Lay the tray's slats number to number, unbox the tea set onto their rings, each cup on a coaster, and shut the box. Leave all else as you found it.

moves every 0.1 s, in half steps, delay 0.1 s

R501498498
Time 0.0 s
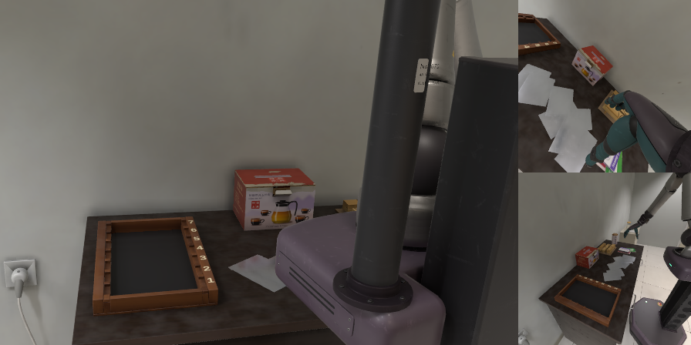C518 R591582532500600500454500589096t515488623i521606624m504606625r487607622l472604602e565468464

B504497495
B514489482
B526478467
B536470455
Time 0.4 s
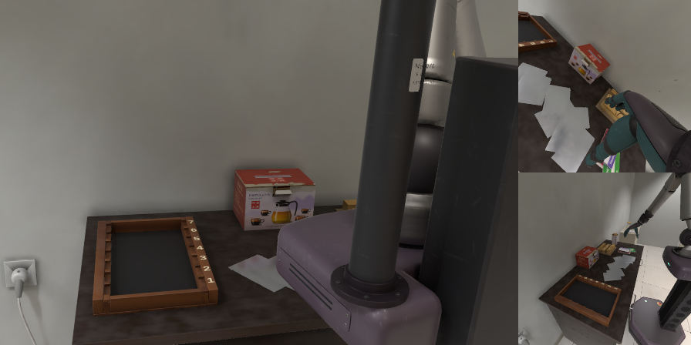C518 R595581535500600500457500590096t515488623i521606624m504606625r487607622l472604602e567468466

B540467450
R501502503 B538468452
B530475461
B518485476
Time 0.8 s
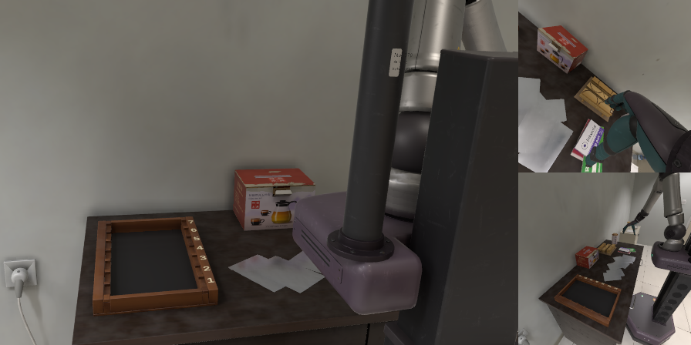C518 R618582552500600500471500596096t515488623i521606624m504606625r487607622l472604602e579468486

hold
hold
hold
hold
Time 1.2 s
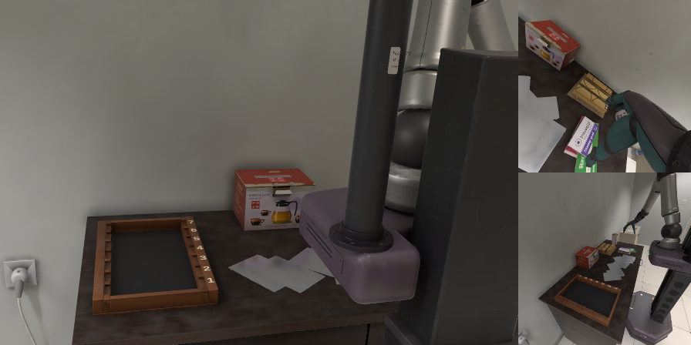C518 R622581553500600500473500596096t515488623i521606624m504606625r487607622l472604602e583468491

hold
hold
hold
hold
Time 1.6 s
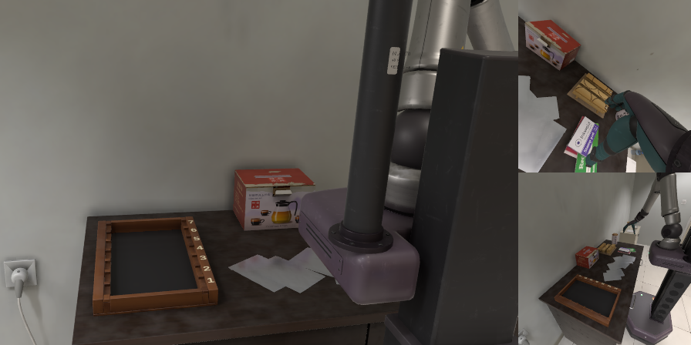C518 R622582554500600500473500596096t515488623i521606624m504606625r487607622l472604602e583468492

hold
Ri501500500r500495501
Rm501500500r500472499l501485506
Ri502500500m502500500r501440477l505454502
Rr502441452l507437478
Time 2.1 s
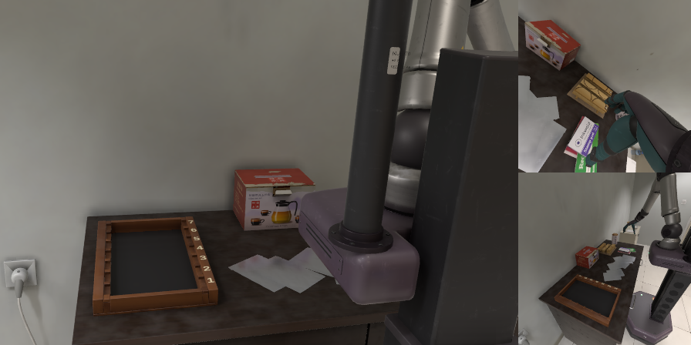C518 R622582554500600500473500596096t515488623i522605624m504606625r487588622l472596606e583468492

Rr505466447l506452454
Rr503492467l504481457
Rr500499492
Rr500500498l501500495
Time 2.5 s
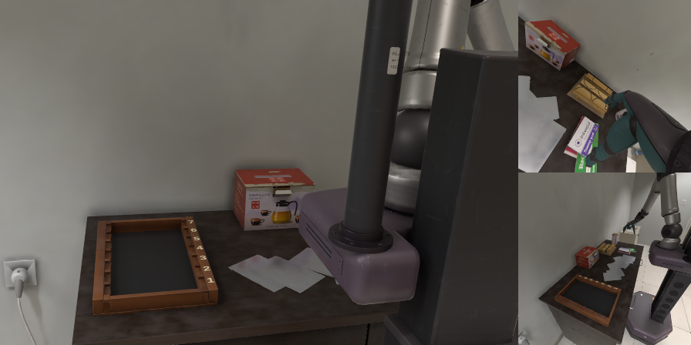C518 R622582554500600500473500596096t515488623i523606624m506606625r491540568l478538564e583468492

R499498502t500509501i501488501m500491500r499500498l501500498
R495496511t500512501i501485501m500488500
R488490525t500513501i500487500m500488500l500501498
R478484545t500511500i500496500m500489500
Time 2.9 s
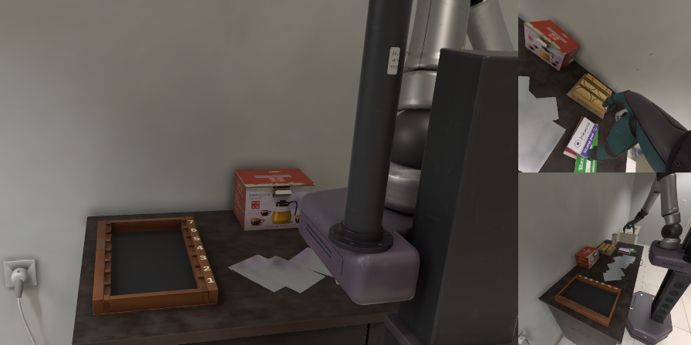C518 R622581555500600500473500596082t515497624i524593625m506597625r490540567l479539560e583468492

R470476566t500506500i500496500m500495500
R463472586t500504500m500495500
R457472597t500506500i500495500r500500499
R454476604t500501500i500499500r500501500
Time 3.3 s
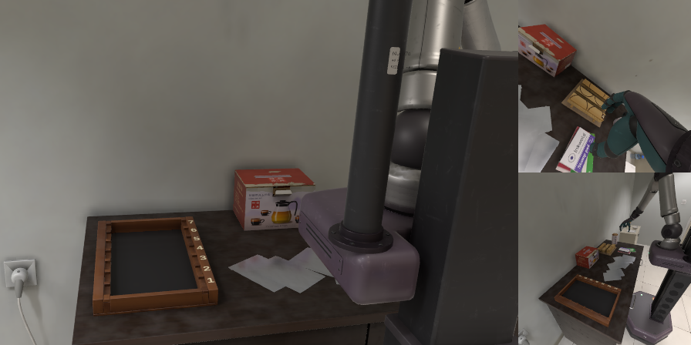C518 R617577567500600500473500596068t515505624i524588625m506589625r490540566l479539560e580469494

R453482606
R452488608
R454494604
R459498594
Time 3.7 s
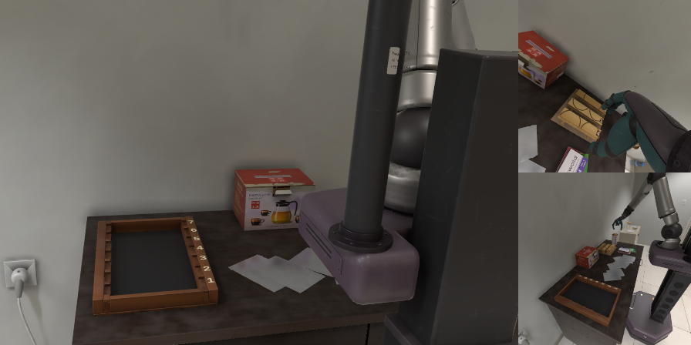C518 R609575586500600499473501596066t515507624i524587625m506588625r490541566l479539559e576472502

R465502576e490528539
R476502555
R484500532
R492498516
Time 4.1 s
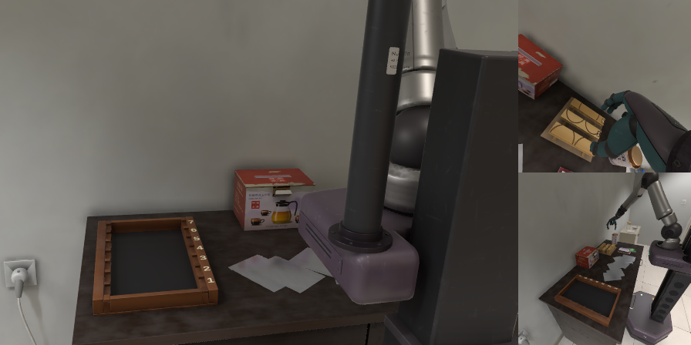C518 R603575600500600499473501596066t515506624i524587625m506588625r490541566l479539559e574478510

hold
hold
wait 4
R501498494
hold
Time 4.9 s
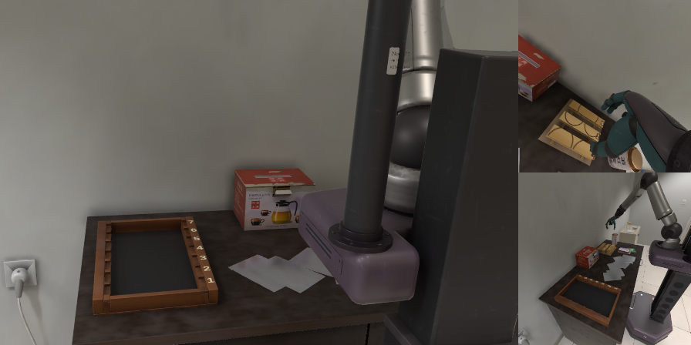C518 R602575601500600500473500596066t515506624i524587625m506588625r490541566l479539559e573479511

hold
hold
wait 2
R499506497e500508500
R499516497e500518500
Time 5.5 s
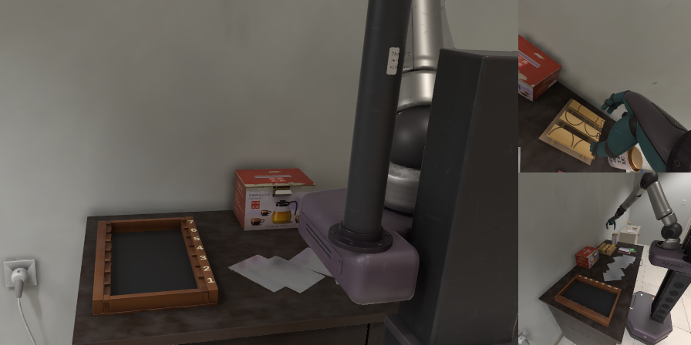C518 R602575601500600500473500596066t515506624i524587625m506588625r490541566l479539559e573478511

R501530498e500532500
R501542498e500544500
R501552498e501552503
R501562498e502556505
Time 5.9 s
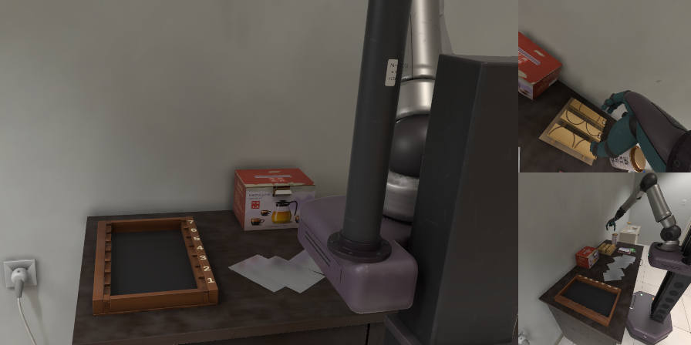C518 R602580601500600500473500596066t515506624i524587625m506588625r490541566l479539559e573483511

R501558498e500554504
R501554498e501552503
R499550497e500550500
R499550497e500550500
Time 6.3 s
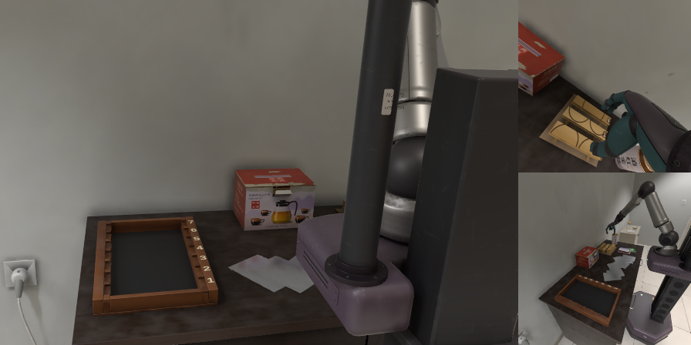C518 R602590601500600500473500596066t515506624i524587625m506588625r490541566l479539559e574492511

R501548498e500550500
R501548498e499550502
R501548498e499550502
R501546498e498550499
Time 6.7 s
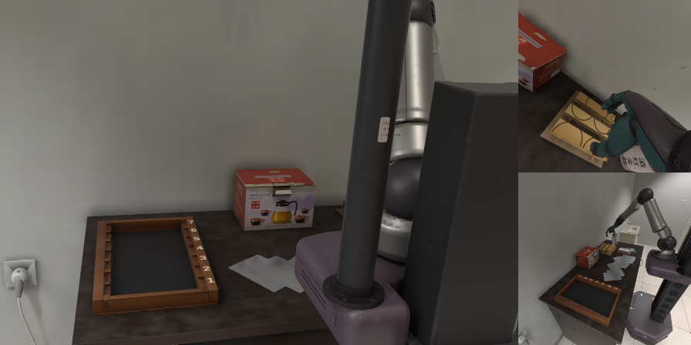C518 R602599601500600500473500596066t515506624i524587625m506588625r490541566l479539559e574501511

R501548498e498552499
R501548498e498552499
R499550497e500552500
R499550497e500552500
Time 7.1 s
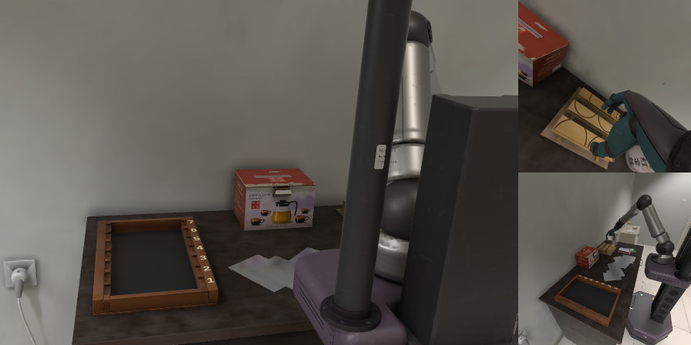C518 R603608601500600500473500596066t515506624i524587625m506588625r490541566l479539559e574510511

R499550497e500552500
R501550498e500552500
R501550498e500552500
R501552498e499552502
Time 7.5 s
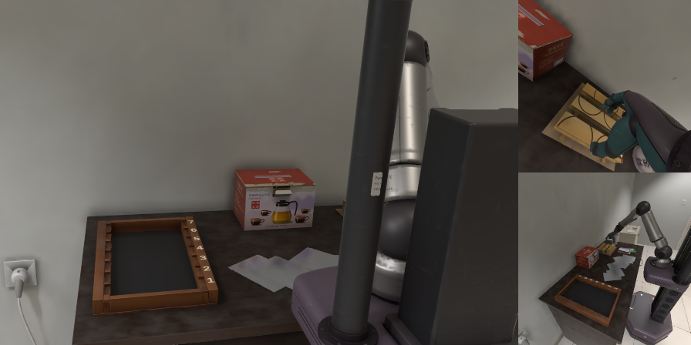C518 R602617601500600500473500596066t515506624i524587625m506588625r490541566l479539559e574519511

R501548498e500550500
R501542498e498548499
R499534497e498546495
R499522497e497532496
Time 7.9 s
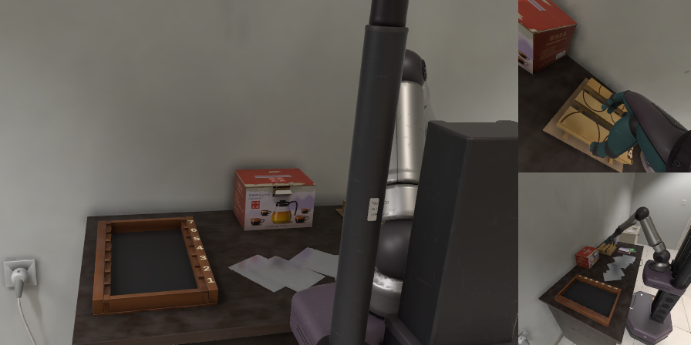C518 R602626601500600500473500596066t515506624i524587625m506588625r490541566l479539559e574528511

hold
R500500500
hold
hold
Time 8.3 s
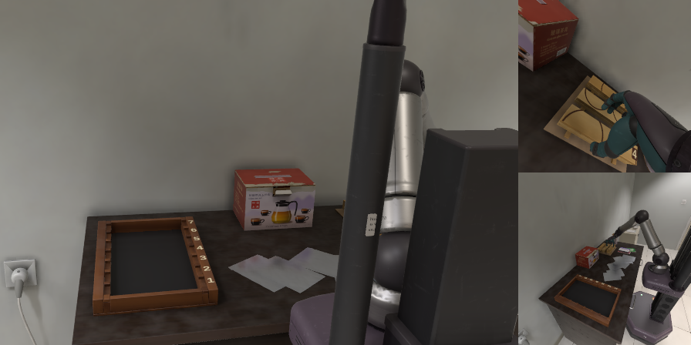C518 R602629601500600500473500596066t515506624i524587625m506588625r490541566l479539559e573532510

hold
R507504499t500505500i500495500m501495500
R518510500
R530520501t500505500i500495500m500495500
R539526503t500505500i500495500m500495500
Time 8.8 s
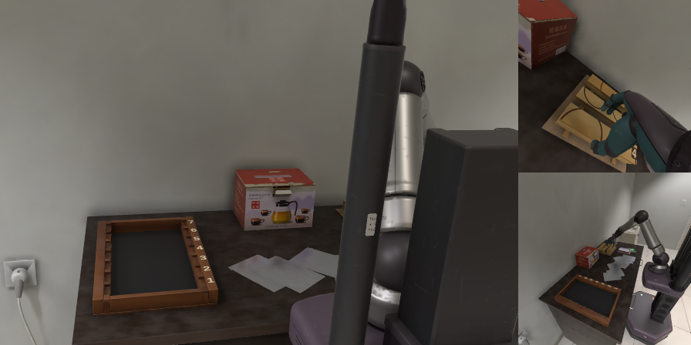C518 R604630601500600500473500596058t515510624i524583625m507583625r490541566l479539559e574533511

R532528502t500504500i500495500m500495500
R523522502t500504500i500495500m500495500
R511514501t500504500i500495500m500495500
R505508498t500504500i500495500m500495500
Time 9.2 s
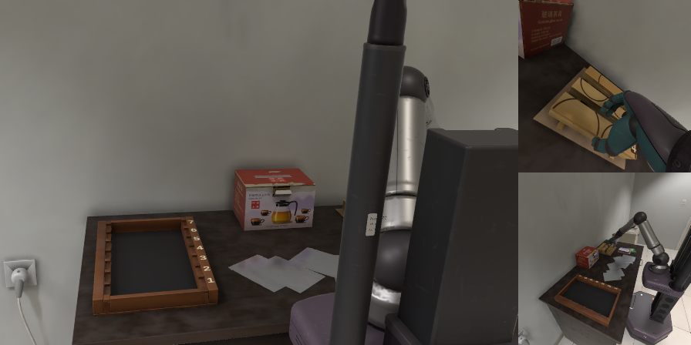C518 R609634602500600500473500596047t515515624i524577625m506578625r490541566l479539559e577536515

Rt500504500i500495500m500495500
Rt500504500i500495500m500495500
Rt500504500i500495500m500495500
Rt500499500i500499500m500495500
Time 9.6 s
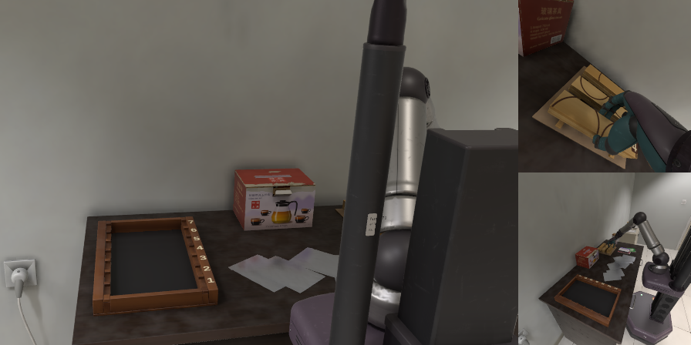C518 R610635601500600500473500596038t515519624i524571626m506572626r490541566l479539559e578536515

Rt500504499i500498499m500498499
R500498500t501511498i499495499m500496498r500500497l500500498
R498486499t501519496i499493498m500494497
R495472497i499492498m499493497r500500497l501500497
R479448488t501518496i499491498m499492497r500500497
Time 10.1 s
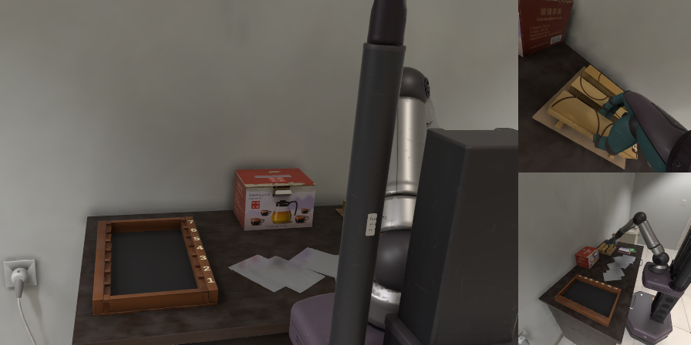C518 R610634602500600500473500596035t515520624i524570625m507570625r490541564l479539558e578536515

R459432478t501517497r500500497l501501498
R425436466m500492498r500500497l501500498
R399452456r500500497l500500498
R383470448e453454422
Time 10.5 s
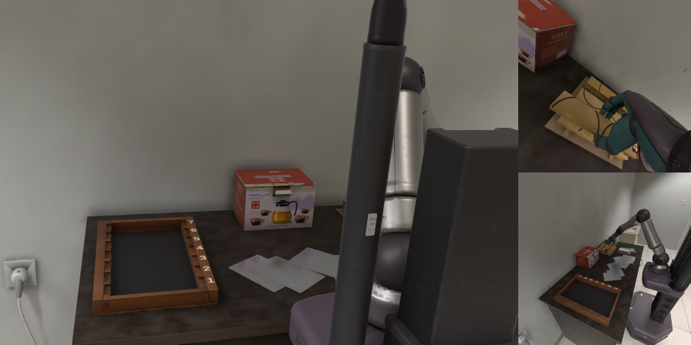C518 R601624598500600500473500596035t515520624i524570625m506570625r490540561l479540555e573530508

R380478444r500501497l500500498
R380482444
R378484443500500500500
R378486443r500501498l500501499
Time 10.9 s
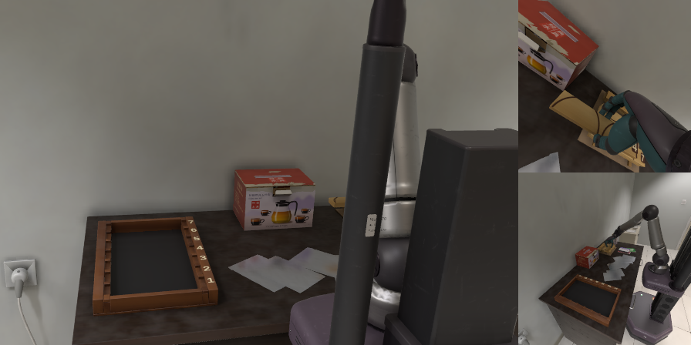C518 R580620589500600500473500596035t515520624i524570625m506570625r490541558l479540553e565523495

R378488443
R379490446
R379492446r499501499l500501499
R379494446
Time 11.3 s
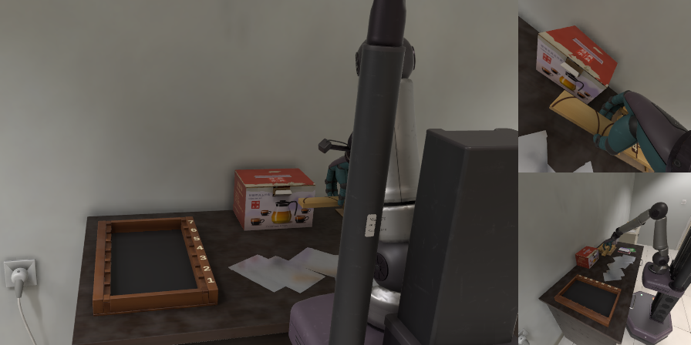C518 R558618579500600500473500596035t515520624i524570625m506570625r490542556l478541552e559518482

R378494443e480490446
R378496443e478494449
R378496443
R380498444
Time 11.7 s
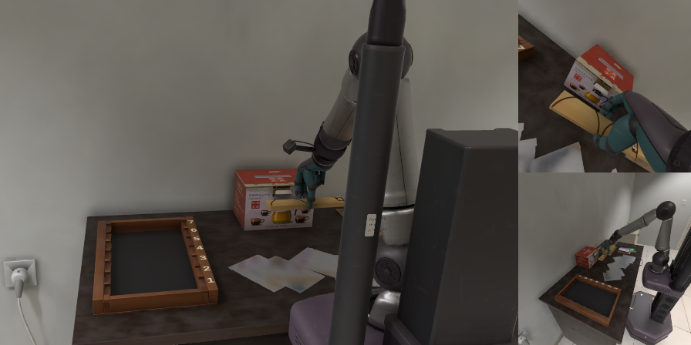C518 R537618570500600500473500596035t515520624i524570625m506570625r490543556l478541551e555517472

R382500445e436512449
R382502445e412522442
R379502446e394534431
R376502444e384548419
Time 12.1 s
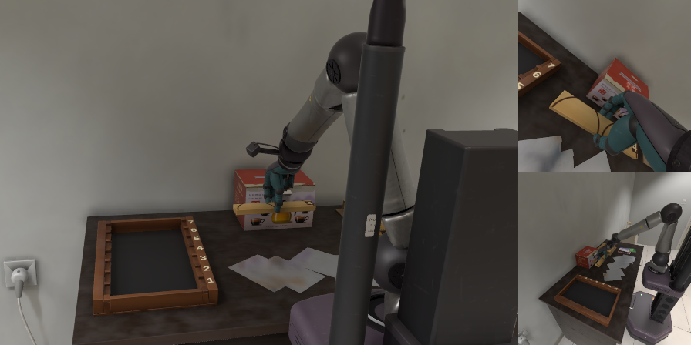C518 R516618560500600500474500596035t515520624i524570625m506570625r490543556l478541551e544519463

R377504443e381564411
R377506443e380582404
R380508444e379604401
R384510446e381626402
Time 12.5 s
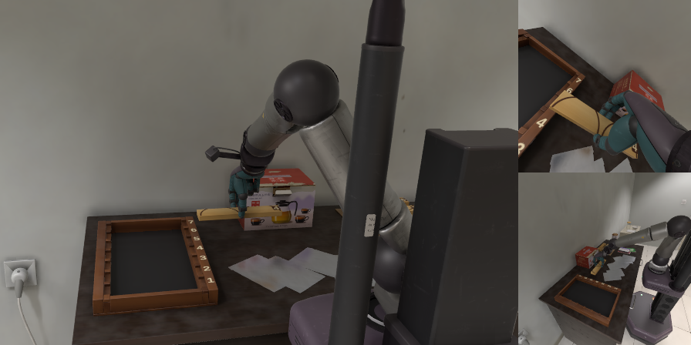C518 R494620551501600500474500596035t515520624i524570625m506570625r489543556l478541551e524529449

R387510448e382654403
R405510457e401656421
R431508469e425640444
R453506477e446622465
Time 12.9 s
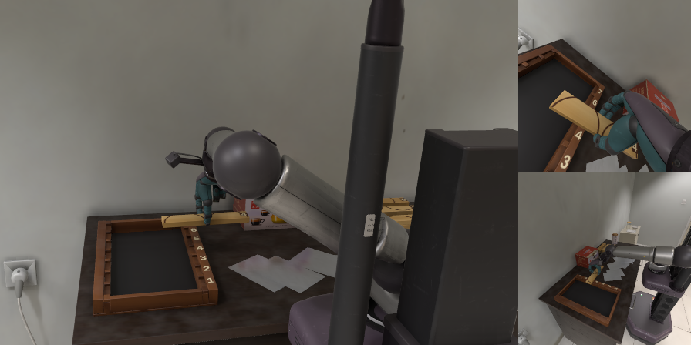C518 R475622542501600500473500596035t515520624i524570625m506570625r490543556l478541551e503553432

R464504483e451628476
R466504483e449662486
R467504486499500502500e447702512
R471506486499498502500e461694526
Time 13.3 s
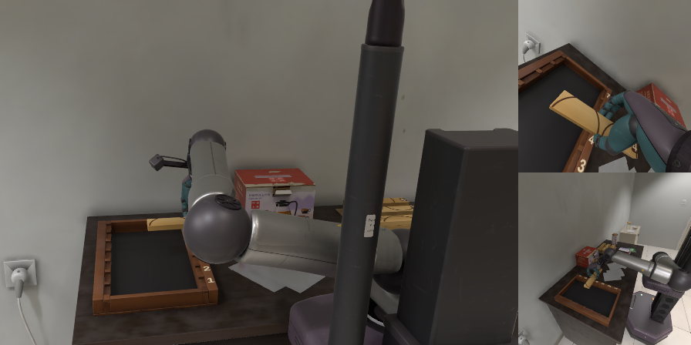C518 R468622539500600500474500596035t515520624i524570625m506570625r489543556l478541551e494577427

R483504489500496500500e481628526
R495502493e495556511
Re499516502
hold
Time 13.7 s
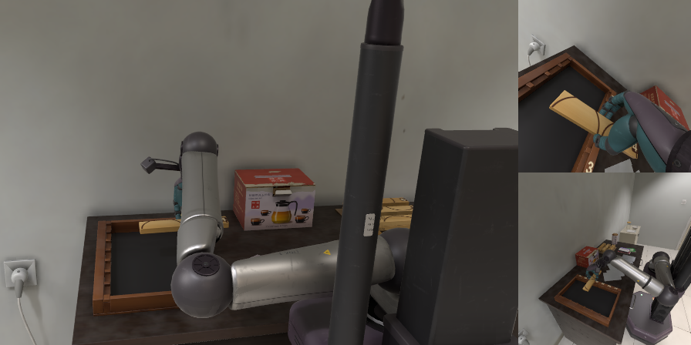C518 R465623538500600501472500596035t515520624i524570625m506570625r489543556l478541551e489602430

hold
hold
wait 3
R504498502
hold
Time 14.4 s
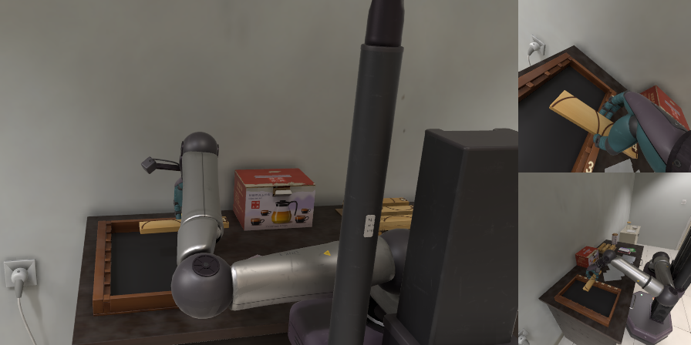C518 R465623538500600500472500596035t515520624i524570625m506570625r489543556l478541551e489603430

hold
hold
R501498498502496501500
R500498496503490504500
R498496495506484505500
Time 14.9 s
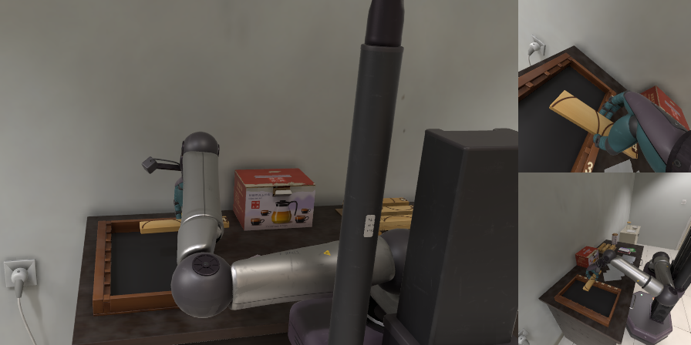C518 R465623538500600501471499596035t515520624i524570625m506570625r489543556l478541551e489602431

R497496492509476509500
R495496491513470511500
R494496488514466511500
R493494488514462511500
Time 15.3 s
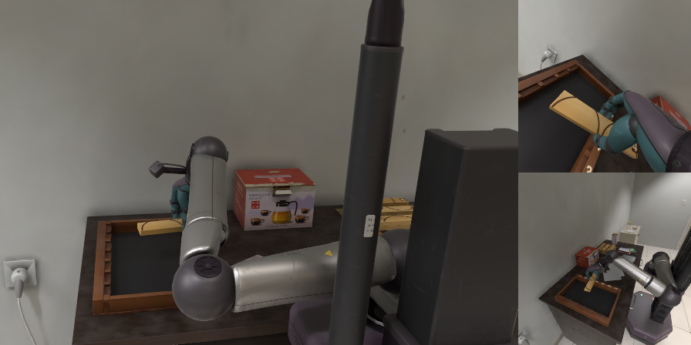C518 R464623537494600506457492590035t515520624i524570625m506570625r489543556l478541551e489602428

R493496488514462511500
R492496489516460512500
R492496489516460512500e499508497
R494496490514462511500
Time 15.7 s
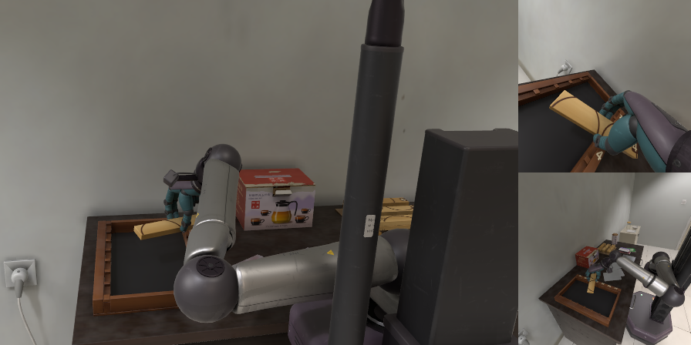C518 R462623535485598513438481576035t515520624i524570625m506570625r489543556l478541551e491601425

R494496490514462511500
R494496490514466511500
R495496491513468511500
R496498494509476509500
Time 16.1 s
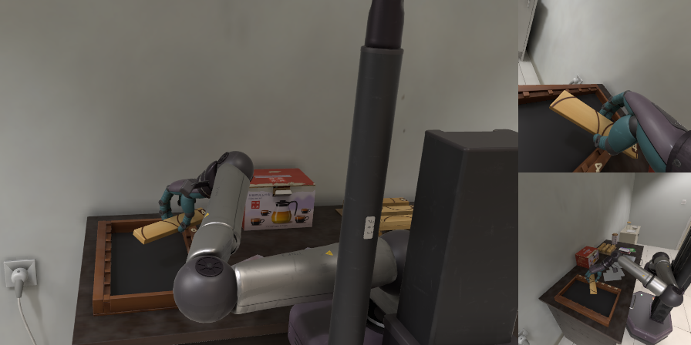C518 R460622534476595517425470559035t515520624i524570625m506570625r489543556l478541551e490602426

R497496496506482505500t502518496r500501500
R499498497503490504500
hold
R503498499
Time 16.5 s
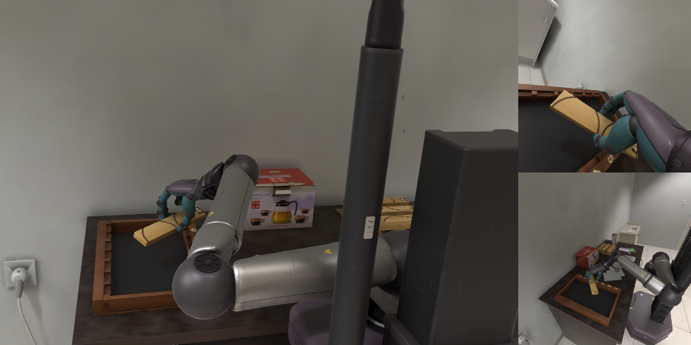C518 R459622533471594518420466549035t515520624i524570625m506570625r490543556l478541551e489601428

hold
hold
Re501492498
Re506448487
Re513404486
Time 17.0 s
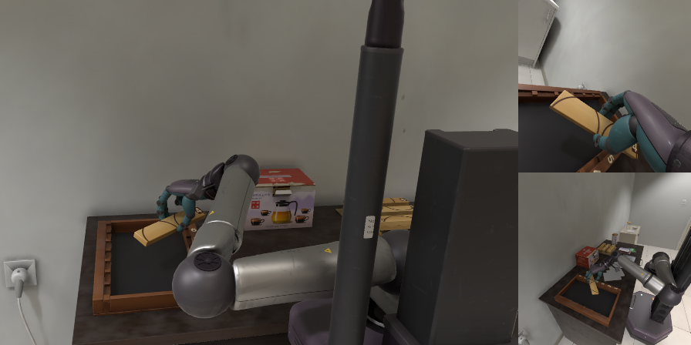C518 R459622533471594518420466549035t515520624i524570625m506570625r490543556l478541551e489601428

Re521376488
R503498499e528372493
Re534374499
Re540374508
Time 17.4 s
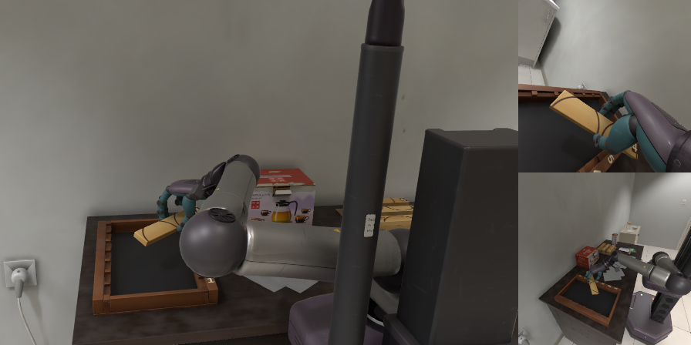C518 R459622533470594518420465549035t515520624i524570625m506570625r490543556l478541551e492582426

Re547376518
R503498499e552380525
Re555386533
Re559394539
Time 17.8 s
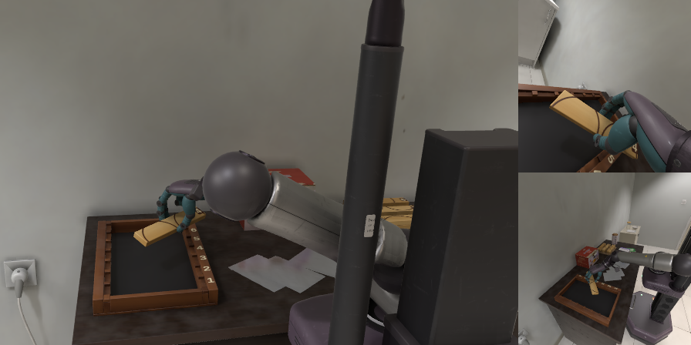C518 R459622533470594518420465549035t515520624i524570625m506570625r490543556l478541551e500560429

Re562400546
Re564410551
Re564418555
Re563428557
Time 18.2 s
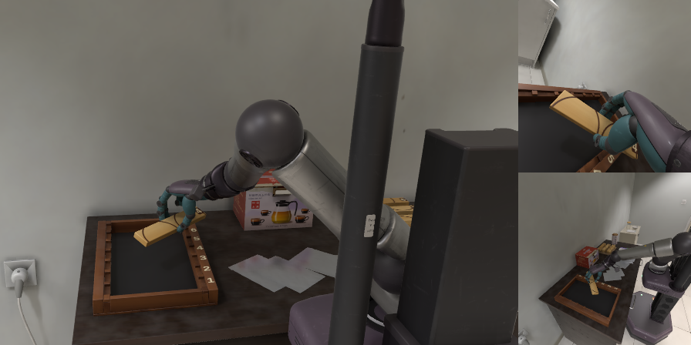C518 R459622533470594518420465549035t515520624i524570625m506570625r490543556l478541551e510542437

Re561436558
Re558444559
Re556452558
Re554460555
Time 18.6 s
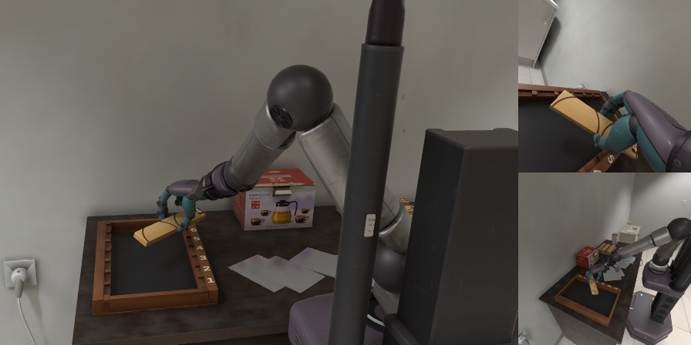C518 R459622533470594518420465549035t515520624i524570625m506570625r490543556l478541551e521531447

Re550468553
Re538476541
hold
hold
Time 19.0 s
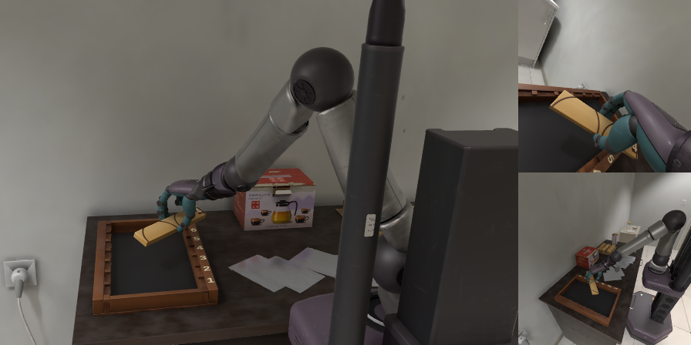C518 R459622533470594518420465549035t515520624i524570625m506570625r490543556l478541551e530525456

hold
hold
R501498498498504499500
R496500498496510498500
R489502495494518495500
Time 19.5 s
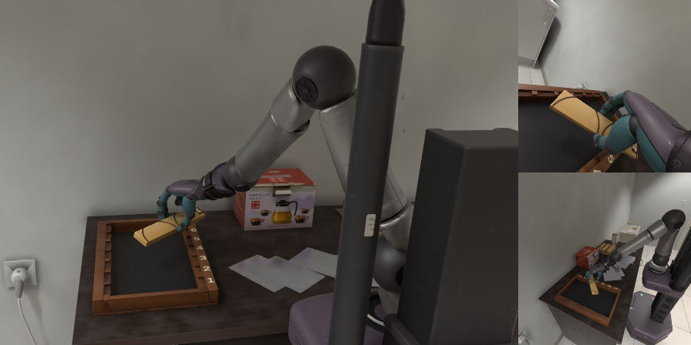C518 R459622533471594518420466550035t515520624i524570625m506570625r490543556l478541551e531524457

R483504494491528491500
R478504494486534489500
R477506493484540488500
R478504496484542488500
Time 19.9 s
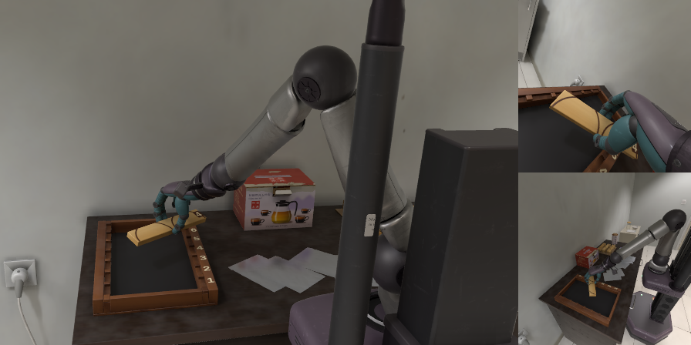C518 R456623532478596516427473563035t515520624i524570625m506570625r490543556l478541551e531524457

R476504495486542489500
R476504495486542489500
R477508493484542488500
R479510492484542488500
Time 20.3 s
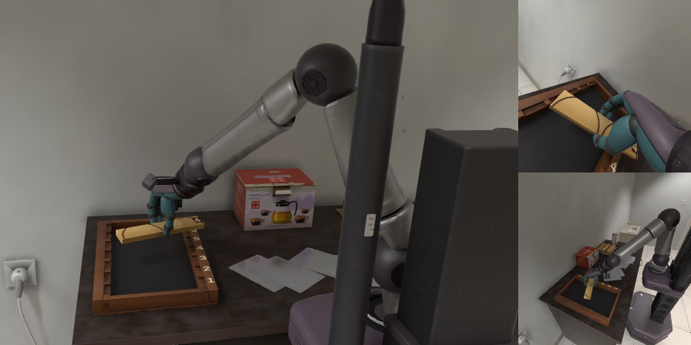C518 R452624532488599511444484581035t515520624i524570625m506570625r490543556l478541551e532524463

R481512493484542488500
R481518493486536489500
R482524496489530490500
R488530497492520494500
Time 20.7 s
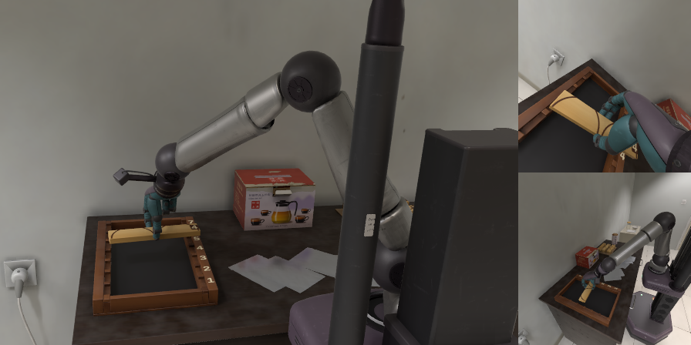C518 R448627530497600503466496594035t515520624i524570625m506570625r490543556l478541551e526527465

R495530497
R498522499
hold
R503504499
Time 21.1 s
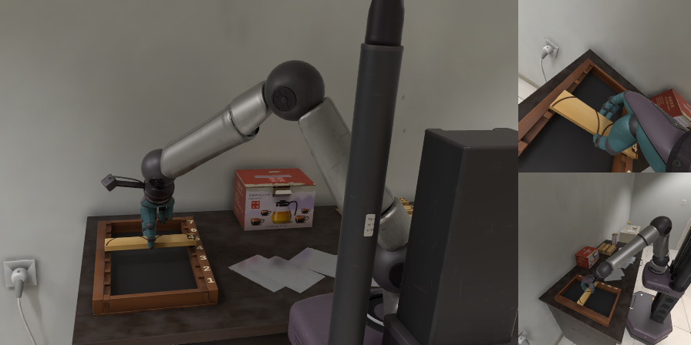C518 R446632530500600499474501597035t515520624i524570625m506570625r490543556l478541551e520531466

R503500499
hold
hold
R503504499
R502510501
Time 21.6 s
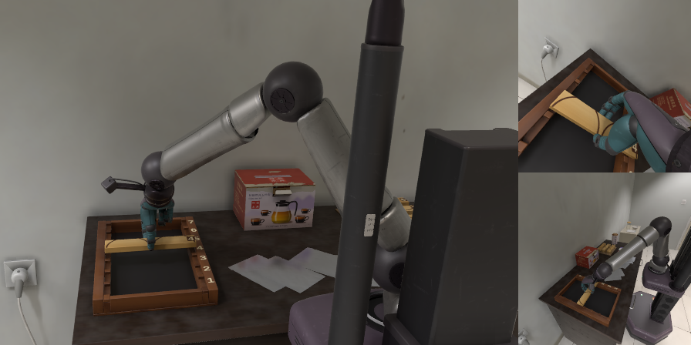C518 R446633530500600499474501597035t515520624i524570625m506570625r490543556l478541551e520532466

R502516501
R502516501
R503516499
R504514497
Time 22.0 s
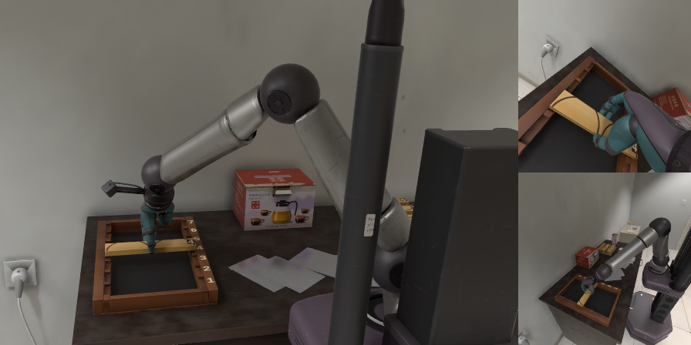C518 R446636530500600499474501597035t515520624i524570625m506570625r490543556l478541551e518533467

hold
R503502499
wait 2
R503502499t500509498i500496499m500496499
Rt500501500i500500501m500499500
Rt500498500i500502500m500502500
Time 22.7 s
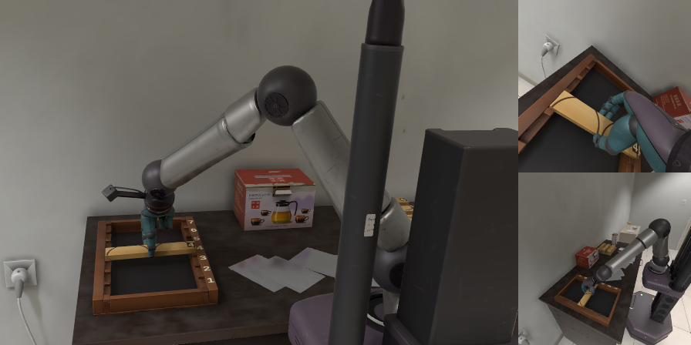C518 R447638530500600500474500597036t515520624i524570625m506570625r490543556l478541551e517533467

Rt500497500i500504500m500504500
R501494498
R501486498t500498500
R501484498t500501500i500501500m500502500r500500503l501498502
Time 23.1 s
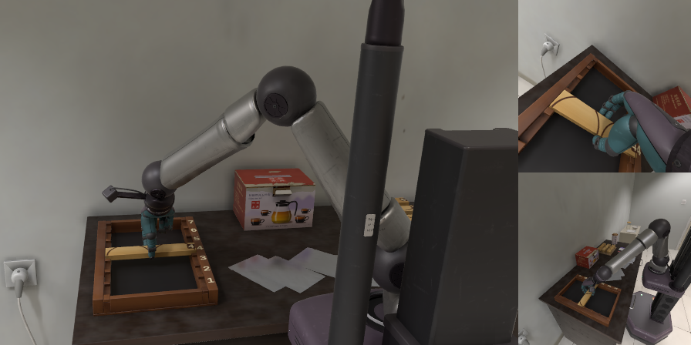C518 R447638530500600499474501597042t515517624i524574625m506574625r490543556l478541551e517534467

Rt500501500i500501500r500498506l501498506
R503494499r500499504
Rr500498505l500500503
Rr500498503l500500502
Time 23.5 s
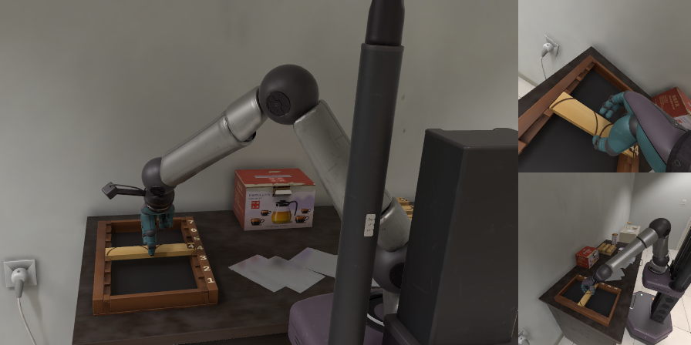C518 R447636530500600500474501597043t515518624i524575625m506576625r490542561l479539556e518533466

Rr500498503
Rr500500502l500500502
R503496499t500494500i500506500m500506500r500500502
R503486499t500489500i500512500m500512500l501500502
R509472504
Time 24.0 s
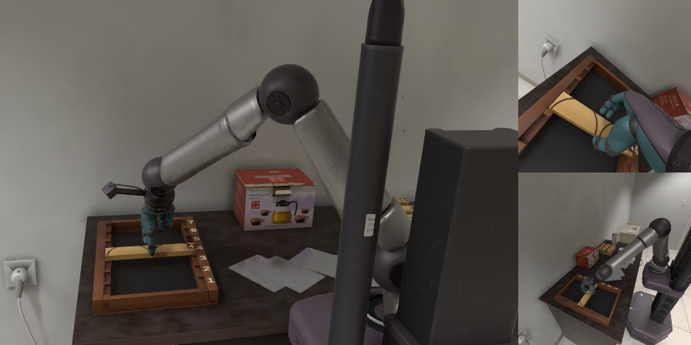C518 R447636530500600500474501597045t515517624i524576625m506577625r490540565l478539558e518533466

R529456518
R555444538
R580442554
R596442564
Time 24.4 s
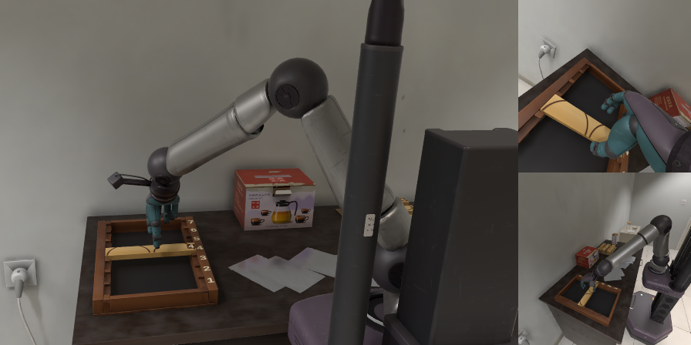C518 R451630533500600500474500597065t515507624i524587625m507587625r490540566l479539560e523529467

R602446569
R605448573
R605450573
R607452572
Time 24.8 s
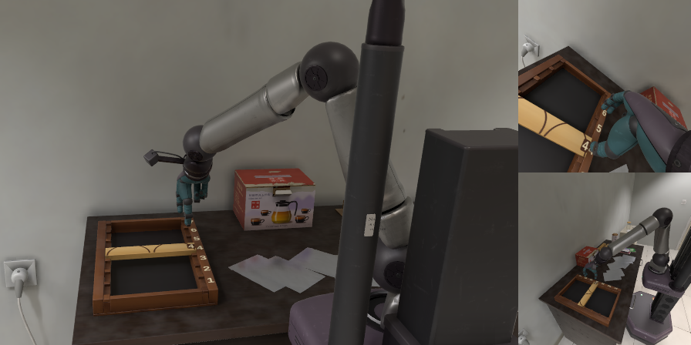C518 R467620545500600499474501597066t515507624i524587625m507588625r490540566l479539560e536523471

R607454572502498501500
R609458573
R608462575
R610466575
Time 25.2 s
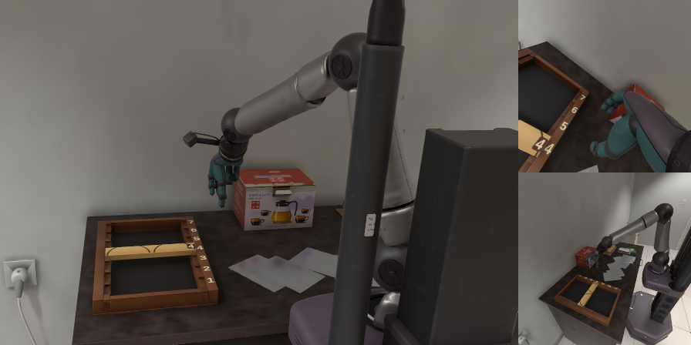C518 R486612558500600500473500596066t515507624i524587625m507588625r490540566l479539560e548519473

R610472575
R612480576
R614488577
R614494577
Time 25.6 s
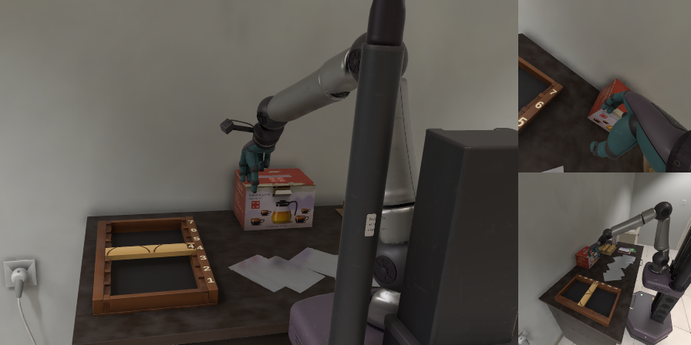C518 R505608572500600500473500596066t515507624i524587625m507588625r490540566l479539560e555517477

R614498577
R614498577
R614500577
R614500577
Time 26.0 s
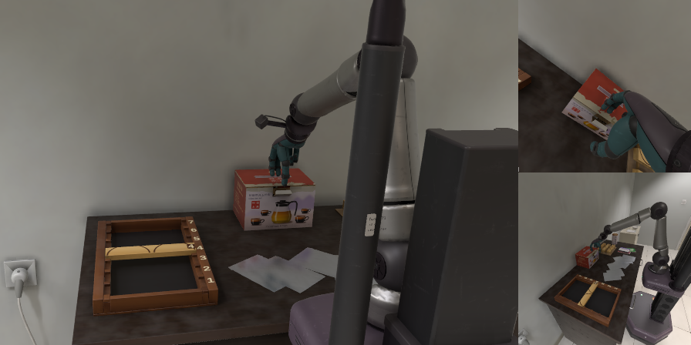C518 R525607585500600500473500596066t515507624i524587625m507588625r490540566l479539560e561518483

R614504577
R612506576500500500500
R612514576
R610520575
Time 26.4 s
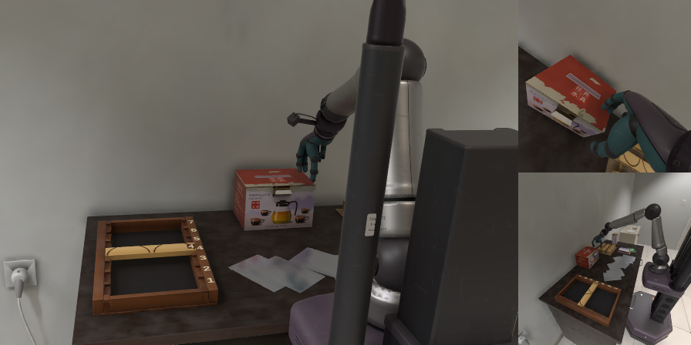C518 R544608599500600500473500596066t515507624i524587625m507588625r490540566l479539560e568522493

R608532575
R607540572
R606548571
R604552570
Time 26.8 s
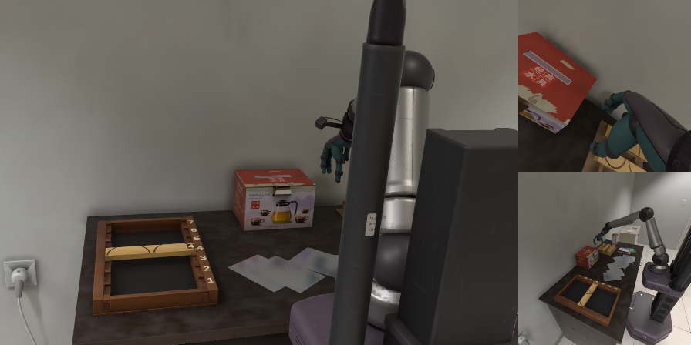C518 R563613613500600499473500596066t515507624i524587625m507588625r490540566l479539560e576528505

R602556569
R600556568
R594556563
R582554555
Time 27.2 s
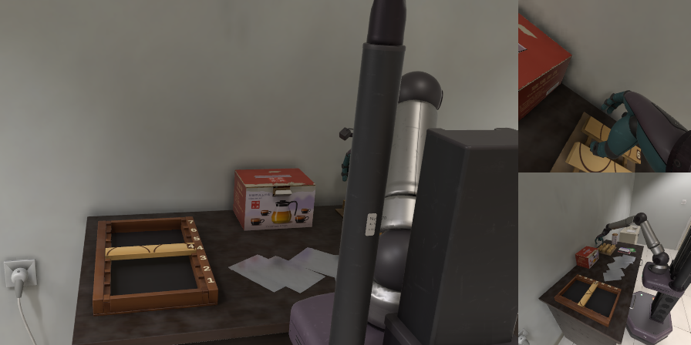C518 R581623626500600499473501596066t515507624i524587625m507588625r490540566l479539560e586540518

R558548537
R531538519
R513522506
hold
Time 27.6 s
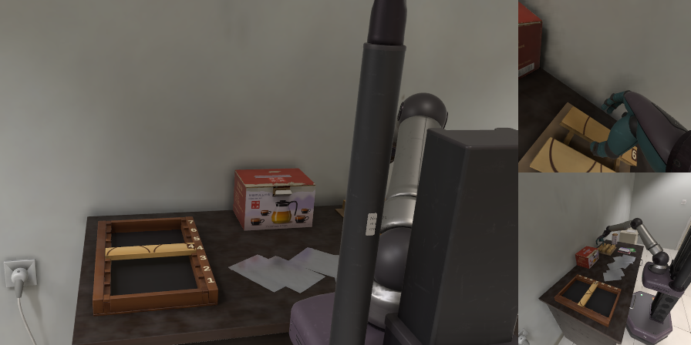C518 R593632633500600499473500596066t515507624i524587625m506588625r490540566l479539560e592550525

R500502500
hold
hold
hold
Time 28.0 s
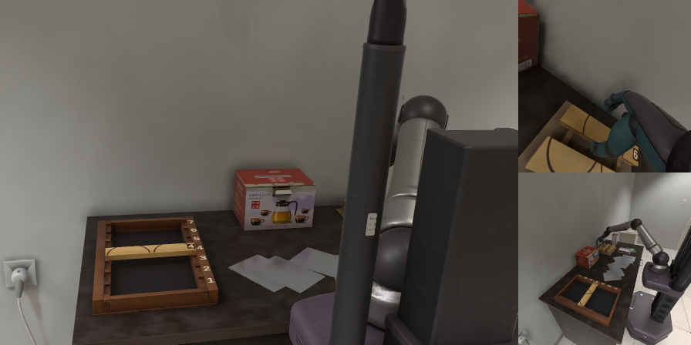C518 R593633634500600500473500596066t515507624i524587625m506588625r490540566l479539560e593551526

hold
hold
R497498496
R497496496
R497496496
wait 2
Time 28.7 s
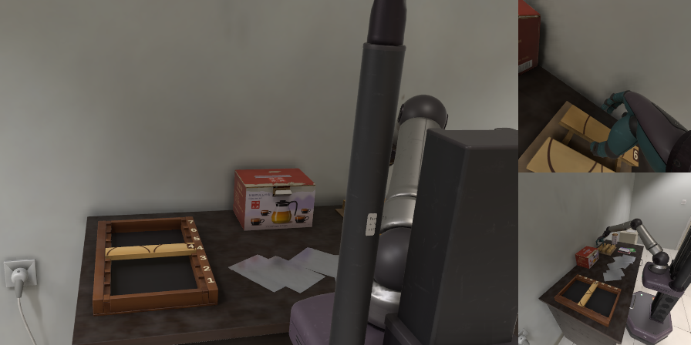C518 R593633634500600500473500596066t515507624i524587625m506588625r490540566l479539560e593551525

R507504499t500507500i500495500m500495500
R518508500
R532518502i500495500m500495500
R539522503t500505500i500495500m500495500
R536524504i500495500m500495500
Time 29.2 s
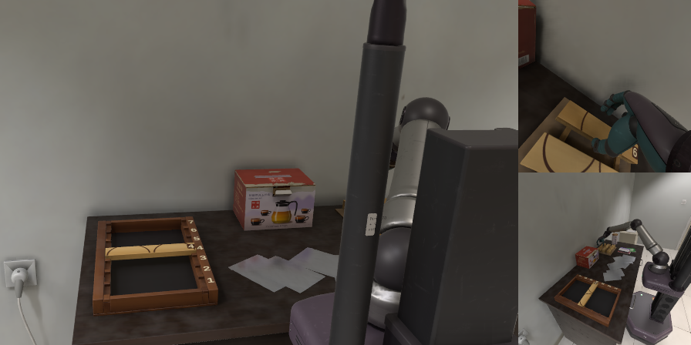C518 R596635634500600500473500596054t515513624i524582625m506582625r490540566l479539560e594552526

R526522501t500504500i500495500m500495500
R513514502t500503500i500495500m500495500
Rt500504500i500495500m500495500
R501502498i500495500m500495500
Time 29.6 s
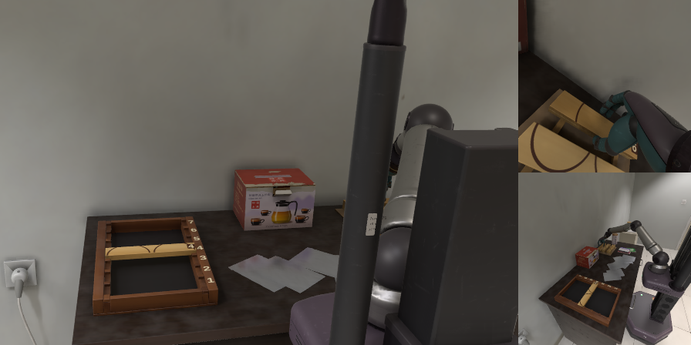C518 R601639635500600500473500596044t515517624i524576625m506576625r490540566l479539560e597556527

Rt500504500i500495500m500495500
Rt500504500i500495500m500495500
Rt499500500i500499500m500499500
Rt500507499i499497499m500497499r500500499l500500499
R499498497t501514498i499494499m500495498r500500497l500500497
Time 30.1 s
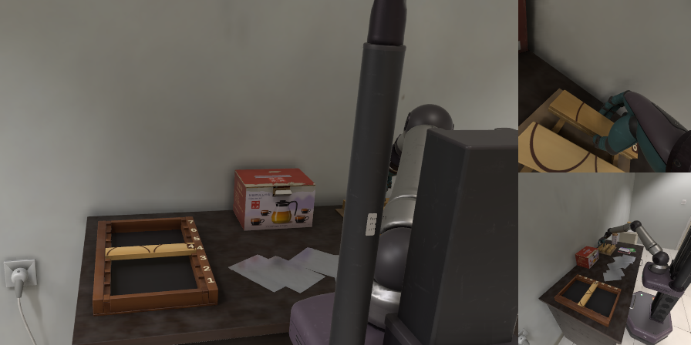C518 R601639635500600500473500596038t515519624i524572626m506572626r490540566l479539560e597556527

R499486497t502518496i499492498m500492497l501500497
R497470496r500500497
R488440492t502518496i499490498m499491497r500500497l501501498
R476414486l500500498
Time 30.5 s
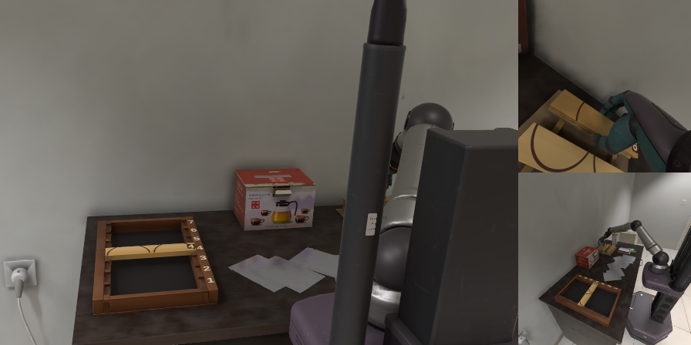C518 R601636635500600500473500596035t515521624i524571625m507571625r490540563l479539557e597555527

R450400474r500500497l500500498
R429402463r500501497l500500498
R409412454
R400420449t501518496r500501497l500501498
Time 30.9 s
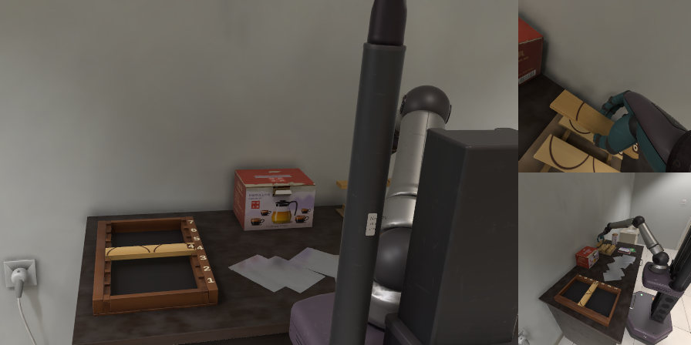C518 R592620630500600500473500596035t515521624i524571625m506571625r490540559l479540554e592545521

R394432444
R390442442
R387456441r500501499l500501499
R382466441
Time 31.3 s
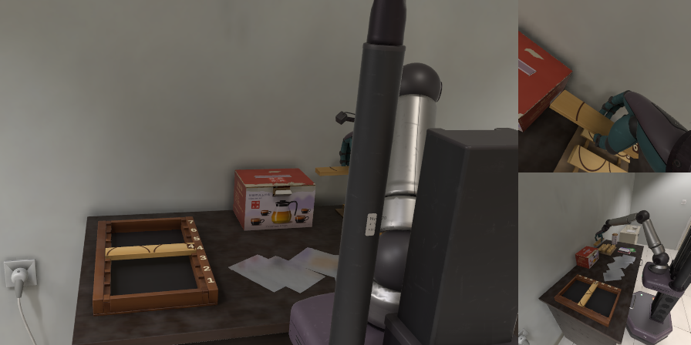C518 R573609621500600500473500596035t515521624i524571625m506571625r490541557l478541552e582533511

R380478440
R379486437r499501499l500501499
R379492437
R379496437
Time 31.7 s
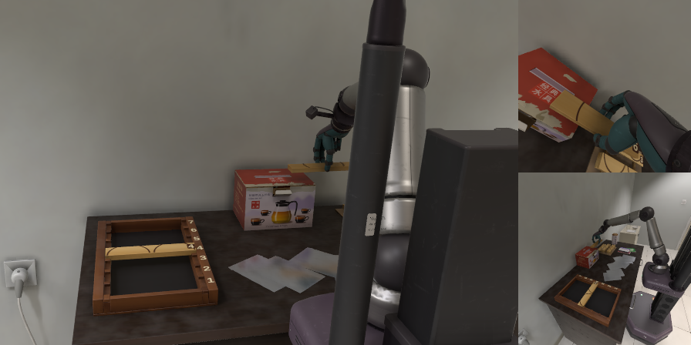C518 R552605610500600500473500596035t515521624i524571625m506571625r490542556l478542551e572526502

R379498437
R379498437
R381498438
R380496440
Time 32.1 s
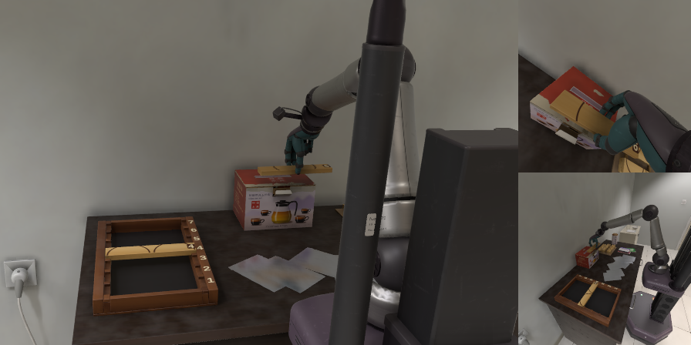C518 R530605600500600500473500596035t515521624i524571625m506571625r489542556l478542551e563523495

R381498438
R381498438
R381498438
R379498437
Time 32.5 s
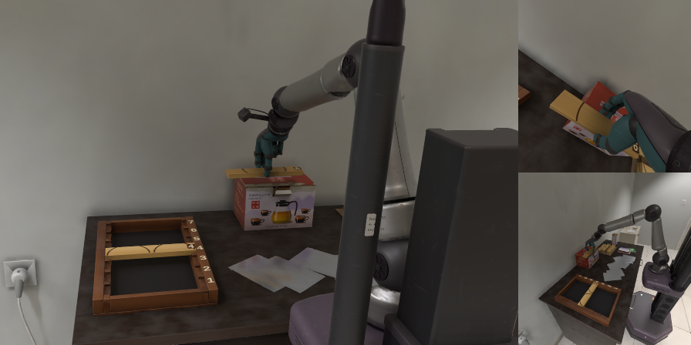C518 R509605589500600500473500596035t515521624i524571625m506571625r489542556l478542551e555521489

R379498437
R381502438
R381508438
R382516441
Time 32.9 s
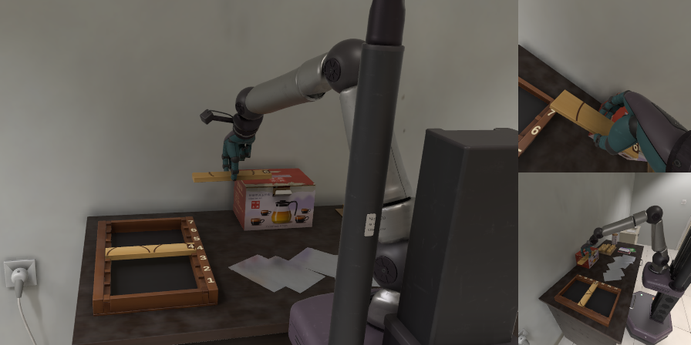C518 R487605579500600500473500596035t515521624i524571625m506571625r489542556l478542551e546522484

R385528440
R387536441
R390546442
R394554444
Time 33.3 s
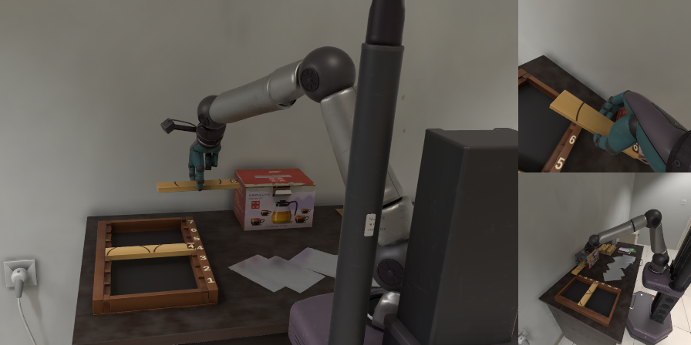C518 R466611568500600500473500596035t515521624i524571625m506571625r489542556l478542551e535526482

R396560445
R399566447
R412572453
R428574461
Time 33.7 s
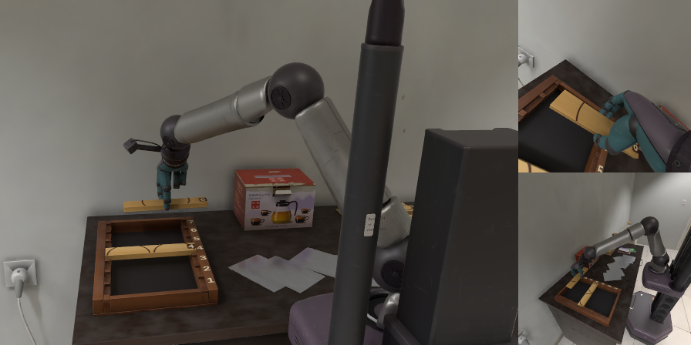C518 R448622559500600500473500596035t515521624i524571625m506571625r489542556l478542551e522533481

R455562474
R477544487
R495524496
hold
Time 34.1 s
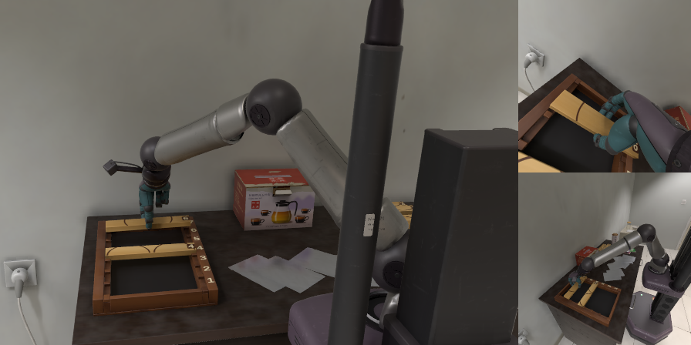C518 R440633555500600500473500596035t515521624i524571625m506571625r489542556l478542551e513541480

R503502499
hold
hold
hold
hold
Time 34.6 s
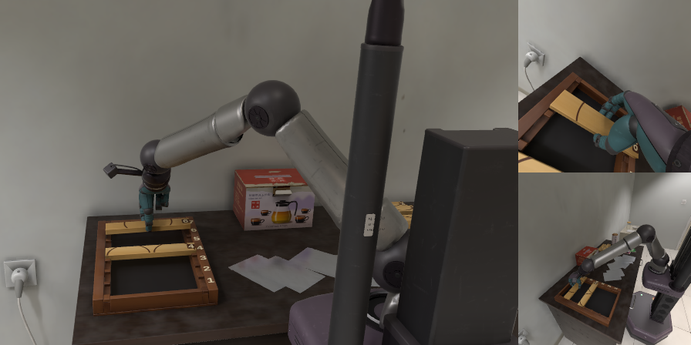C518 R440634555500600500473500596035t515521624i524571625m506571625r489542556l478542551e512541480

hold
hold
R504496500
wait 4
R503504499500502500500
R501510498
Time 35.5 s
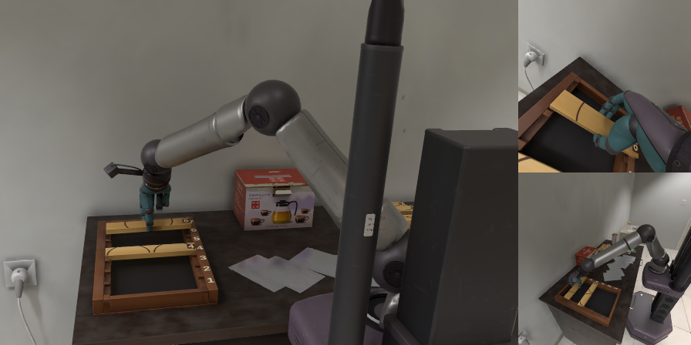C518 R440633555500600500473500596035t515521624i524571625m506571625r489542556l478542551e512541480

R500516500
R500516500
R503514499
R503512499
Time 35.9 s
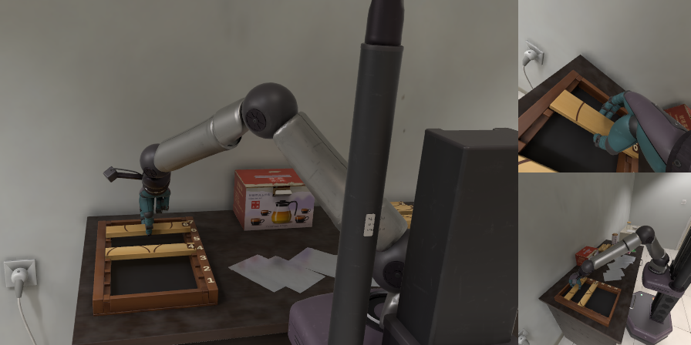C518 R440636555500600500474500596035t515521624i524571625m506571625r489542556l478542551e511543480

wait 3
R503500499t500513498i499492499m500494499r500501500
Rt500505500i500497500m500498500r500501500
Rt500499500i500501500m500501500r500499500
Rt500497500i500503500m500503500r500499500
R504494497i500504500m500503500
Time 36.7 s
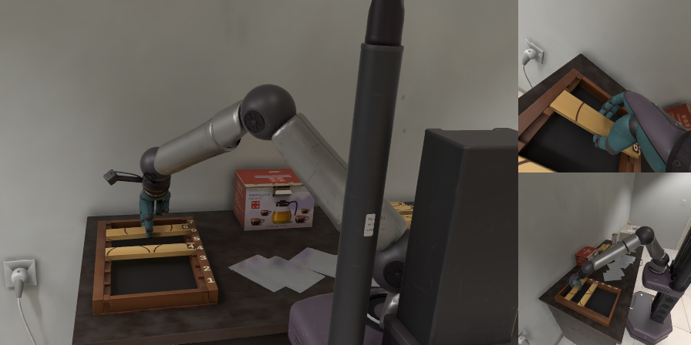C518 R440638555500600500474500597037t515520625i524571626m506572625r490543556l478542551e510543480

R502488496t500498500
R501484498t500499500i500502500m500502500r500499502l500499501
Rr500499504l501497503
Rl501497504
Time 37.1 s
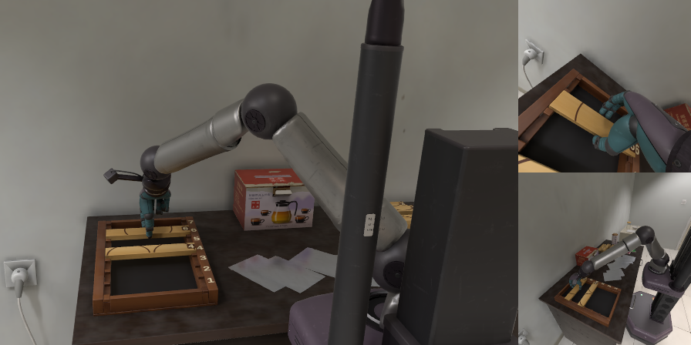C518 R440637555500600500474500597043t515517625i524575626m506575625r490542556l478542551e511543480

Rt500501500r500499506l501499505
hold
Rr500500504l501500502
Rr500500502l500500502
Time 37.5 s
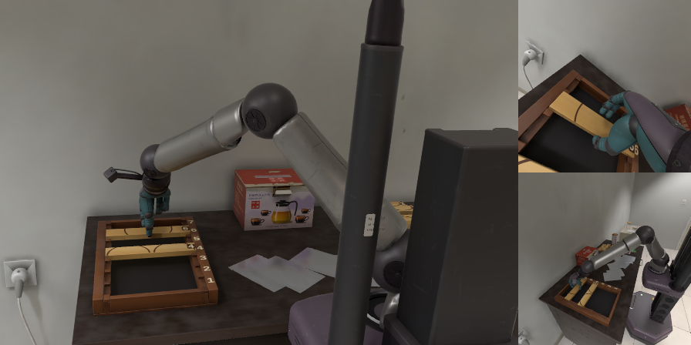C518 R440636555500600500474500597043t515518625i524576626m506576625r490540563l478540556e511543480

R503494499t500495500i500505500m500505500r500500502
R503484499t500488500i500512500m500512500r500500502l500500502
R511470501
R533454509
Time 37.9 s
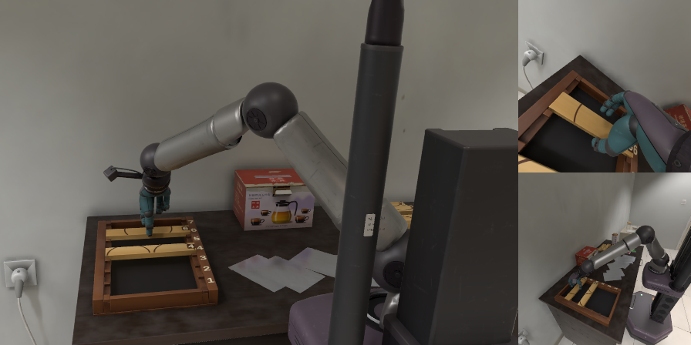C518 R440635555500600500474500597057t515511625i524583626m506583626r490540565l478539559e511542480

R563442522
R590436535
R609438541
R618442546
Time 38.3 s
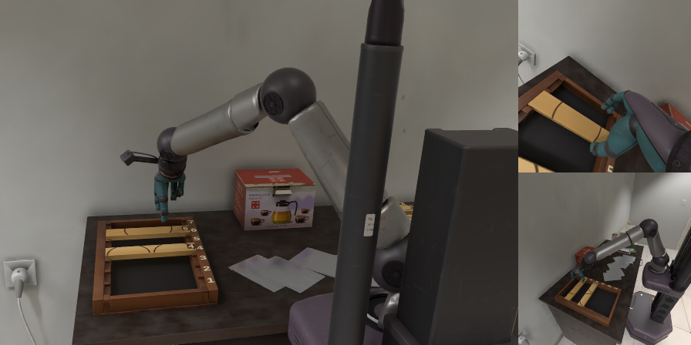C518 R451625560500600500474500596066t515506625i524587626m506587625r490540566l478539559e519536480

R620446545
R622448546
R622452546
R624454547
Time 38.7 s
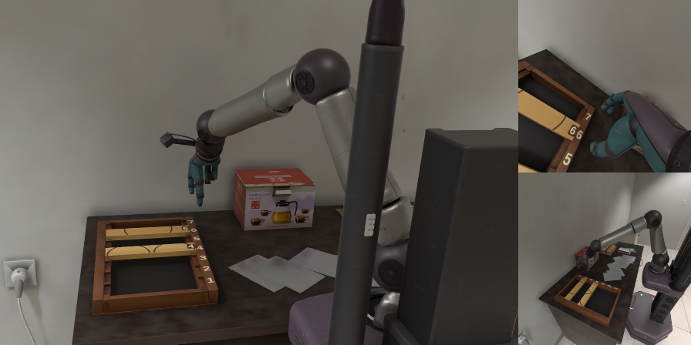C518 R472616568500600500474500596066t515506625i524587626m506587625r490540566l478539559e533527481

R624456547
R626462548
R628468548
R629478549
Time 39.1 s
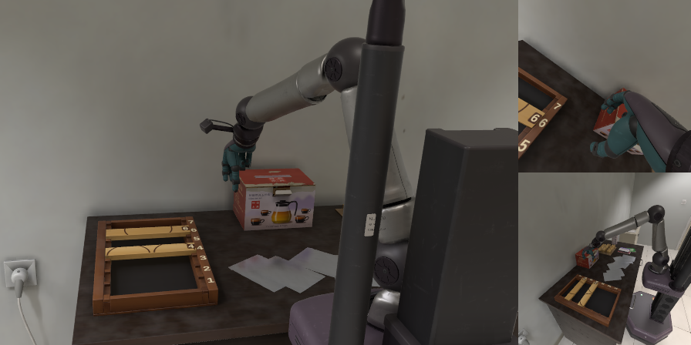C518 R493609576500600500474500596066t515506625i524587626m506587625r490540566l478539559e546522482

R629484549
R629492549
R629496549
R631498550
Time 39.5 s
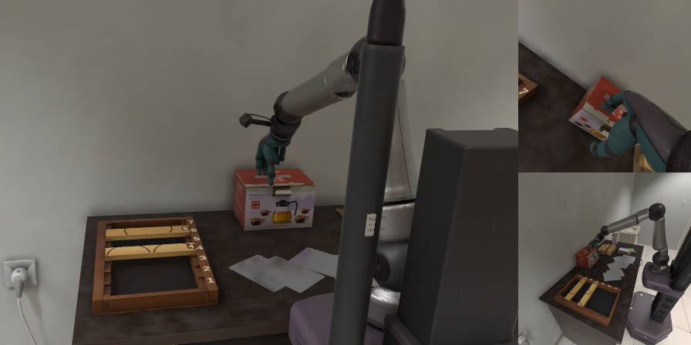C518 R516607585500600500474500597066t515506625i524587626m506587625r490540566l478539559e556519484

R632500548
R631502550
R629504549
R629510549
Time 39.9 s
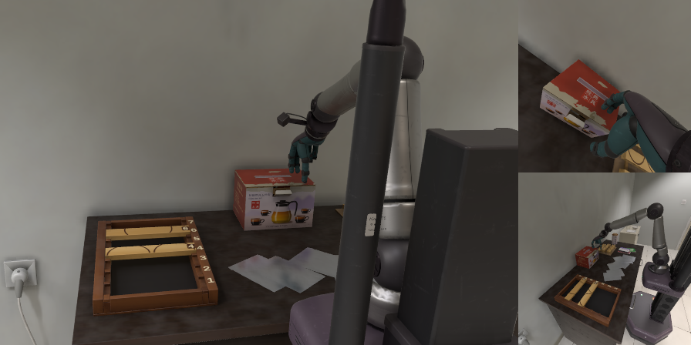C518 R539607594500600500474500597066t515506625i524587626m506587625r490540566l478539559e565520488

R628516548
R629528547
R624538547
R622548546
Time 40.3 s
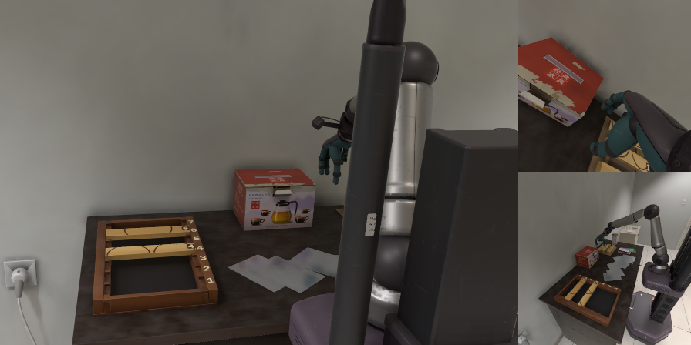C518 R561611603500600500474500596066t515506625i524587626m506587625r490540566l478539559e574523495

R619552544
R617558543
R613560541502498501500
R607560541
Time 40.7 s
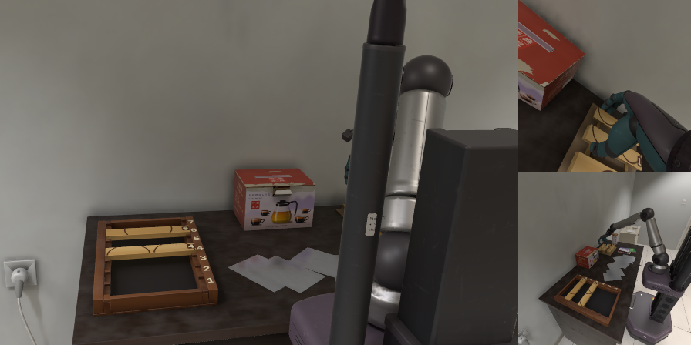C518 R582620611500600499474500596066t515506625i524587626m506587625r490540566l478539559e585529505

R596556535
R567548523
R537540511
R513524504
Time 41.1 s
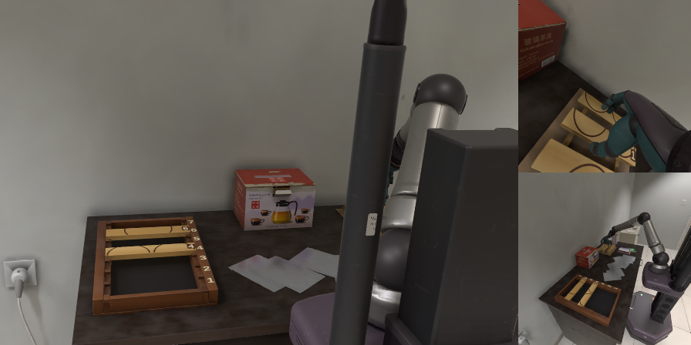C518 R597630617499600500473500596066t515506625i524587626m506587625r490540566l478539559e596538513

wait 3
R499500497
hold
R504502497t500505500i500497500m500495500
R512504499
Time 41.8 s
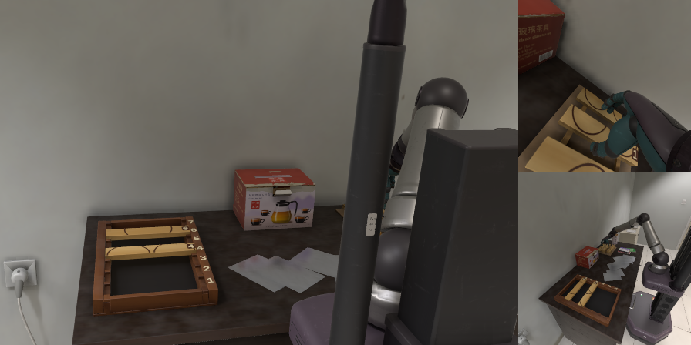C518 R598633617499600500473500596066t515506625i524587626m506587625r490540566l478539559e597540514

R524512501m500495500
R535520501t500504500i500497500m500495500
R535526501500502500500t500504500i500497500m500495500
R529524501t500504500i500496500m500495500
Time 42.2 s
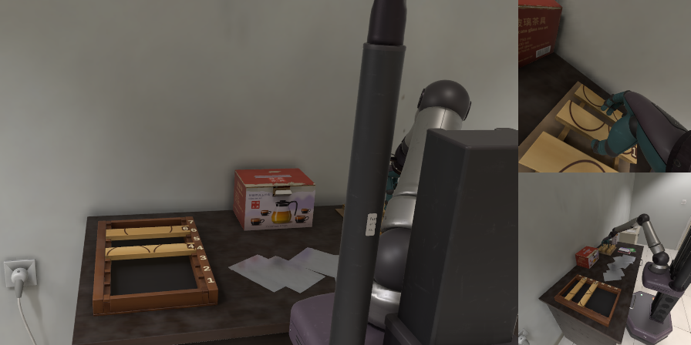C518 R601635618500600500473500596057t515511625i524584626m506582625r490540566l478539559e599542515

R516518499t500504500i500496500m500495500
R507510499t500504500i500495500m500495500
Rt500504500i500495500m500495500
Rt500504500i500494500m500495500
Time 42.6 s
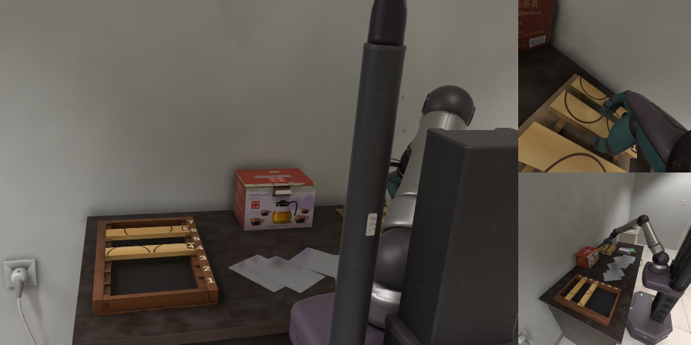C518 R605639618500600500474500596046t515516625i524579626m506575625r490540566l478539559e602544516

Rt500504500i500493500m500495500
Rt500504500i500493500m500495500
Rt500499500i500493500m500500499
Rt500501499i500498499m500498499
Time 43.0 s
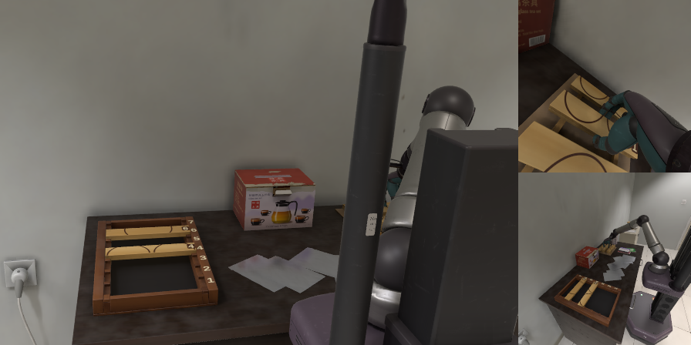C518 R605639618500600500474500596038t515519625i524571626m506571626r490540566l478539559e602544516

R499492497t500509499i499496499m500496499r500500499
R499480497t501517497i499494498m500492498r500500497l501500497
R492456489t502520496i499492498m500491497
R481432475i499491498r500500497
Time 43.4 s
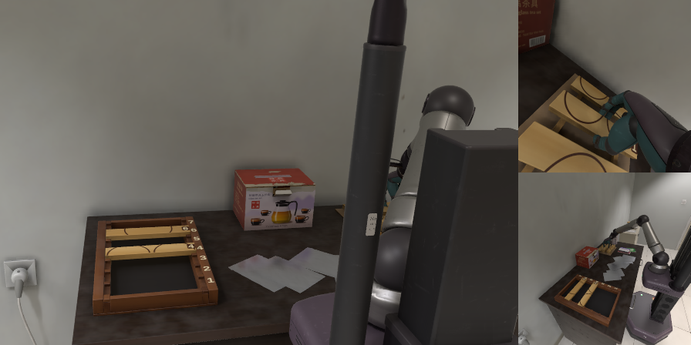C518 R605638618499600500474500596036t515519625i524570626m506570625r490540565l478539559e602544516

R460426450t501519496i499490498m499490497r500500497l501501498
R437442423l501501498
R422462404r500500497l500500498
R412476397i499491498r500500497l500500498
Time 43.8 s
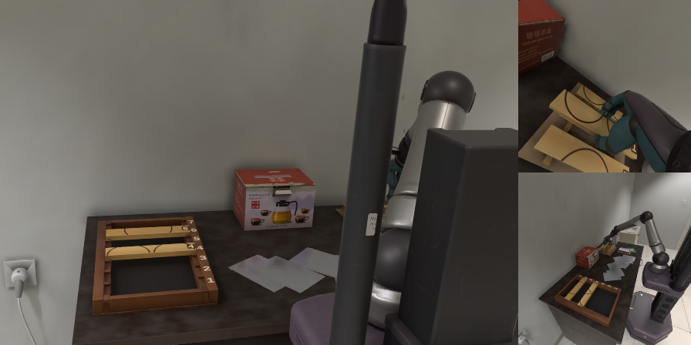C518 R600627611500600500474500596035t515520624i524570626m506570625r490540561l479540555e597534508

R411482395
R408484396r500501497l500501498
R410484397
R407486397
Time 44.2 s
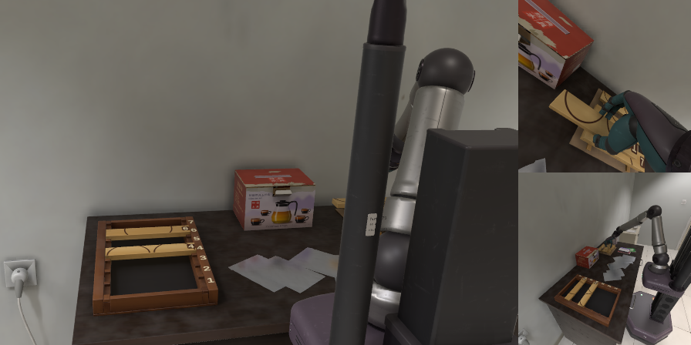C518 R584624593500600500474499596035t515520624i524570626m506569625r490540558l479540553e589523493

R407488399r500501499l500501499
R404488400
R404490400
R405490403r499502499
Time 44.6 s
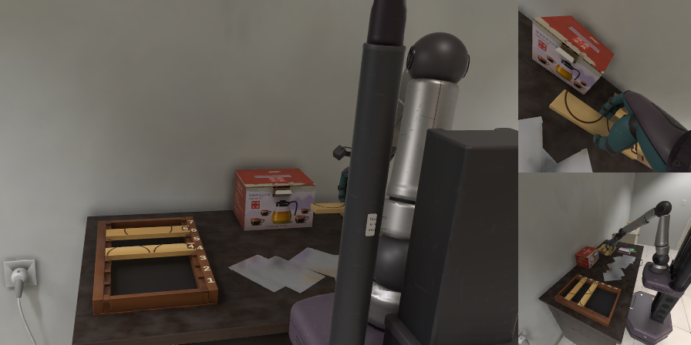C518 R567621575500600500474500597035t515520624i524570626m506569625r490541557l478542551e580517479

R402492404
R401492406
R400494407
R400496409
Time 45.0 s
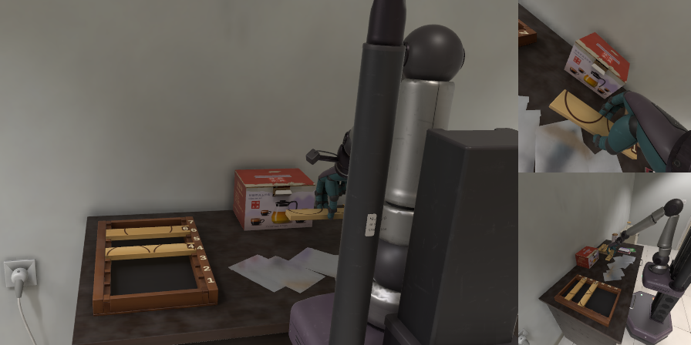C518 R550620559500600500474500596035t515520624i524570626m506569625r490543556l478542551e573514464

R397496410
R394498411
R393500413
R395502414
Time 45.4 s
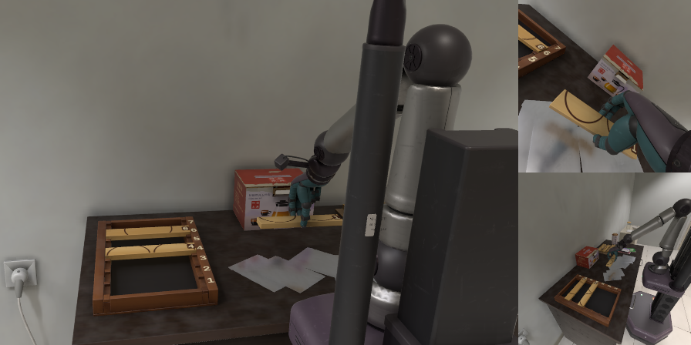C518 R532620543500600500473500596035t515520624i524570626m506569625r490543556l478542551e572514454

R393502417
R391504418
R390506420
R390506420
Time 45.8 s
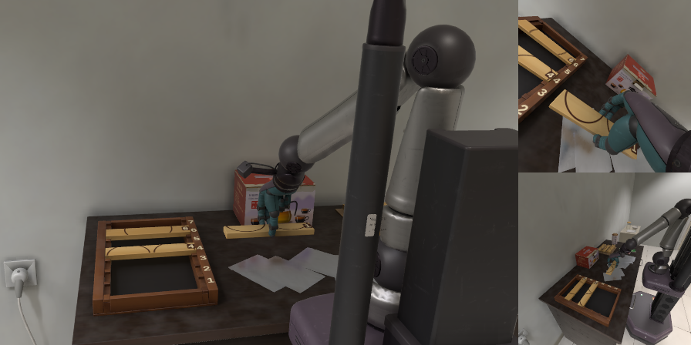C518 R513620528500600500473500596035t515520624i524570626m506569625r490543556l478542551e573514454

R389508422
R386508423
R385512425
R387512425
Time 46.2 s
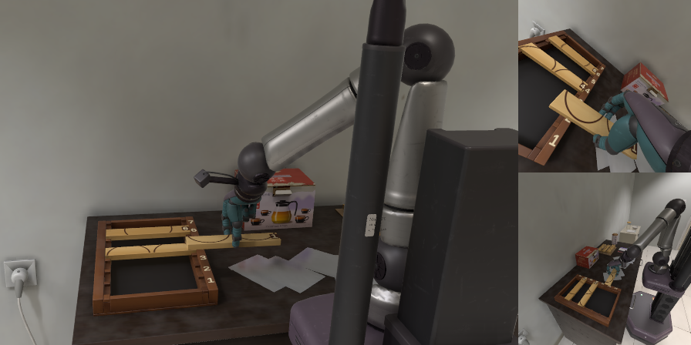C518 R493622514500600500474500596035t515520624i524570626m506569625r490543556l478542551e568514466

R386516427
R386516427
R392524434
R404534440
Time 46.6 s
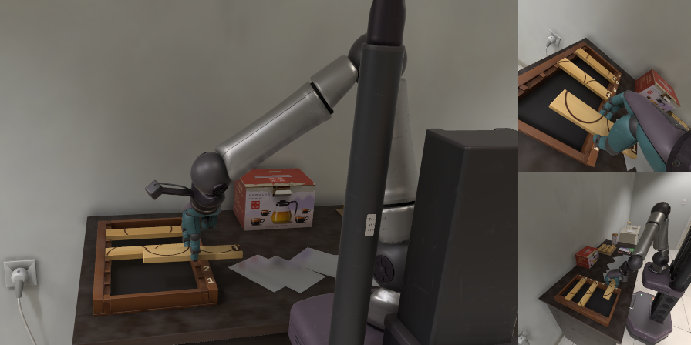C518 R472624501500600500474500596035t515520624i524570626m506569625r490543556l478542551e553519480

R428540456e411546532
R458540473
R484530488
R497516496
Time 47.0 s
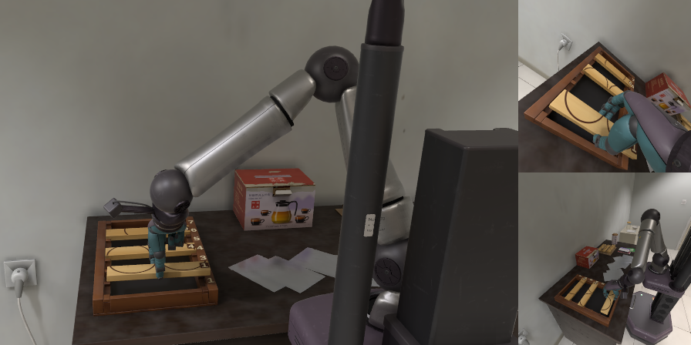C518 R458631493500600500474500596035t515520624i524570626m506569625r490543556l478542551e537527486

R501506498
hold
hold
hold
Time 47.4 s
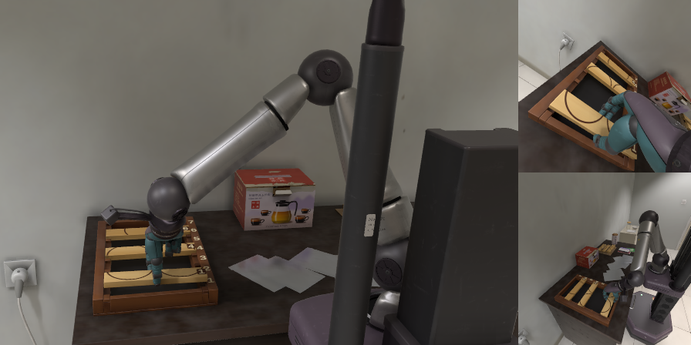C518 R457633492500600500474500596035t515520624i524570626m506569625r490543556l478542551e535528487

R502504501500498500500
R502510501
R502516501500498500500
R502514501500498500500
R502510501
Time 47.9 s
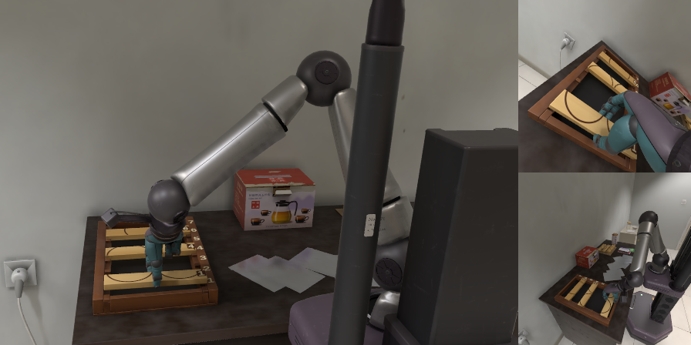C518 R457635493500600500473500596035t515520624i524570626m506569625r490543556l478542551e534528487

Rt500518496m500490496
hold
hold
Rt501514497i499493498m500492497
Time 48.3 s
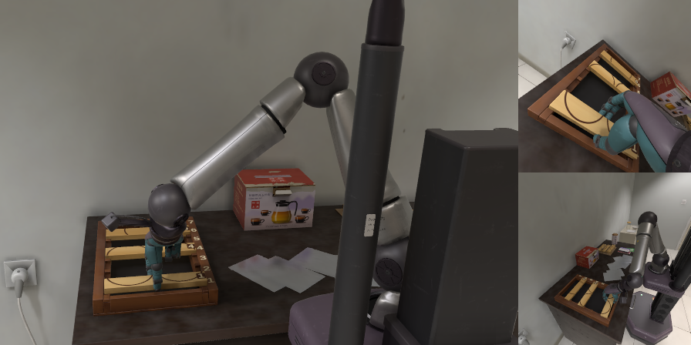C518 R457637493500600500472500596035t515520624i524569626m506569625r490543556l478542551e533529487

R503500499t500505499i500498499m500497499
Rt500499500i500501500m500501500
R501498498t500498500i500504500m500504500
R501492498t500497500i500505500m500504500
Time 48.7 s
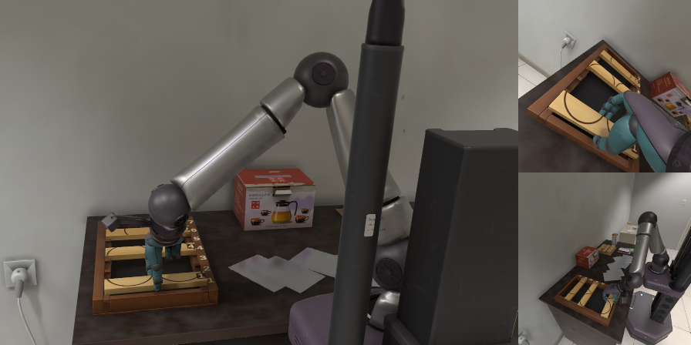C518 R457637493500600500472500596037t514518624i524570625m506570625r490543556l478542551e533529487

R501486498t500497500m500503500
R503486499t501500500i500504500m500503500r500499502l500499501
R503490499t500501500i500502500r500498504l501498503
Rt500502500i500501500r501497505l501498506
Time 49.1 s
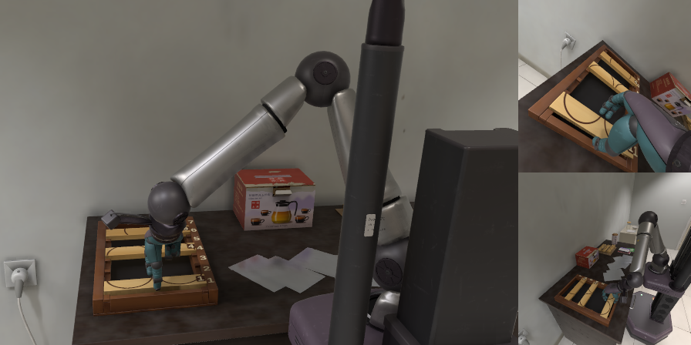C518 R457635493500600500472500596044t515515624i524575625m506574625r490543556l478542551e534528487

Rr500499506l500500504
Rt500501500l500500502
Rr500500504l500500502
R503498499r500500502
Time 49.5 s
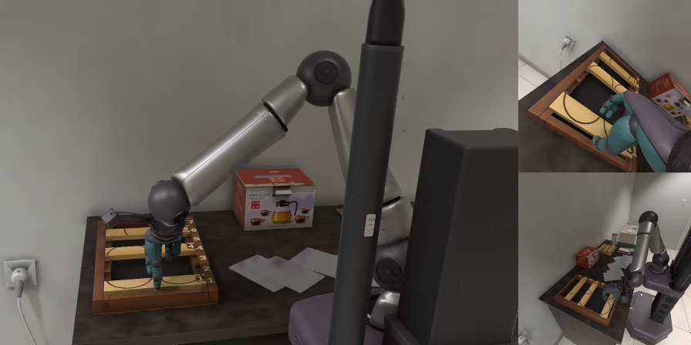C518 R457635493500600500472500596044t515517624i524576625m506576625r490541563l478540556e534528487

R503496499t500494500i500506500m500507500r500500502
R504486500t500489500i500511500m500512500l501500501
R511476505
R533468523
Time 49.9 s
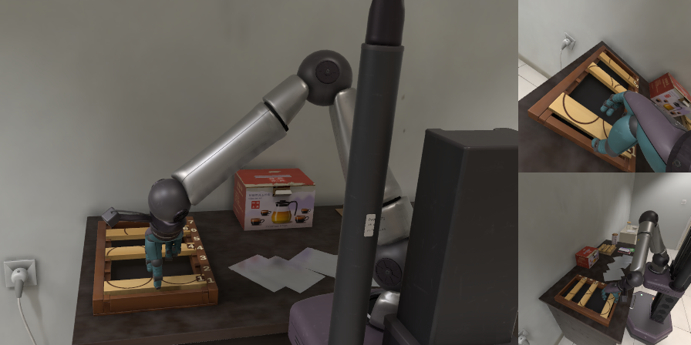C518 R457634493500600500472500596059t515510624i524584625m506584625r490541565l479540558e535528487

R558466541l500499501
R582468560
R598472569
R604476575
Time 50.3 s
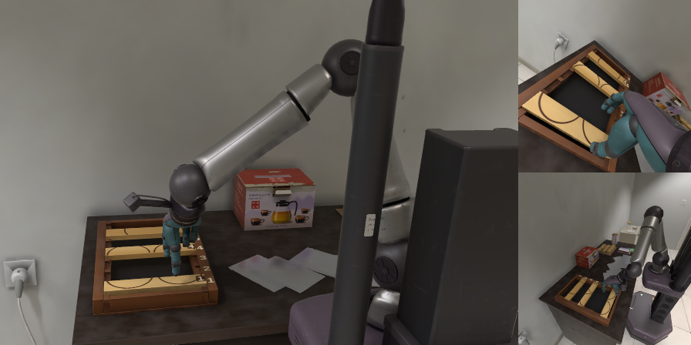C518 R467628500500600500472500596066t515506624i524587625m506587625r490540566l478539559e545523484

R606480576
R607482576
R607484578
R607486578
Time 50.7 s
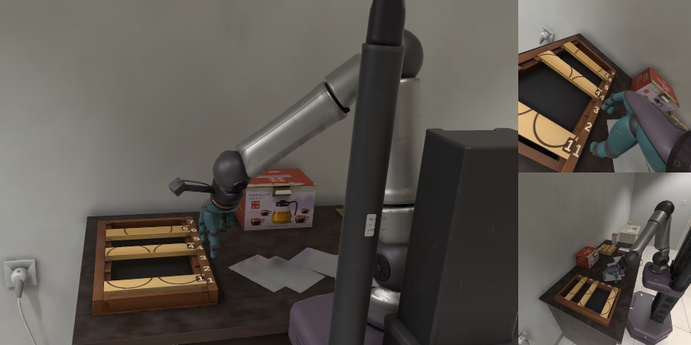C518 R486625514500600500472500596066t515506624i524587625m506587625r490540566l478539559e561516475

R607486578
R607488576
R607490576500502500500
R607492576
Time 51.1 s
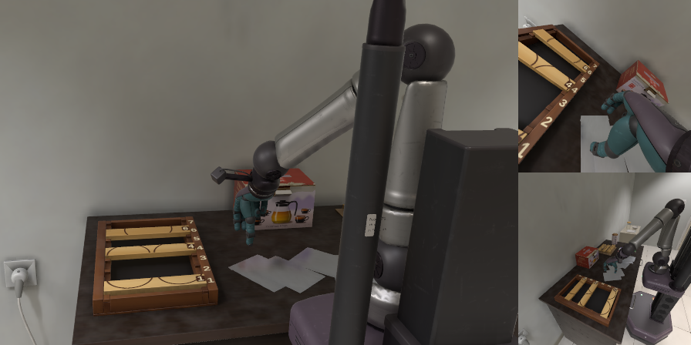C518 R504623528500600500472500596066t515506624i524587625m506587625r490540566l478539559e570514465

R607492578
R608494579
R608496579
R608496579
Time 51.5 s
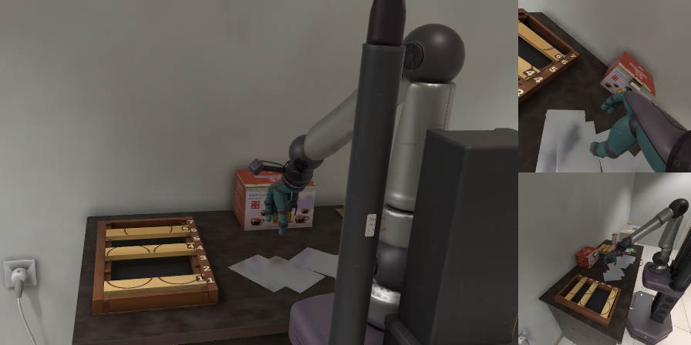C518 R523622541499600499473501596066t515506624i524587625m506587625r490540566l478539559e572514460

R608498579
R609500577
R609500577e535506546
R607502576e550510553
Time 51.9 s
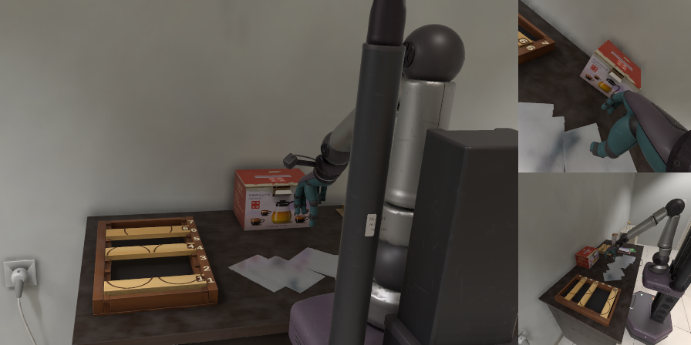C518 R541622555500600499473501596066t515506624i524587625m506587625r490540566l478539559e573514465

R607504576e562514556
R607506576e567518559
R607508576e570522558
R607508576e572528557
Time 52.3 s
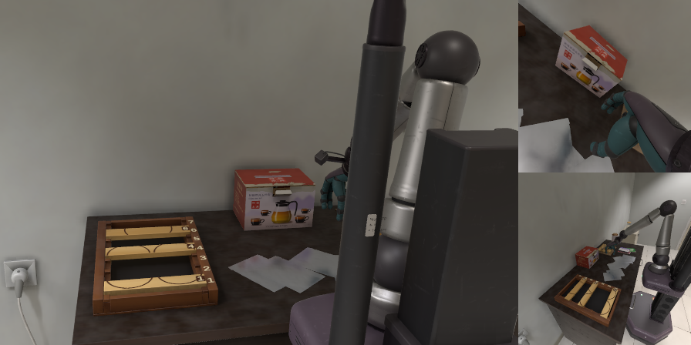C518 R560623569500600499473501596066t515506624i524587625m506587625r490540566l478539559e583516474

R607510576e573534555
R607512576e574538554
R606514576e572542553
R606516576503502499500e570546552
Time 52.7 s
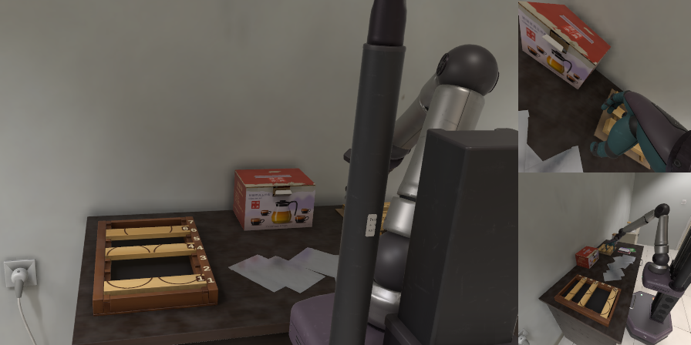C518 R579625583499600499473500596066t515506624i524587625m506587625r490540566l478539559e596522484

R604518575
R598520569
R584522561
R558524541
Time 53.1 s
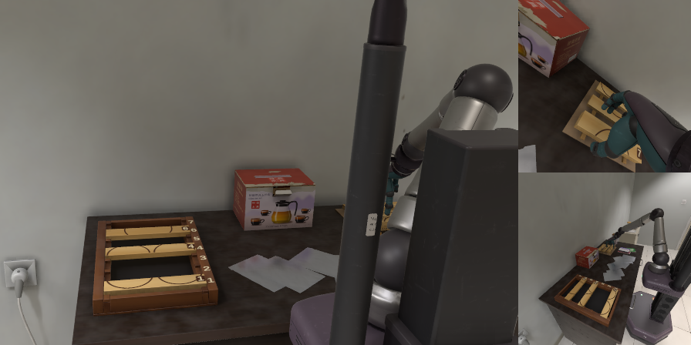C518 R596628596500600500473500596066t515506624i524587625m506587625r490540566l478539559e608530494

R533524523
R514516509
R504508502
hold
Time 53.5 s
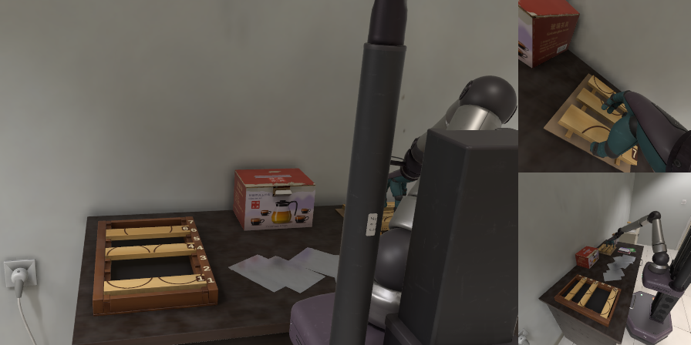C518 R603632601500600500473500596066t515506624i524587625m506587625r490540566l478539559e613536498

hold
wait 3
R497500496
hold
hold
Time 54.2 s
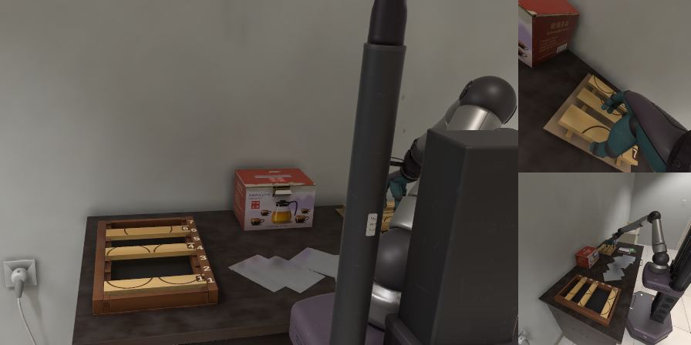C518 R602633601500600500473500596066t515506624i524587625m506587625r490540566l478539559e613536499

R496498498
hold
hold
R509502500t500505500i500495500m500495500
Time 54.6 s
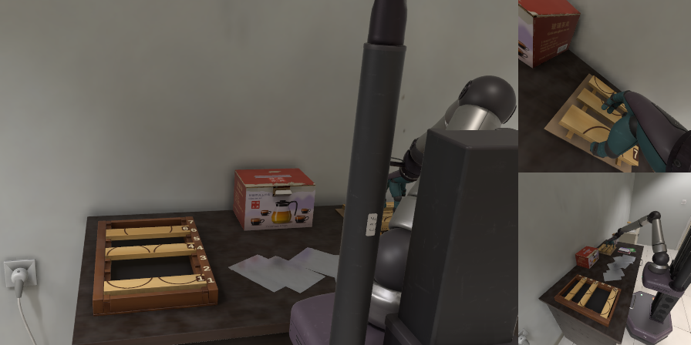C518 R602633601500600500473500596066t515506624i524587625m506587625r490540566l478539559e613536499

R518508500
R531516500t500505500i500495500m500495500
R538522500500502500500t500505500i500495500m500495500
R532522502t500504500i500495500m500495500
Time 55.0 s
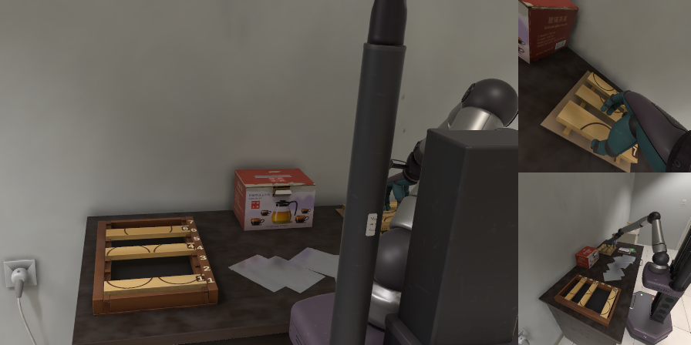C518 R606635601500600500474500596056t515511624i524582625m506582625r490540566l478539559e615538499

R521522502t500504500i500495500m500495500
R511514501t500504500i500495500m500495500
Rt500504500i500495500m500495500
Rt500504500i500495500m500495500
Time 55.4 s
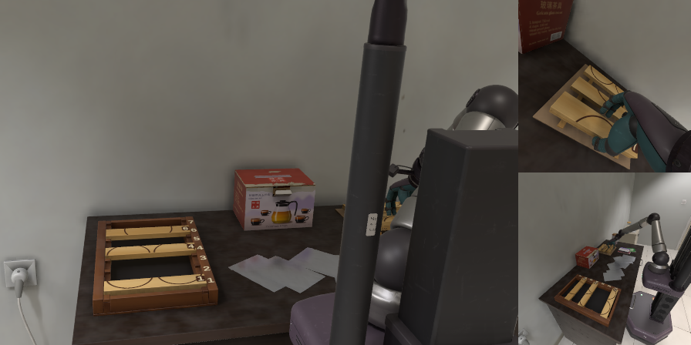C518 R609638601500600500474500597044t515516624i524575625m506576625r490540566l478539559e618540500

R501500498t500504500i500495500m500495500
Rt500504500i500495500m500495500
Rt500499500i500499500m500495500
Rt500506499i500498499m500498499
R499496497t501513498i499495499m500496498r500500497l501501498
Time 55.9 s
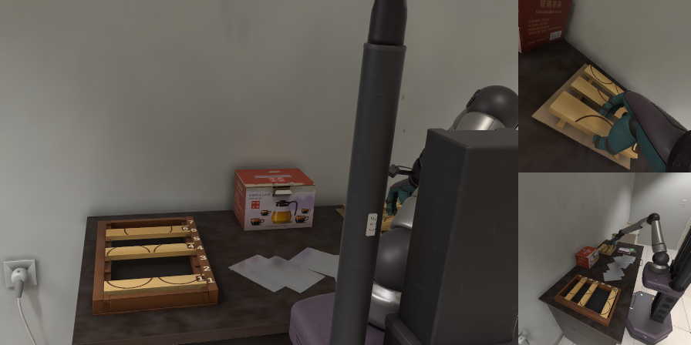C518 R610639602500600500474500597038t515518625i524571626m506570626r490540566l478539559e618541500

R499486497t501520496i499492498m500494497
R495470496t501518497m500493498r500500497l501501497
R482444487t501518496i499490498m500491497r500500497l501500498
R461428475l500500498
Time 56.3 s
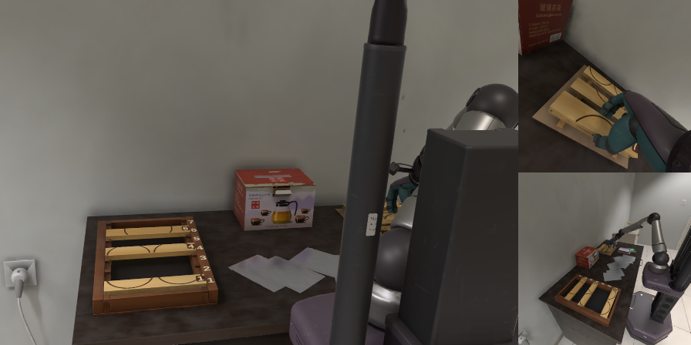C518 R609636601500600500474500597035t515521624i524571625m506571625r490540563l479540557e618540499

R432432456r500500497l500500498
R406450441l500500498
R389468431m499491498r500501497l500501498
R384478428
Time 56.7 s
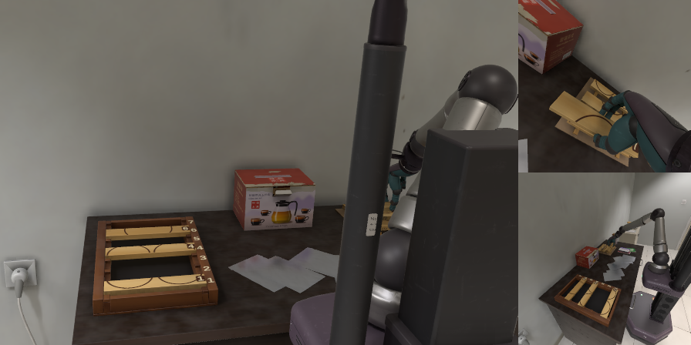C518 R597625594500600501474499597035t515521624i524570625m507571625r490540560l479540554e610531492

R382482432r500501497l500501498
R380484435
R377486438
R376486440r500501499l500501499
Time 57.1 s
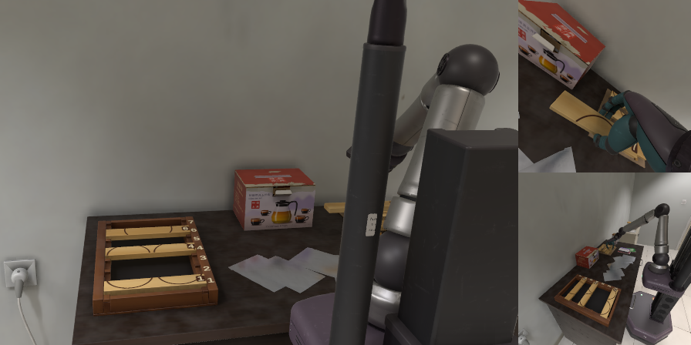C518 R576622582500600501475500597035t515521624i524570625m506571625r490541557l478541552e596522485

R376486444
R374488448497498501500
R372490452
R372490456
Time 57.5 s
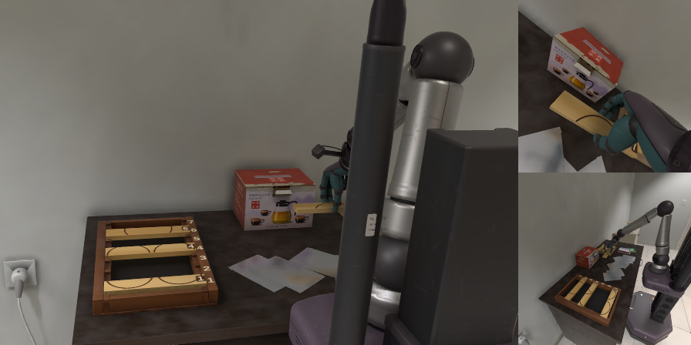C518 R554620573500600500474500597035t515521624i524570625m506571625r490542556l478542551e582517478

R370492461
R368494465
R366496469
R365496472502500501500
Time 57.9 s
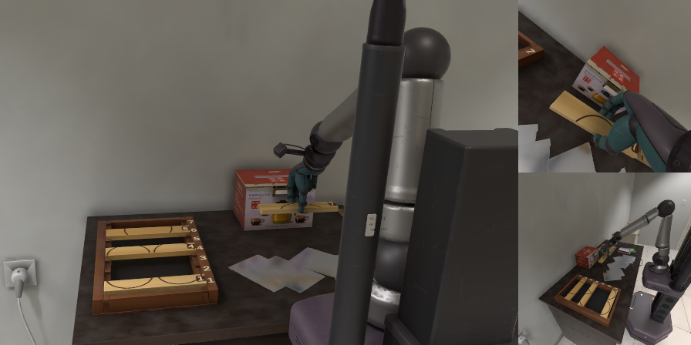C518 R531620566500600499474501596035t515521624i524570625m506571625r490542556l478542551e572516476

R365498477e452510521
R366500479e450512529
R365502486e445518536
R364502488e439522539
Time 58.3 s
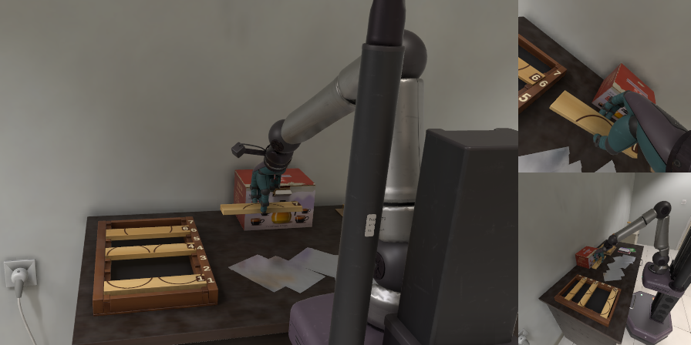C518 R507620563500600500473500596035t515521624i524570625m506571625r490542556l478542551e563517479

R364506492
R364506496
R366508502
R367508504
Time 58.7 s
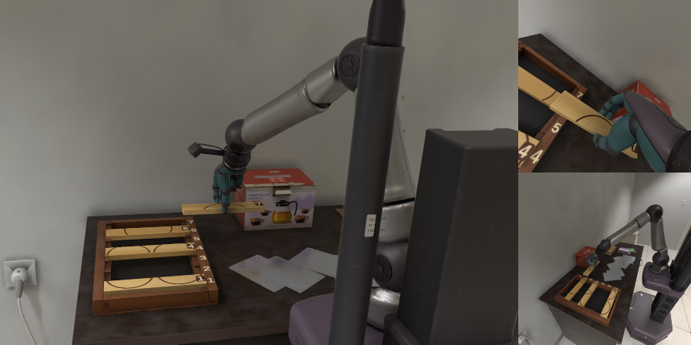C518 R483621562500600500474500596035t515521624i524570625m506571625r490542556l478542551e552521486

R368510507
R368514512
R368516516
R371520520
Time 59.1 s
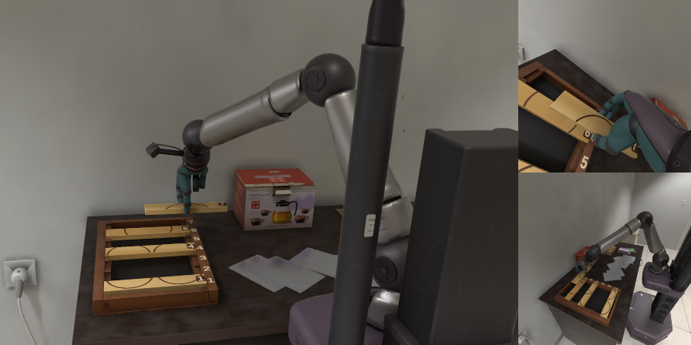C518 R459623564500600500474500596035t515521624i524570625m506571625r490542556l478542551e537530493

R382528519
R402536515
R438538510
R469534505
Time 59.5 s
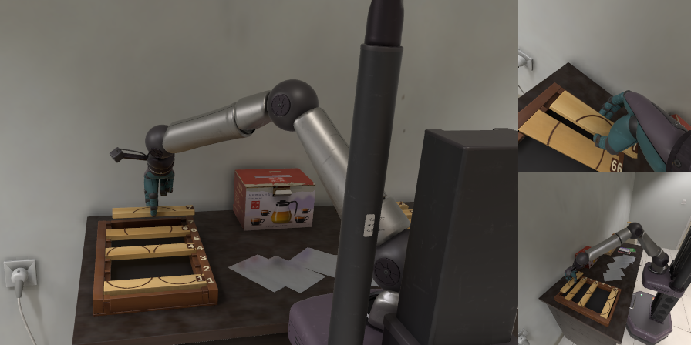C518 R439629567500600499474501596035t515521624i524570625m506571625r490542556l478542551e522543499

R492522503
R500510500
hold
hold
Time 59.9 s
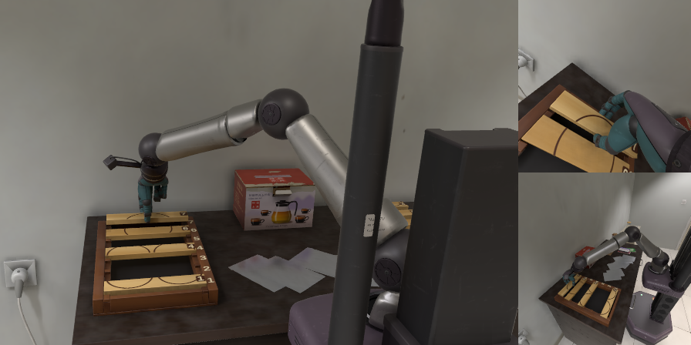C518 R436633568500600500474500596035t515521624i524570625m506571625r490542556l478542551e518548501

hold
hold
hold
R504498500
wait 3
R502502501
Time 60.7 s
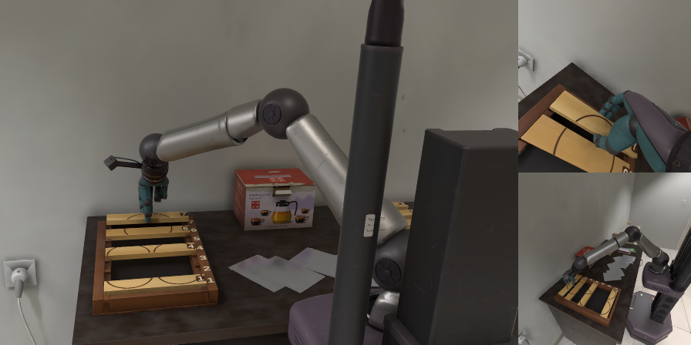C518 R437633568500600500474500596035t515521624i524570625m506571625r490542556l478542551e518548501

R501508503
R501514503
R500514500
hold
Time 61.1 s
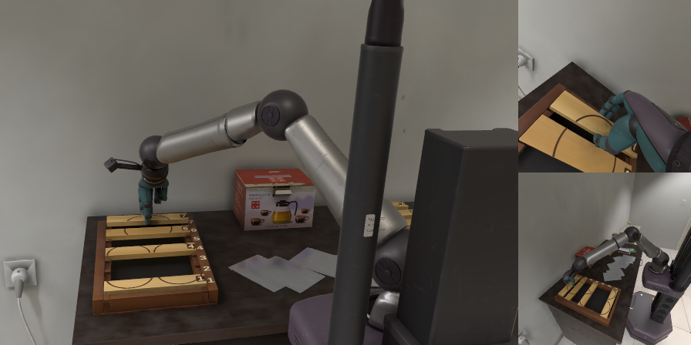C518 R436635568500600500474500596035t515521624i524570625m506571625r490542556l478542551e518549501

hold
R503498499
R503498499
hold
Rt502513498i499493499m500493498
R503498499t501504499i500498499m500498499e501504507
R503500499t500499500i500501500m500501500e501504507
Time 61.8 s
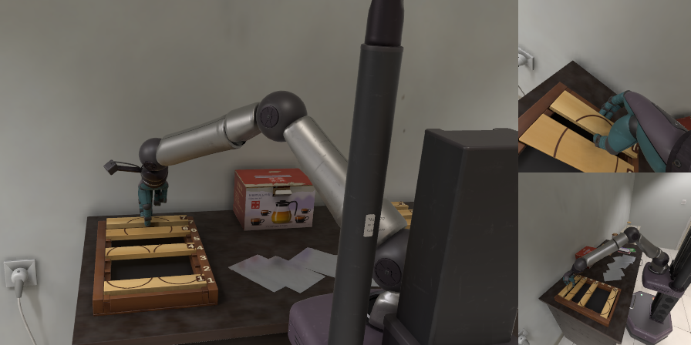C518 R436636568500600500474500596035t515520624i524570625m506571625r490542556l478542551e518549501

R503500499t499497500i500503500m500503500e499504506
R503498499t499497500i500504500m500504500
R503492499
R503486499
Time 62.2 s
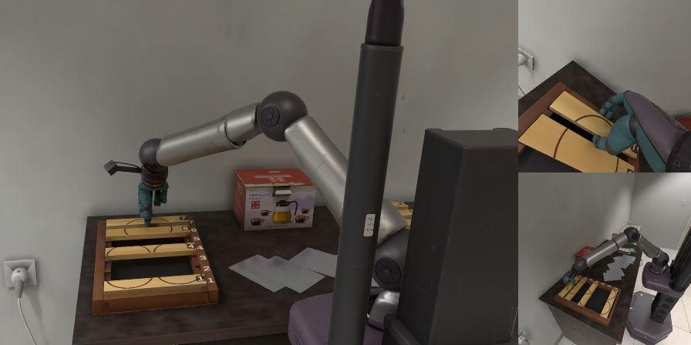C518 R436636568500600500474500596040t515518624i524573625m506573625r490542556l478542551e518549502

R503486499t500497500
R501488498t500501500i500501500m500501500r500499502l500499502
Rr500499504
Rl501498505
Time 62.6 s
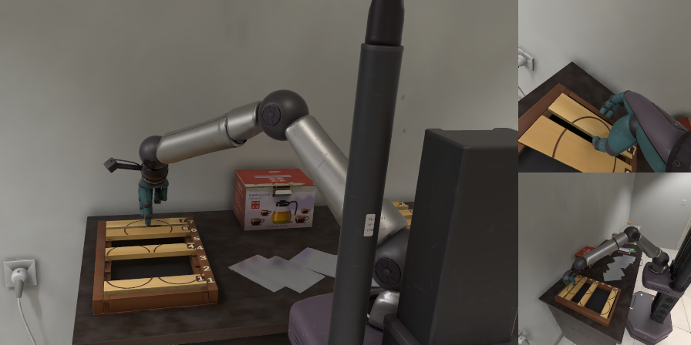C518 R436635568500600500474500596044t515516624i524575625m506575625r490542556l478542552e518549502

Rr500499506l500499504
Rl500500503
Rr500499505l500500502
R503496499t500494500i500506500m500506500l501499503
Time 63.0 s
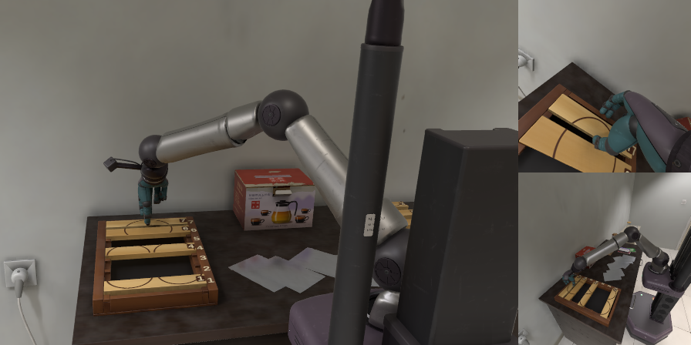C518 R436634568500600500474500596043t515518624i524576625m506576625r490540563l478540556e518549502

R506486501t500489500i500512500m500512500
R514472502
R539456512i500506500m500506500
R566444525
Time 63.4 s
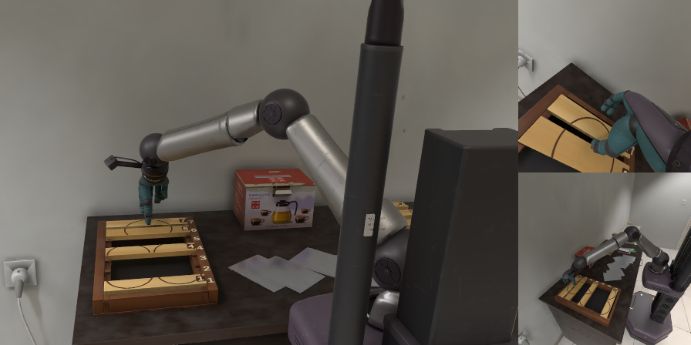C518 R437633569500600500474500596062t515509624i524586625m506586626r490540566l479539559e519548502

R593440538t500499500
R610440544
R620444547
R621446548
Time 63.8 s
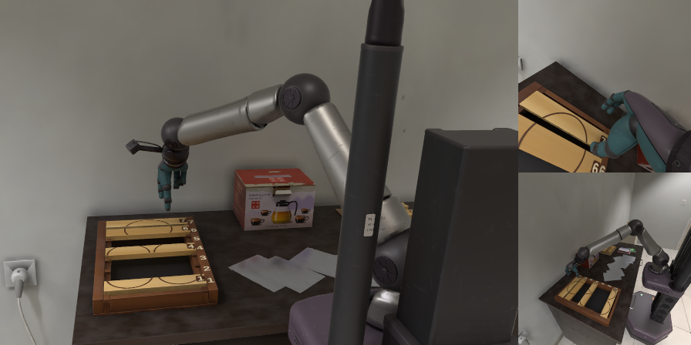C518 R450623574500600500474500596066t515506624i524587625m506587626r490540566l479539559e530539502

R623450548
R622454550e581468503
R624456551e581472503
R626458552e577476502
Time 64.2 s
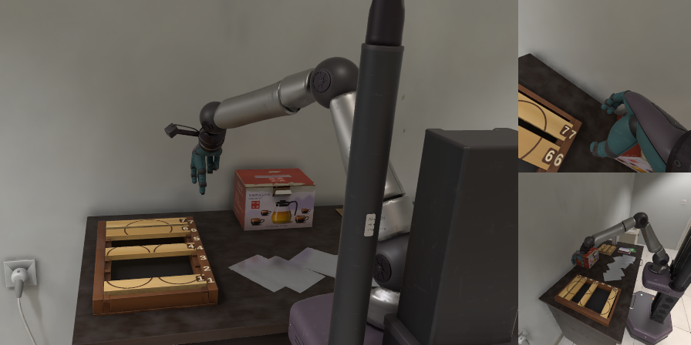C518 R472614583500600500474500596066t515506624i524587625m506587626r490540566l479539559e544531501

R627464550e572480499
R627472550e568484502
R629482551e566490505
R630488552e565494509
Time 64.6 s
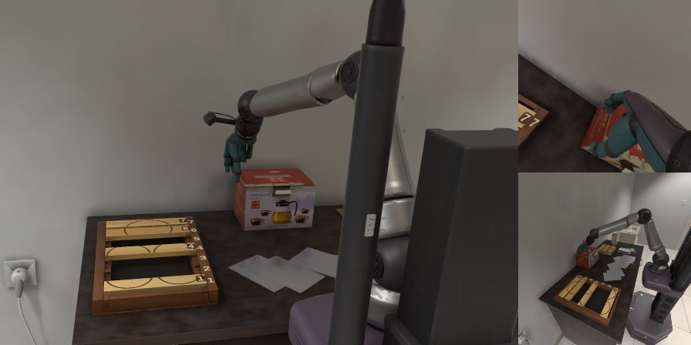C518 R493608592500600500473500596066t515506624i524587625m506587626r490540566l479539559e557527501

R630494552e564500511
R630496552e562504514
R630498552e563510517
R630500552e562512519
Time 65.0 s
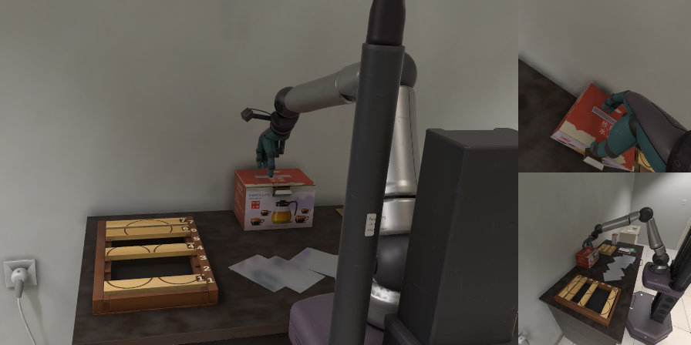C518 R516607601500600500474500596066t515506624i524587625m506587626r490540566l479539559e568527503

R630504552e563518522
R629506551e564522524
R629514551e564528529
R627522550e563532530
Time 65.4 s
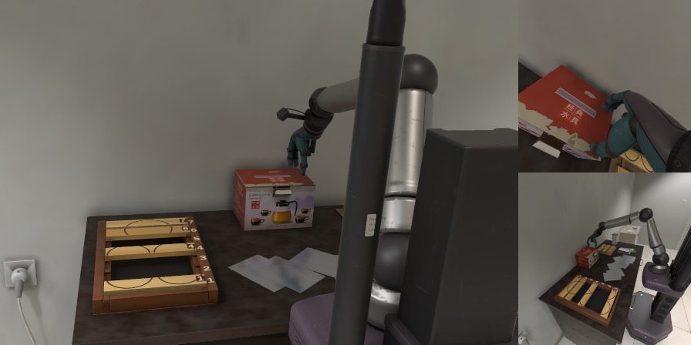C518 R539608611500600500473500596066t515506624i524587625m506587626r490540566l479539559e580529506

R625534549e563540535
R621544548e562546537
R617554548e561552539
R615562547e560558540
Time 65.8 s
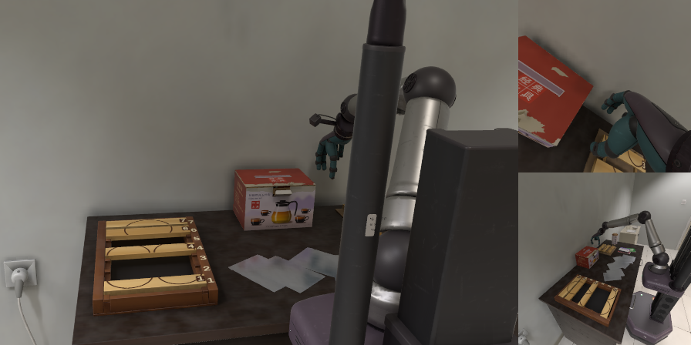C518 R561613620500600500473500596066t515506624i524587625m506587626r490540566l479539559e591536512

R612566545e560564540
R610568544e557570539
R603568541e551572536
R592564535e544572533
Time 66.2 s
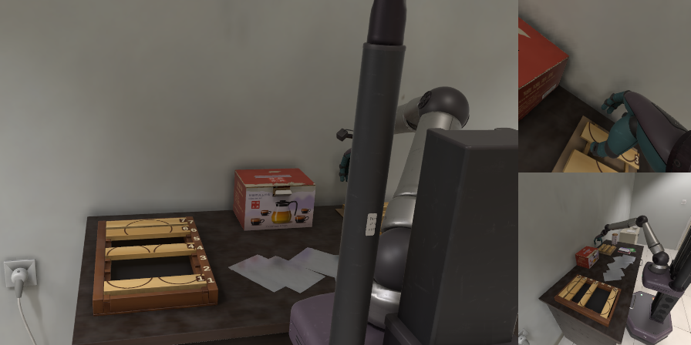C518 R581624628500600500473500596066t515506624i524587625m506587626r490540566l479539559e602547519

R564554524
R537540511
R512524503
hold
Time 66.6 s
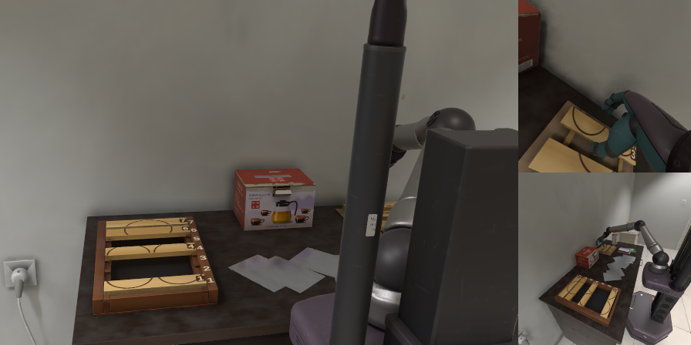C518 R593635634499600500474500596066t515506624i524587625m506587626r490540566l479539559e608557523

hold
hold
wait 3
R497498496
hold
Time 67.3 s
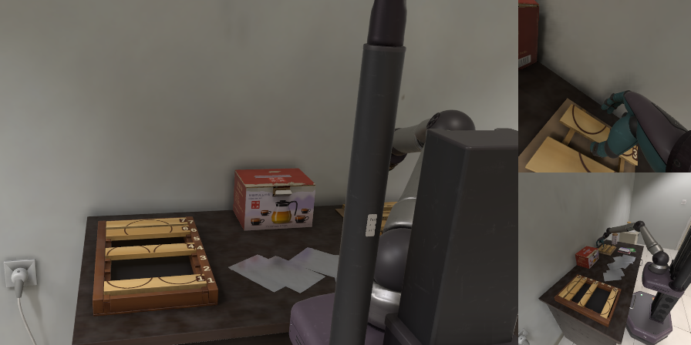C518 R594636634500600500474500596066t515506624i524587625m506587626r490540566l479539559e608558523

hold
hold
R507504499t500505500i500495500m500495500
R518508500
R530516501i500495500m500495500
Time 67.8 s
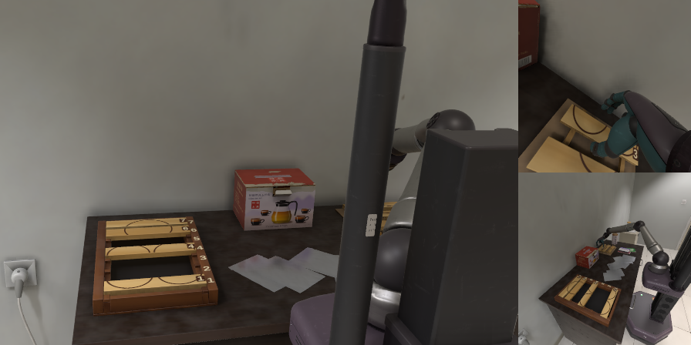C518 R594636633500600500474500596064t515507624i524586625m506586626r490540566l479539559e608558523

R537522502t500504500i500495500m500495500
R532524502t500504500i500495500m500495500
R521520502t500504500i500495500m500495500
R510514498t500504500i500495500m500494500
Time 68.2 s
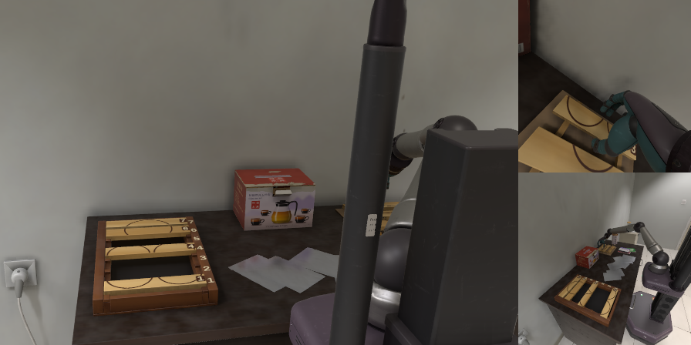C518 R599640634500600500474500596052t515513624i524579625m506579626r490540566l479539559e611561524

Rt500504500i500495500m500494500
Rt500504500i500495500m500494500
Rt500504500i500495500m500494500
Rt500504500i500495500m500494500
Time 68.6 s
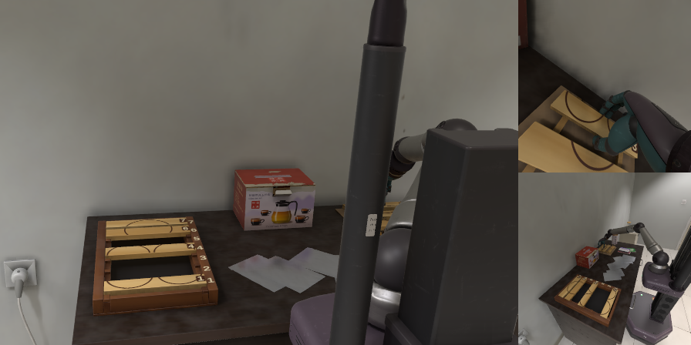C518 R601642634500600500474500596041t515517624i524573625m506573626r490540566l479539559e612562524

Rt500499500i500495500m500499500
R498500499t500503500i500499500m500498499
R498498499t501511498i499497499m500495498r500501498l500500499
R498486499t501518496i499495498m500492497r500500497l500500497
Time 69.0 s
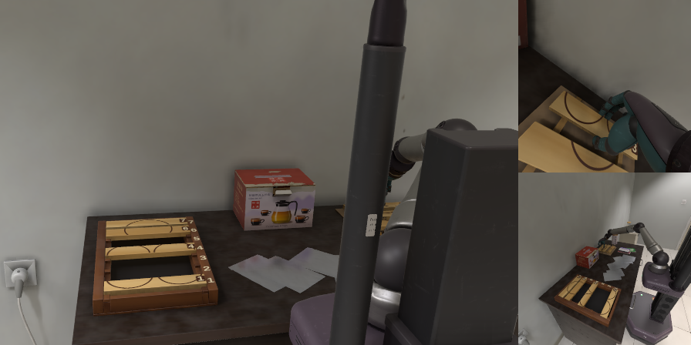C518 R601642634500600500474500596038t515517625i524569626m506570626r490540566l479539559e612562524

R499470497t501520496i499493498m500491497l501500497
R496438494i499491498m500490497r500500497
R488412488r500500497l501501498
R467396473l500500498
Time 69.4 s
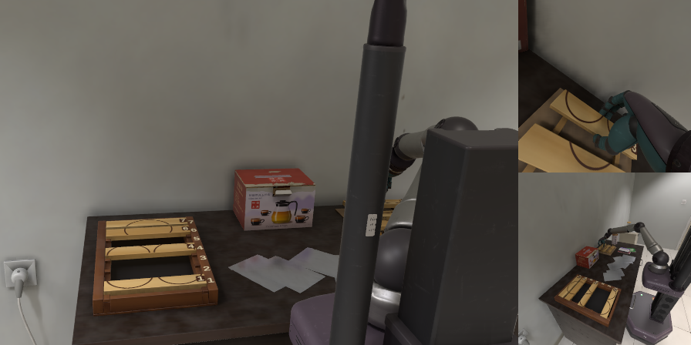C518 R601638634500600500474500596035t515520624i524570625m507570626r491540563l479539556e611560523

R445396458r500500497l500500498
R426406442l500500498
R417416433r499500497l500501498
R409428427
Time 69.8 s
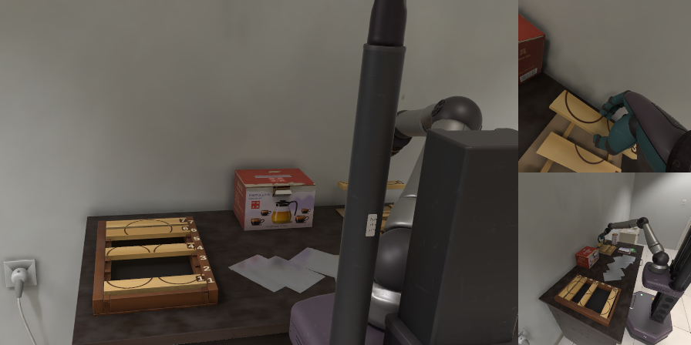C518 R593621628500600500474500596035t515520624i524570625m507569626r491540559l479540554e607547516

R405438425e459426438
R401450421r500501499l500501498e456434439
R399460420
R396470416
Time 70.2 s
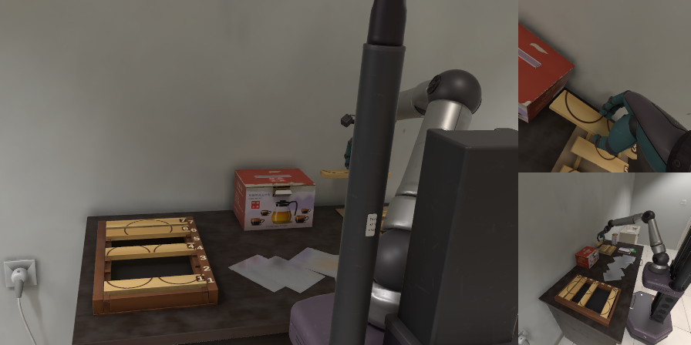C518 R576609616500600500474500596035t515520624i524570625m507569626r490540557l478541552e599533505

R396478416r500502499
R394486416
R394492416
R394496416
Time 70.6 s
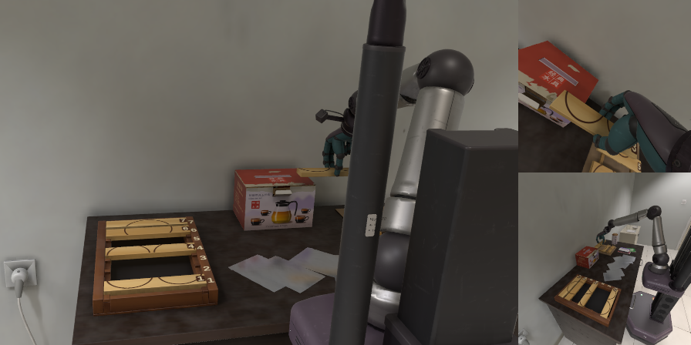C518 R558605601500600500474500596035t515520624i524569625m507569626r490542556l478541551e589524494

R394498416
R394500416
R394502416
R397504415
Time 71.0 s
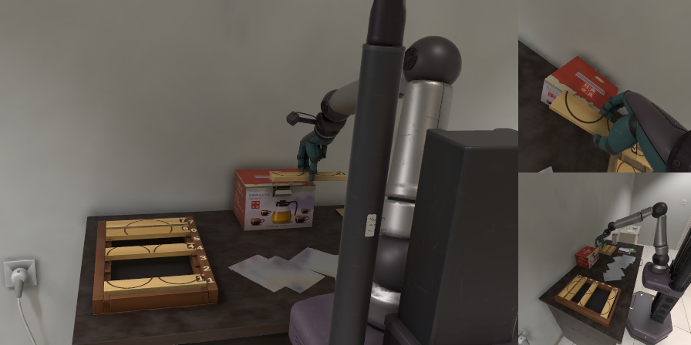C518 R539605587500600500474500596035t515520624i524569625m507569626r490542556l478541551e579519485

R396508416
R396512416
R396516416
R396518416e473498491
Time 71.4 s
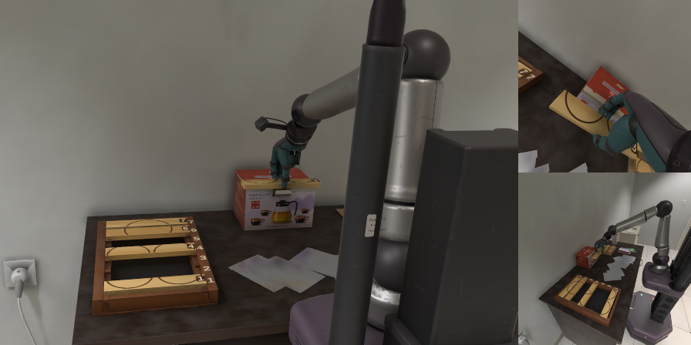C518 R520607572500600500474500596035t515520624i524569625m507569626r490542556l478541551e572516478

R396520416
R398522417
R398524417
R398524417
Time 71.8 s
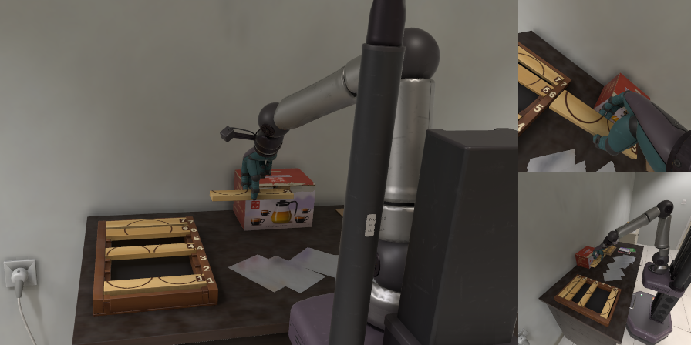C518 R501610558500600500473500596035t515520624i524569625m507569626r490542556l478541551e567516477

R398522417
R398522417
R398524417
R398528417
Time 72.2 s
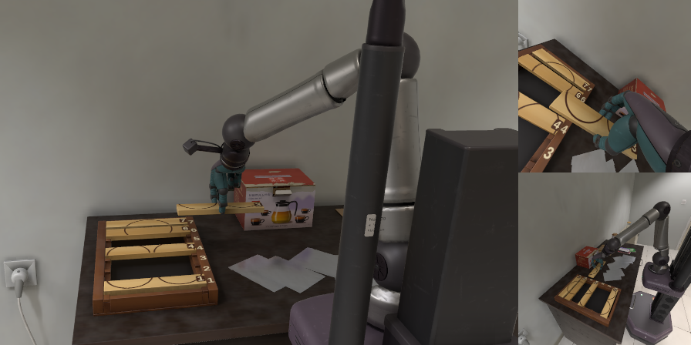C518 R483615543500600500474500596035t515520624i524569625m507569626r490542556l478541551e559518479

R398530417e432526530
R400536418
R402540422
R414548430
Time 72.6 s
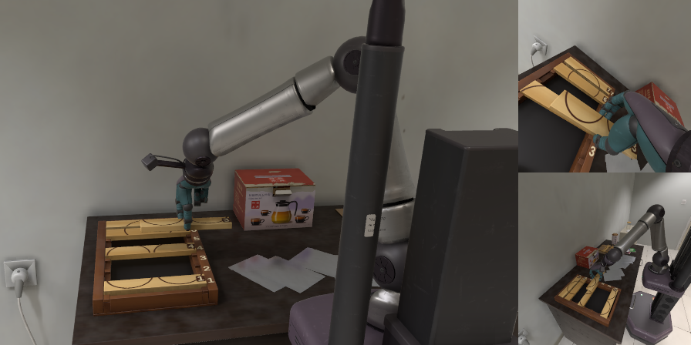C518 R465620529500600500474500596035t515520624i524569625m507569626r490542556l478541551e548522484

R430554442
R456550463
R478540481
R495524493
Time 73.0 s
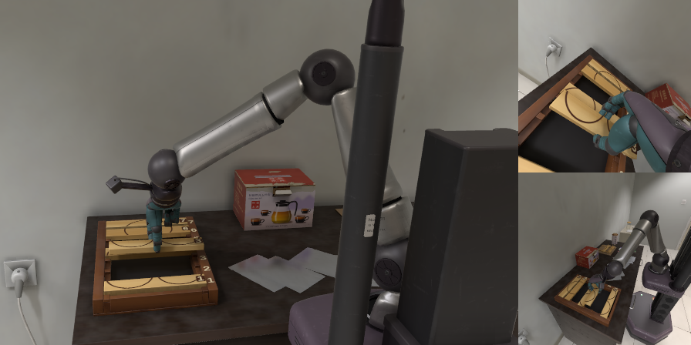C518 R451630519500600500474500596035t515520624i524569625m507569626r490542556l478541551e535528487

hold
hold
hold
R501498498
hold
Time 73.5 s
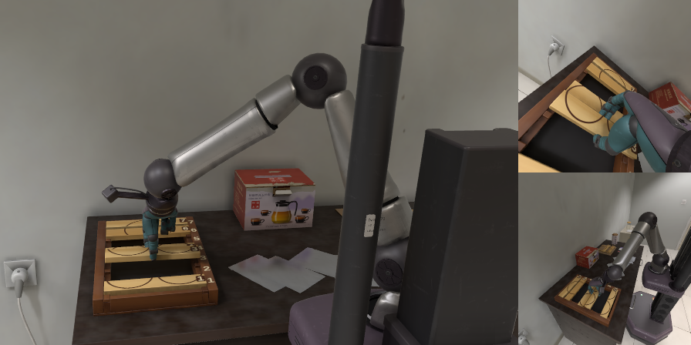C518 R450633518500600500474500596035t515520624i524569625m507569626r490542556l478541551e532529487

R501502498500498500500
R502508501
R502514501
R502516501
R501512498
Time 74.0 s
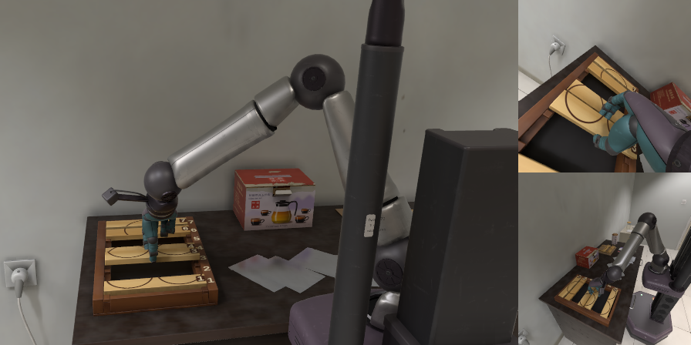C518 R450635518500600500473500596035t515520624i524569625m507569626r490542556l478541551e532530487

hold
hold
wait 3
R504498500
hold
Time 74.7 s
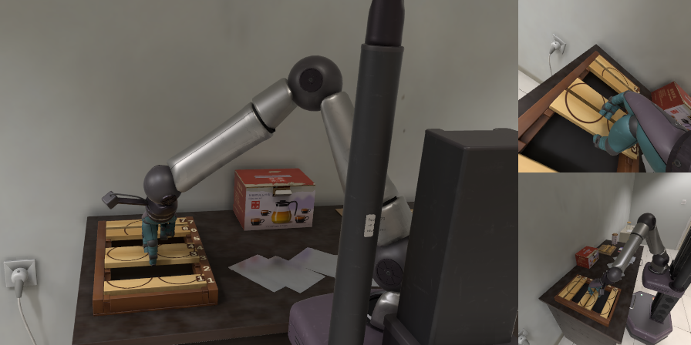C518 R450636518500600500473500596035t515520624i524569625m507569626r490542556l478541551e531531488

hold
hold
Rt502514498i500494499m499492498
R503498499t500505499i500498499m500497499
R503500499t500499500i500501500m500501500
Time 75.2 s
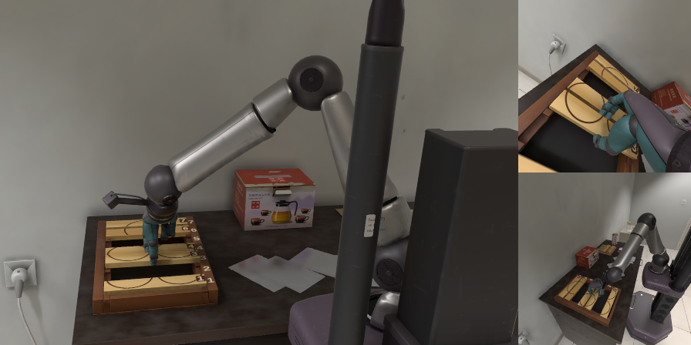C518 R450636518500600500473500596035t515519624i524570625m507569626r490542556l478541551e531530488

R503498499t500497500i500503500m500503500
R503492499t500497500i500504500m500504500
R503486499
R501486498t499500500
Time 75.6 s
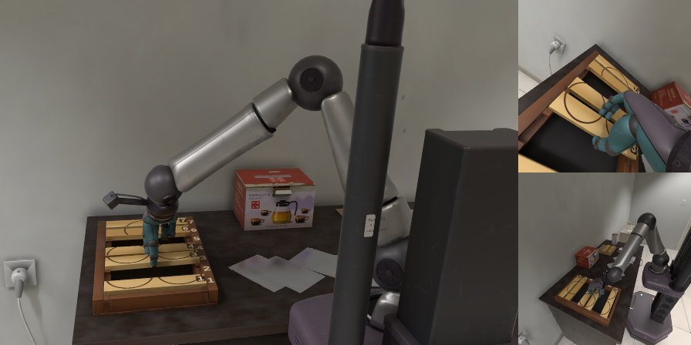C518 R450636518500600500473500596041t515516624i524572625m506572626r490542556l478541551e531530488

R501490498t500501500i500502500m500503500r500500503l500500503
Rt500502500r500499504l500499503
Rr500500505l501498506
Rr500500504l500499504
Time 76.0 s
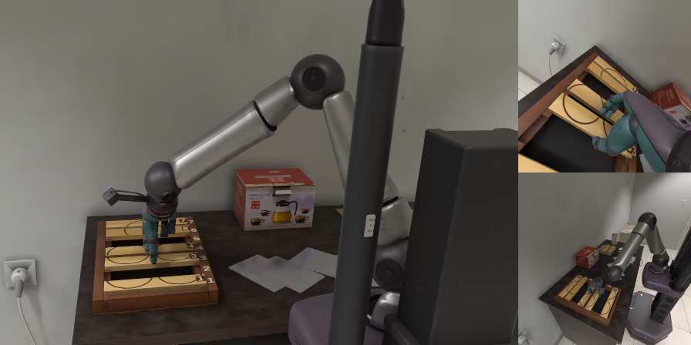C518 R450635518500600500473500596044t515517624i524575625m507575626r490542559l478541553e532530487

Rr500500504l500500503
Rr500500502l500500502
R503496499t500494500i500506500m500506499r500500502
R506486501t500489500i500512500m500511499l500500502
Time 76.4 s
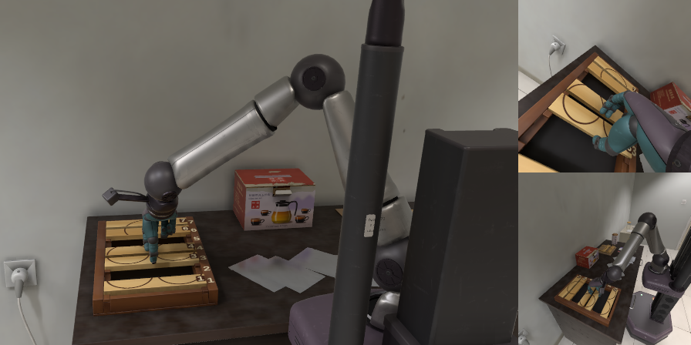C518 R450635518500600500473500596043t515517624i524575625m507576626r490542563l478540557e532530487

R511474505m500510500r500499501
R534462521r500499501l501500501
R560456538
R587454555r500499501e577464493
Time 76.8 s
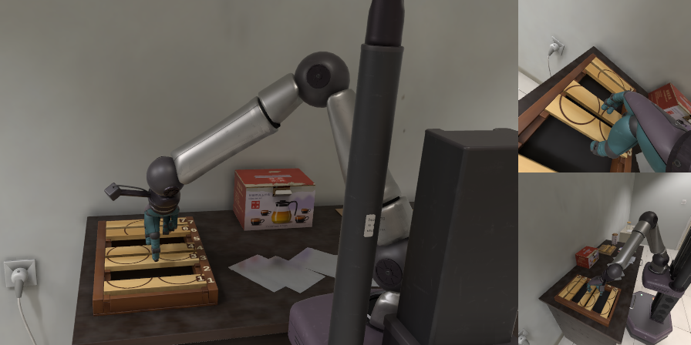C518 R452631519500600500473500596064t515507624i524587625m507587625r490541565l478540559e535528487

R600458564
R608462570
R610466571
R612468572
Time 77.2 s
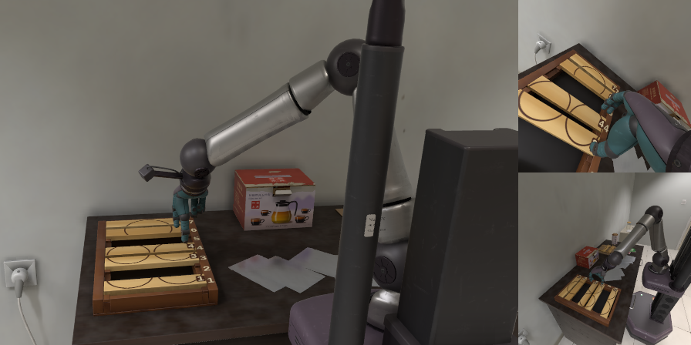C518 R468624530500600500473500596066t515506624i524587625m507587626r490540566l479540559e549522484

R611470574
R611470574
R612470572
R612472572
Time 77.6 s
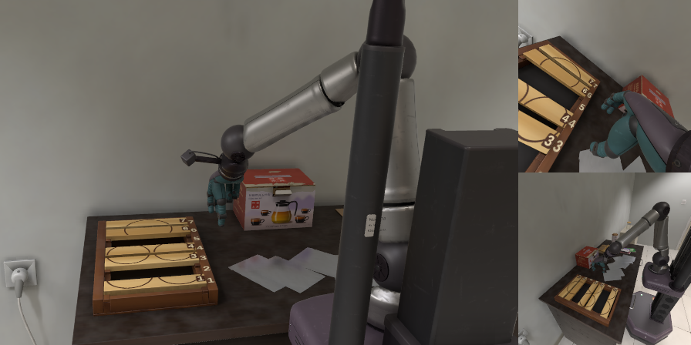C518 R487619543500600500473500596066t515506624i524587625m507587626r490540566l479540559e561517479

R612472572
R611472574
R612472572
R612472572
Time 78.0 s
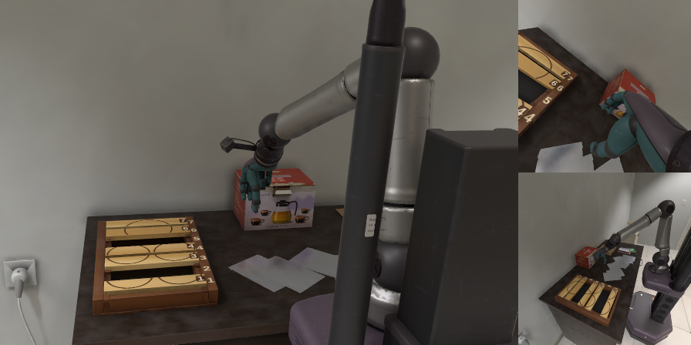C518 R506614556500600500473500596066t515506624i524587625m507587626r490540566l479540559e568516475

R614472573
R614476573e536502513
R614480573e540506524
R613484575
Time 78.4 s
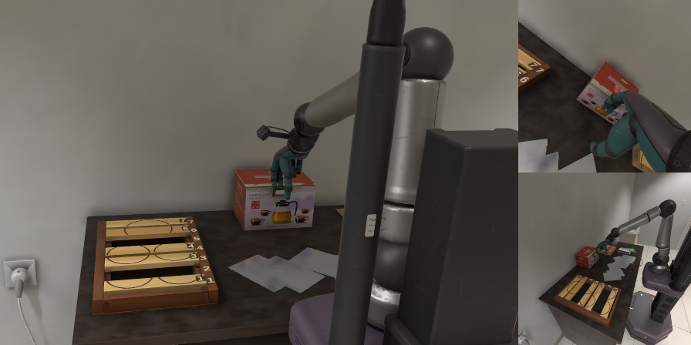C518 R526609569500600500473500596066t515506624i524587625m507587626r490540566l479540559e573516475

R613490575
R612498572
R612506572
R612516572
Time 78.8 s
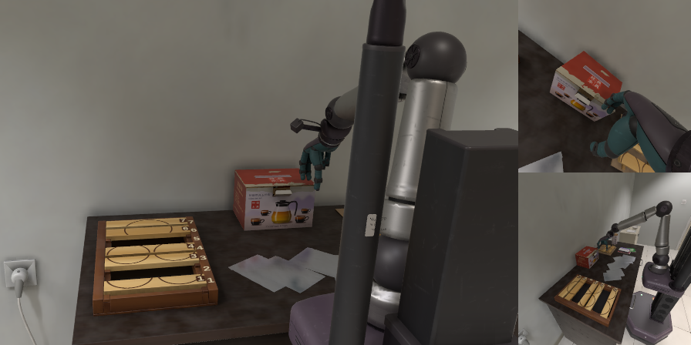C518 R545608582500600500473500596066t515506624i524587625m507587626r490540566l479540559e581518481

R612526572
R609538568
R606546567
R602554565
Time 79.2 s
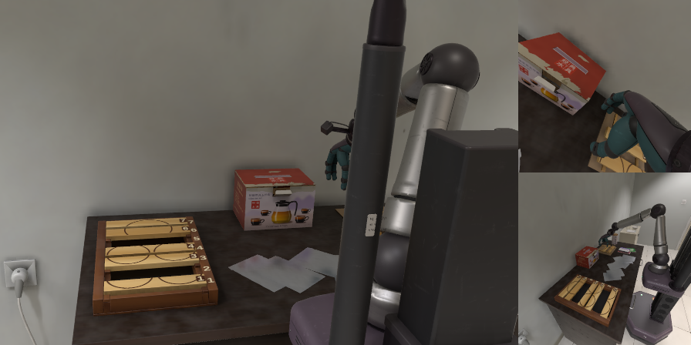C518 R565612595500600500473500596066t515506624i524587625m507587626r490540566l479540559e591523491

R600560564e568560562
R598564563e566566561
R597564562e563570559
R589562559e556570554
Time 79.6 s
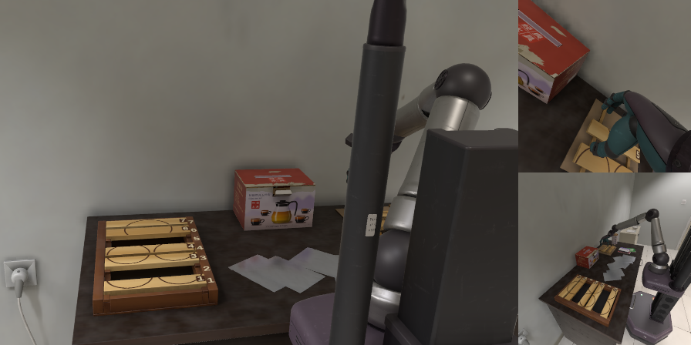C518 R583622607500600499473500596066t515506624i524587625m507587626r490540566l479540559e603533502

R578560551e548568548
R554550535e534552534
R531540519e518534522
R511522505e507516512
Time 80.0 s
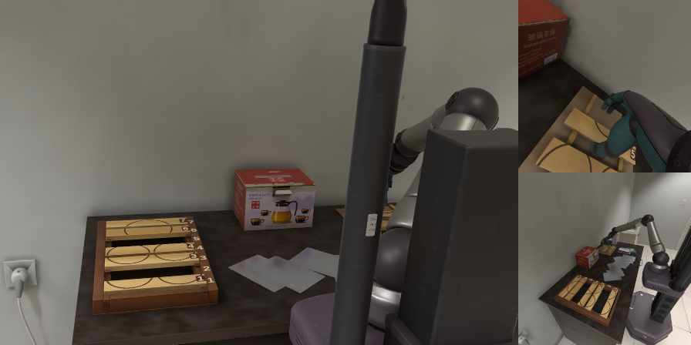C518 R597633616499600499473500596066t515506624i524587625m507587626r490540566l479540559e612545510

R503510499e502506505
Re499502502
R498500499
hold
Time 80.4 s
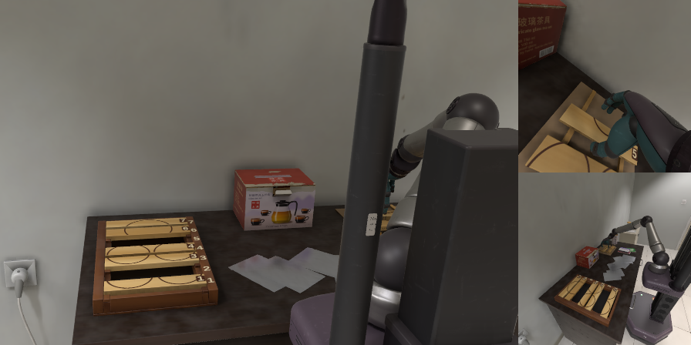C518 R599636617500600500473500596066t515506624i524587625m507587626r490540566l479540559e613547512

R498498499
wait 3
R499498497
R497498496
hold
hold
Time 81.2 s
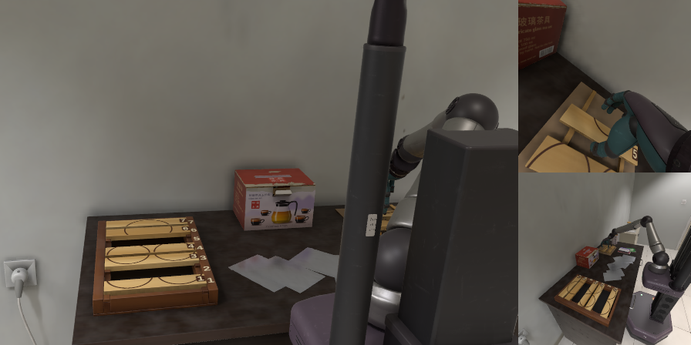C518 R598636617500600500473500596066t515506624i524587625m507587626r490540566l479540559e613547512

hold
R507502499t500505500i500494500m500495500
R516508499
R529516501t500505500i500494500m500495500
R535522501500502500500t500505500i500494500m500495500
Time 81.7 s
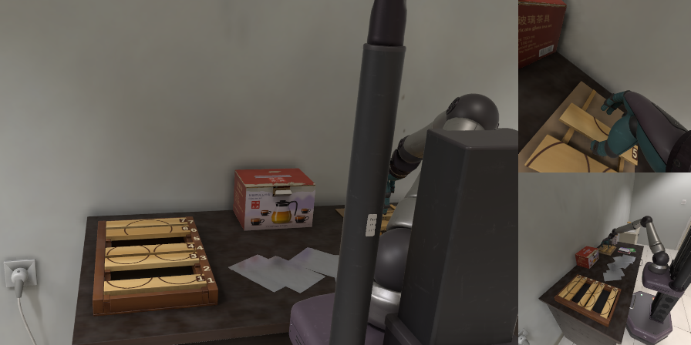C518 R599637617500600500473500596059t515510624i524583625m507583626r490540566l479540559e613547512

R532522502t500504500m500495500
R523522502t500504500i500495500m500495500
R511514501t500504500i500495500m500494500
Rt500504500i500495500m500494500
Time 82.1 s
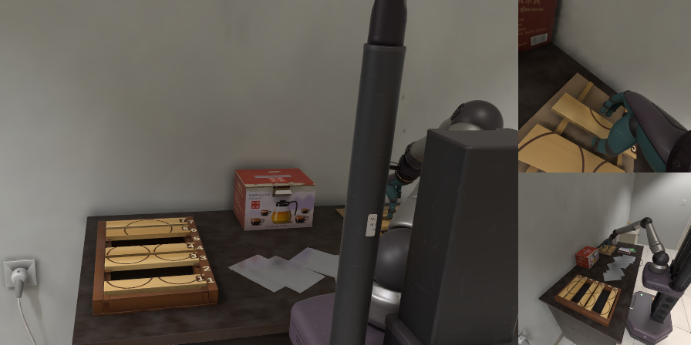C518 R605641618500600500474500596048t515514624i524577625m507578626r490540566l479540559e616550512

R501502498t500504500i500496500m500494500
R499500497t500504500i500496500m500494500
Rt500504500i500496500m500494500
Rt500499500i500496500m500500499
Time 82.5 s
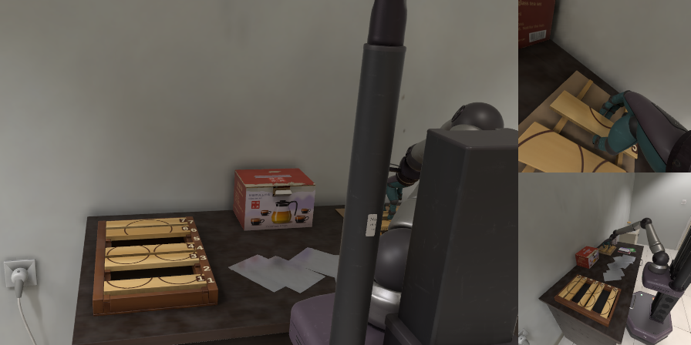C518 R605642618500600500474500596038t515518624i524572625m507571626r490540566l479540559e617551513

Rt500505499i499499500m500497499
R499498497t501512498i499497499m500495498r500500498l500500498
R499486497t501519496i499495498m499492497r500500497
R499470497t501519496i499493498m499491497l500500497
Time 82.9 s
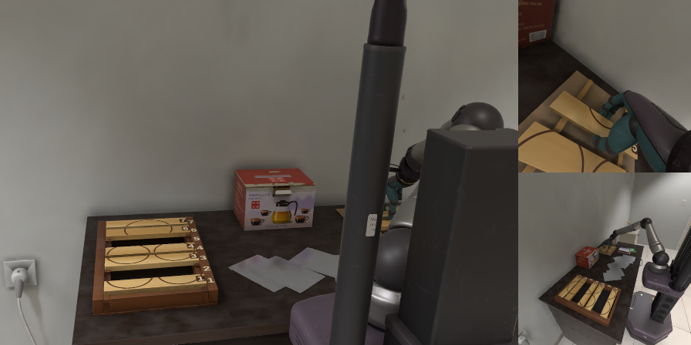C518 R605642618500600500474500596037t515518624i524570625m507570625r490540565l479540559e617551513

R495440493i499492498m499490497r500500497
R484420483r500500497l501500498
R462418459l501501498
R438434435r500500497l501501498
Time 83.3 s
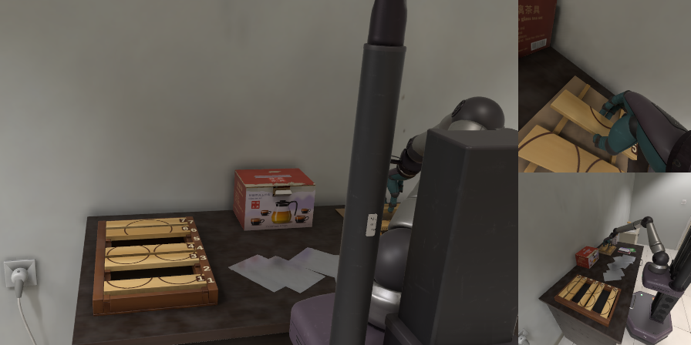C518 R604634617500600500474500596035t515520624i523570625m506570625r490540562l479540556e615547510

R421454415
R411470408r500501497l500500498
R405480407
R402484408l500500498
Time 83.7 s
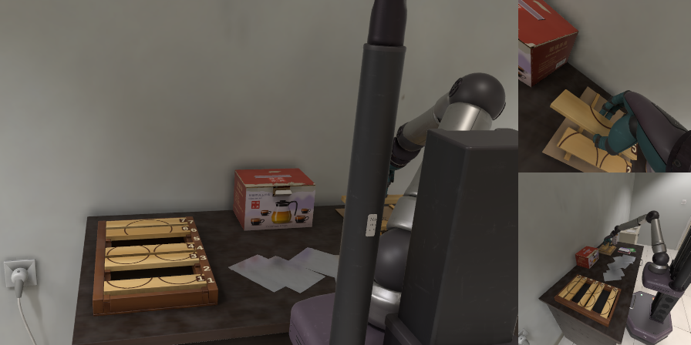C518 R592625604500600500474500596035t515520624i523570625m506570625r491540559l479541554e608534499

R399486411
R400488414t500517497r499501499l500501499
R396490416
R395490418
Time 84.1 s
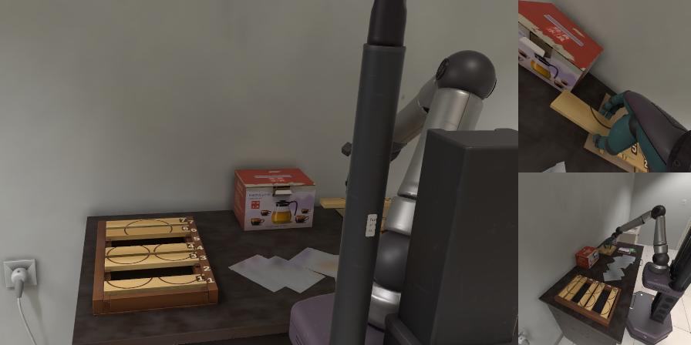C518 R574623589500600500474500596035t515520624i523570625m506570625r490541557l479541552e597524489

R393492422r500501499l500501499
R392492425
R388494428
R386494432
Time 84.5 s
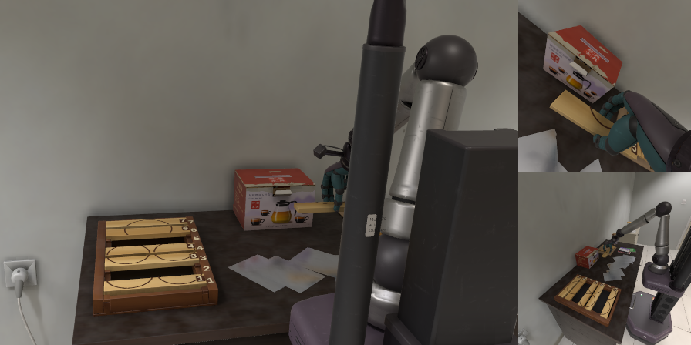C518 R556621575500600500474500596035t515520624i523570625m506570625r490542556l478542551e584518480

R385496435
R384496437
R381496443
R378498443
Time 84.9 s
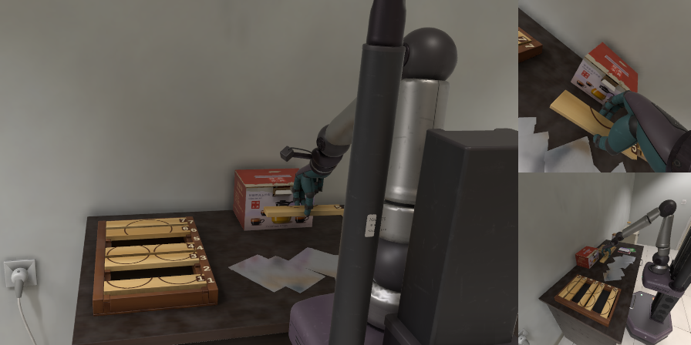C518 R535621564500600500474500596035t515520624i523570625m506570625r490542556l478542551e573515473

R376498449e471502506
R374500452
R374500457
R373502459
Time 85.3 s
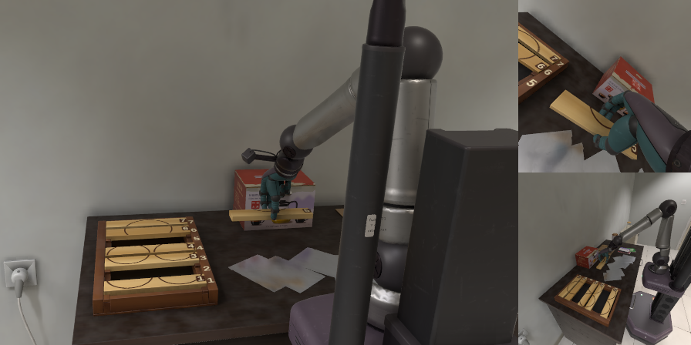C518 R514621555500600500473500596035t515520624i523570625m506570625r490542556l478542551e567516473

R373502463
R373504468
R372506471
R373508474
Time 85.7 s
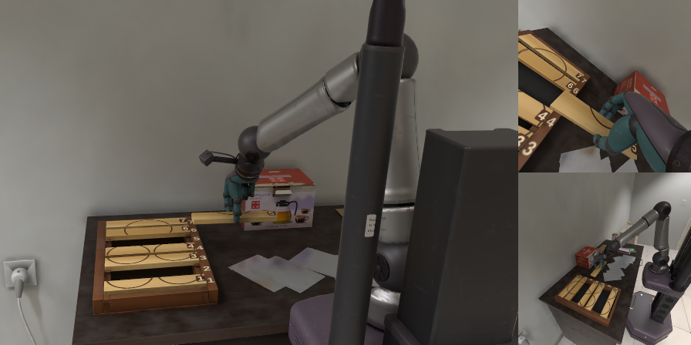C518 R491621548500600500474500596035t515520624i523570625m506570625r490542556l478542551e558518479

R371508478
R372510480502498501500
R373514483
R375518486e415552539
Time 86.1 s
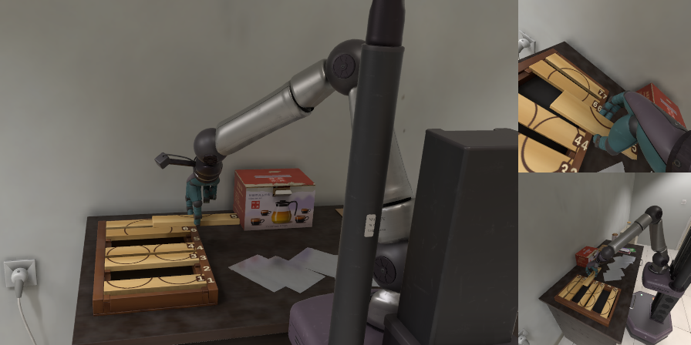C518 R468623545500600500473500596035t515520624i523570625m506570625r490542556l478542551e545523486

R387528490
R406536492
R439540493
R470534497
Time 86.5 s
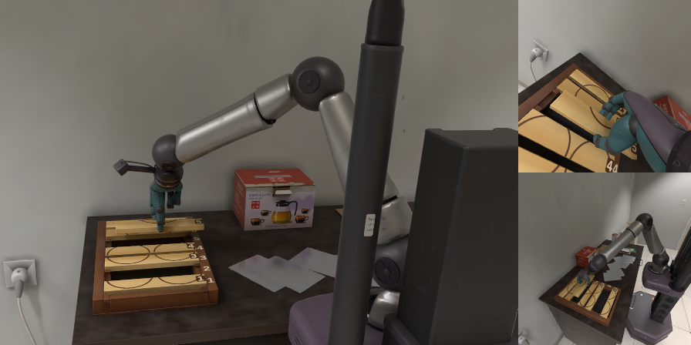C518 R447628543500600500473500596035t515520624i523570625m506570625r490542556l478542551e531532492

R492520498
hold
R503502499
R503500499
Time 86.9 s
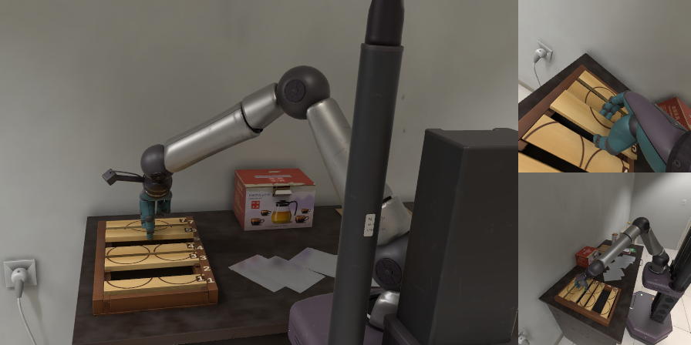C518 R443633543500600500473500596035t515520624i523570625m506570625r490542556l478542551e526536493

hold
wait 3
R504496500
Rt500518496i500493499m500491497r500501500
hold
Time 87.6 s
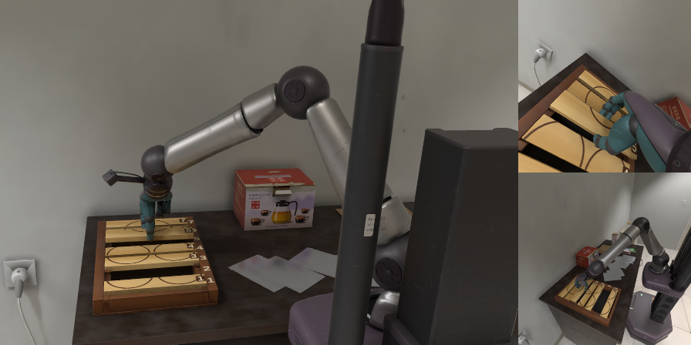C518 R443633543500600500473500596035t515520624i523570625m506570625r490542556l478542551e526536493

R503498499
hold
hold
R500504500
R500510500
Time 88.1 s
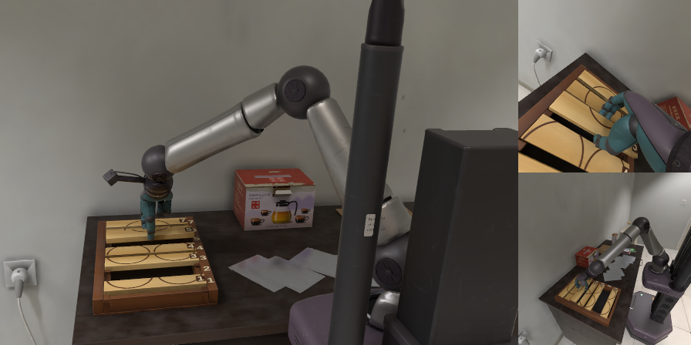C518 R443633543500600500473500596035t514520624i524570625m506570625r490543556l478542551e526536493

R500514500
R500514500
hold
R503504499
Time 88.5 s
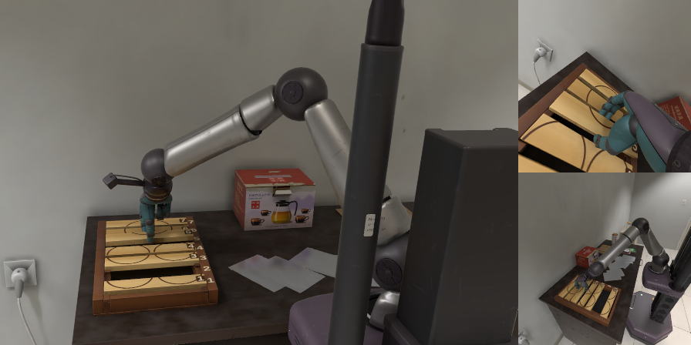C518 R443636543500600500473500596035t514520624i524570625m506570625r490543556l478542551e525537493

R503498499
hold
hold
R503498499t501509499i499496500m500495499
R503500499t501500500i500500501m500499500
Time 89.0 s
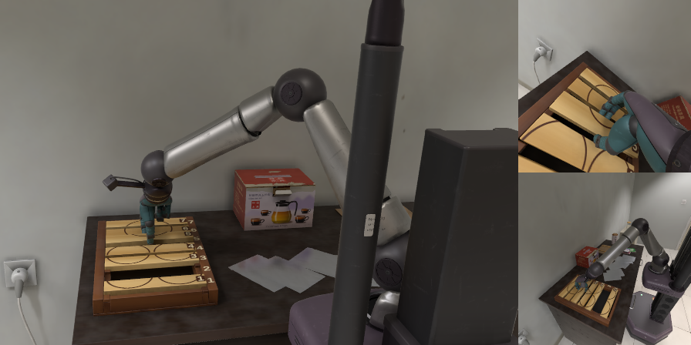C518 R443636543500600500473500596035t514520624i524570625m506570625r490543556l478542551e525537493

Rt500498500i500502500m500502500
Rt500496500i500504500m500504500
R501494498i500503499
R501488498m500503500
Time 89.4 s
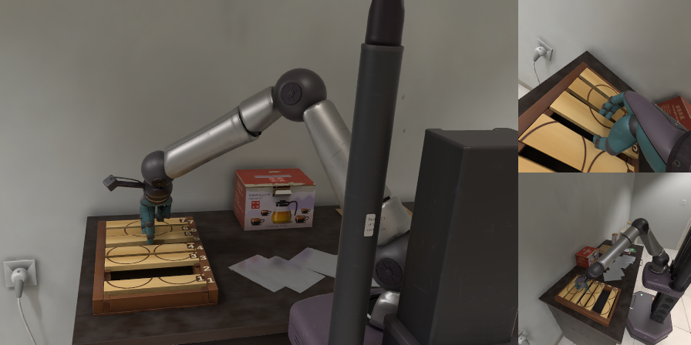C518 R443636543500600500473500596038t515519624i524572626m506572626r490543556l478542551e525537493

R503486499t499496500i500502500m500503500
R503488499t499496500m500503500
Rt500501500i500502500m500504500r500499501l500499501
Ri500501500m500502500r500500503
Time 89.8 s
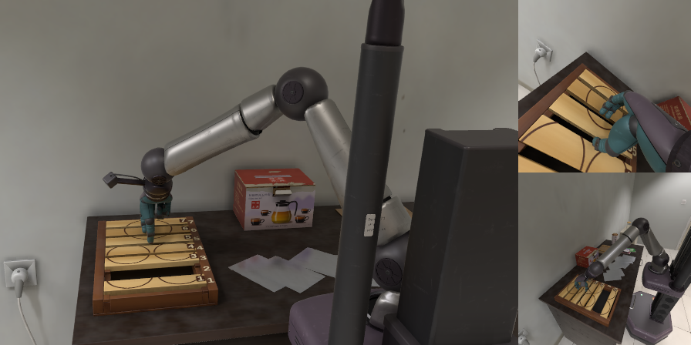C518 R443635543500600500473500596045t514515624i524575625m506575626r490543556l478542551e525537493

Rt501503500r500499504l501498505
Rm500499500r500497505l500499503
Rr500498506l501498506
R503496499t500494500i500506500m500506500
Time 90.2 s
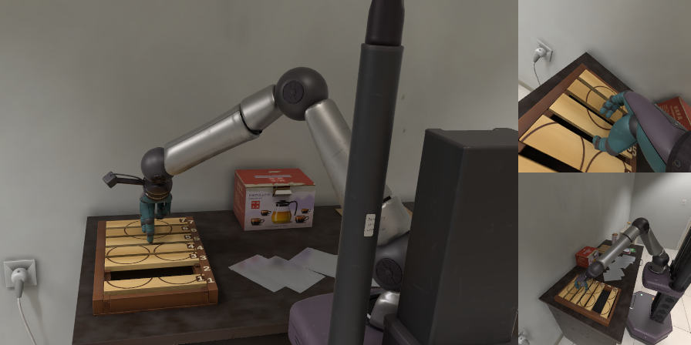C518 R443635543500600500473500596044t515517624i524575625m506576626r490541561l478540555e526537493

R505486498t500489500i500512500m500511500r500501503l501499504
R513474500r500500502l500500502
R540468504m500506500
R573466511500502500500
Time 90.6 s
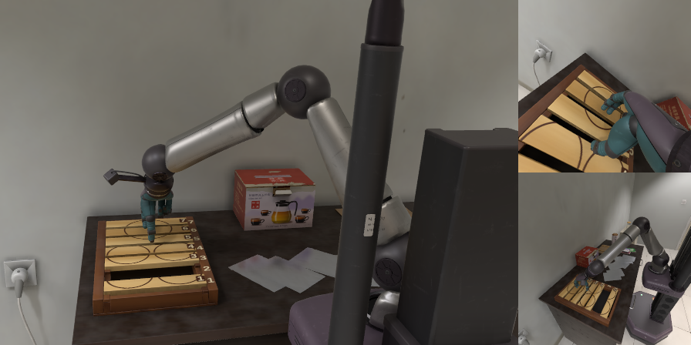C518 R444632543500600500473500596064t515508624i524586625m506586626r490541565l479539559e527536493

R602468514
R620474518
R628478520e586454479
R632482522
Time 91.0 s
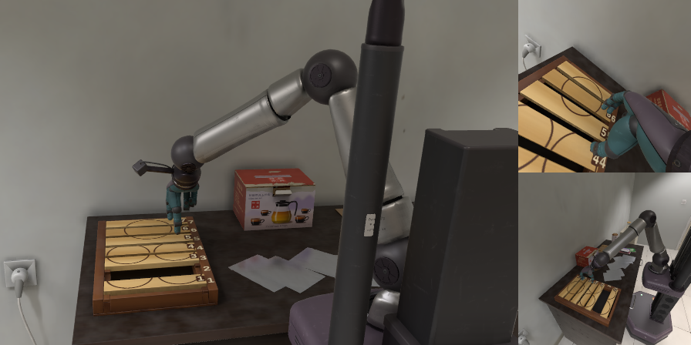C518 R461627546500600500474500596066t515507624i524587625m506587626r490540566l479539559e537528489

R633484524
R632486526
R630488530
R630490530
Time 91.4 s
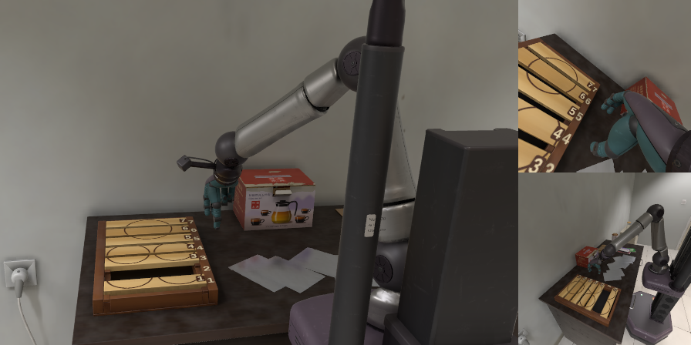C518 R484625550500600501474499596066t515506624i524587625m506587626r490540566l479539559e552521484

R629492531
R630494534
R628496538
R628496539
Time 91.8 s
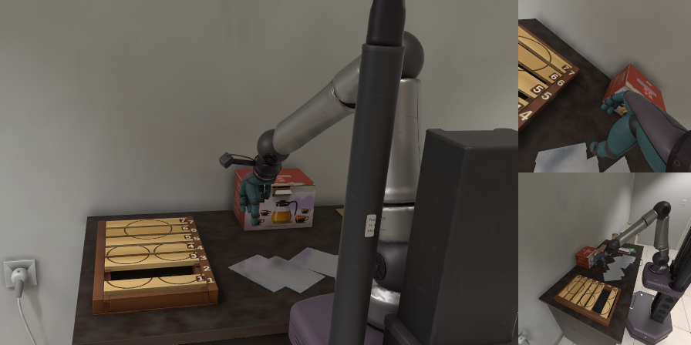C518 R507624556500600500474500596066t515506624i524587625m506587626r490540566l479539559e562517479

R627498541
R627500541
R627502546
R626502548
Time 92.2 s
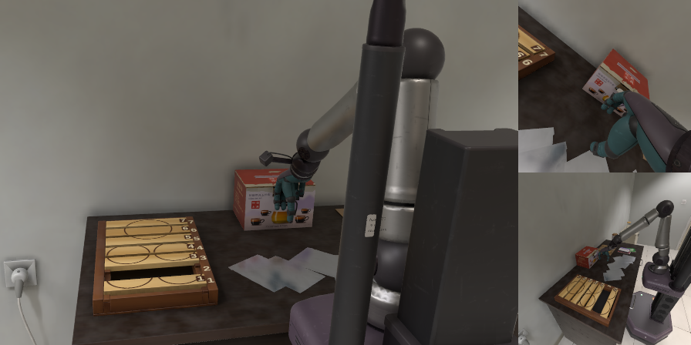C518 R529624564500600500474500596066t515506624i524587625m506587626r490540566l479539559e570516477

R625504549
R624506551
R623508553e586520533
R624510556
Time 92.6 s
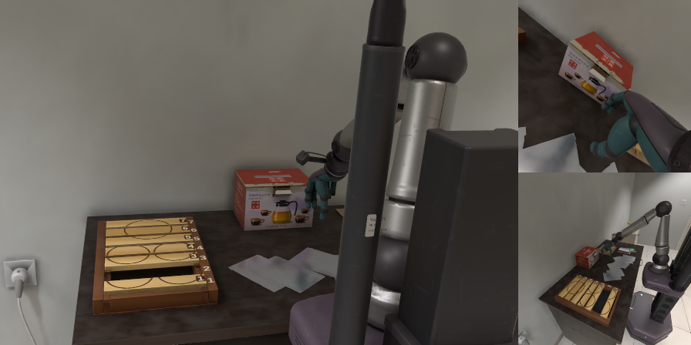C518 R550625573500600500474500596066t515506624i524587625m506587626r490540566l479539559e580517480

R624510556
R622512557
R618514559
R617518561
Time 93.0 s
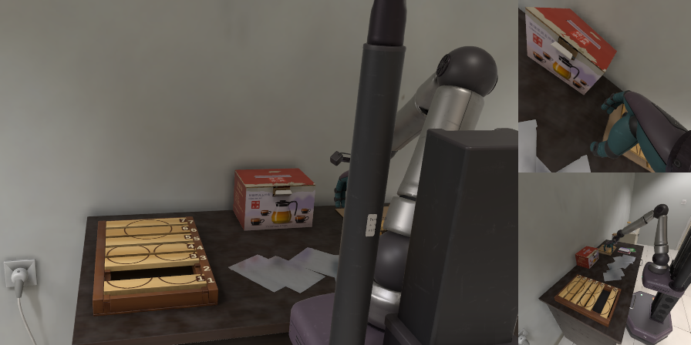C518 R571627583500600500474500596066t515506624i524587625m506587626r490540566l479539559e597523486

R614520562
R612522563
R605524559
R592524553
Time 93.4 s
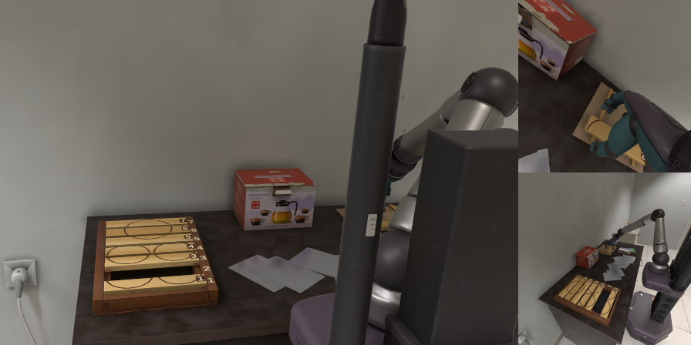C518 R592631594500600500474500596066t515506624i524587625m506587626r490540566l479539559e611532493

R565526536
R535524519
R513518506
hold
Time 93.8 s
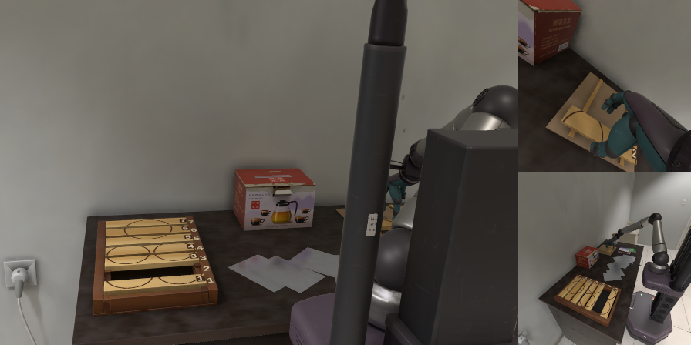C518 R602635600500600500474500596066t515506624i524587625m506587626r490540566l479539559e620540497

hold
R498500499
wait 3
R499498497
R497498496
hold
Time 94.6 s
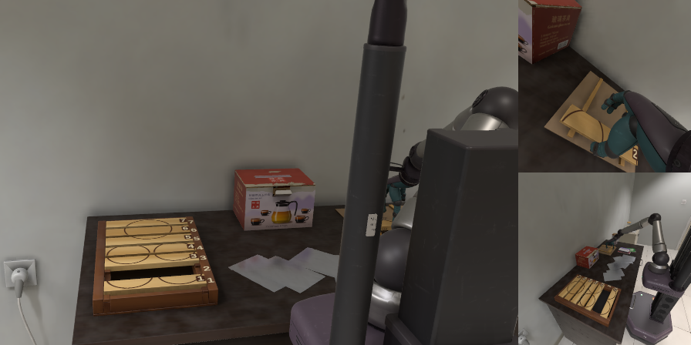C518 R602636601500600500474500596066t515506624i524587625m506587626r490540566l479539559e620541498

hold
hold
R507504499498500499500t500506500i500495500m500495500
R518508500
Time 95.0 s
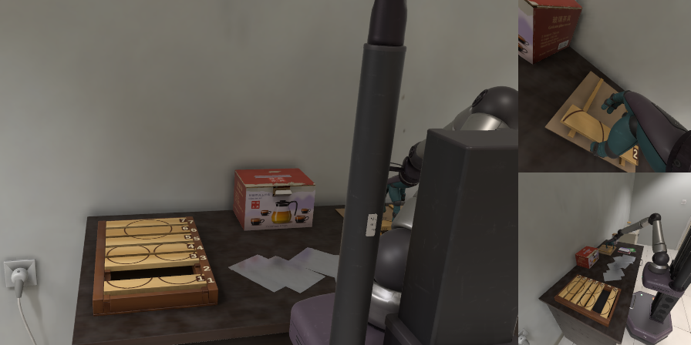C518 R602636600500600500474500596066t515507624i524587625m506587626r490540566l479539559e620541498

R530516501i500495500m500495500
R537522502t500505500i500495500m500495500
R532524502i500495500m500495500
R524522501t500504500i500495500m500495500
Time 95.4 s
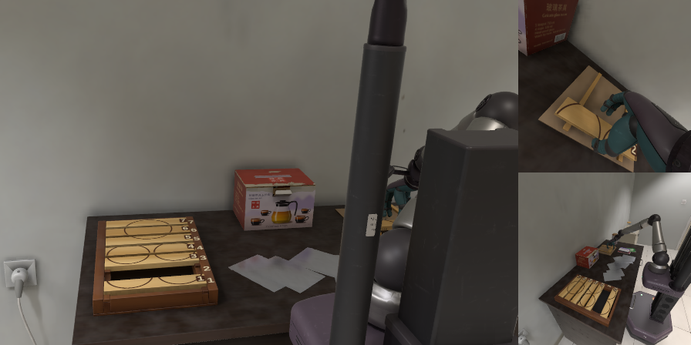C518 R607639601500600499474501596052t515513624i524580625m506580626r490540566l479539559e622543499

R512514499t500504500i500495500m500494500
Rt500504500i500495500m500494500
Rt500504500i500495500m500494500
Rt500504500i500495500m500494500
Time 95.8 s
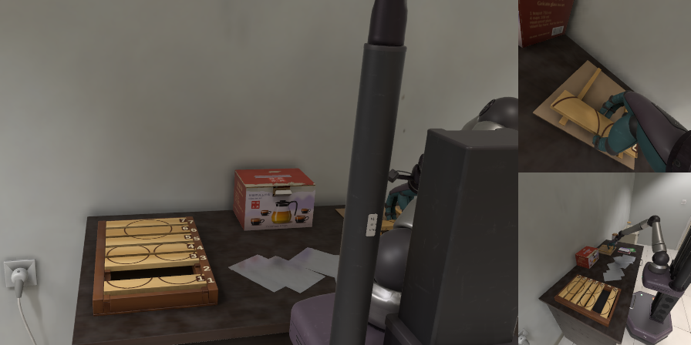C518 R610642601500600499474501596041t515518624i524574625m506573626r490540566l479539559e625546499

Rt500504500i500495500m500494500
Rt500499500i500495500m500500499
R501500498t500505499i499498499m500497498
R501498498t501512498i499496499m500495498r500500498l500500498
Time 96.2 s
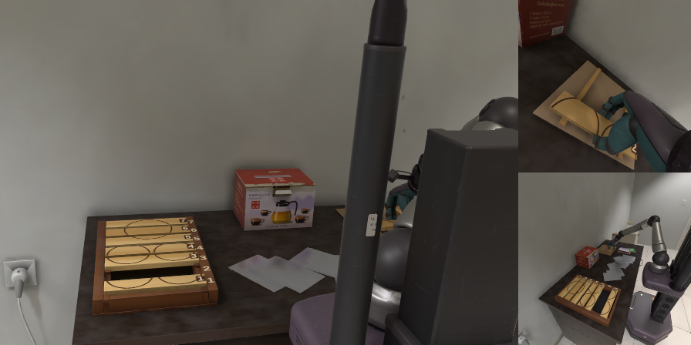C518 R610642601500600499474501596038t515517625i524570626m506571626r490540566l479539559e625546499

R501488498t502519496i499494498m500492498r500500497l501500497
R496470498t502519496i499493498m499491497
R492442494i499492498m499490497r500500497l501501497
R481420489i499491498r500500497e484464468
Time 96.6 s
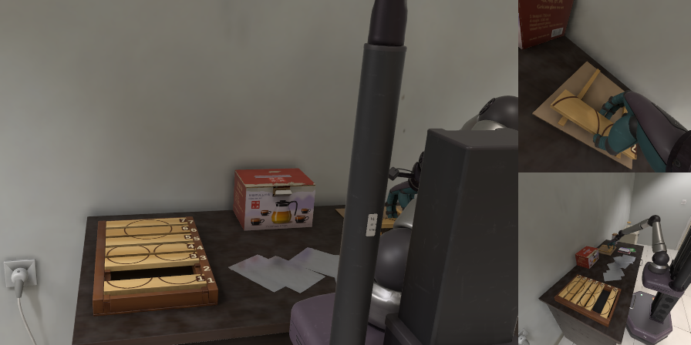C518 R610639601500600499474501596035t515520624i524570625m506570625r490540563l479539557e624545499

R452420470t501518496l500500498
R423436452r500500497l500500498
R400460436
R392476430r499501497l500501498
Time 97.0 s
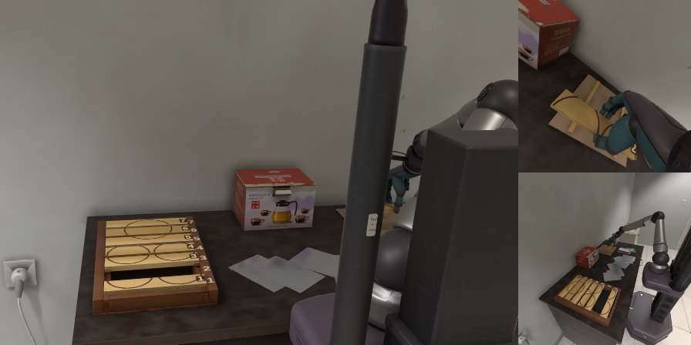C518 R601627596500600500474500597035t515520624i524570625m506570625r491540559l479540554e619537493

R388486428
R388488428
R388490428t500518496r500501499l500501499
R388490428
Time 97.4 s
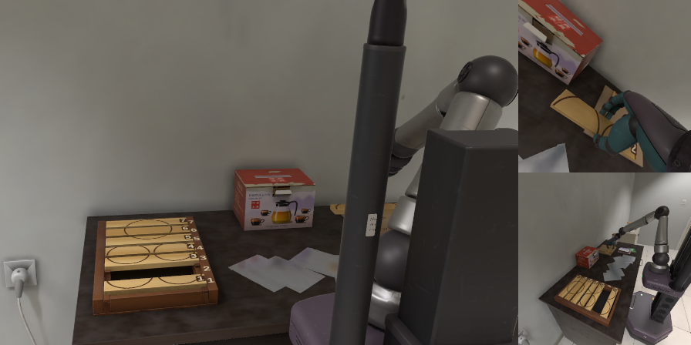C518 R581624584501600500474500596035t515520624i524570625m506570625r490541557l479541552e606526486

R388490428
R390490429r500501499
R390490429
R390490429
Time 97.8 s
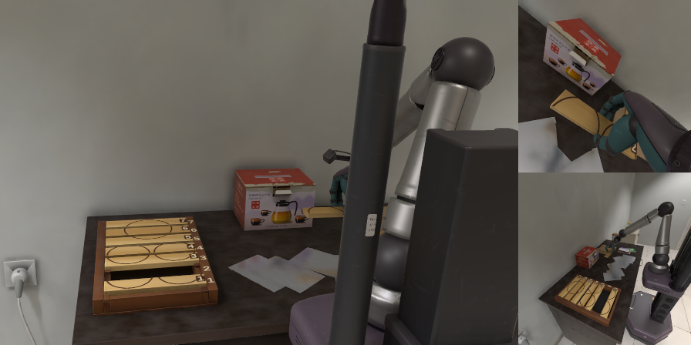C518 R561623572501600500474500596035t514520624i524570625m506570625r490542556l478541551e591519479

R388492428
R388492428
R389492431
R389492431
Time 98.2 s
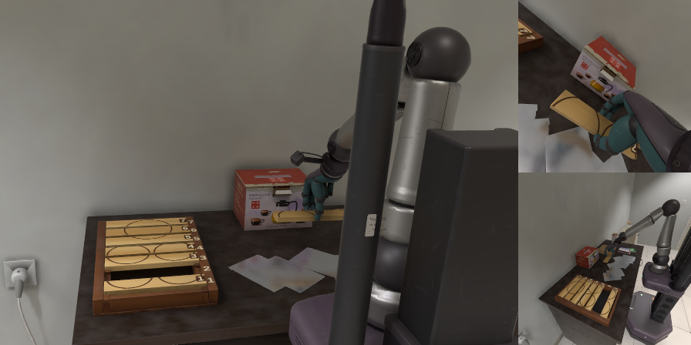C518 R542622559501600500474501596035t514520624i524570625m506570625r490542556l478541551e578515470

R389494431
R388496428
R388498428
R390500429
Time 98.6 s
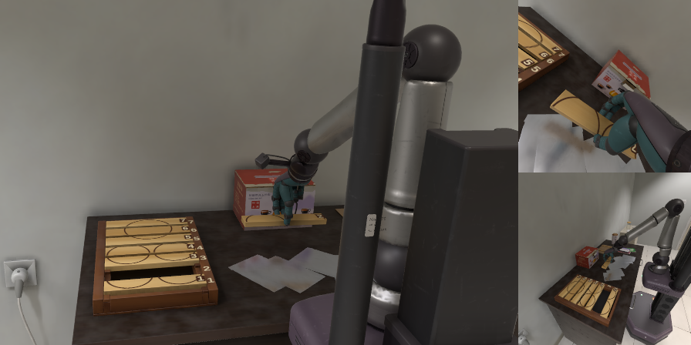C518 R522621547501600500473501596035t514520624i524570625m506570625r490542556l478541551e572514465

R389500431
R389502431e482506538
R387502430e475508548
R390504429e467512555
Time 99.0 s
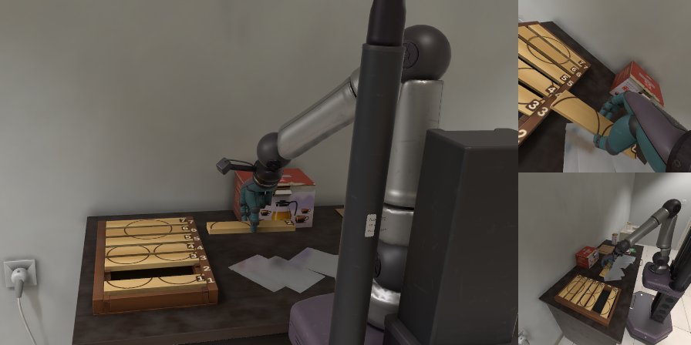C518 R502621535501600500474501596035t514520624i524570625m506570625r490542556l478541551e569515468

R390506429
R390508429
R390510429
R390510429
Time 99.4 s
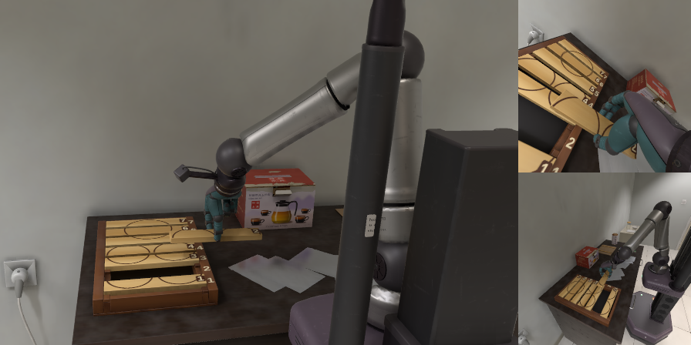C518 R482623523501600500474501596035t514520624i524570625m506570625r490542556l478541551e562517478

R390512429
R394516431
R405528439
R421538448e415544528
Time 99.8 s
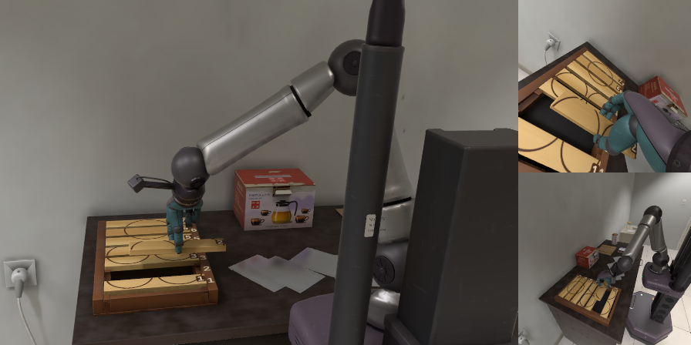C518 R462625510501600499474501596035t514520624i524570625m506570625r490542556l478541551e548523486

R449540467e436536522
R476534482e460526514
R495520493
R502510496
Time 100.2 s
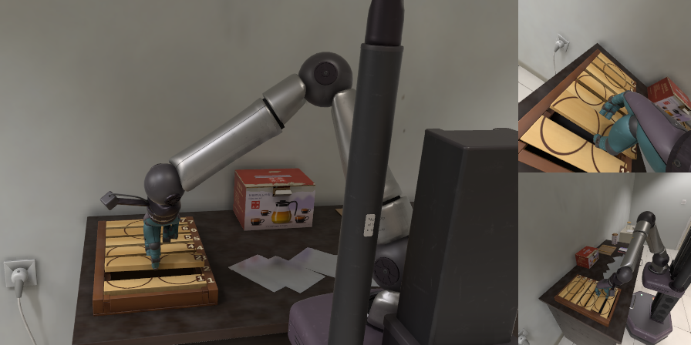C518 R454632505501600499474501597035t514520624i524570625m506570625r490542556l478541551e536529490

R501502498
hold
hold
hold
hold
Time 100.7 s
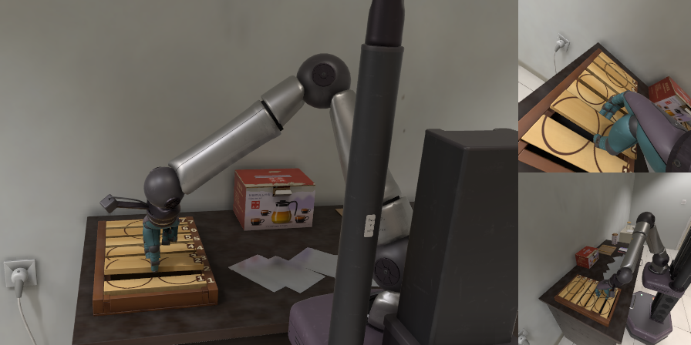C518 R453633505501600499474501596035t514520624i524570625m506570625r490542556l478541551e535530490

hold
R504498500
hold
R504498500
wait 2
R503504499
R500510500502498501500
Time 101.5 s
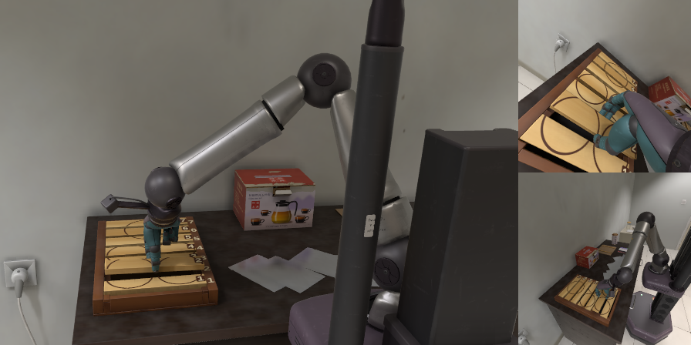C518 R454633505501600499474501596035t514520624i524570625m506570625r490542556l478541551e535530490

R500514500
R500514500500498500500
hold
hold
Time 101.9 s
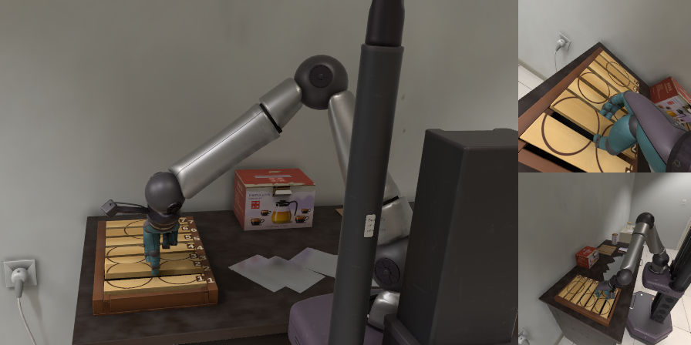C518 R453636505501600500473500596035t514520624i524570625m506570625r490542556l478541551e534530491

hold
R503500499t500514497i500494499m500493498
Rt500505500i500498500m500498500
Rt500499500i500501500m500501500
Rt500497500i500503500m500503500
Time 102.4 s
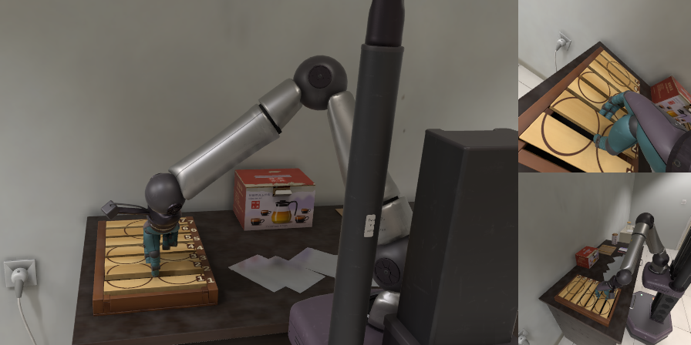C518 R454636505501600500473501596036t514520624i524571625m506570626r490542556l478541551e533531491

R503492499t500497500i500503500
R503488499t500497500
R503486499m500502500
R503490499t500499500i500501500m500503500r500499501l500499501
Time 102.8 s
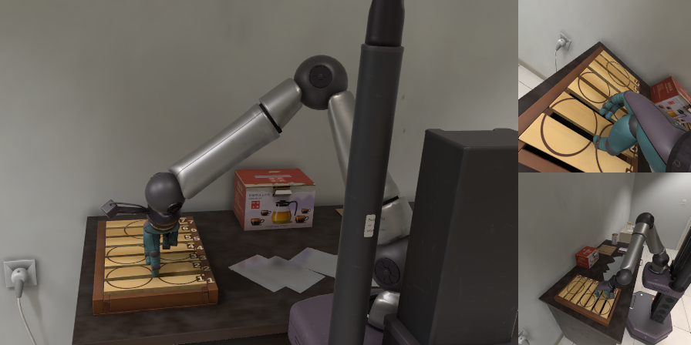C518 R454636505501600500473501596041t514517624i524574625m506573626r490542556l478541551e534530491

Rt500501500r500497503l500499504
Rt501501500i500502500r500498506l500499503
Rl501498504
Rr500500503l501499504
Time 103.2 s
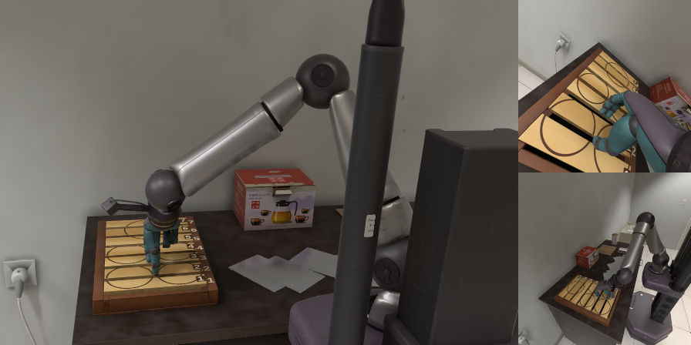C518 R454635505501600500473500596043t514517624i524575625m506576626r490540559l478540554e534530491

Rr500500502l501499504
R501496498t500495500i500506500m500506500r500500502
R501484498502496501500t500483500i500518500m500518500r500500502l500500502
R504470502502492501500t500473499i500525500m500529499r500500502
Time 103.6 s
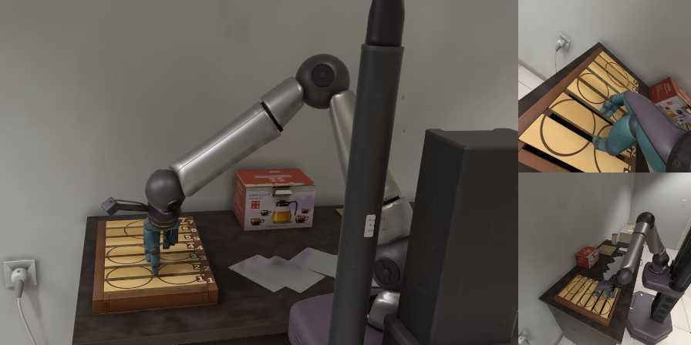C518 R454634505501600500473501596045t515517624i524577625m506577626r490540563l479539559e534530491

R518448513502484501500t500476498i499520499m500524499r500500502
R536436531504476500500
R561442558506472501500i500506499m500504500
R581460577506470501500t500498500e598462481
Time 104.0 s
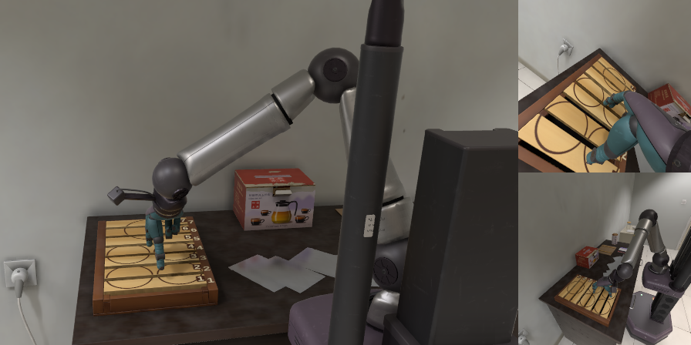C518 R456627508500600501465499594096t515490623i523602625m506606625r490540566l479539560e541526489

R592476589504470500500
R597482594505468498500
R599484594505468498500
R599482594506470501500
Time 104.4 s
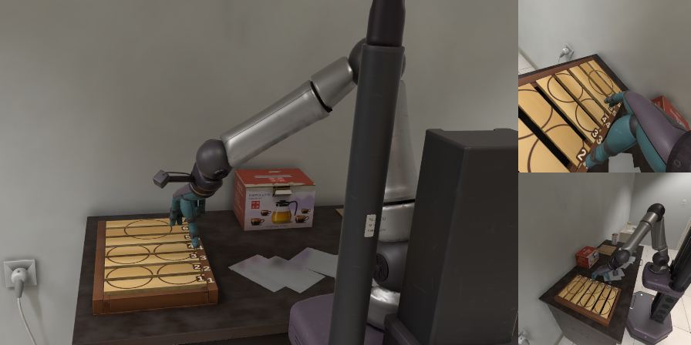C518 R470622522500600504448496585096t515487623i524606624m506606625r490540566l479539560e558519484

R597482594506470501500
R597482594506470501500
R599484594507468499500e576506521
R601486595507468499500e592516540
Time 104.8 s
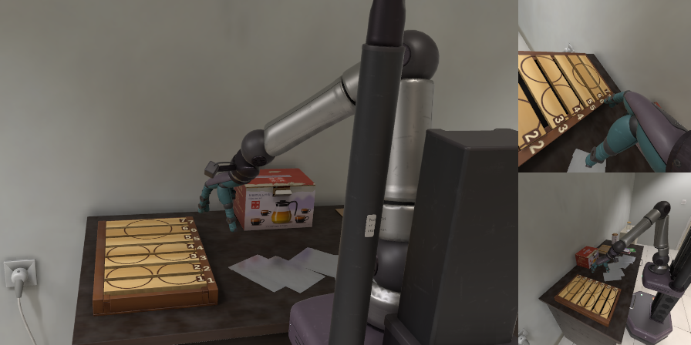C518 R487619539499600507433494574096t515488623i524606624m506606625r490540566l479539560e570517481

R603488594506470501500e613530557
R602492587508476502500e625544558
R587494569513494506500e580524519
R568498548516516512500
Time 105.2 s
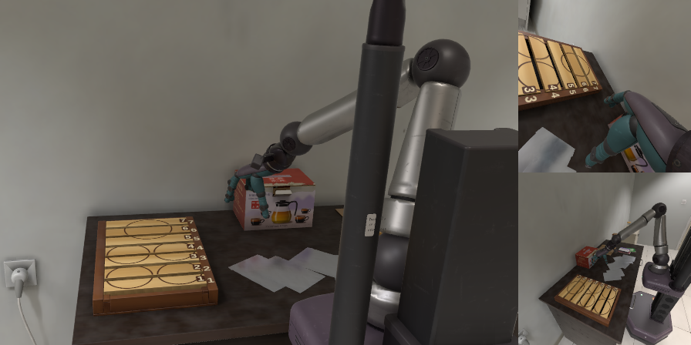C518 R504617555497599511421491561096t515488623i524606624m506606625r490540566l479539560e588521489

R550502531519530516500
R542506523521536517500
R542504523520538519500e400466436
R542498523522538519500e413478451
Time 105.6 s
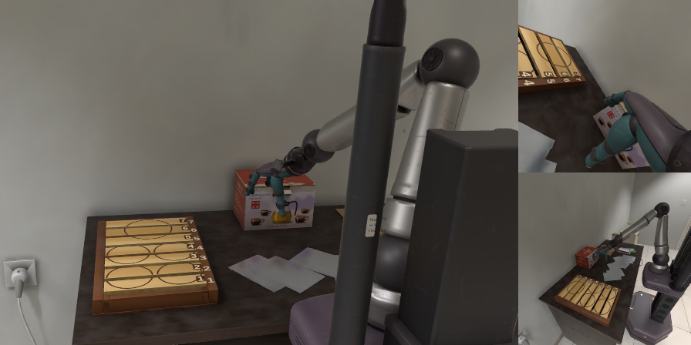C518 R514618563491597521431479569096t515488623i524606624m506606625r490540566l479539560e585519483

R546498524522538519500
R548502525521540517500
R549506524521540517500
R547506523519540516500
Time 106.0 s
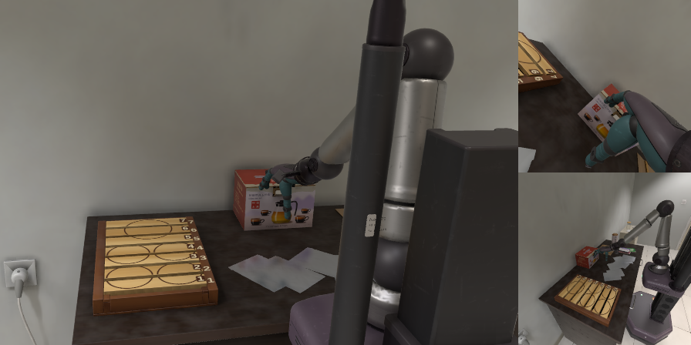C518 R521618568486592536451462579096t515488623i524606624m506606625r490540566l479539560e573516477

R545508522519536516500
R540508519515532514500
R531506513513524511500
R521504508508518506500
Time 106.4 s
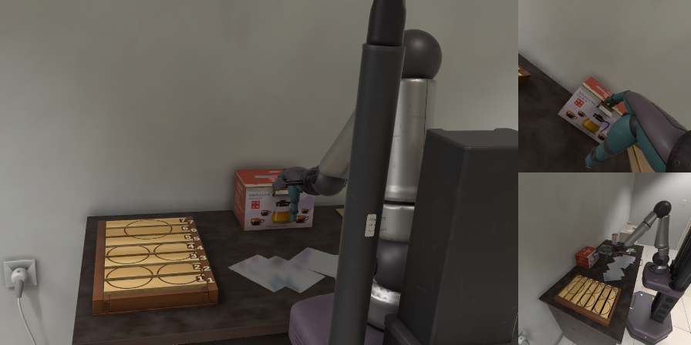C518 R528619572487586549474449582096t515488623i524606624m506606625r490540566l479539560e569517480

R512500503
R504500500504504502500
R503500499
hold
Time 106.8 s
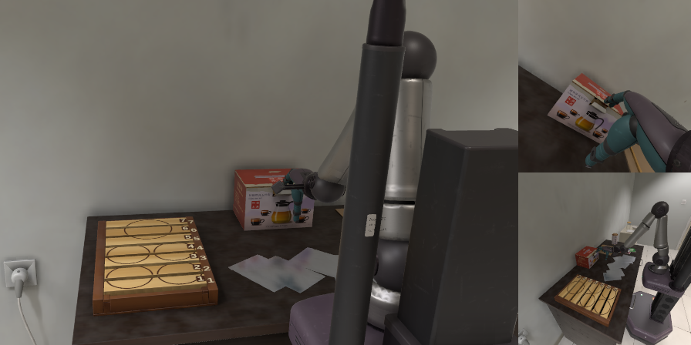C518 R531620574489584553482446582096t515488623i524606624m506606625r490540566l479539560e569518483

hold
hold
Rm498495500
Rm497492501
Rm497492501
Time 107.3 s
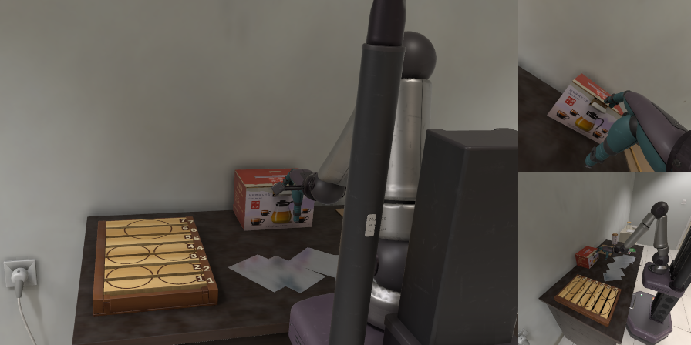C518 R531620574488584554482445581096t515488623i524606624m505604625r490540566l479539560e568518483

Rm497493501
Rm499492500
Rm501492500
Rm502492500
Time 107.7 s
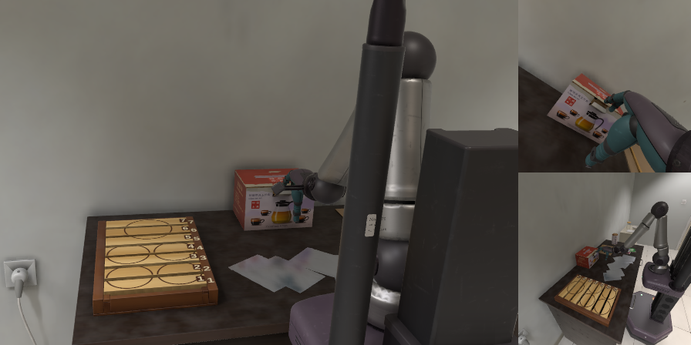C518 R531620574488584554482445581096t515488623i524606624m502594626r490540566l479539560e569518483

Rm501492500
Rm501492499
Rm500492499
Rm500492499
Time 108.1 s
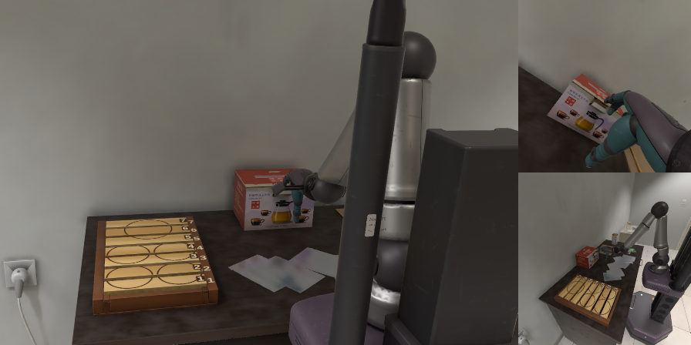C518 R531620574488584554482445581092t515488623i524606624m504584626r490540566l479539560e569518483

Rm500493499
Rm500493498
R501498498499502502500m500493498
R498500499499506502500m500493498
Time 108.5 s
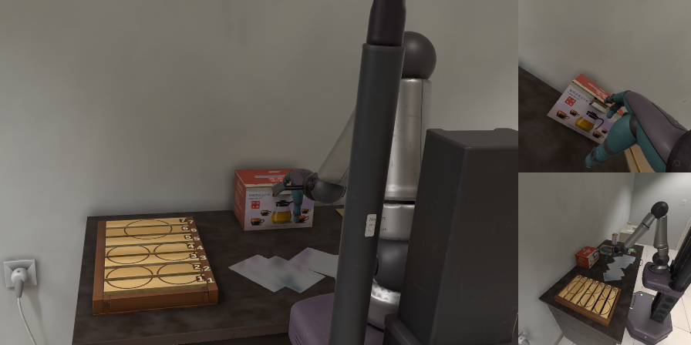C518 R531620574488584554482445581087t515488623i524606624m504574624r490540566l479539560e569518483

R495502502500510500500m500493498
R486506506500520500500m500493497
R481510511500530500500m500493497
R478512509500536500500m501493497
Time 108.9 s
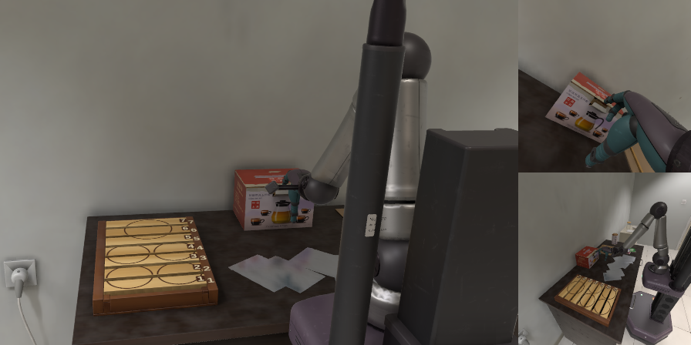C518 R529620575492584554489445583083t515488623i524606624m504566621r490540566l479539560e567518484

R480514510500536500500m501493497
R485514508500528500500m500494497
R489514508500518500500m500494496
R493516510m500494496
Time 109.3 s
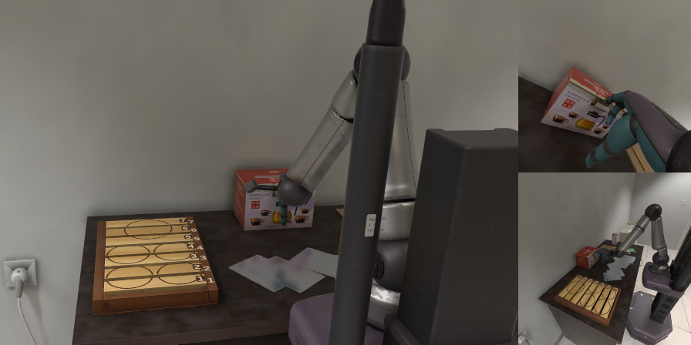C518 R526623577503584555505445584079t515488623i524606624m505557617r490540566l479539560e560521489

R497516512m500494496
R498510513m500494496
R499502511m500494496
R500490504m500495496
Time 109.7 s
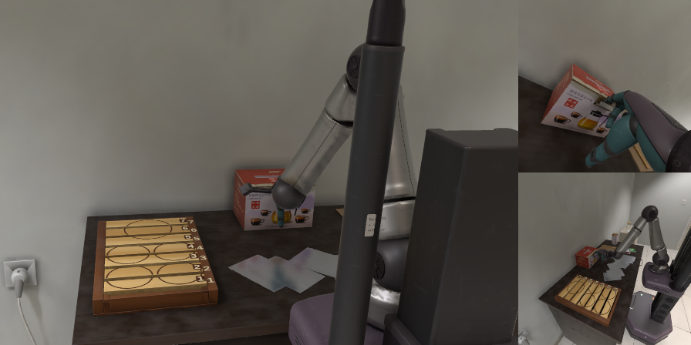C518 R525626579504584555507445583075t515488623i524606624m505550612r490540566l479539560e557523493

R501476503m500495496
R502462501m501495495
R501452503m500495495
R502438505500496500500m500495495
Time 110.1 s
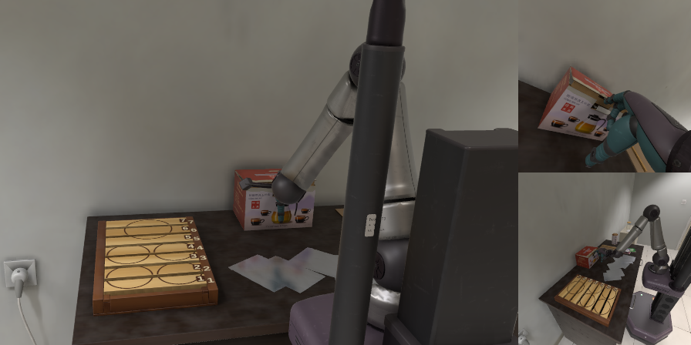C518 R525622580504584555507445583071t515488623i524604625m505543606r490540566l479539560e558522491

R503426512500490500500m500496495
R507412528500478500500m500496495
R509404542500468500500m500496495
R506402561500460500500m500496495
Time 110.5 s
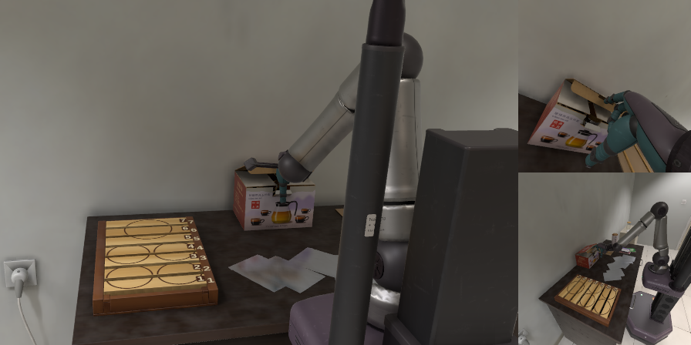C518 R525609583500584555500445584069t515488623i524605624m505538600r490540566l479539560e563518482

R505406573500460500500m500496495
R498418586500468500500m500497495
R489430592500480500500m500497495
R482448591500488500500m501497495
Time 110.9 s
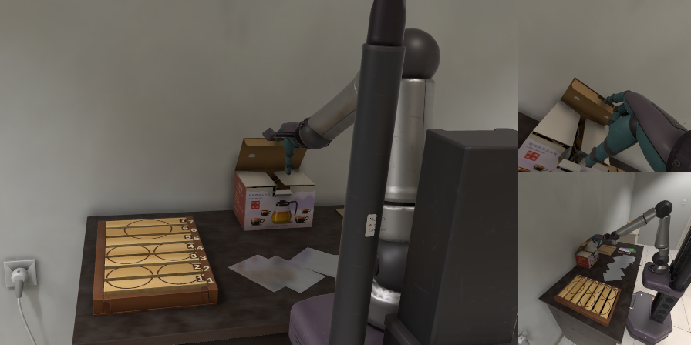C518 R525593596488584553482446582067t515488623i524605624m505533594r490540566l479539560e568516478

R481464584502492501500m501497495
R485478568m500497495
R488488552502498501500m500499496
R492494530m500500497
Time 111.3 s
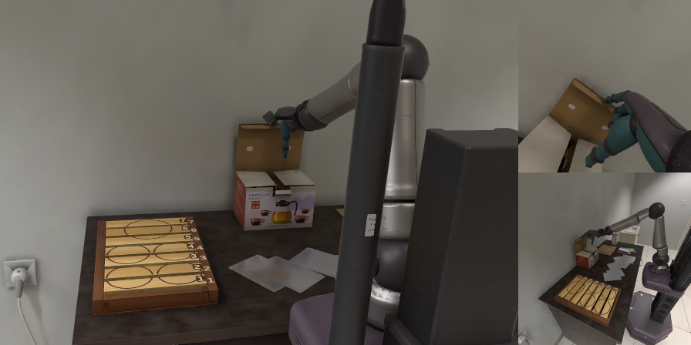C518 R521587611486584553478445581065t515488623i524606624m506530588r490540566l479539560e567519487

R497498507m500500497
R506502478
R515504450m500500497
R525510421m500501498
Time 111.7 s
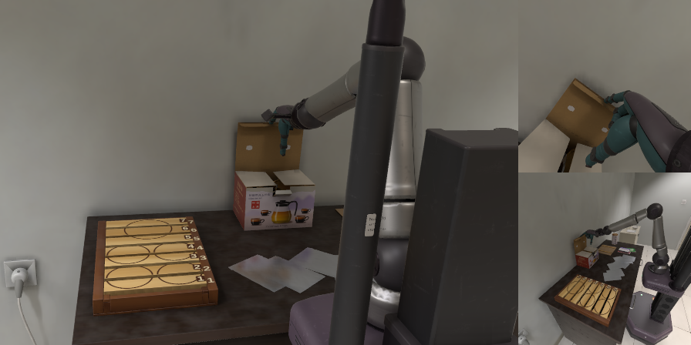C518 R521587611485584553478445581065t515488623i524606624m506530584r490540566l479539560e566520489

R529518399m500501498
R532534387500498500500m500501498
R532552384m500501498
R525576397498496499500m500501498
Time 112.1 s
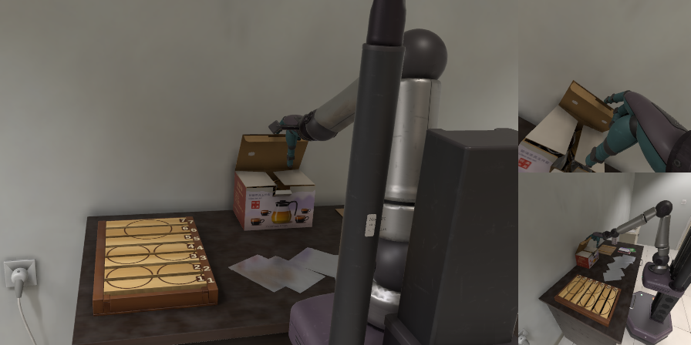C518 R526591594485583553478445580066t515488623i524606624m506531581r490540566l479539560e572516478

R519596414498494499500m500501498
R514608440497490501500m500501498
R510608465499488502500m500501498e526520575
R505586485m500501498e525522577
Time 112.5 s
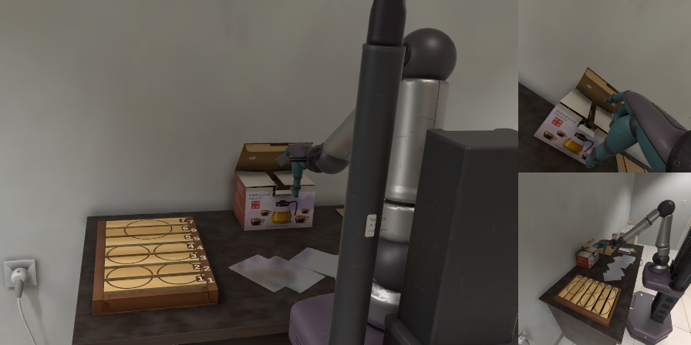C518 R529608580483584552474445580066t515488623i524606624m506532578r490540566l479539560e574516476

R503560495500494500500m500501498
R501532498m500501498
R503514499m500501498
Rm500501498
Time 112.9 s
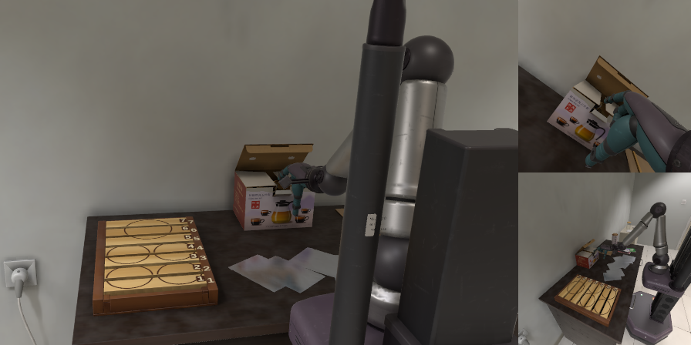C518 R529618579481584551471445579067t515488623i524606624m506533576r490540566l479539560e578519487

Rm500501498
Rm500501498
Rm500501498
hold
R501500498m500501499
R499510502
R500522504
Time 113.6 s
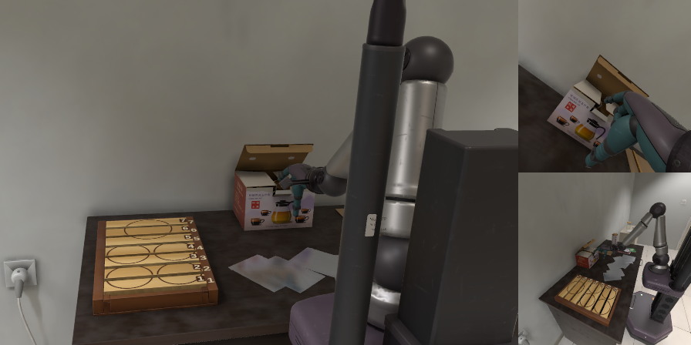C518 R529618579481584551471445579068t515488623i524606624m506536572r490540566l479539560e578520488

R498536508
R498542508
R498542508
R498536508
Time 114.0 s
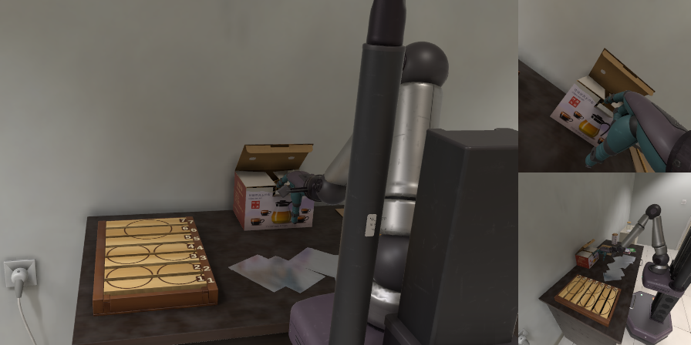C518 R529625581481584551471445579068t515488623i524606624m506536572r490540566l479539560e578522494

R498526513
R496516518
R493508519
R493500514
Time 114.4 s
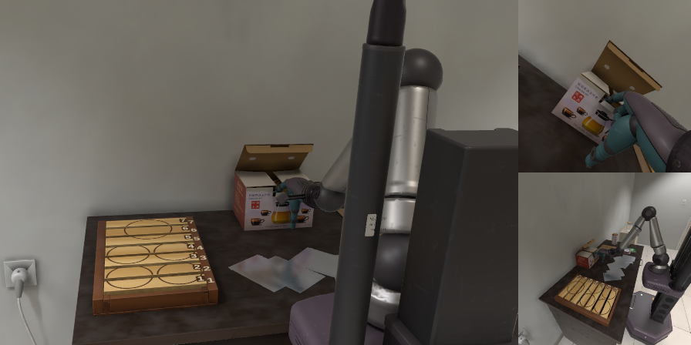C518 R528629584481584551471445579068t515488623i524606624m506536572r490540566l479539560e578526501

R495490506
R495480502
R493470497
R487460494
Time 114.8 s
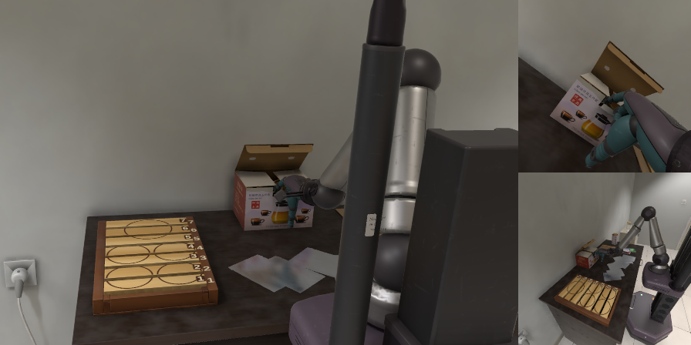C518 R527628585481584551471445579068t515488623i524606624m506536572r490540566l479539560e578526501

R479446492500496500500
R469434491500494500500
R447424490500492500500
R427422485500490500500
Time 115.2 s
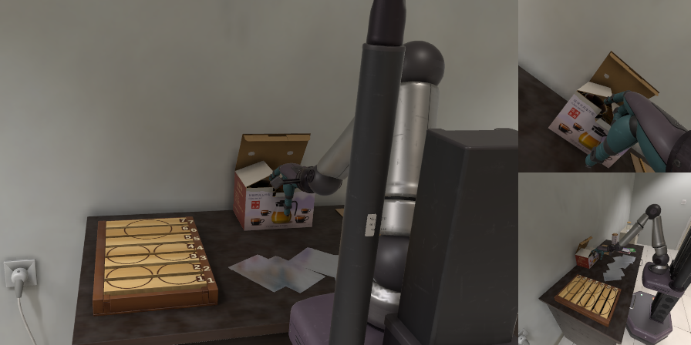C518 R523618584480584551470445578068t515488623i524605624m506536572r490540566l479539560e576522494

R405434481500486500500
R394456475500484500500
R396490476500484500500
R408520478502486501500
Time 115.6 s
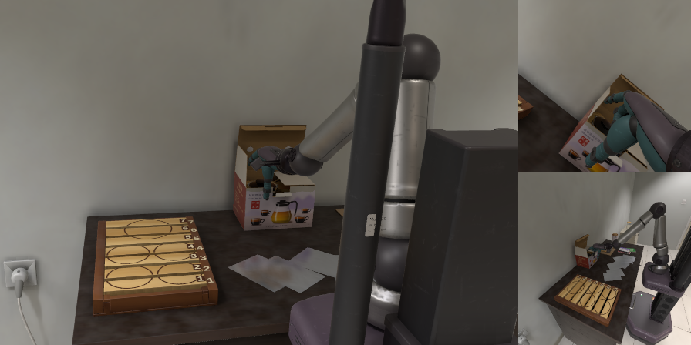C518 R506608581477584549463446576068t515488623i524606624m506536572r490540566l479539560e572519486

R435534482502488501500
R461532488
R483518494499496502500
R493508497
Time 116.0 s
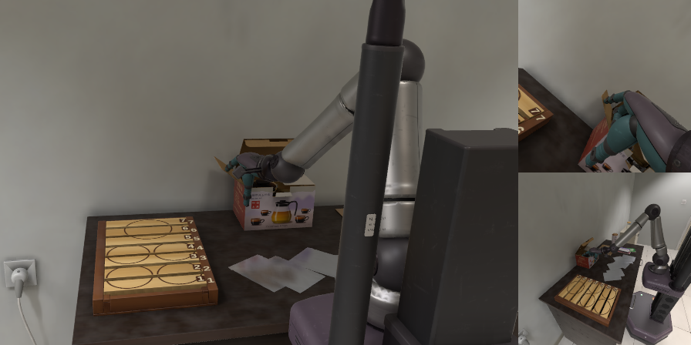C518 R495613578473584548459445573068t515488623i524606624m506536572r490540566l479539560e567521492

R499502497
hold
hold
hold
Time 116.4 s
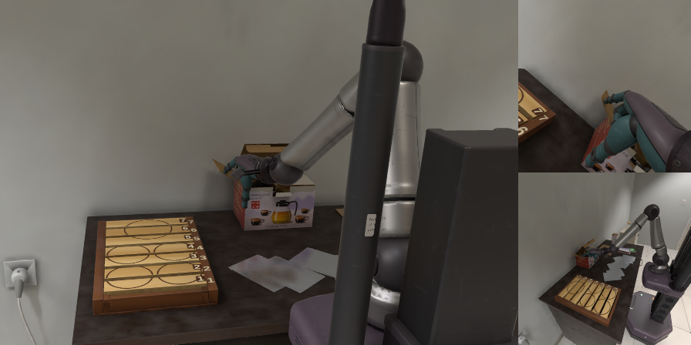C518 R494614578473584547459445573068t515488623i524606624m506536572r490540566l479539560e567522494

R504498497
R510494489
R521490479500502500500
R547486467500508500500
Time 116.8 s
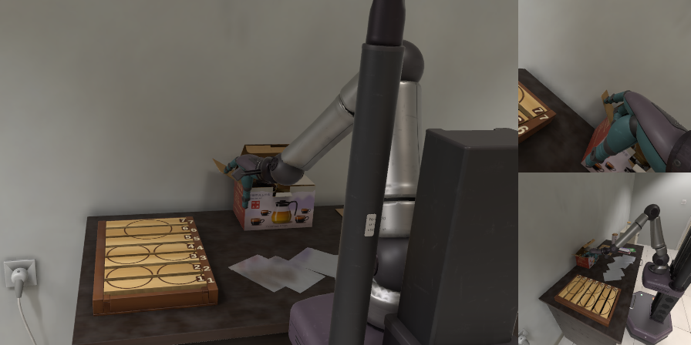C518 R495614577473584547459445573068t515488623i524606624m506536572r490540566l479539560e567522493

R575486461500512500500
R603494474500518500500
R618506495500522500500
R622518514500526500500
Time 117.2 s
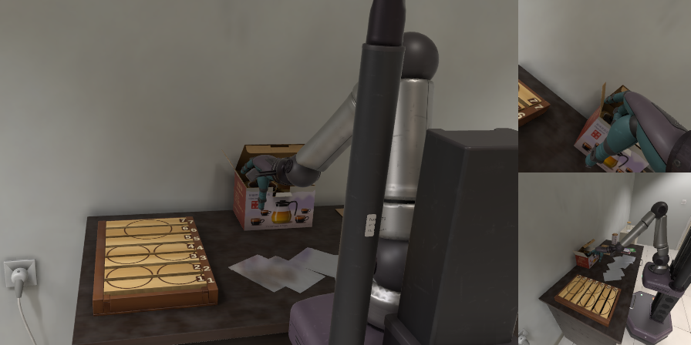C518 R508612572477584549465445576068t515488623i524606624m506536572r490540566l479539560e570518484

R617522525500526500500
R602526534500524500500e519506520
R584532538500522500500e517512537
R552544534
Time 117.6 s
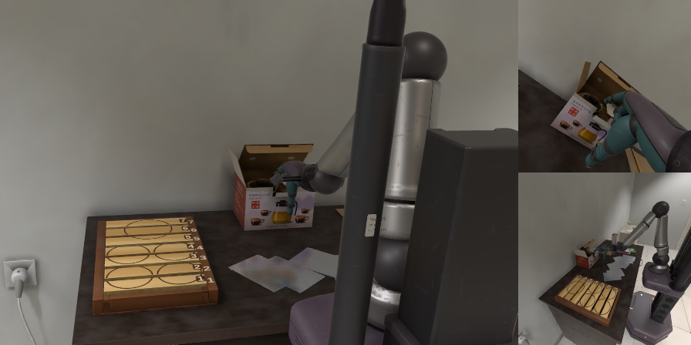C518 R528616577484584552477445580068t515488623i524606624m506536572r490540566l479539560e573518483

R525552527501508498500
R507552519
R501546512
R497534510
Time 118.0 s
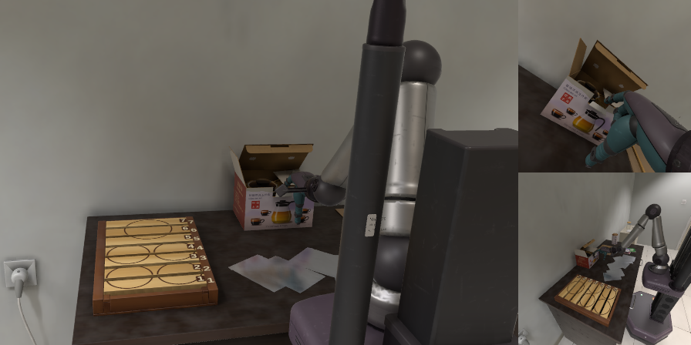C518 R532625582487584553480445581068t515488623i524606624m506536572r490540566l479539560e575522493

R496524513
R495516520
R497510521
R499496515
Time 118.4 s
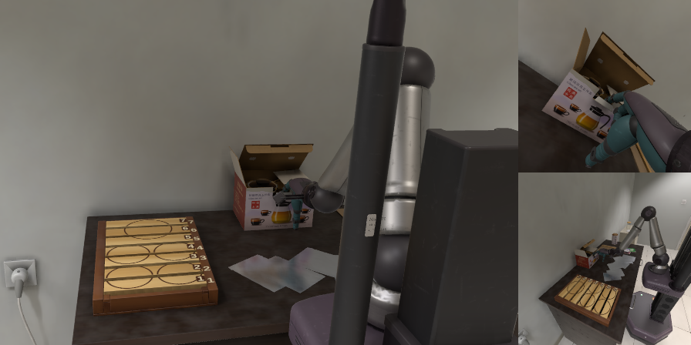C518 R532630585487584553480445581068t515488623i524606624m506536572r490540566l479539560e574525500

R505482507
R510468503
R513462502
R519452502497500501500
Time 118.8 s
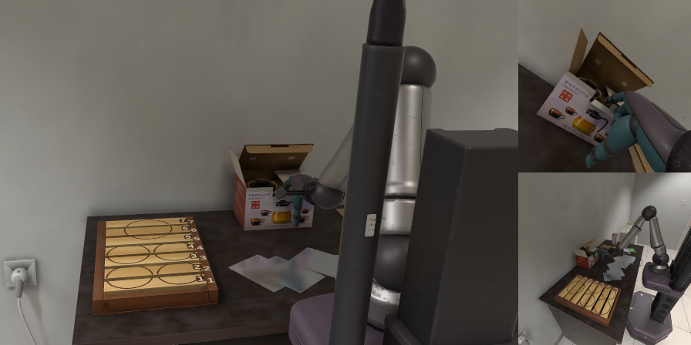C518 R532627586487584553480445581068t515488623i524606624m506536572r490540566l479539560e575525499

R528440507494500499500
R545422513490502497500
R562412519487506496500
R583414527482508496500
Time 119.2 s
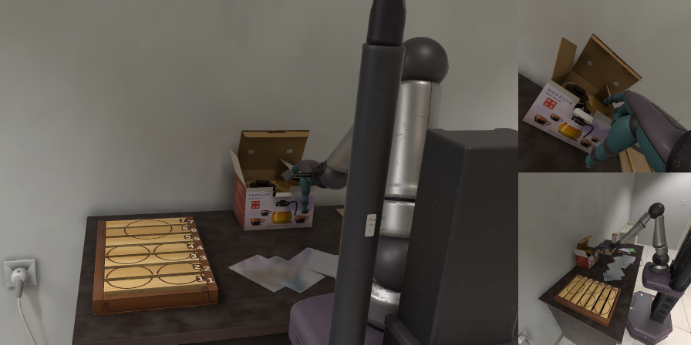C518 R538616588488586550480449584068t515488623i524605624m506536572r490540566l479539560e576520489

R600428533476510495500
R610464535473514496500
R607498532473516496500
R586526524481514498500
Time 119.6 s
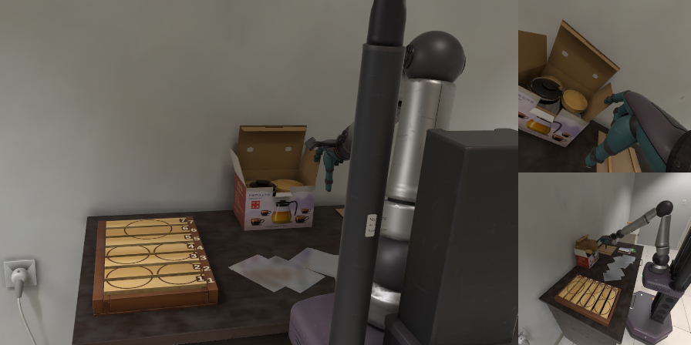C518 R555606593494592538485462591068t515488623i524606624m506536572r490540566l479539560e579517479

R559532515487510498500
R532526507
R513516502
R487504496497500501500
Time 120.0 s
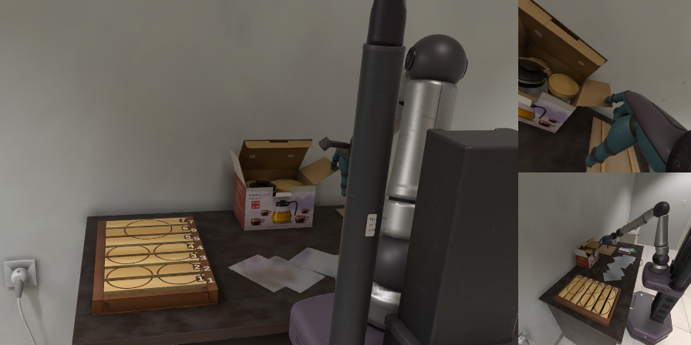C518 R565611596496595531490469595068t515488623i524606624m506536572r490540566l479539560e581518483

R461496490493500501500
R433488487488500503500
R417482484486498502500
R427482485488498503500
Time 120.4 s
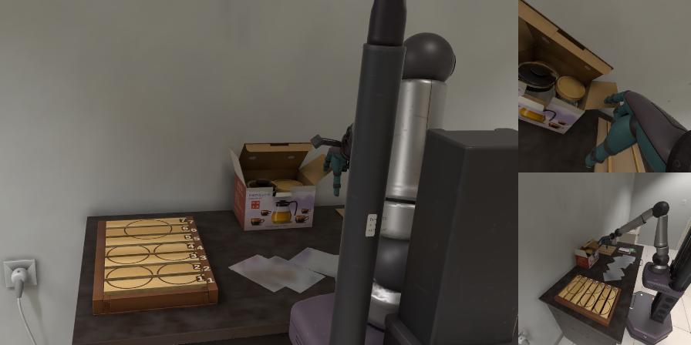C518 R557611595495596526490474596068t515488623i524606624m506536572r490540566l479539560e576518483

R448486488
R472492493495500502500
R487496496
hold
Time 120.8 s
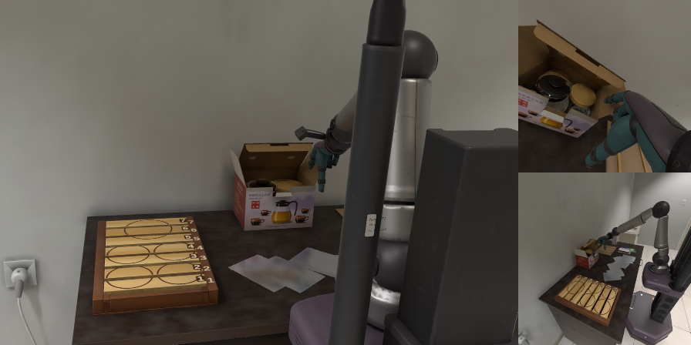C518 R548609593494598521490478597068t515488623i524606624m506536572r490540566l479539560e568517481

hold
hold
hold
hold
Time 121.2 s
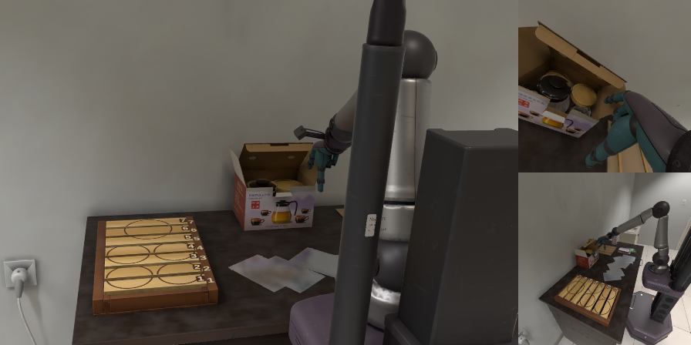C518 R548609593494598521490479597068t515488623i524606624m506536572r490540566l479539560e568517481

R490502502496502498500t500502501i500497501m499508527
R480504506493504497500t501500500i499500500m500552553
R455508514484508492500t500499500i500501500m501564548
R439512521477512487500t500499500
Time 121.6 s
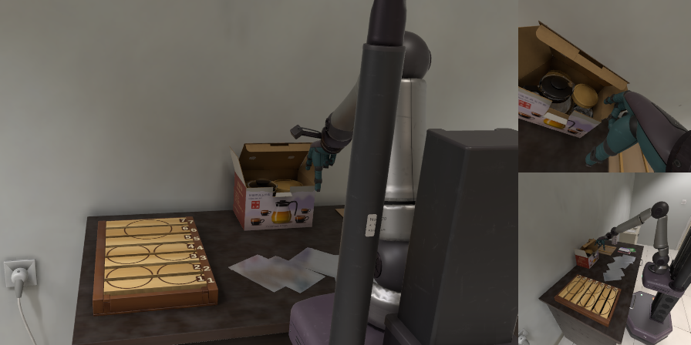C518 R546609593495598518491482598078t515489623i523605625m506559616r490540566l479539560e565518482

R426514529473518482500m500530502
R427516531472522480500m500513499
R442518528476520482500
R463522522483516485500
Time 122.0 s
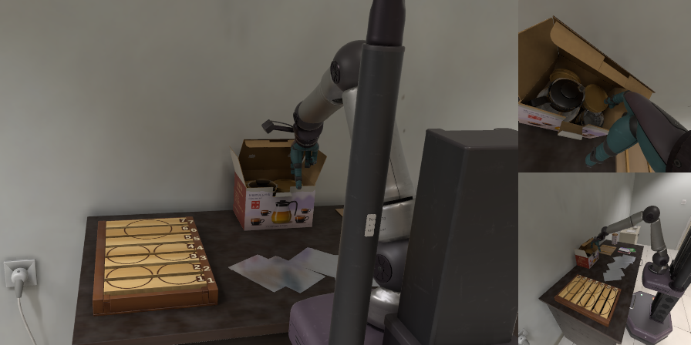C518 R534612598506600501501499600096t515488623i524605625m506605625r490540566l479539560e550523489

R482526514491510491500
R491532509
R496534503
R500536500
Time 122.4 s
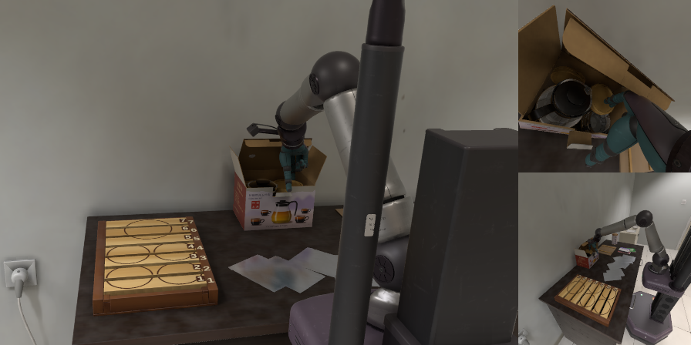C518 R530617600512599495507504600096t515488623i524605625m506606625r490540566l479539560e541529495

R502530496500500500500
R503520493
R505510485
R508502479
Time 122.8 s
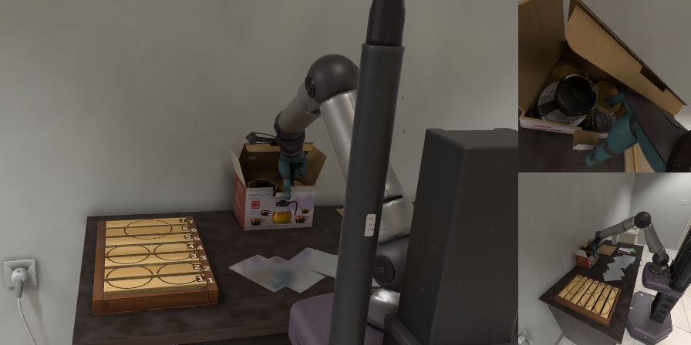C518 R530622600512599495507505600096t515488623i524605625m506606625r490540566l479539560e540530496

R510500476
R510500474
R509500473
R509498471
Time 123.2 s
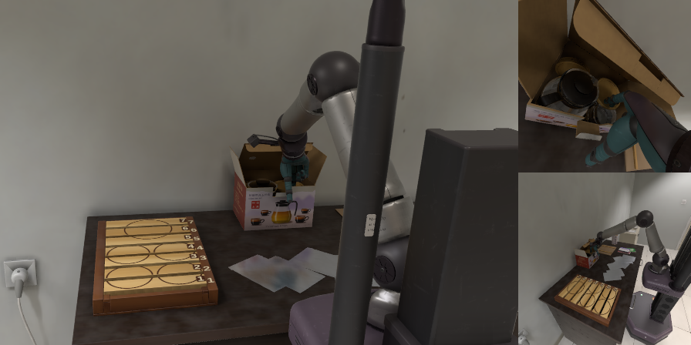C518 R531623596512599495507504600096t515488623i524605625m506607625r490540566l479539560e540529494

R509498473
R509496478m500499501
R505490485
R504482495499500502500
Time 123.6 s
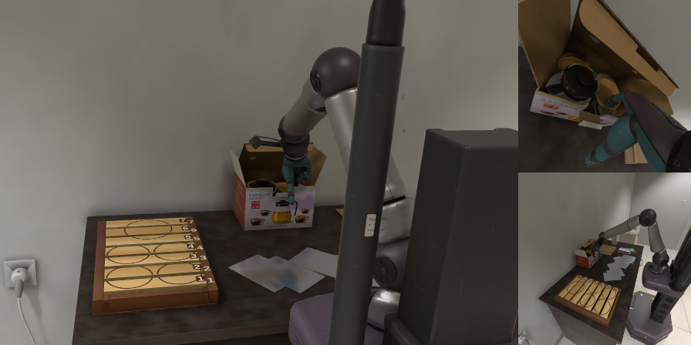C518 R532622592512599495507504600096t515488623i524605625m506607625r490540566l479539560e541527490

R503464508497500505500
R504448524498500508500
R501452549502500505500
R500466573505500503500
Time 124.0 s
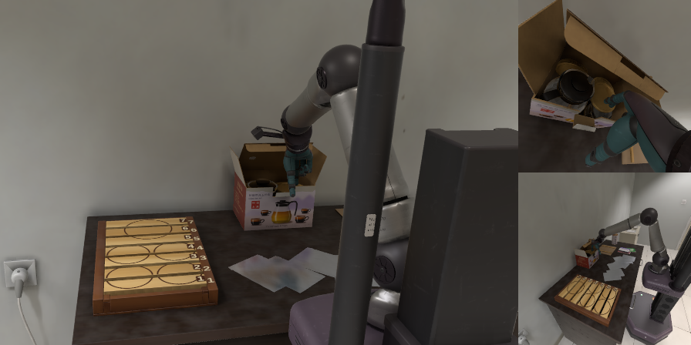C518 R532616594509599494507505600096t515488623i524605625m506606626r490540566l479539560e544525490

R496486591507500499500
R497494594510500498500
R497500576508500497500
R498500550507500499500
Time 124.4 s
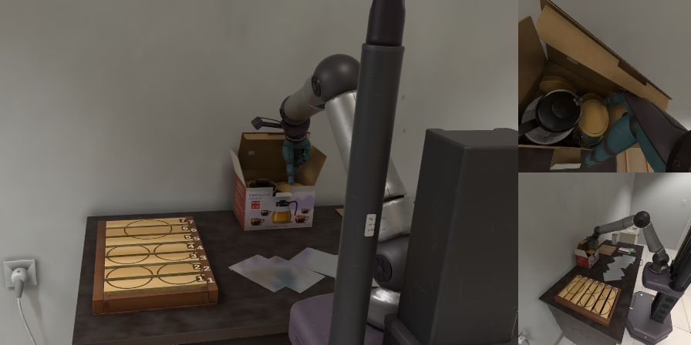C518 R531613609509600498506501600096t515488623i524605625m506606626r490540566l479539560e543530499

R500500527
R501500512503500499500
hold
hold
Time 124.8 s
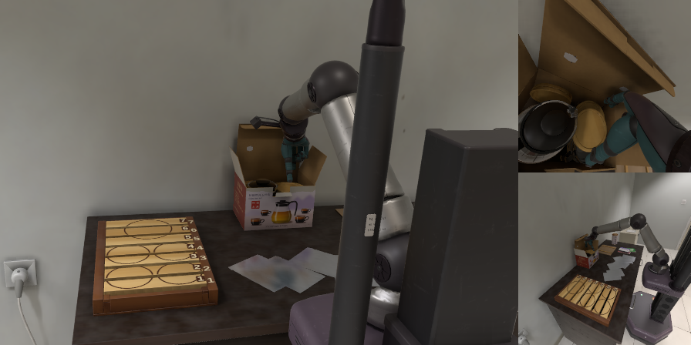C518 R531614615510599500506499600096t515488623i524605625m506606626r490540566l479539560e541534504

hold
R503506499501500503500
R504516500
R506528501500500504500
R505536503502500505500
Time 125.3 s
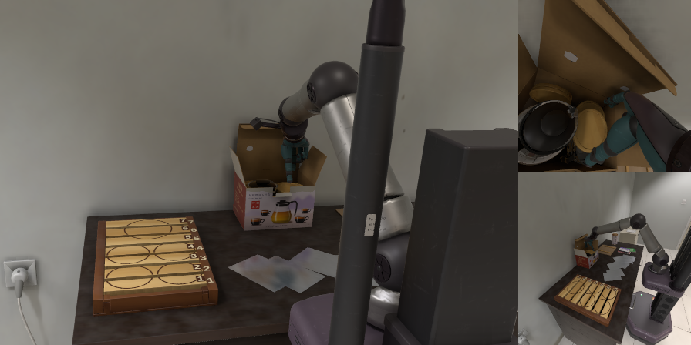C518 R531615615509600501507499600096t515488623i524605625m506606626r490540566l479539560e541534504

R505540503501500507500
R505540503501500507500
R506536501502500505500
R504528500502500505500
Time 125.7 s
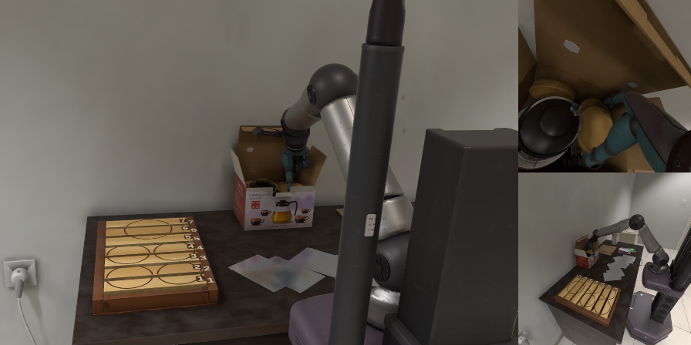C518 R532622615506600501507499600096t515488623i524605625m506606626r490540566l479539560e542536506

R503516499
hold
hold
Rt500502501i500498501m500499500
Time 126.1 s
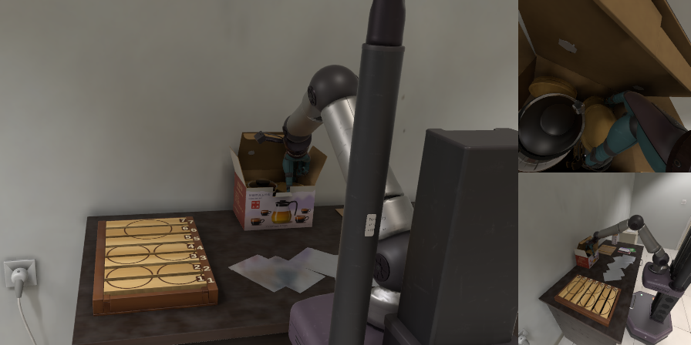C518 R532625616504600503507497600096t515488623i524605625m506607626r490540566l479539560e542536507

Rt500516501i500487501m500488500
R504506497t500513501
Rt500513501i500489500m500488500
R504506497t500500502i499500500m500499500
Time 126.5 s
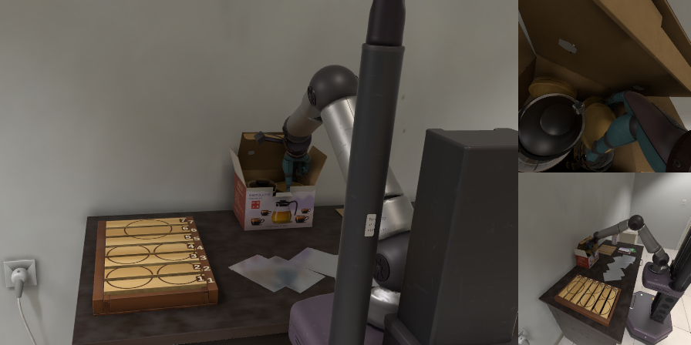C518 R532625616504600503507497600092t515493622i524598625m506601625r490540566l479539560e542536507

Rt500510504i499495502m500498501r500501499l500500499
Rt501520503i499489502m500493501r500500497l501500497
Rt501529503i499485502m500489500
Rm500488500r500500497
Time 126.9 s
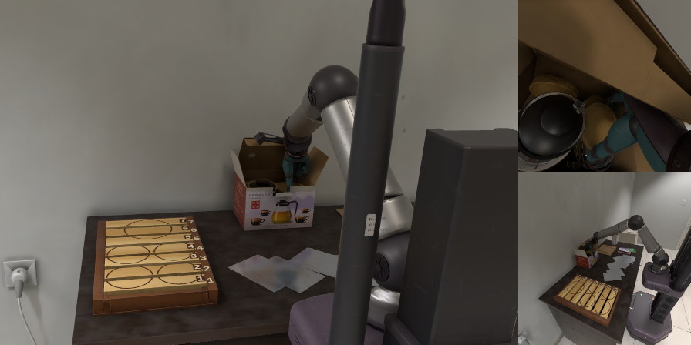C518 R532625616504600502507498600090t515493625i524598626m506599625r490540565l479539559e542536507

Ri499485501r500500497l501500497
Rr500500497
R502502501r500500497
R501500503r500500497l500500498
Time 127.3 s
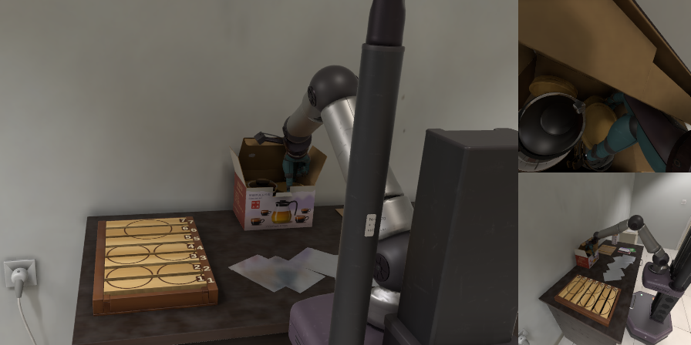C518 R532625616504600502507498600088t515494625i524597625m506598625r490540561l480539555e542536507

R497498505500500496500
R497496507502500492500
R495494506504500487500r499501498l500501498
R495492506505500485500
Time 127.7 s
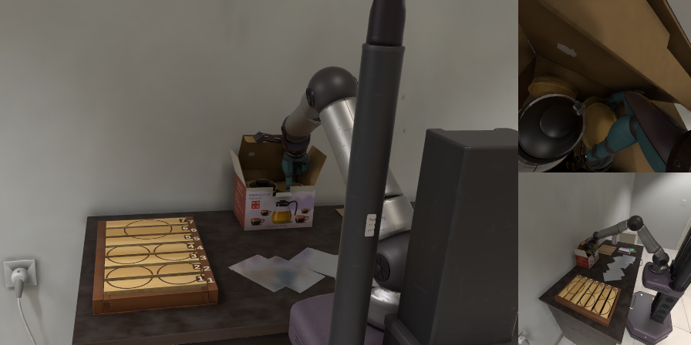C518 R531625616506600502507498600088t514494625i524597625m506598625r491540558l479539553e541537508

R494490504505500480500
R496488500507500477500
R496488498509500473500i498485502r500502499l500501499
R495486496509500471500
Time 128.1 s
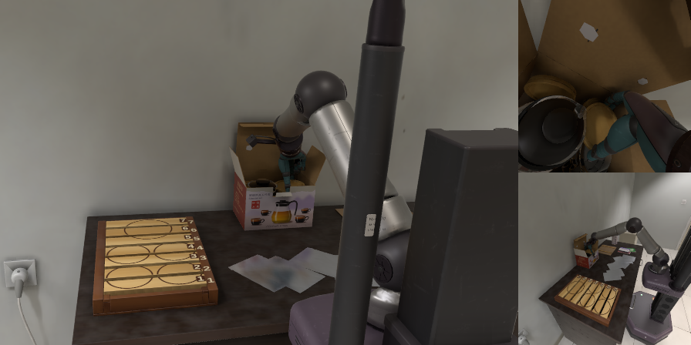C518 R531624618517598505506494600088t515494625i524597625m506598625r490541557l479540552e535540506

R495486496509500467500
R496486494508500464500
R500482496509500469500
R502478496
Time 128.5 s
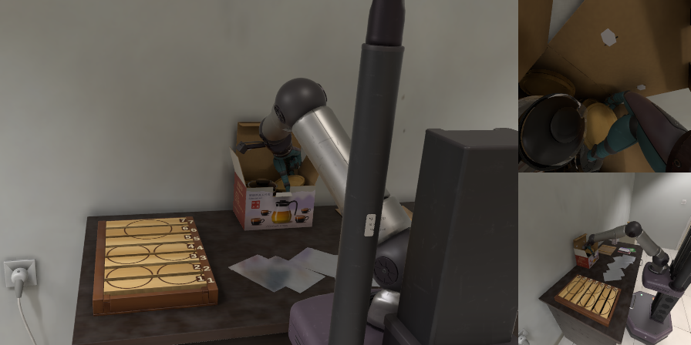C518 R531622617535593510505488599088t515494625i524597626m505598625r490542556l478541551e525544502

R506470496
R510462498500500500500t501526502i499484501r500501500l500501500
R510458498498500508500
R511460496495500515500
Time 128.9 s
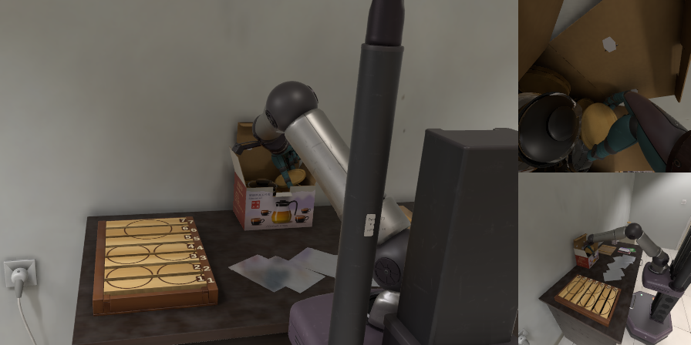C518 R531617617543590512503485599088t515494625i524597626m505598625r490542556l478541551e522544500

R512462488492498525500
R513464473490496535500
R514470443488490539500
R515480405489484537500
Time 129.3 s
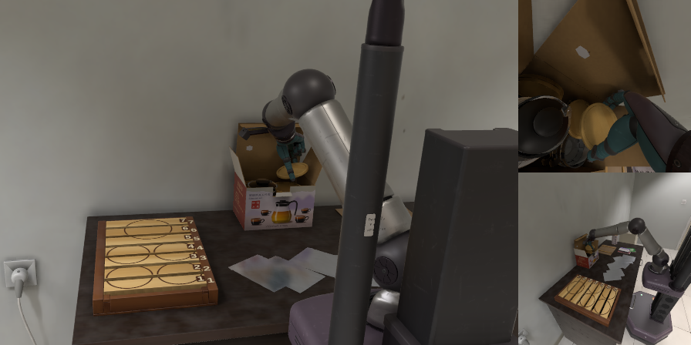C518 R532611615530595509504489599088t515494625i524597625m506598625r490543556l478542551e531537499

R508490377489480532500
R502498363490478526500
R486504364491476518500
R469508367496474509500
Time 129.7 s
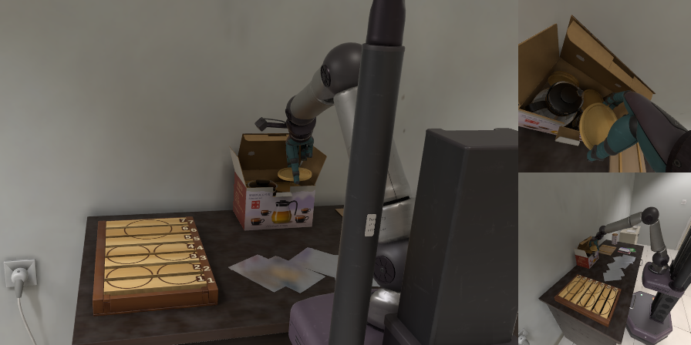C518 R533609596510599505495496600088t515494625i524597625m506598625r490543556l478542551e547523487

R450510374498474504500
R434512379499474502500
R422512387497474501500
R414512394497474501500
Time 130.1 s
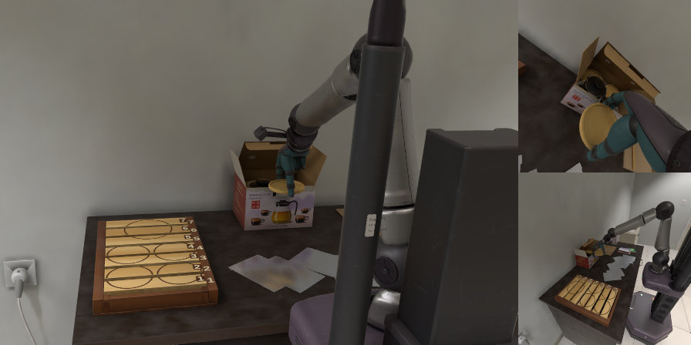C518 R525611574505600505479497598088t515494625i524597625m506598625r490543556l478542551e556517472

R407510399497474501500
R402510404499474502500t501525503i498484502m501488500
R399510405499474502500
R401510406499474502500
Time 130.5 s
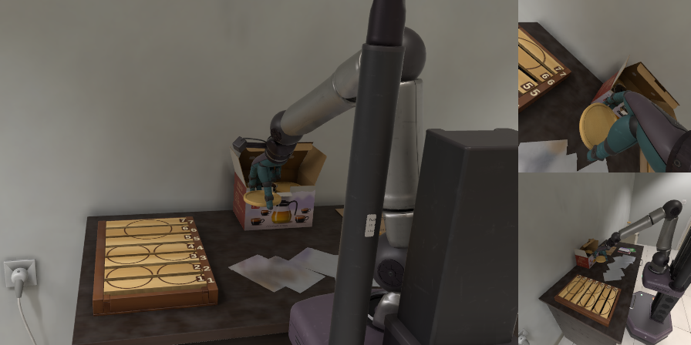C518 R509613556504600504464498593088t515494625i524597625m506598625r490543556l478542551e559515465

R401512406500476500500
R401514406500476500500
R399514405500474500500
R401516406499474502500
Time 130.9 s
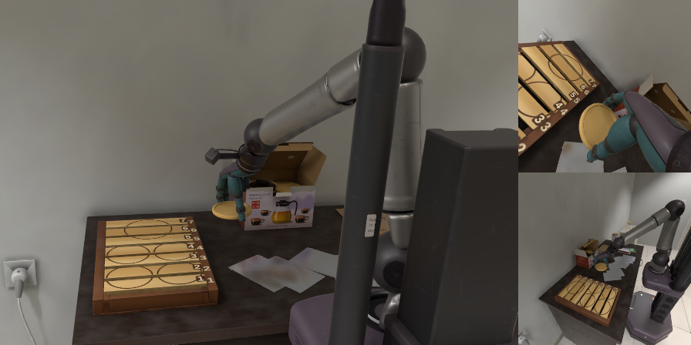C518 R491615540503600505451497587088t514493625i524597626m506597626r490543556l478542551e557515462

R401516406499474502500
R400520407497474501500
R400520407497474501500
R400520407499474502500
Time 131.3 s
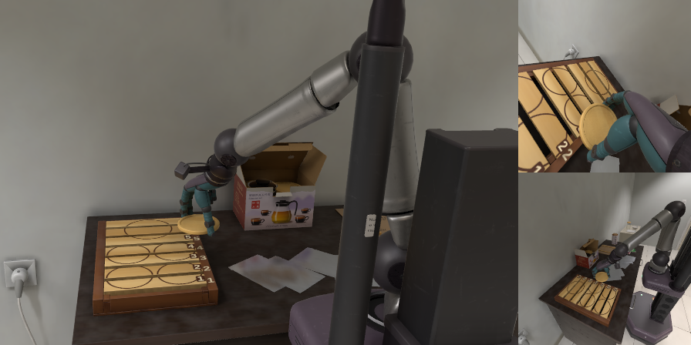C518 R473618523503600505437498578088t514493625i524597626m506597626r490543556l478542551e552516461

R402522408499474502500
R402522408499474502500
R409528416499476502500
R423536429499480502500
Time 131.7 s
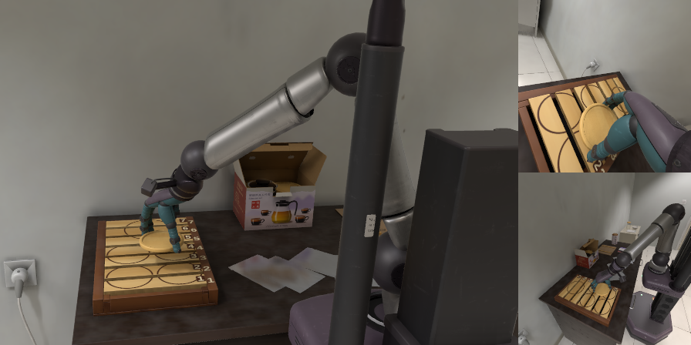C518 R455622507502600505426498567088t514493625i524597626m506597626r490543556l478542551e542519460

R445546449499486502500
R470550470
R486546487
R498538495
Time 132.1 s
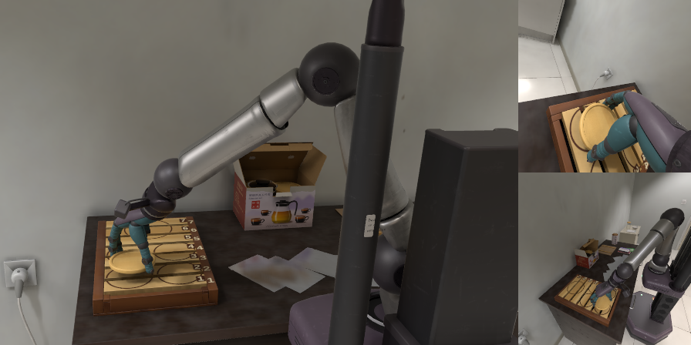C518 R443630497501600504420498560088t514493625i524597626m506597626r490543556l478542551e532523459

R501526498t501524503m501489500
hold
hold
hold
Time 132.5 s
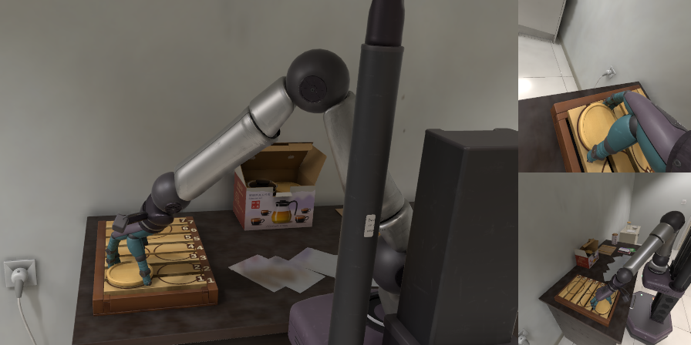C518 R443635497500600504420498559089t514493625i524596626m506597626r490543556l478542551e528525457

hold
R502500501t501512502i499492501m500495500
Rt499500500i500499500m500499500
Rt500498499i500502500m500502500
R503498499t500497499i500503500m500505500
R503488499i500507499m500509500r500499502l500499501
R504472500t501497500i500507499r500500504l501497503
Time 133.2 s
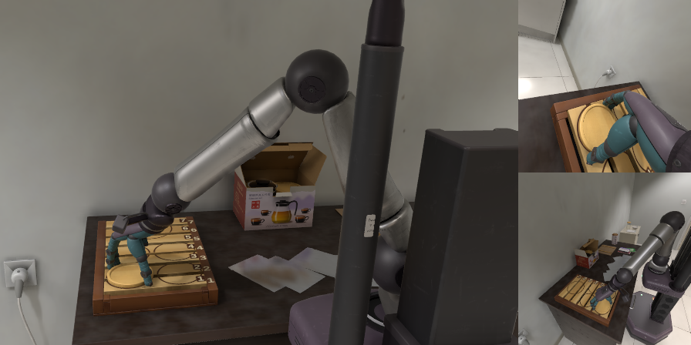C518 R443636497500600504420498559095t514490624i524599626m506601626r490543556l478542551e528526457

R512446508500506500500m500504500r500499504l500499504
R526428519501514498500r500498507l500499503
R553432541499522497500i499501500r500498505l501499506
R579450562499524497500r500499504
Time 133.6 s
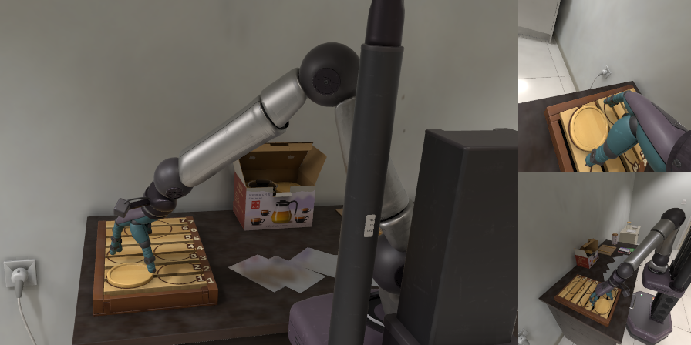C518 R445627499501600504423498563096t515488623i524604625m507606626r490541562l478540555e534523458

R596468577499526497500r500500502
R601478580499526497500
R603480581500524496500r500500501
R602480583500524496500
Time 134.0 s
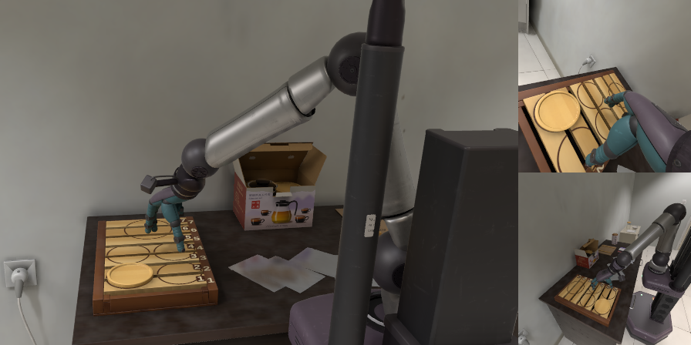C518 R461621512503600503433499575096t515488623i524606624m507606626r490540565l479539559e544518460

R602480583499524497500
R604482584499526497500
R602484583499526497500
R601486585500526496500
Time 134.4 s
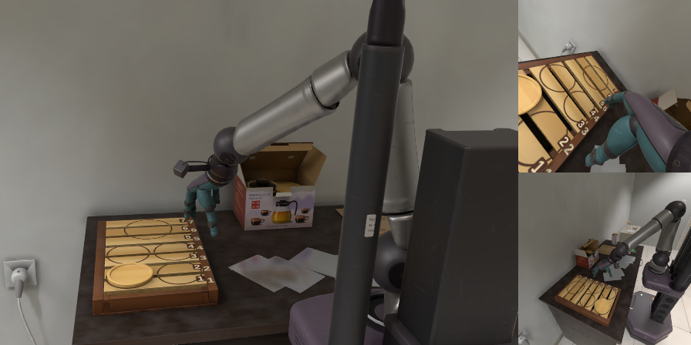C518 R479618526505600502445501584096t515488623i524606624m507606626r490540566l479539559e553516461

R601486585502524496500
R601486585499524497500
R603486585499524497500
R600488586499526497500
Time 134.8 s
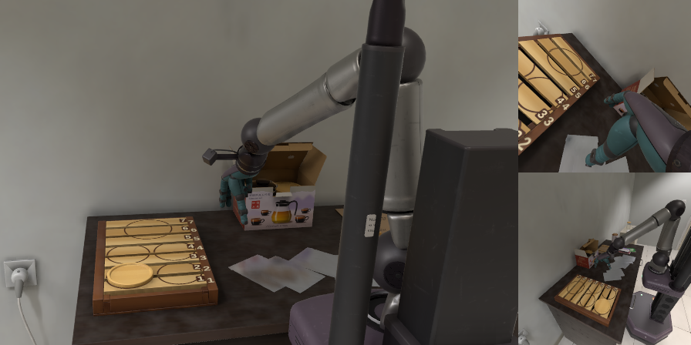C518 R497615541507600501459502591096t515488623i524606624m507606626r490540566l479539559e558515462

R600490586502526496500
R600490586502524496500
R599488590499524497500
R595488593499526497500
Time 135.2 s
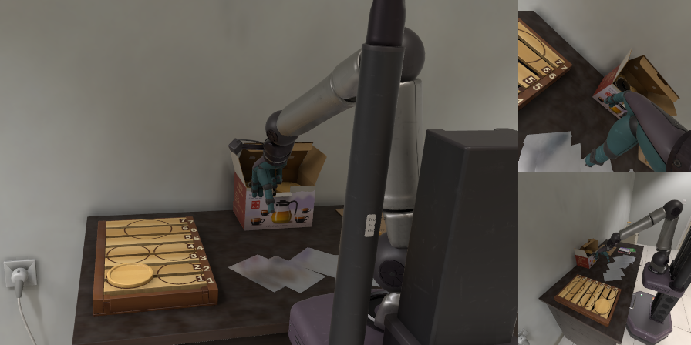C518 R514614557509600499473503596096t515488623i524606624m507606626r490540566l479539559e558515465

R585492601499526497500
R569494609502526496500
R549498619502526496500e441530576
R529500623501526498500
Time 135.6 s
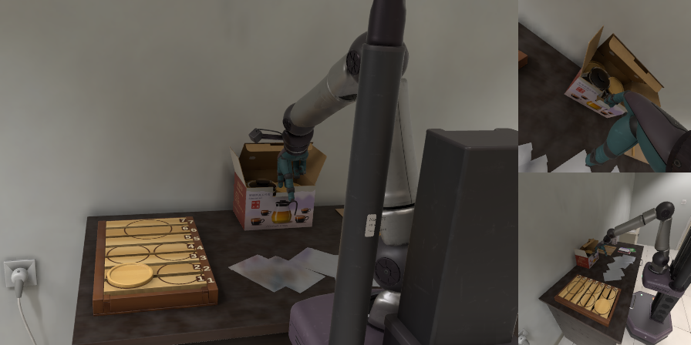C518 R528612575510599497489504599096t515488623i524606624m507606626r490540566l479539559e554517473

R513502620499526497500
R502504610501522498500
R498504583501516498500
R498502555501510498500
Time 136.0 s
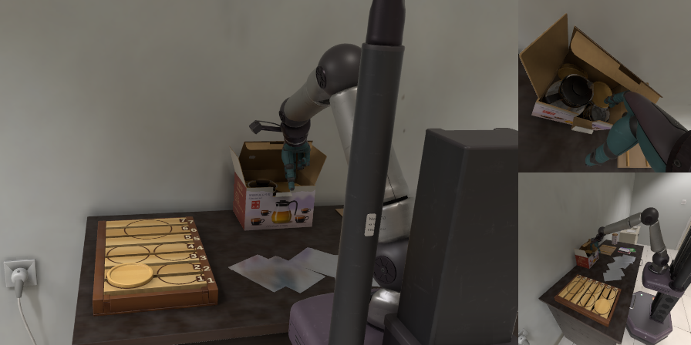C518 R530613596511599495503505600096t515488623i524606624m507606626r490540566l479539559e543525489

R500500527
R501498512
hold
hold
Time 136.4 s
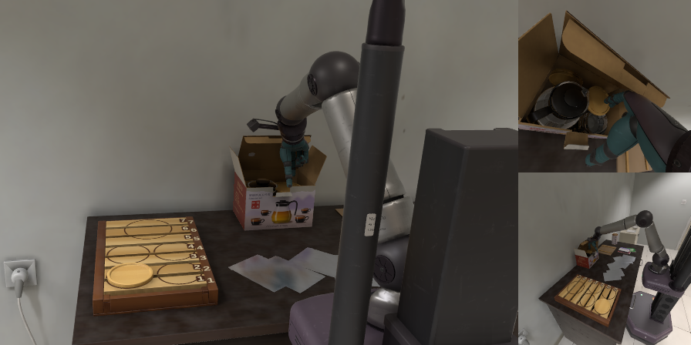C518 R530613601512599494507505600096t515488623i524606624m507606626r490540566l479539559e540529494

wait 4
R501508498
R501518498
R501528498
R503532499
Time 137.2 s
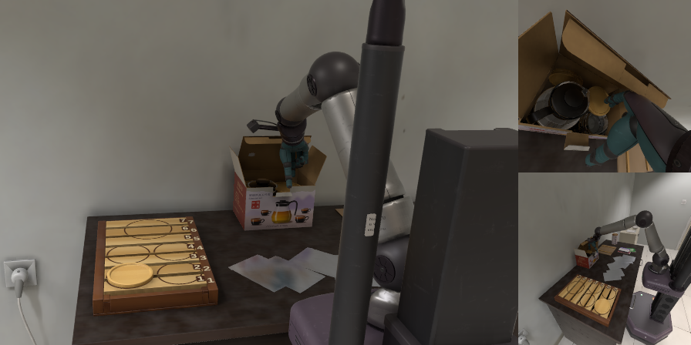C518 R530615601512599495507505600096t515488623i524606624m507606626r490540566l479539559e540529495

R503536499
R503536499
R502532496
R503526495502498501500
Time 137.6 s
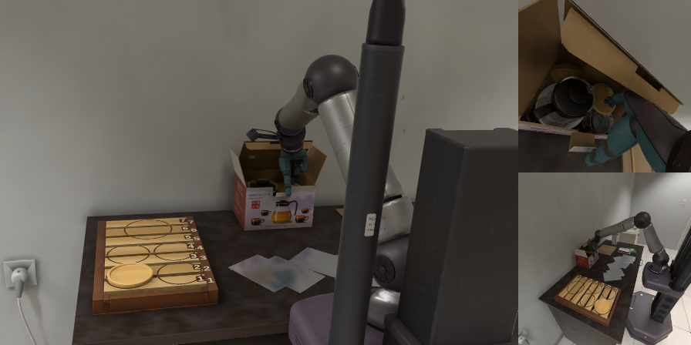C518 R530621601512599495507505600096t515488623i524606624m507606626r490540566l479539559e539531497

R504518491
R504508487
R507502481
R508500475
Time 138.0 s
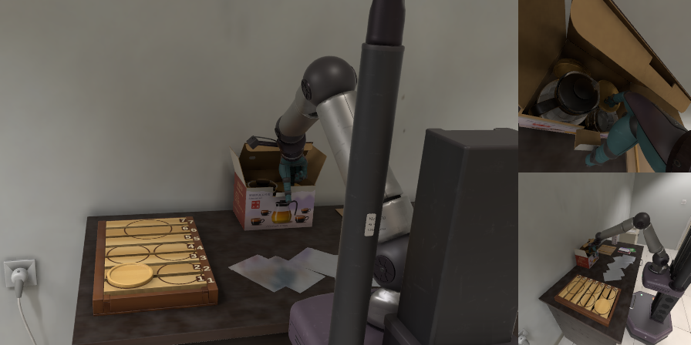C518 R530625600512599495506504600096t515488623i524606624m507607626r490540566l479539559e538531497

R509500473m500499500
R511500472
R511498472
R510498474m499498500
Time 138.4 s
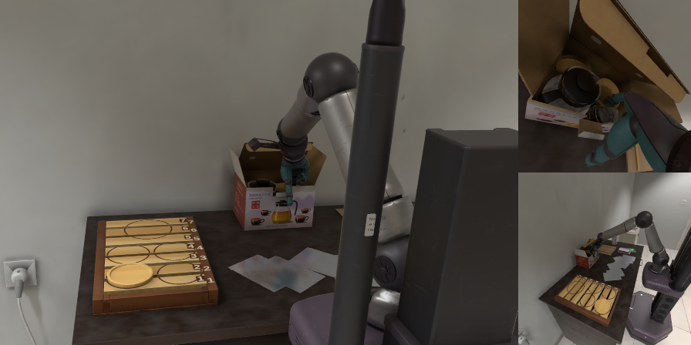C518 R531625596512599496506504600096t515488623i524606624m507608625r490540566l479539559e539529494

R508496479
R505492485m499498500
R503482493499502502500m500498500
R502468501498502504500
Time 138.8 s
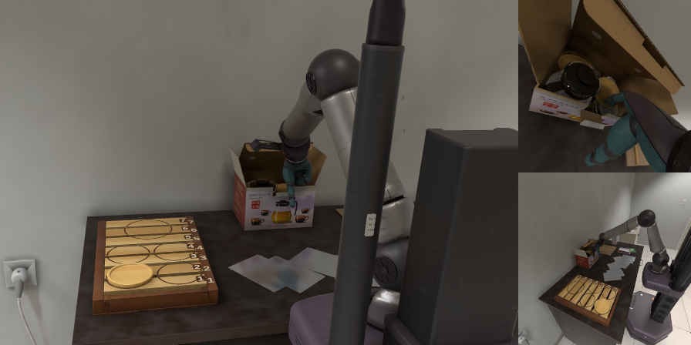C518 R532624592512599496506504600096t515488623i524606624m506607625r490540566l479539559e539527491

R503450512497500505500
R500440527498500508500m500501500
R500448551502500505500
R497466574505500503500
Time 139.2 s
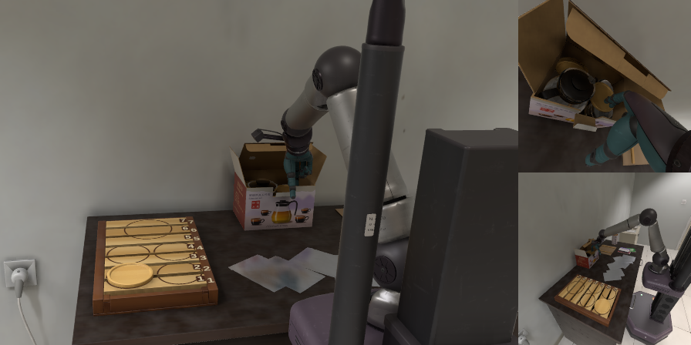C518 R532617594509599494506505600096t515488623i524606624m506605625r490540566l479539559e543526490

R497486589508500497500
R497498589508500497500
R496502572508500497500
R499500548507498499500
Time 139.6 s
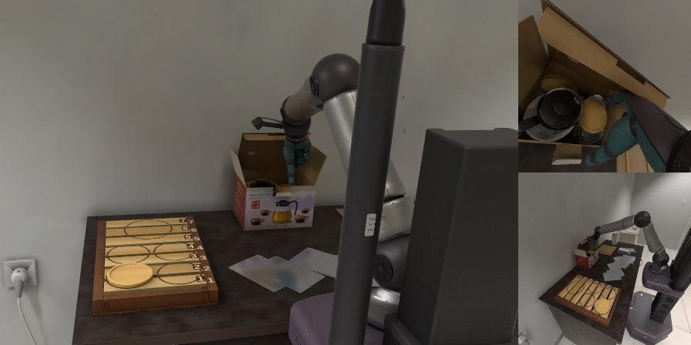C518 R532613608509600498506502600096t515488623i524606624m506606625r490540566l479539559e541531499

R499498526
R501498512503500499500
hold
hold
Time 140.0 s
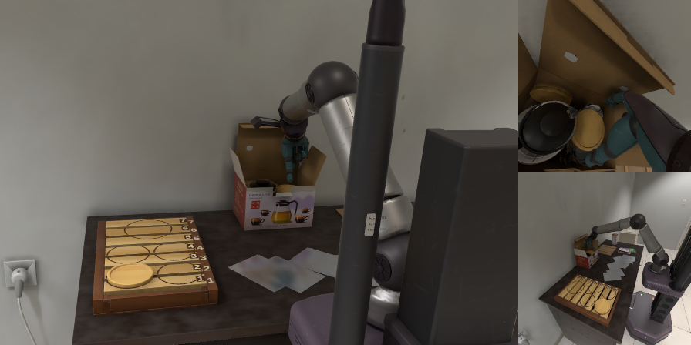C518 R531614615510600500505499600096t515488623i524606624m506606625r490540566l479539559e541534504

R503498499
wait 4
R503510499
R504522500
R504534500
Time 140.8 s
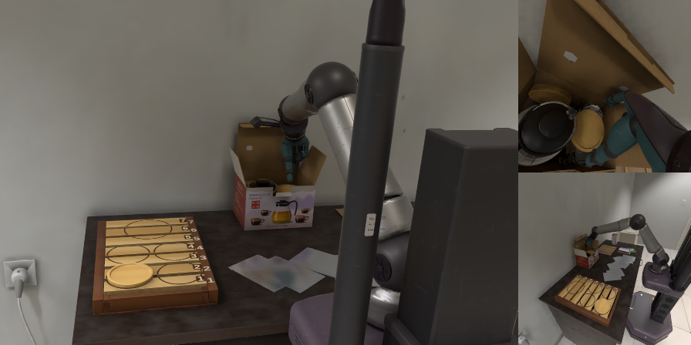C518 R531614615510599501506499600096t515488623i524606624m506606625r490540566l479539559e540535504

R504542500501500498500
R505546498
R504546500
R504540500501500498500
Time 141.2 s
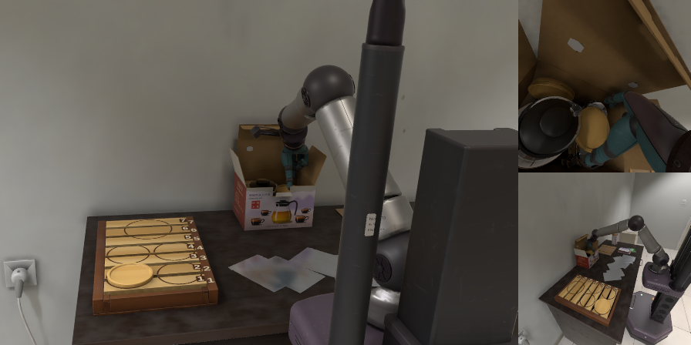C518 R532621616511599501506498600096t515488623i524606624m506606625r490540566l479539559e539537506

R504534500
hold
R503510499
hold
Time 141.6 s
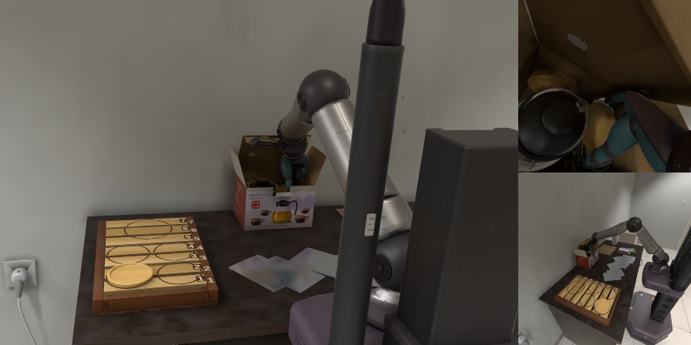C518 R532627616512599501506498600096t515488623i524606624m506606625r490540566l479539559e537539507

hold
Rt500513502i500490501m500492500
R503502499t500517502i500485501m500487500
Ri500486500m500488500
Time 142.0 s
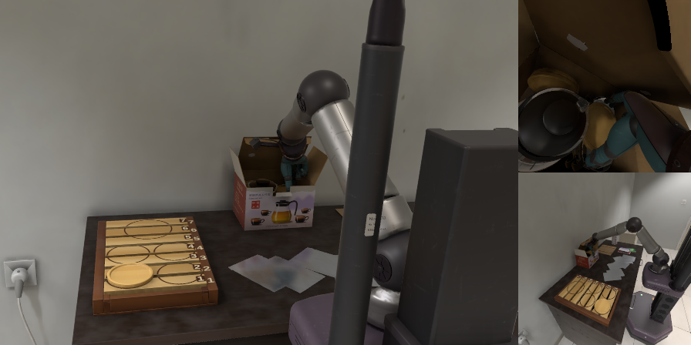C518 R532628616512599501506498600096t515489623i523604625m506605625r490540566l479539559e537539508

Rt500507502i500498501m500499501
Rt500517502i499493502m500496500r500500498l500501498
Rt501528502i499488503m500490500r500500497l500500497
Rt502532502i499486502m500488500
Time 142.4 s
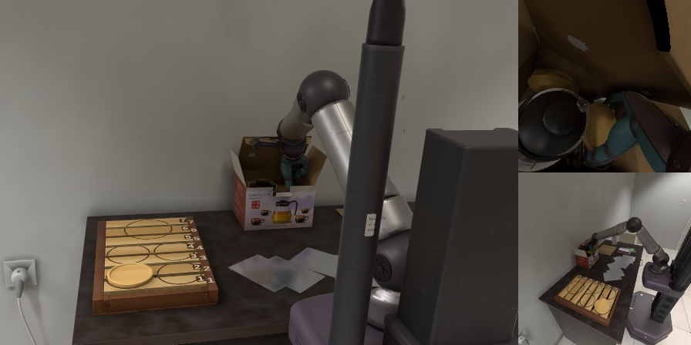C518 R532627616512599501506499600090t514493624i524598625m506598625r490540566l479539559e537539508

Rt502532501i499485502m500488500r500500497l501500497
Rr500500497
Rl501501498
R503502499r500500497l500500498
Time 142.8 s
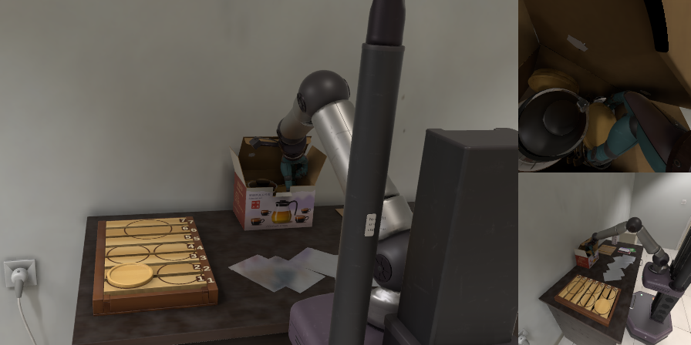C518 R532627616512599500506499600088t515494624i524597626m506597625r490540562l479539555e537539508

R501502503
R497500505504500497500m501488500r500501497l500500498
R497496507505500494500
R495494506505500489500
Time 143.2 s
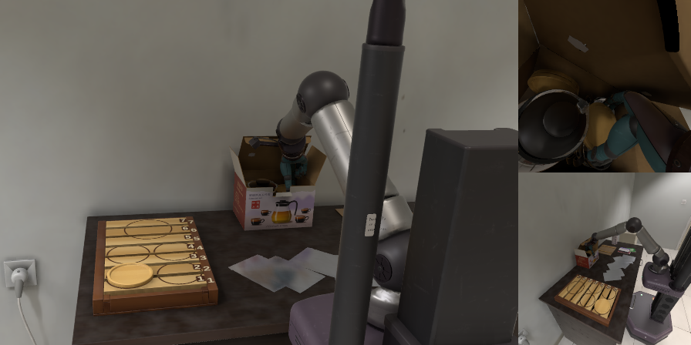C518 R532627616513599501506498600088t515494624i524597626m506597625r490541558l479540553e537539508

R496492505507500486500r499501498l500501499
R497490501506500483500
R497486501507498481500
R496484498508498479500i498484501r500502499l500501499
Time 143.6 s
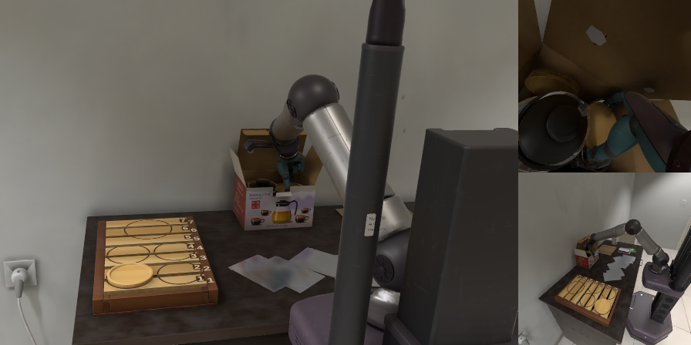C518 R531626617521598504506495600088t515495624i525598626m506598625r490542556l479541551e532541507

R497482496508500475500
R498482495509500473500
R498482495508500470500
R500480496508500475500
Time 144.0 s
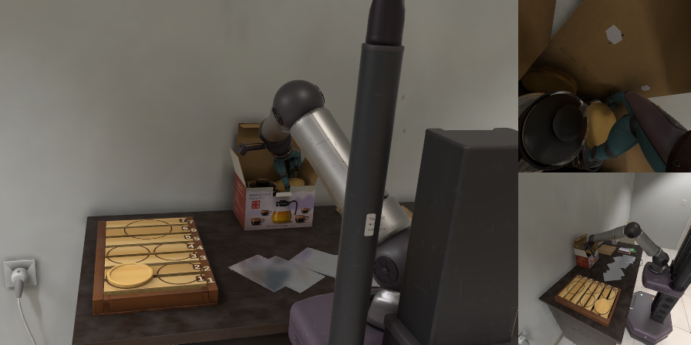C518 R531623617535593508504490599088t515495624i524598625m506598625r490543556l478541551e525544504

R502476496505500480500
R504470497504500487500
R505466498503500490500
R505462498502500496500
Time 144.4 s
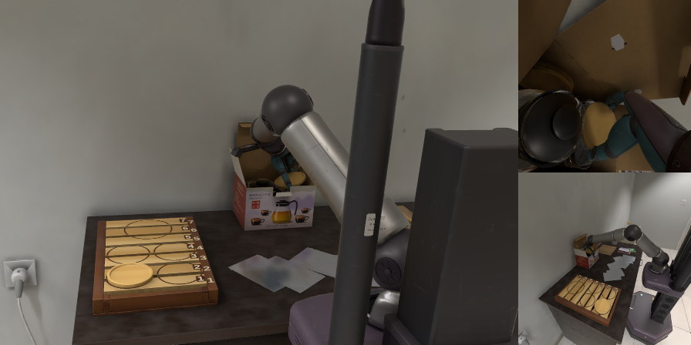C518 R531619617546588511503486599088t515495624i524598625m506598625r490543556l478541551e520546500

R508460497500500504500
R510460494498500514500
R511462490492500525500
R513468464488496534500t503530501i497483502
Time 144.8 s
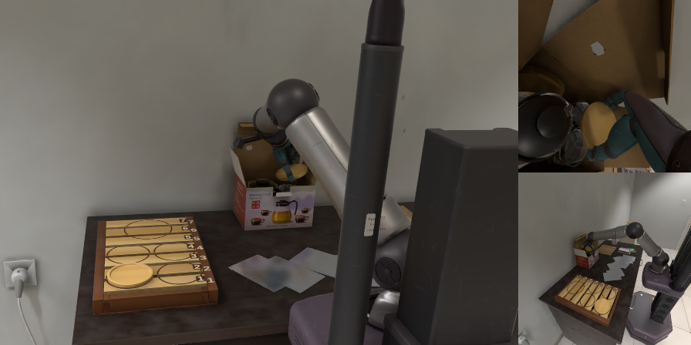C518 R532612616543590511503487599088t515495624i524598625m506598625r490543556l478541551e522543499

R514474429487488536500
R514482393487482536500
R510492374488480534500
R499500369490478526500
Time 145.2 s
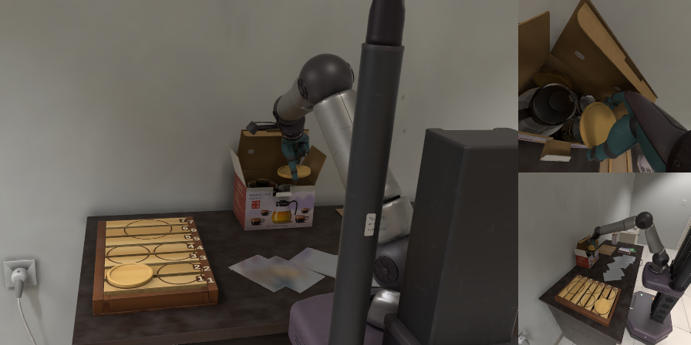C518 R533609603523597506498494600088t516495624i524598625m506598625r490543556l478541551e536530493

R484506368495476515500t500530501
R462508373497472505500
R442510381499472502500
R423512392497472501500
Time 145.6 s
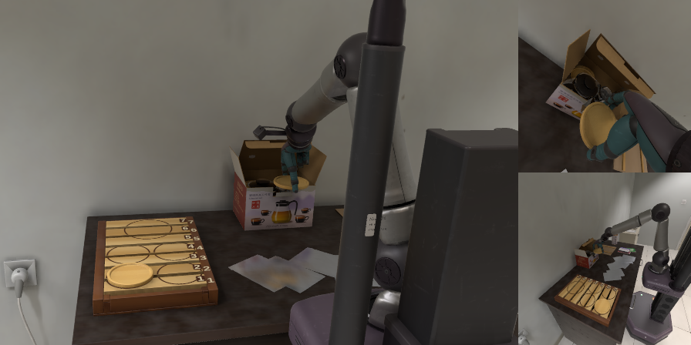C518 R529610581513599506483497598088t516495624i524598625m506598625r490543556l478541551e549519477

R409512403497472501500
R400512414497474501500
R393510422500474500500
R389510426500474500500
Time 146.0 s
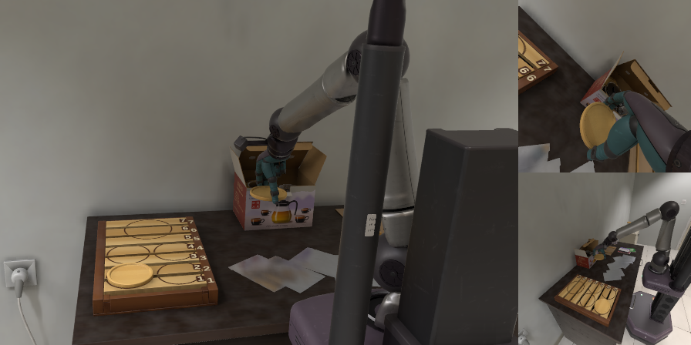C518 R513612564512599507467497594088t516495624i524598625m506598625r490543556l478541551e553516468

R387510430499474502500
R387512430499474502500
R386514432499474502500t500529501m501487500
R386516432499474502500
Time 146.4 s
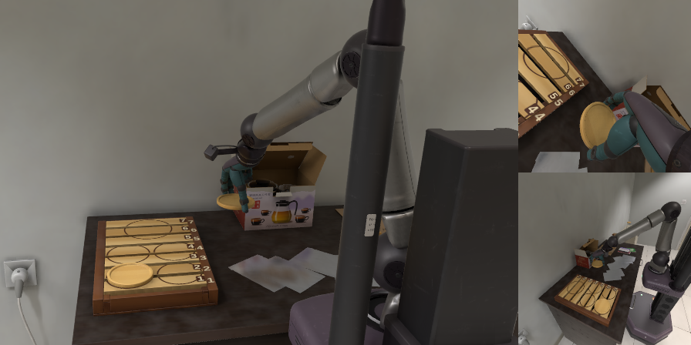C518 R492614552510599509453497588088t516495624i524598625m506598625r490543556l478541551e550517465

R386516434499474502500
R387518434499474502500
R386518434499472502500
R386520436500472500500
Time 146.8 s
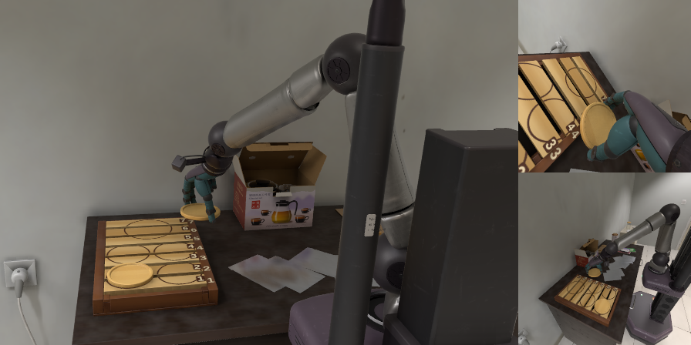C518 R472618541508599510439497579088t515495624i524598625m506598625r490543556l478541551e543519465

R384522437500474500500
R386522438499474502500
R386524438499474502500
R400530445499476502500
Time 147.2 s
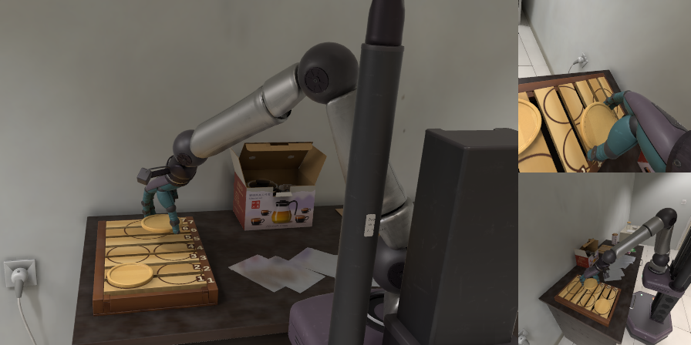C518 R451622530507599511427498568088t515495624i524598625m506598625r490543556l478541551e533523466

R418540454499480502500
R444546469499486502500
R468550483
R488544492
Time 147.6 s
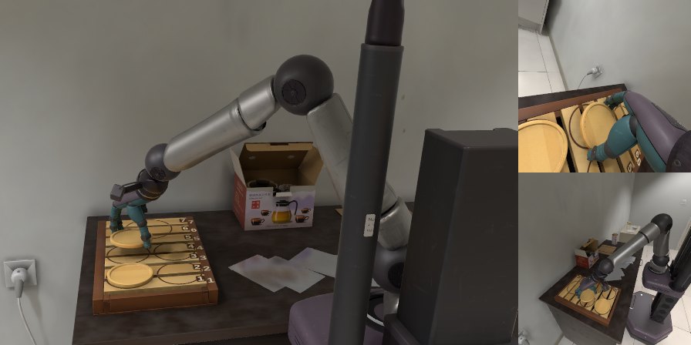C518 R437629522505599511420498560088t515495624i524598625m506598625r490543556l478541551e524529467

R499534497
R501520498
R503512499
hold
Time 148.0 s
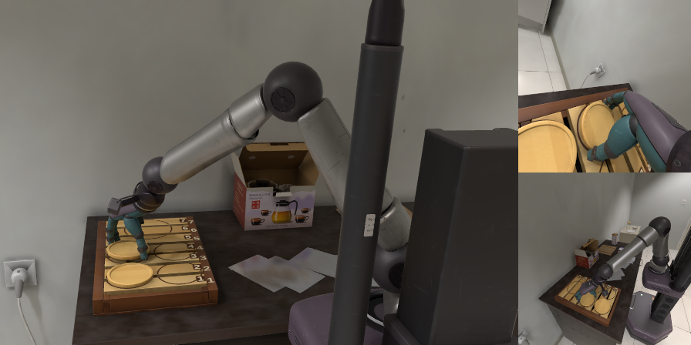C518 R436635522505599511419498559088t515495624i524598625m506598625r490543556l478541551e520532467

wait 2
Rt500520501i499488501m501491500
R503500499t500506501i500496501m500497500
Rt500499500i500501500m500501500
R503498499t500497500i500503500m500504500
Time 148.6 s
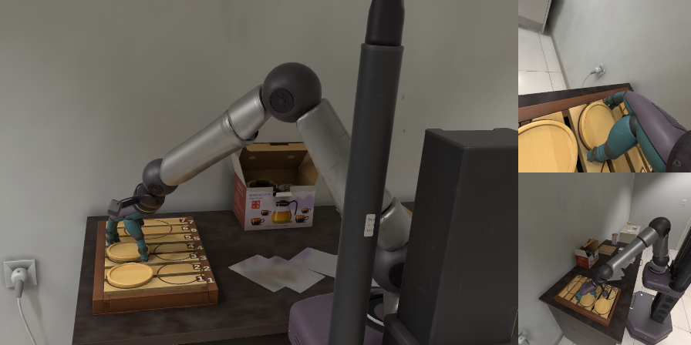C518 R436636522505599511419498559090t515494624i524598625m506598625r490543556l478541551e519532467

R503486499t500496499i499503500m500506500
R504470500t501494499i499505500m500508500r500499502l500499501
R515444505502500501500i500505499m500505500r500498506l500498505
R532426511503498504500t500498500r500498504l500499504
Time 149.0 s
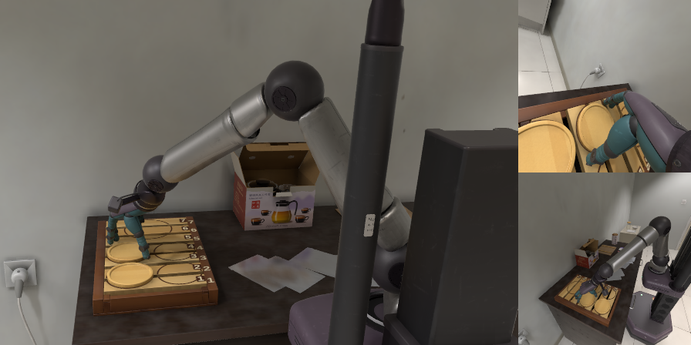C518 R436633522505599511419498559096t515488623i523604625m506605626r490543557l478541551e520531467

R566430525503498504500r500498506l501499506
R594448539503498504500r500499505
R612466548503498504500r500499505l501499504
R620472551503498504500r500500502l500500502
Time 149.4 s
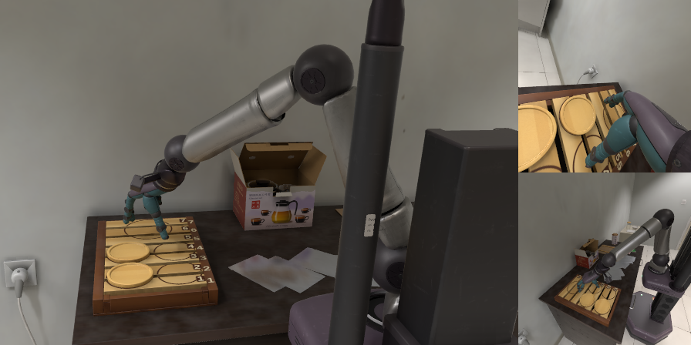C518 R448622527503599513419495558096t515487623i524606624m506606626r490540564l479539558e532524468

R621476554503498504500r500500501
R622476555503500504500
R622478557503500504500
R621478558503498504500e583484511
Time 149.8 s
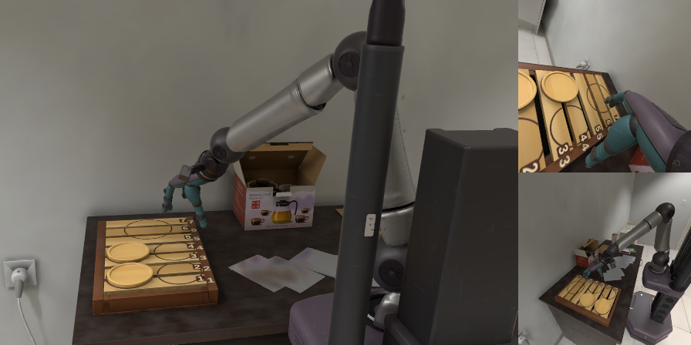C518 R468618537500599514419492558096t515487623i524606624m506606626r490540566l478539559e548518472

R619480562503498504500e574488507
R618480564504498502500e567492504
R616482567504498502500e560494505
R617482570503498504500e555498506
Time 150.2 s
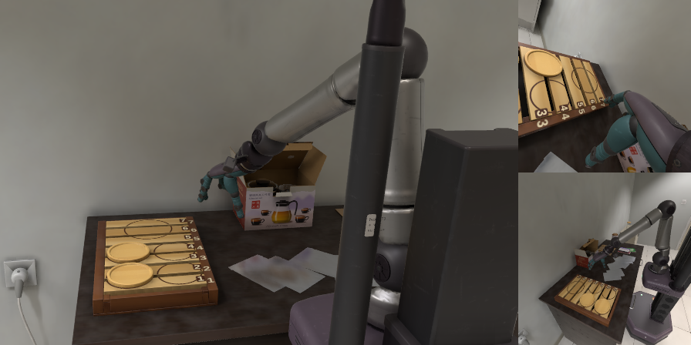C518 R489615548498599516418489557096t515487623i524606624m506606626r490540566l478539559e562516473

R616484572503498504500
R615484575505498504500
R603486585
R588490598503498504500
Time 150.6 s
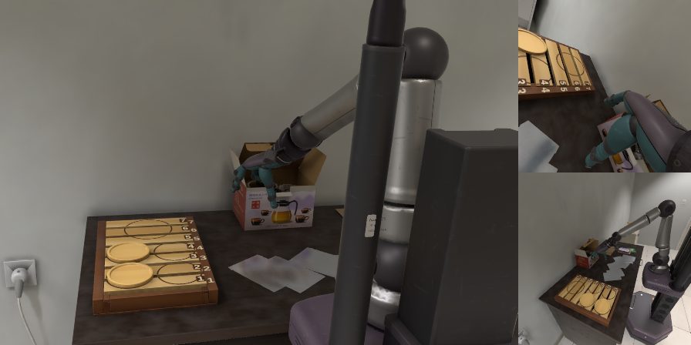C518 R508612560496598518418487555096t515487623i524606624m506606626r490540566l478539559e571516475

R559492613502496501500
R531496624498494499500
R503500628495492497500
R483504627493492497500
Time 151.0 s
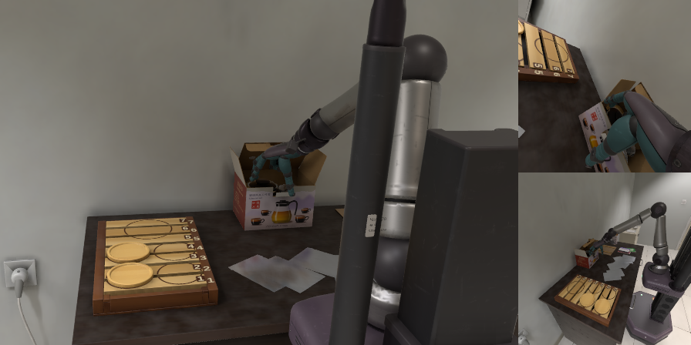C518 R518611581495598517416486553096t515487623i524606624m506606626r490540566l478539559e574519486

R473508620489492495500
R472512609483494494500
R478510583485496495500
R485506555488498497500
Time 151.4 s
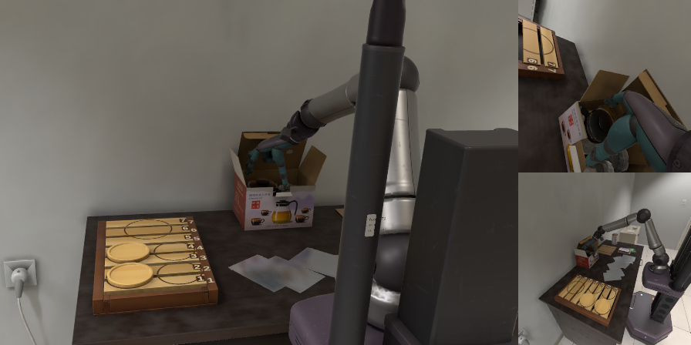C518 R513613601497600508414493550096t515487623i524606624m506606626r490540566l478539559e569529506

R493500528495498497500
hold
hold
R500498500
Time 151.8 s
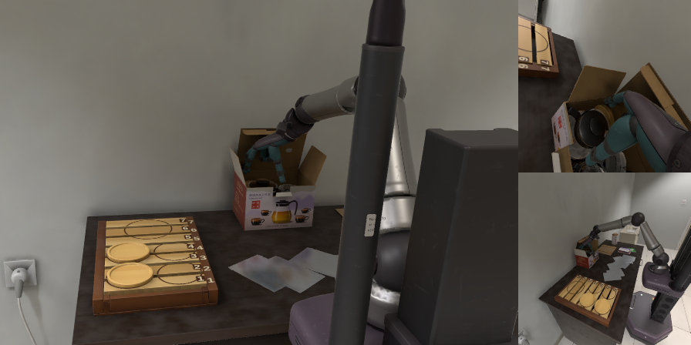C518 R512614606499600505413497549096t515487623i524606624m506606626r490540566l478539559e566535514

hold
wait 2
R500508500497500501500t500505501i500495501m501495499
R499518502496500500500t500506502i500497501m500497500
R498530504492500498500t500504501i500497501m500496500
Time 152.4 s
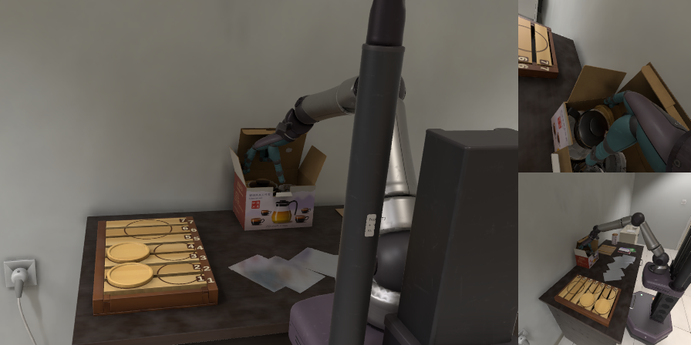C518 R512614607499600504413497549096t515489623i524603625m506604625r490540566l478539559e566536514

R498536504493500497500i500499500
R499538502
R500536500498500499500
R503532499
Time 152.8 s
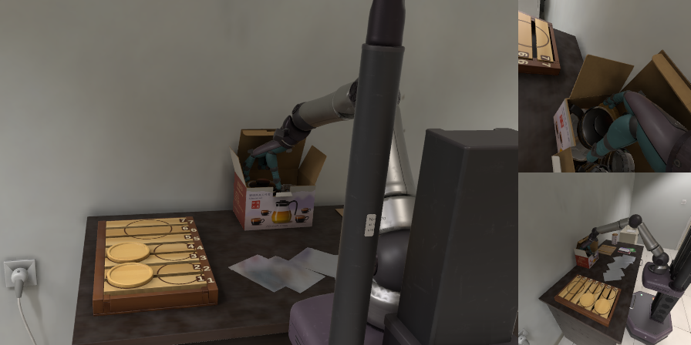C518 R511621607500600500413500549094t515492624i524601625m506601625r490540566l478539559e564539518

R503526499
R503516499
hold
Rt500502500
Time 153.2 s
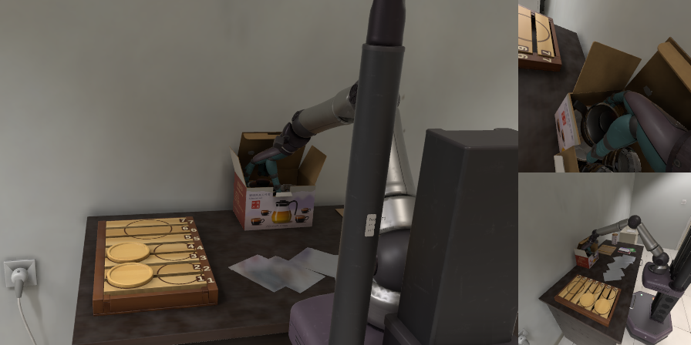C518 R511625607500600500413500549095t515491624i524601625m506601625r490540566l478539559e565541519

Rt501502500
Rt500502500
Rt501501501i500493500m500494500
Rt501499500i500487500m500488500
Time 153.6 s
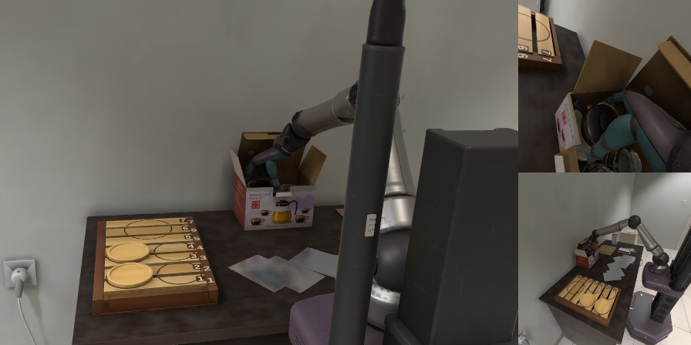C518 R511625607500600500413500549094t515492624i524601625m506601625r490540566l478539559e565541519

R501500498t500497500i500488500m500488500
Ri500489500m500488500
Ri500502500m500488500
Rt500515503i500496501m500497500r500500499
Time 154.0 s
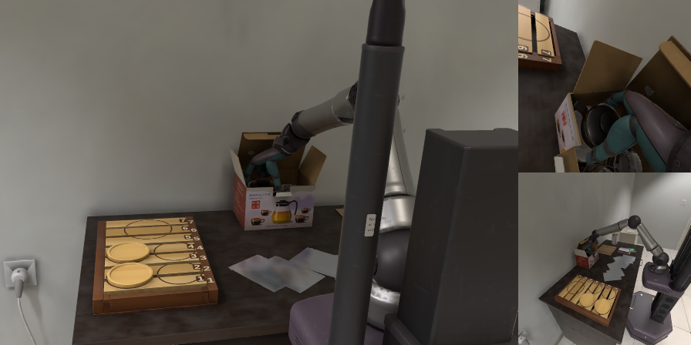C518 R511625607500600500413500549084t515489623i524588625m506588625r490540566l478539559e565541520

Rt501528504i499492500m500495499r500500497l501500497
Rt501537503i499485500m500489498
Rt501531501i499484499m500486497r500500497
Ri499483499m500484497r500500497l501501498
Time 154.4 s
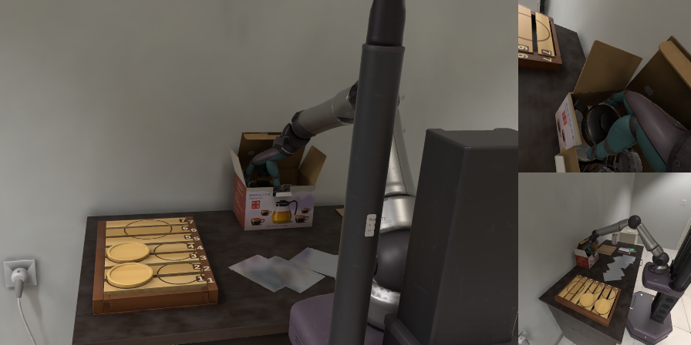C518 R511625607500600500413500549077t515498625i524589625m506589626r490540563l479539557e565541519

Rt500527501l501501498
R500490500i499483499r500500497l500500498
R502480501l500500498
R502466501r500501497l500500498
R503456499502500501500
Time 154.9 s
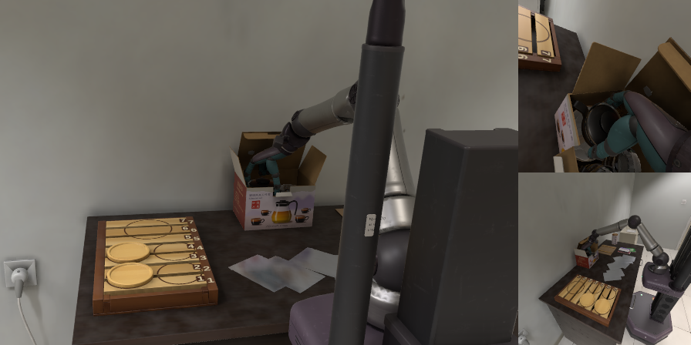C518 R511624607500600500413500549075t515498625i524589625m506589625r490540559l479540554e565541519

R504442497505500503500t501526501l500501498
R504430495510500503500r499501498
R507420490515500505500
R507414486522500506500e512454448
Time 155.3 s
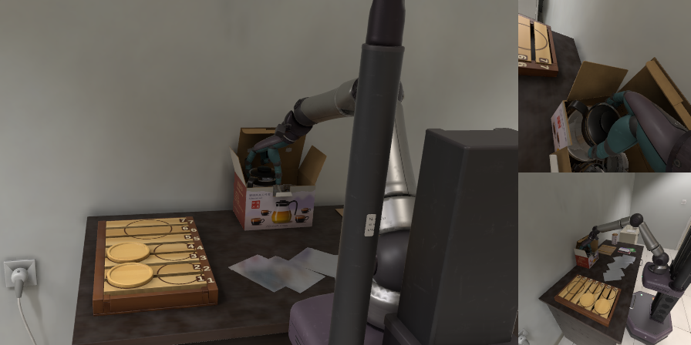C518 R512614607499600504413497549075t515498625i524588625m506589625r490541557l478541552e565537516

R508410484522500506500t502526501r500502499l500501499
R507404486517500506500
R504398491
R503398488
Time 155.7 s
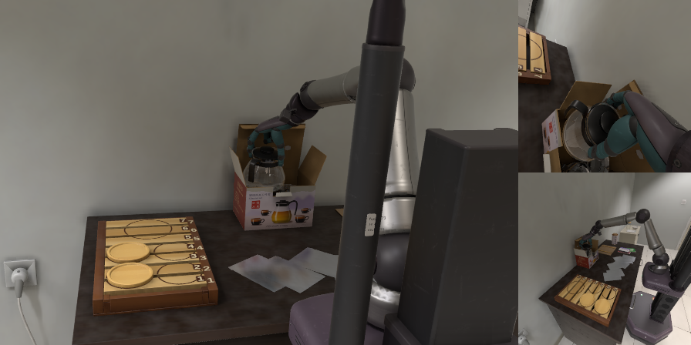C518 R512598605495599515413488548075t515498625i524588625m506589625r490543556l478542551e568529507

R510420461498500499500
R520450423495500497500
R528480391490500497500
R528496378488500497500
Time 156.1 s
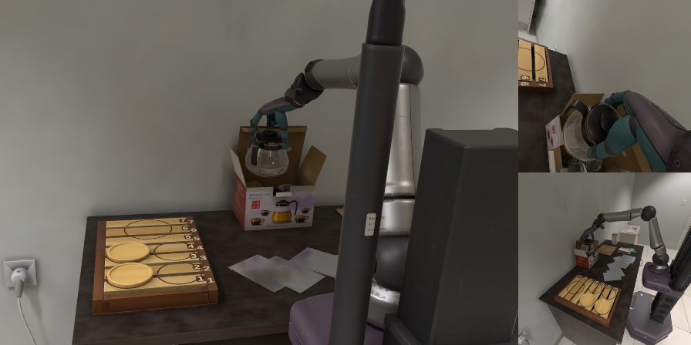C518 R514586597496599514413489549075t516498625i524588625m506589625r490543556l478542551e569524499

R516512375490504497500
R497520377492510498500
R459524391494514499500
R425524412494516499500
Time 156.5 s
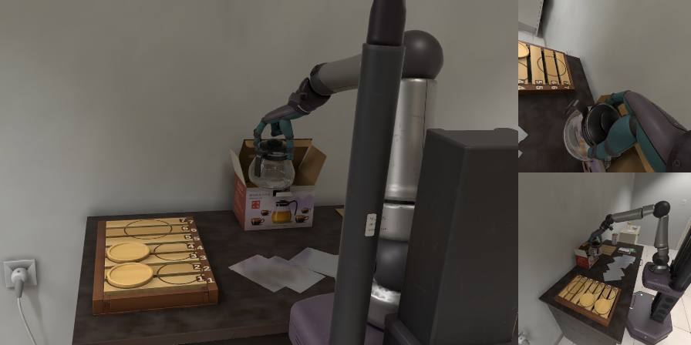C518 R516588576497600509415493552075t516498625i524588625m506589625r490543556l478542551e571517481

R396522439494514499500
R380520458496514500500
R375518469496514500500
R373518474497514501500
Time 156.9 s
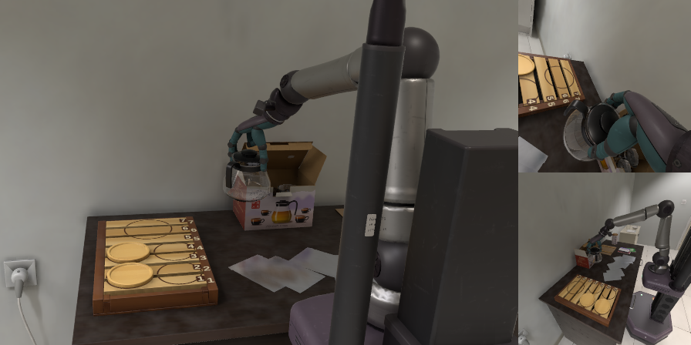C518 R498593565499600506420496560075t516498625i524588625m506589625r490543556l478542551e567516476

R374520477497514501500
R371520478497512501500
R373522478496512500500
R374524481496514500500
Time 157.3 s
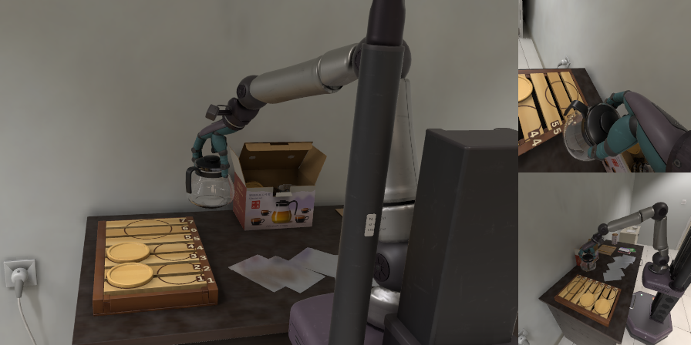C518 R475597561499600503425497566075t516498625i524588625m506589625r490543556l478542551e558518481

R375526484497514501500
R375528486497514501500
R384530488497514501500
R399536489497512501500
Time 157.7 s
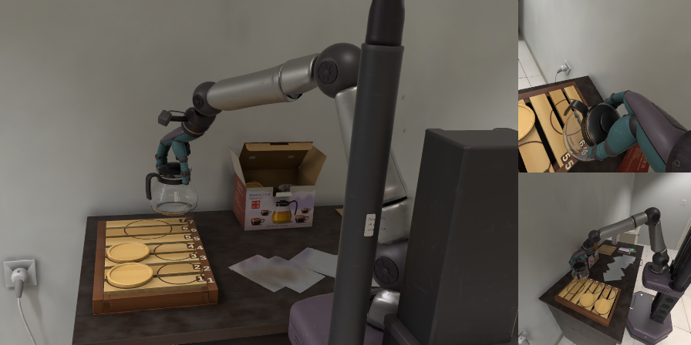C518 R452602559500600501431499572075t516498625i524588625m506589625r490543556l478542551e542524486

R427544489500508500500t500525502i498483500
R457550493500504500500
R481544498
R494532499
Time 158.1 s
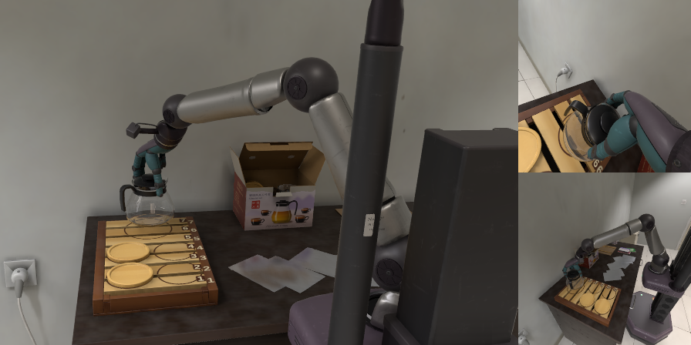C518 R440611557500600500434500575077t515497625i524588625m506588625r490543556l478542551e529531488

R501522498
R502516496
R503510499
hold
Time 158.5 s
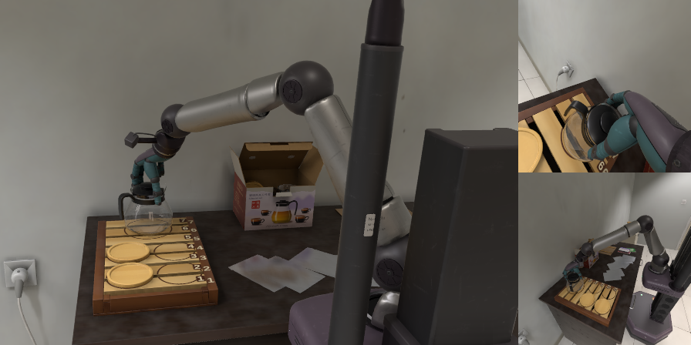C518 R439615557500600500434500575077t514497625i524588626m506588625r490543556l478542551e527533489

R503502499
Rt502526501m501485498
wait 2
R504504497t501512502i499492500m500493499
Rt500499500i499500500m499500500
Rt500497500i500502500m499502500
Rt500497500i500504500m500504500
Rt500496499i500508500m500512500r500499502l500499501
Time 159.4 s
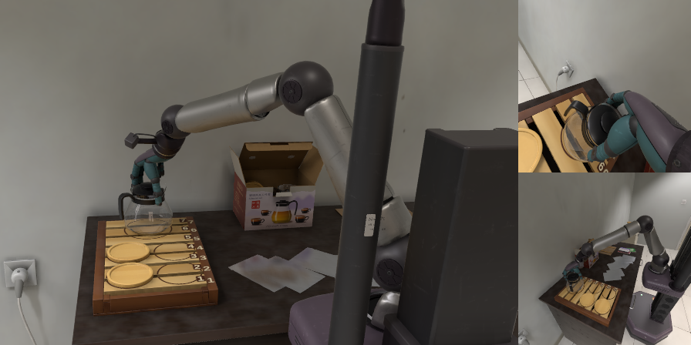C518 R439615557500600500434500575082t514493624i524590625m506590625r490543556l478542551e527533489

Rt501496499i500510500r500496504l501497503
R503490499t501497499i500509500m500507500r500499505l500499504
R503474499i500503500r500499503l500499503
R503454499t500501501r500500506l501499506
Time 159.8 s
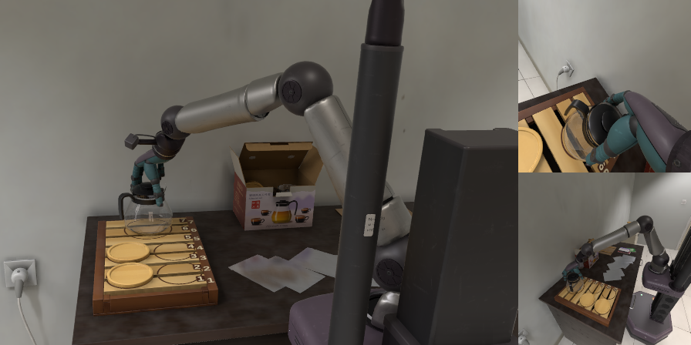C518 R439615557500600500434500575096t515489623i524602625m506601625r490541560l478540554e527533489

R503444499t500505502
R501446498r500499505
R501456498r500500502
R503474499
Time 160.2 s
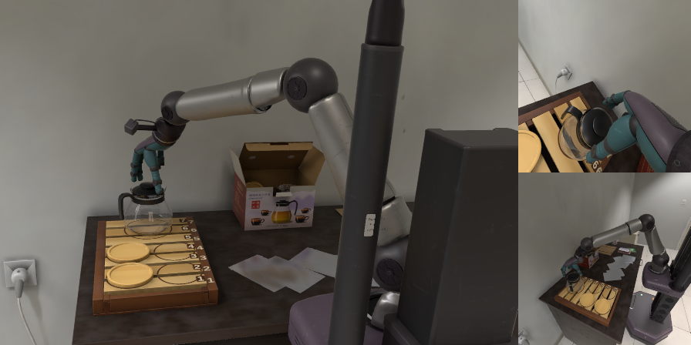C518 R439607557500600500434500575093t515493624i524601626m506601625r490540566l479539559e529532488

R503486499
hold
hold
hold
R515500501502502501500t500505500i500494500m501495500
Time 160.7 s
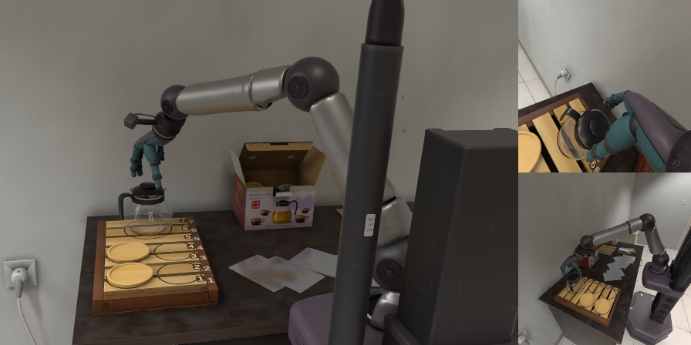C518 R439604557500600500434500575093t515493625i524601626m506601625r490540566l479539559e529531488

R533500505503502504500t500511500i500488500m501488500
R564498511508504506500
R590496517511508510500t500509500i500490500m500488500
R614498522513510511500t500510500i500489500m500488500
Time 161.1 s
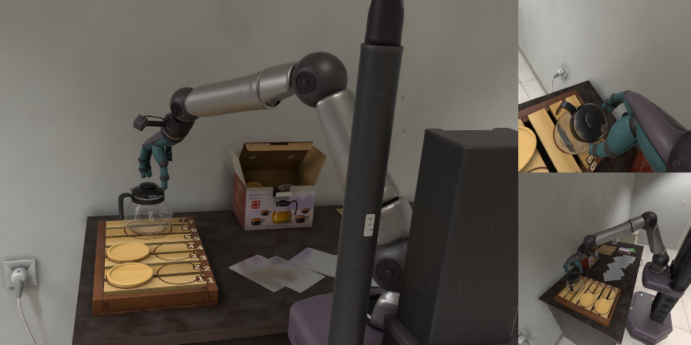C518 R446604559498600503435496576071t515504625i524589626m507590626r490540566l479539559e533529486

R628500524514510511500t500510500i500489500m500488500
R635500528515510510500t500509500i500489500m500488500
R636500526515512510500t500509500i500488500m500487500
R635500530514512511500t500509500i500489500m500492500
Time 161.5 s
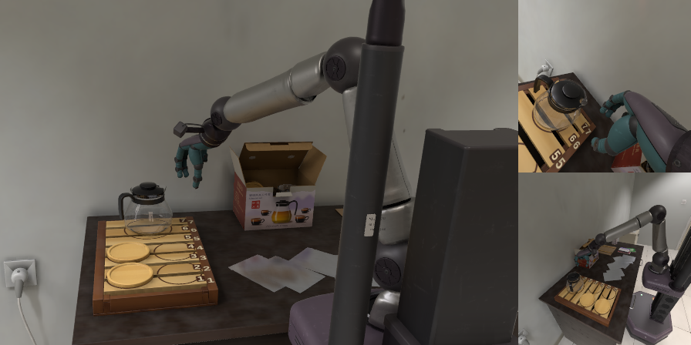C518 R467604564491599512441485579046t515515625i524576626m507575626r490540566l479539559e545521480

R634502531514512511500t500510500i500494500m500494500
R633504538515514510500t500502499i500497499m500497499
R628506542516518508500t500511497i499493498m499492498r500500498l500501499
R626508548514522507500t500505499i500497499m500498499r499500500l500501500
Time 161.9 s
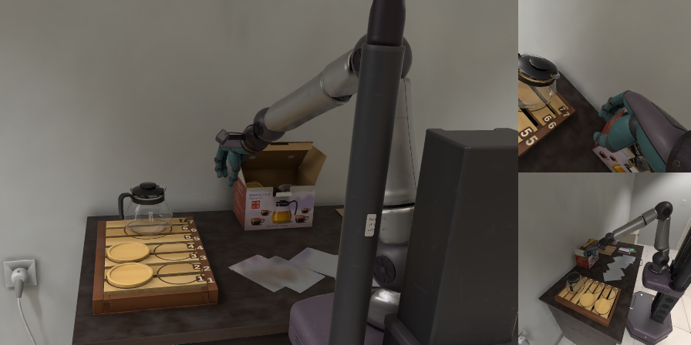C518 R490605570486597522449474582029t515523625i524567625m507567625r490540566l479539559e556517476

R620510556514524507500t501514497i499494499m500495498r500500498l500501499
R607516574514526507500t500499501i500503501m500503501r500500501l500500501
R585522590514526507500t500502500i500499500m500499500r501500500l500499500
R553526601515524505500t499494502i501504501m500504502r500500501l500499501
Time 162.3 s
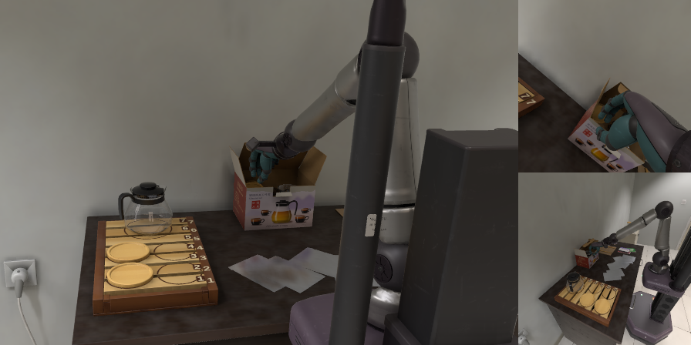C518 R510607581486594532463465586017t516532623i523563625m506564624r490540565l479539559e559517476

R526524602513520504500m500502501r500500501
R508518580512516503500
R503512555i500501500
R500506527505506503500
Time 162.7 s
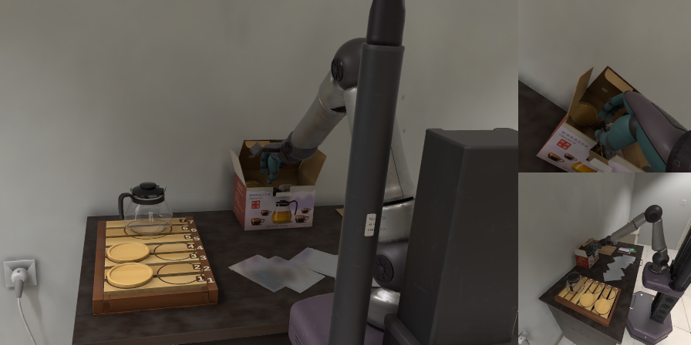C518 R515612598488591540474458587023t515528624i524566625m506566625r490540566l478539560e550522486

R501502512
hold
hold
hold
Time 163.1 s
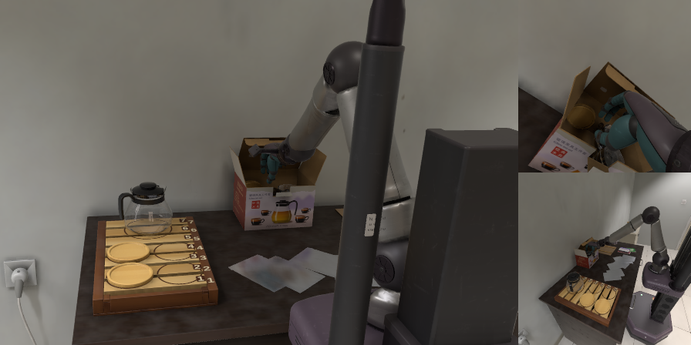C518 R515612601488590542476456587024t515527625i524566625m506566625r490540566l478539560e547524488

R497504505502502501500
R492510516506506501500
R482522533514512502500
R473534547521520503500
R465542559527524504500
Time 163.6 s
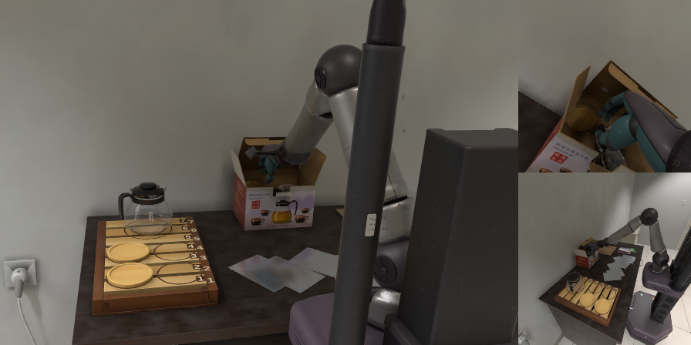C518 R513614604488588545479453586024t515527625i524566625m506566625r490540566l478539560e541526490

R461544563530526503500e357608515
R466536557527522504500e379606511
R474530545521518503500e408594507
R485522531513510502500
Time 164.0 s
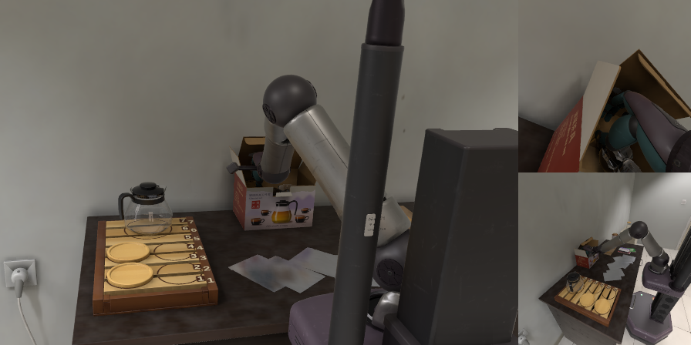C518 R507621615494580560492440580024t515527625i524566625m506566625r490540566l478539560e518543493

R492520521
R497516512
R499514506502502501500
R500512500
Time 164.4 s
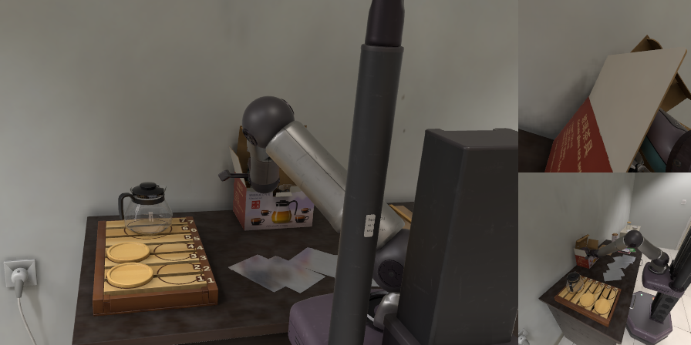C518 R504625620496577564496436577024t515527625i524566625m506566625r490540566l478539560e511551494

R501508498m500501500
R503506495
R504504491
R507502486
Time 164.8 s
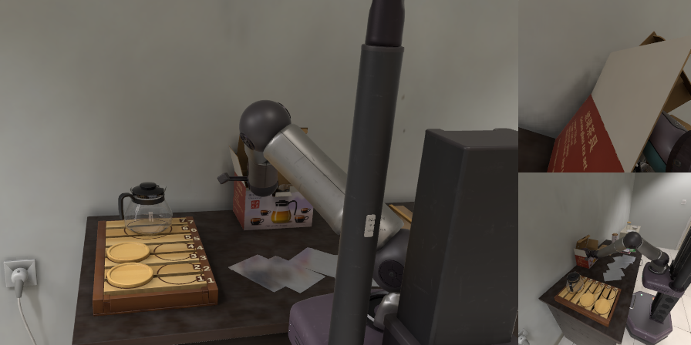C518 R504626620497576565496435576024t515527625i524567625m506567625r490540566l478539560e510553494

R508502479i499498500
R510500476
R509498478i499497500
R508492484
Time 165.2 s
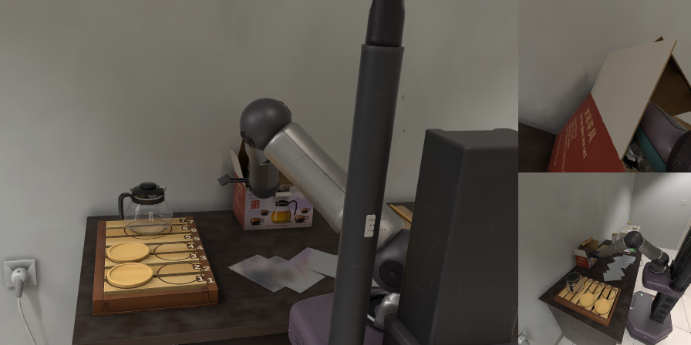C518 R505627617496576565496435576025t515527625i524568626m506567625r490540566l478539560e510552493

R505486489i500497500m500499500
R504486495
Ri501500500
Ri500501500
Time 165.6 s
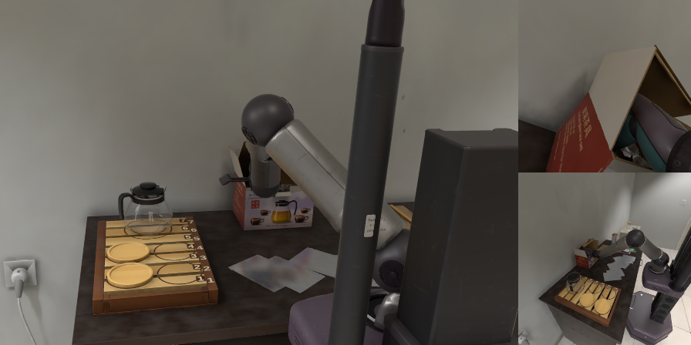C518 R506625615497576565496435576023t515527625i523565626m506566625r490540566l478539560e511549491

hold
hold
R502500501498498499500
R500502504497496501500
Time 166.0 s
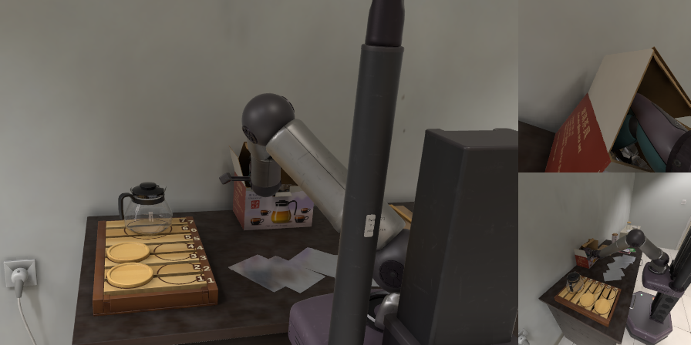C518 R506625615497576564496435576024t515527625i523566626m506566625r490540566l478539560e511549491

R498502508496494500500
R497504510494494499500
R499506511492492498500
R498508508491492500500
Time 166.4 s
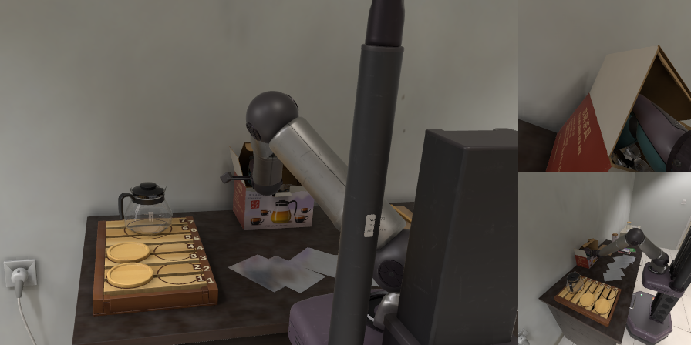C518 R505626616495578562494437578024t515527625i523566626m506566625r490540566l478539560e513548493

R501508507489492499500
R501508503487492498500
R504510502486490498500
R504510500485490499500
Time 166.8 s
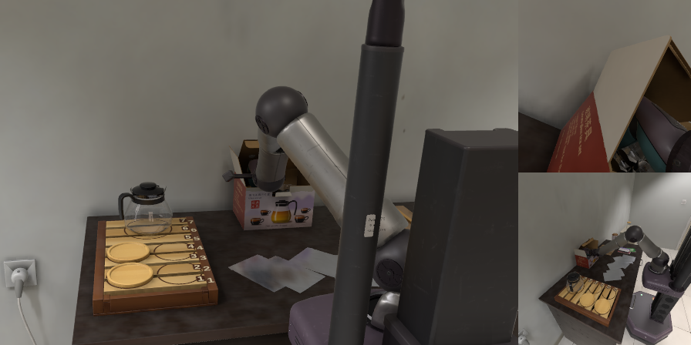C518 R505628617493582557490442581024t515527625i523566626m506566625r490540566l478539560e518546497

R504510502485492499500
R503510499487492498500
R503506499492494498500
hold
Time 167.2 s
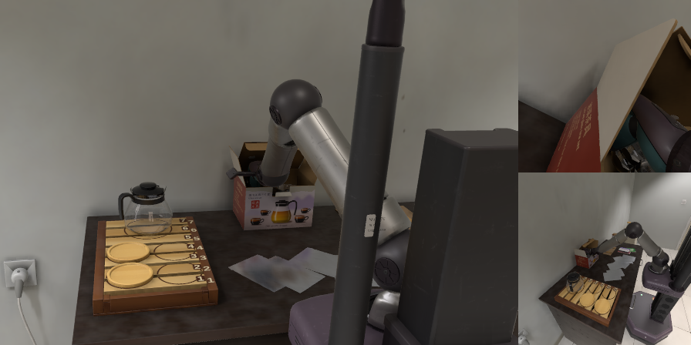C518 R505630617491587549485450585024t515527625i523566626m506566625r490540566l478539560e524543501

hold
hold
Rt500506500i500494500m500495500
R503500499
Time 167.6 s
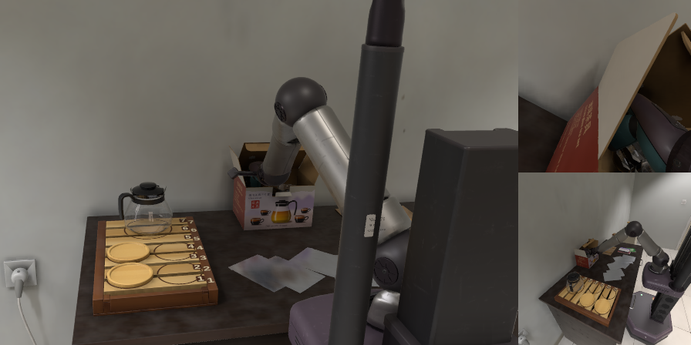C518 R505630617491587548483452586024t515527625i523566626m506566625r490540566l478539560e526542502

Ri500494500m500495500
Rt500505500i500494500m500495500
Rt500501500m500495500
Rt501506498i500496499m500498499r500500499
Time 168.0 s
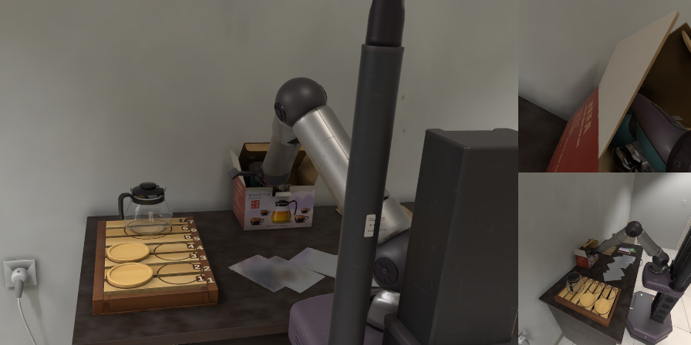C518 R505631617491587548483452586013t515532625i524560626m506561626r490540566l478539560e526542502

Rt502516495i499494497m500495497r500500497l501501498
Rt503525490i498491495m499492495l501501497
Rt503525490i498489495m499490495r500500497
Rt503525490i497486495m499488495r500500497l501500497
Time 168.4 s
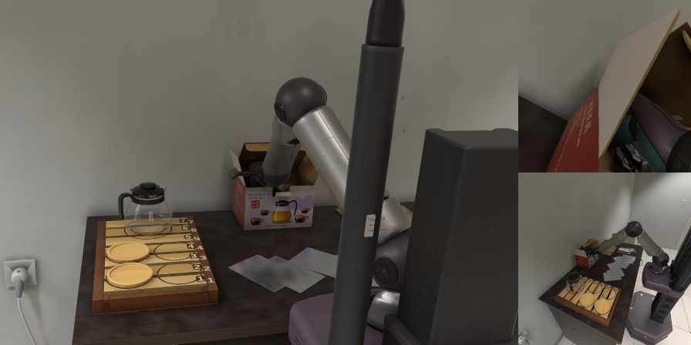C518 R505631617491588547483452586010t515534624i524558625m506559625r490540564l479539558e526543502

Rm500488494r500500497
Rr500500497l500500498
Rr500500497l500500498
Rm499489495l500500498
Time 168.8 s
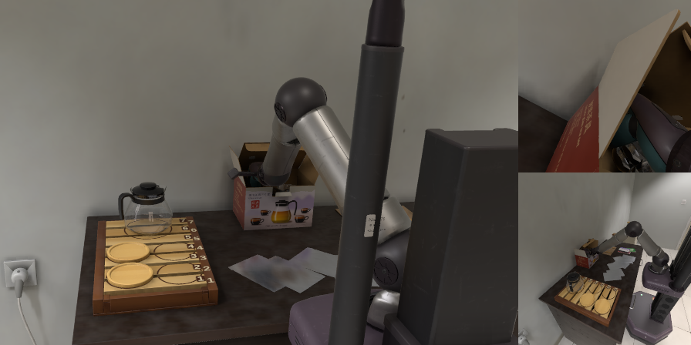C518 R505631617491588548483452586009t515535624i523558626m507559625r490540560l479539555e526543502

Rr500501497l500501498
Rl500501498
hold
Rr499501499l500501499
R502492496
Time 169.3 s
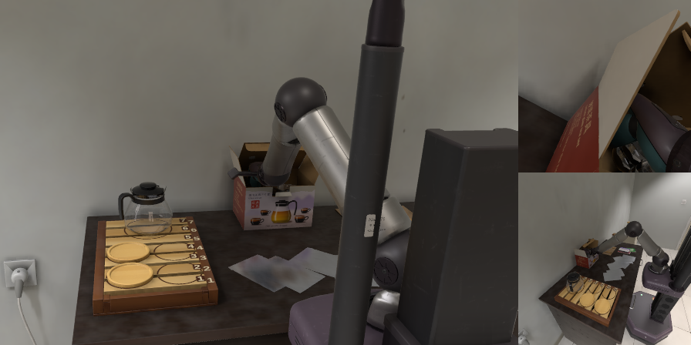C518 R505631617491587548483452586009t515534624i523558626m507559625r490541557l479541552e526542502

R503480493r499501499l500501499
R506464487497498501500r500502499
R509450482496494500500
R510434474492486498500
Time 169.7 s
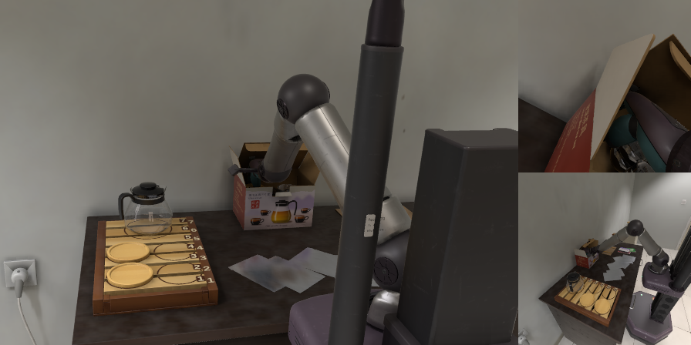C518 R505627616490588547483452586009t515534624i523558626m507559625r490543556l478542551e527541501

R513416464486476498500
R517398451480474495500t503525490
R523388433478476491500
R525392416476482490500
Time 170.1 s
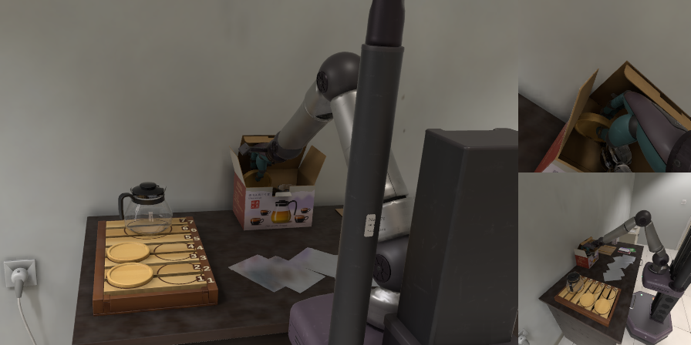C518 R507613609487592537471461587009t515534624i523558626m507559625r490543556l478542551e545529498

R526402406474486490500
R521426401471498491500
R518454404470514492500
R513478404470526494500
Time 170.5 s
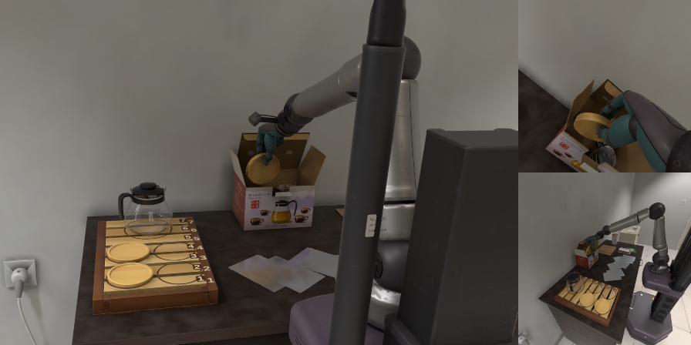C518 R512598593491597522464476590009t515534624i523558626m507559625r490543556l478542551e563519486

R512494406470534494500
R510500405471538495500
R508504406471538495500
R500508409471538495500
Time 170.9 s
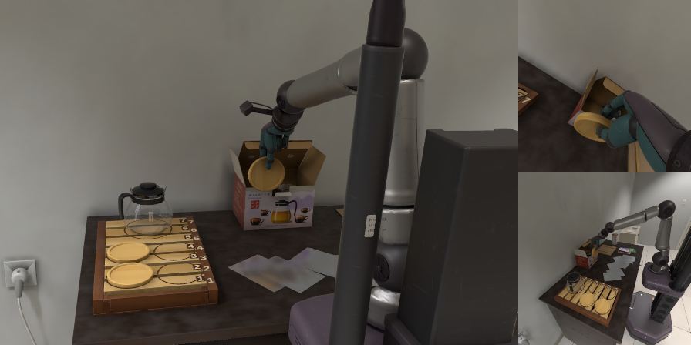C518 R513596575497600506482494598009t515534624i523558626m507559625r490543556l478542551e562516474

R493512412471538495500
R488514419471538499500
R484514428472538507500
R480514435473538514500
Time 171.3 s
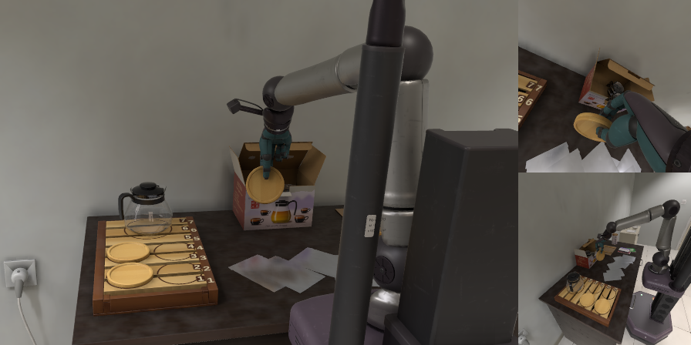C518 R512598560498599490505510599009t515534624i523558626m507559625r490543556l478542551e562515469

R479516439474536516500
R475516441474536516500
R472518442474536516500
R467518444474536516500
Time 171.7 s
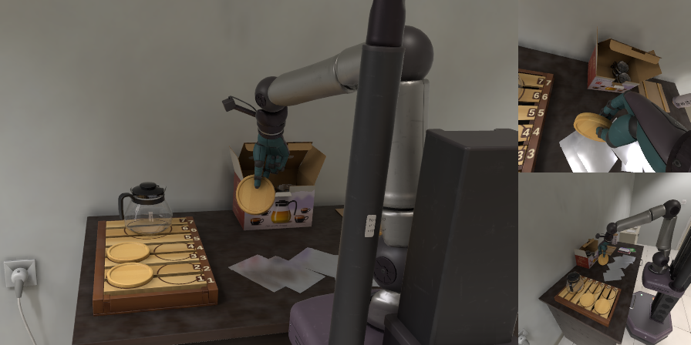C518 R507601549485596477525527593009t515535624i523558626m507559625r490543556l478542551e562515468

R464520445476536517500
R464520445476536517500
R464522445476536517500
R464522445476536517500
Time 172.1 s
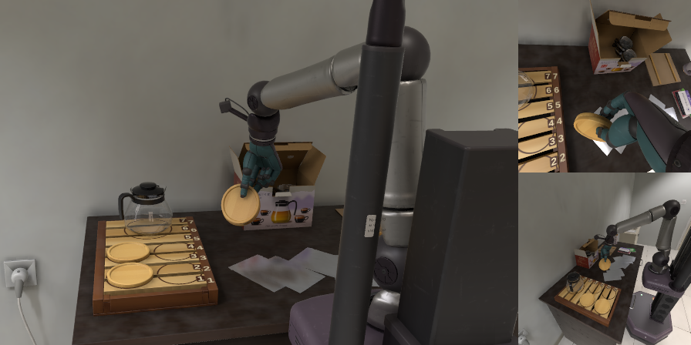C518 R500605539469590468541543581009t515535624i523558626m507559625r490543556l478542551e561515468

R465522443476536517500
R465520443476536517500
R463520442476536517500
R463520442474536516500
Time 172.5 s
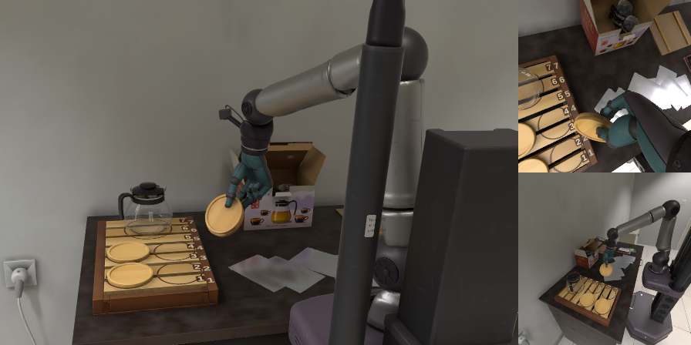C518 R493609529452580465552558563009t515535624i523558626m507559625r490543556l478542551e560515468

R463522442474536516500
R465522443477536516500
R465522443477538516500
R463522442476536517500
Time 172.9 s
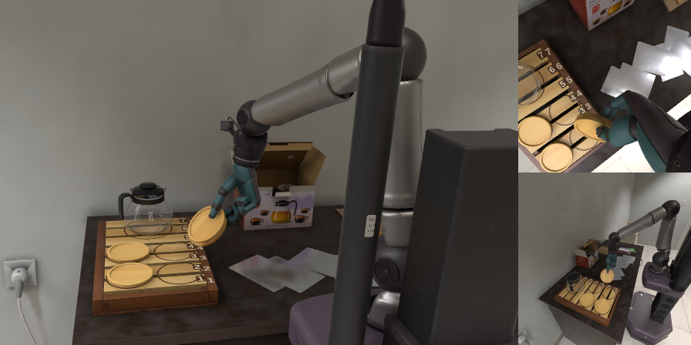C518 R485612519437570466557571541009t515535624i523558626m507559625r490543556l478542551e560516468

R463522442476536517500
R468526447476536517500
R473528454477536516500
R479538461481528517500
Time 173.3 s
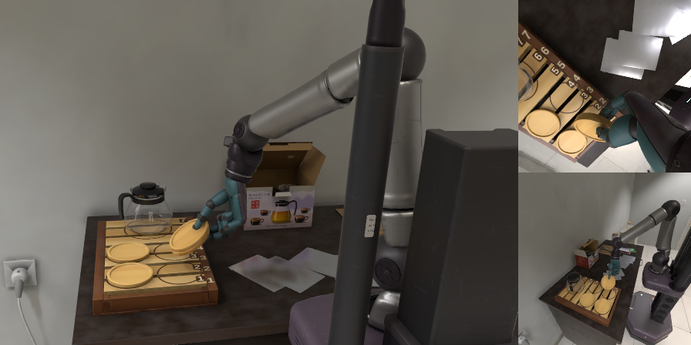C518 R478616510424558473556581517009t515535624i523558626m507559625r490543556l478542551e559516468

R482550469485516517500
R488556479489508517500
R496552489494504513500
R500540496498502508500
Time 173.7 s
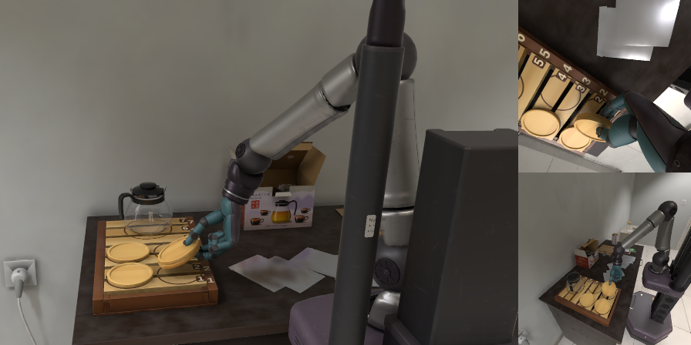C518 R474625505416548476549587504009t515535624i523558626m507559625r490543556l478542551e557516471

R504530497500500504500m498488495
R503520499
hold
R503502499m500489495
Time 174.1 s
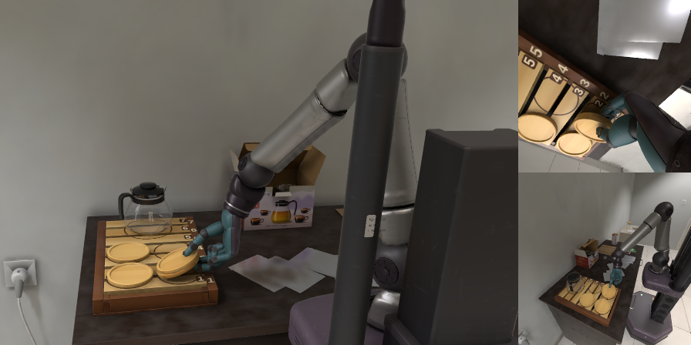C518 R474630505414546476546589504009t515534624i523558626m506559625r490543556l478542551e554518474

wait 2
Rt503523491i498487495
Rt501512497i499494498m499495498
R503498499t500499500i500501500m499500500
R500494500501500498500t500498500i500503500m500502500
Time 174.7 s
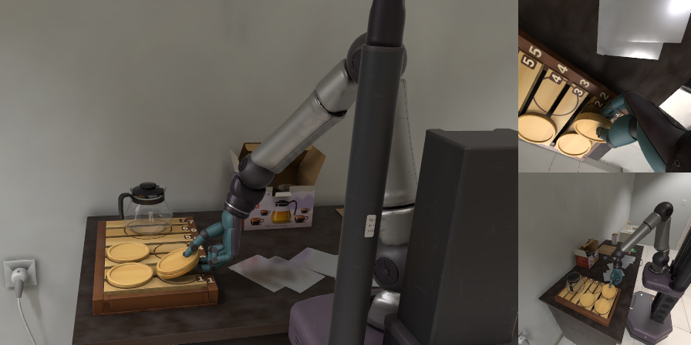C518 R474630505414546476546589504010t515534624i523558626m507559625r490543556l478542551e554518475

R498488499503500495500t500496500i500504500m500504500
R495486497506498487500t500489499i500512499m500511499r500498502l500499502
R495486496510498478500t500488500i500512500m500513500r500499504l500499503
R495492496513496469500t500492500i500509500m500509500r500498507l501498506
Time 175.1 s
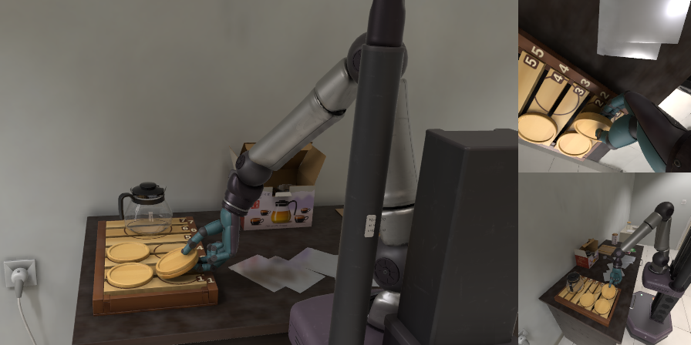C518 R474629505416549477549587505020t515529624i523564626m506565626r490543556l478541551e554517473

R499498497516496461500i500503500m500503500l500500504
R503502499517496460500r500500504l500500502
R504504500519496460500r500500502l500500502
R506506501517496464500m500499500r500500502
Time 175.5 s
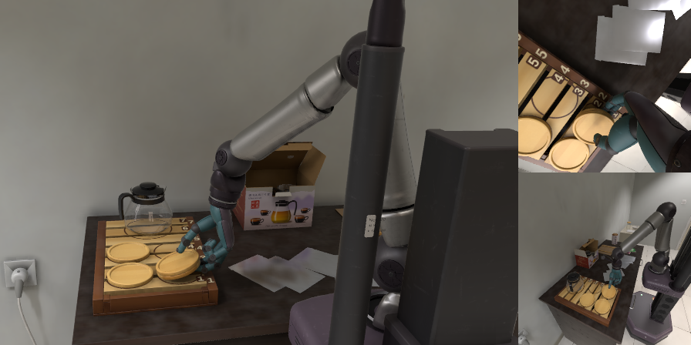C518 R474629504429567480566574514037t515521624i523573626m506573625r490541563l478540556e550518470

R508506502515496469500
R511506501510496476500r500500502l500500501
R513504502506498483500r500499501
R513502502503500488500r500499501l501500501
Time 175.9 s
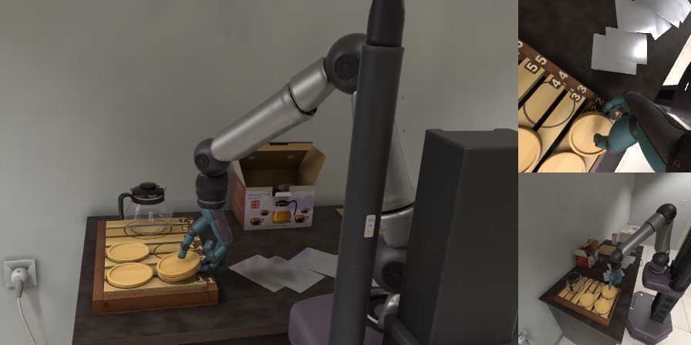C518 R475631505444581485579558521037t515521624i523573625m506573625r490541565l478540558e544519469

R513500502503500490500
R511496501504500487500
R507490499505500480500l500499501
R503482499509500473500
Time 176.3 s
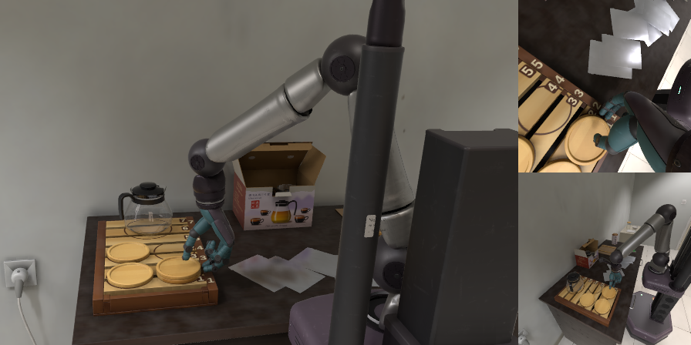C518 R477632505450586486583552523037t515521624i523573625m506572625r490540566l479540559e543520469

R498478499509500469500
R496478498509500471500
R496484498507500477500
hold
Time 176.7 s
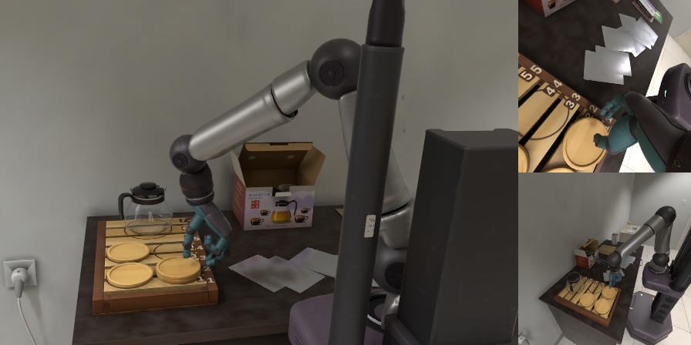C518 R478629505466593491590536525037t515521624i523573625m506572625r490540566l479539560e537522468

R501496498501500494500
hold
hold
hold
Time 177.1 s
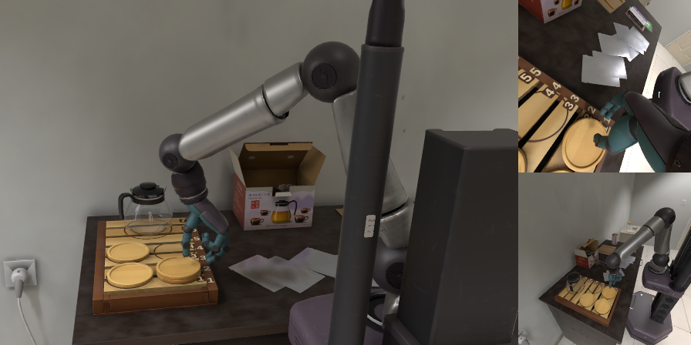C518 R478628505472596492592529525037t515521624i523573625m506572625r490540566l478539560e535523468

R498498499503494499500t500488500i500512500m500512500
R498498499503488499500t500476500i500524500m500524500
R496498498504480497500t501470499i500528500m500532500
R495498497504474495500t500477498i500519499
R493498497507466495500t500488498i500510498
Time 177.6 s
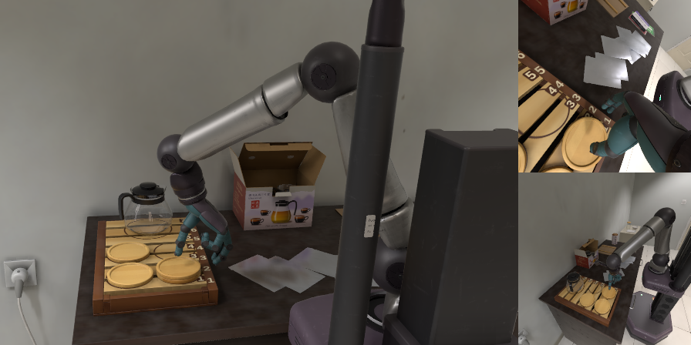C518 R477628505473596492591528531080t515500625i523595626m506595626r490540566l478539560e535523468

R490498497507460495500i500504499
R490498497507456495500
R490498497507456495500
R490498497508456493500
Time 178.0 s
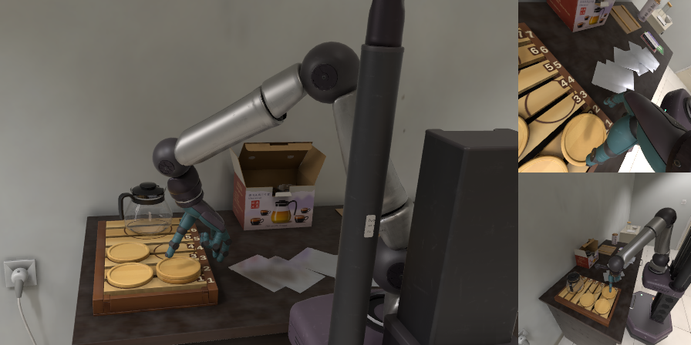C518 R476628505479597490582524552096t515488623i524605625m506606626r490540566l478539560e535523467

R490498497510456494500
R488498497510456494500
R489498495510456494500
R489498495507456495500
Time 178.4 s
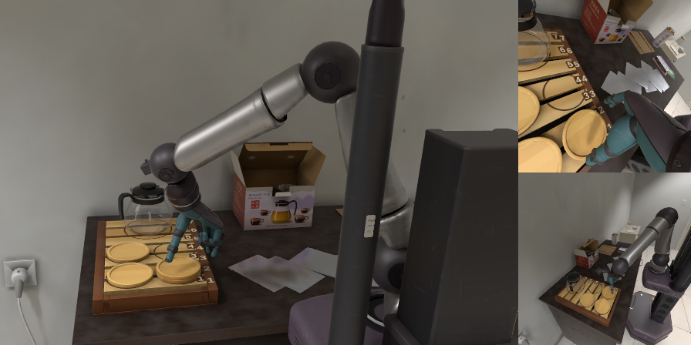C518 R474628504486598490566517573096t515488623i524606624m506606626r490540566l478539560e535523465

R491500496507456495500
R491500496507456495500
R488498497510456494500
R490498497508456493500
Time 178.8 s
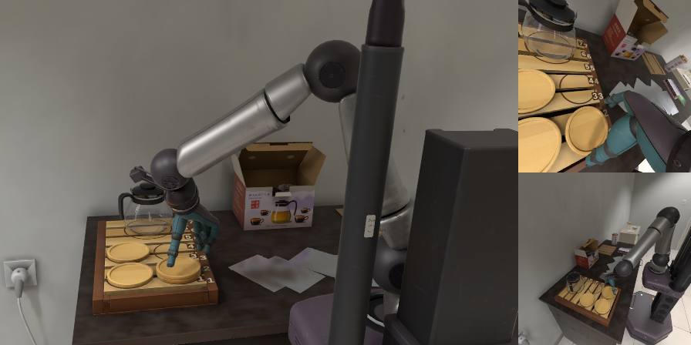C518 R472628504492599491544511589096t515488623i524606624m506606626r490540566l478539560e536522464

R490498497508456493500
R491500496507456495500
R491500496509456495500
R494500495509456495500
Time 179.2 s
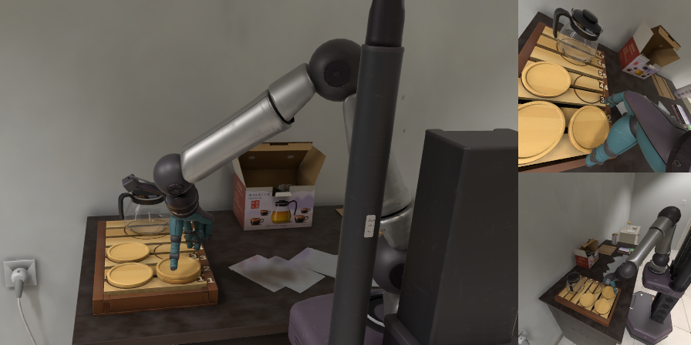C518 R470628504498600495519505598096t515488623i524606624m506606626r490540566l478539560e538521463

R494502495508458493500
R495502496507464495500
R496504498506470496500
R496512498504482497500
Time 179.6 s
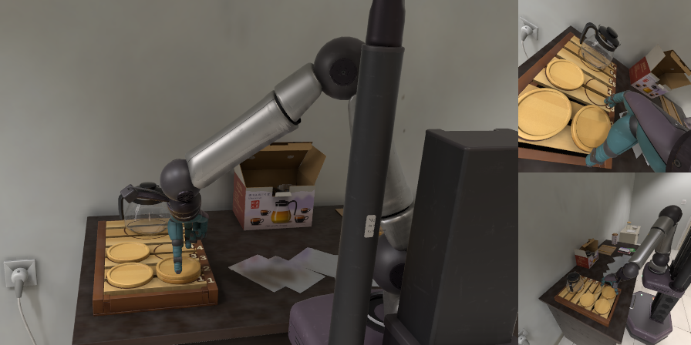C518 R469628503503600500493500600096t515488623i524606624m506606626r490540566l478539560e539520463

R496524498
R496530498500498500500
R498528499
R503518499
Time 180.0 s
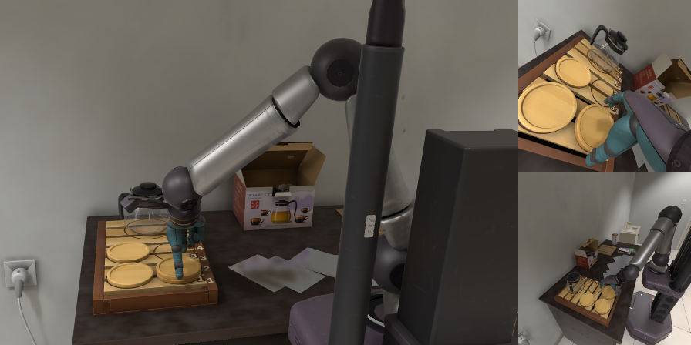C518 R468632503504600502485499599096t515488623i524606624m506606626r490540566l478539560e537521463

hold
hold
R500498500
hold
Rt500502501i500498501m500499500
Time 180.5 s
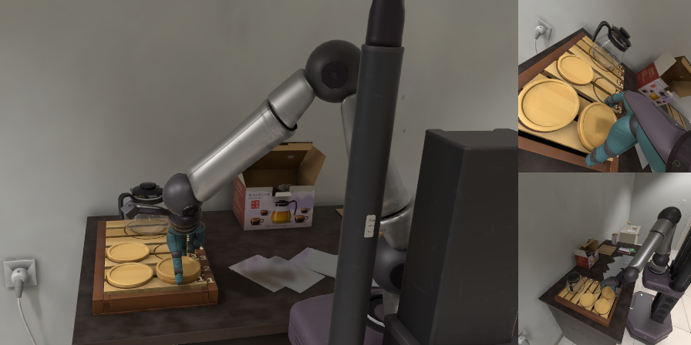C518 R468634503504600502485499599096t515488623i524606624m506606626r490540566l478539560e536522463

Rt500516501i500485501m500488499
R503500499
Rt501512501i500489500m500489500
Rt501505504i500500501m500500501
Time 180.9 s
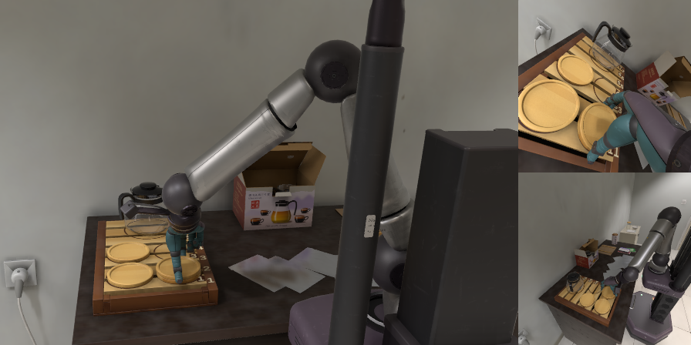C518 R467634503504600502485499599091t514492622i524598625m506598625r490540566l478539560e536522463

Rt501514504i499495502m500496501r500501498l500501498
Rt500523503i499489502m500491500r500500497l501500497
R502500501t500524503i499487502m500489500l501501497
Ri499486502m500488500r500500497l501501497
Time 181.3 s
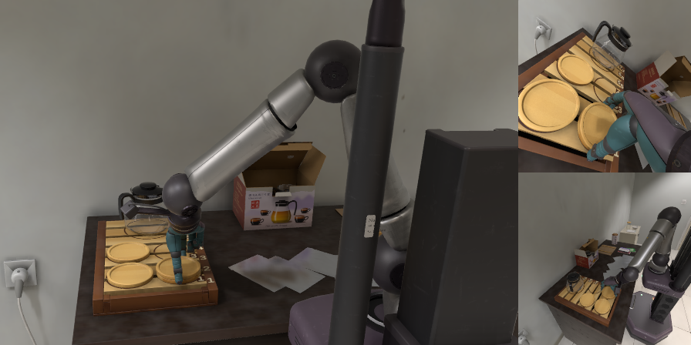C518 R468634503504600501485499599089t515495625i524599625m506599625r490540564l479539558e536522463

Rr500500497
Rt501524502r500500497l500500498
R503496499500496500500r500500497l500500498
R503490499500492500500
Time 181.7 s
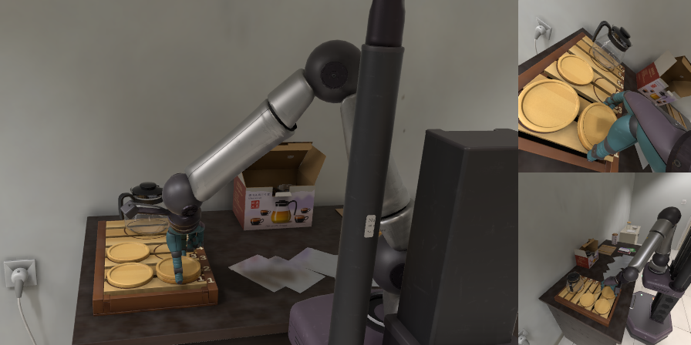C518 R467634503504600501485499599088t514494625i524598626m506598625r490540560l479540555e536522463

R501482503502484501500r500501497l500501498
R498474508502474501500
R496476522500466500500
R493482537500458500500r499501499l500501498
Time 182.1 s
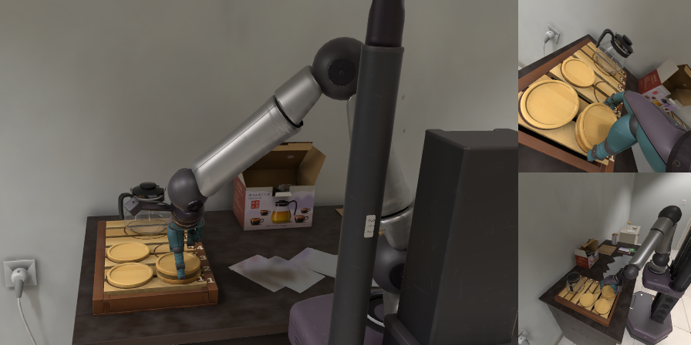C518 R467631504504600502474499597088t515495625i524598626m506598625r490541557l479541552e539521463

R489492550500456500500
R486496556500454500500
R487498558500454500500r500501499
R487498558501454503500
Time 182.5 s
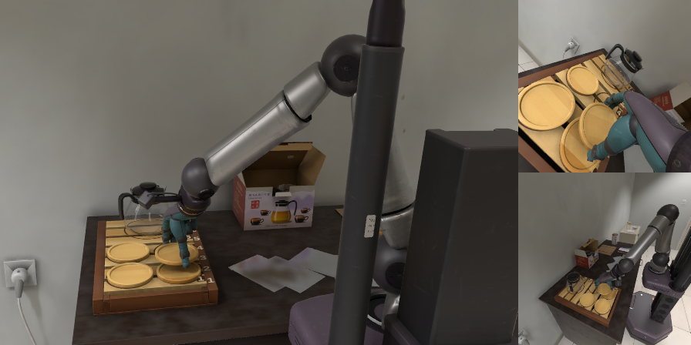C518 R465630512504600503449499586088t515495625i524598626m506598625r490542557l478542551e542520466

R487498558499454502500
R486498556499454502500
R488500552500458500500
R490502544502462501500
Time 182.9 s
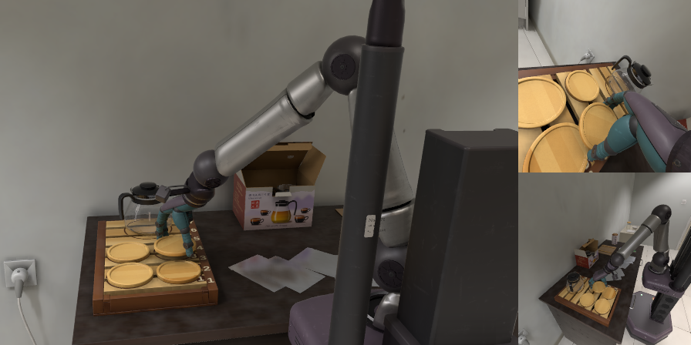C518 R462630523502600503428500569088t515495625i524598626m506598625r490542556l478542551e544520475

R493508532502472501500
R497516521501484503500
R499524511
R501526503
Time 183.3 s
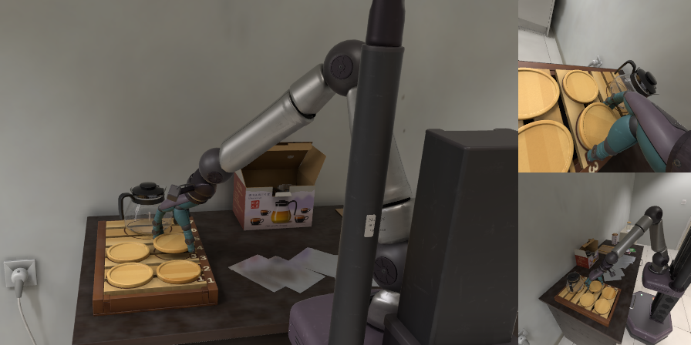C518 R461632528501600504418499557088t515495625i524598626m506598625r490542556l478542551e546523484

R502520501
R503512499t500523503r500501500
hold
hold
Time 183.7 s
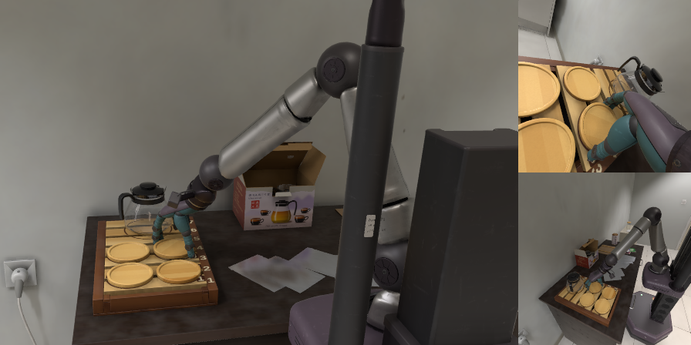C518 R461636529501600504418499557088t514494625i524598626m506598625r490543556l478542551e543524485

hold
Rt501521503i499488502m500490500
R503500499t500509502i499495501m500496500
Rt500499500i500501500m500501500
Rt500498499i500503500m500503500
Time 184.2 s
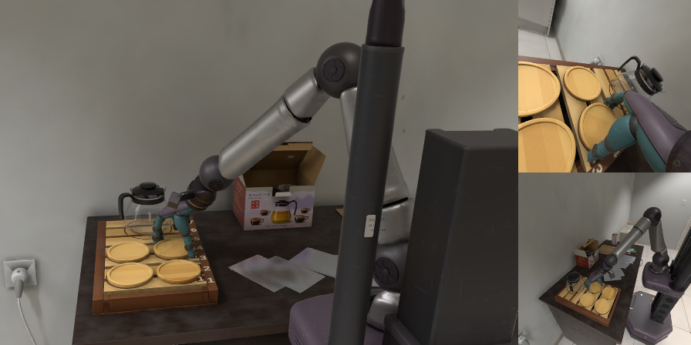C518 R461636529501600504418499557090t514493625i524598626m506598625r490543556l478542551e543524485

R503490499t500497499m500505500
R503478499t501497499i500506499m500508500r500499502l500499501
R501468498500498500500t501496499i500506498m500506500r500500504l501498505
R503468499i500504499r500499504l500498504
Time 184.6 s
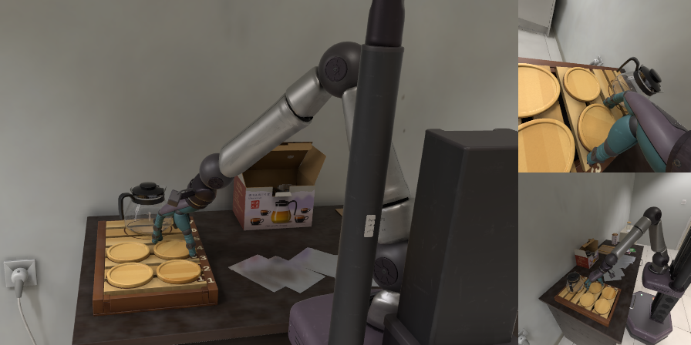C518 R461634529501600504418499557096t514490624i524603625m506605626r490542557l478541551e544524485

R501476498r500497505l501498506
Rr500497504
Rr500499504l501500504
Rr500501503l500500502
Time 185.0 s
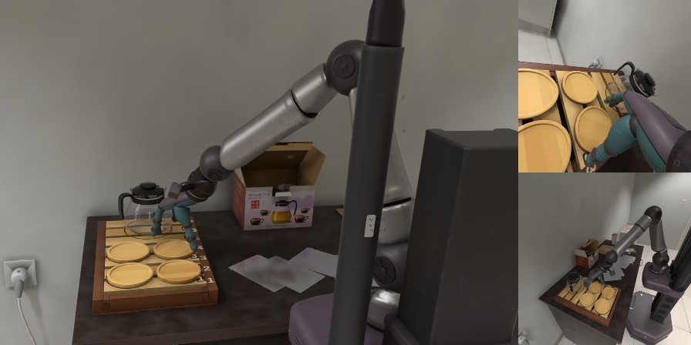C518 R461631529501600504417499556096t514488623i524606624m506606626r490540563l479539558e547523486

Rr500500502
Rl500500501
Rr500500501
R503496499t501510501i500495501m500494499
R503486499t501511501i500488501m500488500
R508472502t500514501i500486501m500488500
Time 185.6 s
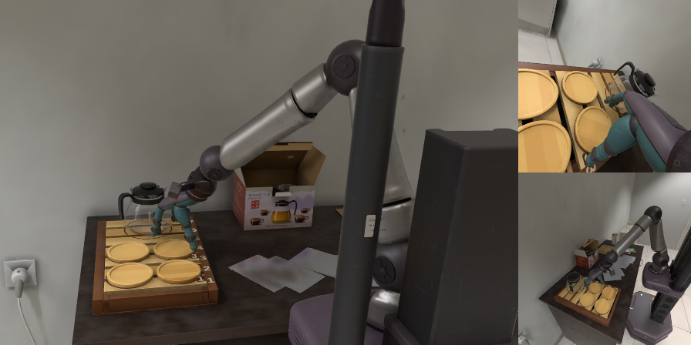C518 R461630529501600504417499556096t515490624i524605625m506605625r490540566l479539560e547523486

R528456511497500501500t500512500i500488500m500487500
R556448523494500499500t500512500i500489500m500488500
R585450535492500498500t500513500i500489500m500488500
R606460542492500498500t500512500i500489500m500488500e598486509
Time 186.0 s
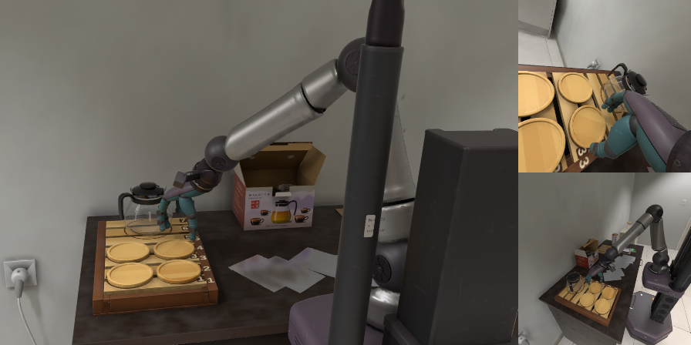C518 R465624531501600502417500556067t515507624i524588625m506589625r490540566l479539560e554521486

R617468548492500498500t500503500i500499500m500499500
R620472551492500498500t501509499i500496500m500496499r500500498l500500498
R621474554492500498500t500499500i500498500m500499500r499500500l501500500
R619476557491500500500t500508499i499493499m500493499r500500499l500500499
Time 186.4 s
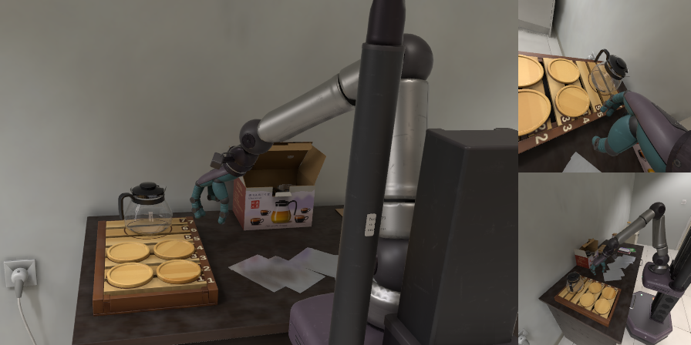C518 R484618538502600498417503556049t515516624i524581626m506581625r490540566l479539559e571519487

R620478560491500500500t499499501i500497500m500496501r500500501l500500501
R619480562492500498500t500507500i500496500m500497500r501500500l500500499
R618482564492500498500t500497500i501500500r500500501l500500501
R614482566492500498500t500498500
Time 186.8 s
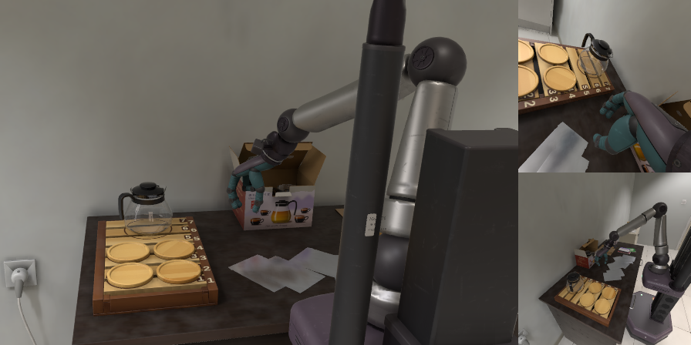C518 R504614548503600492417506556039t515520625i524575625m506575625r490540566l479539559e585520487

R611484574492500498500i500501500m500501500e565528527
R600486582494500499500
R585490595502494501500
R567494606512486503500
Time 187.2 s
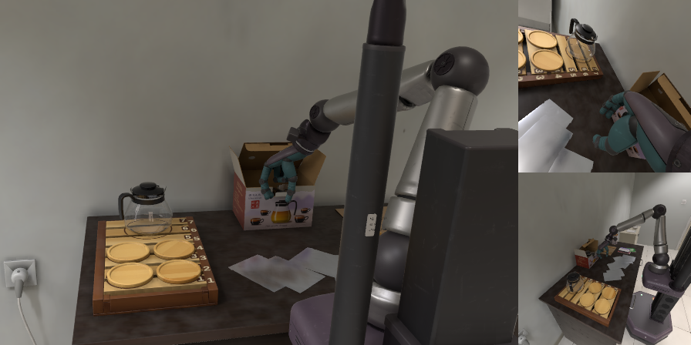C518 R523612561503599488417509556041t515519624i524575625m506575625r490540566l478539560e596524490

R544496615522480506500
R526500621528476507500
R509502624527476509500
R500506624522478506500
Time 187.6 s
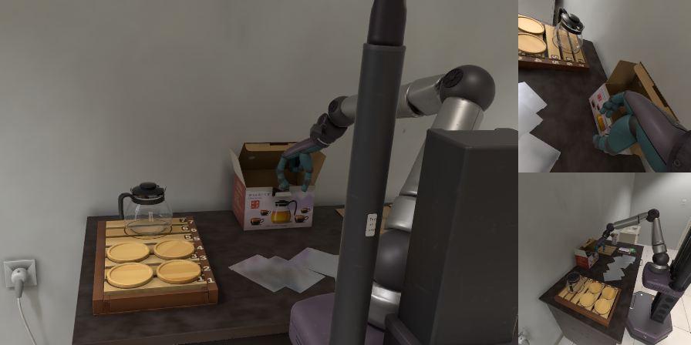C518 R532611581501600498412502547042t515519625i524575625m506576625r490540566l478539560e604533502

R492508618507482503500
R486512607495486497500
R485510582490492497500
R488508552491496496500
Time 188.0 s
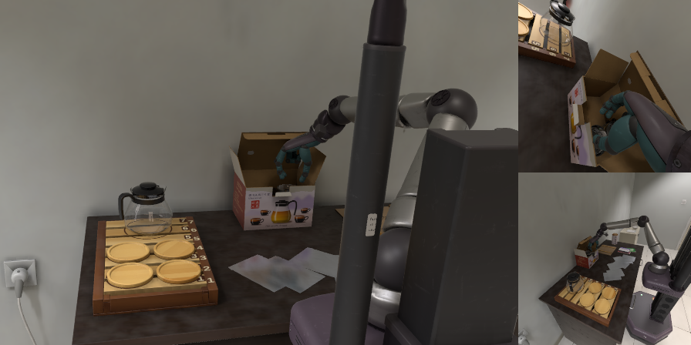C518 R531612603498600504407497536042t515519625i524575625m506576625r490540566l478539560e603547518

R494502526
hold
R499498502
hold
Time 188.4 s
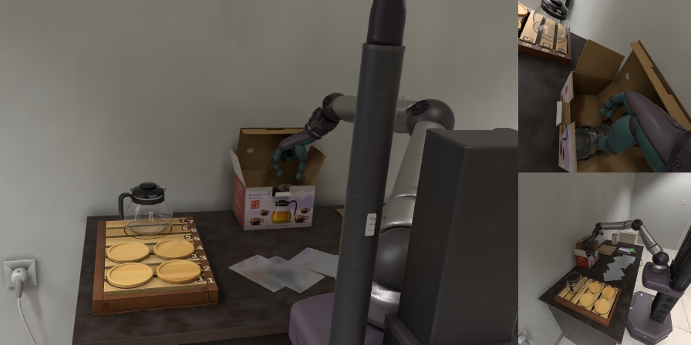C518 R530614610500600500406500534042t515519625i524575625m506576625r490540566l478539560e597553525

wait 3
R499498497
hold
hold
R498510499t500506500i500495500m500496500
R498522504
R497544507i500495500m500495500
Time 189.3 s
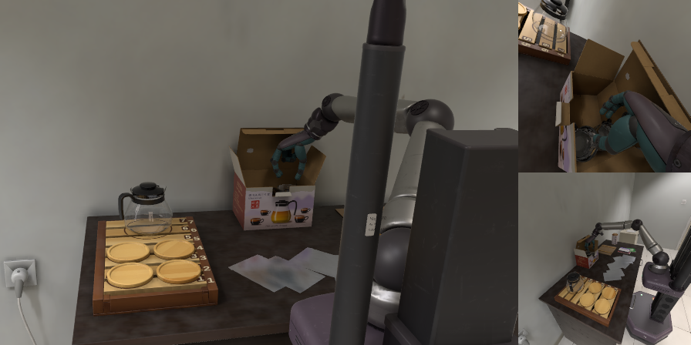C518 R530614610500600500406500535037t515521625i524573625m506574625r490540566l478539560e597553526

R496558509t500505500i500495500m500496500
R495558506t500504500i500495500m500496500
R496550505500498500500t500504500i500495500m500496500
R497540501t500505500i500495500m500496500
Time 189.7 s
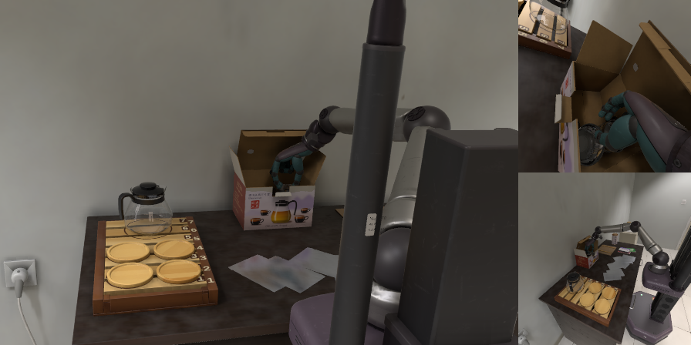C518 R529624612500600500406500535025t515527625i524566625m506568625r490540566l478539560e597557528

R498536499t500505500i500495500m500496500
R501532498t500504500i500495500m500496500
R501526498t500505500i500495500m500496500
R501516498t500505500i500495500m500496500
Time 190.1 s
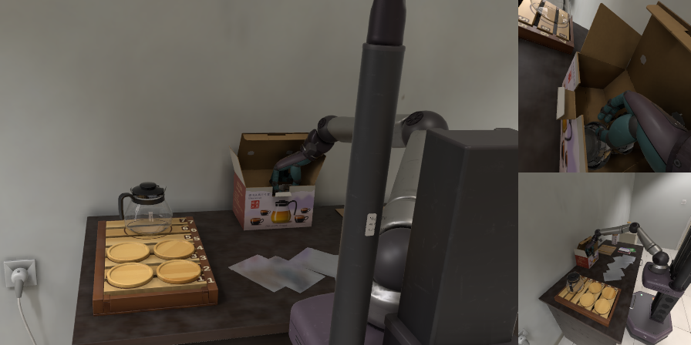C518 R528630612500600500406500534015t515532625i524560625m506564625r490540566l478539560e597560530

Rt500505500i500495500m500495500
Rt500505500i500494500m500495500
R501500498t500505500i500494500m500495500
Rt500500499m500495500
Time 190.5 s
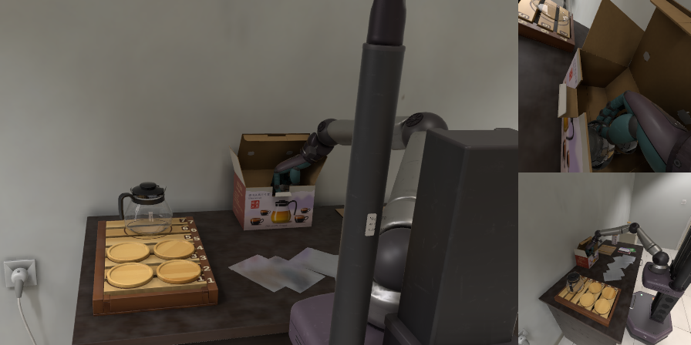C518 R529632612500600500406500534003t515538625i524554626m506558625r490540566l478539560e597561530

Ri500499499m500495500
Rm500495500
R501498498t500508498i499495498m500498499l501500499
R501486498t502521493i497489497m500494496r500500497l501500498e503502499
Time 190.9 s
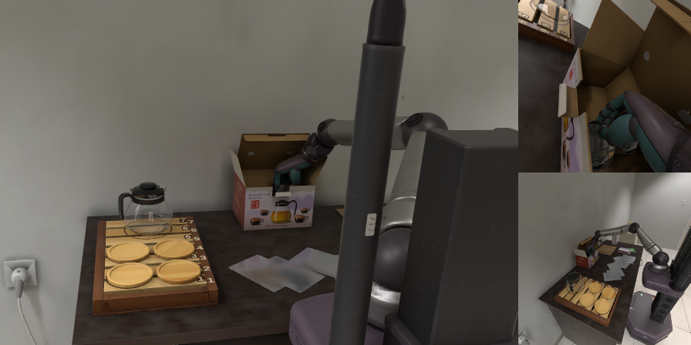C518 R529632612500600500406500534001t515537624i524553625m506552626r490540566l478539560e597561530

R499472497t502526490i496486495m499492494l501500497
R498456499t502524490r500500497
R498444499i496486494m499491495r500500497l501500497
R494424499502500501500t503524490i496486494r500500497
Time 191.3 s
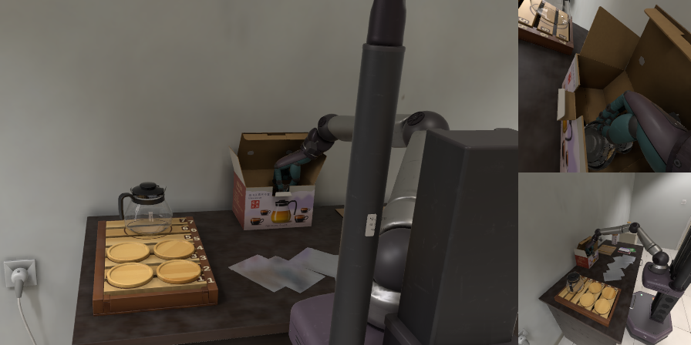C518 R528627612500600500406500534000t515540624i524552626m505552624r490540563l479539557e597560530

R490406497504500502500t504527487i496485493m500489494r500500497l500500498
R490388484512500503500t504530485i495484492m499487492r500500497l500500498
R491386463520500505500t504532484i494484492m498486492l500500498
R500414427510500503500t505532484i492487494m497485491r500501497l500501498
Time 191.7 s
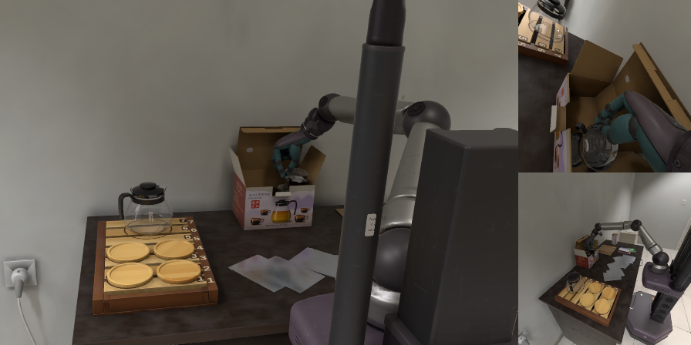C518 R527611611499600504406497534000t515540624i527549625m508553625r490540560l479539554e596554527

R507452394495500497500l500501498
R508486373485502495500e531440426
R504500364487502496500
R494504361490502497500t507531484i492486493r499501499l500501499
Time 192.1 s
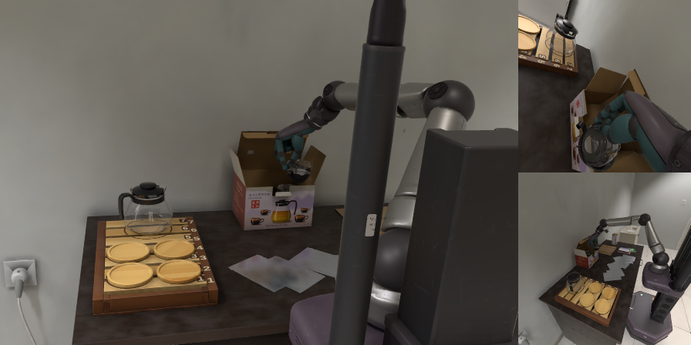C518 R527603593499600503406498534000t514541624i527549625m505553624r490541557l479540552e601541513

R482504362496504500500
R464506367
R446508372498504499500i494483491r500502499l500501500
R424508386498504499500
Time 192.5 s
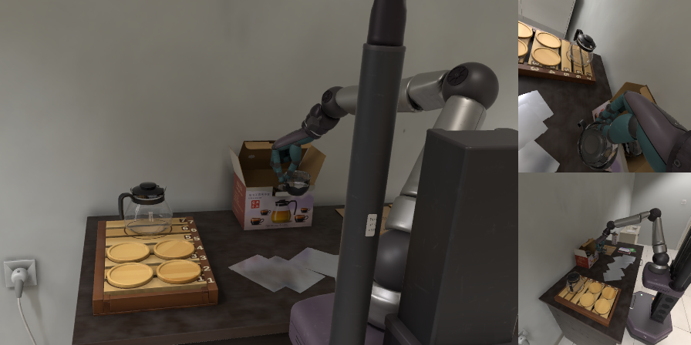C518 R523604569500600500407500536000t514541624i524551626m504553624r490542556l478541551e604530497

R407508399498506499500
R392508419
R382508432500504500500
R375510442500504500500
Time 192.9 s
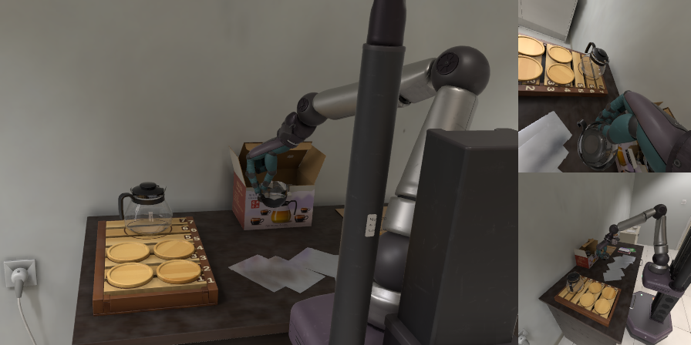C518 R507606553501600500408501539000t514541624i524551625m504553624r490543556l478542551e595523488

R373510445500506500500
R372508447
R371508449500504500500
R371508451500504500500
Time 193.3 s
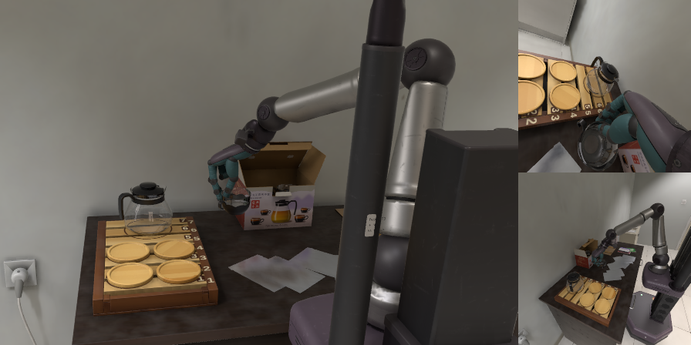C518 R484608544501600499409501542000t514541624i524551625m504553624r490543556l478542551e580521490

R371512451500506500500
R370512453
R370512453502504501500t509531484i494481491
R370512457502504501500e398530517
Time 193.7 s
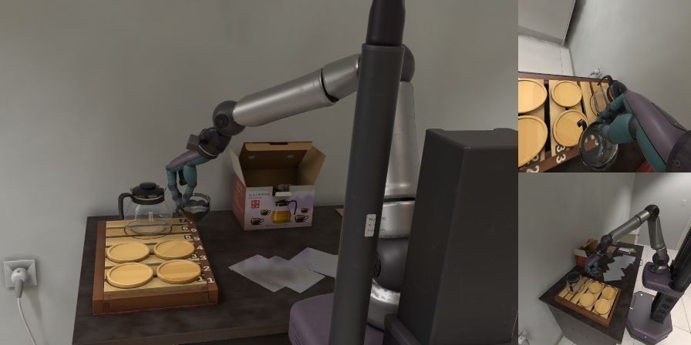C518 R461610536501600499410502544000t514541624i524551625m504553624r490543556l478542551e563522493

R370514457500504500500e397534515
R375518460500504500500e396540512
R385524462500504500500e400542505
R412538471502504501500e417540502
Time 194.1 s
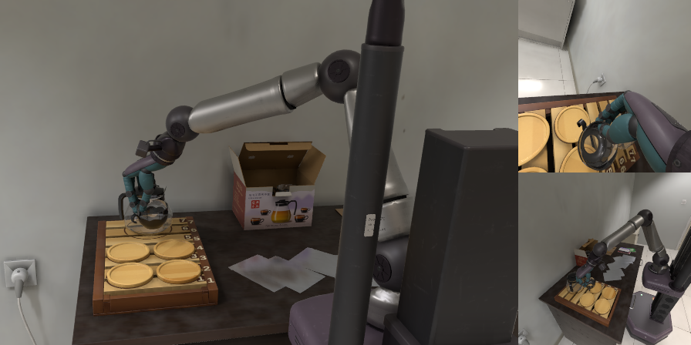C518 R438613529502600498412502547000t514541624i524551626m504553624r490543556l478542551e545528496

R442552478
R470558488
R489554495
R499544497
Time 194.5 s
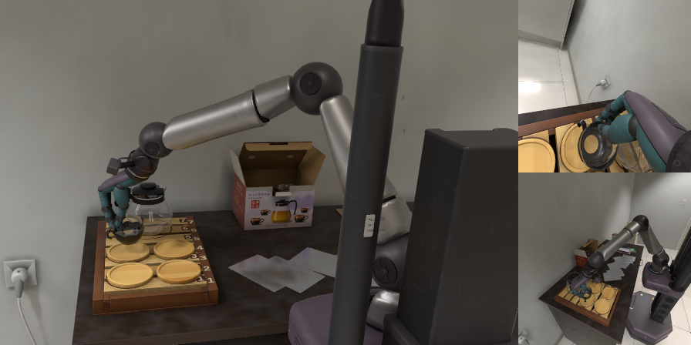C518 R428622525502600499412502548000t514541624i524551626m504553624r490543556l478542551e533534497

R503534499
Ri494480490
hold
hold
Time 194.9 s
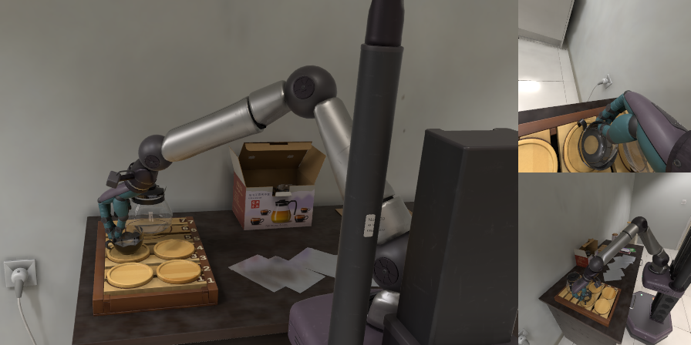C518 R427628525502600499412502548000t514541624i524551626m504553624r490543556l478542551e530536497

Rt507524489i496484493m501489494
Rt502508497i499494498m500496498
R503498499t500499500i501501500m499501500
R503494499t499497500i501503500m499503500
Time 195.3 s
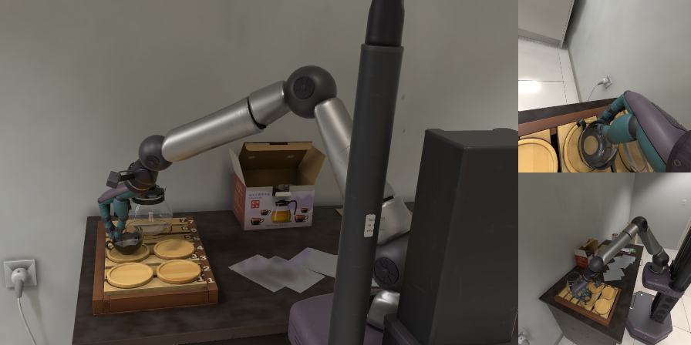C518 R428628525502600499412502548000t515540624i523552626m505553624r490543556l478542551e530536497

R503484499t500496500i501508501m499505500
R504468500500502500500t500483500i500516499m500518500r500498504l501498503
R521446503500510500500t501480500i500518500m501521501r500499503l500499503
R544432510500518500500t501484500i500516499m501515501r500498507l501498505
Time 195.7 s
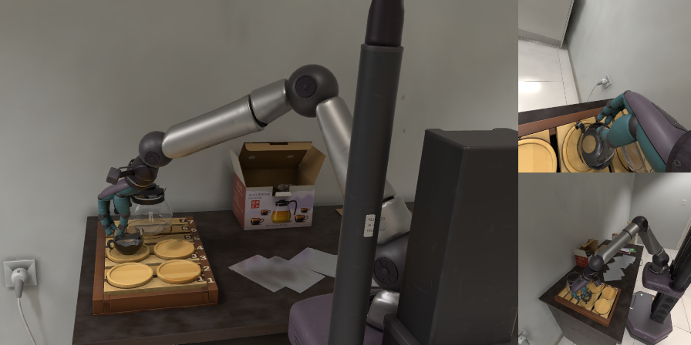C518 R428625526502600499413502549019t514530624i524563626m504565625r490542558l478541553e531535497

R578442522500524500500m502506500r500500504l500499503
R607462532498526499500t500498500r500500504l500500502
R627480537498526499500r500500502l500500502
R632488539498526499500r500500502
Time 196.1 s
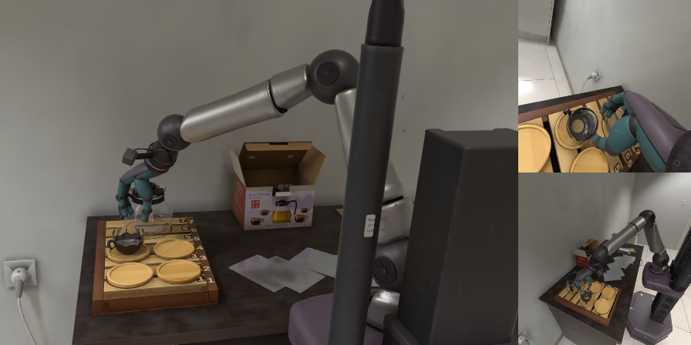C518 R442616530502600498420502560042t515518624i524575626m506576625r490541563l478540556e540528491

R633490538500526500500r500500502
R632490539501526498500r500500502l500500501
R631490541499524497500r500499501
R630490543498524499500r500499501l501500501
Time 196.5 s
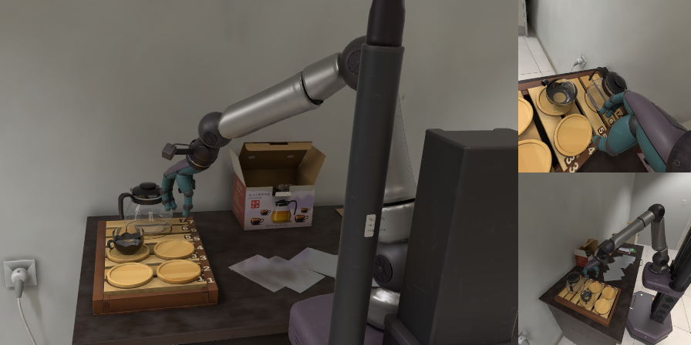C518 R465614537501600498431502572042t515518624i524575625m506576625r490541565l478540558e553520484

R629492545498526499500
R629492547498526499500
R628492548499526497500l500499501
R629492551499526497500
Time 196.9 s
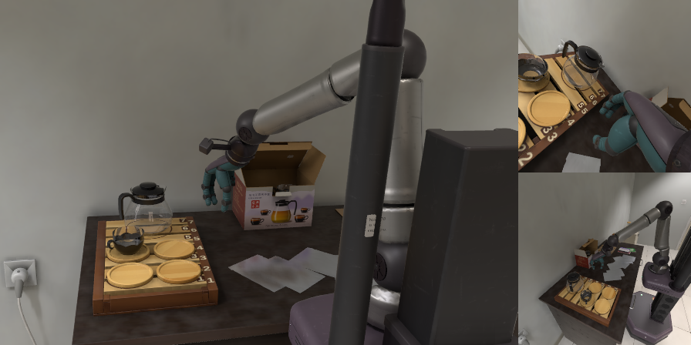C518 R487613545501600497443503582042t515518624i524575625m506576625r490540566l479540559e562517477

R629492551501526498500
R628490553500524500500
R628492553500524500500
R624492556498526499500
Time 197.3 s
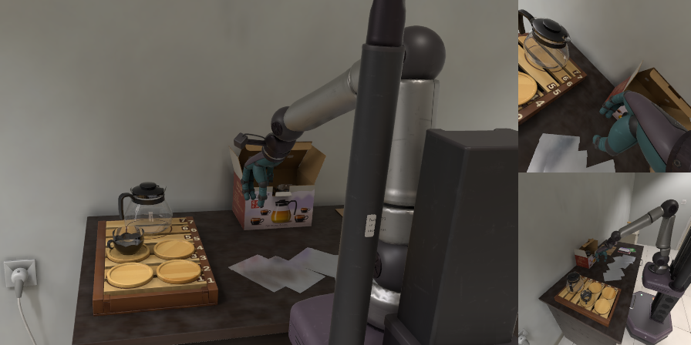C518 R509612554501600496456504590042t515518624i524575625m506576625r490540566l479539560e568515471

R617494566499528497500
R606494580501528498500
R584496598504530495500e501510554
R561498614509534491500e489516573
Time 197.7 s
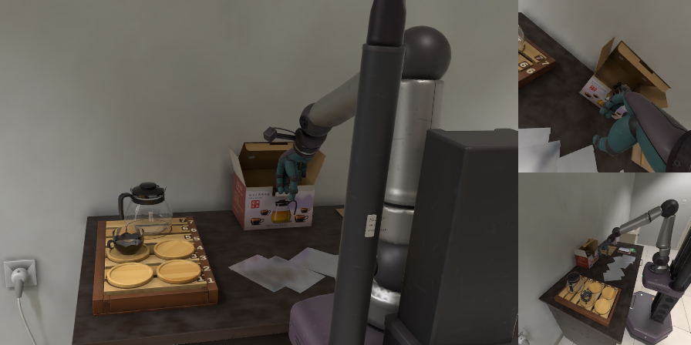C518 R529611566501600496471504596042t515518624i524575625m506576625r490540566l479539560e570515471

R535500626512534488500e472522586
R514502631512532488500
R498504632509530486500
R487506632506530483500
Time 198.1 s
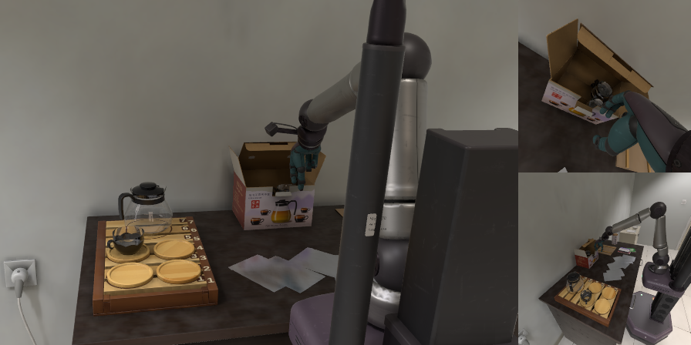C518 R535611589507600500491500600042t515518624i524575625m506576625r490540566l479539560e567518485

R478508625502528481500
R472510613500526482500
R476508586500520487500
R484506557500514491500
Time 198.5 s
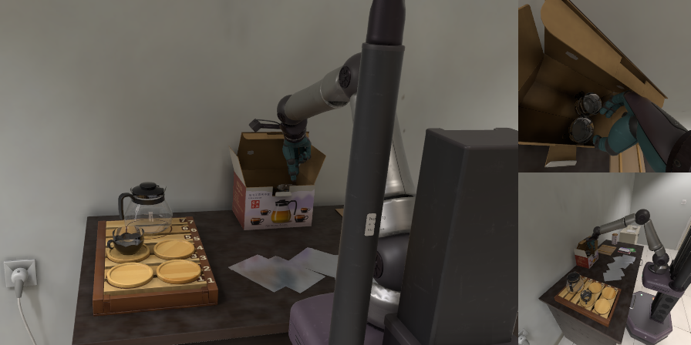C518 R532613610517598498508500600042t515518624i524575625m506576625r490540566l479539560e556529504

R493500528
hold
R501498503501500498500
R500500500
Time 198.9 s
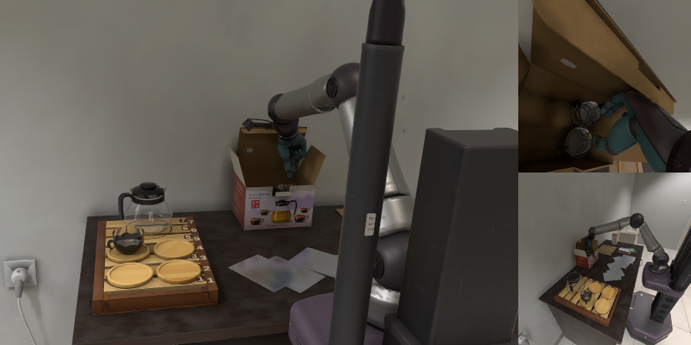C518 R531613616520598497513500599042t515518624i524575625m506576625r490540566l479539560e552535510

hold
hold
hold
R502508501t500505500i500495500m500495500
R503522504
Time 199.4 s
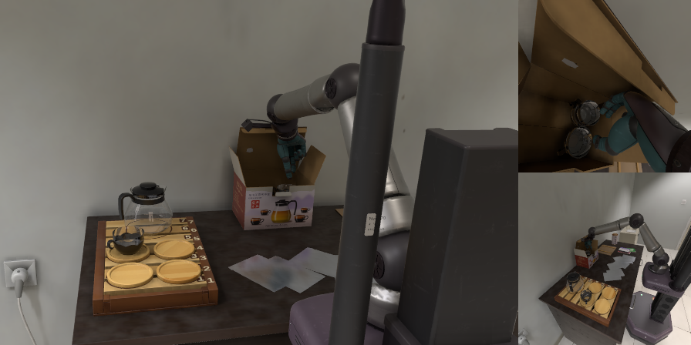C518 R531614616521598498512500599042t515518624i524575625m506576625r490540566l479539560e551535511

R500544509i500495500
R500558513500498500500t500504500i500495500m500495500
R499560511i500495500
R501550507t500504500i500495500m500495500
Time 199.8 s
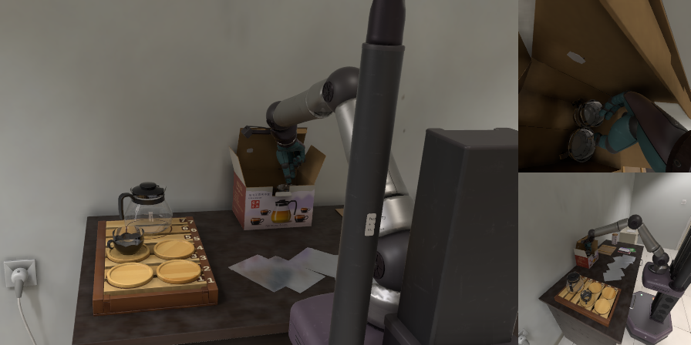C518 R530620617521598497512500599032t515523624i524569626m506570625r490540566l479539560e550538513

R501540503t500504500i500494500m500495500
R502534501t500504500i500494500m500495500
R501530498t500504500i500494500m500495500
R501526498t500504500i500494500m500495500
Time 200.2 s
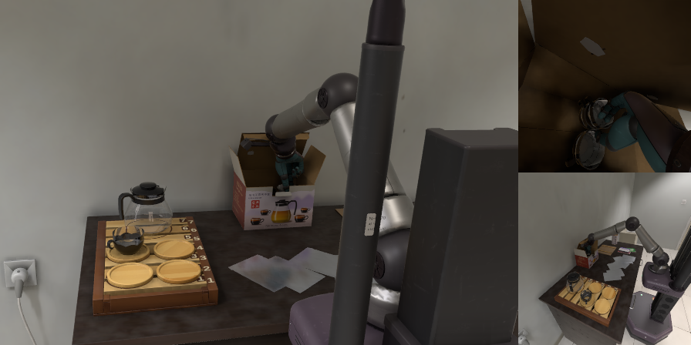C518 R530628618521598498512500599020t515528624i524562626m506564625r490540566l479539560e548541516

R501516498t500504500i500494500m500495500
Rt500504500i500494500m500495500
Rt500504500i500494500m500495500
Rt500505500i500495499m500495500
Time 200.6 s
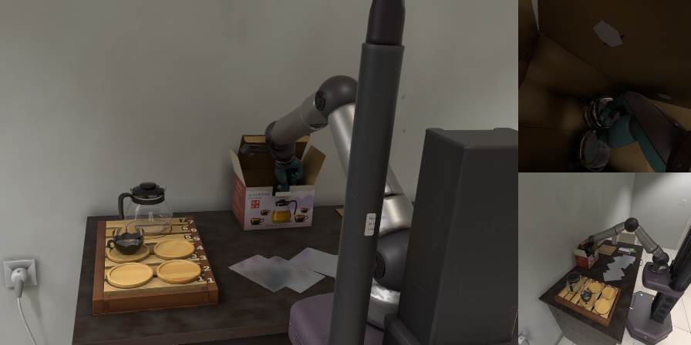C518 R530632618521598498512500599009t515532624i524555626m506558625r490540566l479539560e547542517

Rt500505500i500498499m500495500
Rt500505500m500496500
Rt501511496i498493498m499495497r500500499l500501499
Rt502523490i496487495m499490493r500500497l501500497
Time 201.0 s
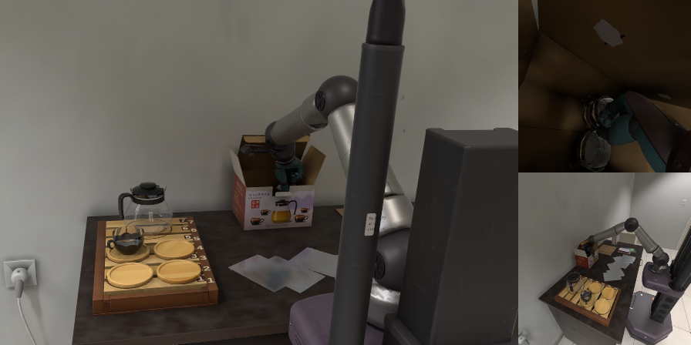C518 R530632618521598498512500599002t515536625i524553625m507553626r490540566l479539560e547542517

R501488498t504532484i495482492m498485490
R501476498r500500497l501501497
R501458498i496482492r500500497l501501497
R502446496r500500497
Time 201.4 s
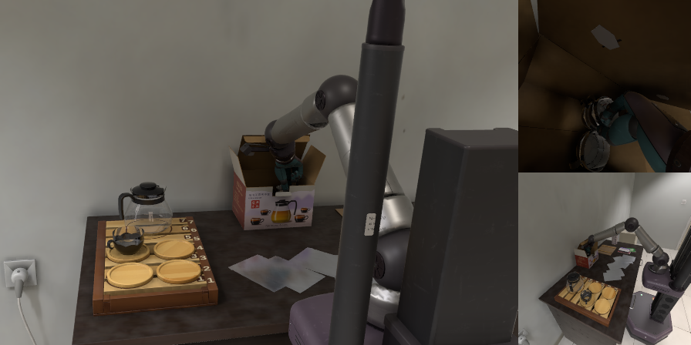C518 R530631618521598498512500599000t515538624i523551625m509552624r490540563l479539557e547542516

R500428496m496485492r500500497l500500498e520480485
R498412490
R496394476505500503500r500501497l500500498
R495388455507500503500
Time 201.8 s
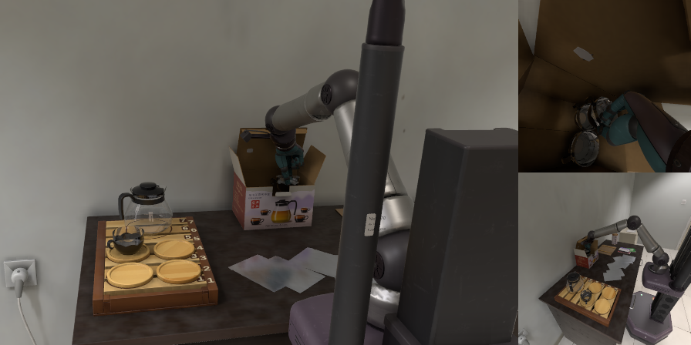C518 R530620618521598498512500599000t514538624i523550626m507552625r490540560l479540554e550538513

R495410424
R499444397500500500500t506531485r499501498l500501499
R499476377495498497500
R497492368495492497500
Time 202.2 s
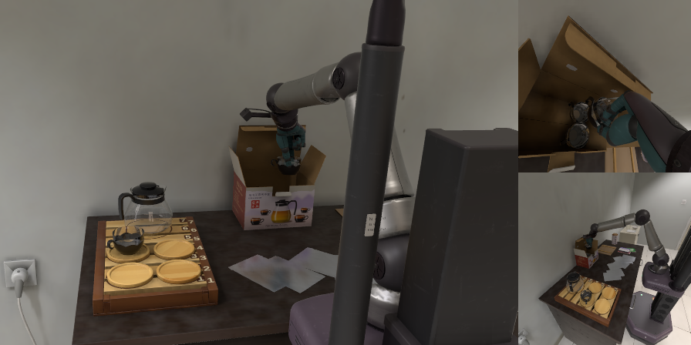C518 R529604607519598501512497599000t514538624i523550626m506552625r490541557l479540552e553528501

R492500365496484498500r500501499l500501499
R488504363498476499500
R479506365500468500500
R471506366502466501500
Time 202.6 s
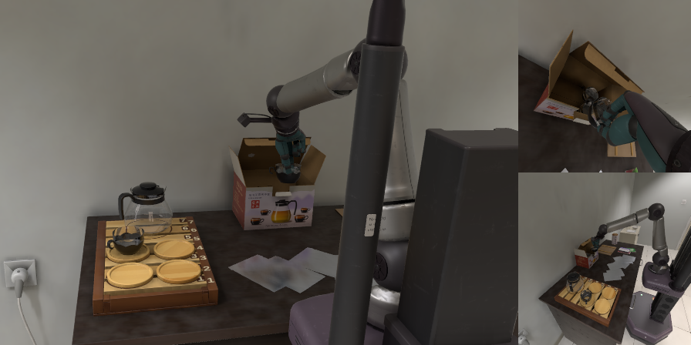C518 R527603583521598501503499600000t514538624i523550626m506552625r490542556l478542551e558519483

R460506372502464501500
R449506375501464503500
R437508383499464502500
R428508387502466501500
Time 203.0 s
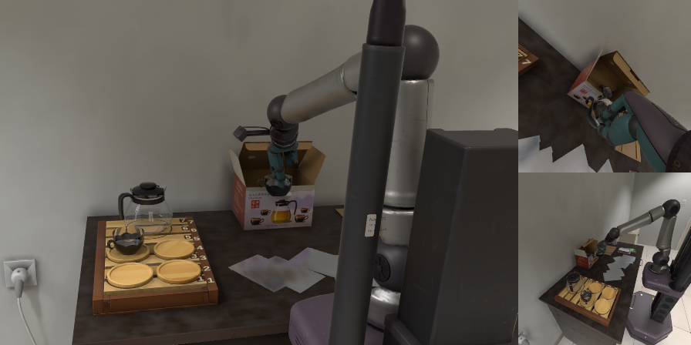C518 R520604561520598506482497598000t514538624i523550626m506552625r490542556l478542551e566515467

R418508394502466501500
R411508399502466501500
R408508405502466501500
R408510406502466501500
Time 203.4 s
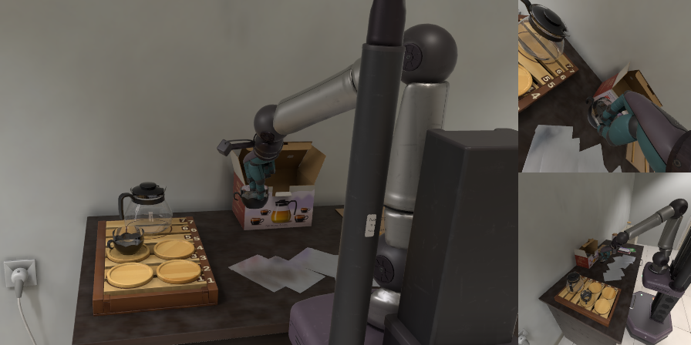C518 R506606542517598512462496592000t514538624i523550626m506552625r490542556l478542551e569514460

R406510406501466503500
R406510406501466503500
R405510407501466503500
R404510409502466501500
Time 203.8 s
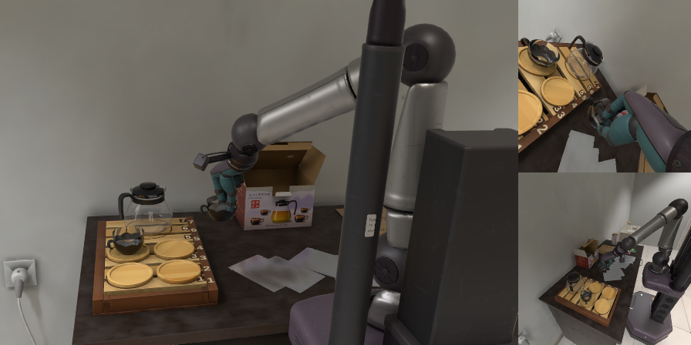C518 R489608526514598516444495582000t514538624i523550626m506552625r490542556l478542551e568514461

R401512410502466501500
R400514412502466501500
R402514413502466501500
R404514414501466503500
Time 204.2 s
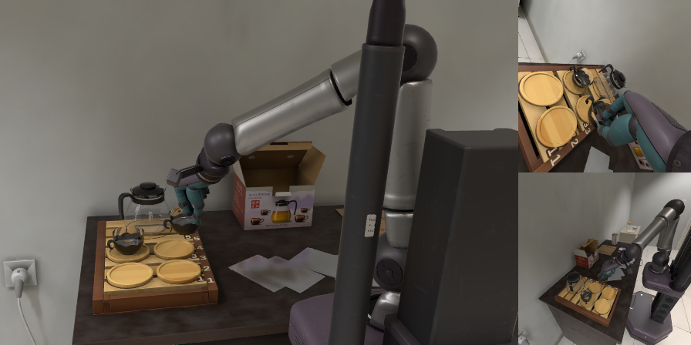C518 R471610510510597520428494569000t514538624i523550626m506552625r490542556l478542551e562515465

R407518417501466503500
R416526426501468503500
R437542443502478501500
R460554463502488501500
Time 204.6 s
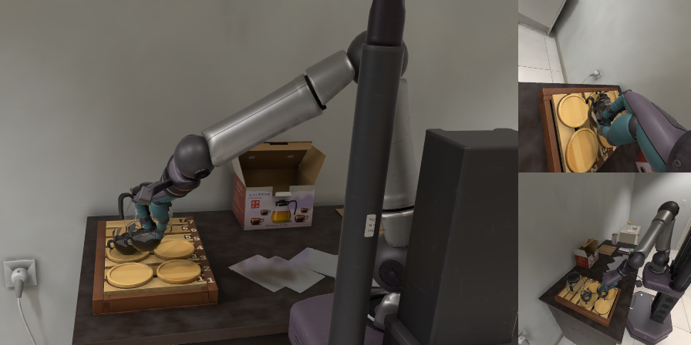C518 R454614496505597522415493553000t514538624i523550626m506552625r490542556l478542551e551517469

R482558482
R495554493
R501542498
R503532499499500502500
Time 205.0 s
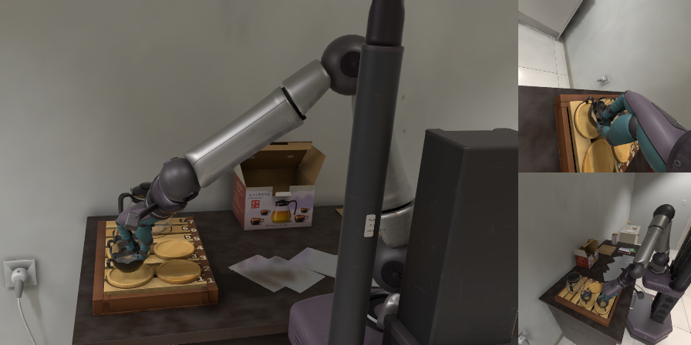C518 R449624491504597523413492548000t514538624i523550626m506552625r490542556l478542551e542520471

hold
R503506499
hold
hold
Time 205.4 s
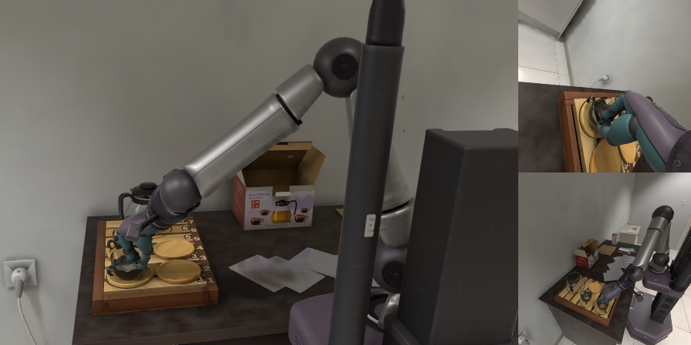C518 R449628491504597523413492548000t514538624i523550626m506552625r490542556l478542551e540521471

hold
Rt503516494i498491497m499492496
Rt500501500i500499500m500499500
R502498501t500498500i500502500m500502500
R502494501t500497500i500505501m500504500
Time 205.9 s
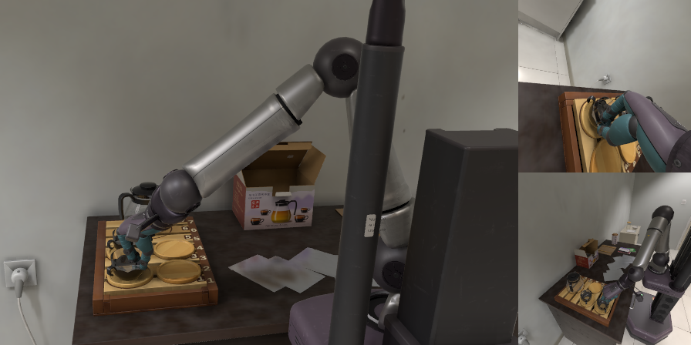C518 R449628491504597523413492548000t514536624i522550626m506552625r490542556l478542551e540521471

R502484501t501491500i500516501m500512500r500499502l500499501
R504468502t501477499i500525499m500523500r500497503l501497503
R516446512496500500500t501482500i500520499r500499506l501498505
R535432528489502499500t500490500i501513499r500499504l500499503
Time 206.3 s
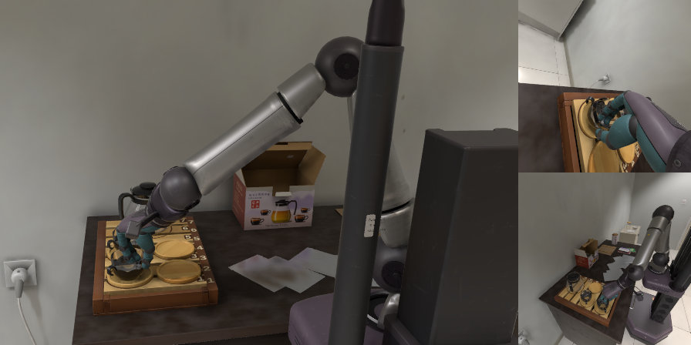C518 R449626491504597523413492548023t515526625i523564627m506564625r490541558l478540552e541521471

R563442553485502499500r500500503l500500502
R586464570485502499500r500500502l500500502
R600482584485502499500r500500502
R604488588485504499500r500500502
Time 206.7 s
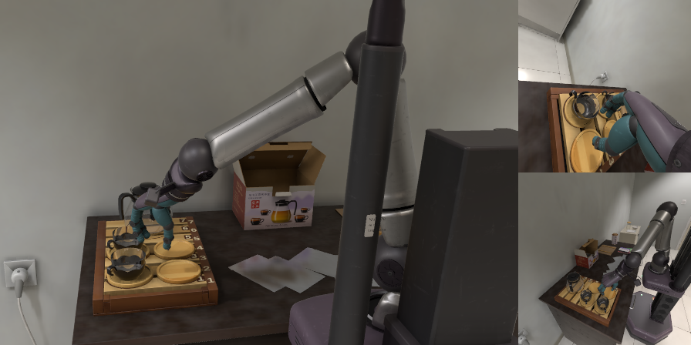C518 R458616499504599516413496549046t515516624i523577626m506577625r490540562l478539556e554517470

R604490588485504499500r500500502l501500502
R604490588485504499500r500500502
R604492588486502498500r500500502
R603492590486502498500l500500501
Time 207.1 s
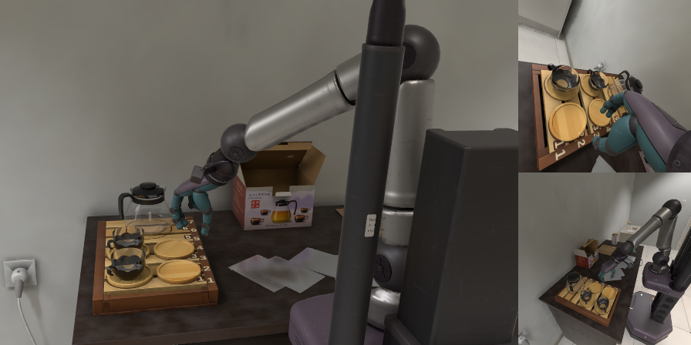C518 R476615514505600506414501552046t515516625i524577626m506577625r490540565l479539558e566515467

R604492593485502499500
R604490593485502499500e524502518
R602490592485502499500
R602492592485502499500
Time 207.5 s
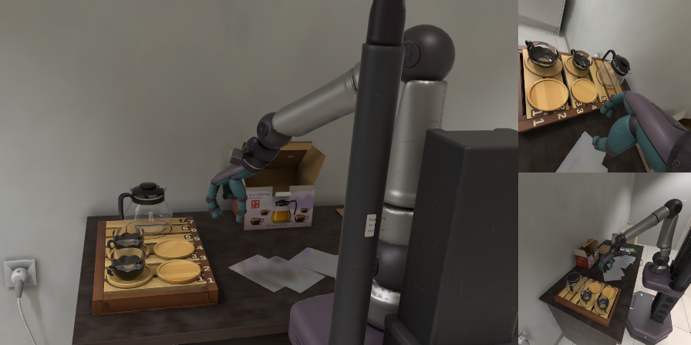C518 R494613530506600497415506553046t515516625i524577626m506577625r490540566l479539559e571514467

R601492593485502499500
R601492593485502499500
R601494595483502498500
R598494596486504498500
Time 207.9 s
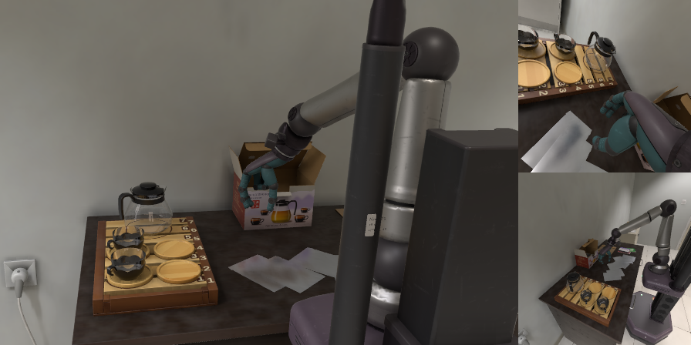C518 R511612546506599488416512553046t515516625i524577626m506577625r490540566l479539559e575516475

R588496603487502498500
R577496608
R560498609506492505500
R543498608522484509500
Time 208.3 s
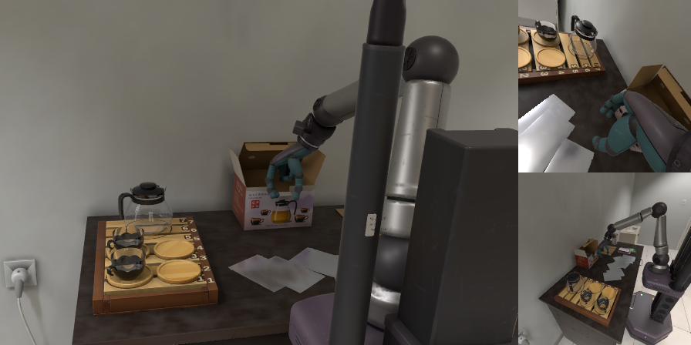C518 R527611563506598479417516553046t515516625i524577626m506577625r490540566l479539559e580520489

R526498606532480511500
R513500611537478511500
R502502616532478511500
R496506618526480510500
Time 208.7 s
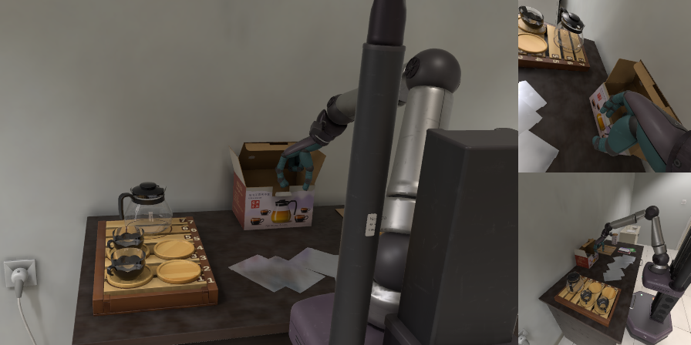C518 R532611583502600495411504545046t515516625i524577626m506577625r490540566l479539559e586526500

R488508616511484505500
R484510608498488499500
R484510583491492496500
R486508556491496496500
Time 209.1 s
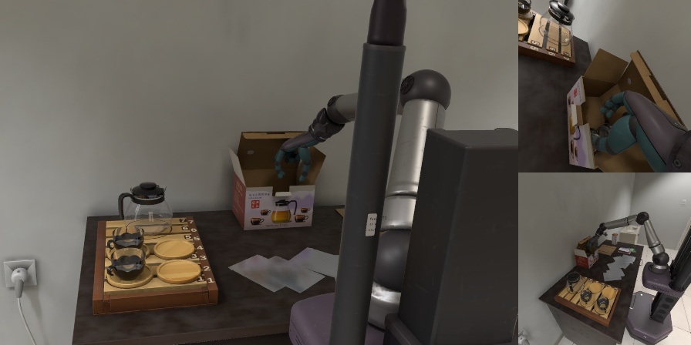C518 R531612605498600504406497535046t515516625i524577626m506577625r490540566l479539559e588538516

R493502528
hold
hold
hold
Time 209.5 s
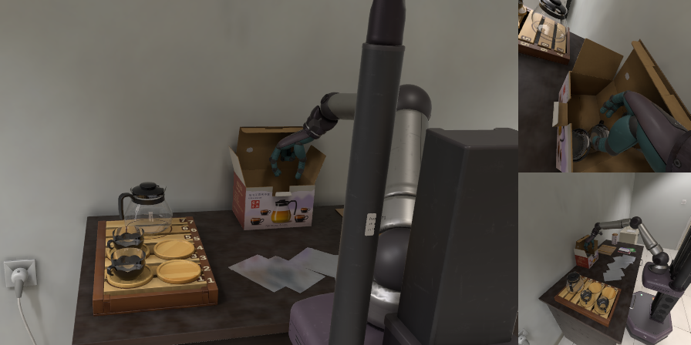C518 R529614612500600500406500533046t515516625i524577626m506577625r490540566l479539559e583546524

R500510500t500505500i500495500m500495500
R498522499499498497500
R497546501497498492500t500505500i500494500
R497564501497500488500t500505500i500494500m500495500
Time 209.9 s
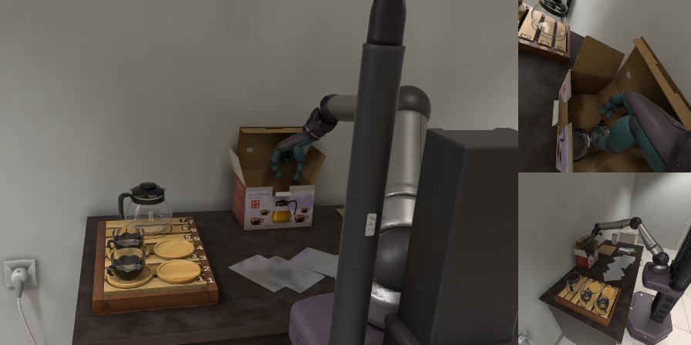C518 R529616612501600500406501533038t515520625i524573626m506573625r490540566l479539559e583546524

R497578501498500486500t500504500i500494500
R497578501497500488500t500505500i500494500m501495500
R498566499498500490500t500505500i500494500m501495500
R498550499t500505500i500494500m500495500
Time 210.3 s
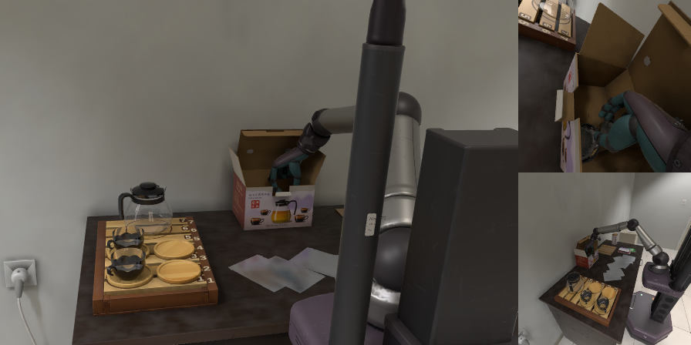C518 R529629613509600497406509533027t515525625i524566626m506568625r490540566l479539559e580550528

R499540497t500505500i500494500m500495500
R501534498t500505500i500494500m500495500
R503530499t500505500i500494500m500495500
R503526499t500505500i500494500m500495500
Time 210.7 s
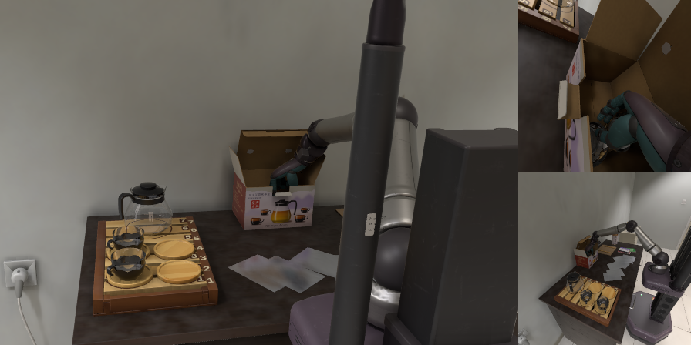C518 R528637613510599497406511533014t515531625i524559626m507561625r490540566l479539559e579553530

R501516498t500505500i500493500m500495500
Rt500505500m500495500
Rt500506500i500496499m500495500
R501500498t500504500m500495500
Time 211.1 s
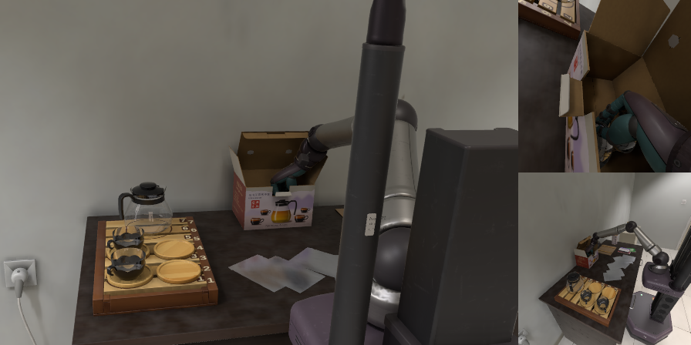C518 R528640613510599497406511533002t515536625i524553626m506555625r490540566l479539559e579555531

Rt501508498i499493498m500498499
R501498498t502519491i496487495m499493495r500501498l500500498
R501490498501500503500t504530484i494482492m499489492r500500497l501500497
R501478498503500508500t504532483i494481491m499487492
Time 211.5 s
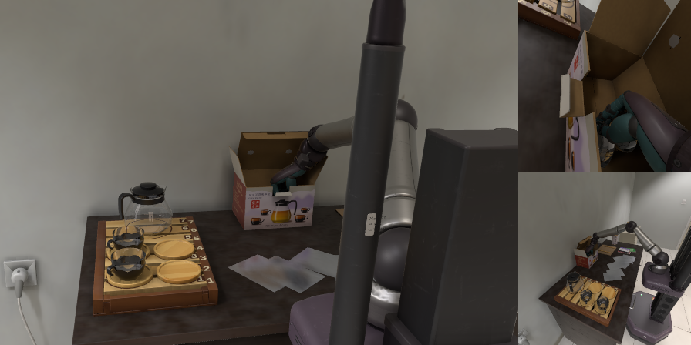C518 R528640613510599497406511533000t515539624i524551626m506552624r490540565l478539558e579555531

R503462499504500515500r500500497l501501497
R503448499505500518500i493483492r500500497
R500428500504500515500l500500498
R496410498i494482491r500500497l500500498
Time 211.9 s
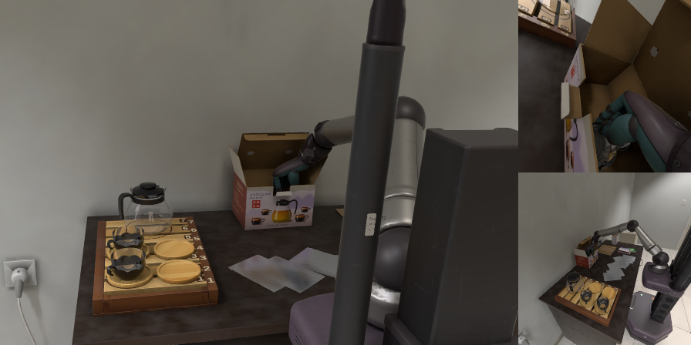C518 R528633613502600499406502533000t514540624i524550626m502551623r490540561l479540555e583553529

R495388497505500504500
R493376492507500503500i494482491r500501497l500501498
R492378474512500503500
R495392451512500503500
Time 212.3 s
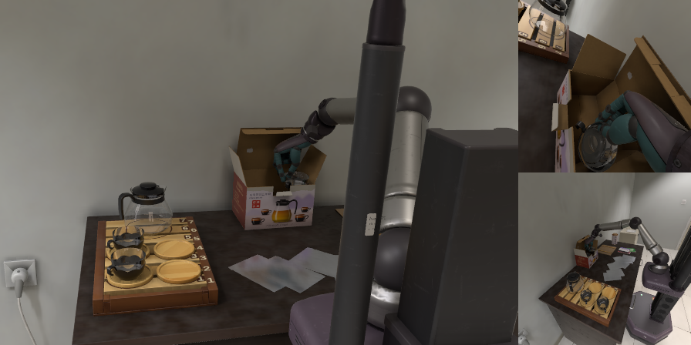C518 R527614612499600503406498533000t514540624i525549625m502551623r490541558l479540553e584547524

R502428417502500501500i494482491r499501498l500501499
R508466391492500498500
R510494374487500496500
R502502368488502497500i494481491m503488493r500502499
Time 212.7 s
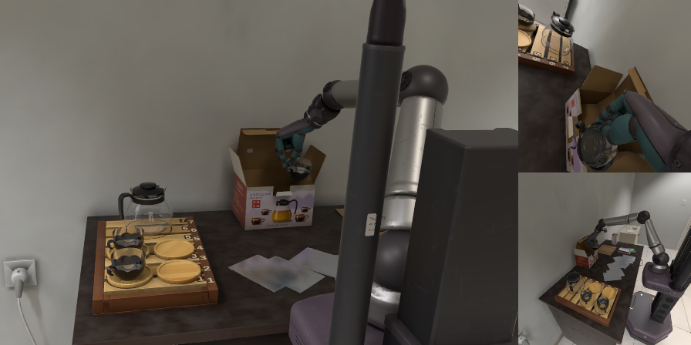C518 R527603598498600504406497533000t514540624i523550625m502551623r490542556l478541551e586534512

R493504368493504497500
R482506367496506498500
R470506370498506499500t504532484m498490495
R460508372
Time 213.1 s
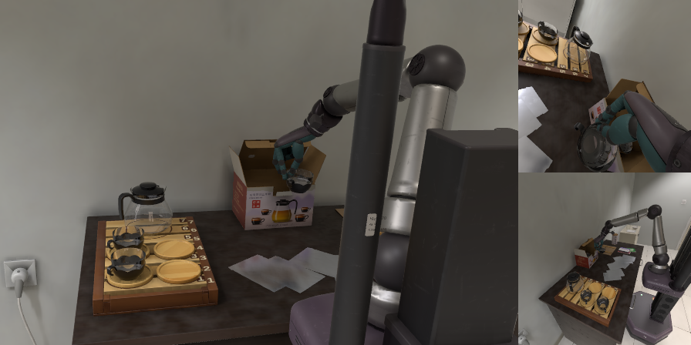C518 R526604575500600500407500536000t515539624i525549625m508552624r490543556l478542551e586523494

R446508378498504499500
R434508384498506499500m500487493
R421508393500506500500
R413510400500506500500
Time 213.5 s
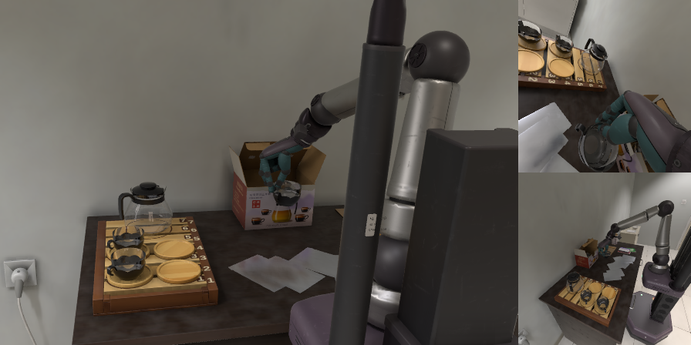C518 R516605554500600499408501539000t513540624i524548625m503552624r490543556l478542551e581517478

R408512406500506500500m503487492
R404512409
R400512412498504499500
R400512414498504499500
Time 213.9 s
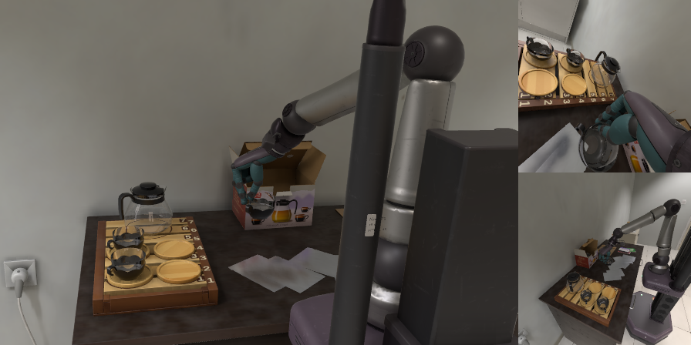C518 R499608537501600499409501542000t513539624i524548625m502551624r490543556l478542551e575515469

R399514415500506500500
R399514415500506500500i493481490
R398516417500506500500
R396516421500506500500
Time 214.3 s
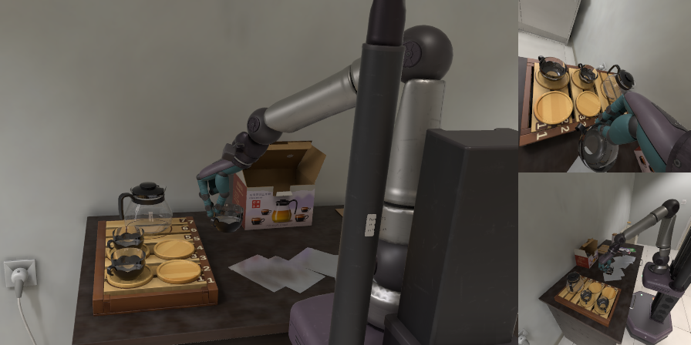C518 R481610523502600499410502544000t513539624i524548625m502551624r490543556l478542551e571515470

R401522425499506502500
R411528432499506502500
R434542448
R459554465
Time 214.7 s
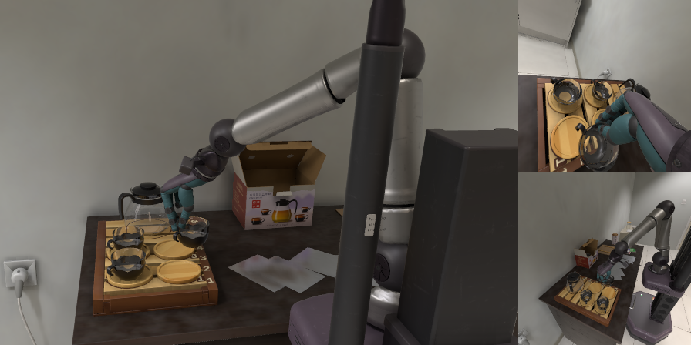C518 R464615510502600499412502547000t513539624i524548625m502551624r490543556l478542551e561516475

R482558482
R495554491
R502542496
R503532499
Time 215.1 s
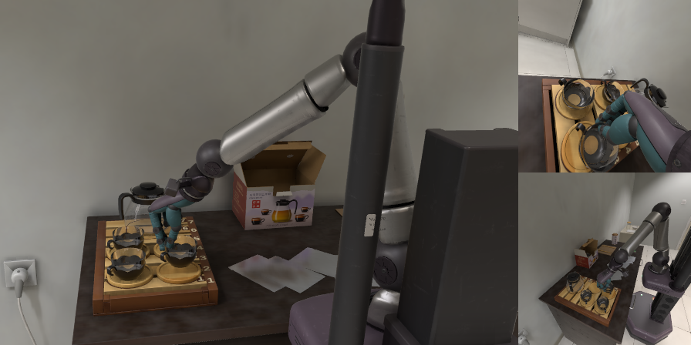C518 R460625507501600498412502548000t513539624i524548625m502551624r490543556l478542551e553518477

hold
hold
R503500499
Rt506533483i493480489m502486492
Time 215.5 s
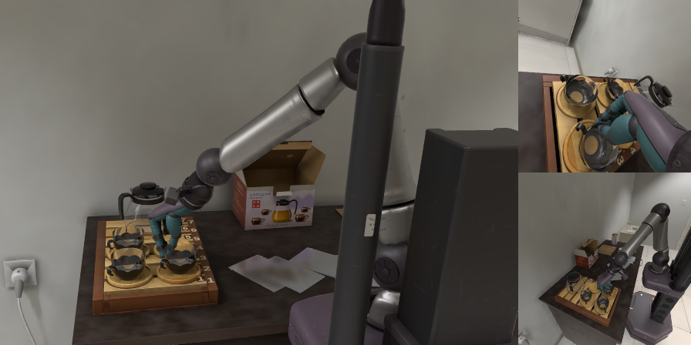C518 R460628507501600498412502548000t513539624i524548625m502551624r490543556l478542551e550519478

hold
Rt504525489i495485493m501489494
Rt501509497i498495498m498495498
R503498499t499499500i500501500m498500500
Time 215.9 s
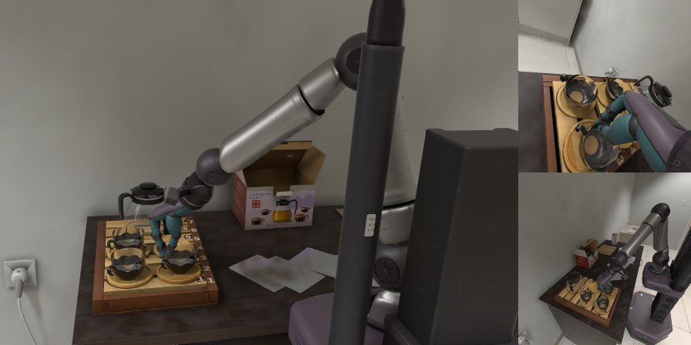C518 R460628507501600498412502548000t513539624i524549625m503552624r490543556l478542551e550519478

R503496499t500497500i501505501m500503500
R503494499t500496500i501506501m499505500
R503484499t501484499i500523500m499519500r500498504l500499502
R504470502500502500500t502478500i500521500m501524501r500499503l501498506
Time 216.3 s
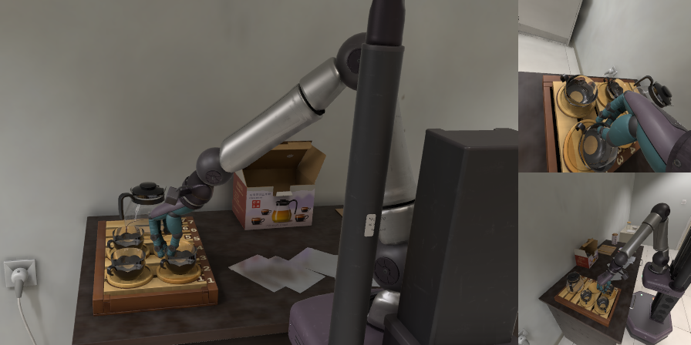C518 R460628507501600498412502548005t513535624i525554626m502555624r490543556l478542551e550519478

R516446512499510497500t502483500i499518499m502518501r500498507
R533432525497520496500t501492500i499510499m503509500r500500504l500499502
R562440546494528495500m503502500r500500504l500500502
R588462562494530495500r500500502l500500502
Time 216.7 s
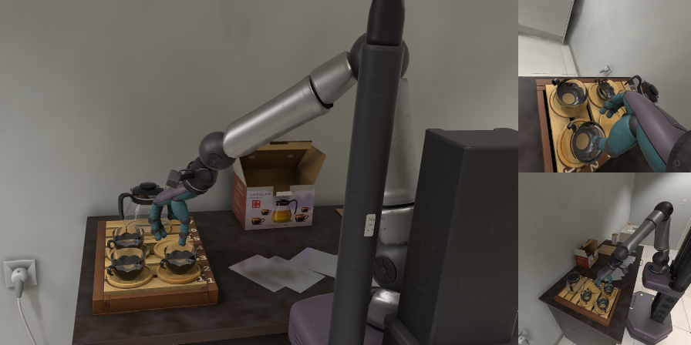C518 R463619510503600497416504554045t515516624i524576625m505577625r490541562l478539556e555517475

R604480575492530494500r500500502l501499502
R608486579494528495500l500500502
R608488581494528495500r500499501
R608490581494528495500r500499501l500500501
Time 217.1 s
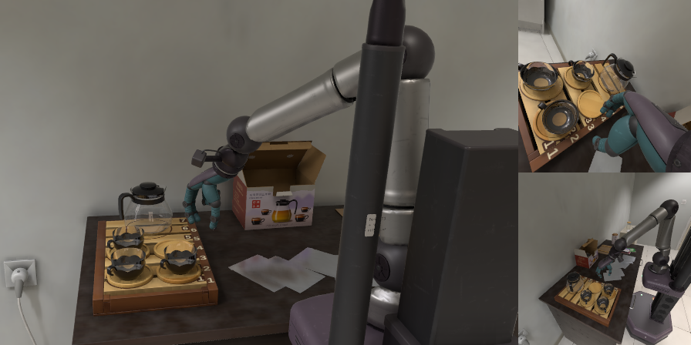C518 R481615523505600492427509568046t515516624i524578625m506577625r490541565l478539559e564515471

R607490583492530494500r500499501
R608490584492530494500
R608490584495530493500
R608490584495528493500
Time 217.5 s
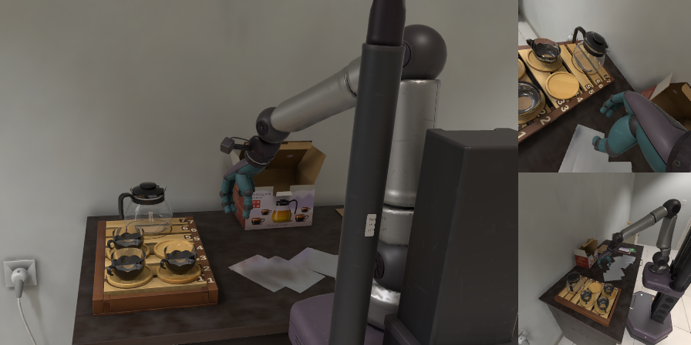C518 R499613537506599486441515579046t515516624i524578625m506577625r490540566l478539560e568514468

R606490584495528493500
R605492586494528495500
R602492587494530495500
R599494590494530495500
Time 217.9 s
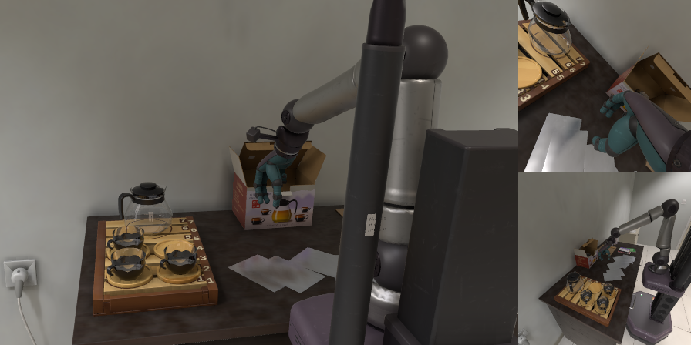C518 R518612552507598481456520588046t515516624i524578625m506577625r490540566l478539560e569515471

R586494597498530495500
R573496606505530494500e501516558
R553496610517530493500
R536498613528530493500
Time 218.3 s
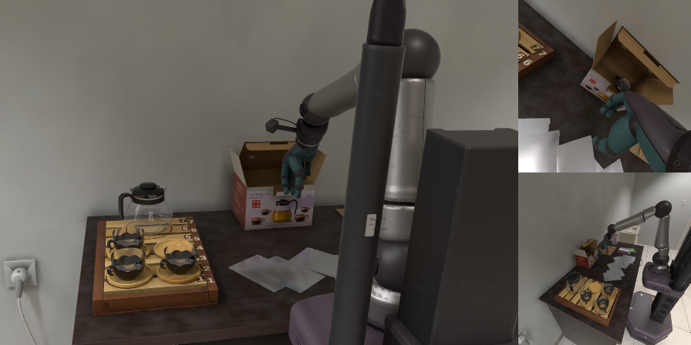C518 R532611570507598480474521594046t515516624i524578625m506577625r490540566l478539560e569517479

R517498617534530494500
R504500620535528492500
R491504624528528489500
R481508626520526487500
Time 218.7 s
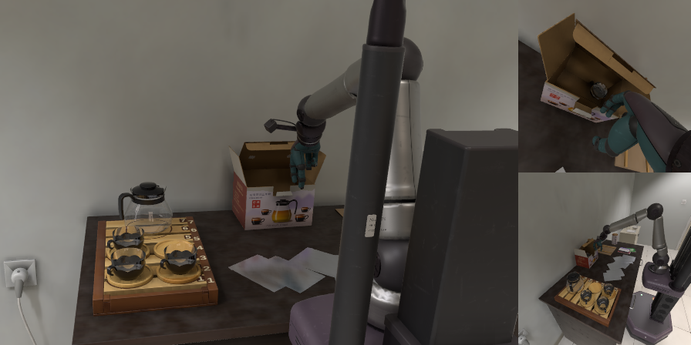C518 R536611591509600496492505600046t515516624i524578625m506577625r490540566l478539560e565520489

R475510621510526485500
R474510609503524484500
R476506582500518487500
R483504554500512491500
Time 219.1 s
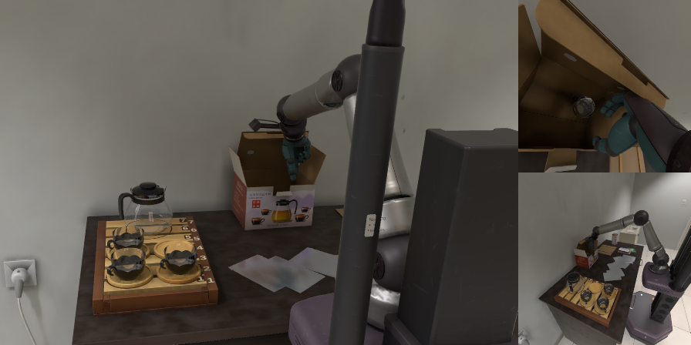C518 R532613612517598499508500600046t515516624i524578625m506577625r490540566l478539560e553530504

R491500527
R498500513501502498500
R501498503501500498500
hold
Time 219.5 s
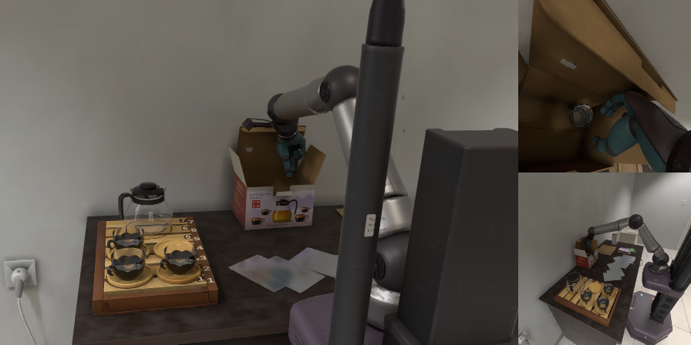C518 R531614618520598498512500599046t515516624i524578625m506577625r490540566l478539560e548536510

hold
R500510500t500505500i500495500m500495500
R499524502
R498548504500498500500m500495500
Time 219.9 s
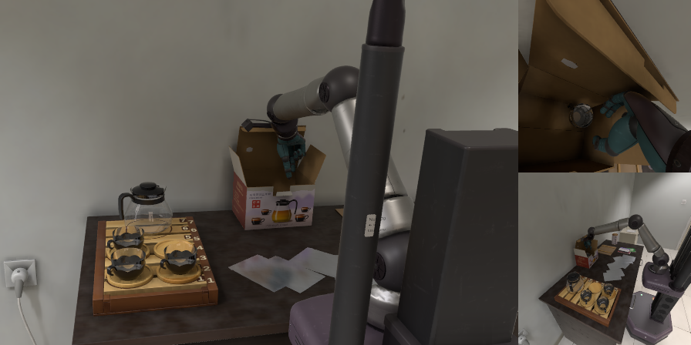C518 R530614618521598498511500599042t515518624i524575625m506575625r490540566l478539560e548537511

R500564504t500503500i500496500m500495500
R500576504500498500500t500503500i500496500m500495500
R500576504500498500500t500503500i500496500m500495500
R500566504t500503500i500496500m500495500
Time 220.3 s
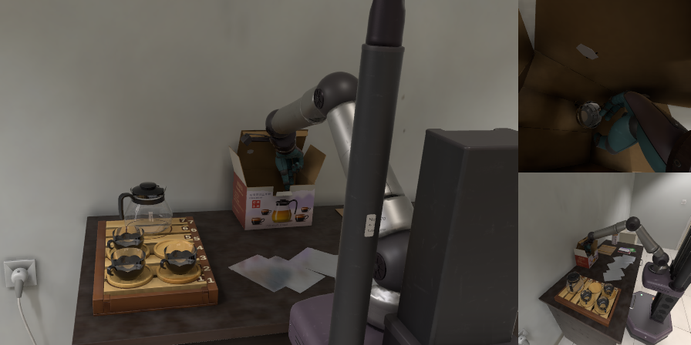C518 R530626619521598498510500599032t515522624i524570625m506568625r490540566l478539560e546540514

R501552503t500503500i500496500m500495500
R502540501t500503500i500496500m500495500
R503534499t500504500i500496500m500495500
R503530499i500496500m500495500
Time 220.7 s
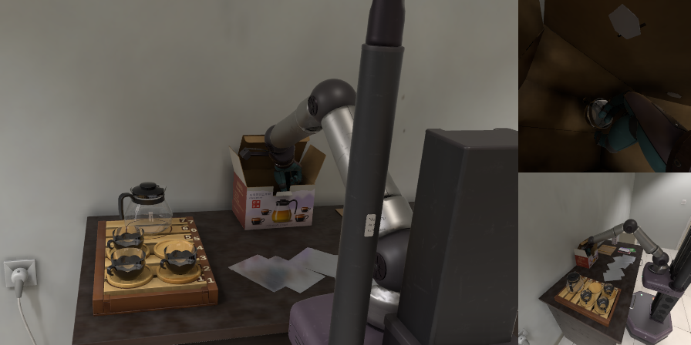C518 R530635619521598498510500600023t515526624i524565625m506562625r490540566l478539560e544544517

R501526498t500504500i500496500m500495500
R501516498t500504500i500495500m500495500
Rt500504500i500495500m500495500
Rt500504500i500495500m500495500
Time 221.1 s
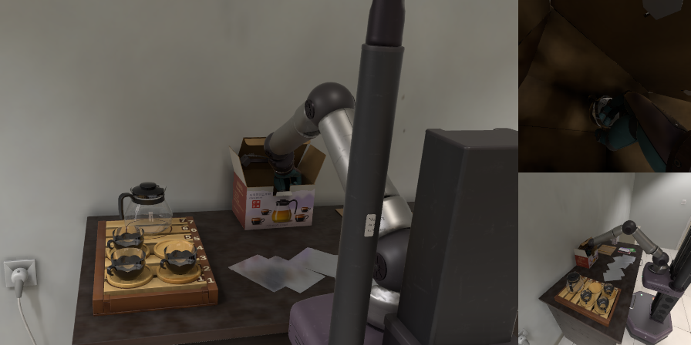C518 R530640619521598498510500600013t515530624i524560625m506556625r490540566l478539560e542546518

Rt500504500i500495500m500495500
Rt500504500i500495500
Rt500504500i500495500
Rt500501500i500499500
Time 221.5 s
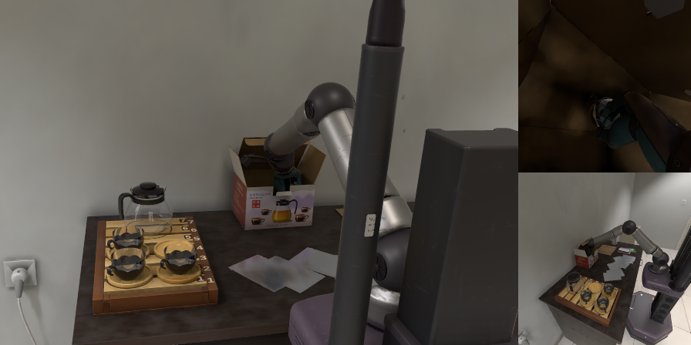C518 R530640619521598498510500600004t516534624i524554626m506552626r490540566l478539560e542546518

Rt500509497i499496498m500494497r500500499l501500499
R501488498t501518493i498493496m499490494r500500497l501500497
R501474498t502523490i497490495m499488493
R501458498t502521491i498491496r500500497l501500497
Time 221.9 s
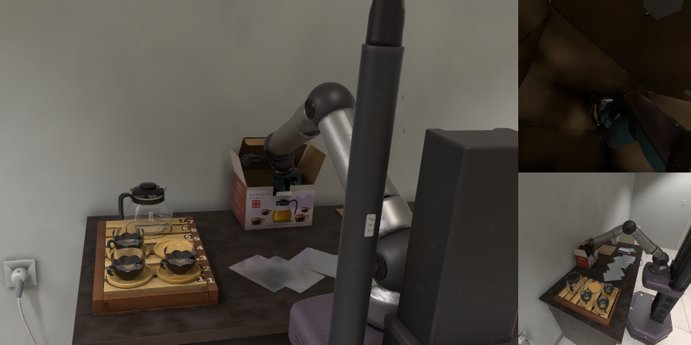C518 R530639619521598498510500600000t516537624i523552624m506551625r490540564l479539558e542546518

R501446498t502521492i498490496m498488494r500500497l501501497
R500430496
R498412495t502522491i497489495m496487492r500500497l500500498e525468481
R499390488502500501500t502525489i497487494m496485491r500501497l500500498e527460471
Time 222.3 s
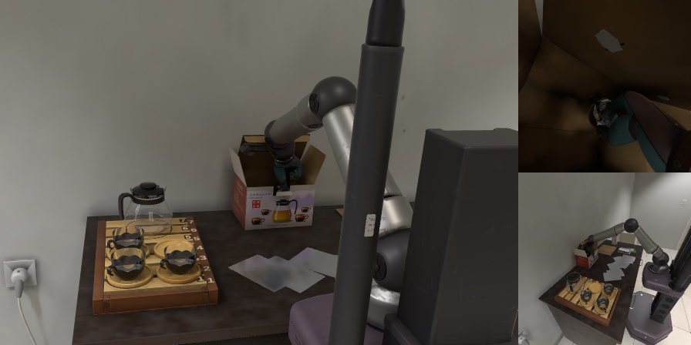C518 R529629619521598498510500600000t516538623i523552625m509551625r490540560l479540555e544543515

R499378479504500502500t503528487i497486494m496484490l500500498
R498380459505500503500t503529486i497485493r500501498l500501498
R498394435505500503500i496486494m498483490r499501498
R501430405502500501500i495488494l500501499
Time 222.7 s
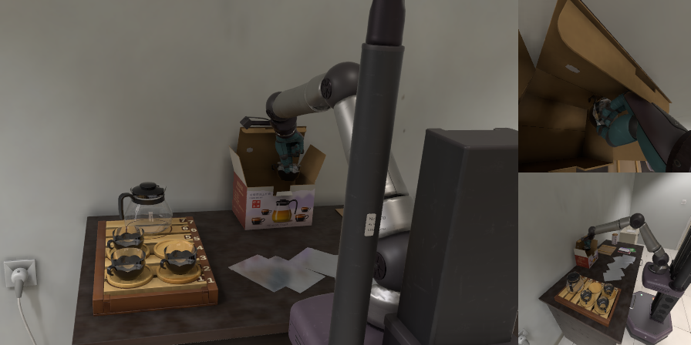C518 R529609615520598501510497599000t516537624i525550624m507551625r491541558l479540552e549534508

R503466384496498498500
R501492369495490497500i498486493r500502499l500501499
R498502366496480498500
R493504363498470499500
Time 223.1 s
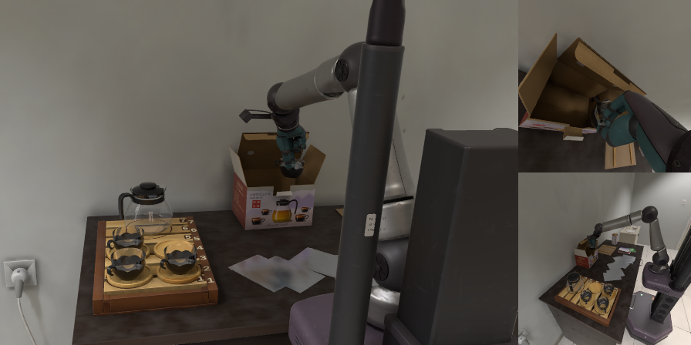C518 R529603595521598500506498600000t516537624i525551625m506550625r490542556l478541551e552524492

R487504362500462500500i494491496m499483489
R476506366502458501500
R464508372502454501500
R449508380502454501500i496488494
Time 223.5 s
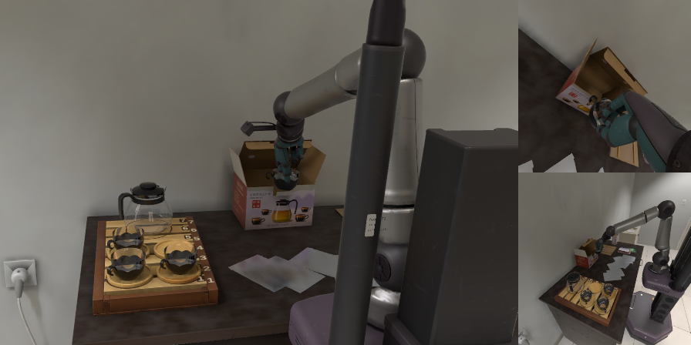C518 R525604571520598506484497599000t516537624i523551625m506550625r490543556l478541551e561516474

R434510388502454501500
R420510399501456503500
R407512408501456503500t502526488m499486491
R398514417502456501500t502521491i499489495m499488493
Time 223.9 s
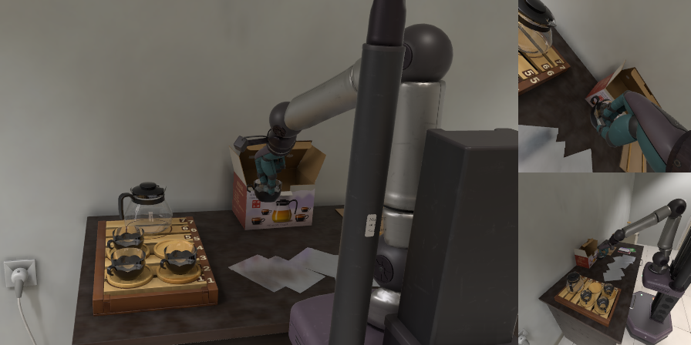C518 R513606552517598513457496590000t516538623i521552625m506550625r490543556l478541551e568514462

R393516424504456502500
R390516425504456502500t502523490m498487492
R389518426501456503500
R387518430501456503500t501525489i498489495
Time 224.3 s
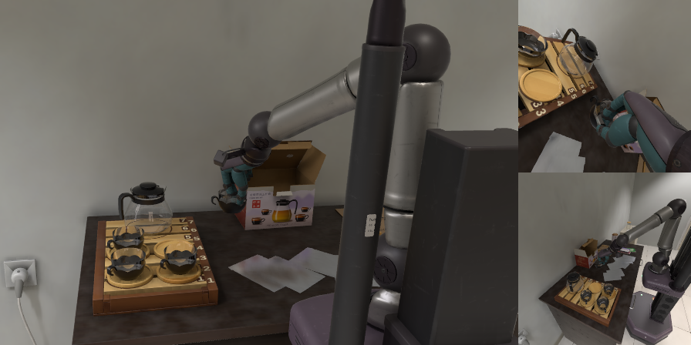C518 R494609539512598518435494575000t516537623i523552625m508550625r490543556l478541551e567514462

R390520433501458503500t501526488i498488494m497486491
R398524440504458502500t501528487i497487494m498485490
R410530448504462502500t502529486m497484490
R434544462502472501500t501526488i497489495m498485491
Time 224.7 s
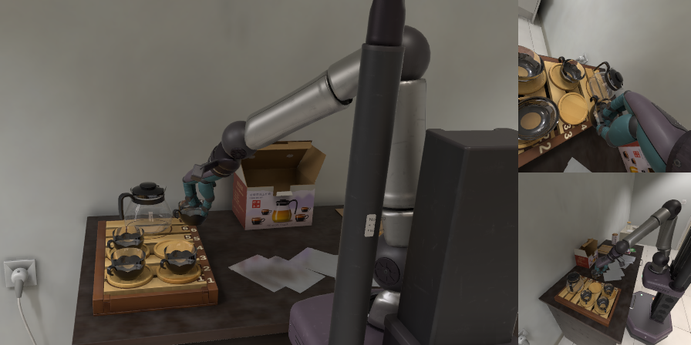C518 R474613528507597522418493556000t516538623i522552625m506550625r490543556l478541551e561515467

R457554475t501524489i499488494m499486491
R480558486499494502500t501522490i500488495m498487492
R495554493m499487492
R501542498t500520492i498491496m499488493
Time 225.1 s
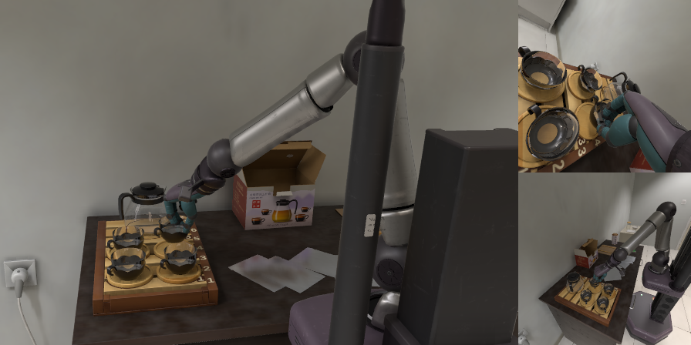C518 R466623524504597523413493548000t516537623i524551625m507550625r490543556l478541551e552517471

R503532499i498493497
Ri498494497
Ri498493497
R503500499
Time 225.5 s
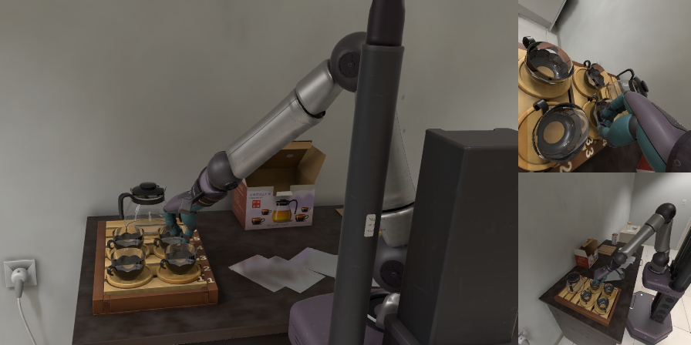C518 R466628524504597523413492548000t516537624i524551625m506550625r490543556l478541551e547519470

hold
hold
Rt500516495i499494498m499491495
R502498501t500505498i500498499m500497498
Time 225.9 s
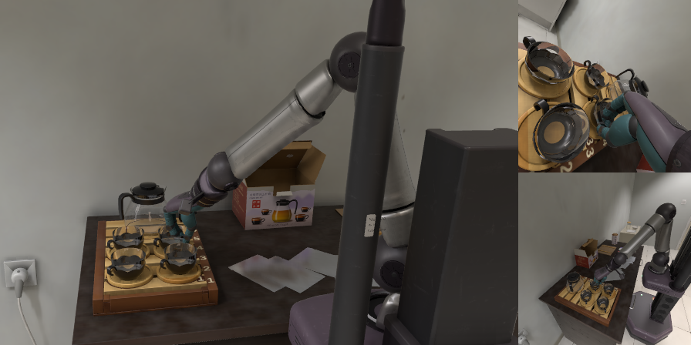C518 R466628524504597523413492548000t515537624i523552625m506550625r490543556l478541551e546519470

R502496501t500499500i500501500m500501500
R502492501t500497500i500503500m500503500
R503482499t500496500i500505500m500505500
R503470499501502503500t500483500i502521501m500519500r500498504l500500503
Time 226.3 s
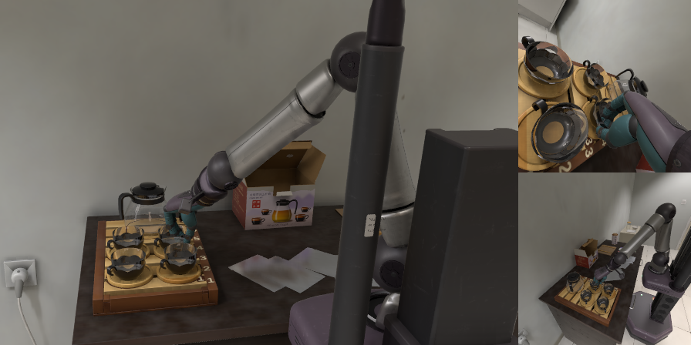C518 R466627524504597523413492548004t516534624i523554625m506553625r490543556l478541551e547519470

R505458503500514504500t500473500i500529500m500531499r500499503l500499503
R510450507499526506500t500465500i500531501m500533500r500498507l501498506
R523450518497536510500t500467499i499535499m500534501r500500504l500499503
R533458529499540511500m500525500r500500504l500500503
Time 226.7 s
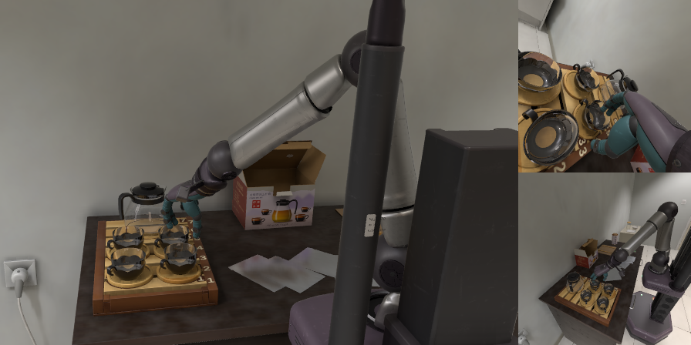C518 R467620525503597522418490556067t515504625i524586626m506586625r490541561l478540556e551517469

R546470542498544513500m500516499r500500502l500500502
R555480551498546513500i500503499r500500502
R562486556498546513500
R563488557498544513500r500500502l501500501
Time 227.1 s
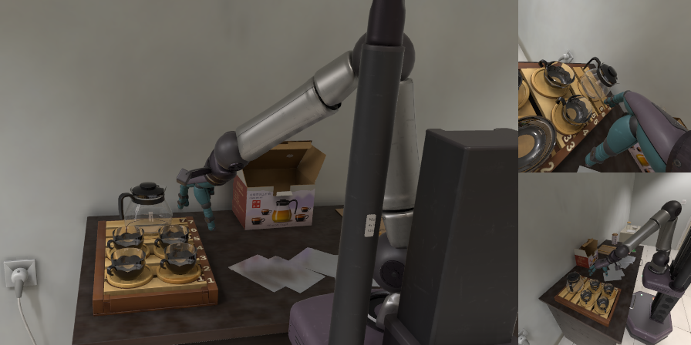C518 R475615532502598520437485576096t516488623i523605625m506606625r490541564l478540558e555516466

R562488556501544512500r500499501
R563488557499544511500r500499501
R561488558499546511500l500499501
R560488560498546513500
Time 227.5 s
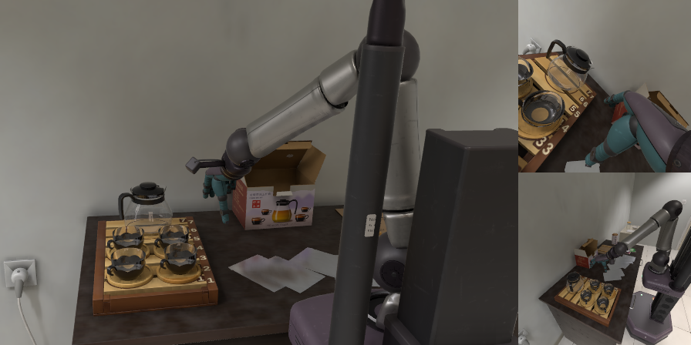C518 R485614542500598519460482590096t516488623i523606624m506606625r490540566l479540559e556516465

R554490562498546513500
R551490565498544513500
R546492566498544513500
R540490568499544511500
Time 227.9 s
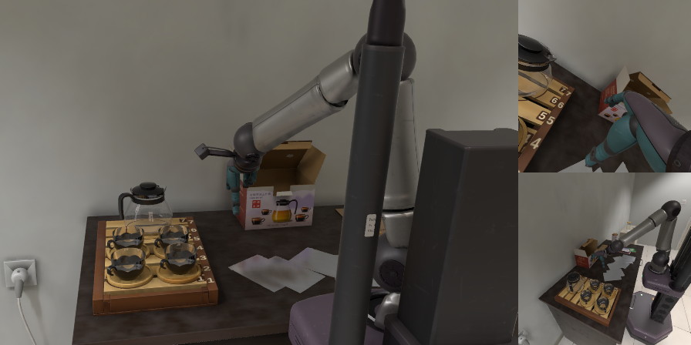C518 R494612553498598518488481598096t516488623i523606624m506606625r490540566l479539560e555516467

R534492572499544511500
R529492574499544511500
R522494573499542511500
R519494567499538511500
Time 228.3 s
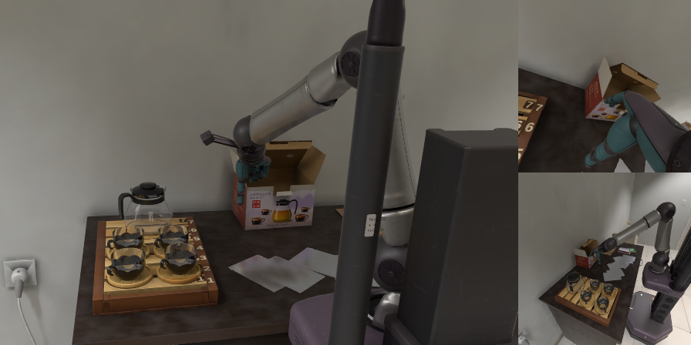C518 R500611566496598518516482597096t516488623i523606624m506606625r490540566l479539560e550518471

R512494553500530509500
R509494536501520507500
R505496518501512503500
hold
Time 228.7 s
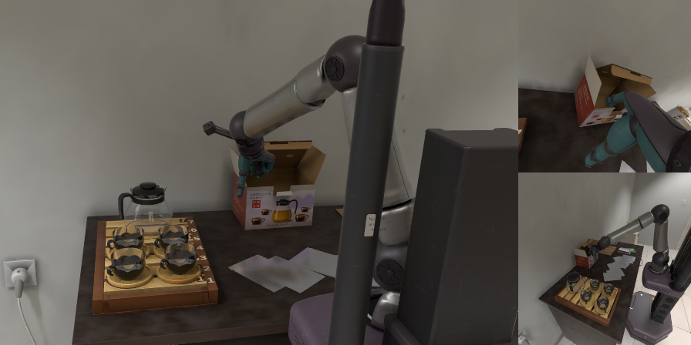C518 R502610575494598519533484593096t516488623i523606624m506606625r490540566l479539560e545520476

hold
R503498499
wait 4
R503498499
hold
hold
R499496511
R494494526
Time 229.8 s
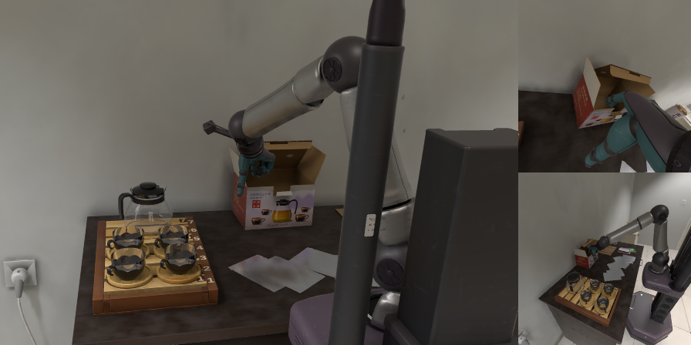C518 R502610576494598519534484592096t516488623i523606624m506606625r490540566l479539560e544521477

R485488553
R478484574e481524553
R474476585496500500500e482530565
R473470587494498499500
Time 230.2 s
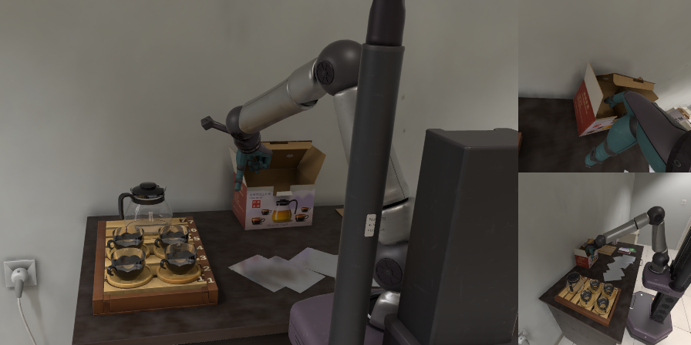C518 R499608584495598519534484592096t516488623i523606624m506606625r490540566l479539560e541523482

R474466585492498498500
R480464583492500498500
R507466577492500498500
R543470567494500499500
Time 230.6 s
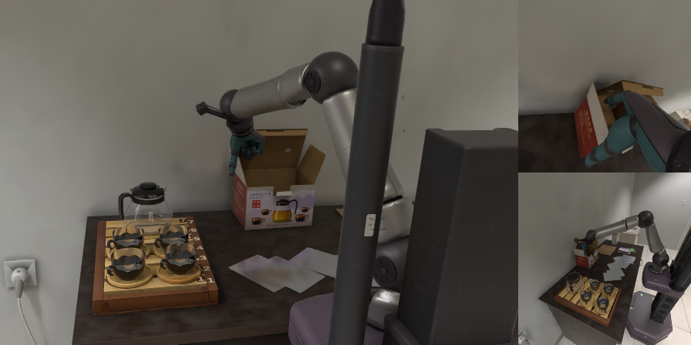C518 R495603599496599514534488593096t516488623i523606624m506606625r490540566l479539560e538530494

R586486553
R610506540
R605536526506494501500
R584554519511486501500
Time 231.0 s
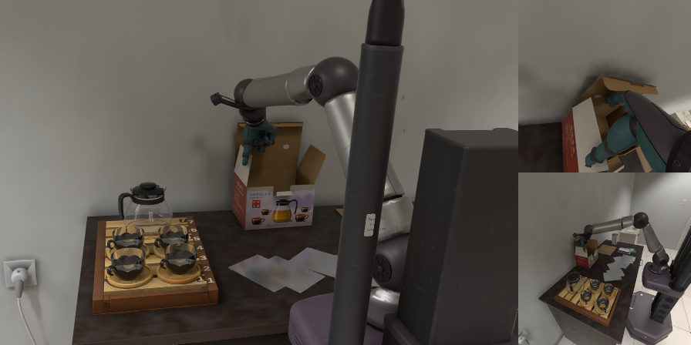C518 R506601609496599511534491594096t516488623i523606624m506606625r490540566l479539560e543531501

R551558509513484502500
R528544502513486502500
R514522498508490502500
R509502495504490500500
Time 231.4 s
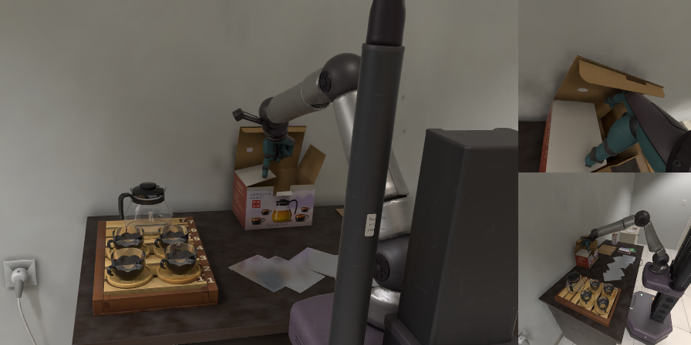C518 R517610612495598517526485595096t516488623i523606624m506606625r490540566l479539560e546530500

R508480493503486499500
R511468487502480496500
R518464482503470495500
R527472477502464492500
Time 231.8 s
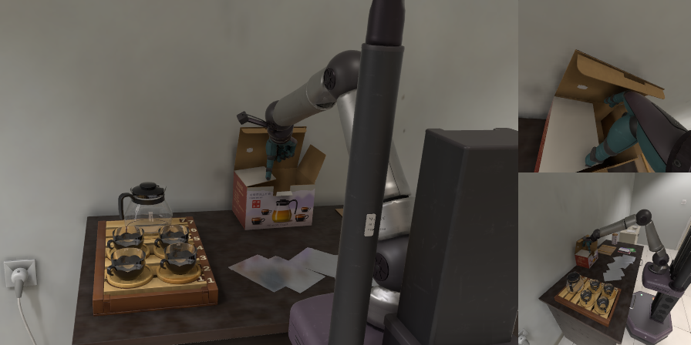C518 R518608611494598519518482597096t516488623i523606624m506606625r490540566l479539560e549528498

R536480475503458493500
R541488475503456493500
R546492478502454492500
R548494479502454492500
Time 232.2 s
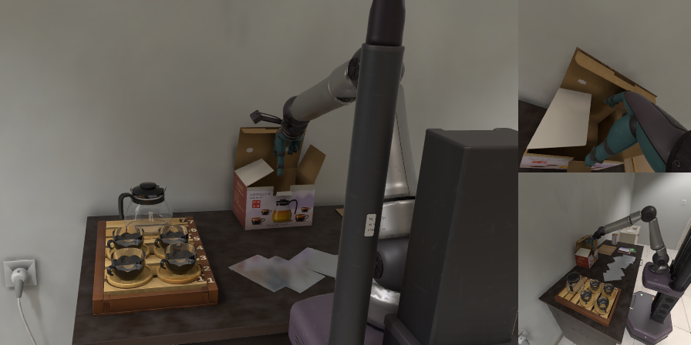C518 R523605607494598519494480598096t516488623i523606624m506606625r490540566l479539560e561523495

R548494483502454492500
R549496486504454491500
R549498490504454491500
R552498494503454493500
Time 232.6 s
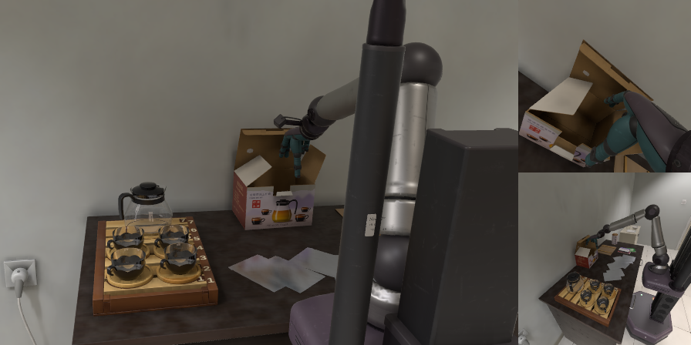C518 R531604604494598519466480592096t516488623i523606624m506606625r490540566l479539560e578523496

R555496497502452492500
R555496502502452492500e625558527
R556496505503454493500e615566529
R556496509503454493500
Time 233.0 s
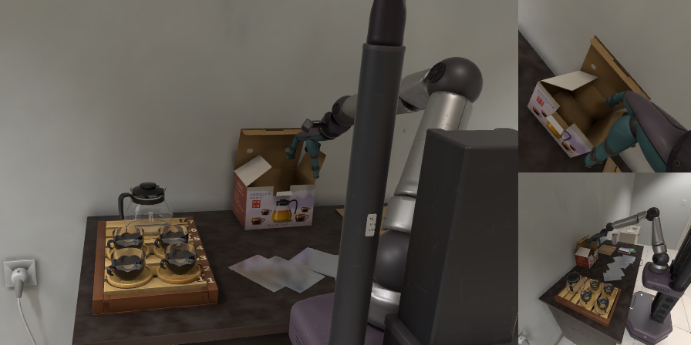C518 R540604604494598518441482579096t516488623i523606624m506606625r490540566l479539560e599530500

R554498508503456493500
R548500507503460493500
R535500506503470495500
R522500504502480496500
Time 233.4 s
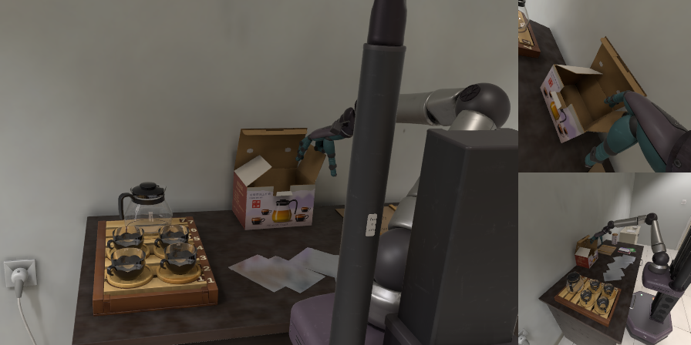C518 R550604606494598519421484560096t516488623i523606624m506606625r490540566l479539560e615541504

R511500501
R505500498
R501498498500498500500
R501498498
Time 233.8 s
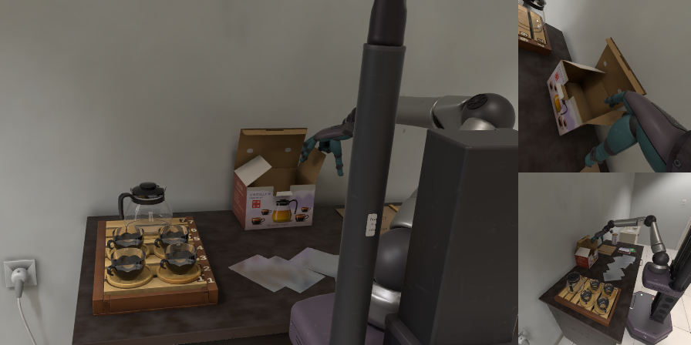C518 R553604606494598519416484552096t516488623i523606624m506606625r490540566l479539560e618545506

hold
hold
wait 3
R496498498
hold
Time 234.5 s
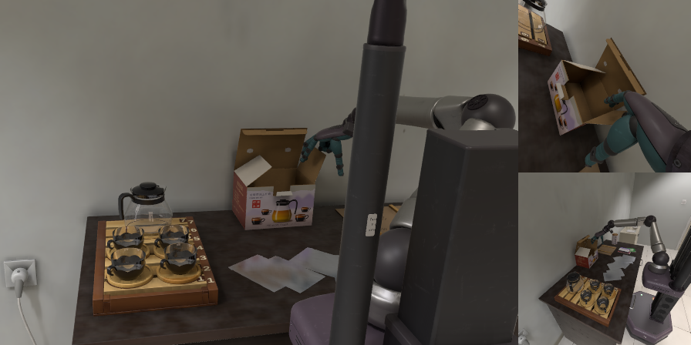C518 R553604606493598519416484552096t516488623i523606624m506606625r490540566l479539560e619546506

hold
hold
R497496510498500499500
R493492523
R485488548496498498500
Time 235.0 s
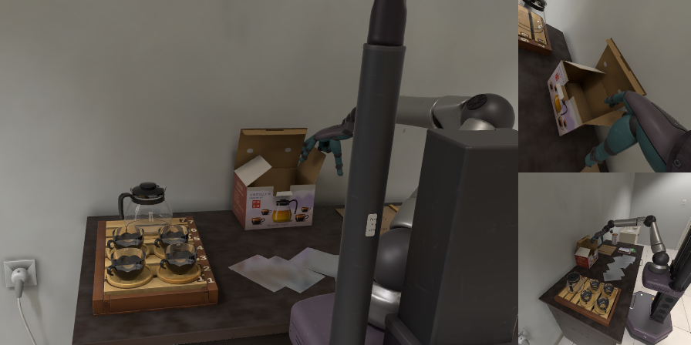C518 R552604607494598519416485552096t516488623i523606624m506606625r490540566l479539560e618546506

R476482564495498497500
R462480568495498497500
R446478556495496497500
R424482519499492497500
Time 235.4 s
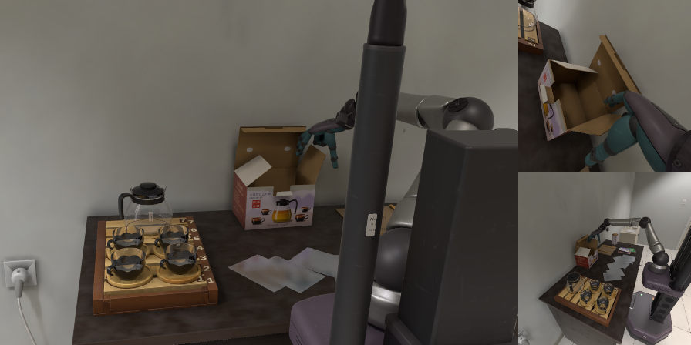C518 R549602617494599515415487552096t516488623i523606624m506606625r490540566l479539560e611550516

R404486482504488497500
R401494452510478498500
R411502441514468498500e499496497
R432510443517462502500
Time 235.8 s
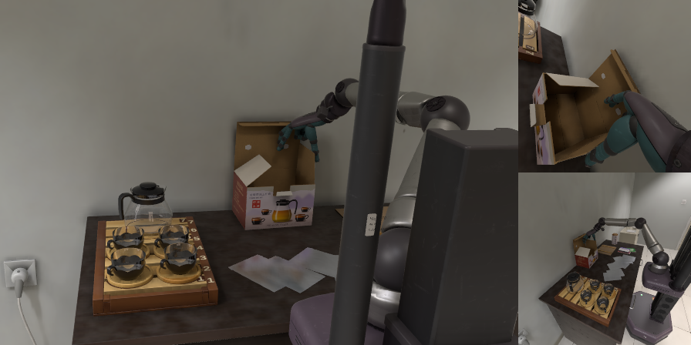C518 R534599617495599516412488545096t516488623i523606624m506606625r490540566l479539560e603550520

R452516452519460502500
R468526460521462499500
R478540467523464493500
R485554471527470486500
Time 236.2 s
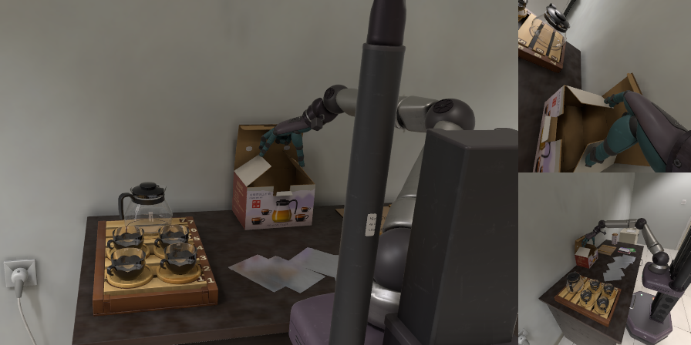C518 R523602609490596525404485522096t516488623i523606624m506606625r490540566l479539560e606552520

R492562474529472481500
R496550476530474483500
R502530477531474491500
R506512478533474496500
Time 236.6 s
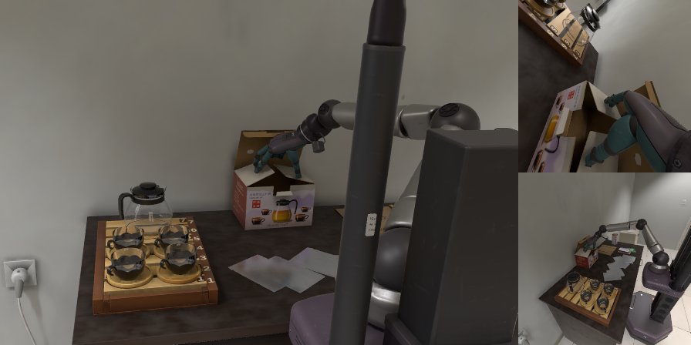C518 R521612605494592540400492502096t516488623i523606624m506606625r490540566l479539560e609554520

R508506479530476499500
R505504485522480500500
R503502488513488500500
R501500494507494499500
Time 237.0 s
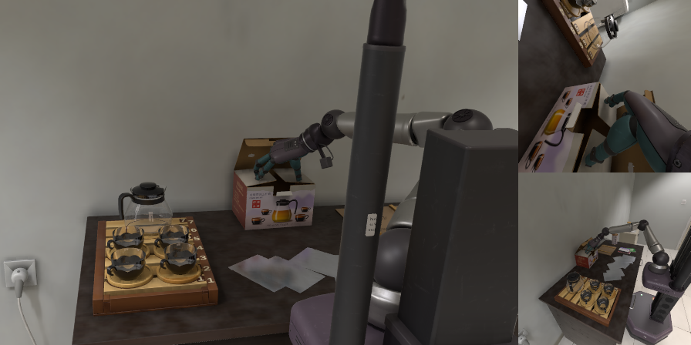C518 R522613602488583554401495486096t516488623i523606624m506606625r490540566l479539560e616556518

hold
R499498497502498501500
hold
R501500498
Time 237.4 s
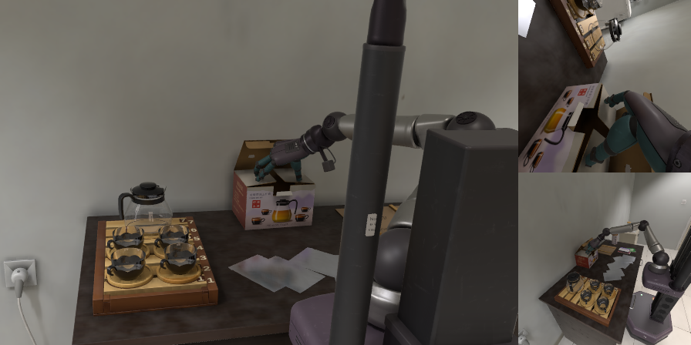C518 R522613602487582556401496483096t516488623i523606624m506606625r490540566l479539560e617557518

hold
hold
hold
R504494487499502502500t499508501i500492501m500491500
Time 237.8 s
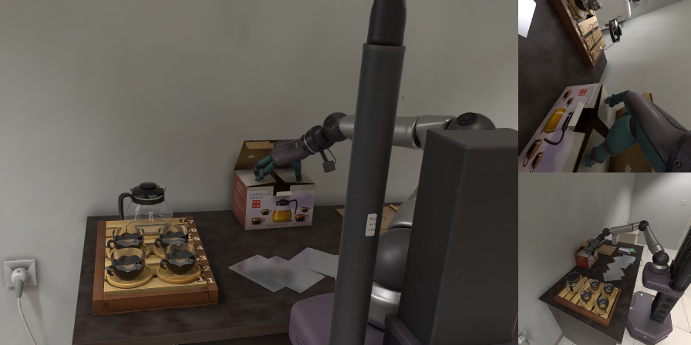C518 R522614602486581557402495483096t516488623i523606624m506606625r490540566l479539560e617558518

R510488474496504503500t499512501i500488501m500487500
R516474461493508505500t500515501i500487500m500488500
R518458458488512507500t500512500i500489500m500488500
R514438467482522509500t500512500i500488500m500488500
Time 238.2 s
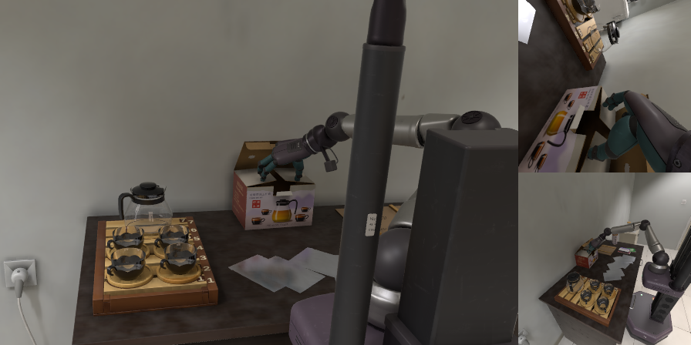C518 R524612598486582555401494485080t515499624i523594625m506595625r490540566l479539560e619556515

R508422479478528509500t500513500i500493501m500493500r500500499l500501499
R504414491474534508500t500505500i500496500m500497500r500500501l501500500
R500412500473536509500t501509500i500496500m500496500r500500499
R499414511471536508500t501519497i500490499m500489498r500500497l500500498
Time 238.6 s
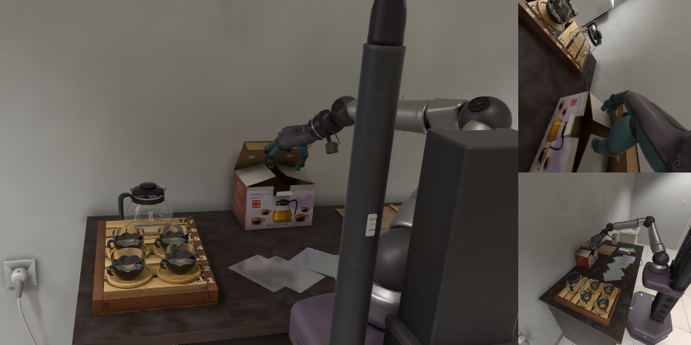C518 R526600594490588547401487502056t515513624i523584626m506585625r490540566l479539559e617546507

R498418523473536509500t500503500i500498500m500498500r499500500l500501500
R497422539473536509500t499492500i500503500r500500501l500500501
R494430550473536509500e442486523
R492440563471536508500e439500539
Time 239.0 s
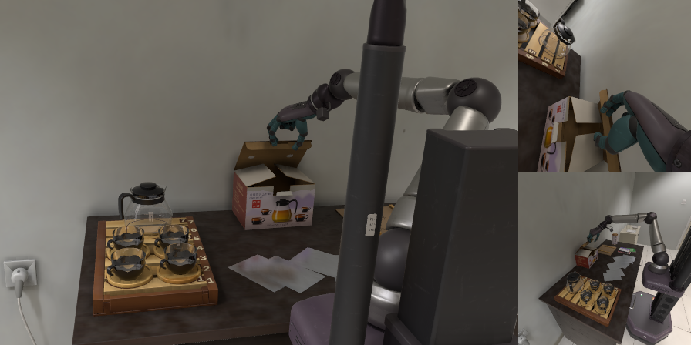C518 R526586597493594533405484526046t515519624i523580625m506580625r490540565l479539559e608537505

R488456570472536507500e433512552
R483480576474536503500
R477506575478532500500
R479522552483526498500
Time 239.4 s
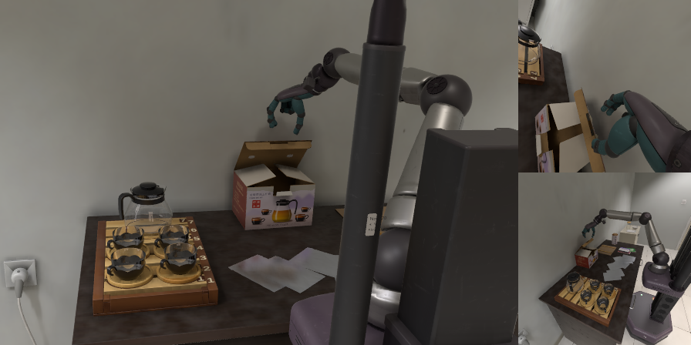C518 R524578608495598517414487548056t514512624i523582625m506582625r490540566l479539560e597539513

R488530521489520499500
R502530486495516502500
R512530466498514504500
R519530456499514506500
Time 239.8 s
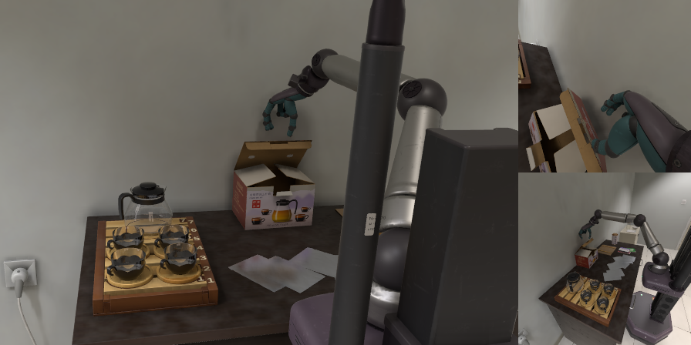C518 R521583614497600509421492561056t514512624i523582625m506582625r490540566l479539560e590541518

R522532455499516511500
R520534454502518514500
R517538451506522514500
R513548446514524518500
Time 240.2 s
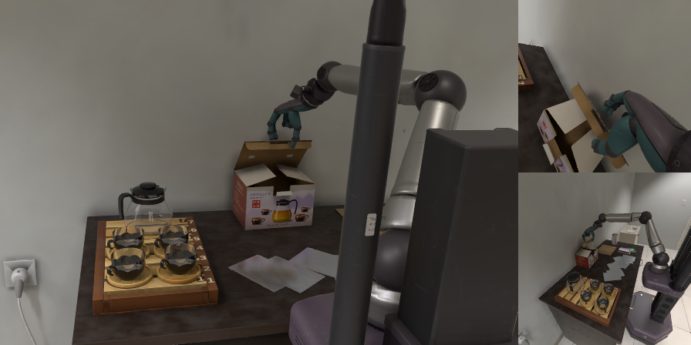C518 R524589607492599510428488568056t514512624i523582625m506582625r490540566l479539560e596535509

R509558444520528519500
R509566449525528521500
R507570454528528520500
R505568462530524521500
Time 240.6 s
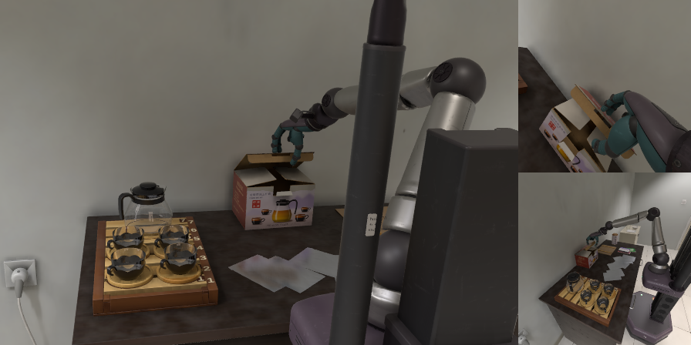C518 R526598598484596522442473577056t514511624i523583625m506582625r490540566l479539560e598528497

R500562469529522518500
R500552478524520514500
R499542484518520509500
R498534490513518506500
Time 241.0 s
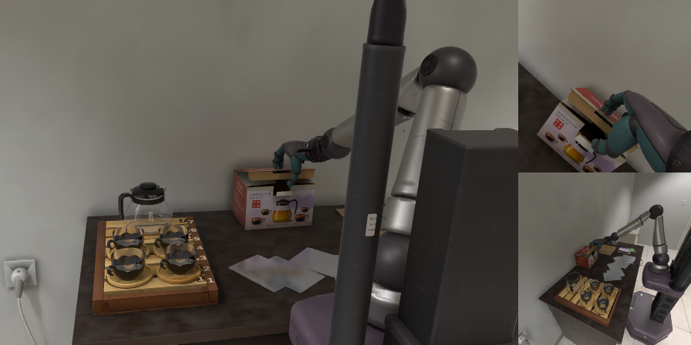C518 R526609593477589540457454578056t514511624i523583625m506582625r490540566l479539560e589523493

R499530493509516504500
R500526496
R502524496
R504518497
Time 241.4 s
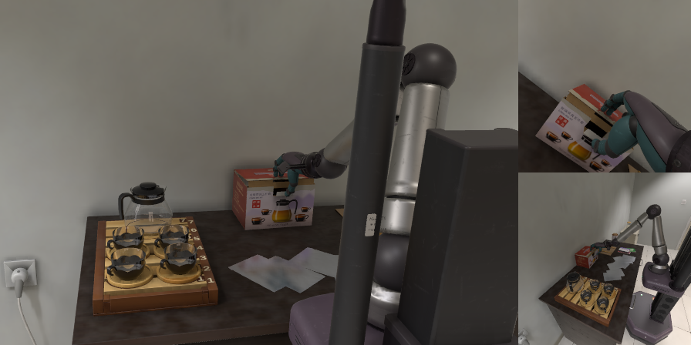C518 R525615592479585548466448578056t514511624i523583625m506582625r490540566l479539560e582523495

R502514496
R501510498
R499508497
R501506498
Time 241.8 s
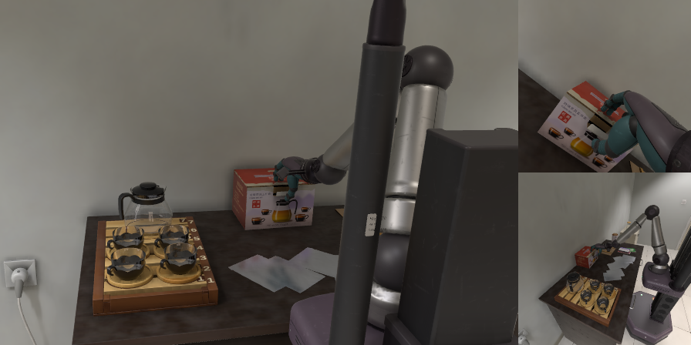C518 R525618592479585548466448578056t514511624i523583625m506582625r490540566l479539560e582524497

hold
Ri500499500
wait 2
R500500500t501513500i501500500m500500501
R499498502
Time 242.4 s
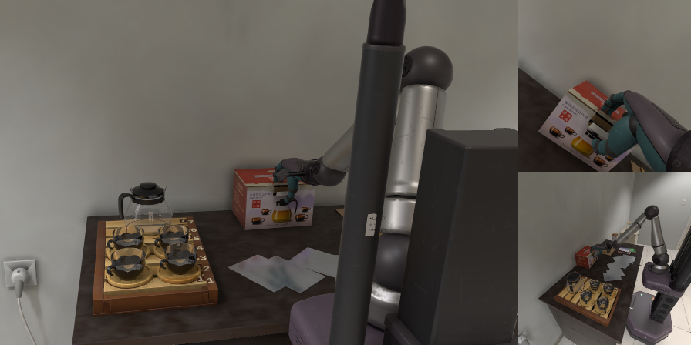C518 R525619592479585548466448578057t515511624i523583625m506583625r490540566l479539560e582524498

R498498504t500512500
R497496505t500509500i499500500
R499496506t500503499i499496500m500496499r500500499l500500499
R499496506r500500498l500500498
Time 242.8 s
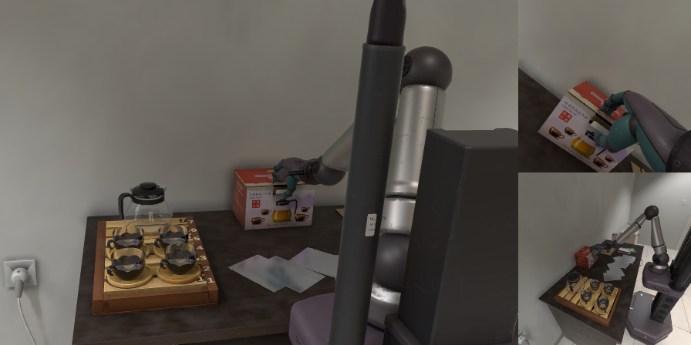C518 R525619593479585548466448578043t515525624i524583625m506583626r490540566l479539560e582525498

R499494506t500502499i500494500m500494499
Rr500500498l500501498
R498494504t500503500i500496500m500496500
R498496504t500503500m500497500r500501498l500501498
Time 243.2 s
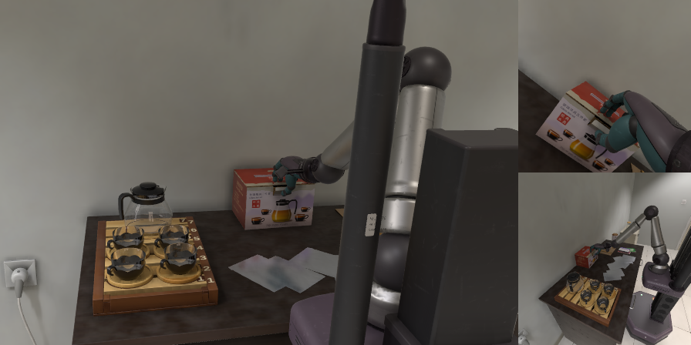C518 R525618594479585548466448578035t515527623i524577625m506578625r490540564l478539558e581525499

R497496505i500497500m500497500
R499496506t500504499i500496499m500496499
Rt500502500m500497500
Rt500503500m500497500
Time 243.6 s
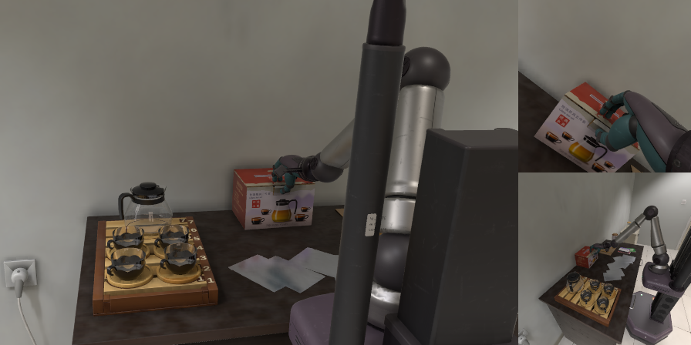C518 R524618595479585548466448578028t515530623i523574625m506574625r490541562l478540556e581525499

Rt500503500i500498500m500498500l501500500
Rt500501500i500499500m500499500
R501500498
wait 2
R503492493
R506484483t500495501i500504501m500503500r500500501l500499501
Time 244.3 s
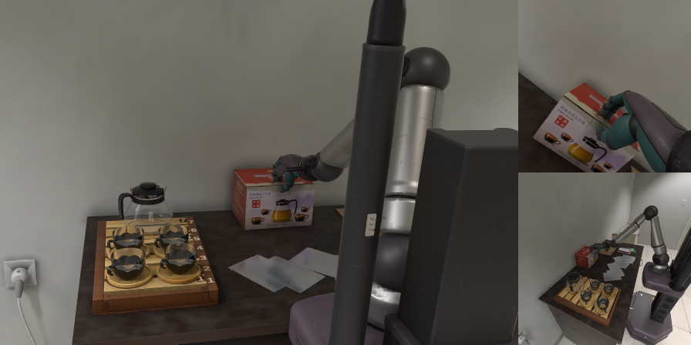C518 R524617596479585548466448578023t515533623i523571625m506572625r490541562l479540556e581525499

R510472469t500482502i500512501m500511501r500500502l500500502
R515462456t500472502i500519501m500518501r500499503l500499503
R520454436t500474500i500516500m500516500r500499503l500500502
R527448422
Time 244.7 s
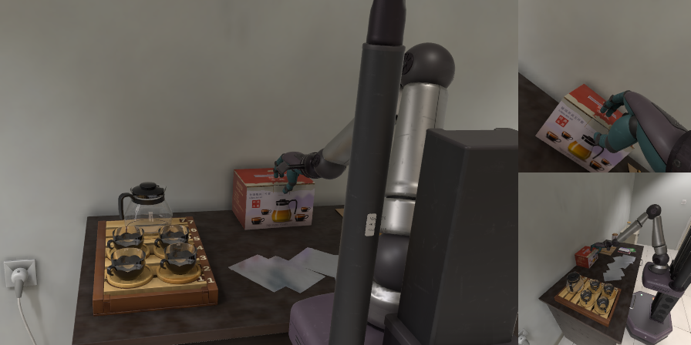C518 R525614591479585548466448578049t515518625i523582626m506582626r490541564l479540558e581522493

R527448417m500504500l500500501
R526454424
R519466442
R513478460
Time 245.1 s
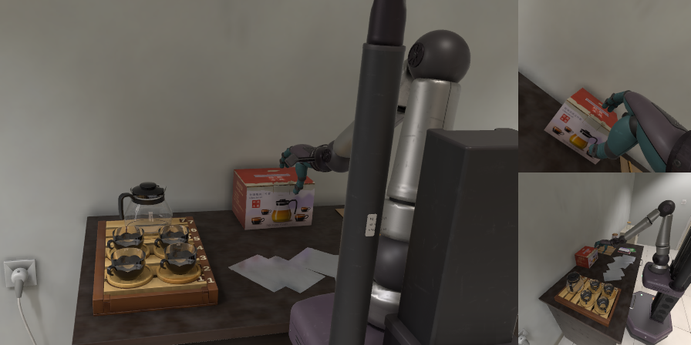C518 R530605578479585548466447578074t515502624i523591625m506592625r490540566l479539559e580516474

R508488479
hold
R502498496
hold
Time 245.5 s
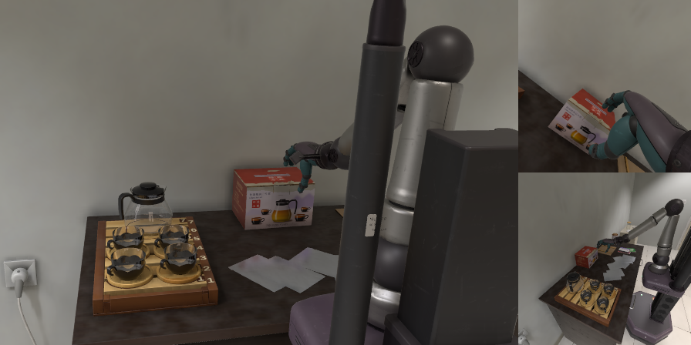C518 R531602573479585548466448578075t515502624i523591625m506592626r490540566l479539560e577514466

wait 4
R502498501
R504500502
hold
hold
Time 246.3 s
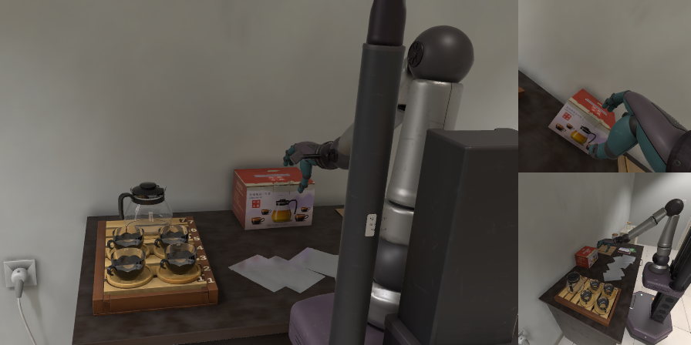C518 R531602573479585548466448578075t515502624i523591625m506592626r490540566l479539560e577514466

hold
R501498498
hold
hold
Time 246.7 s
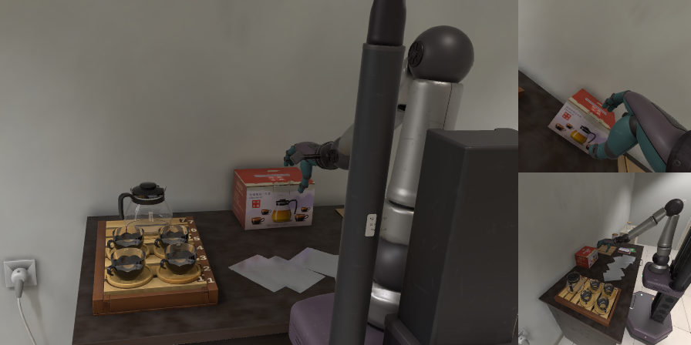C518 R532602573479585548466448578075t515502624i523591625m506592626r490540566l479539560e577514466

hold
hold
hold
hold
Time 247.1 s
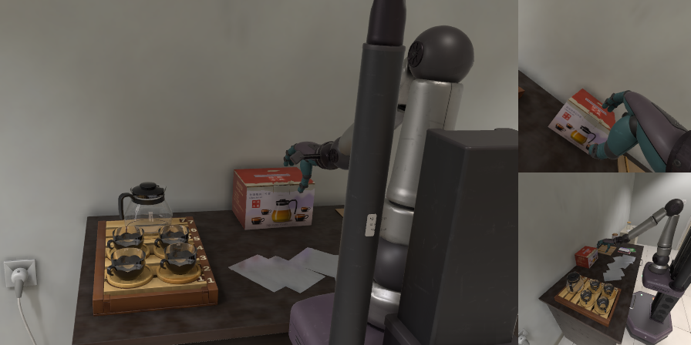C518 R531602573479585548466448578075t515502624i523591625m506592626r490540566l479539560e577514466

done
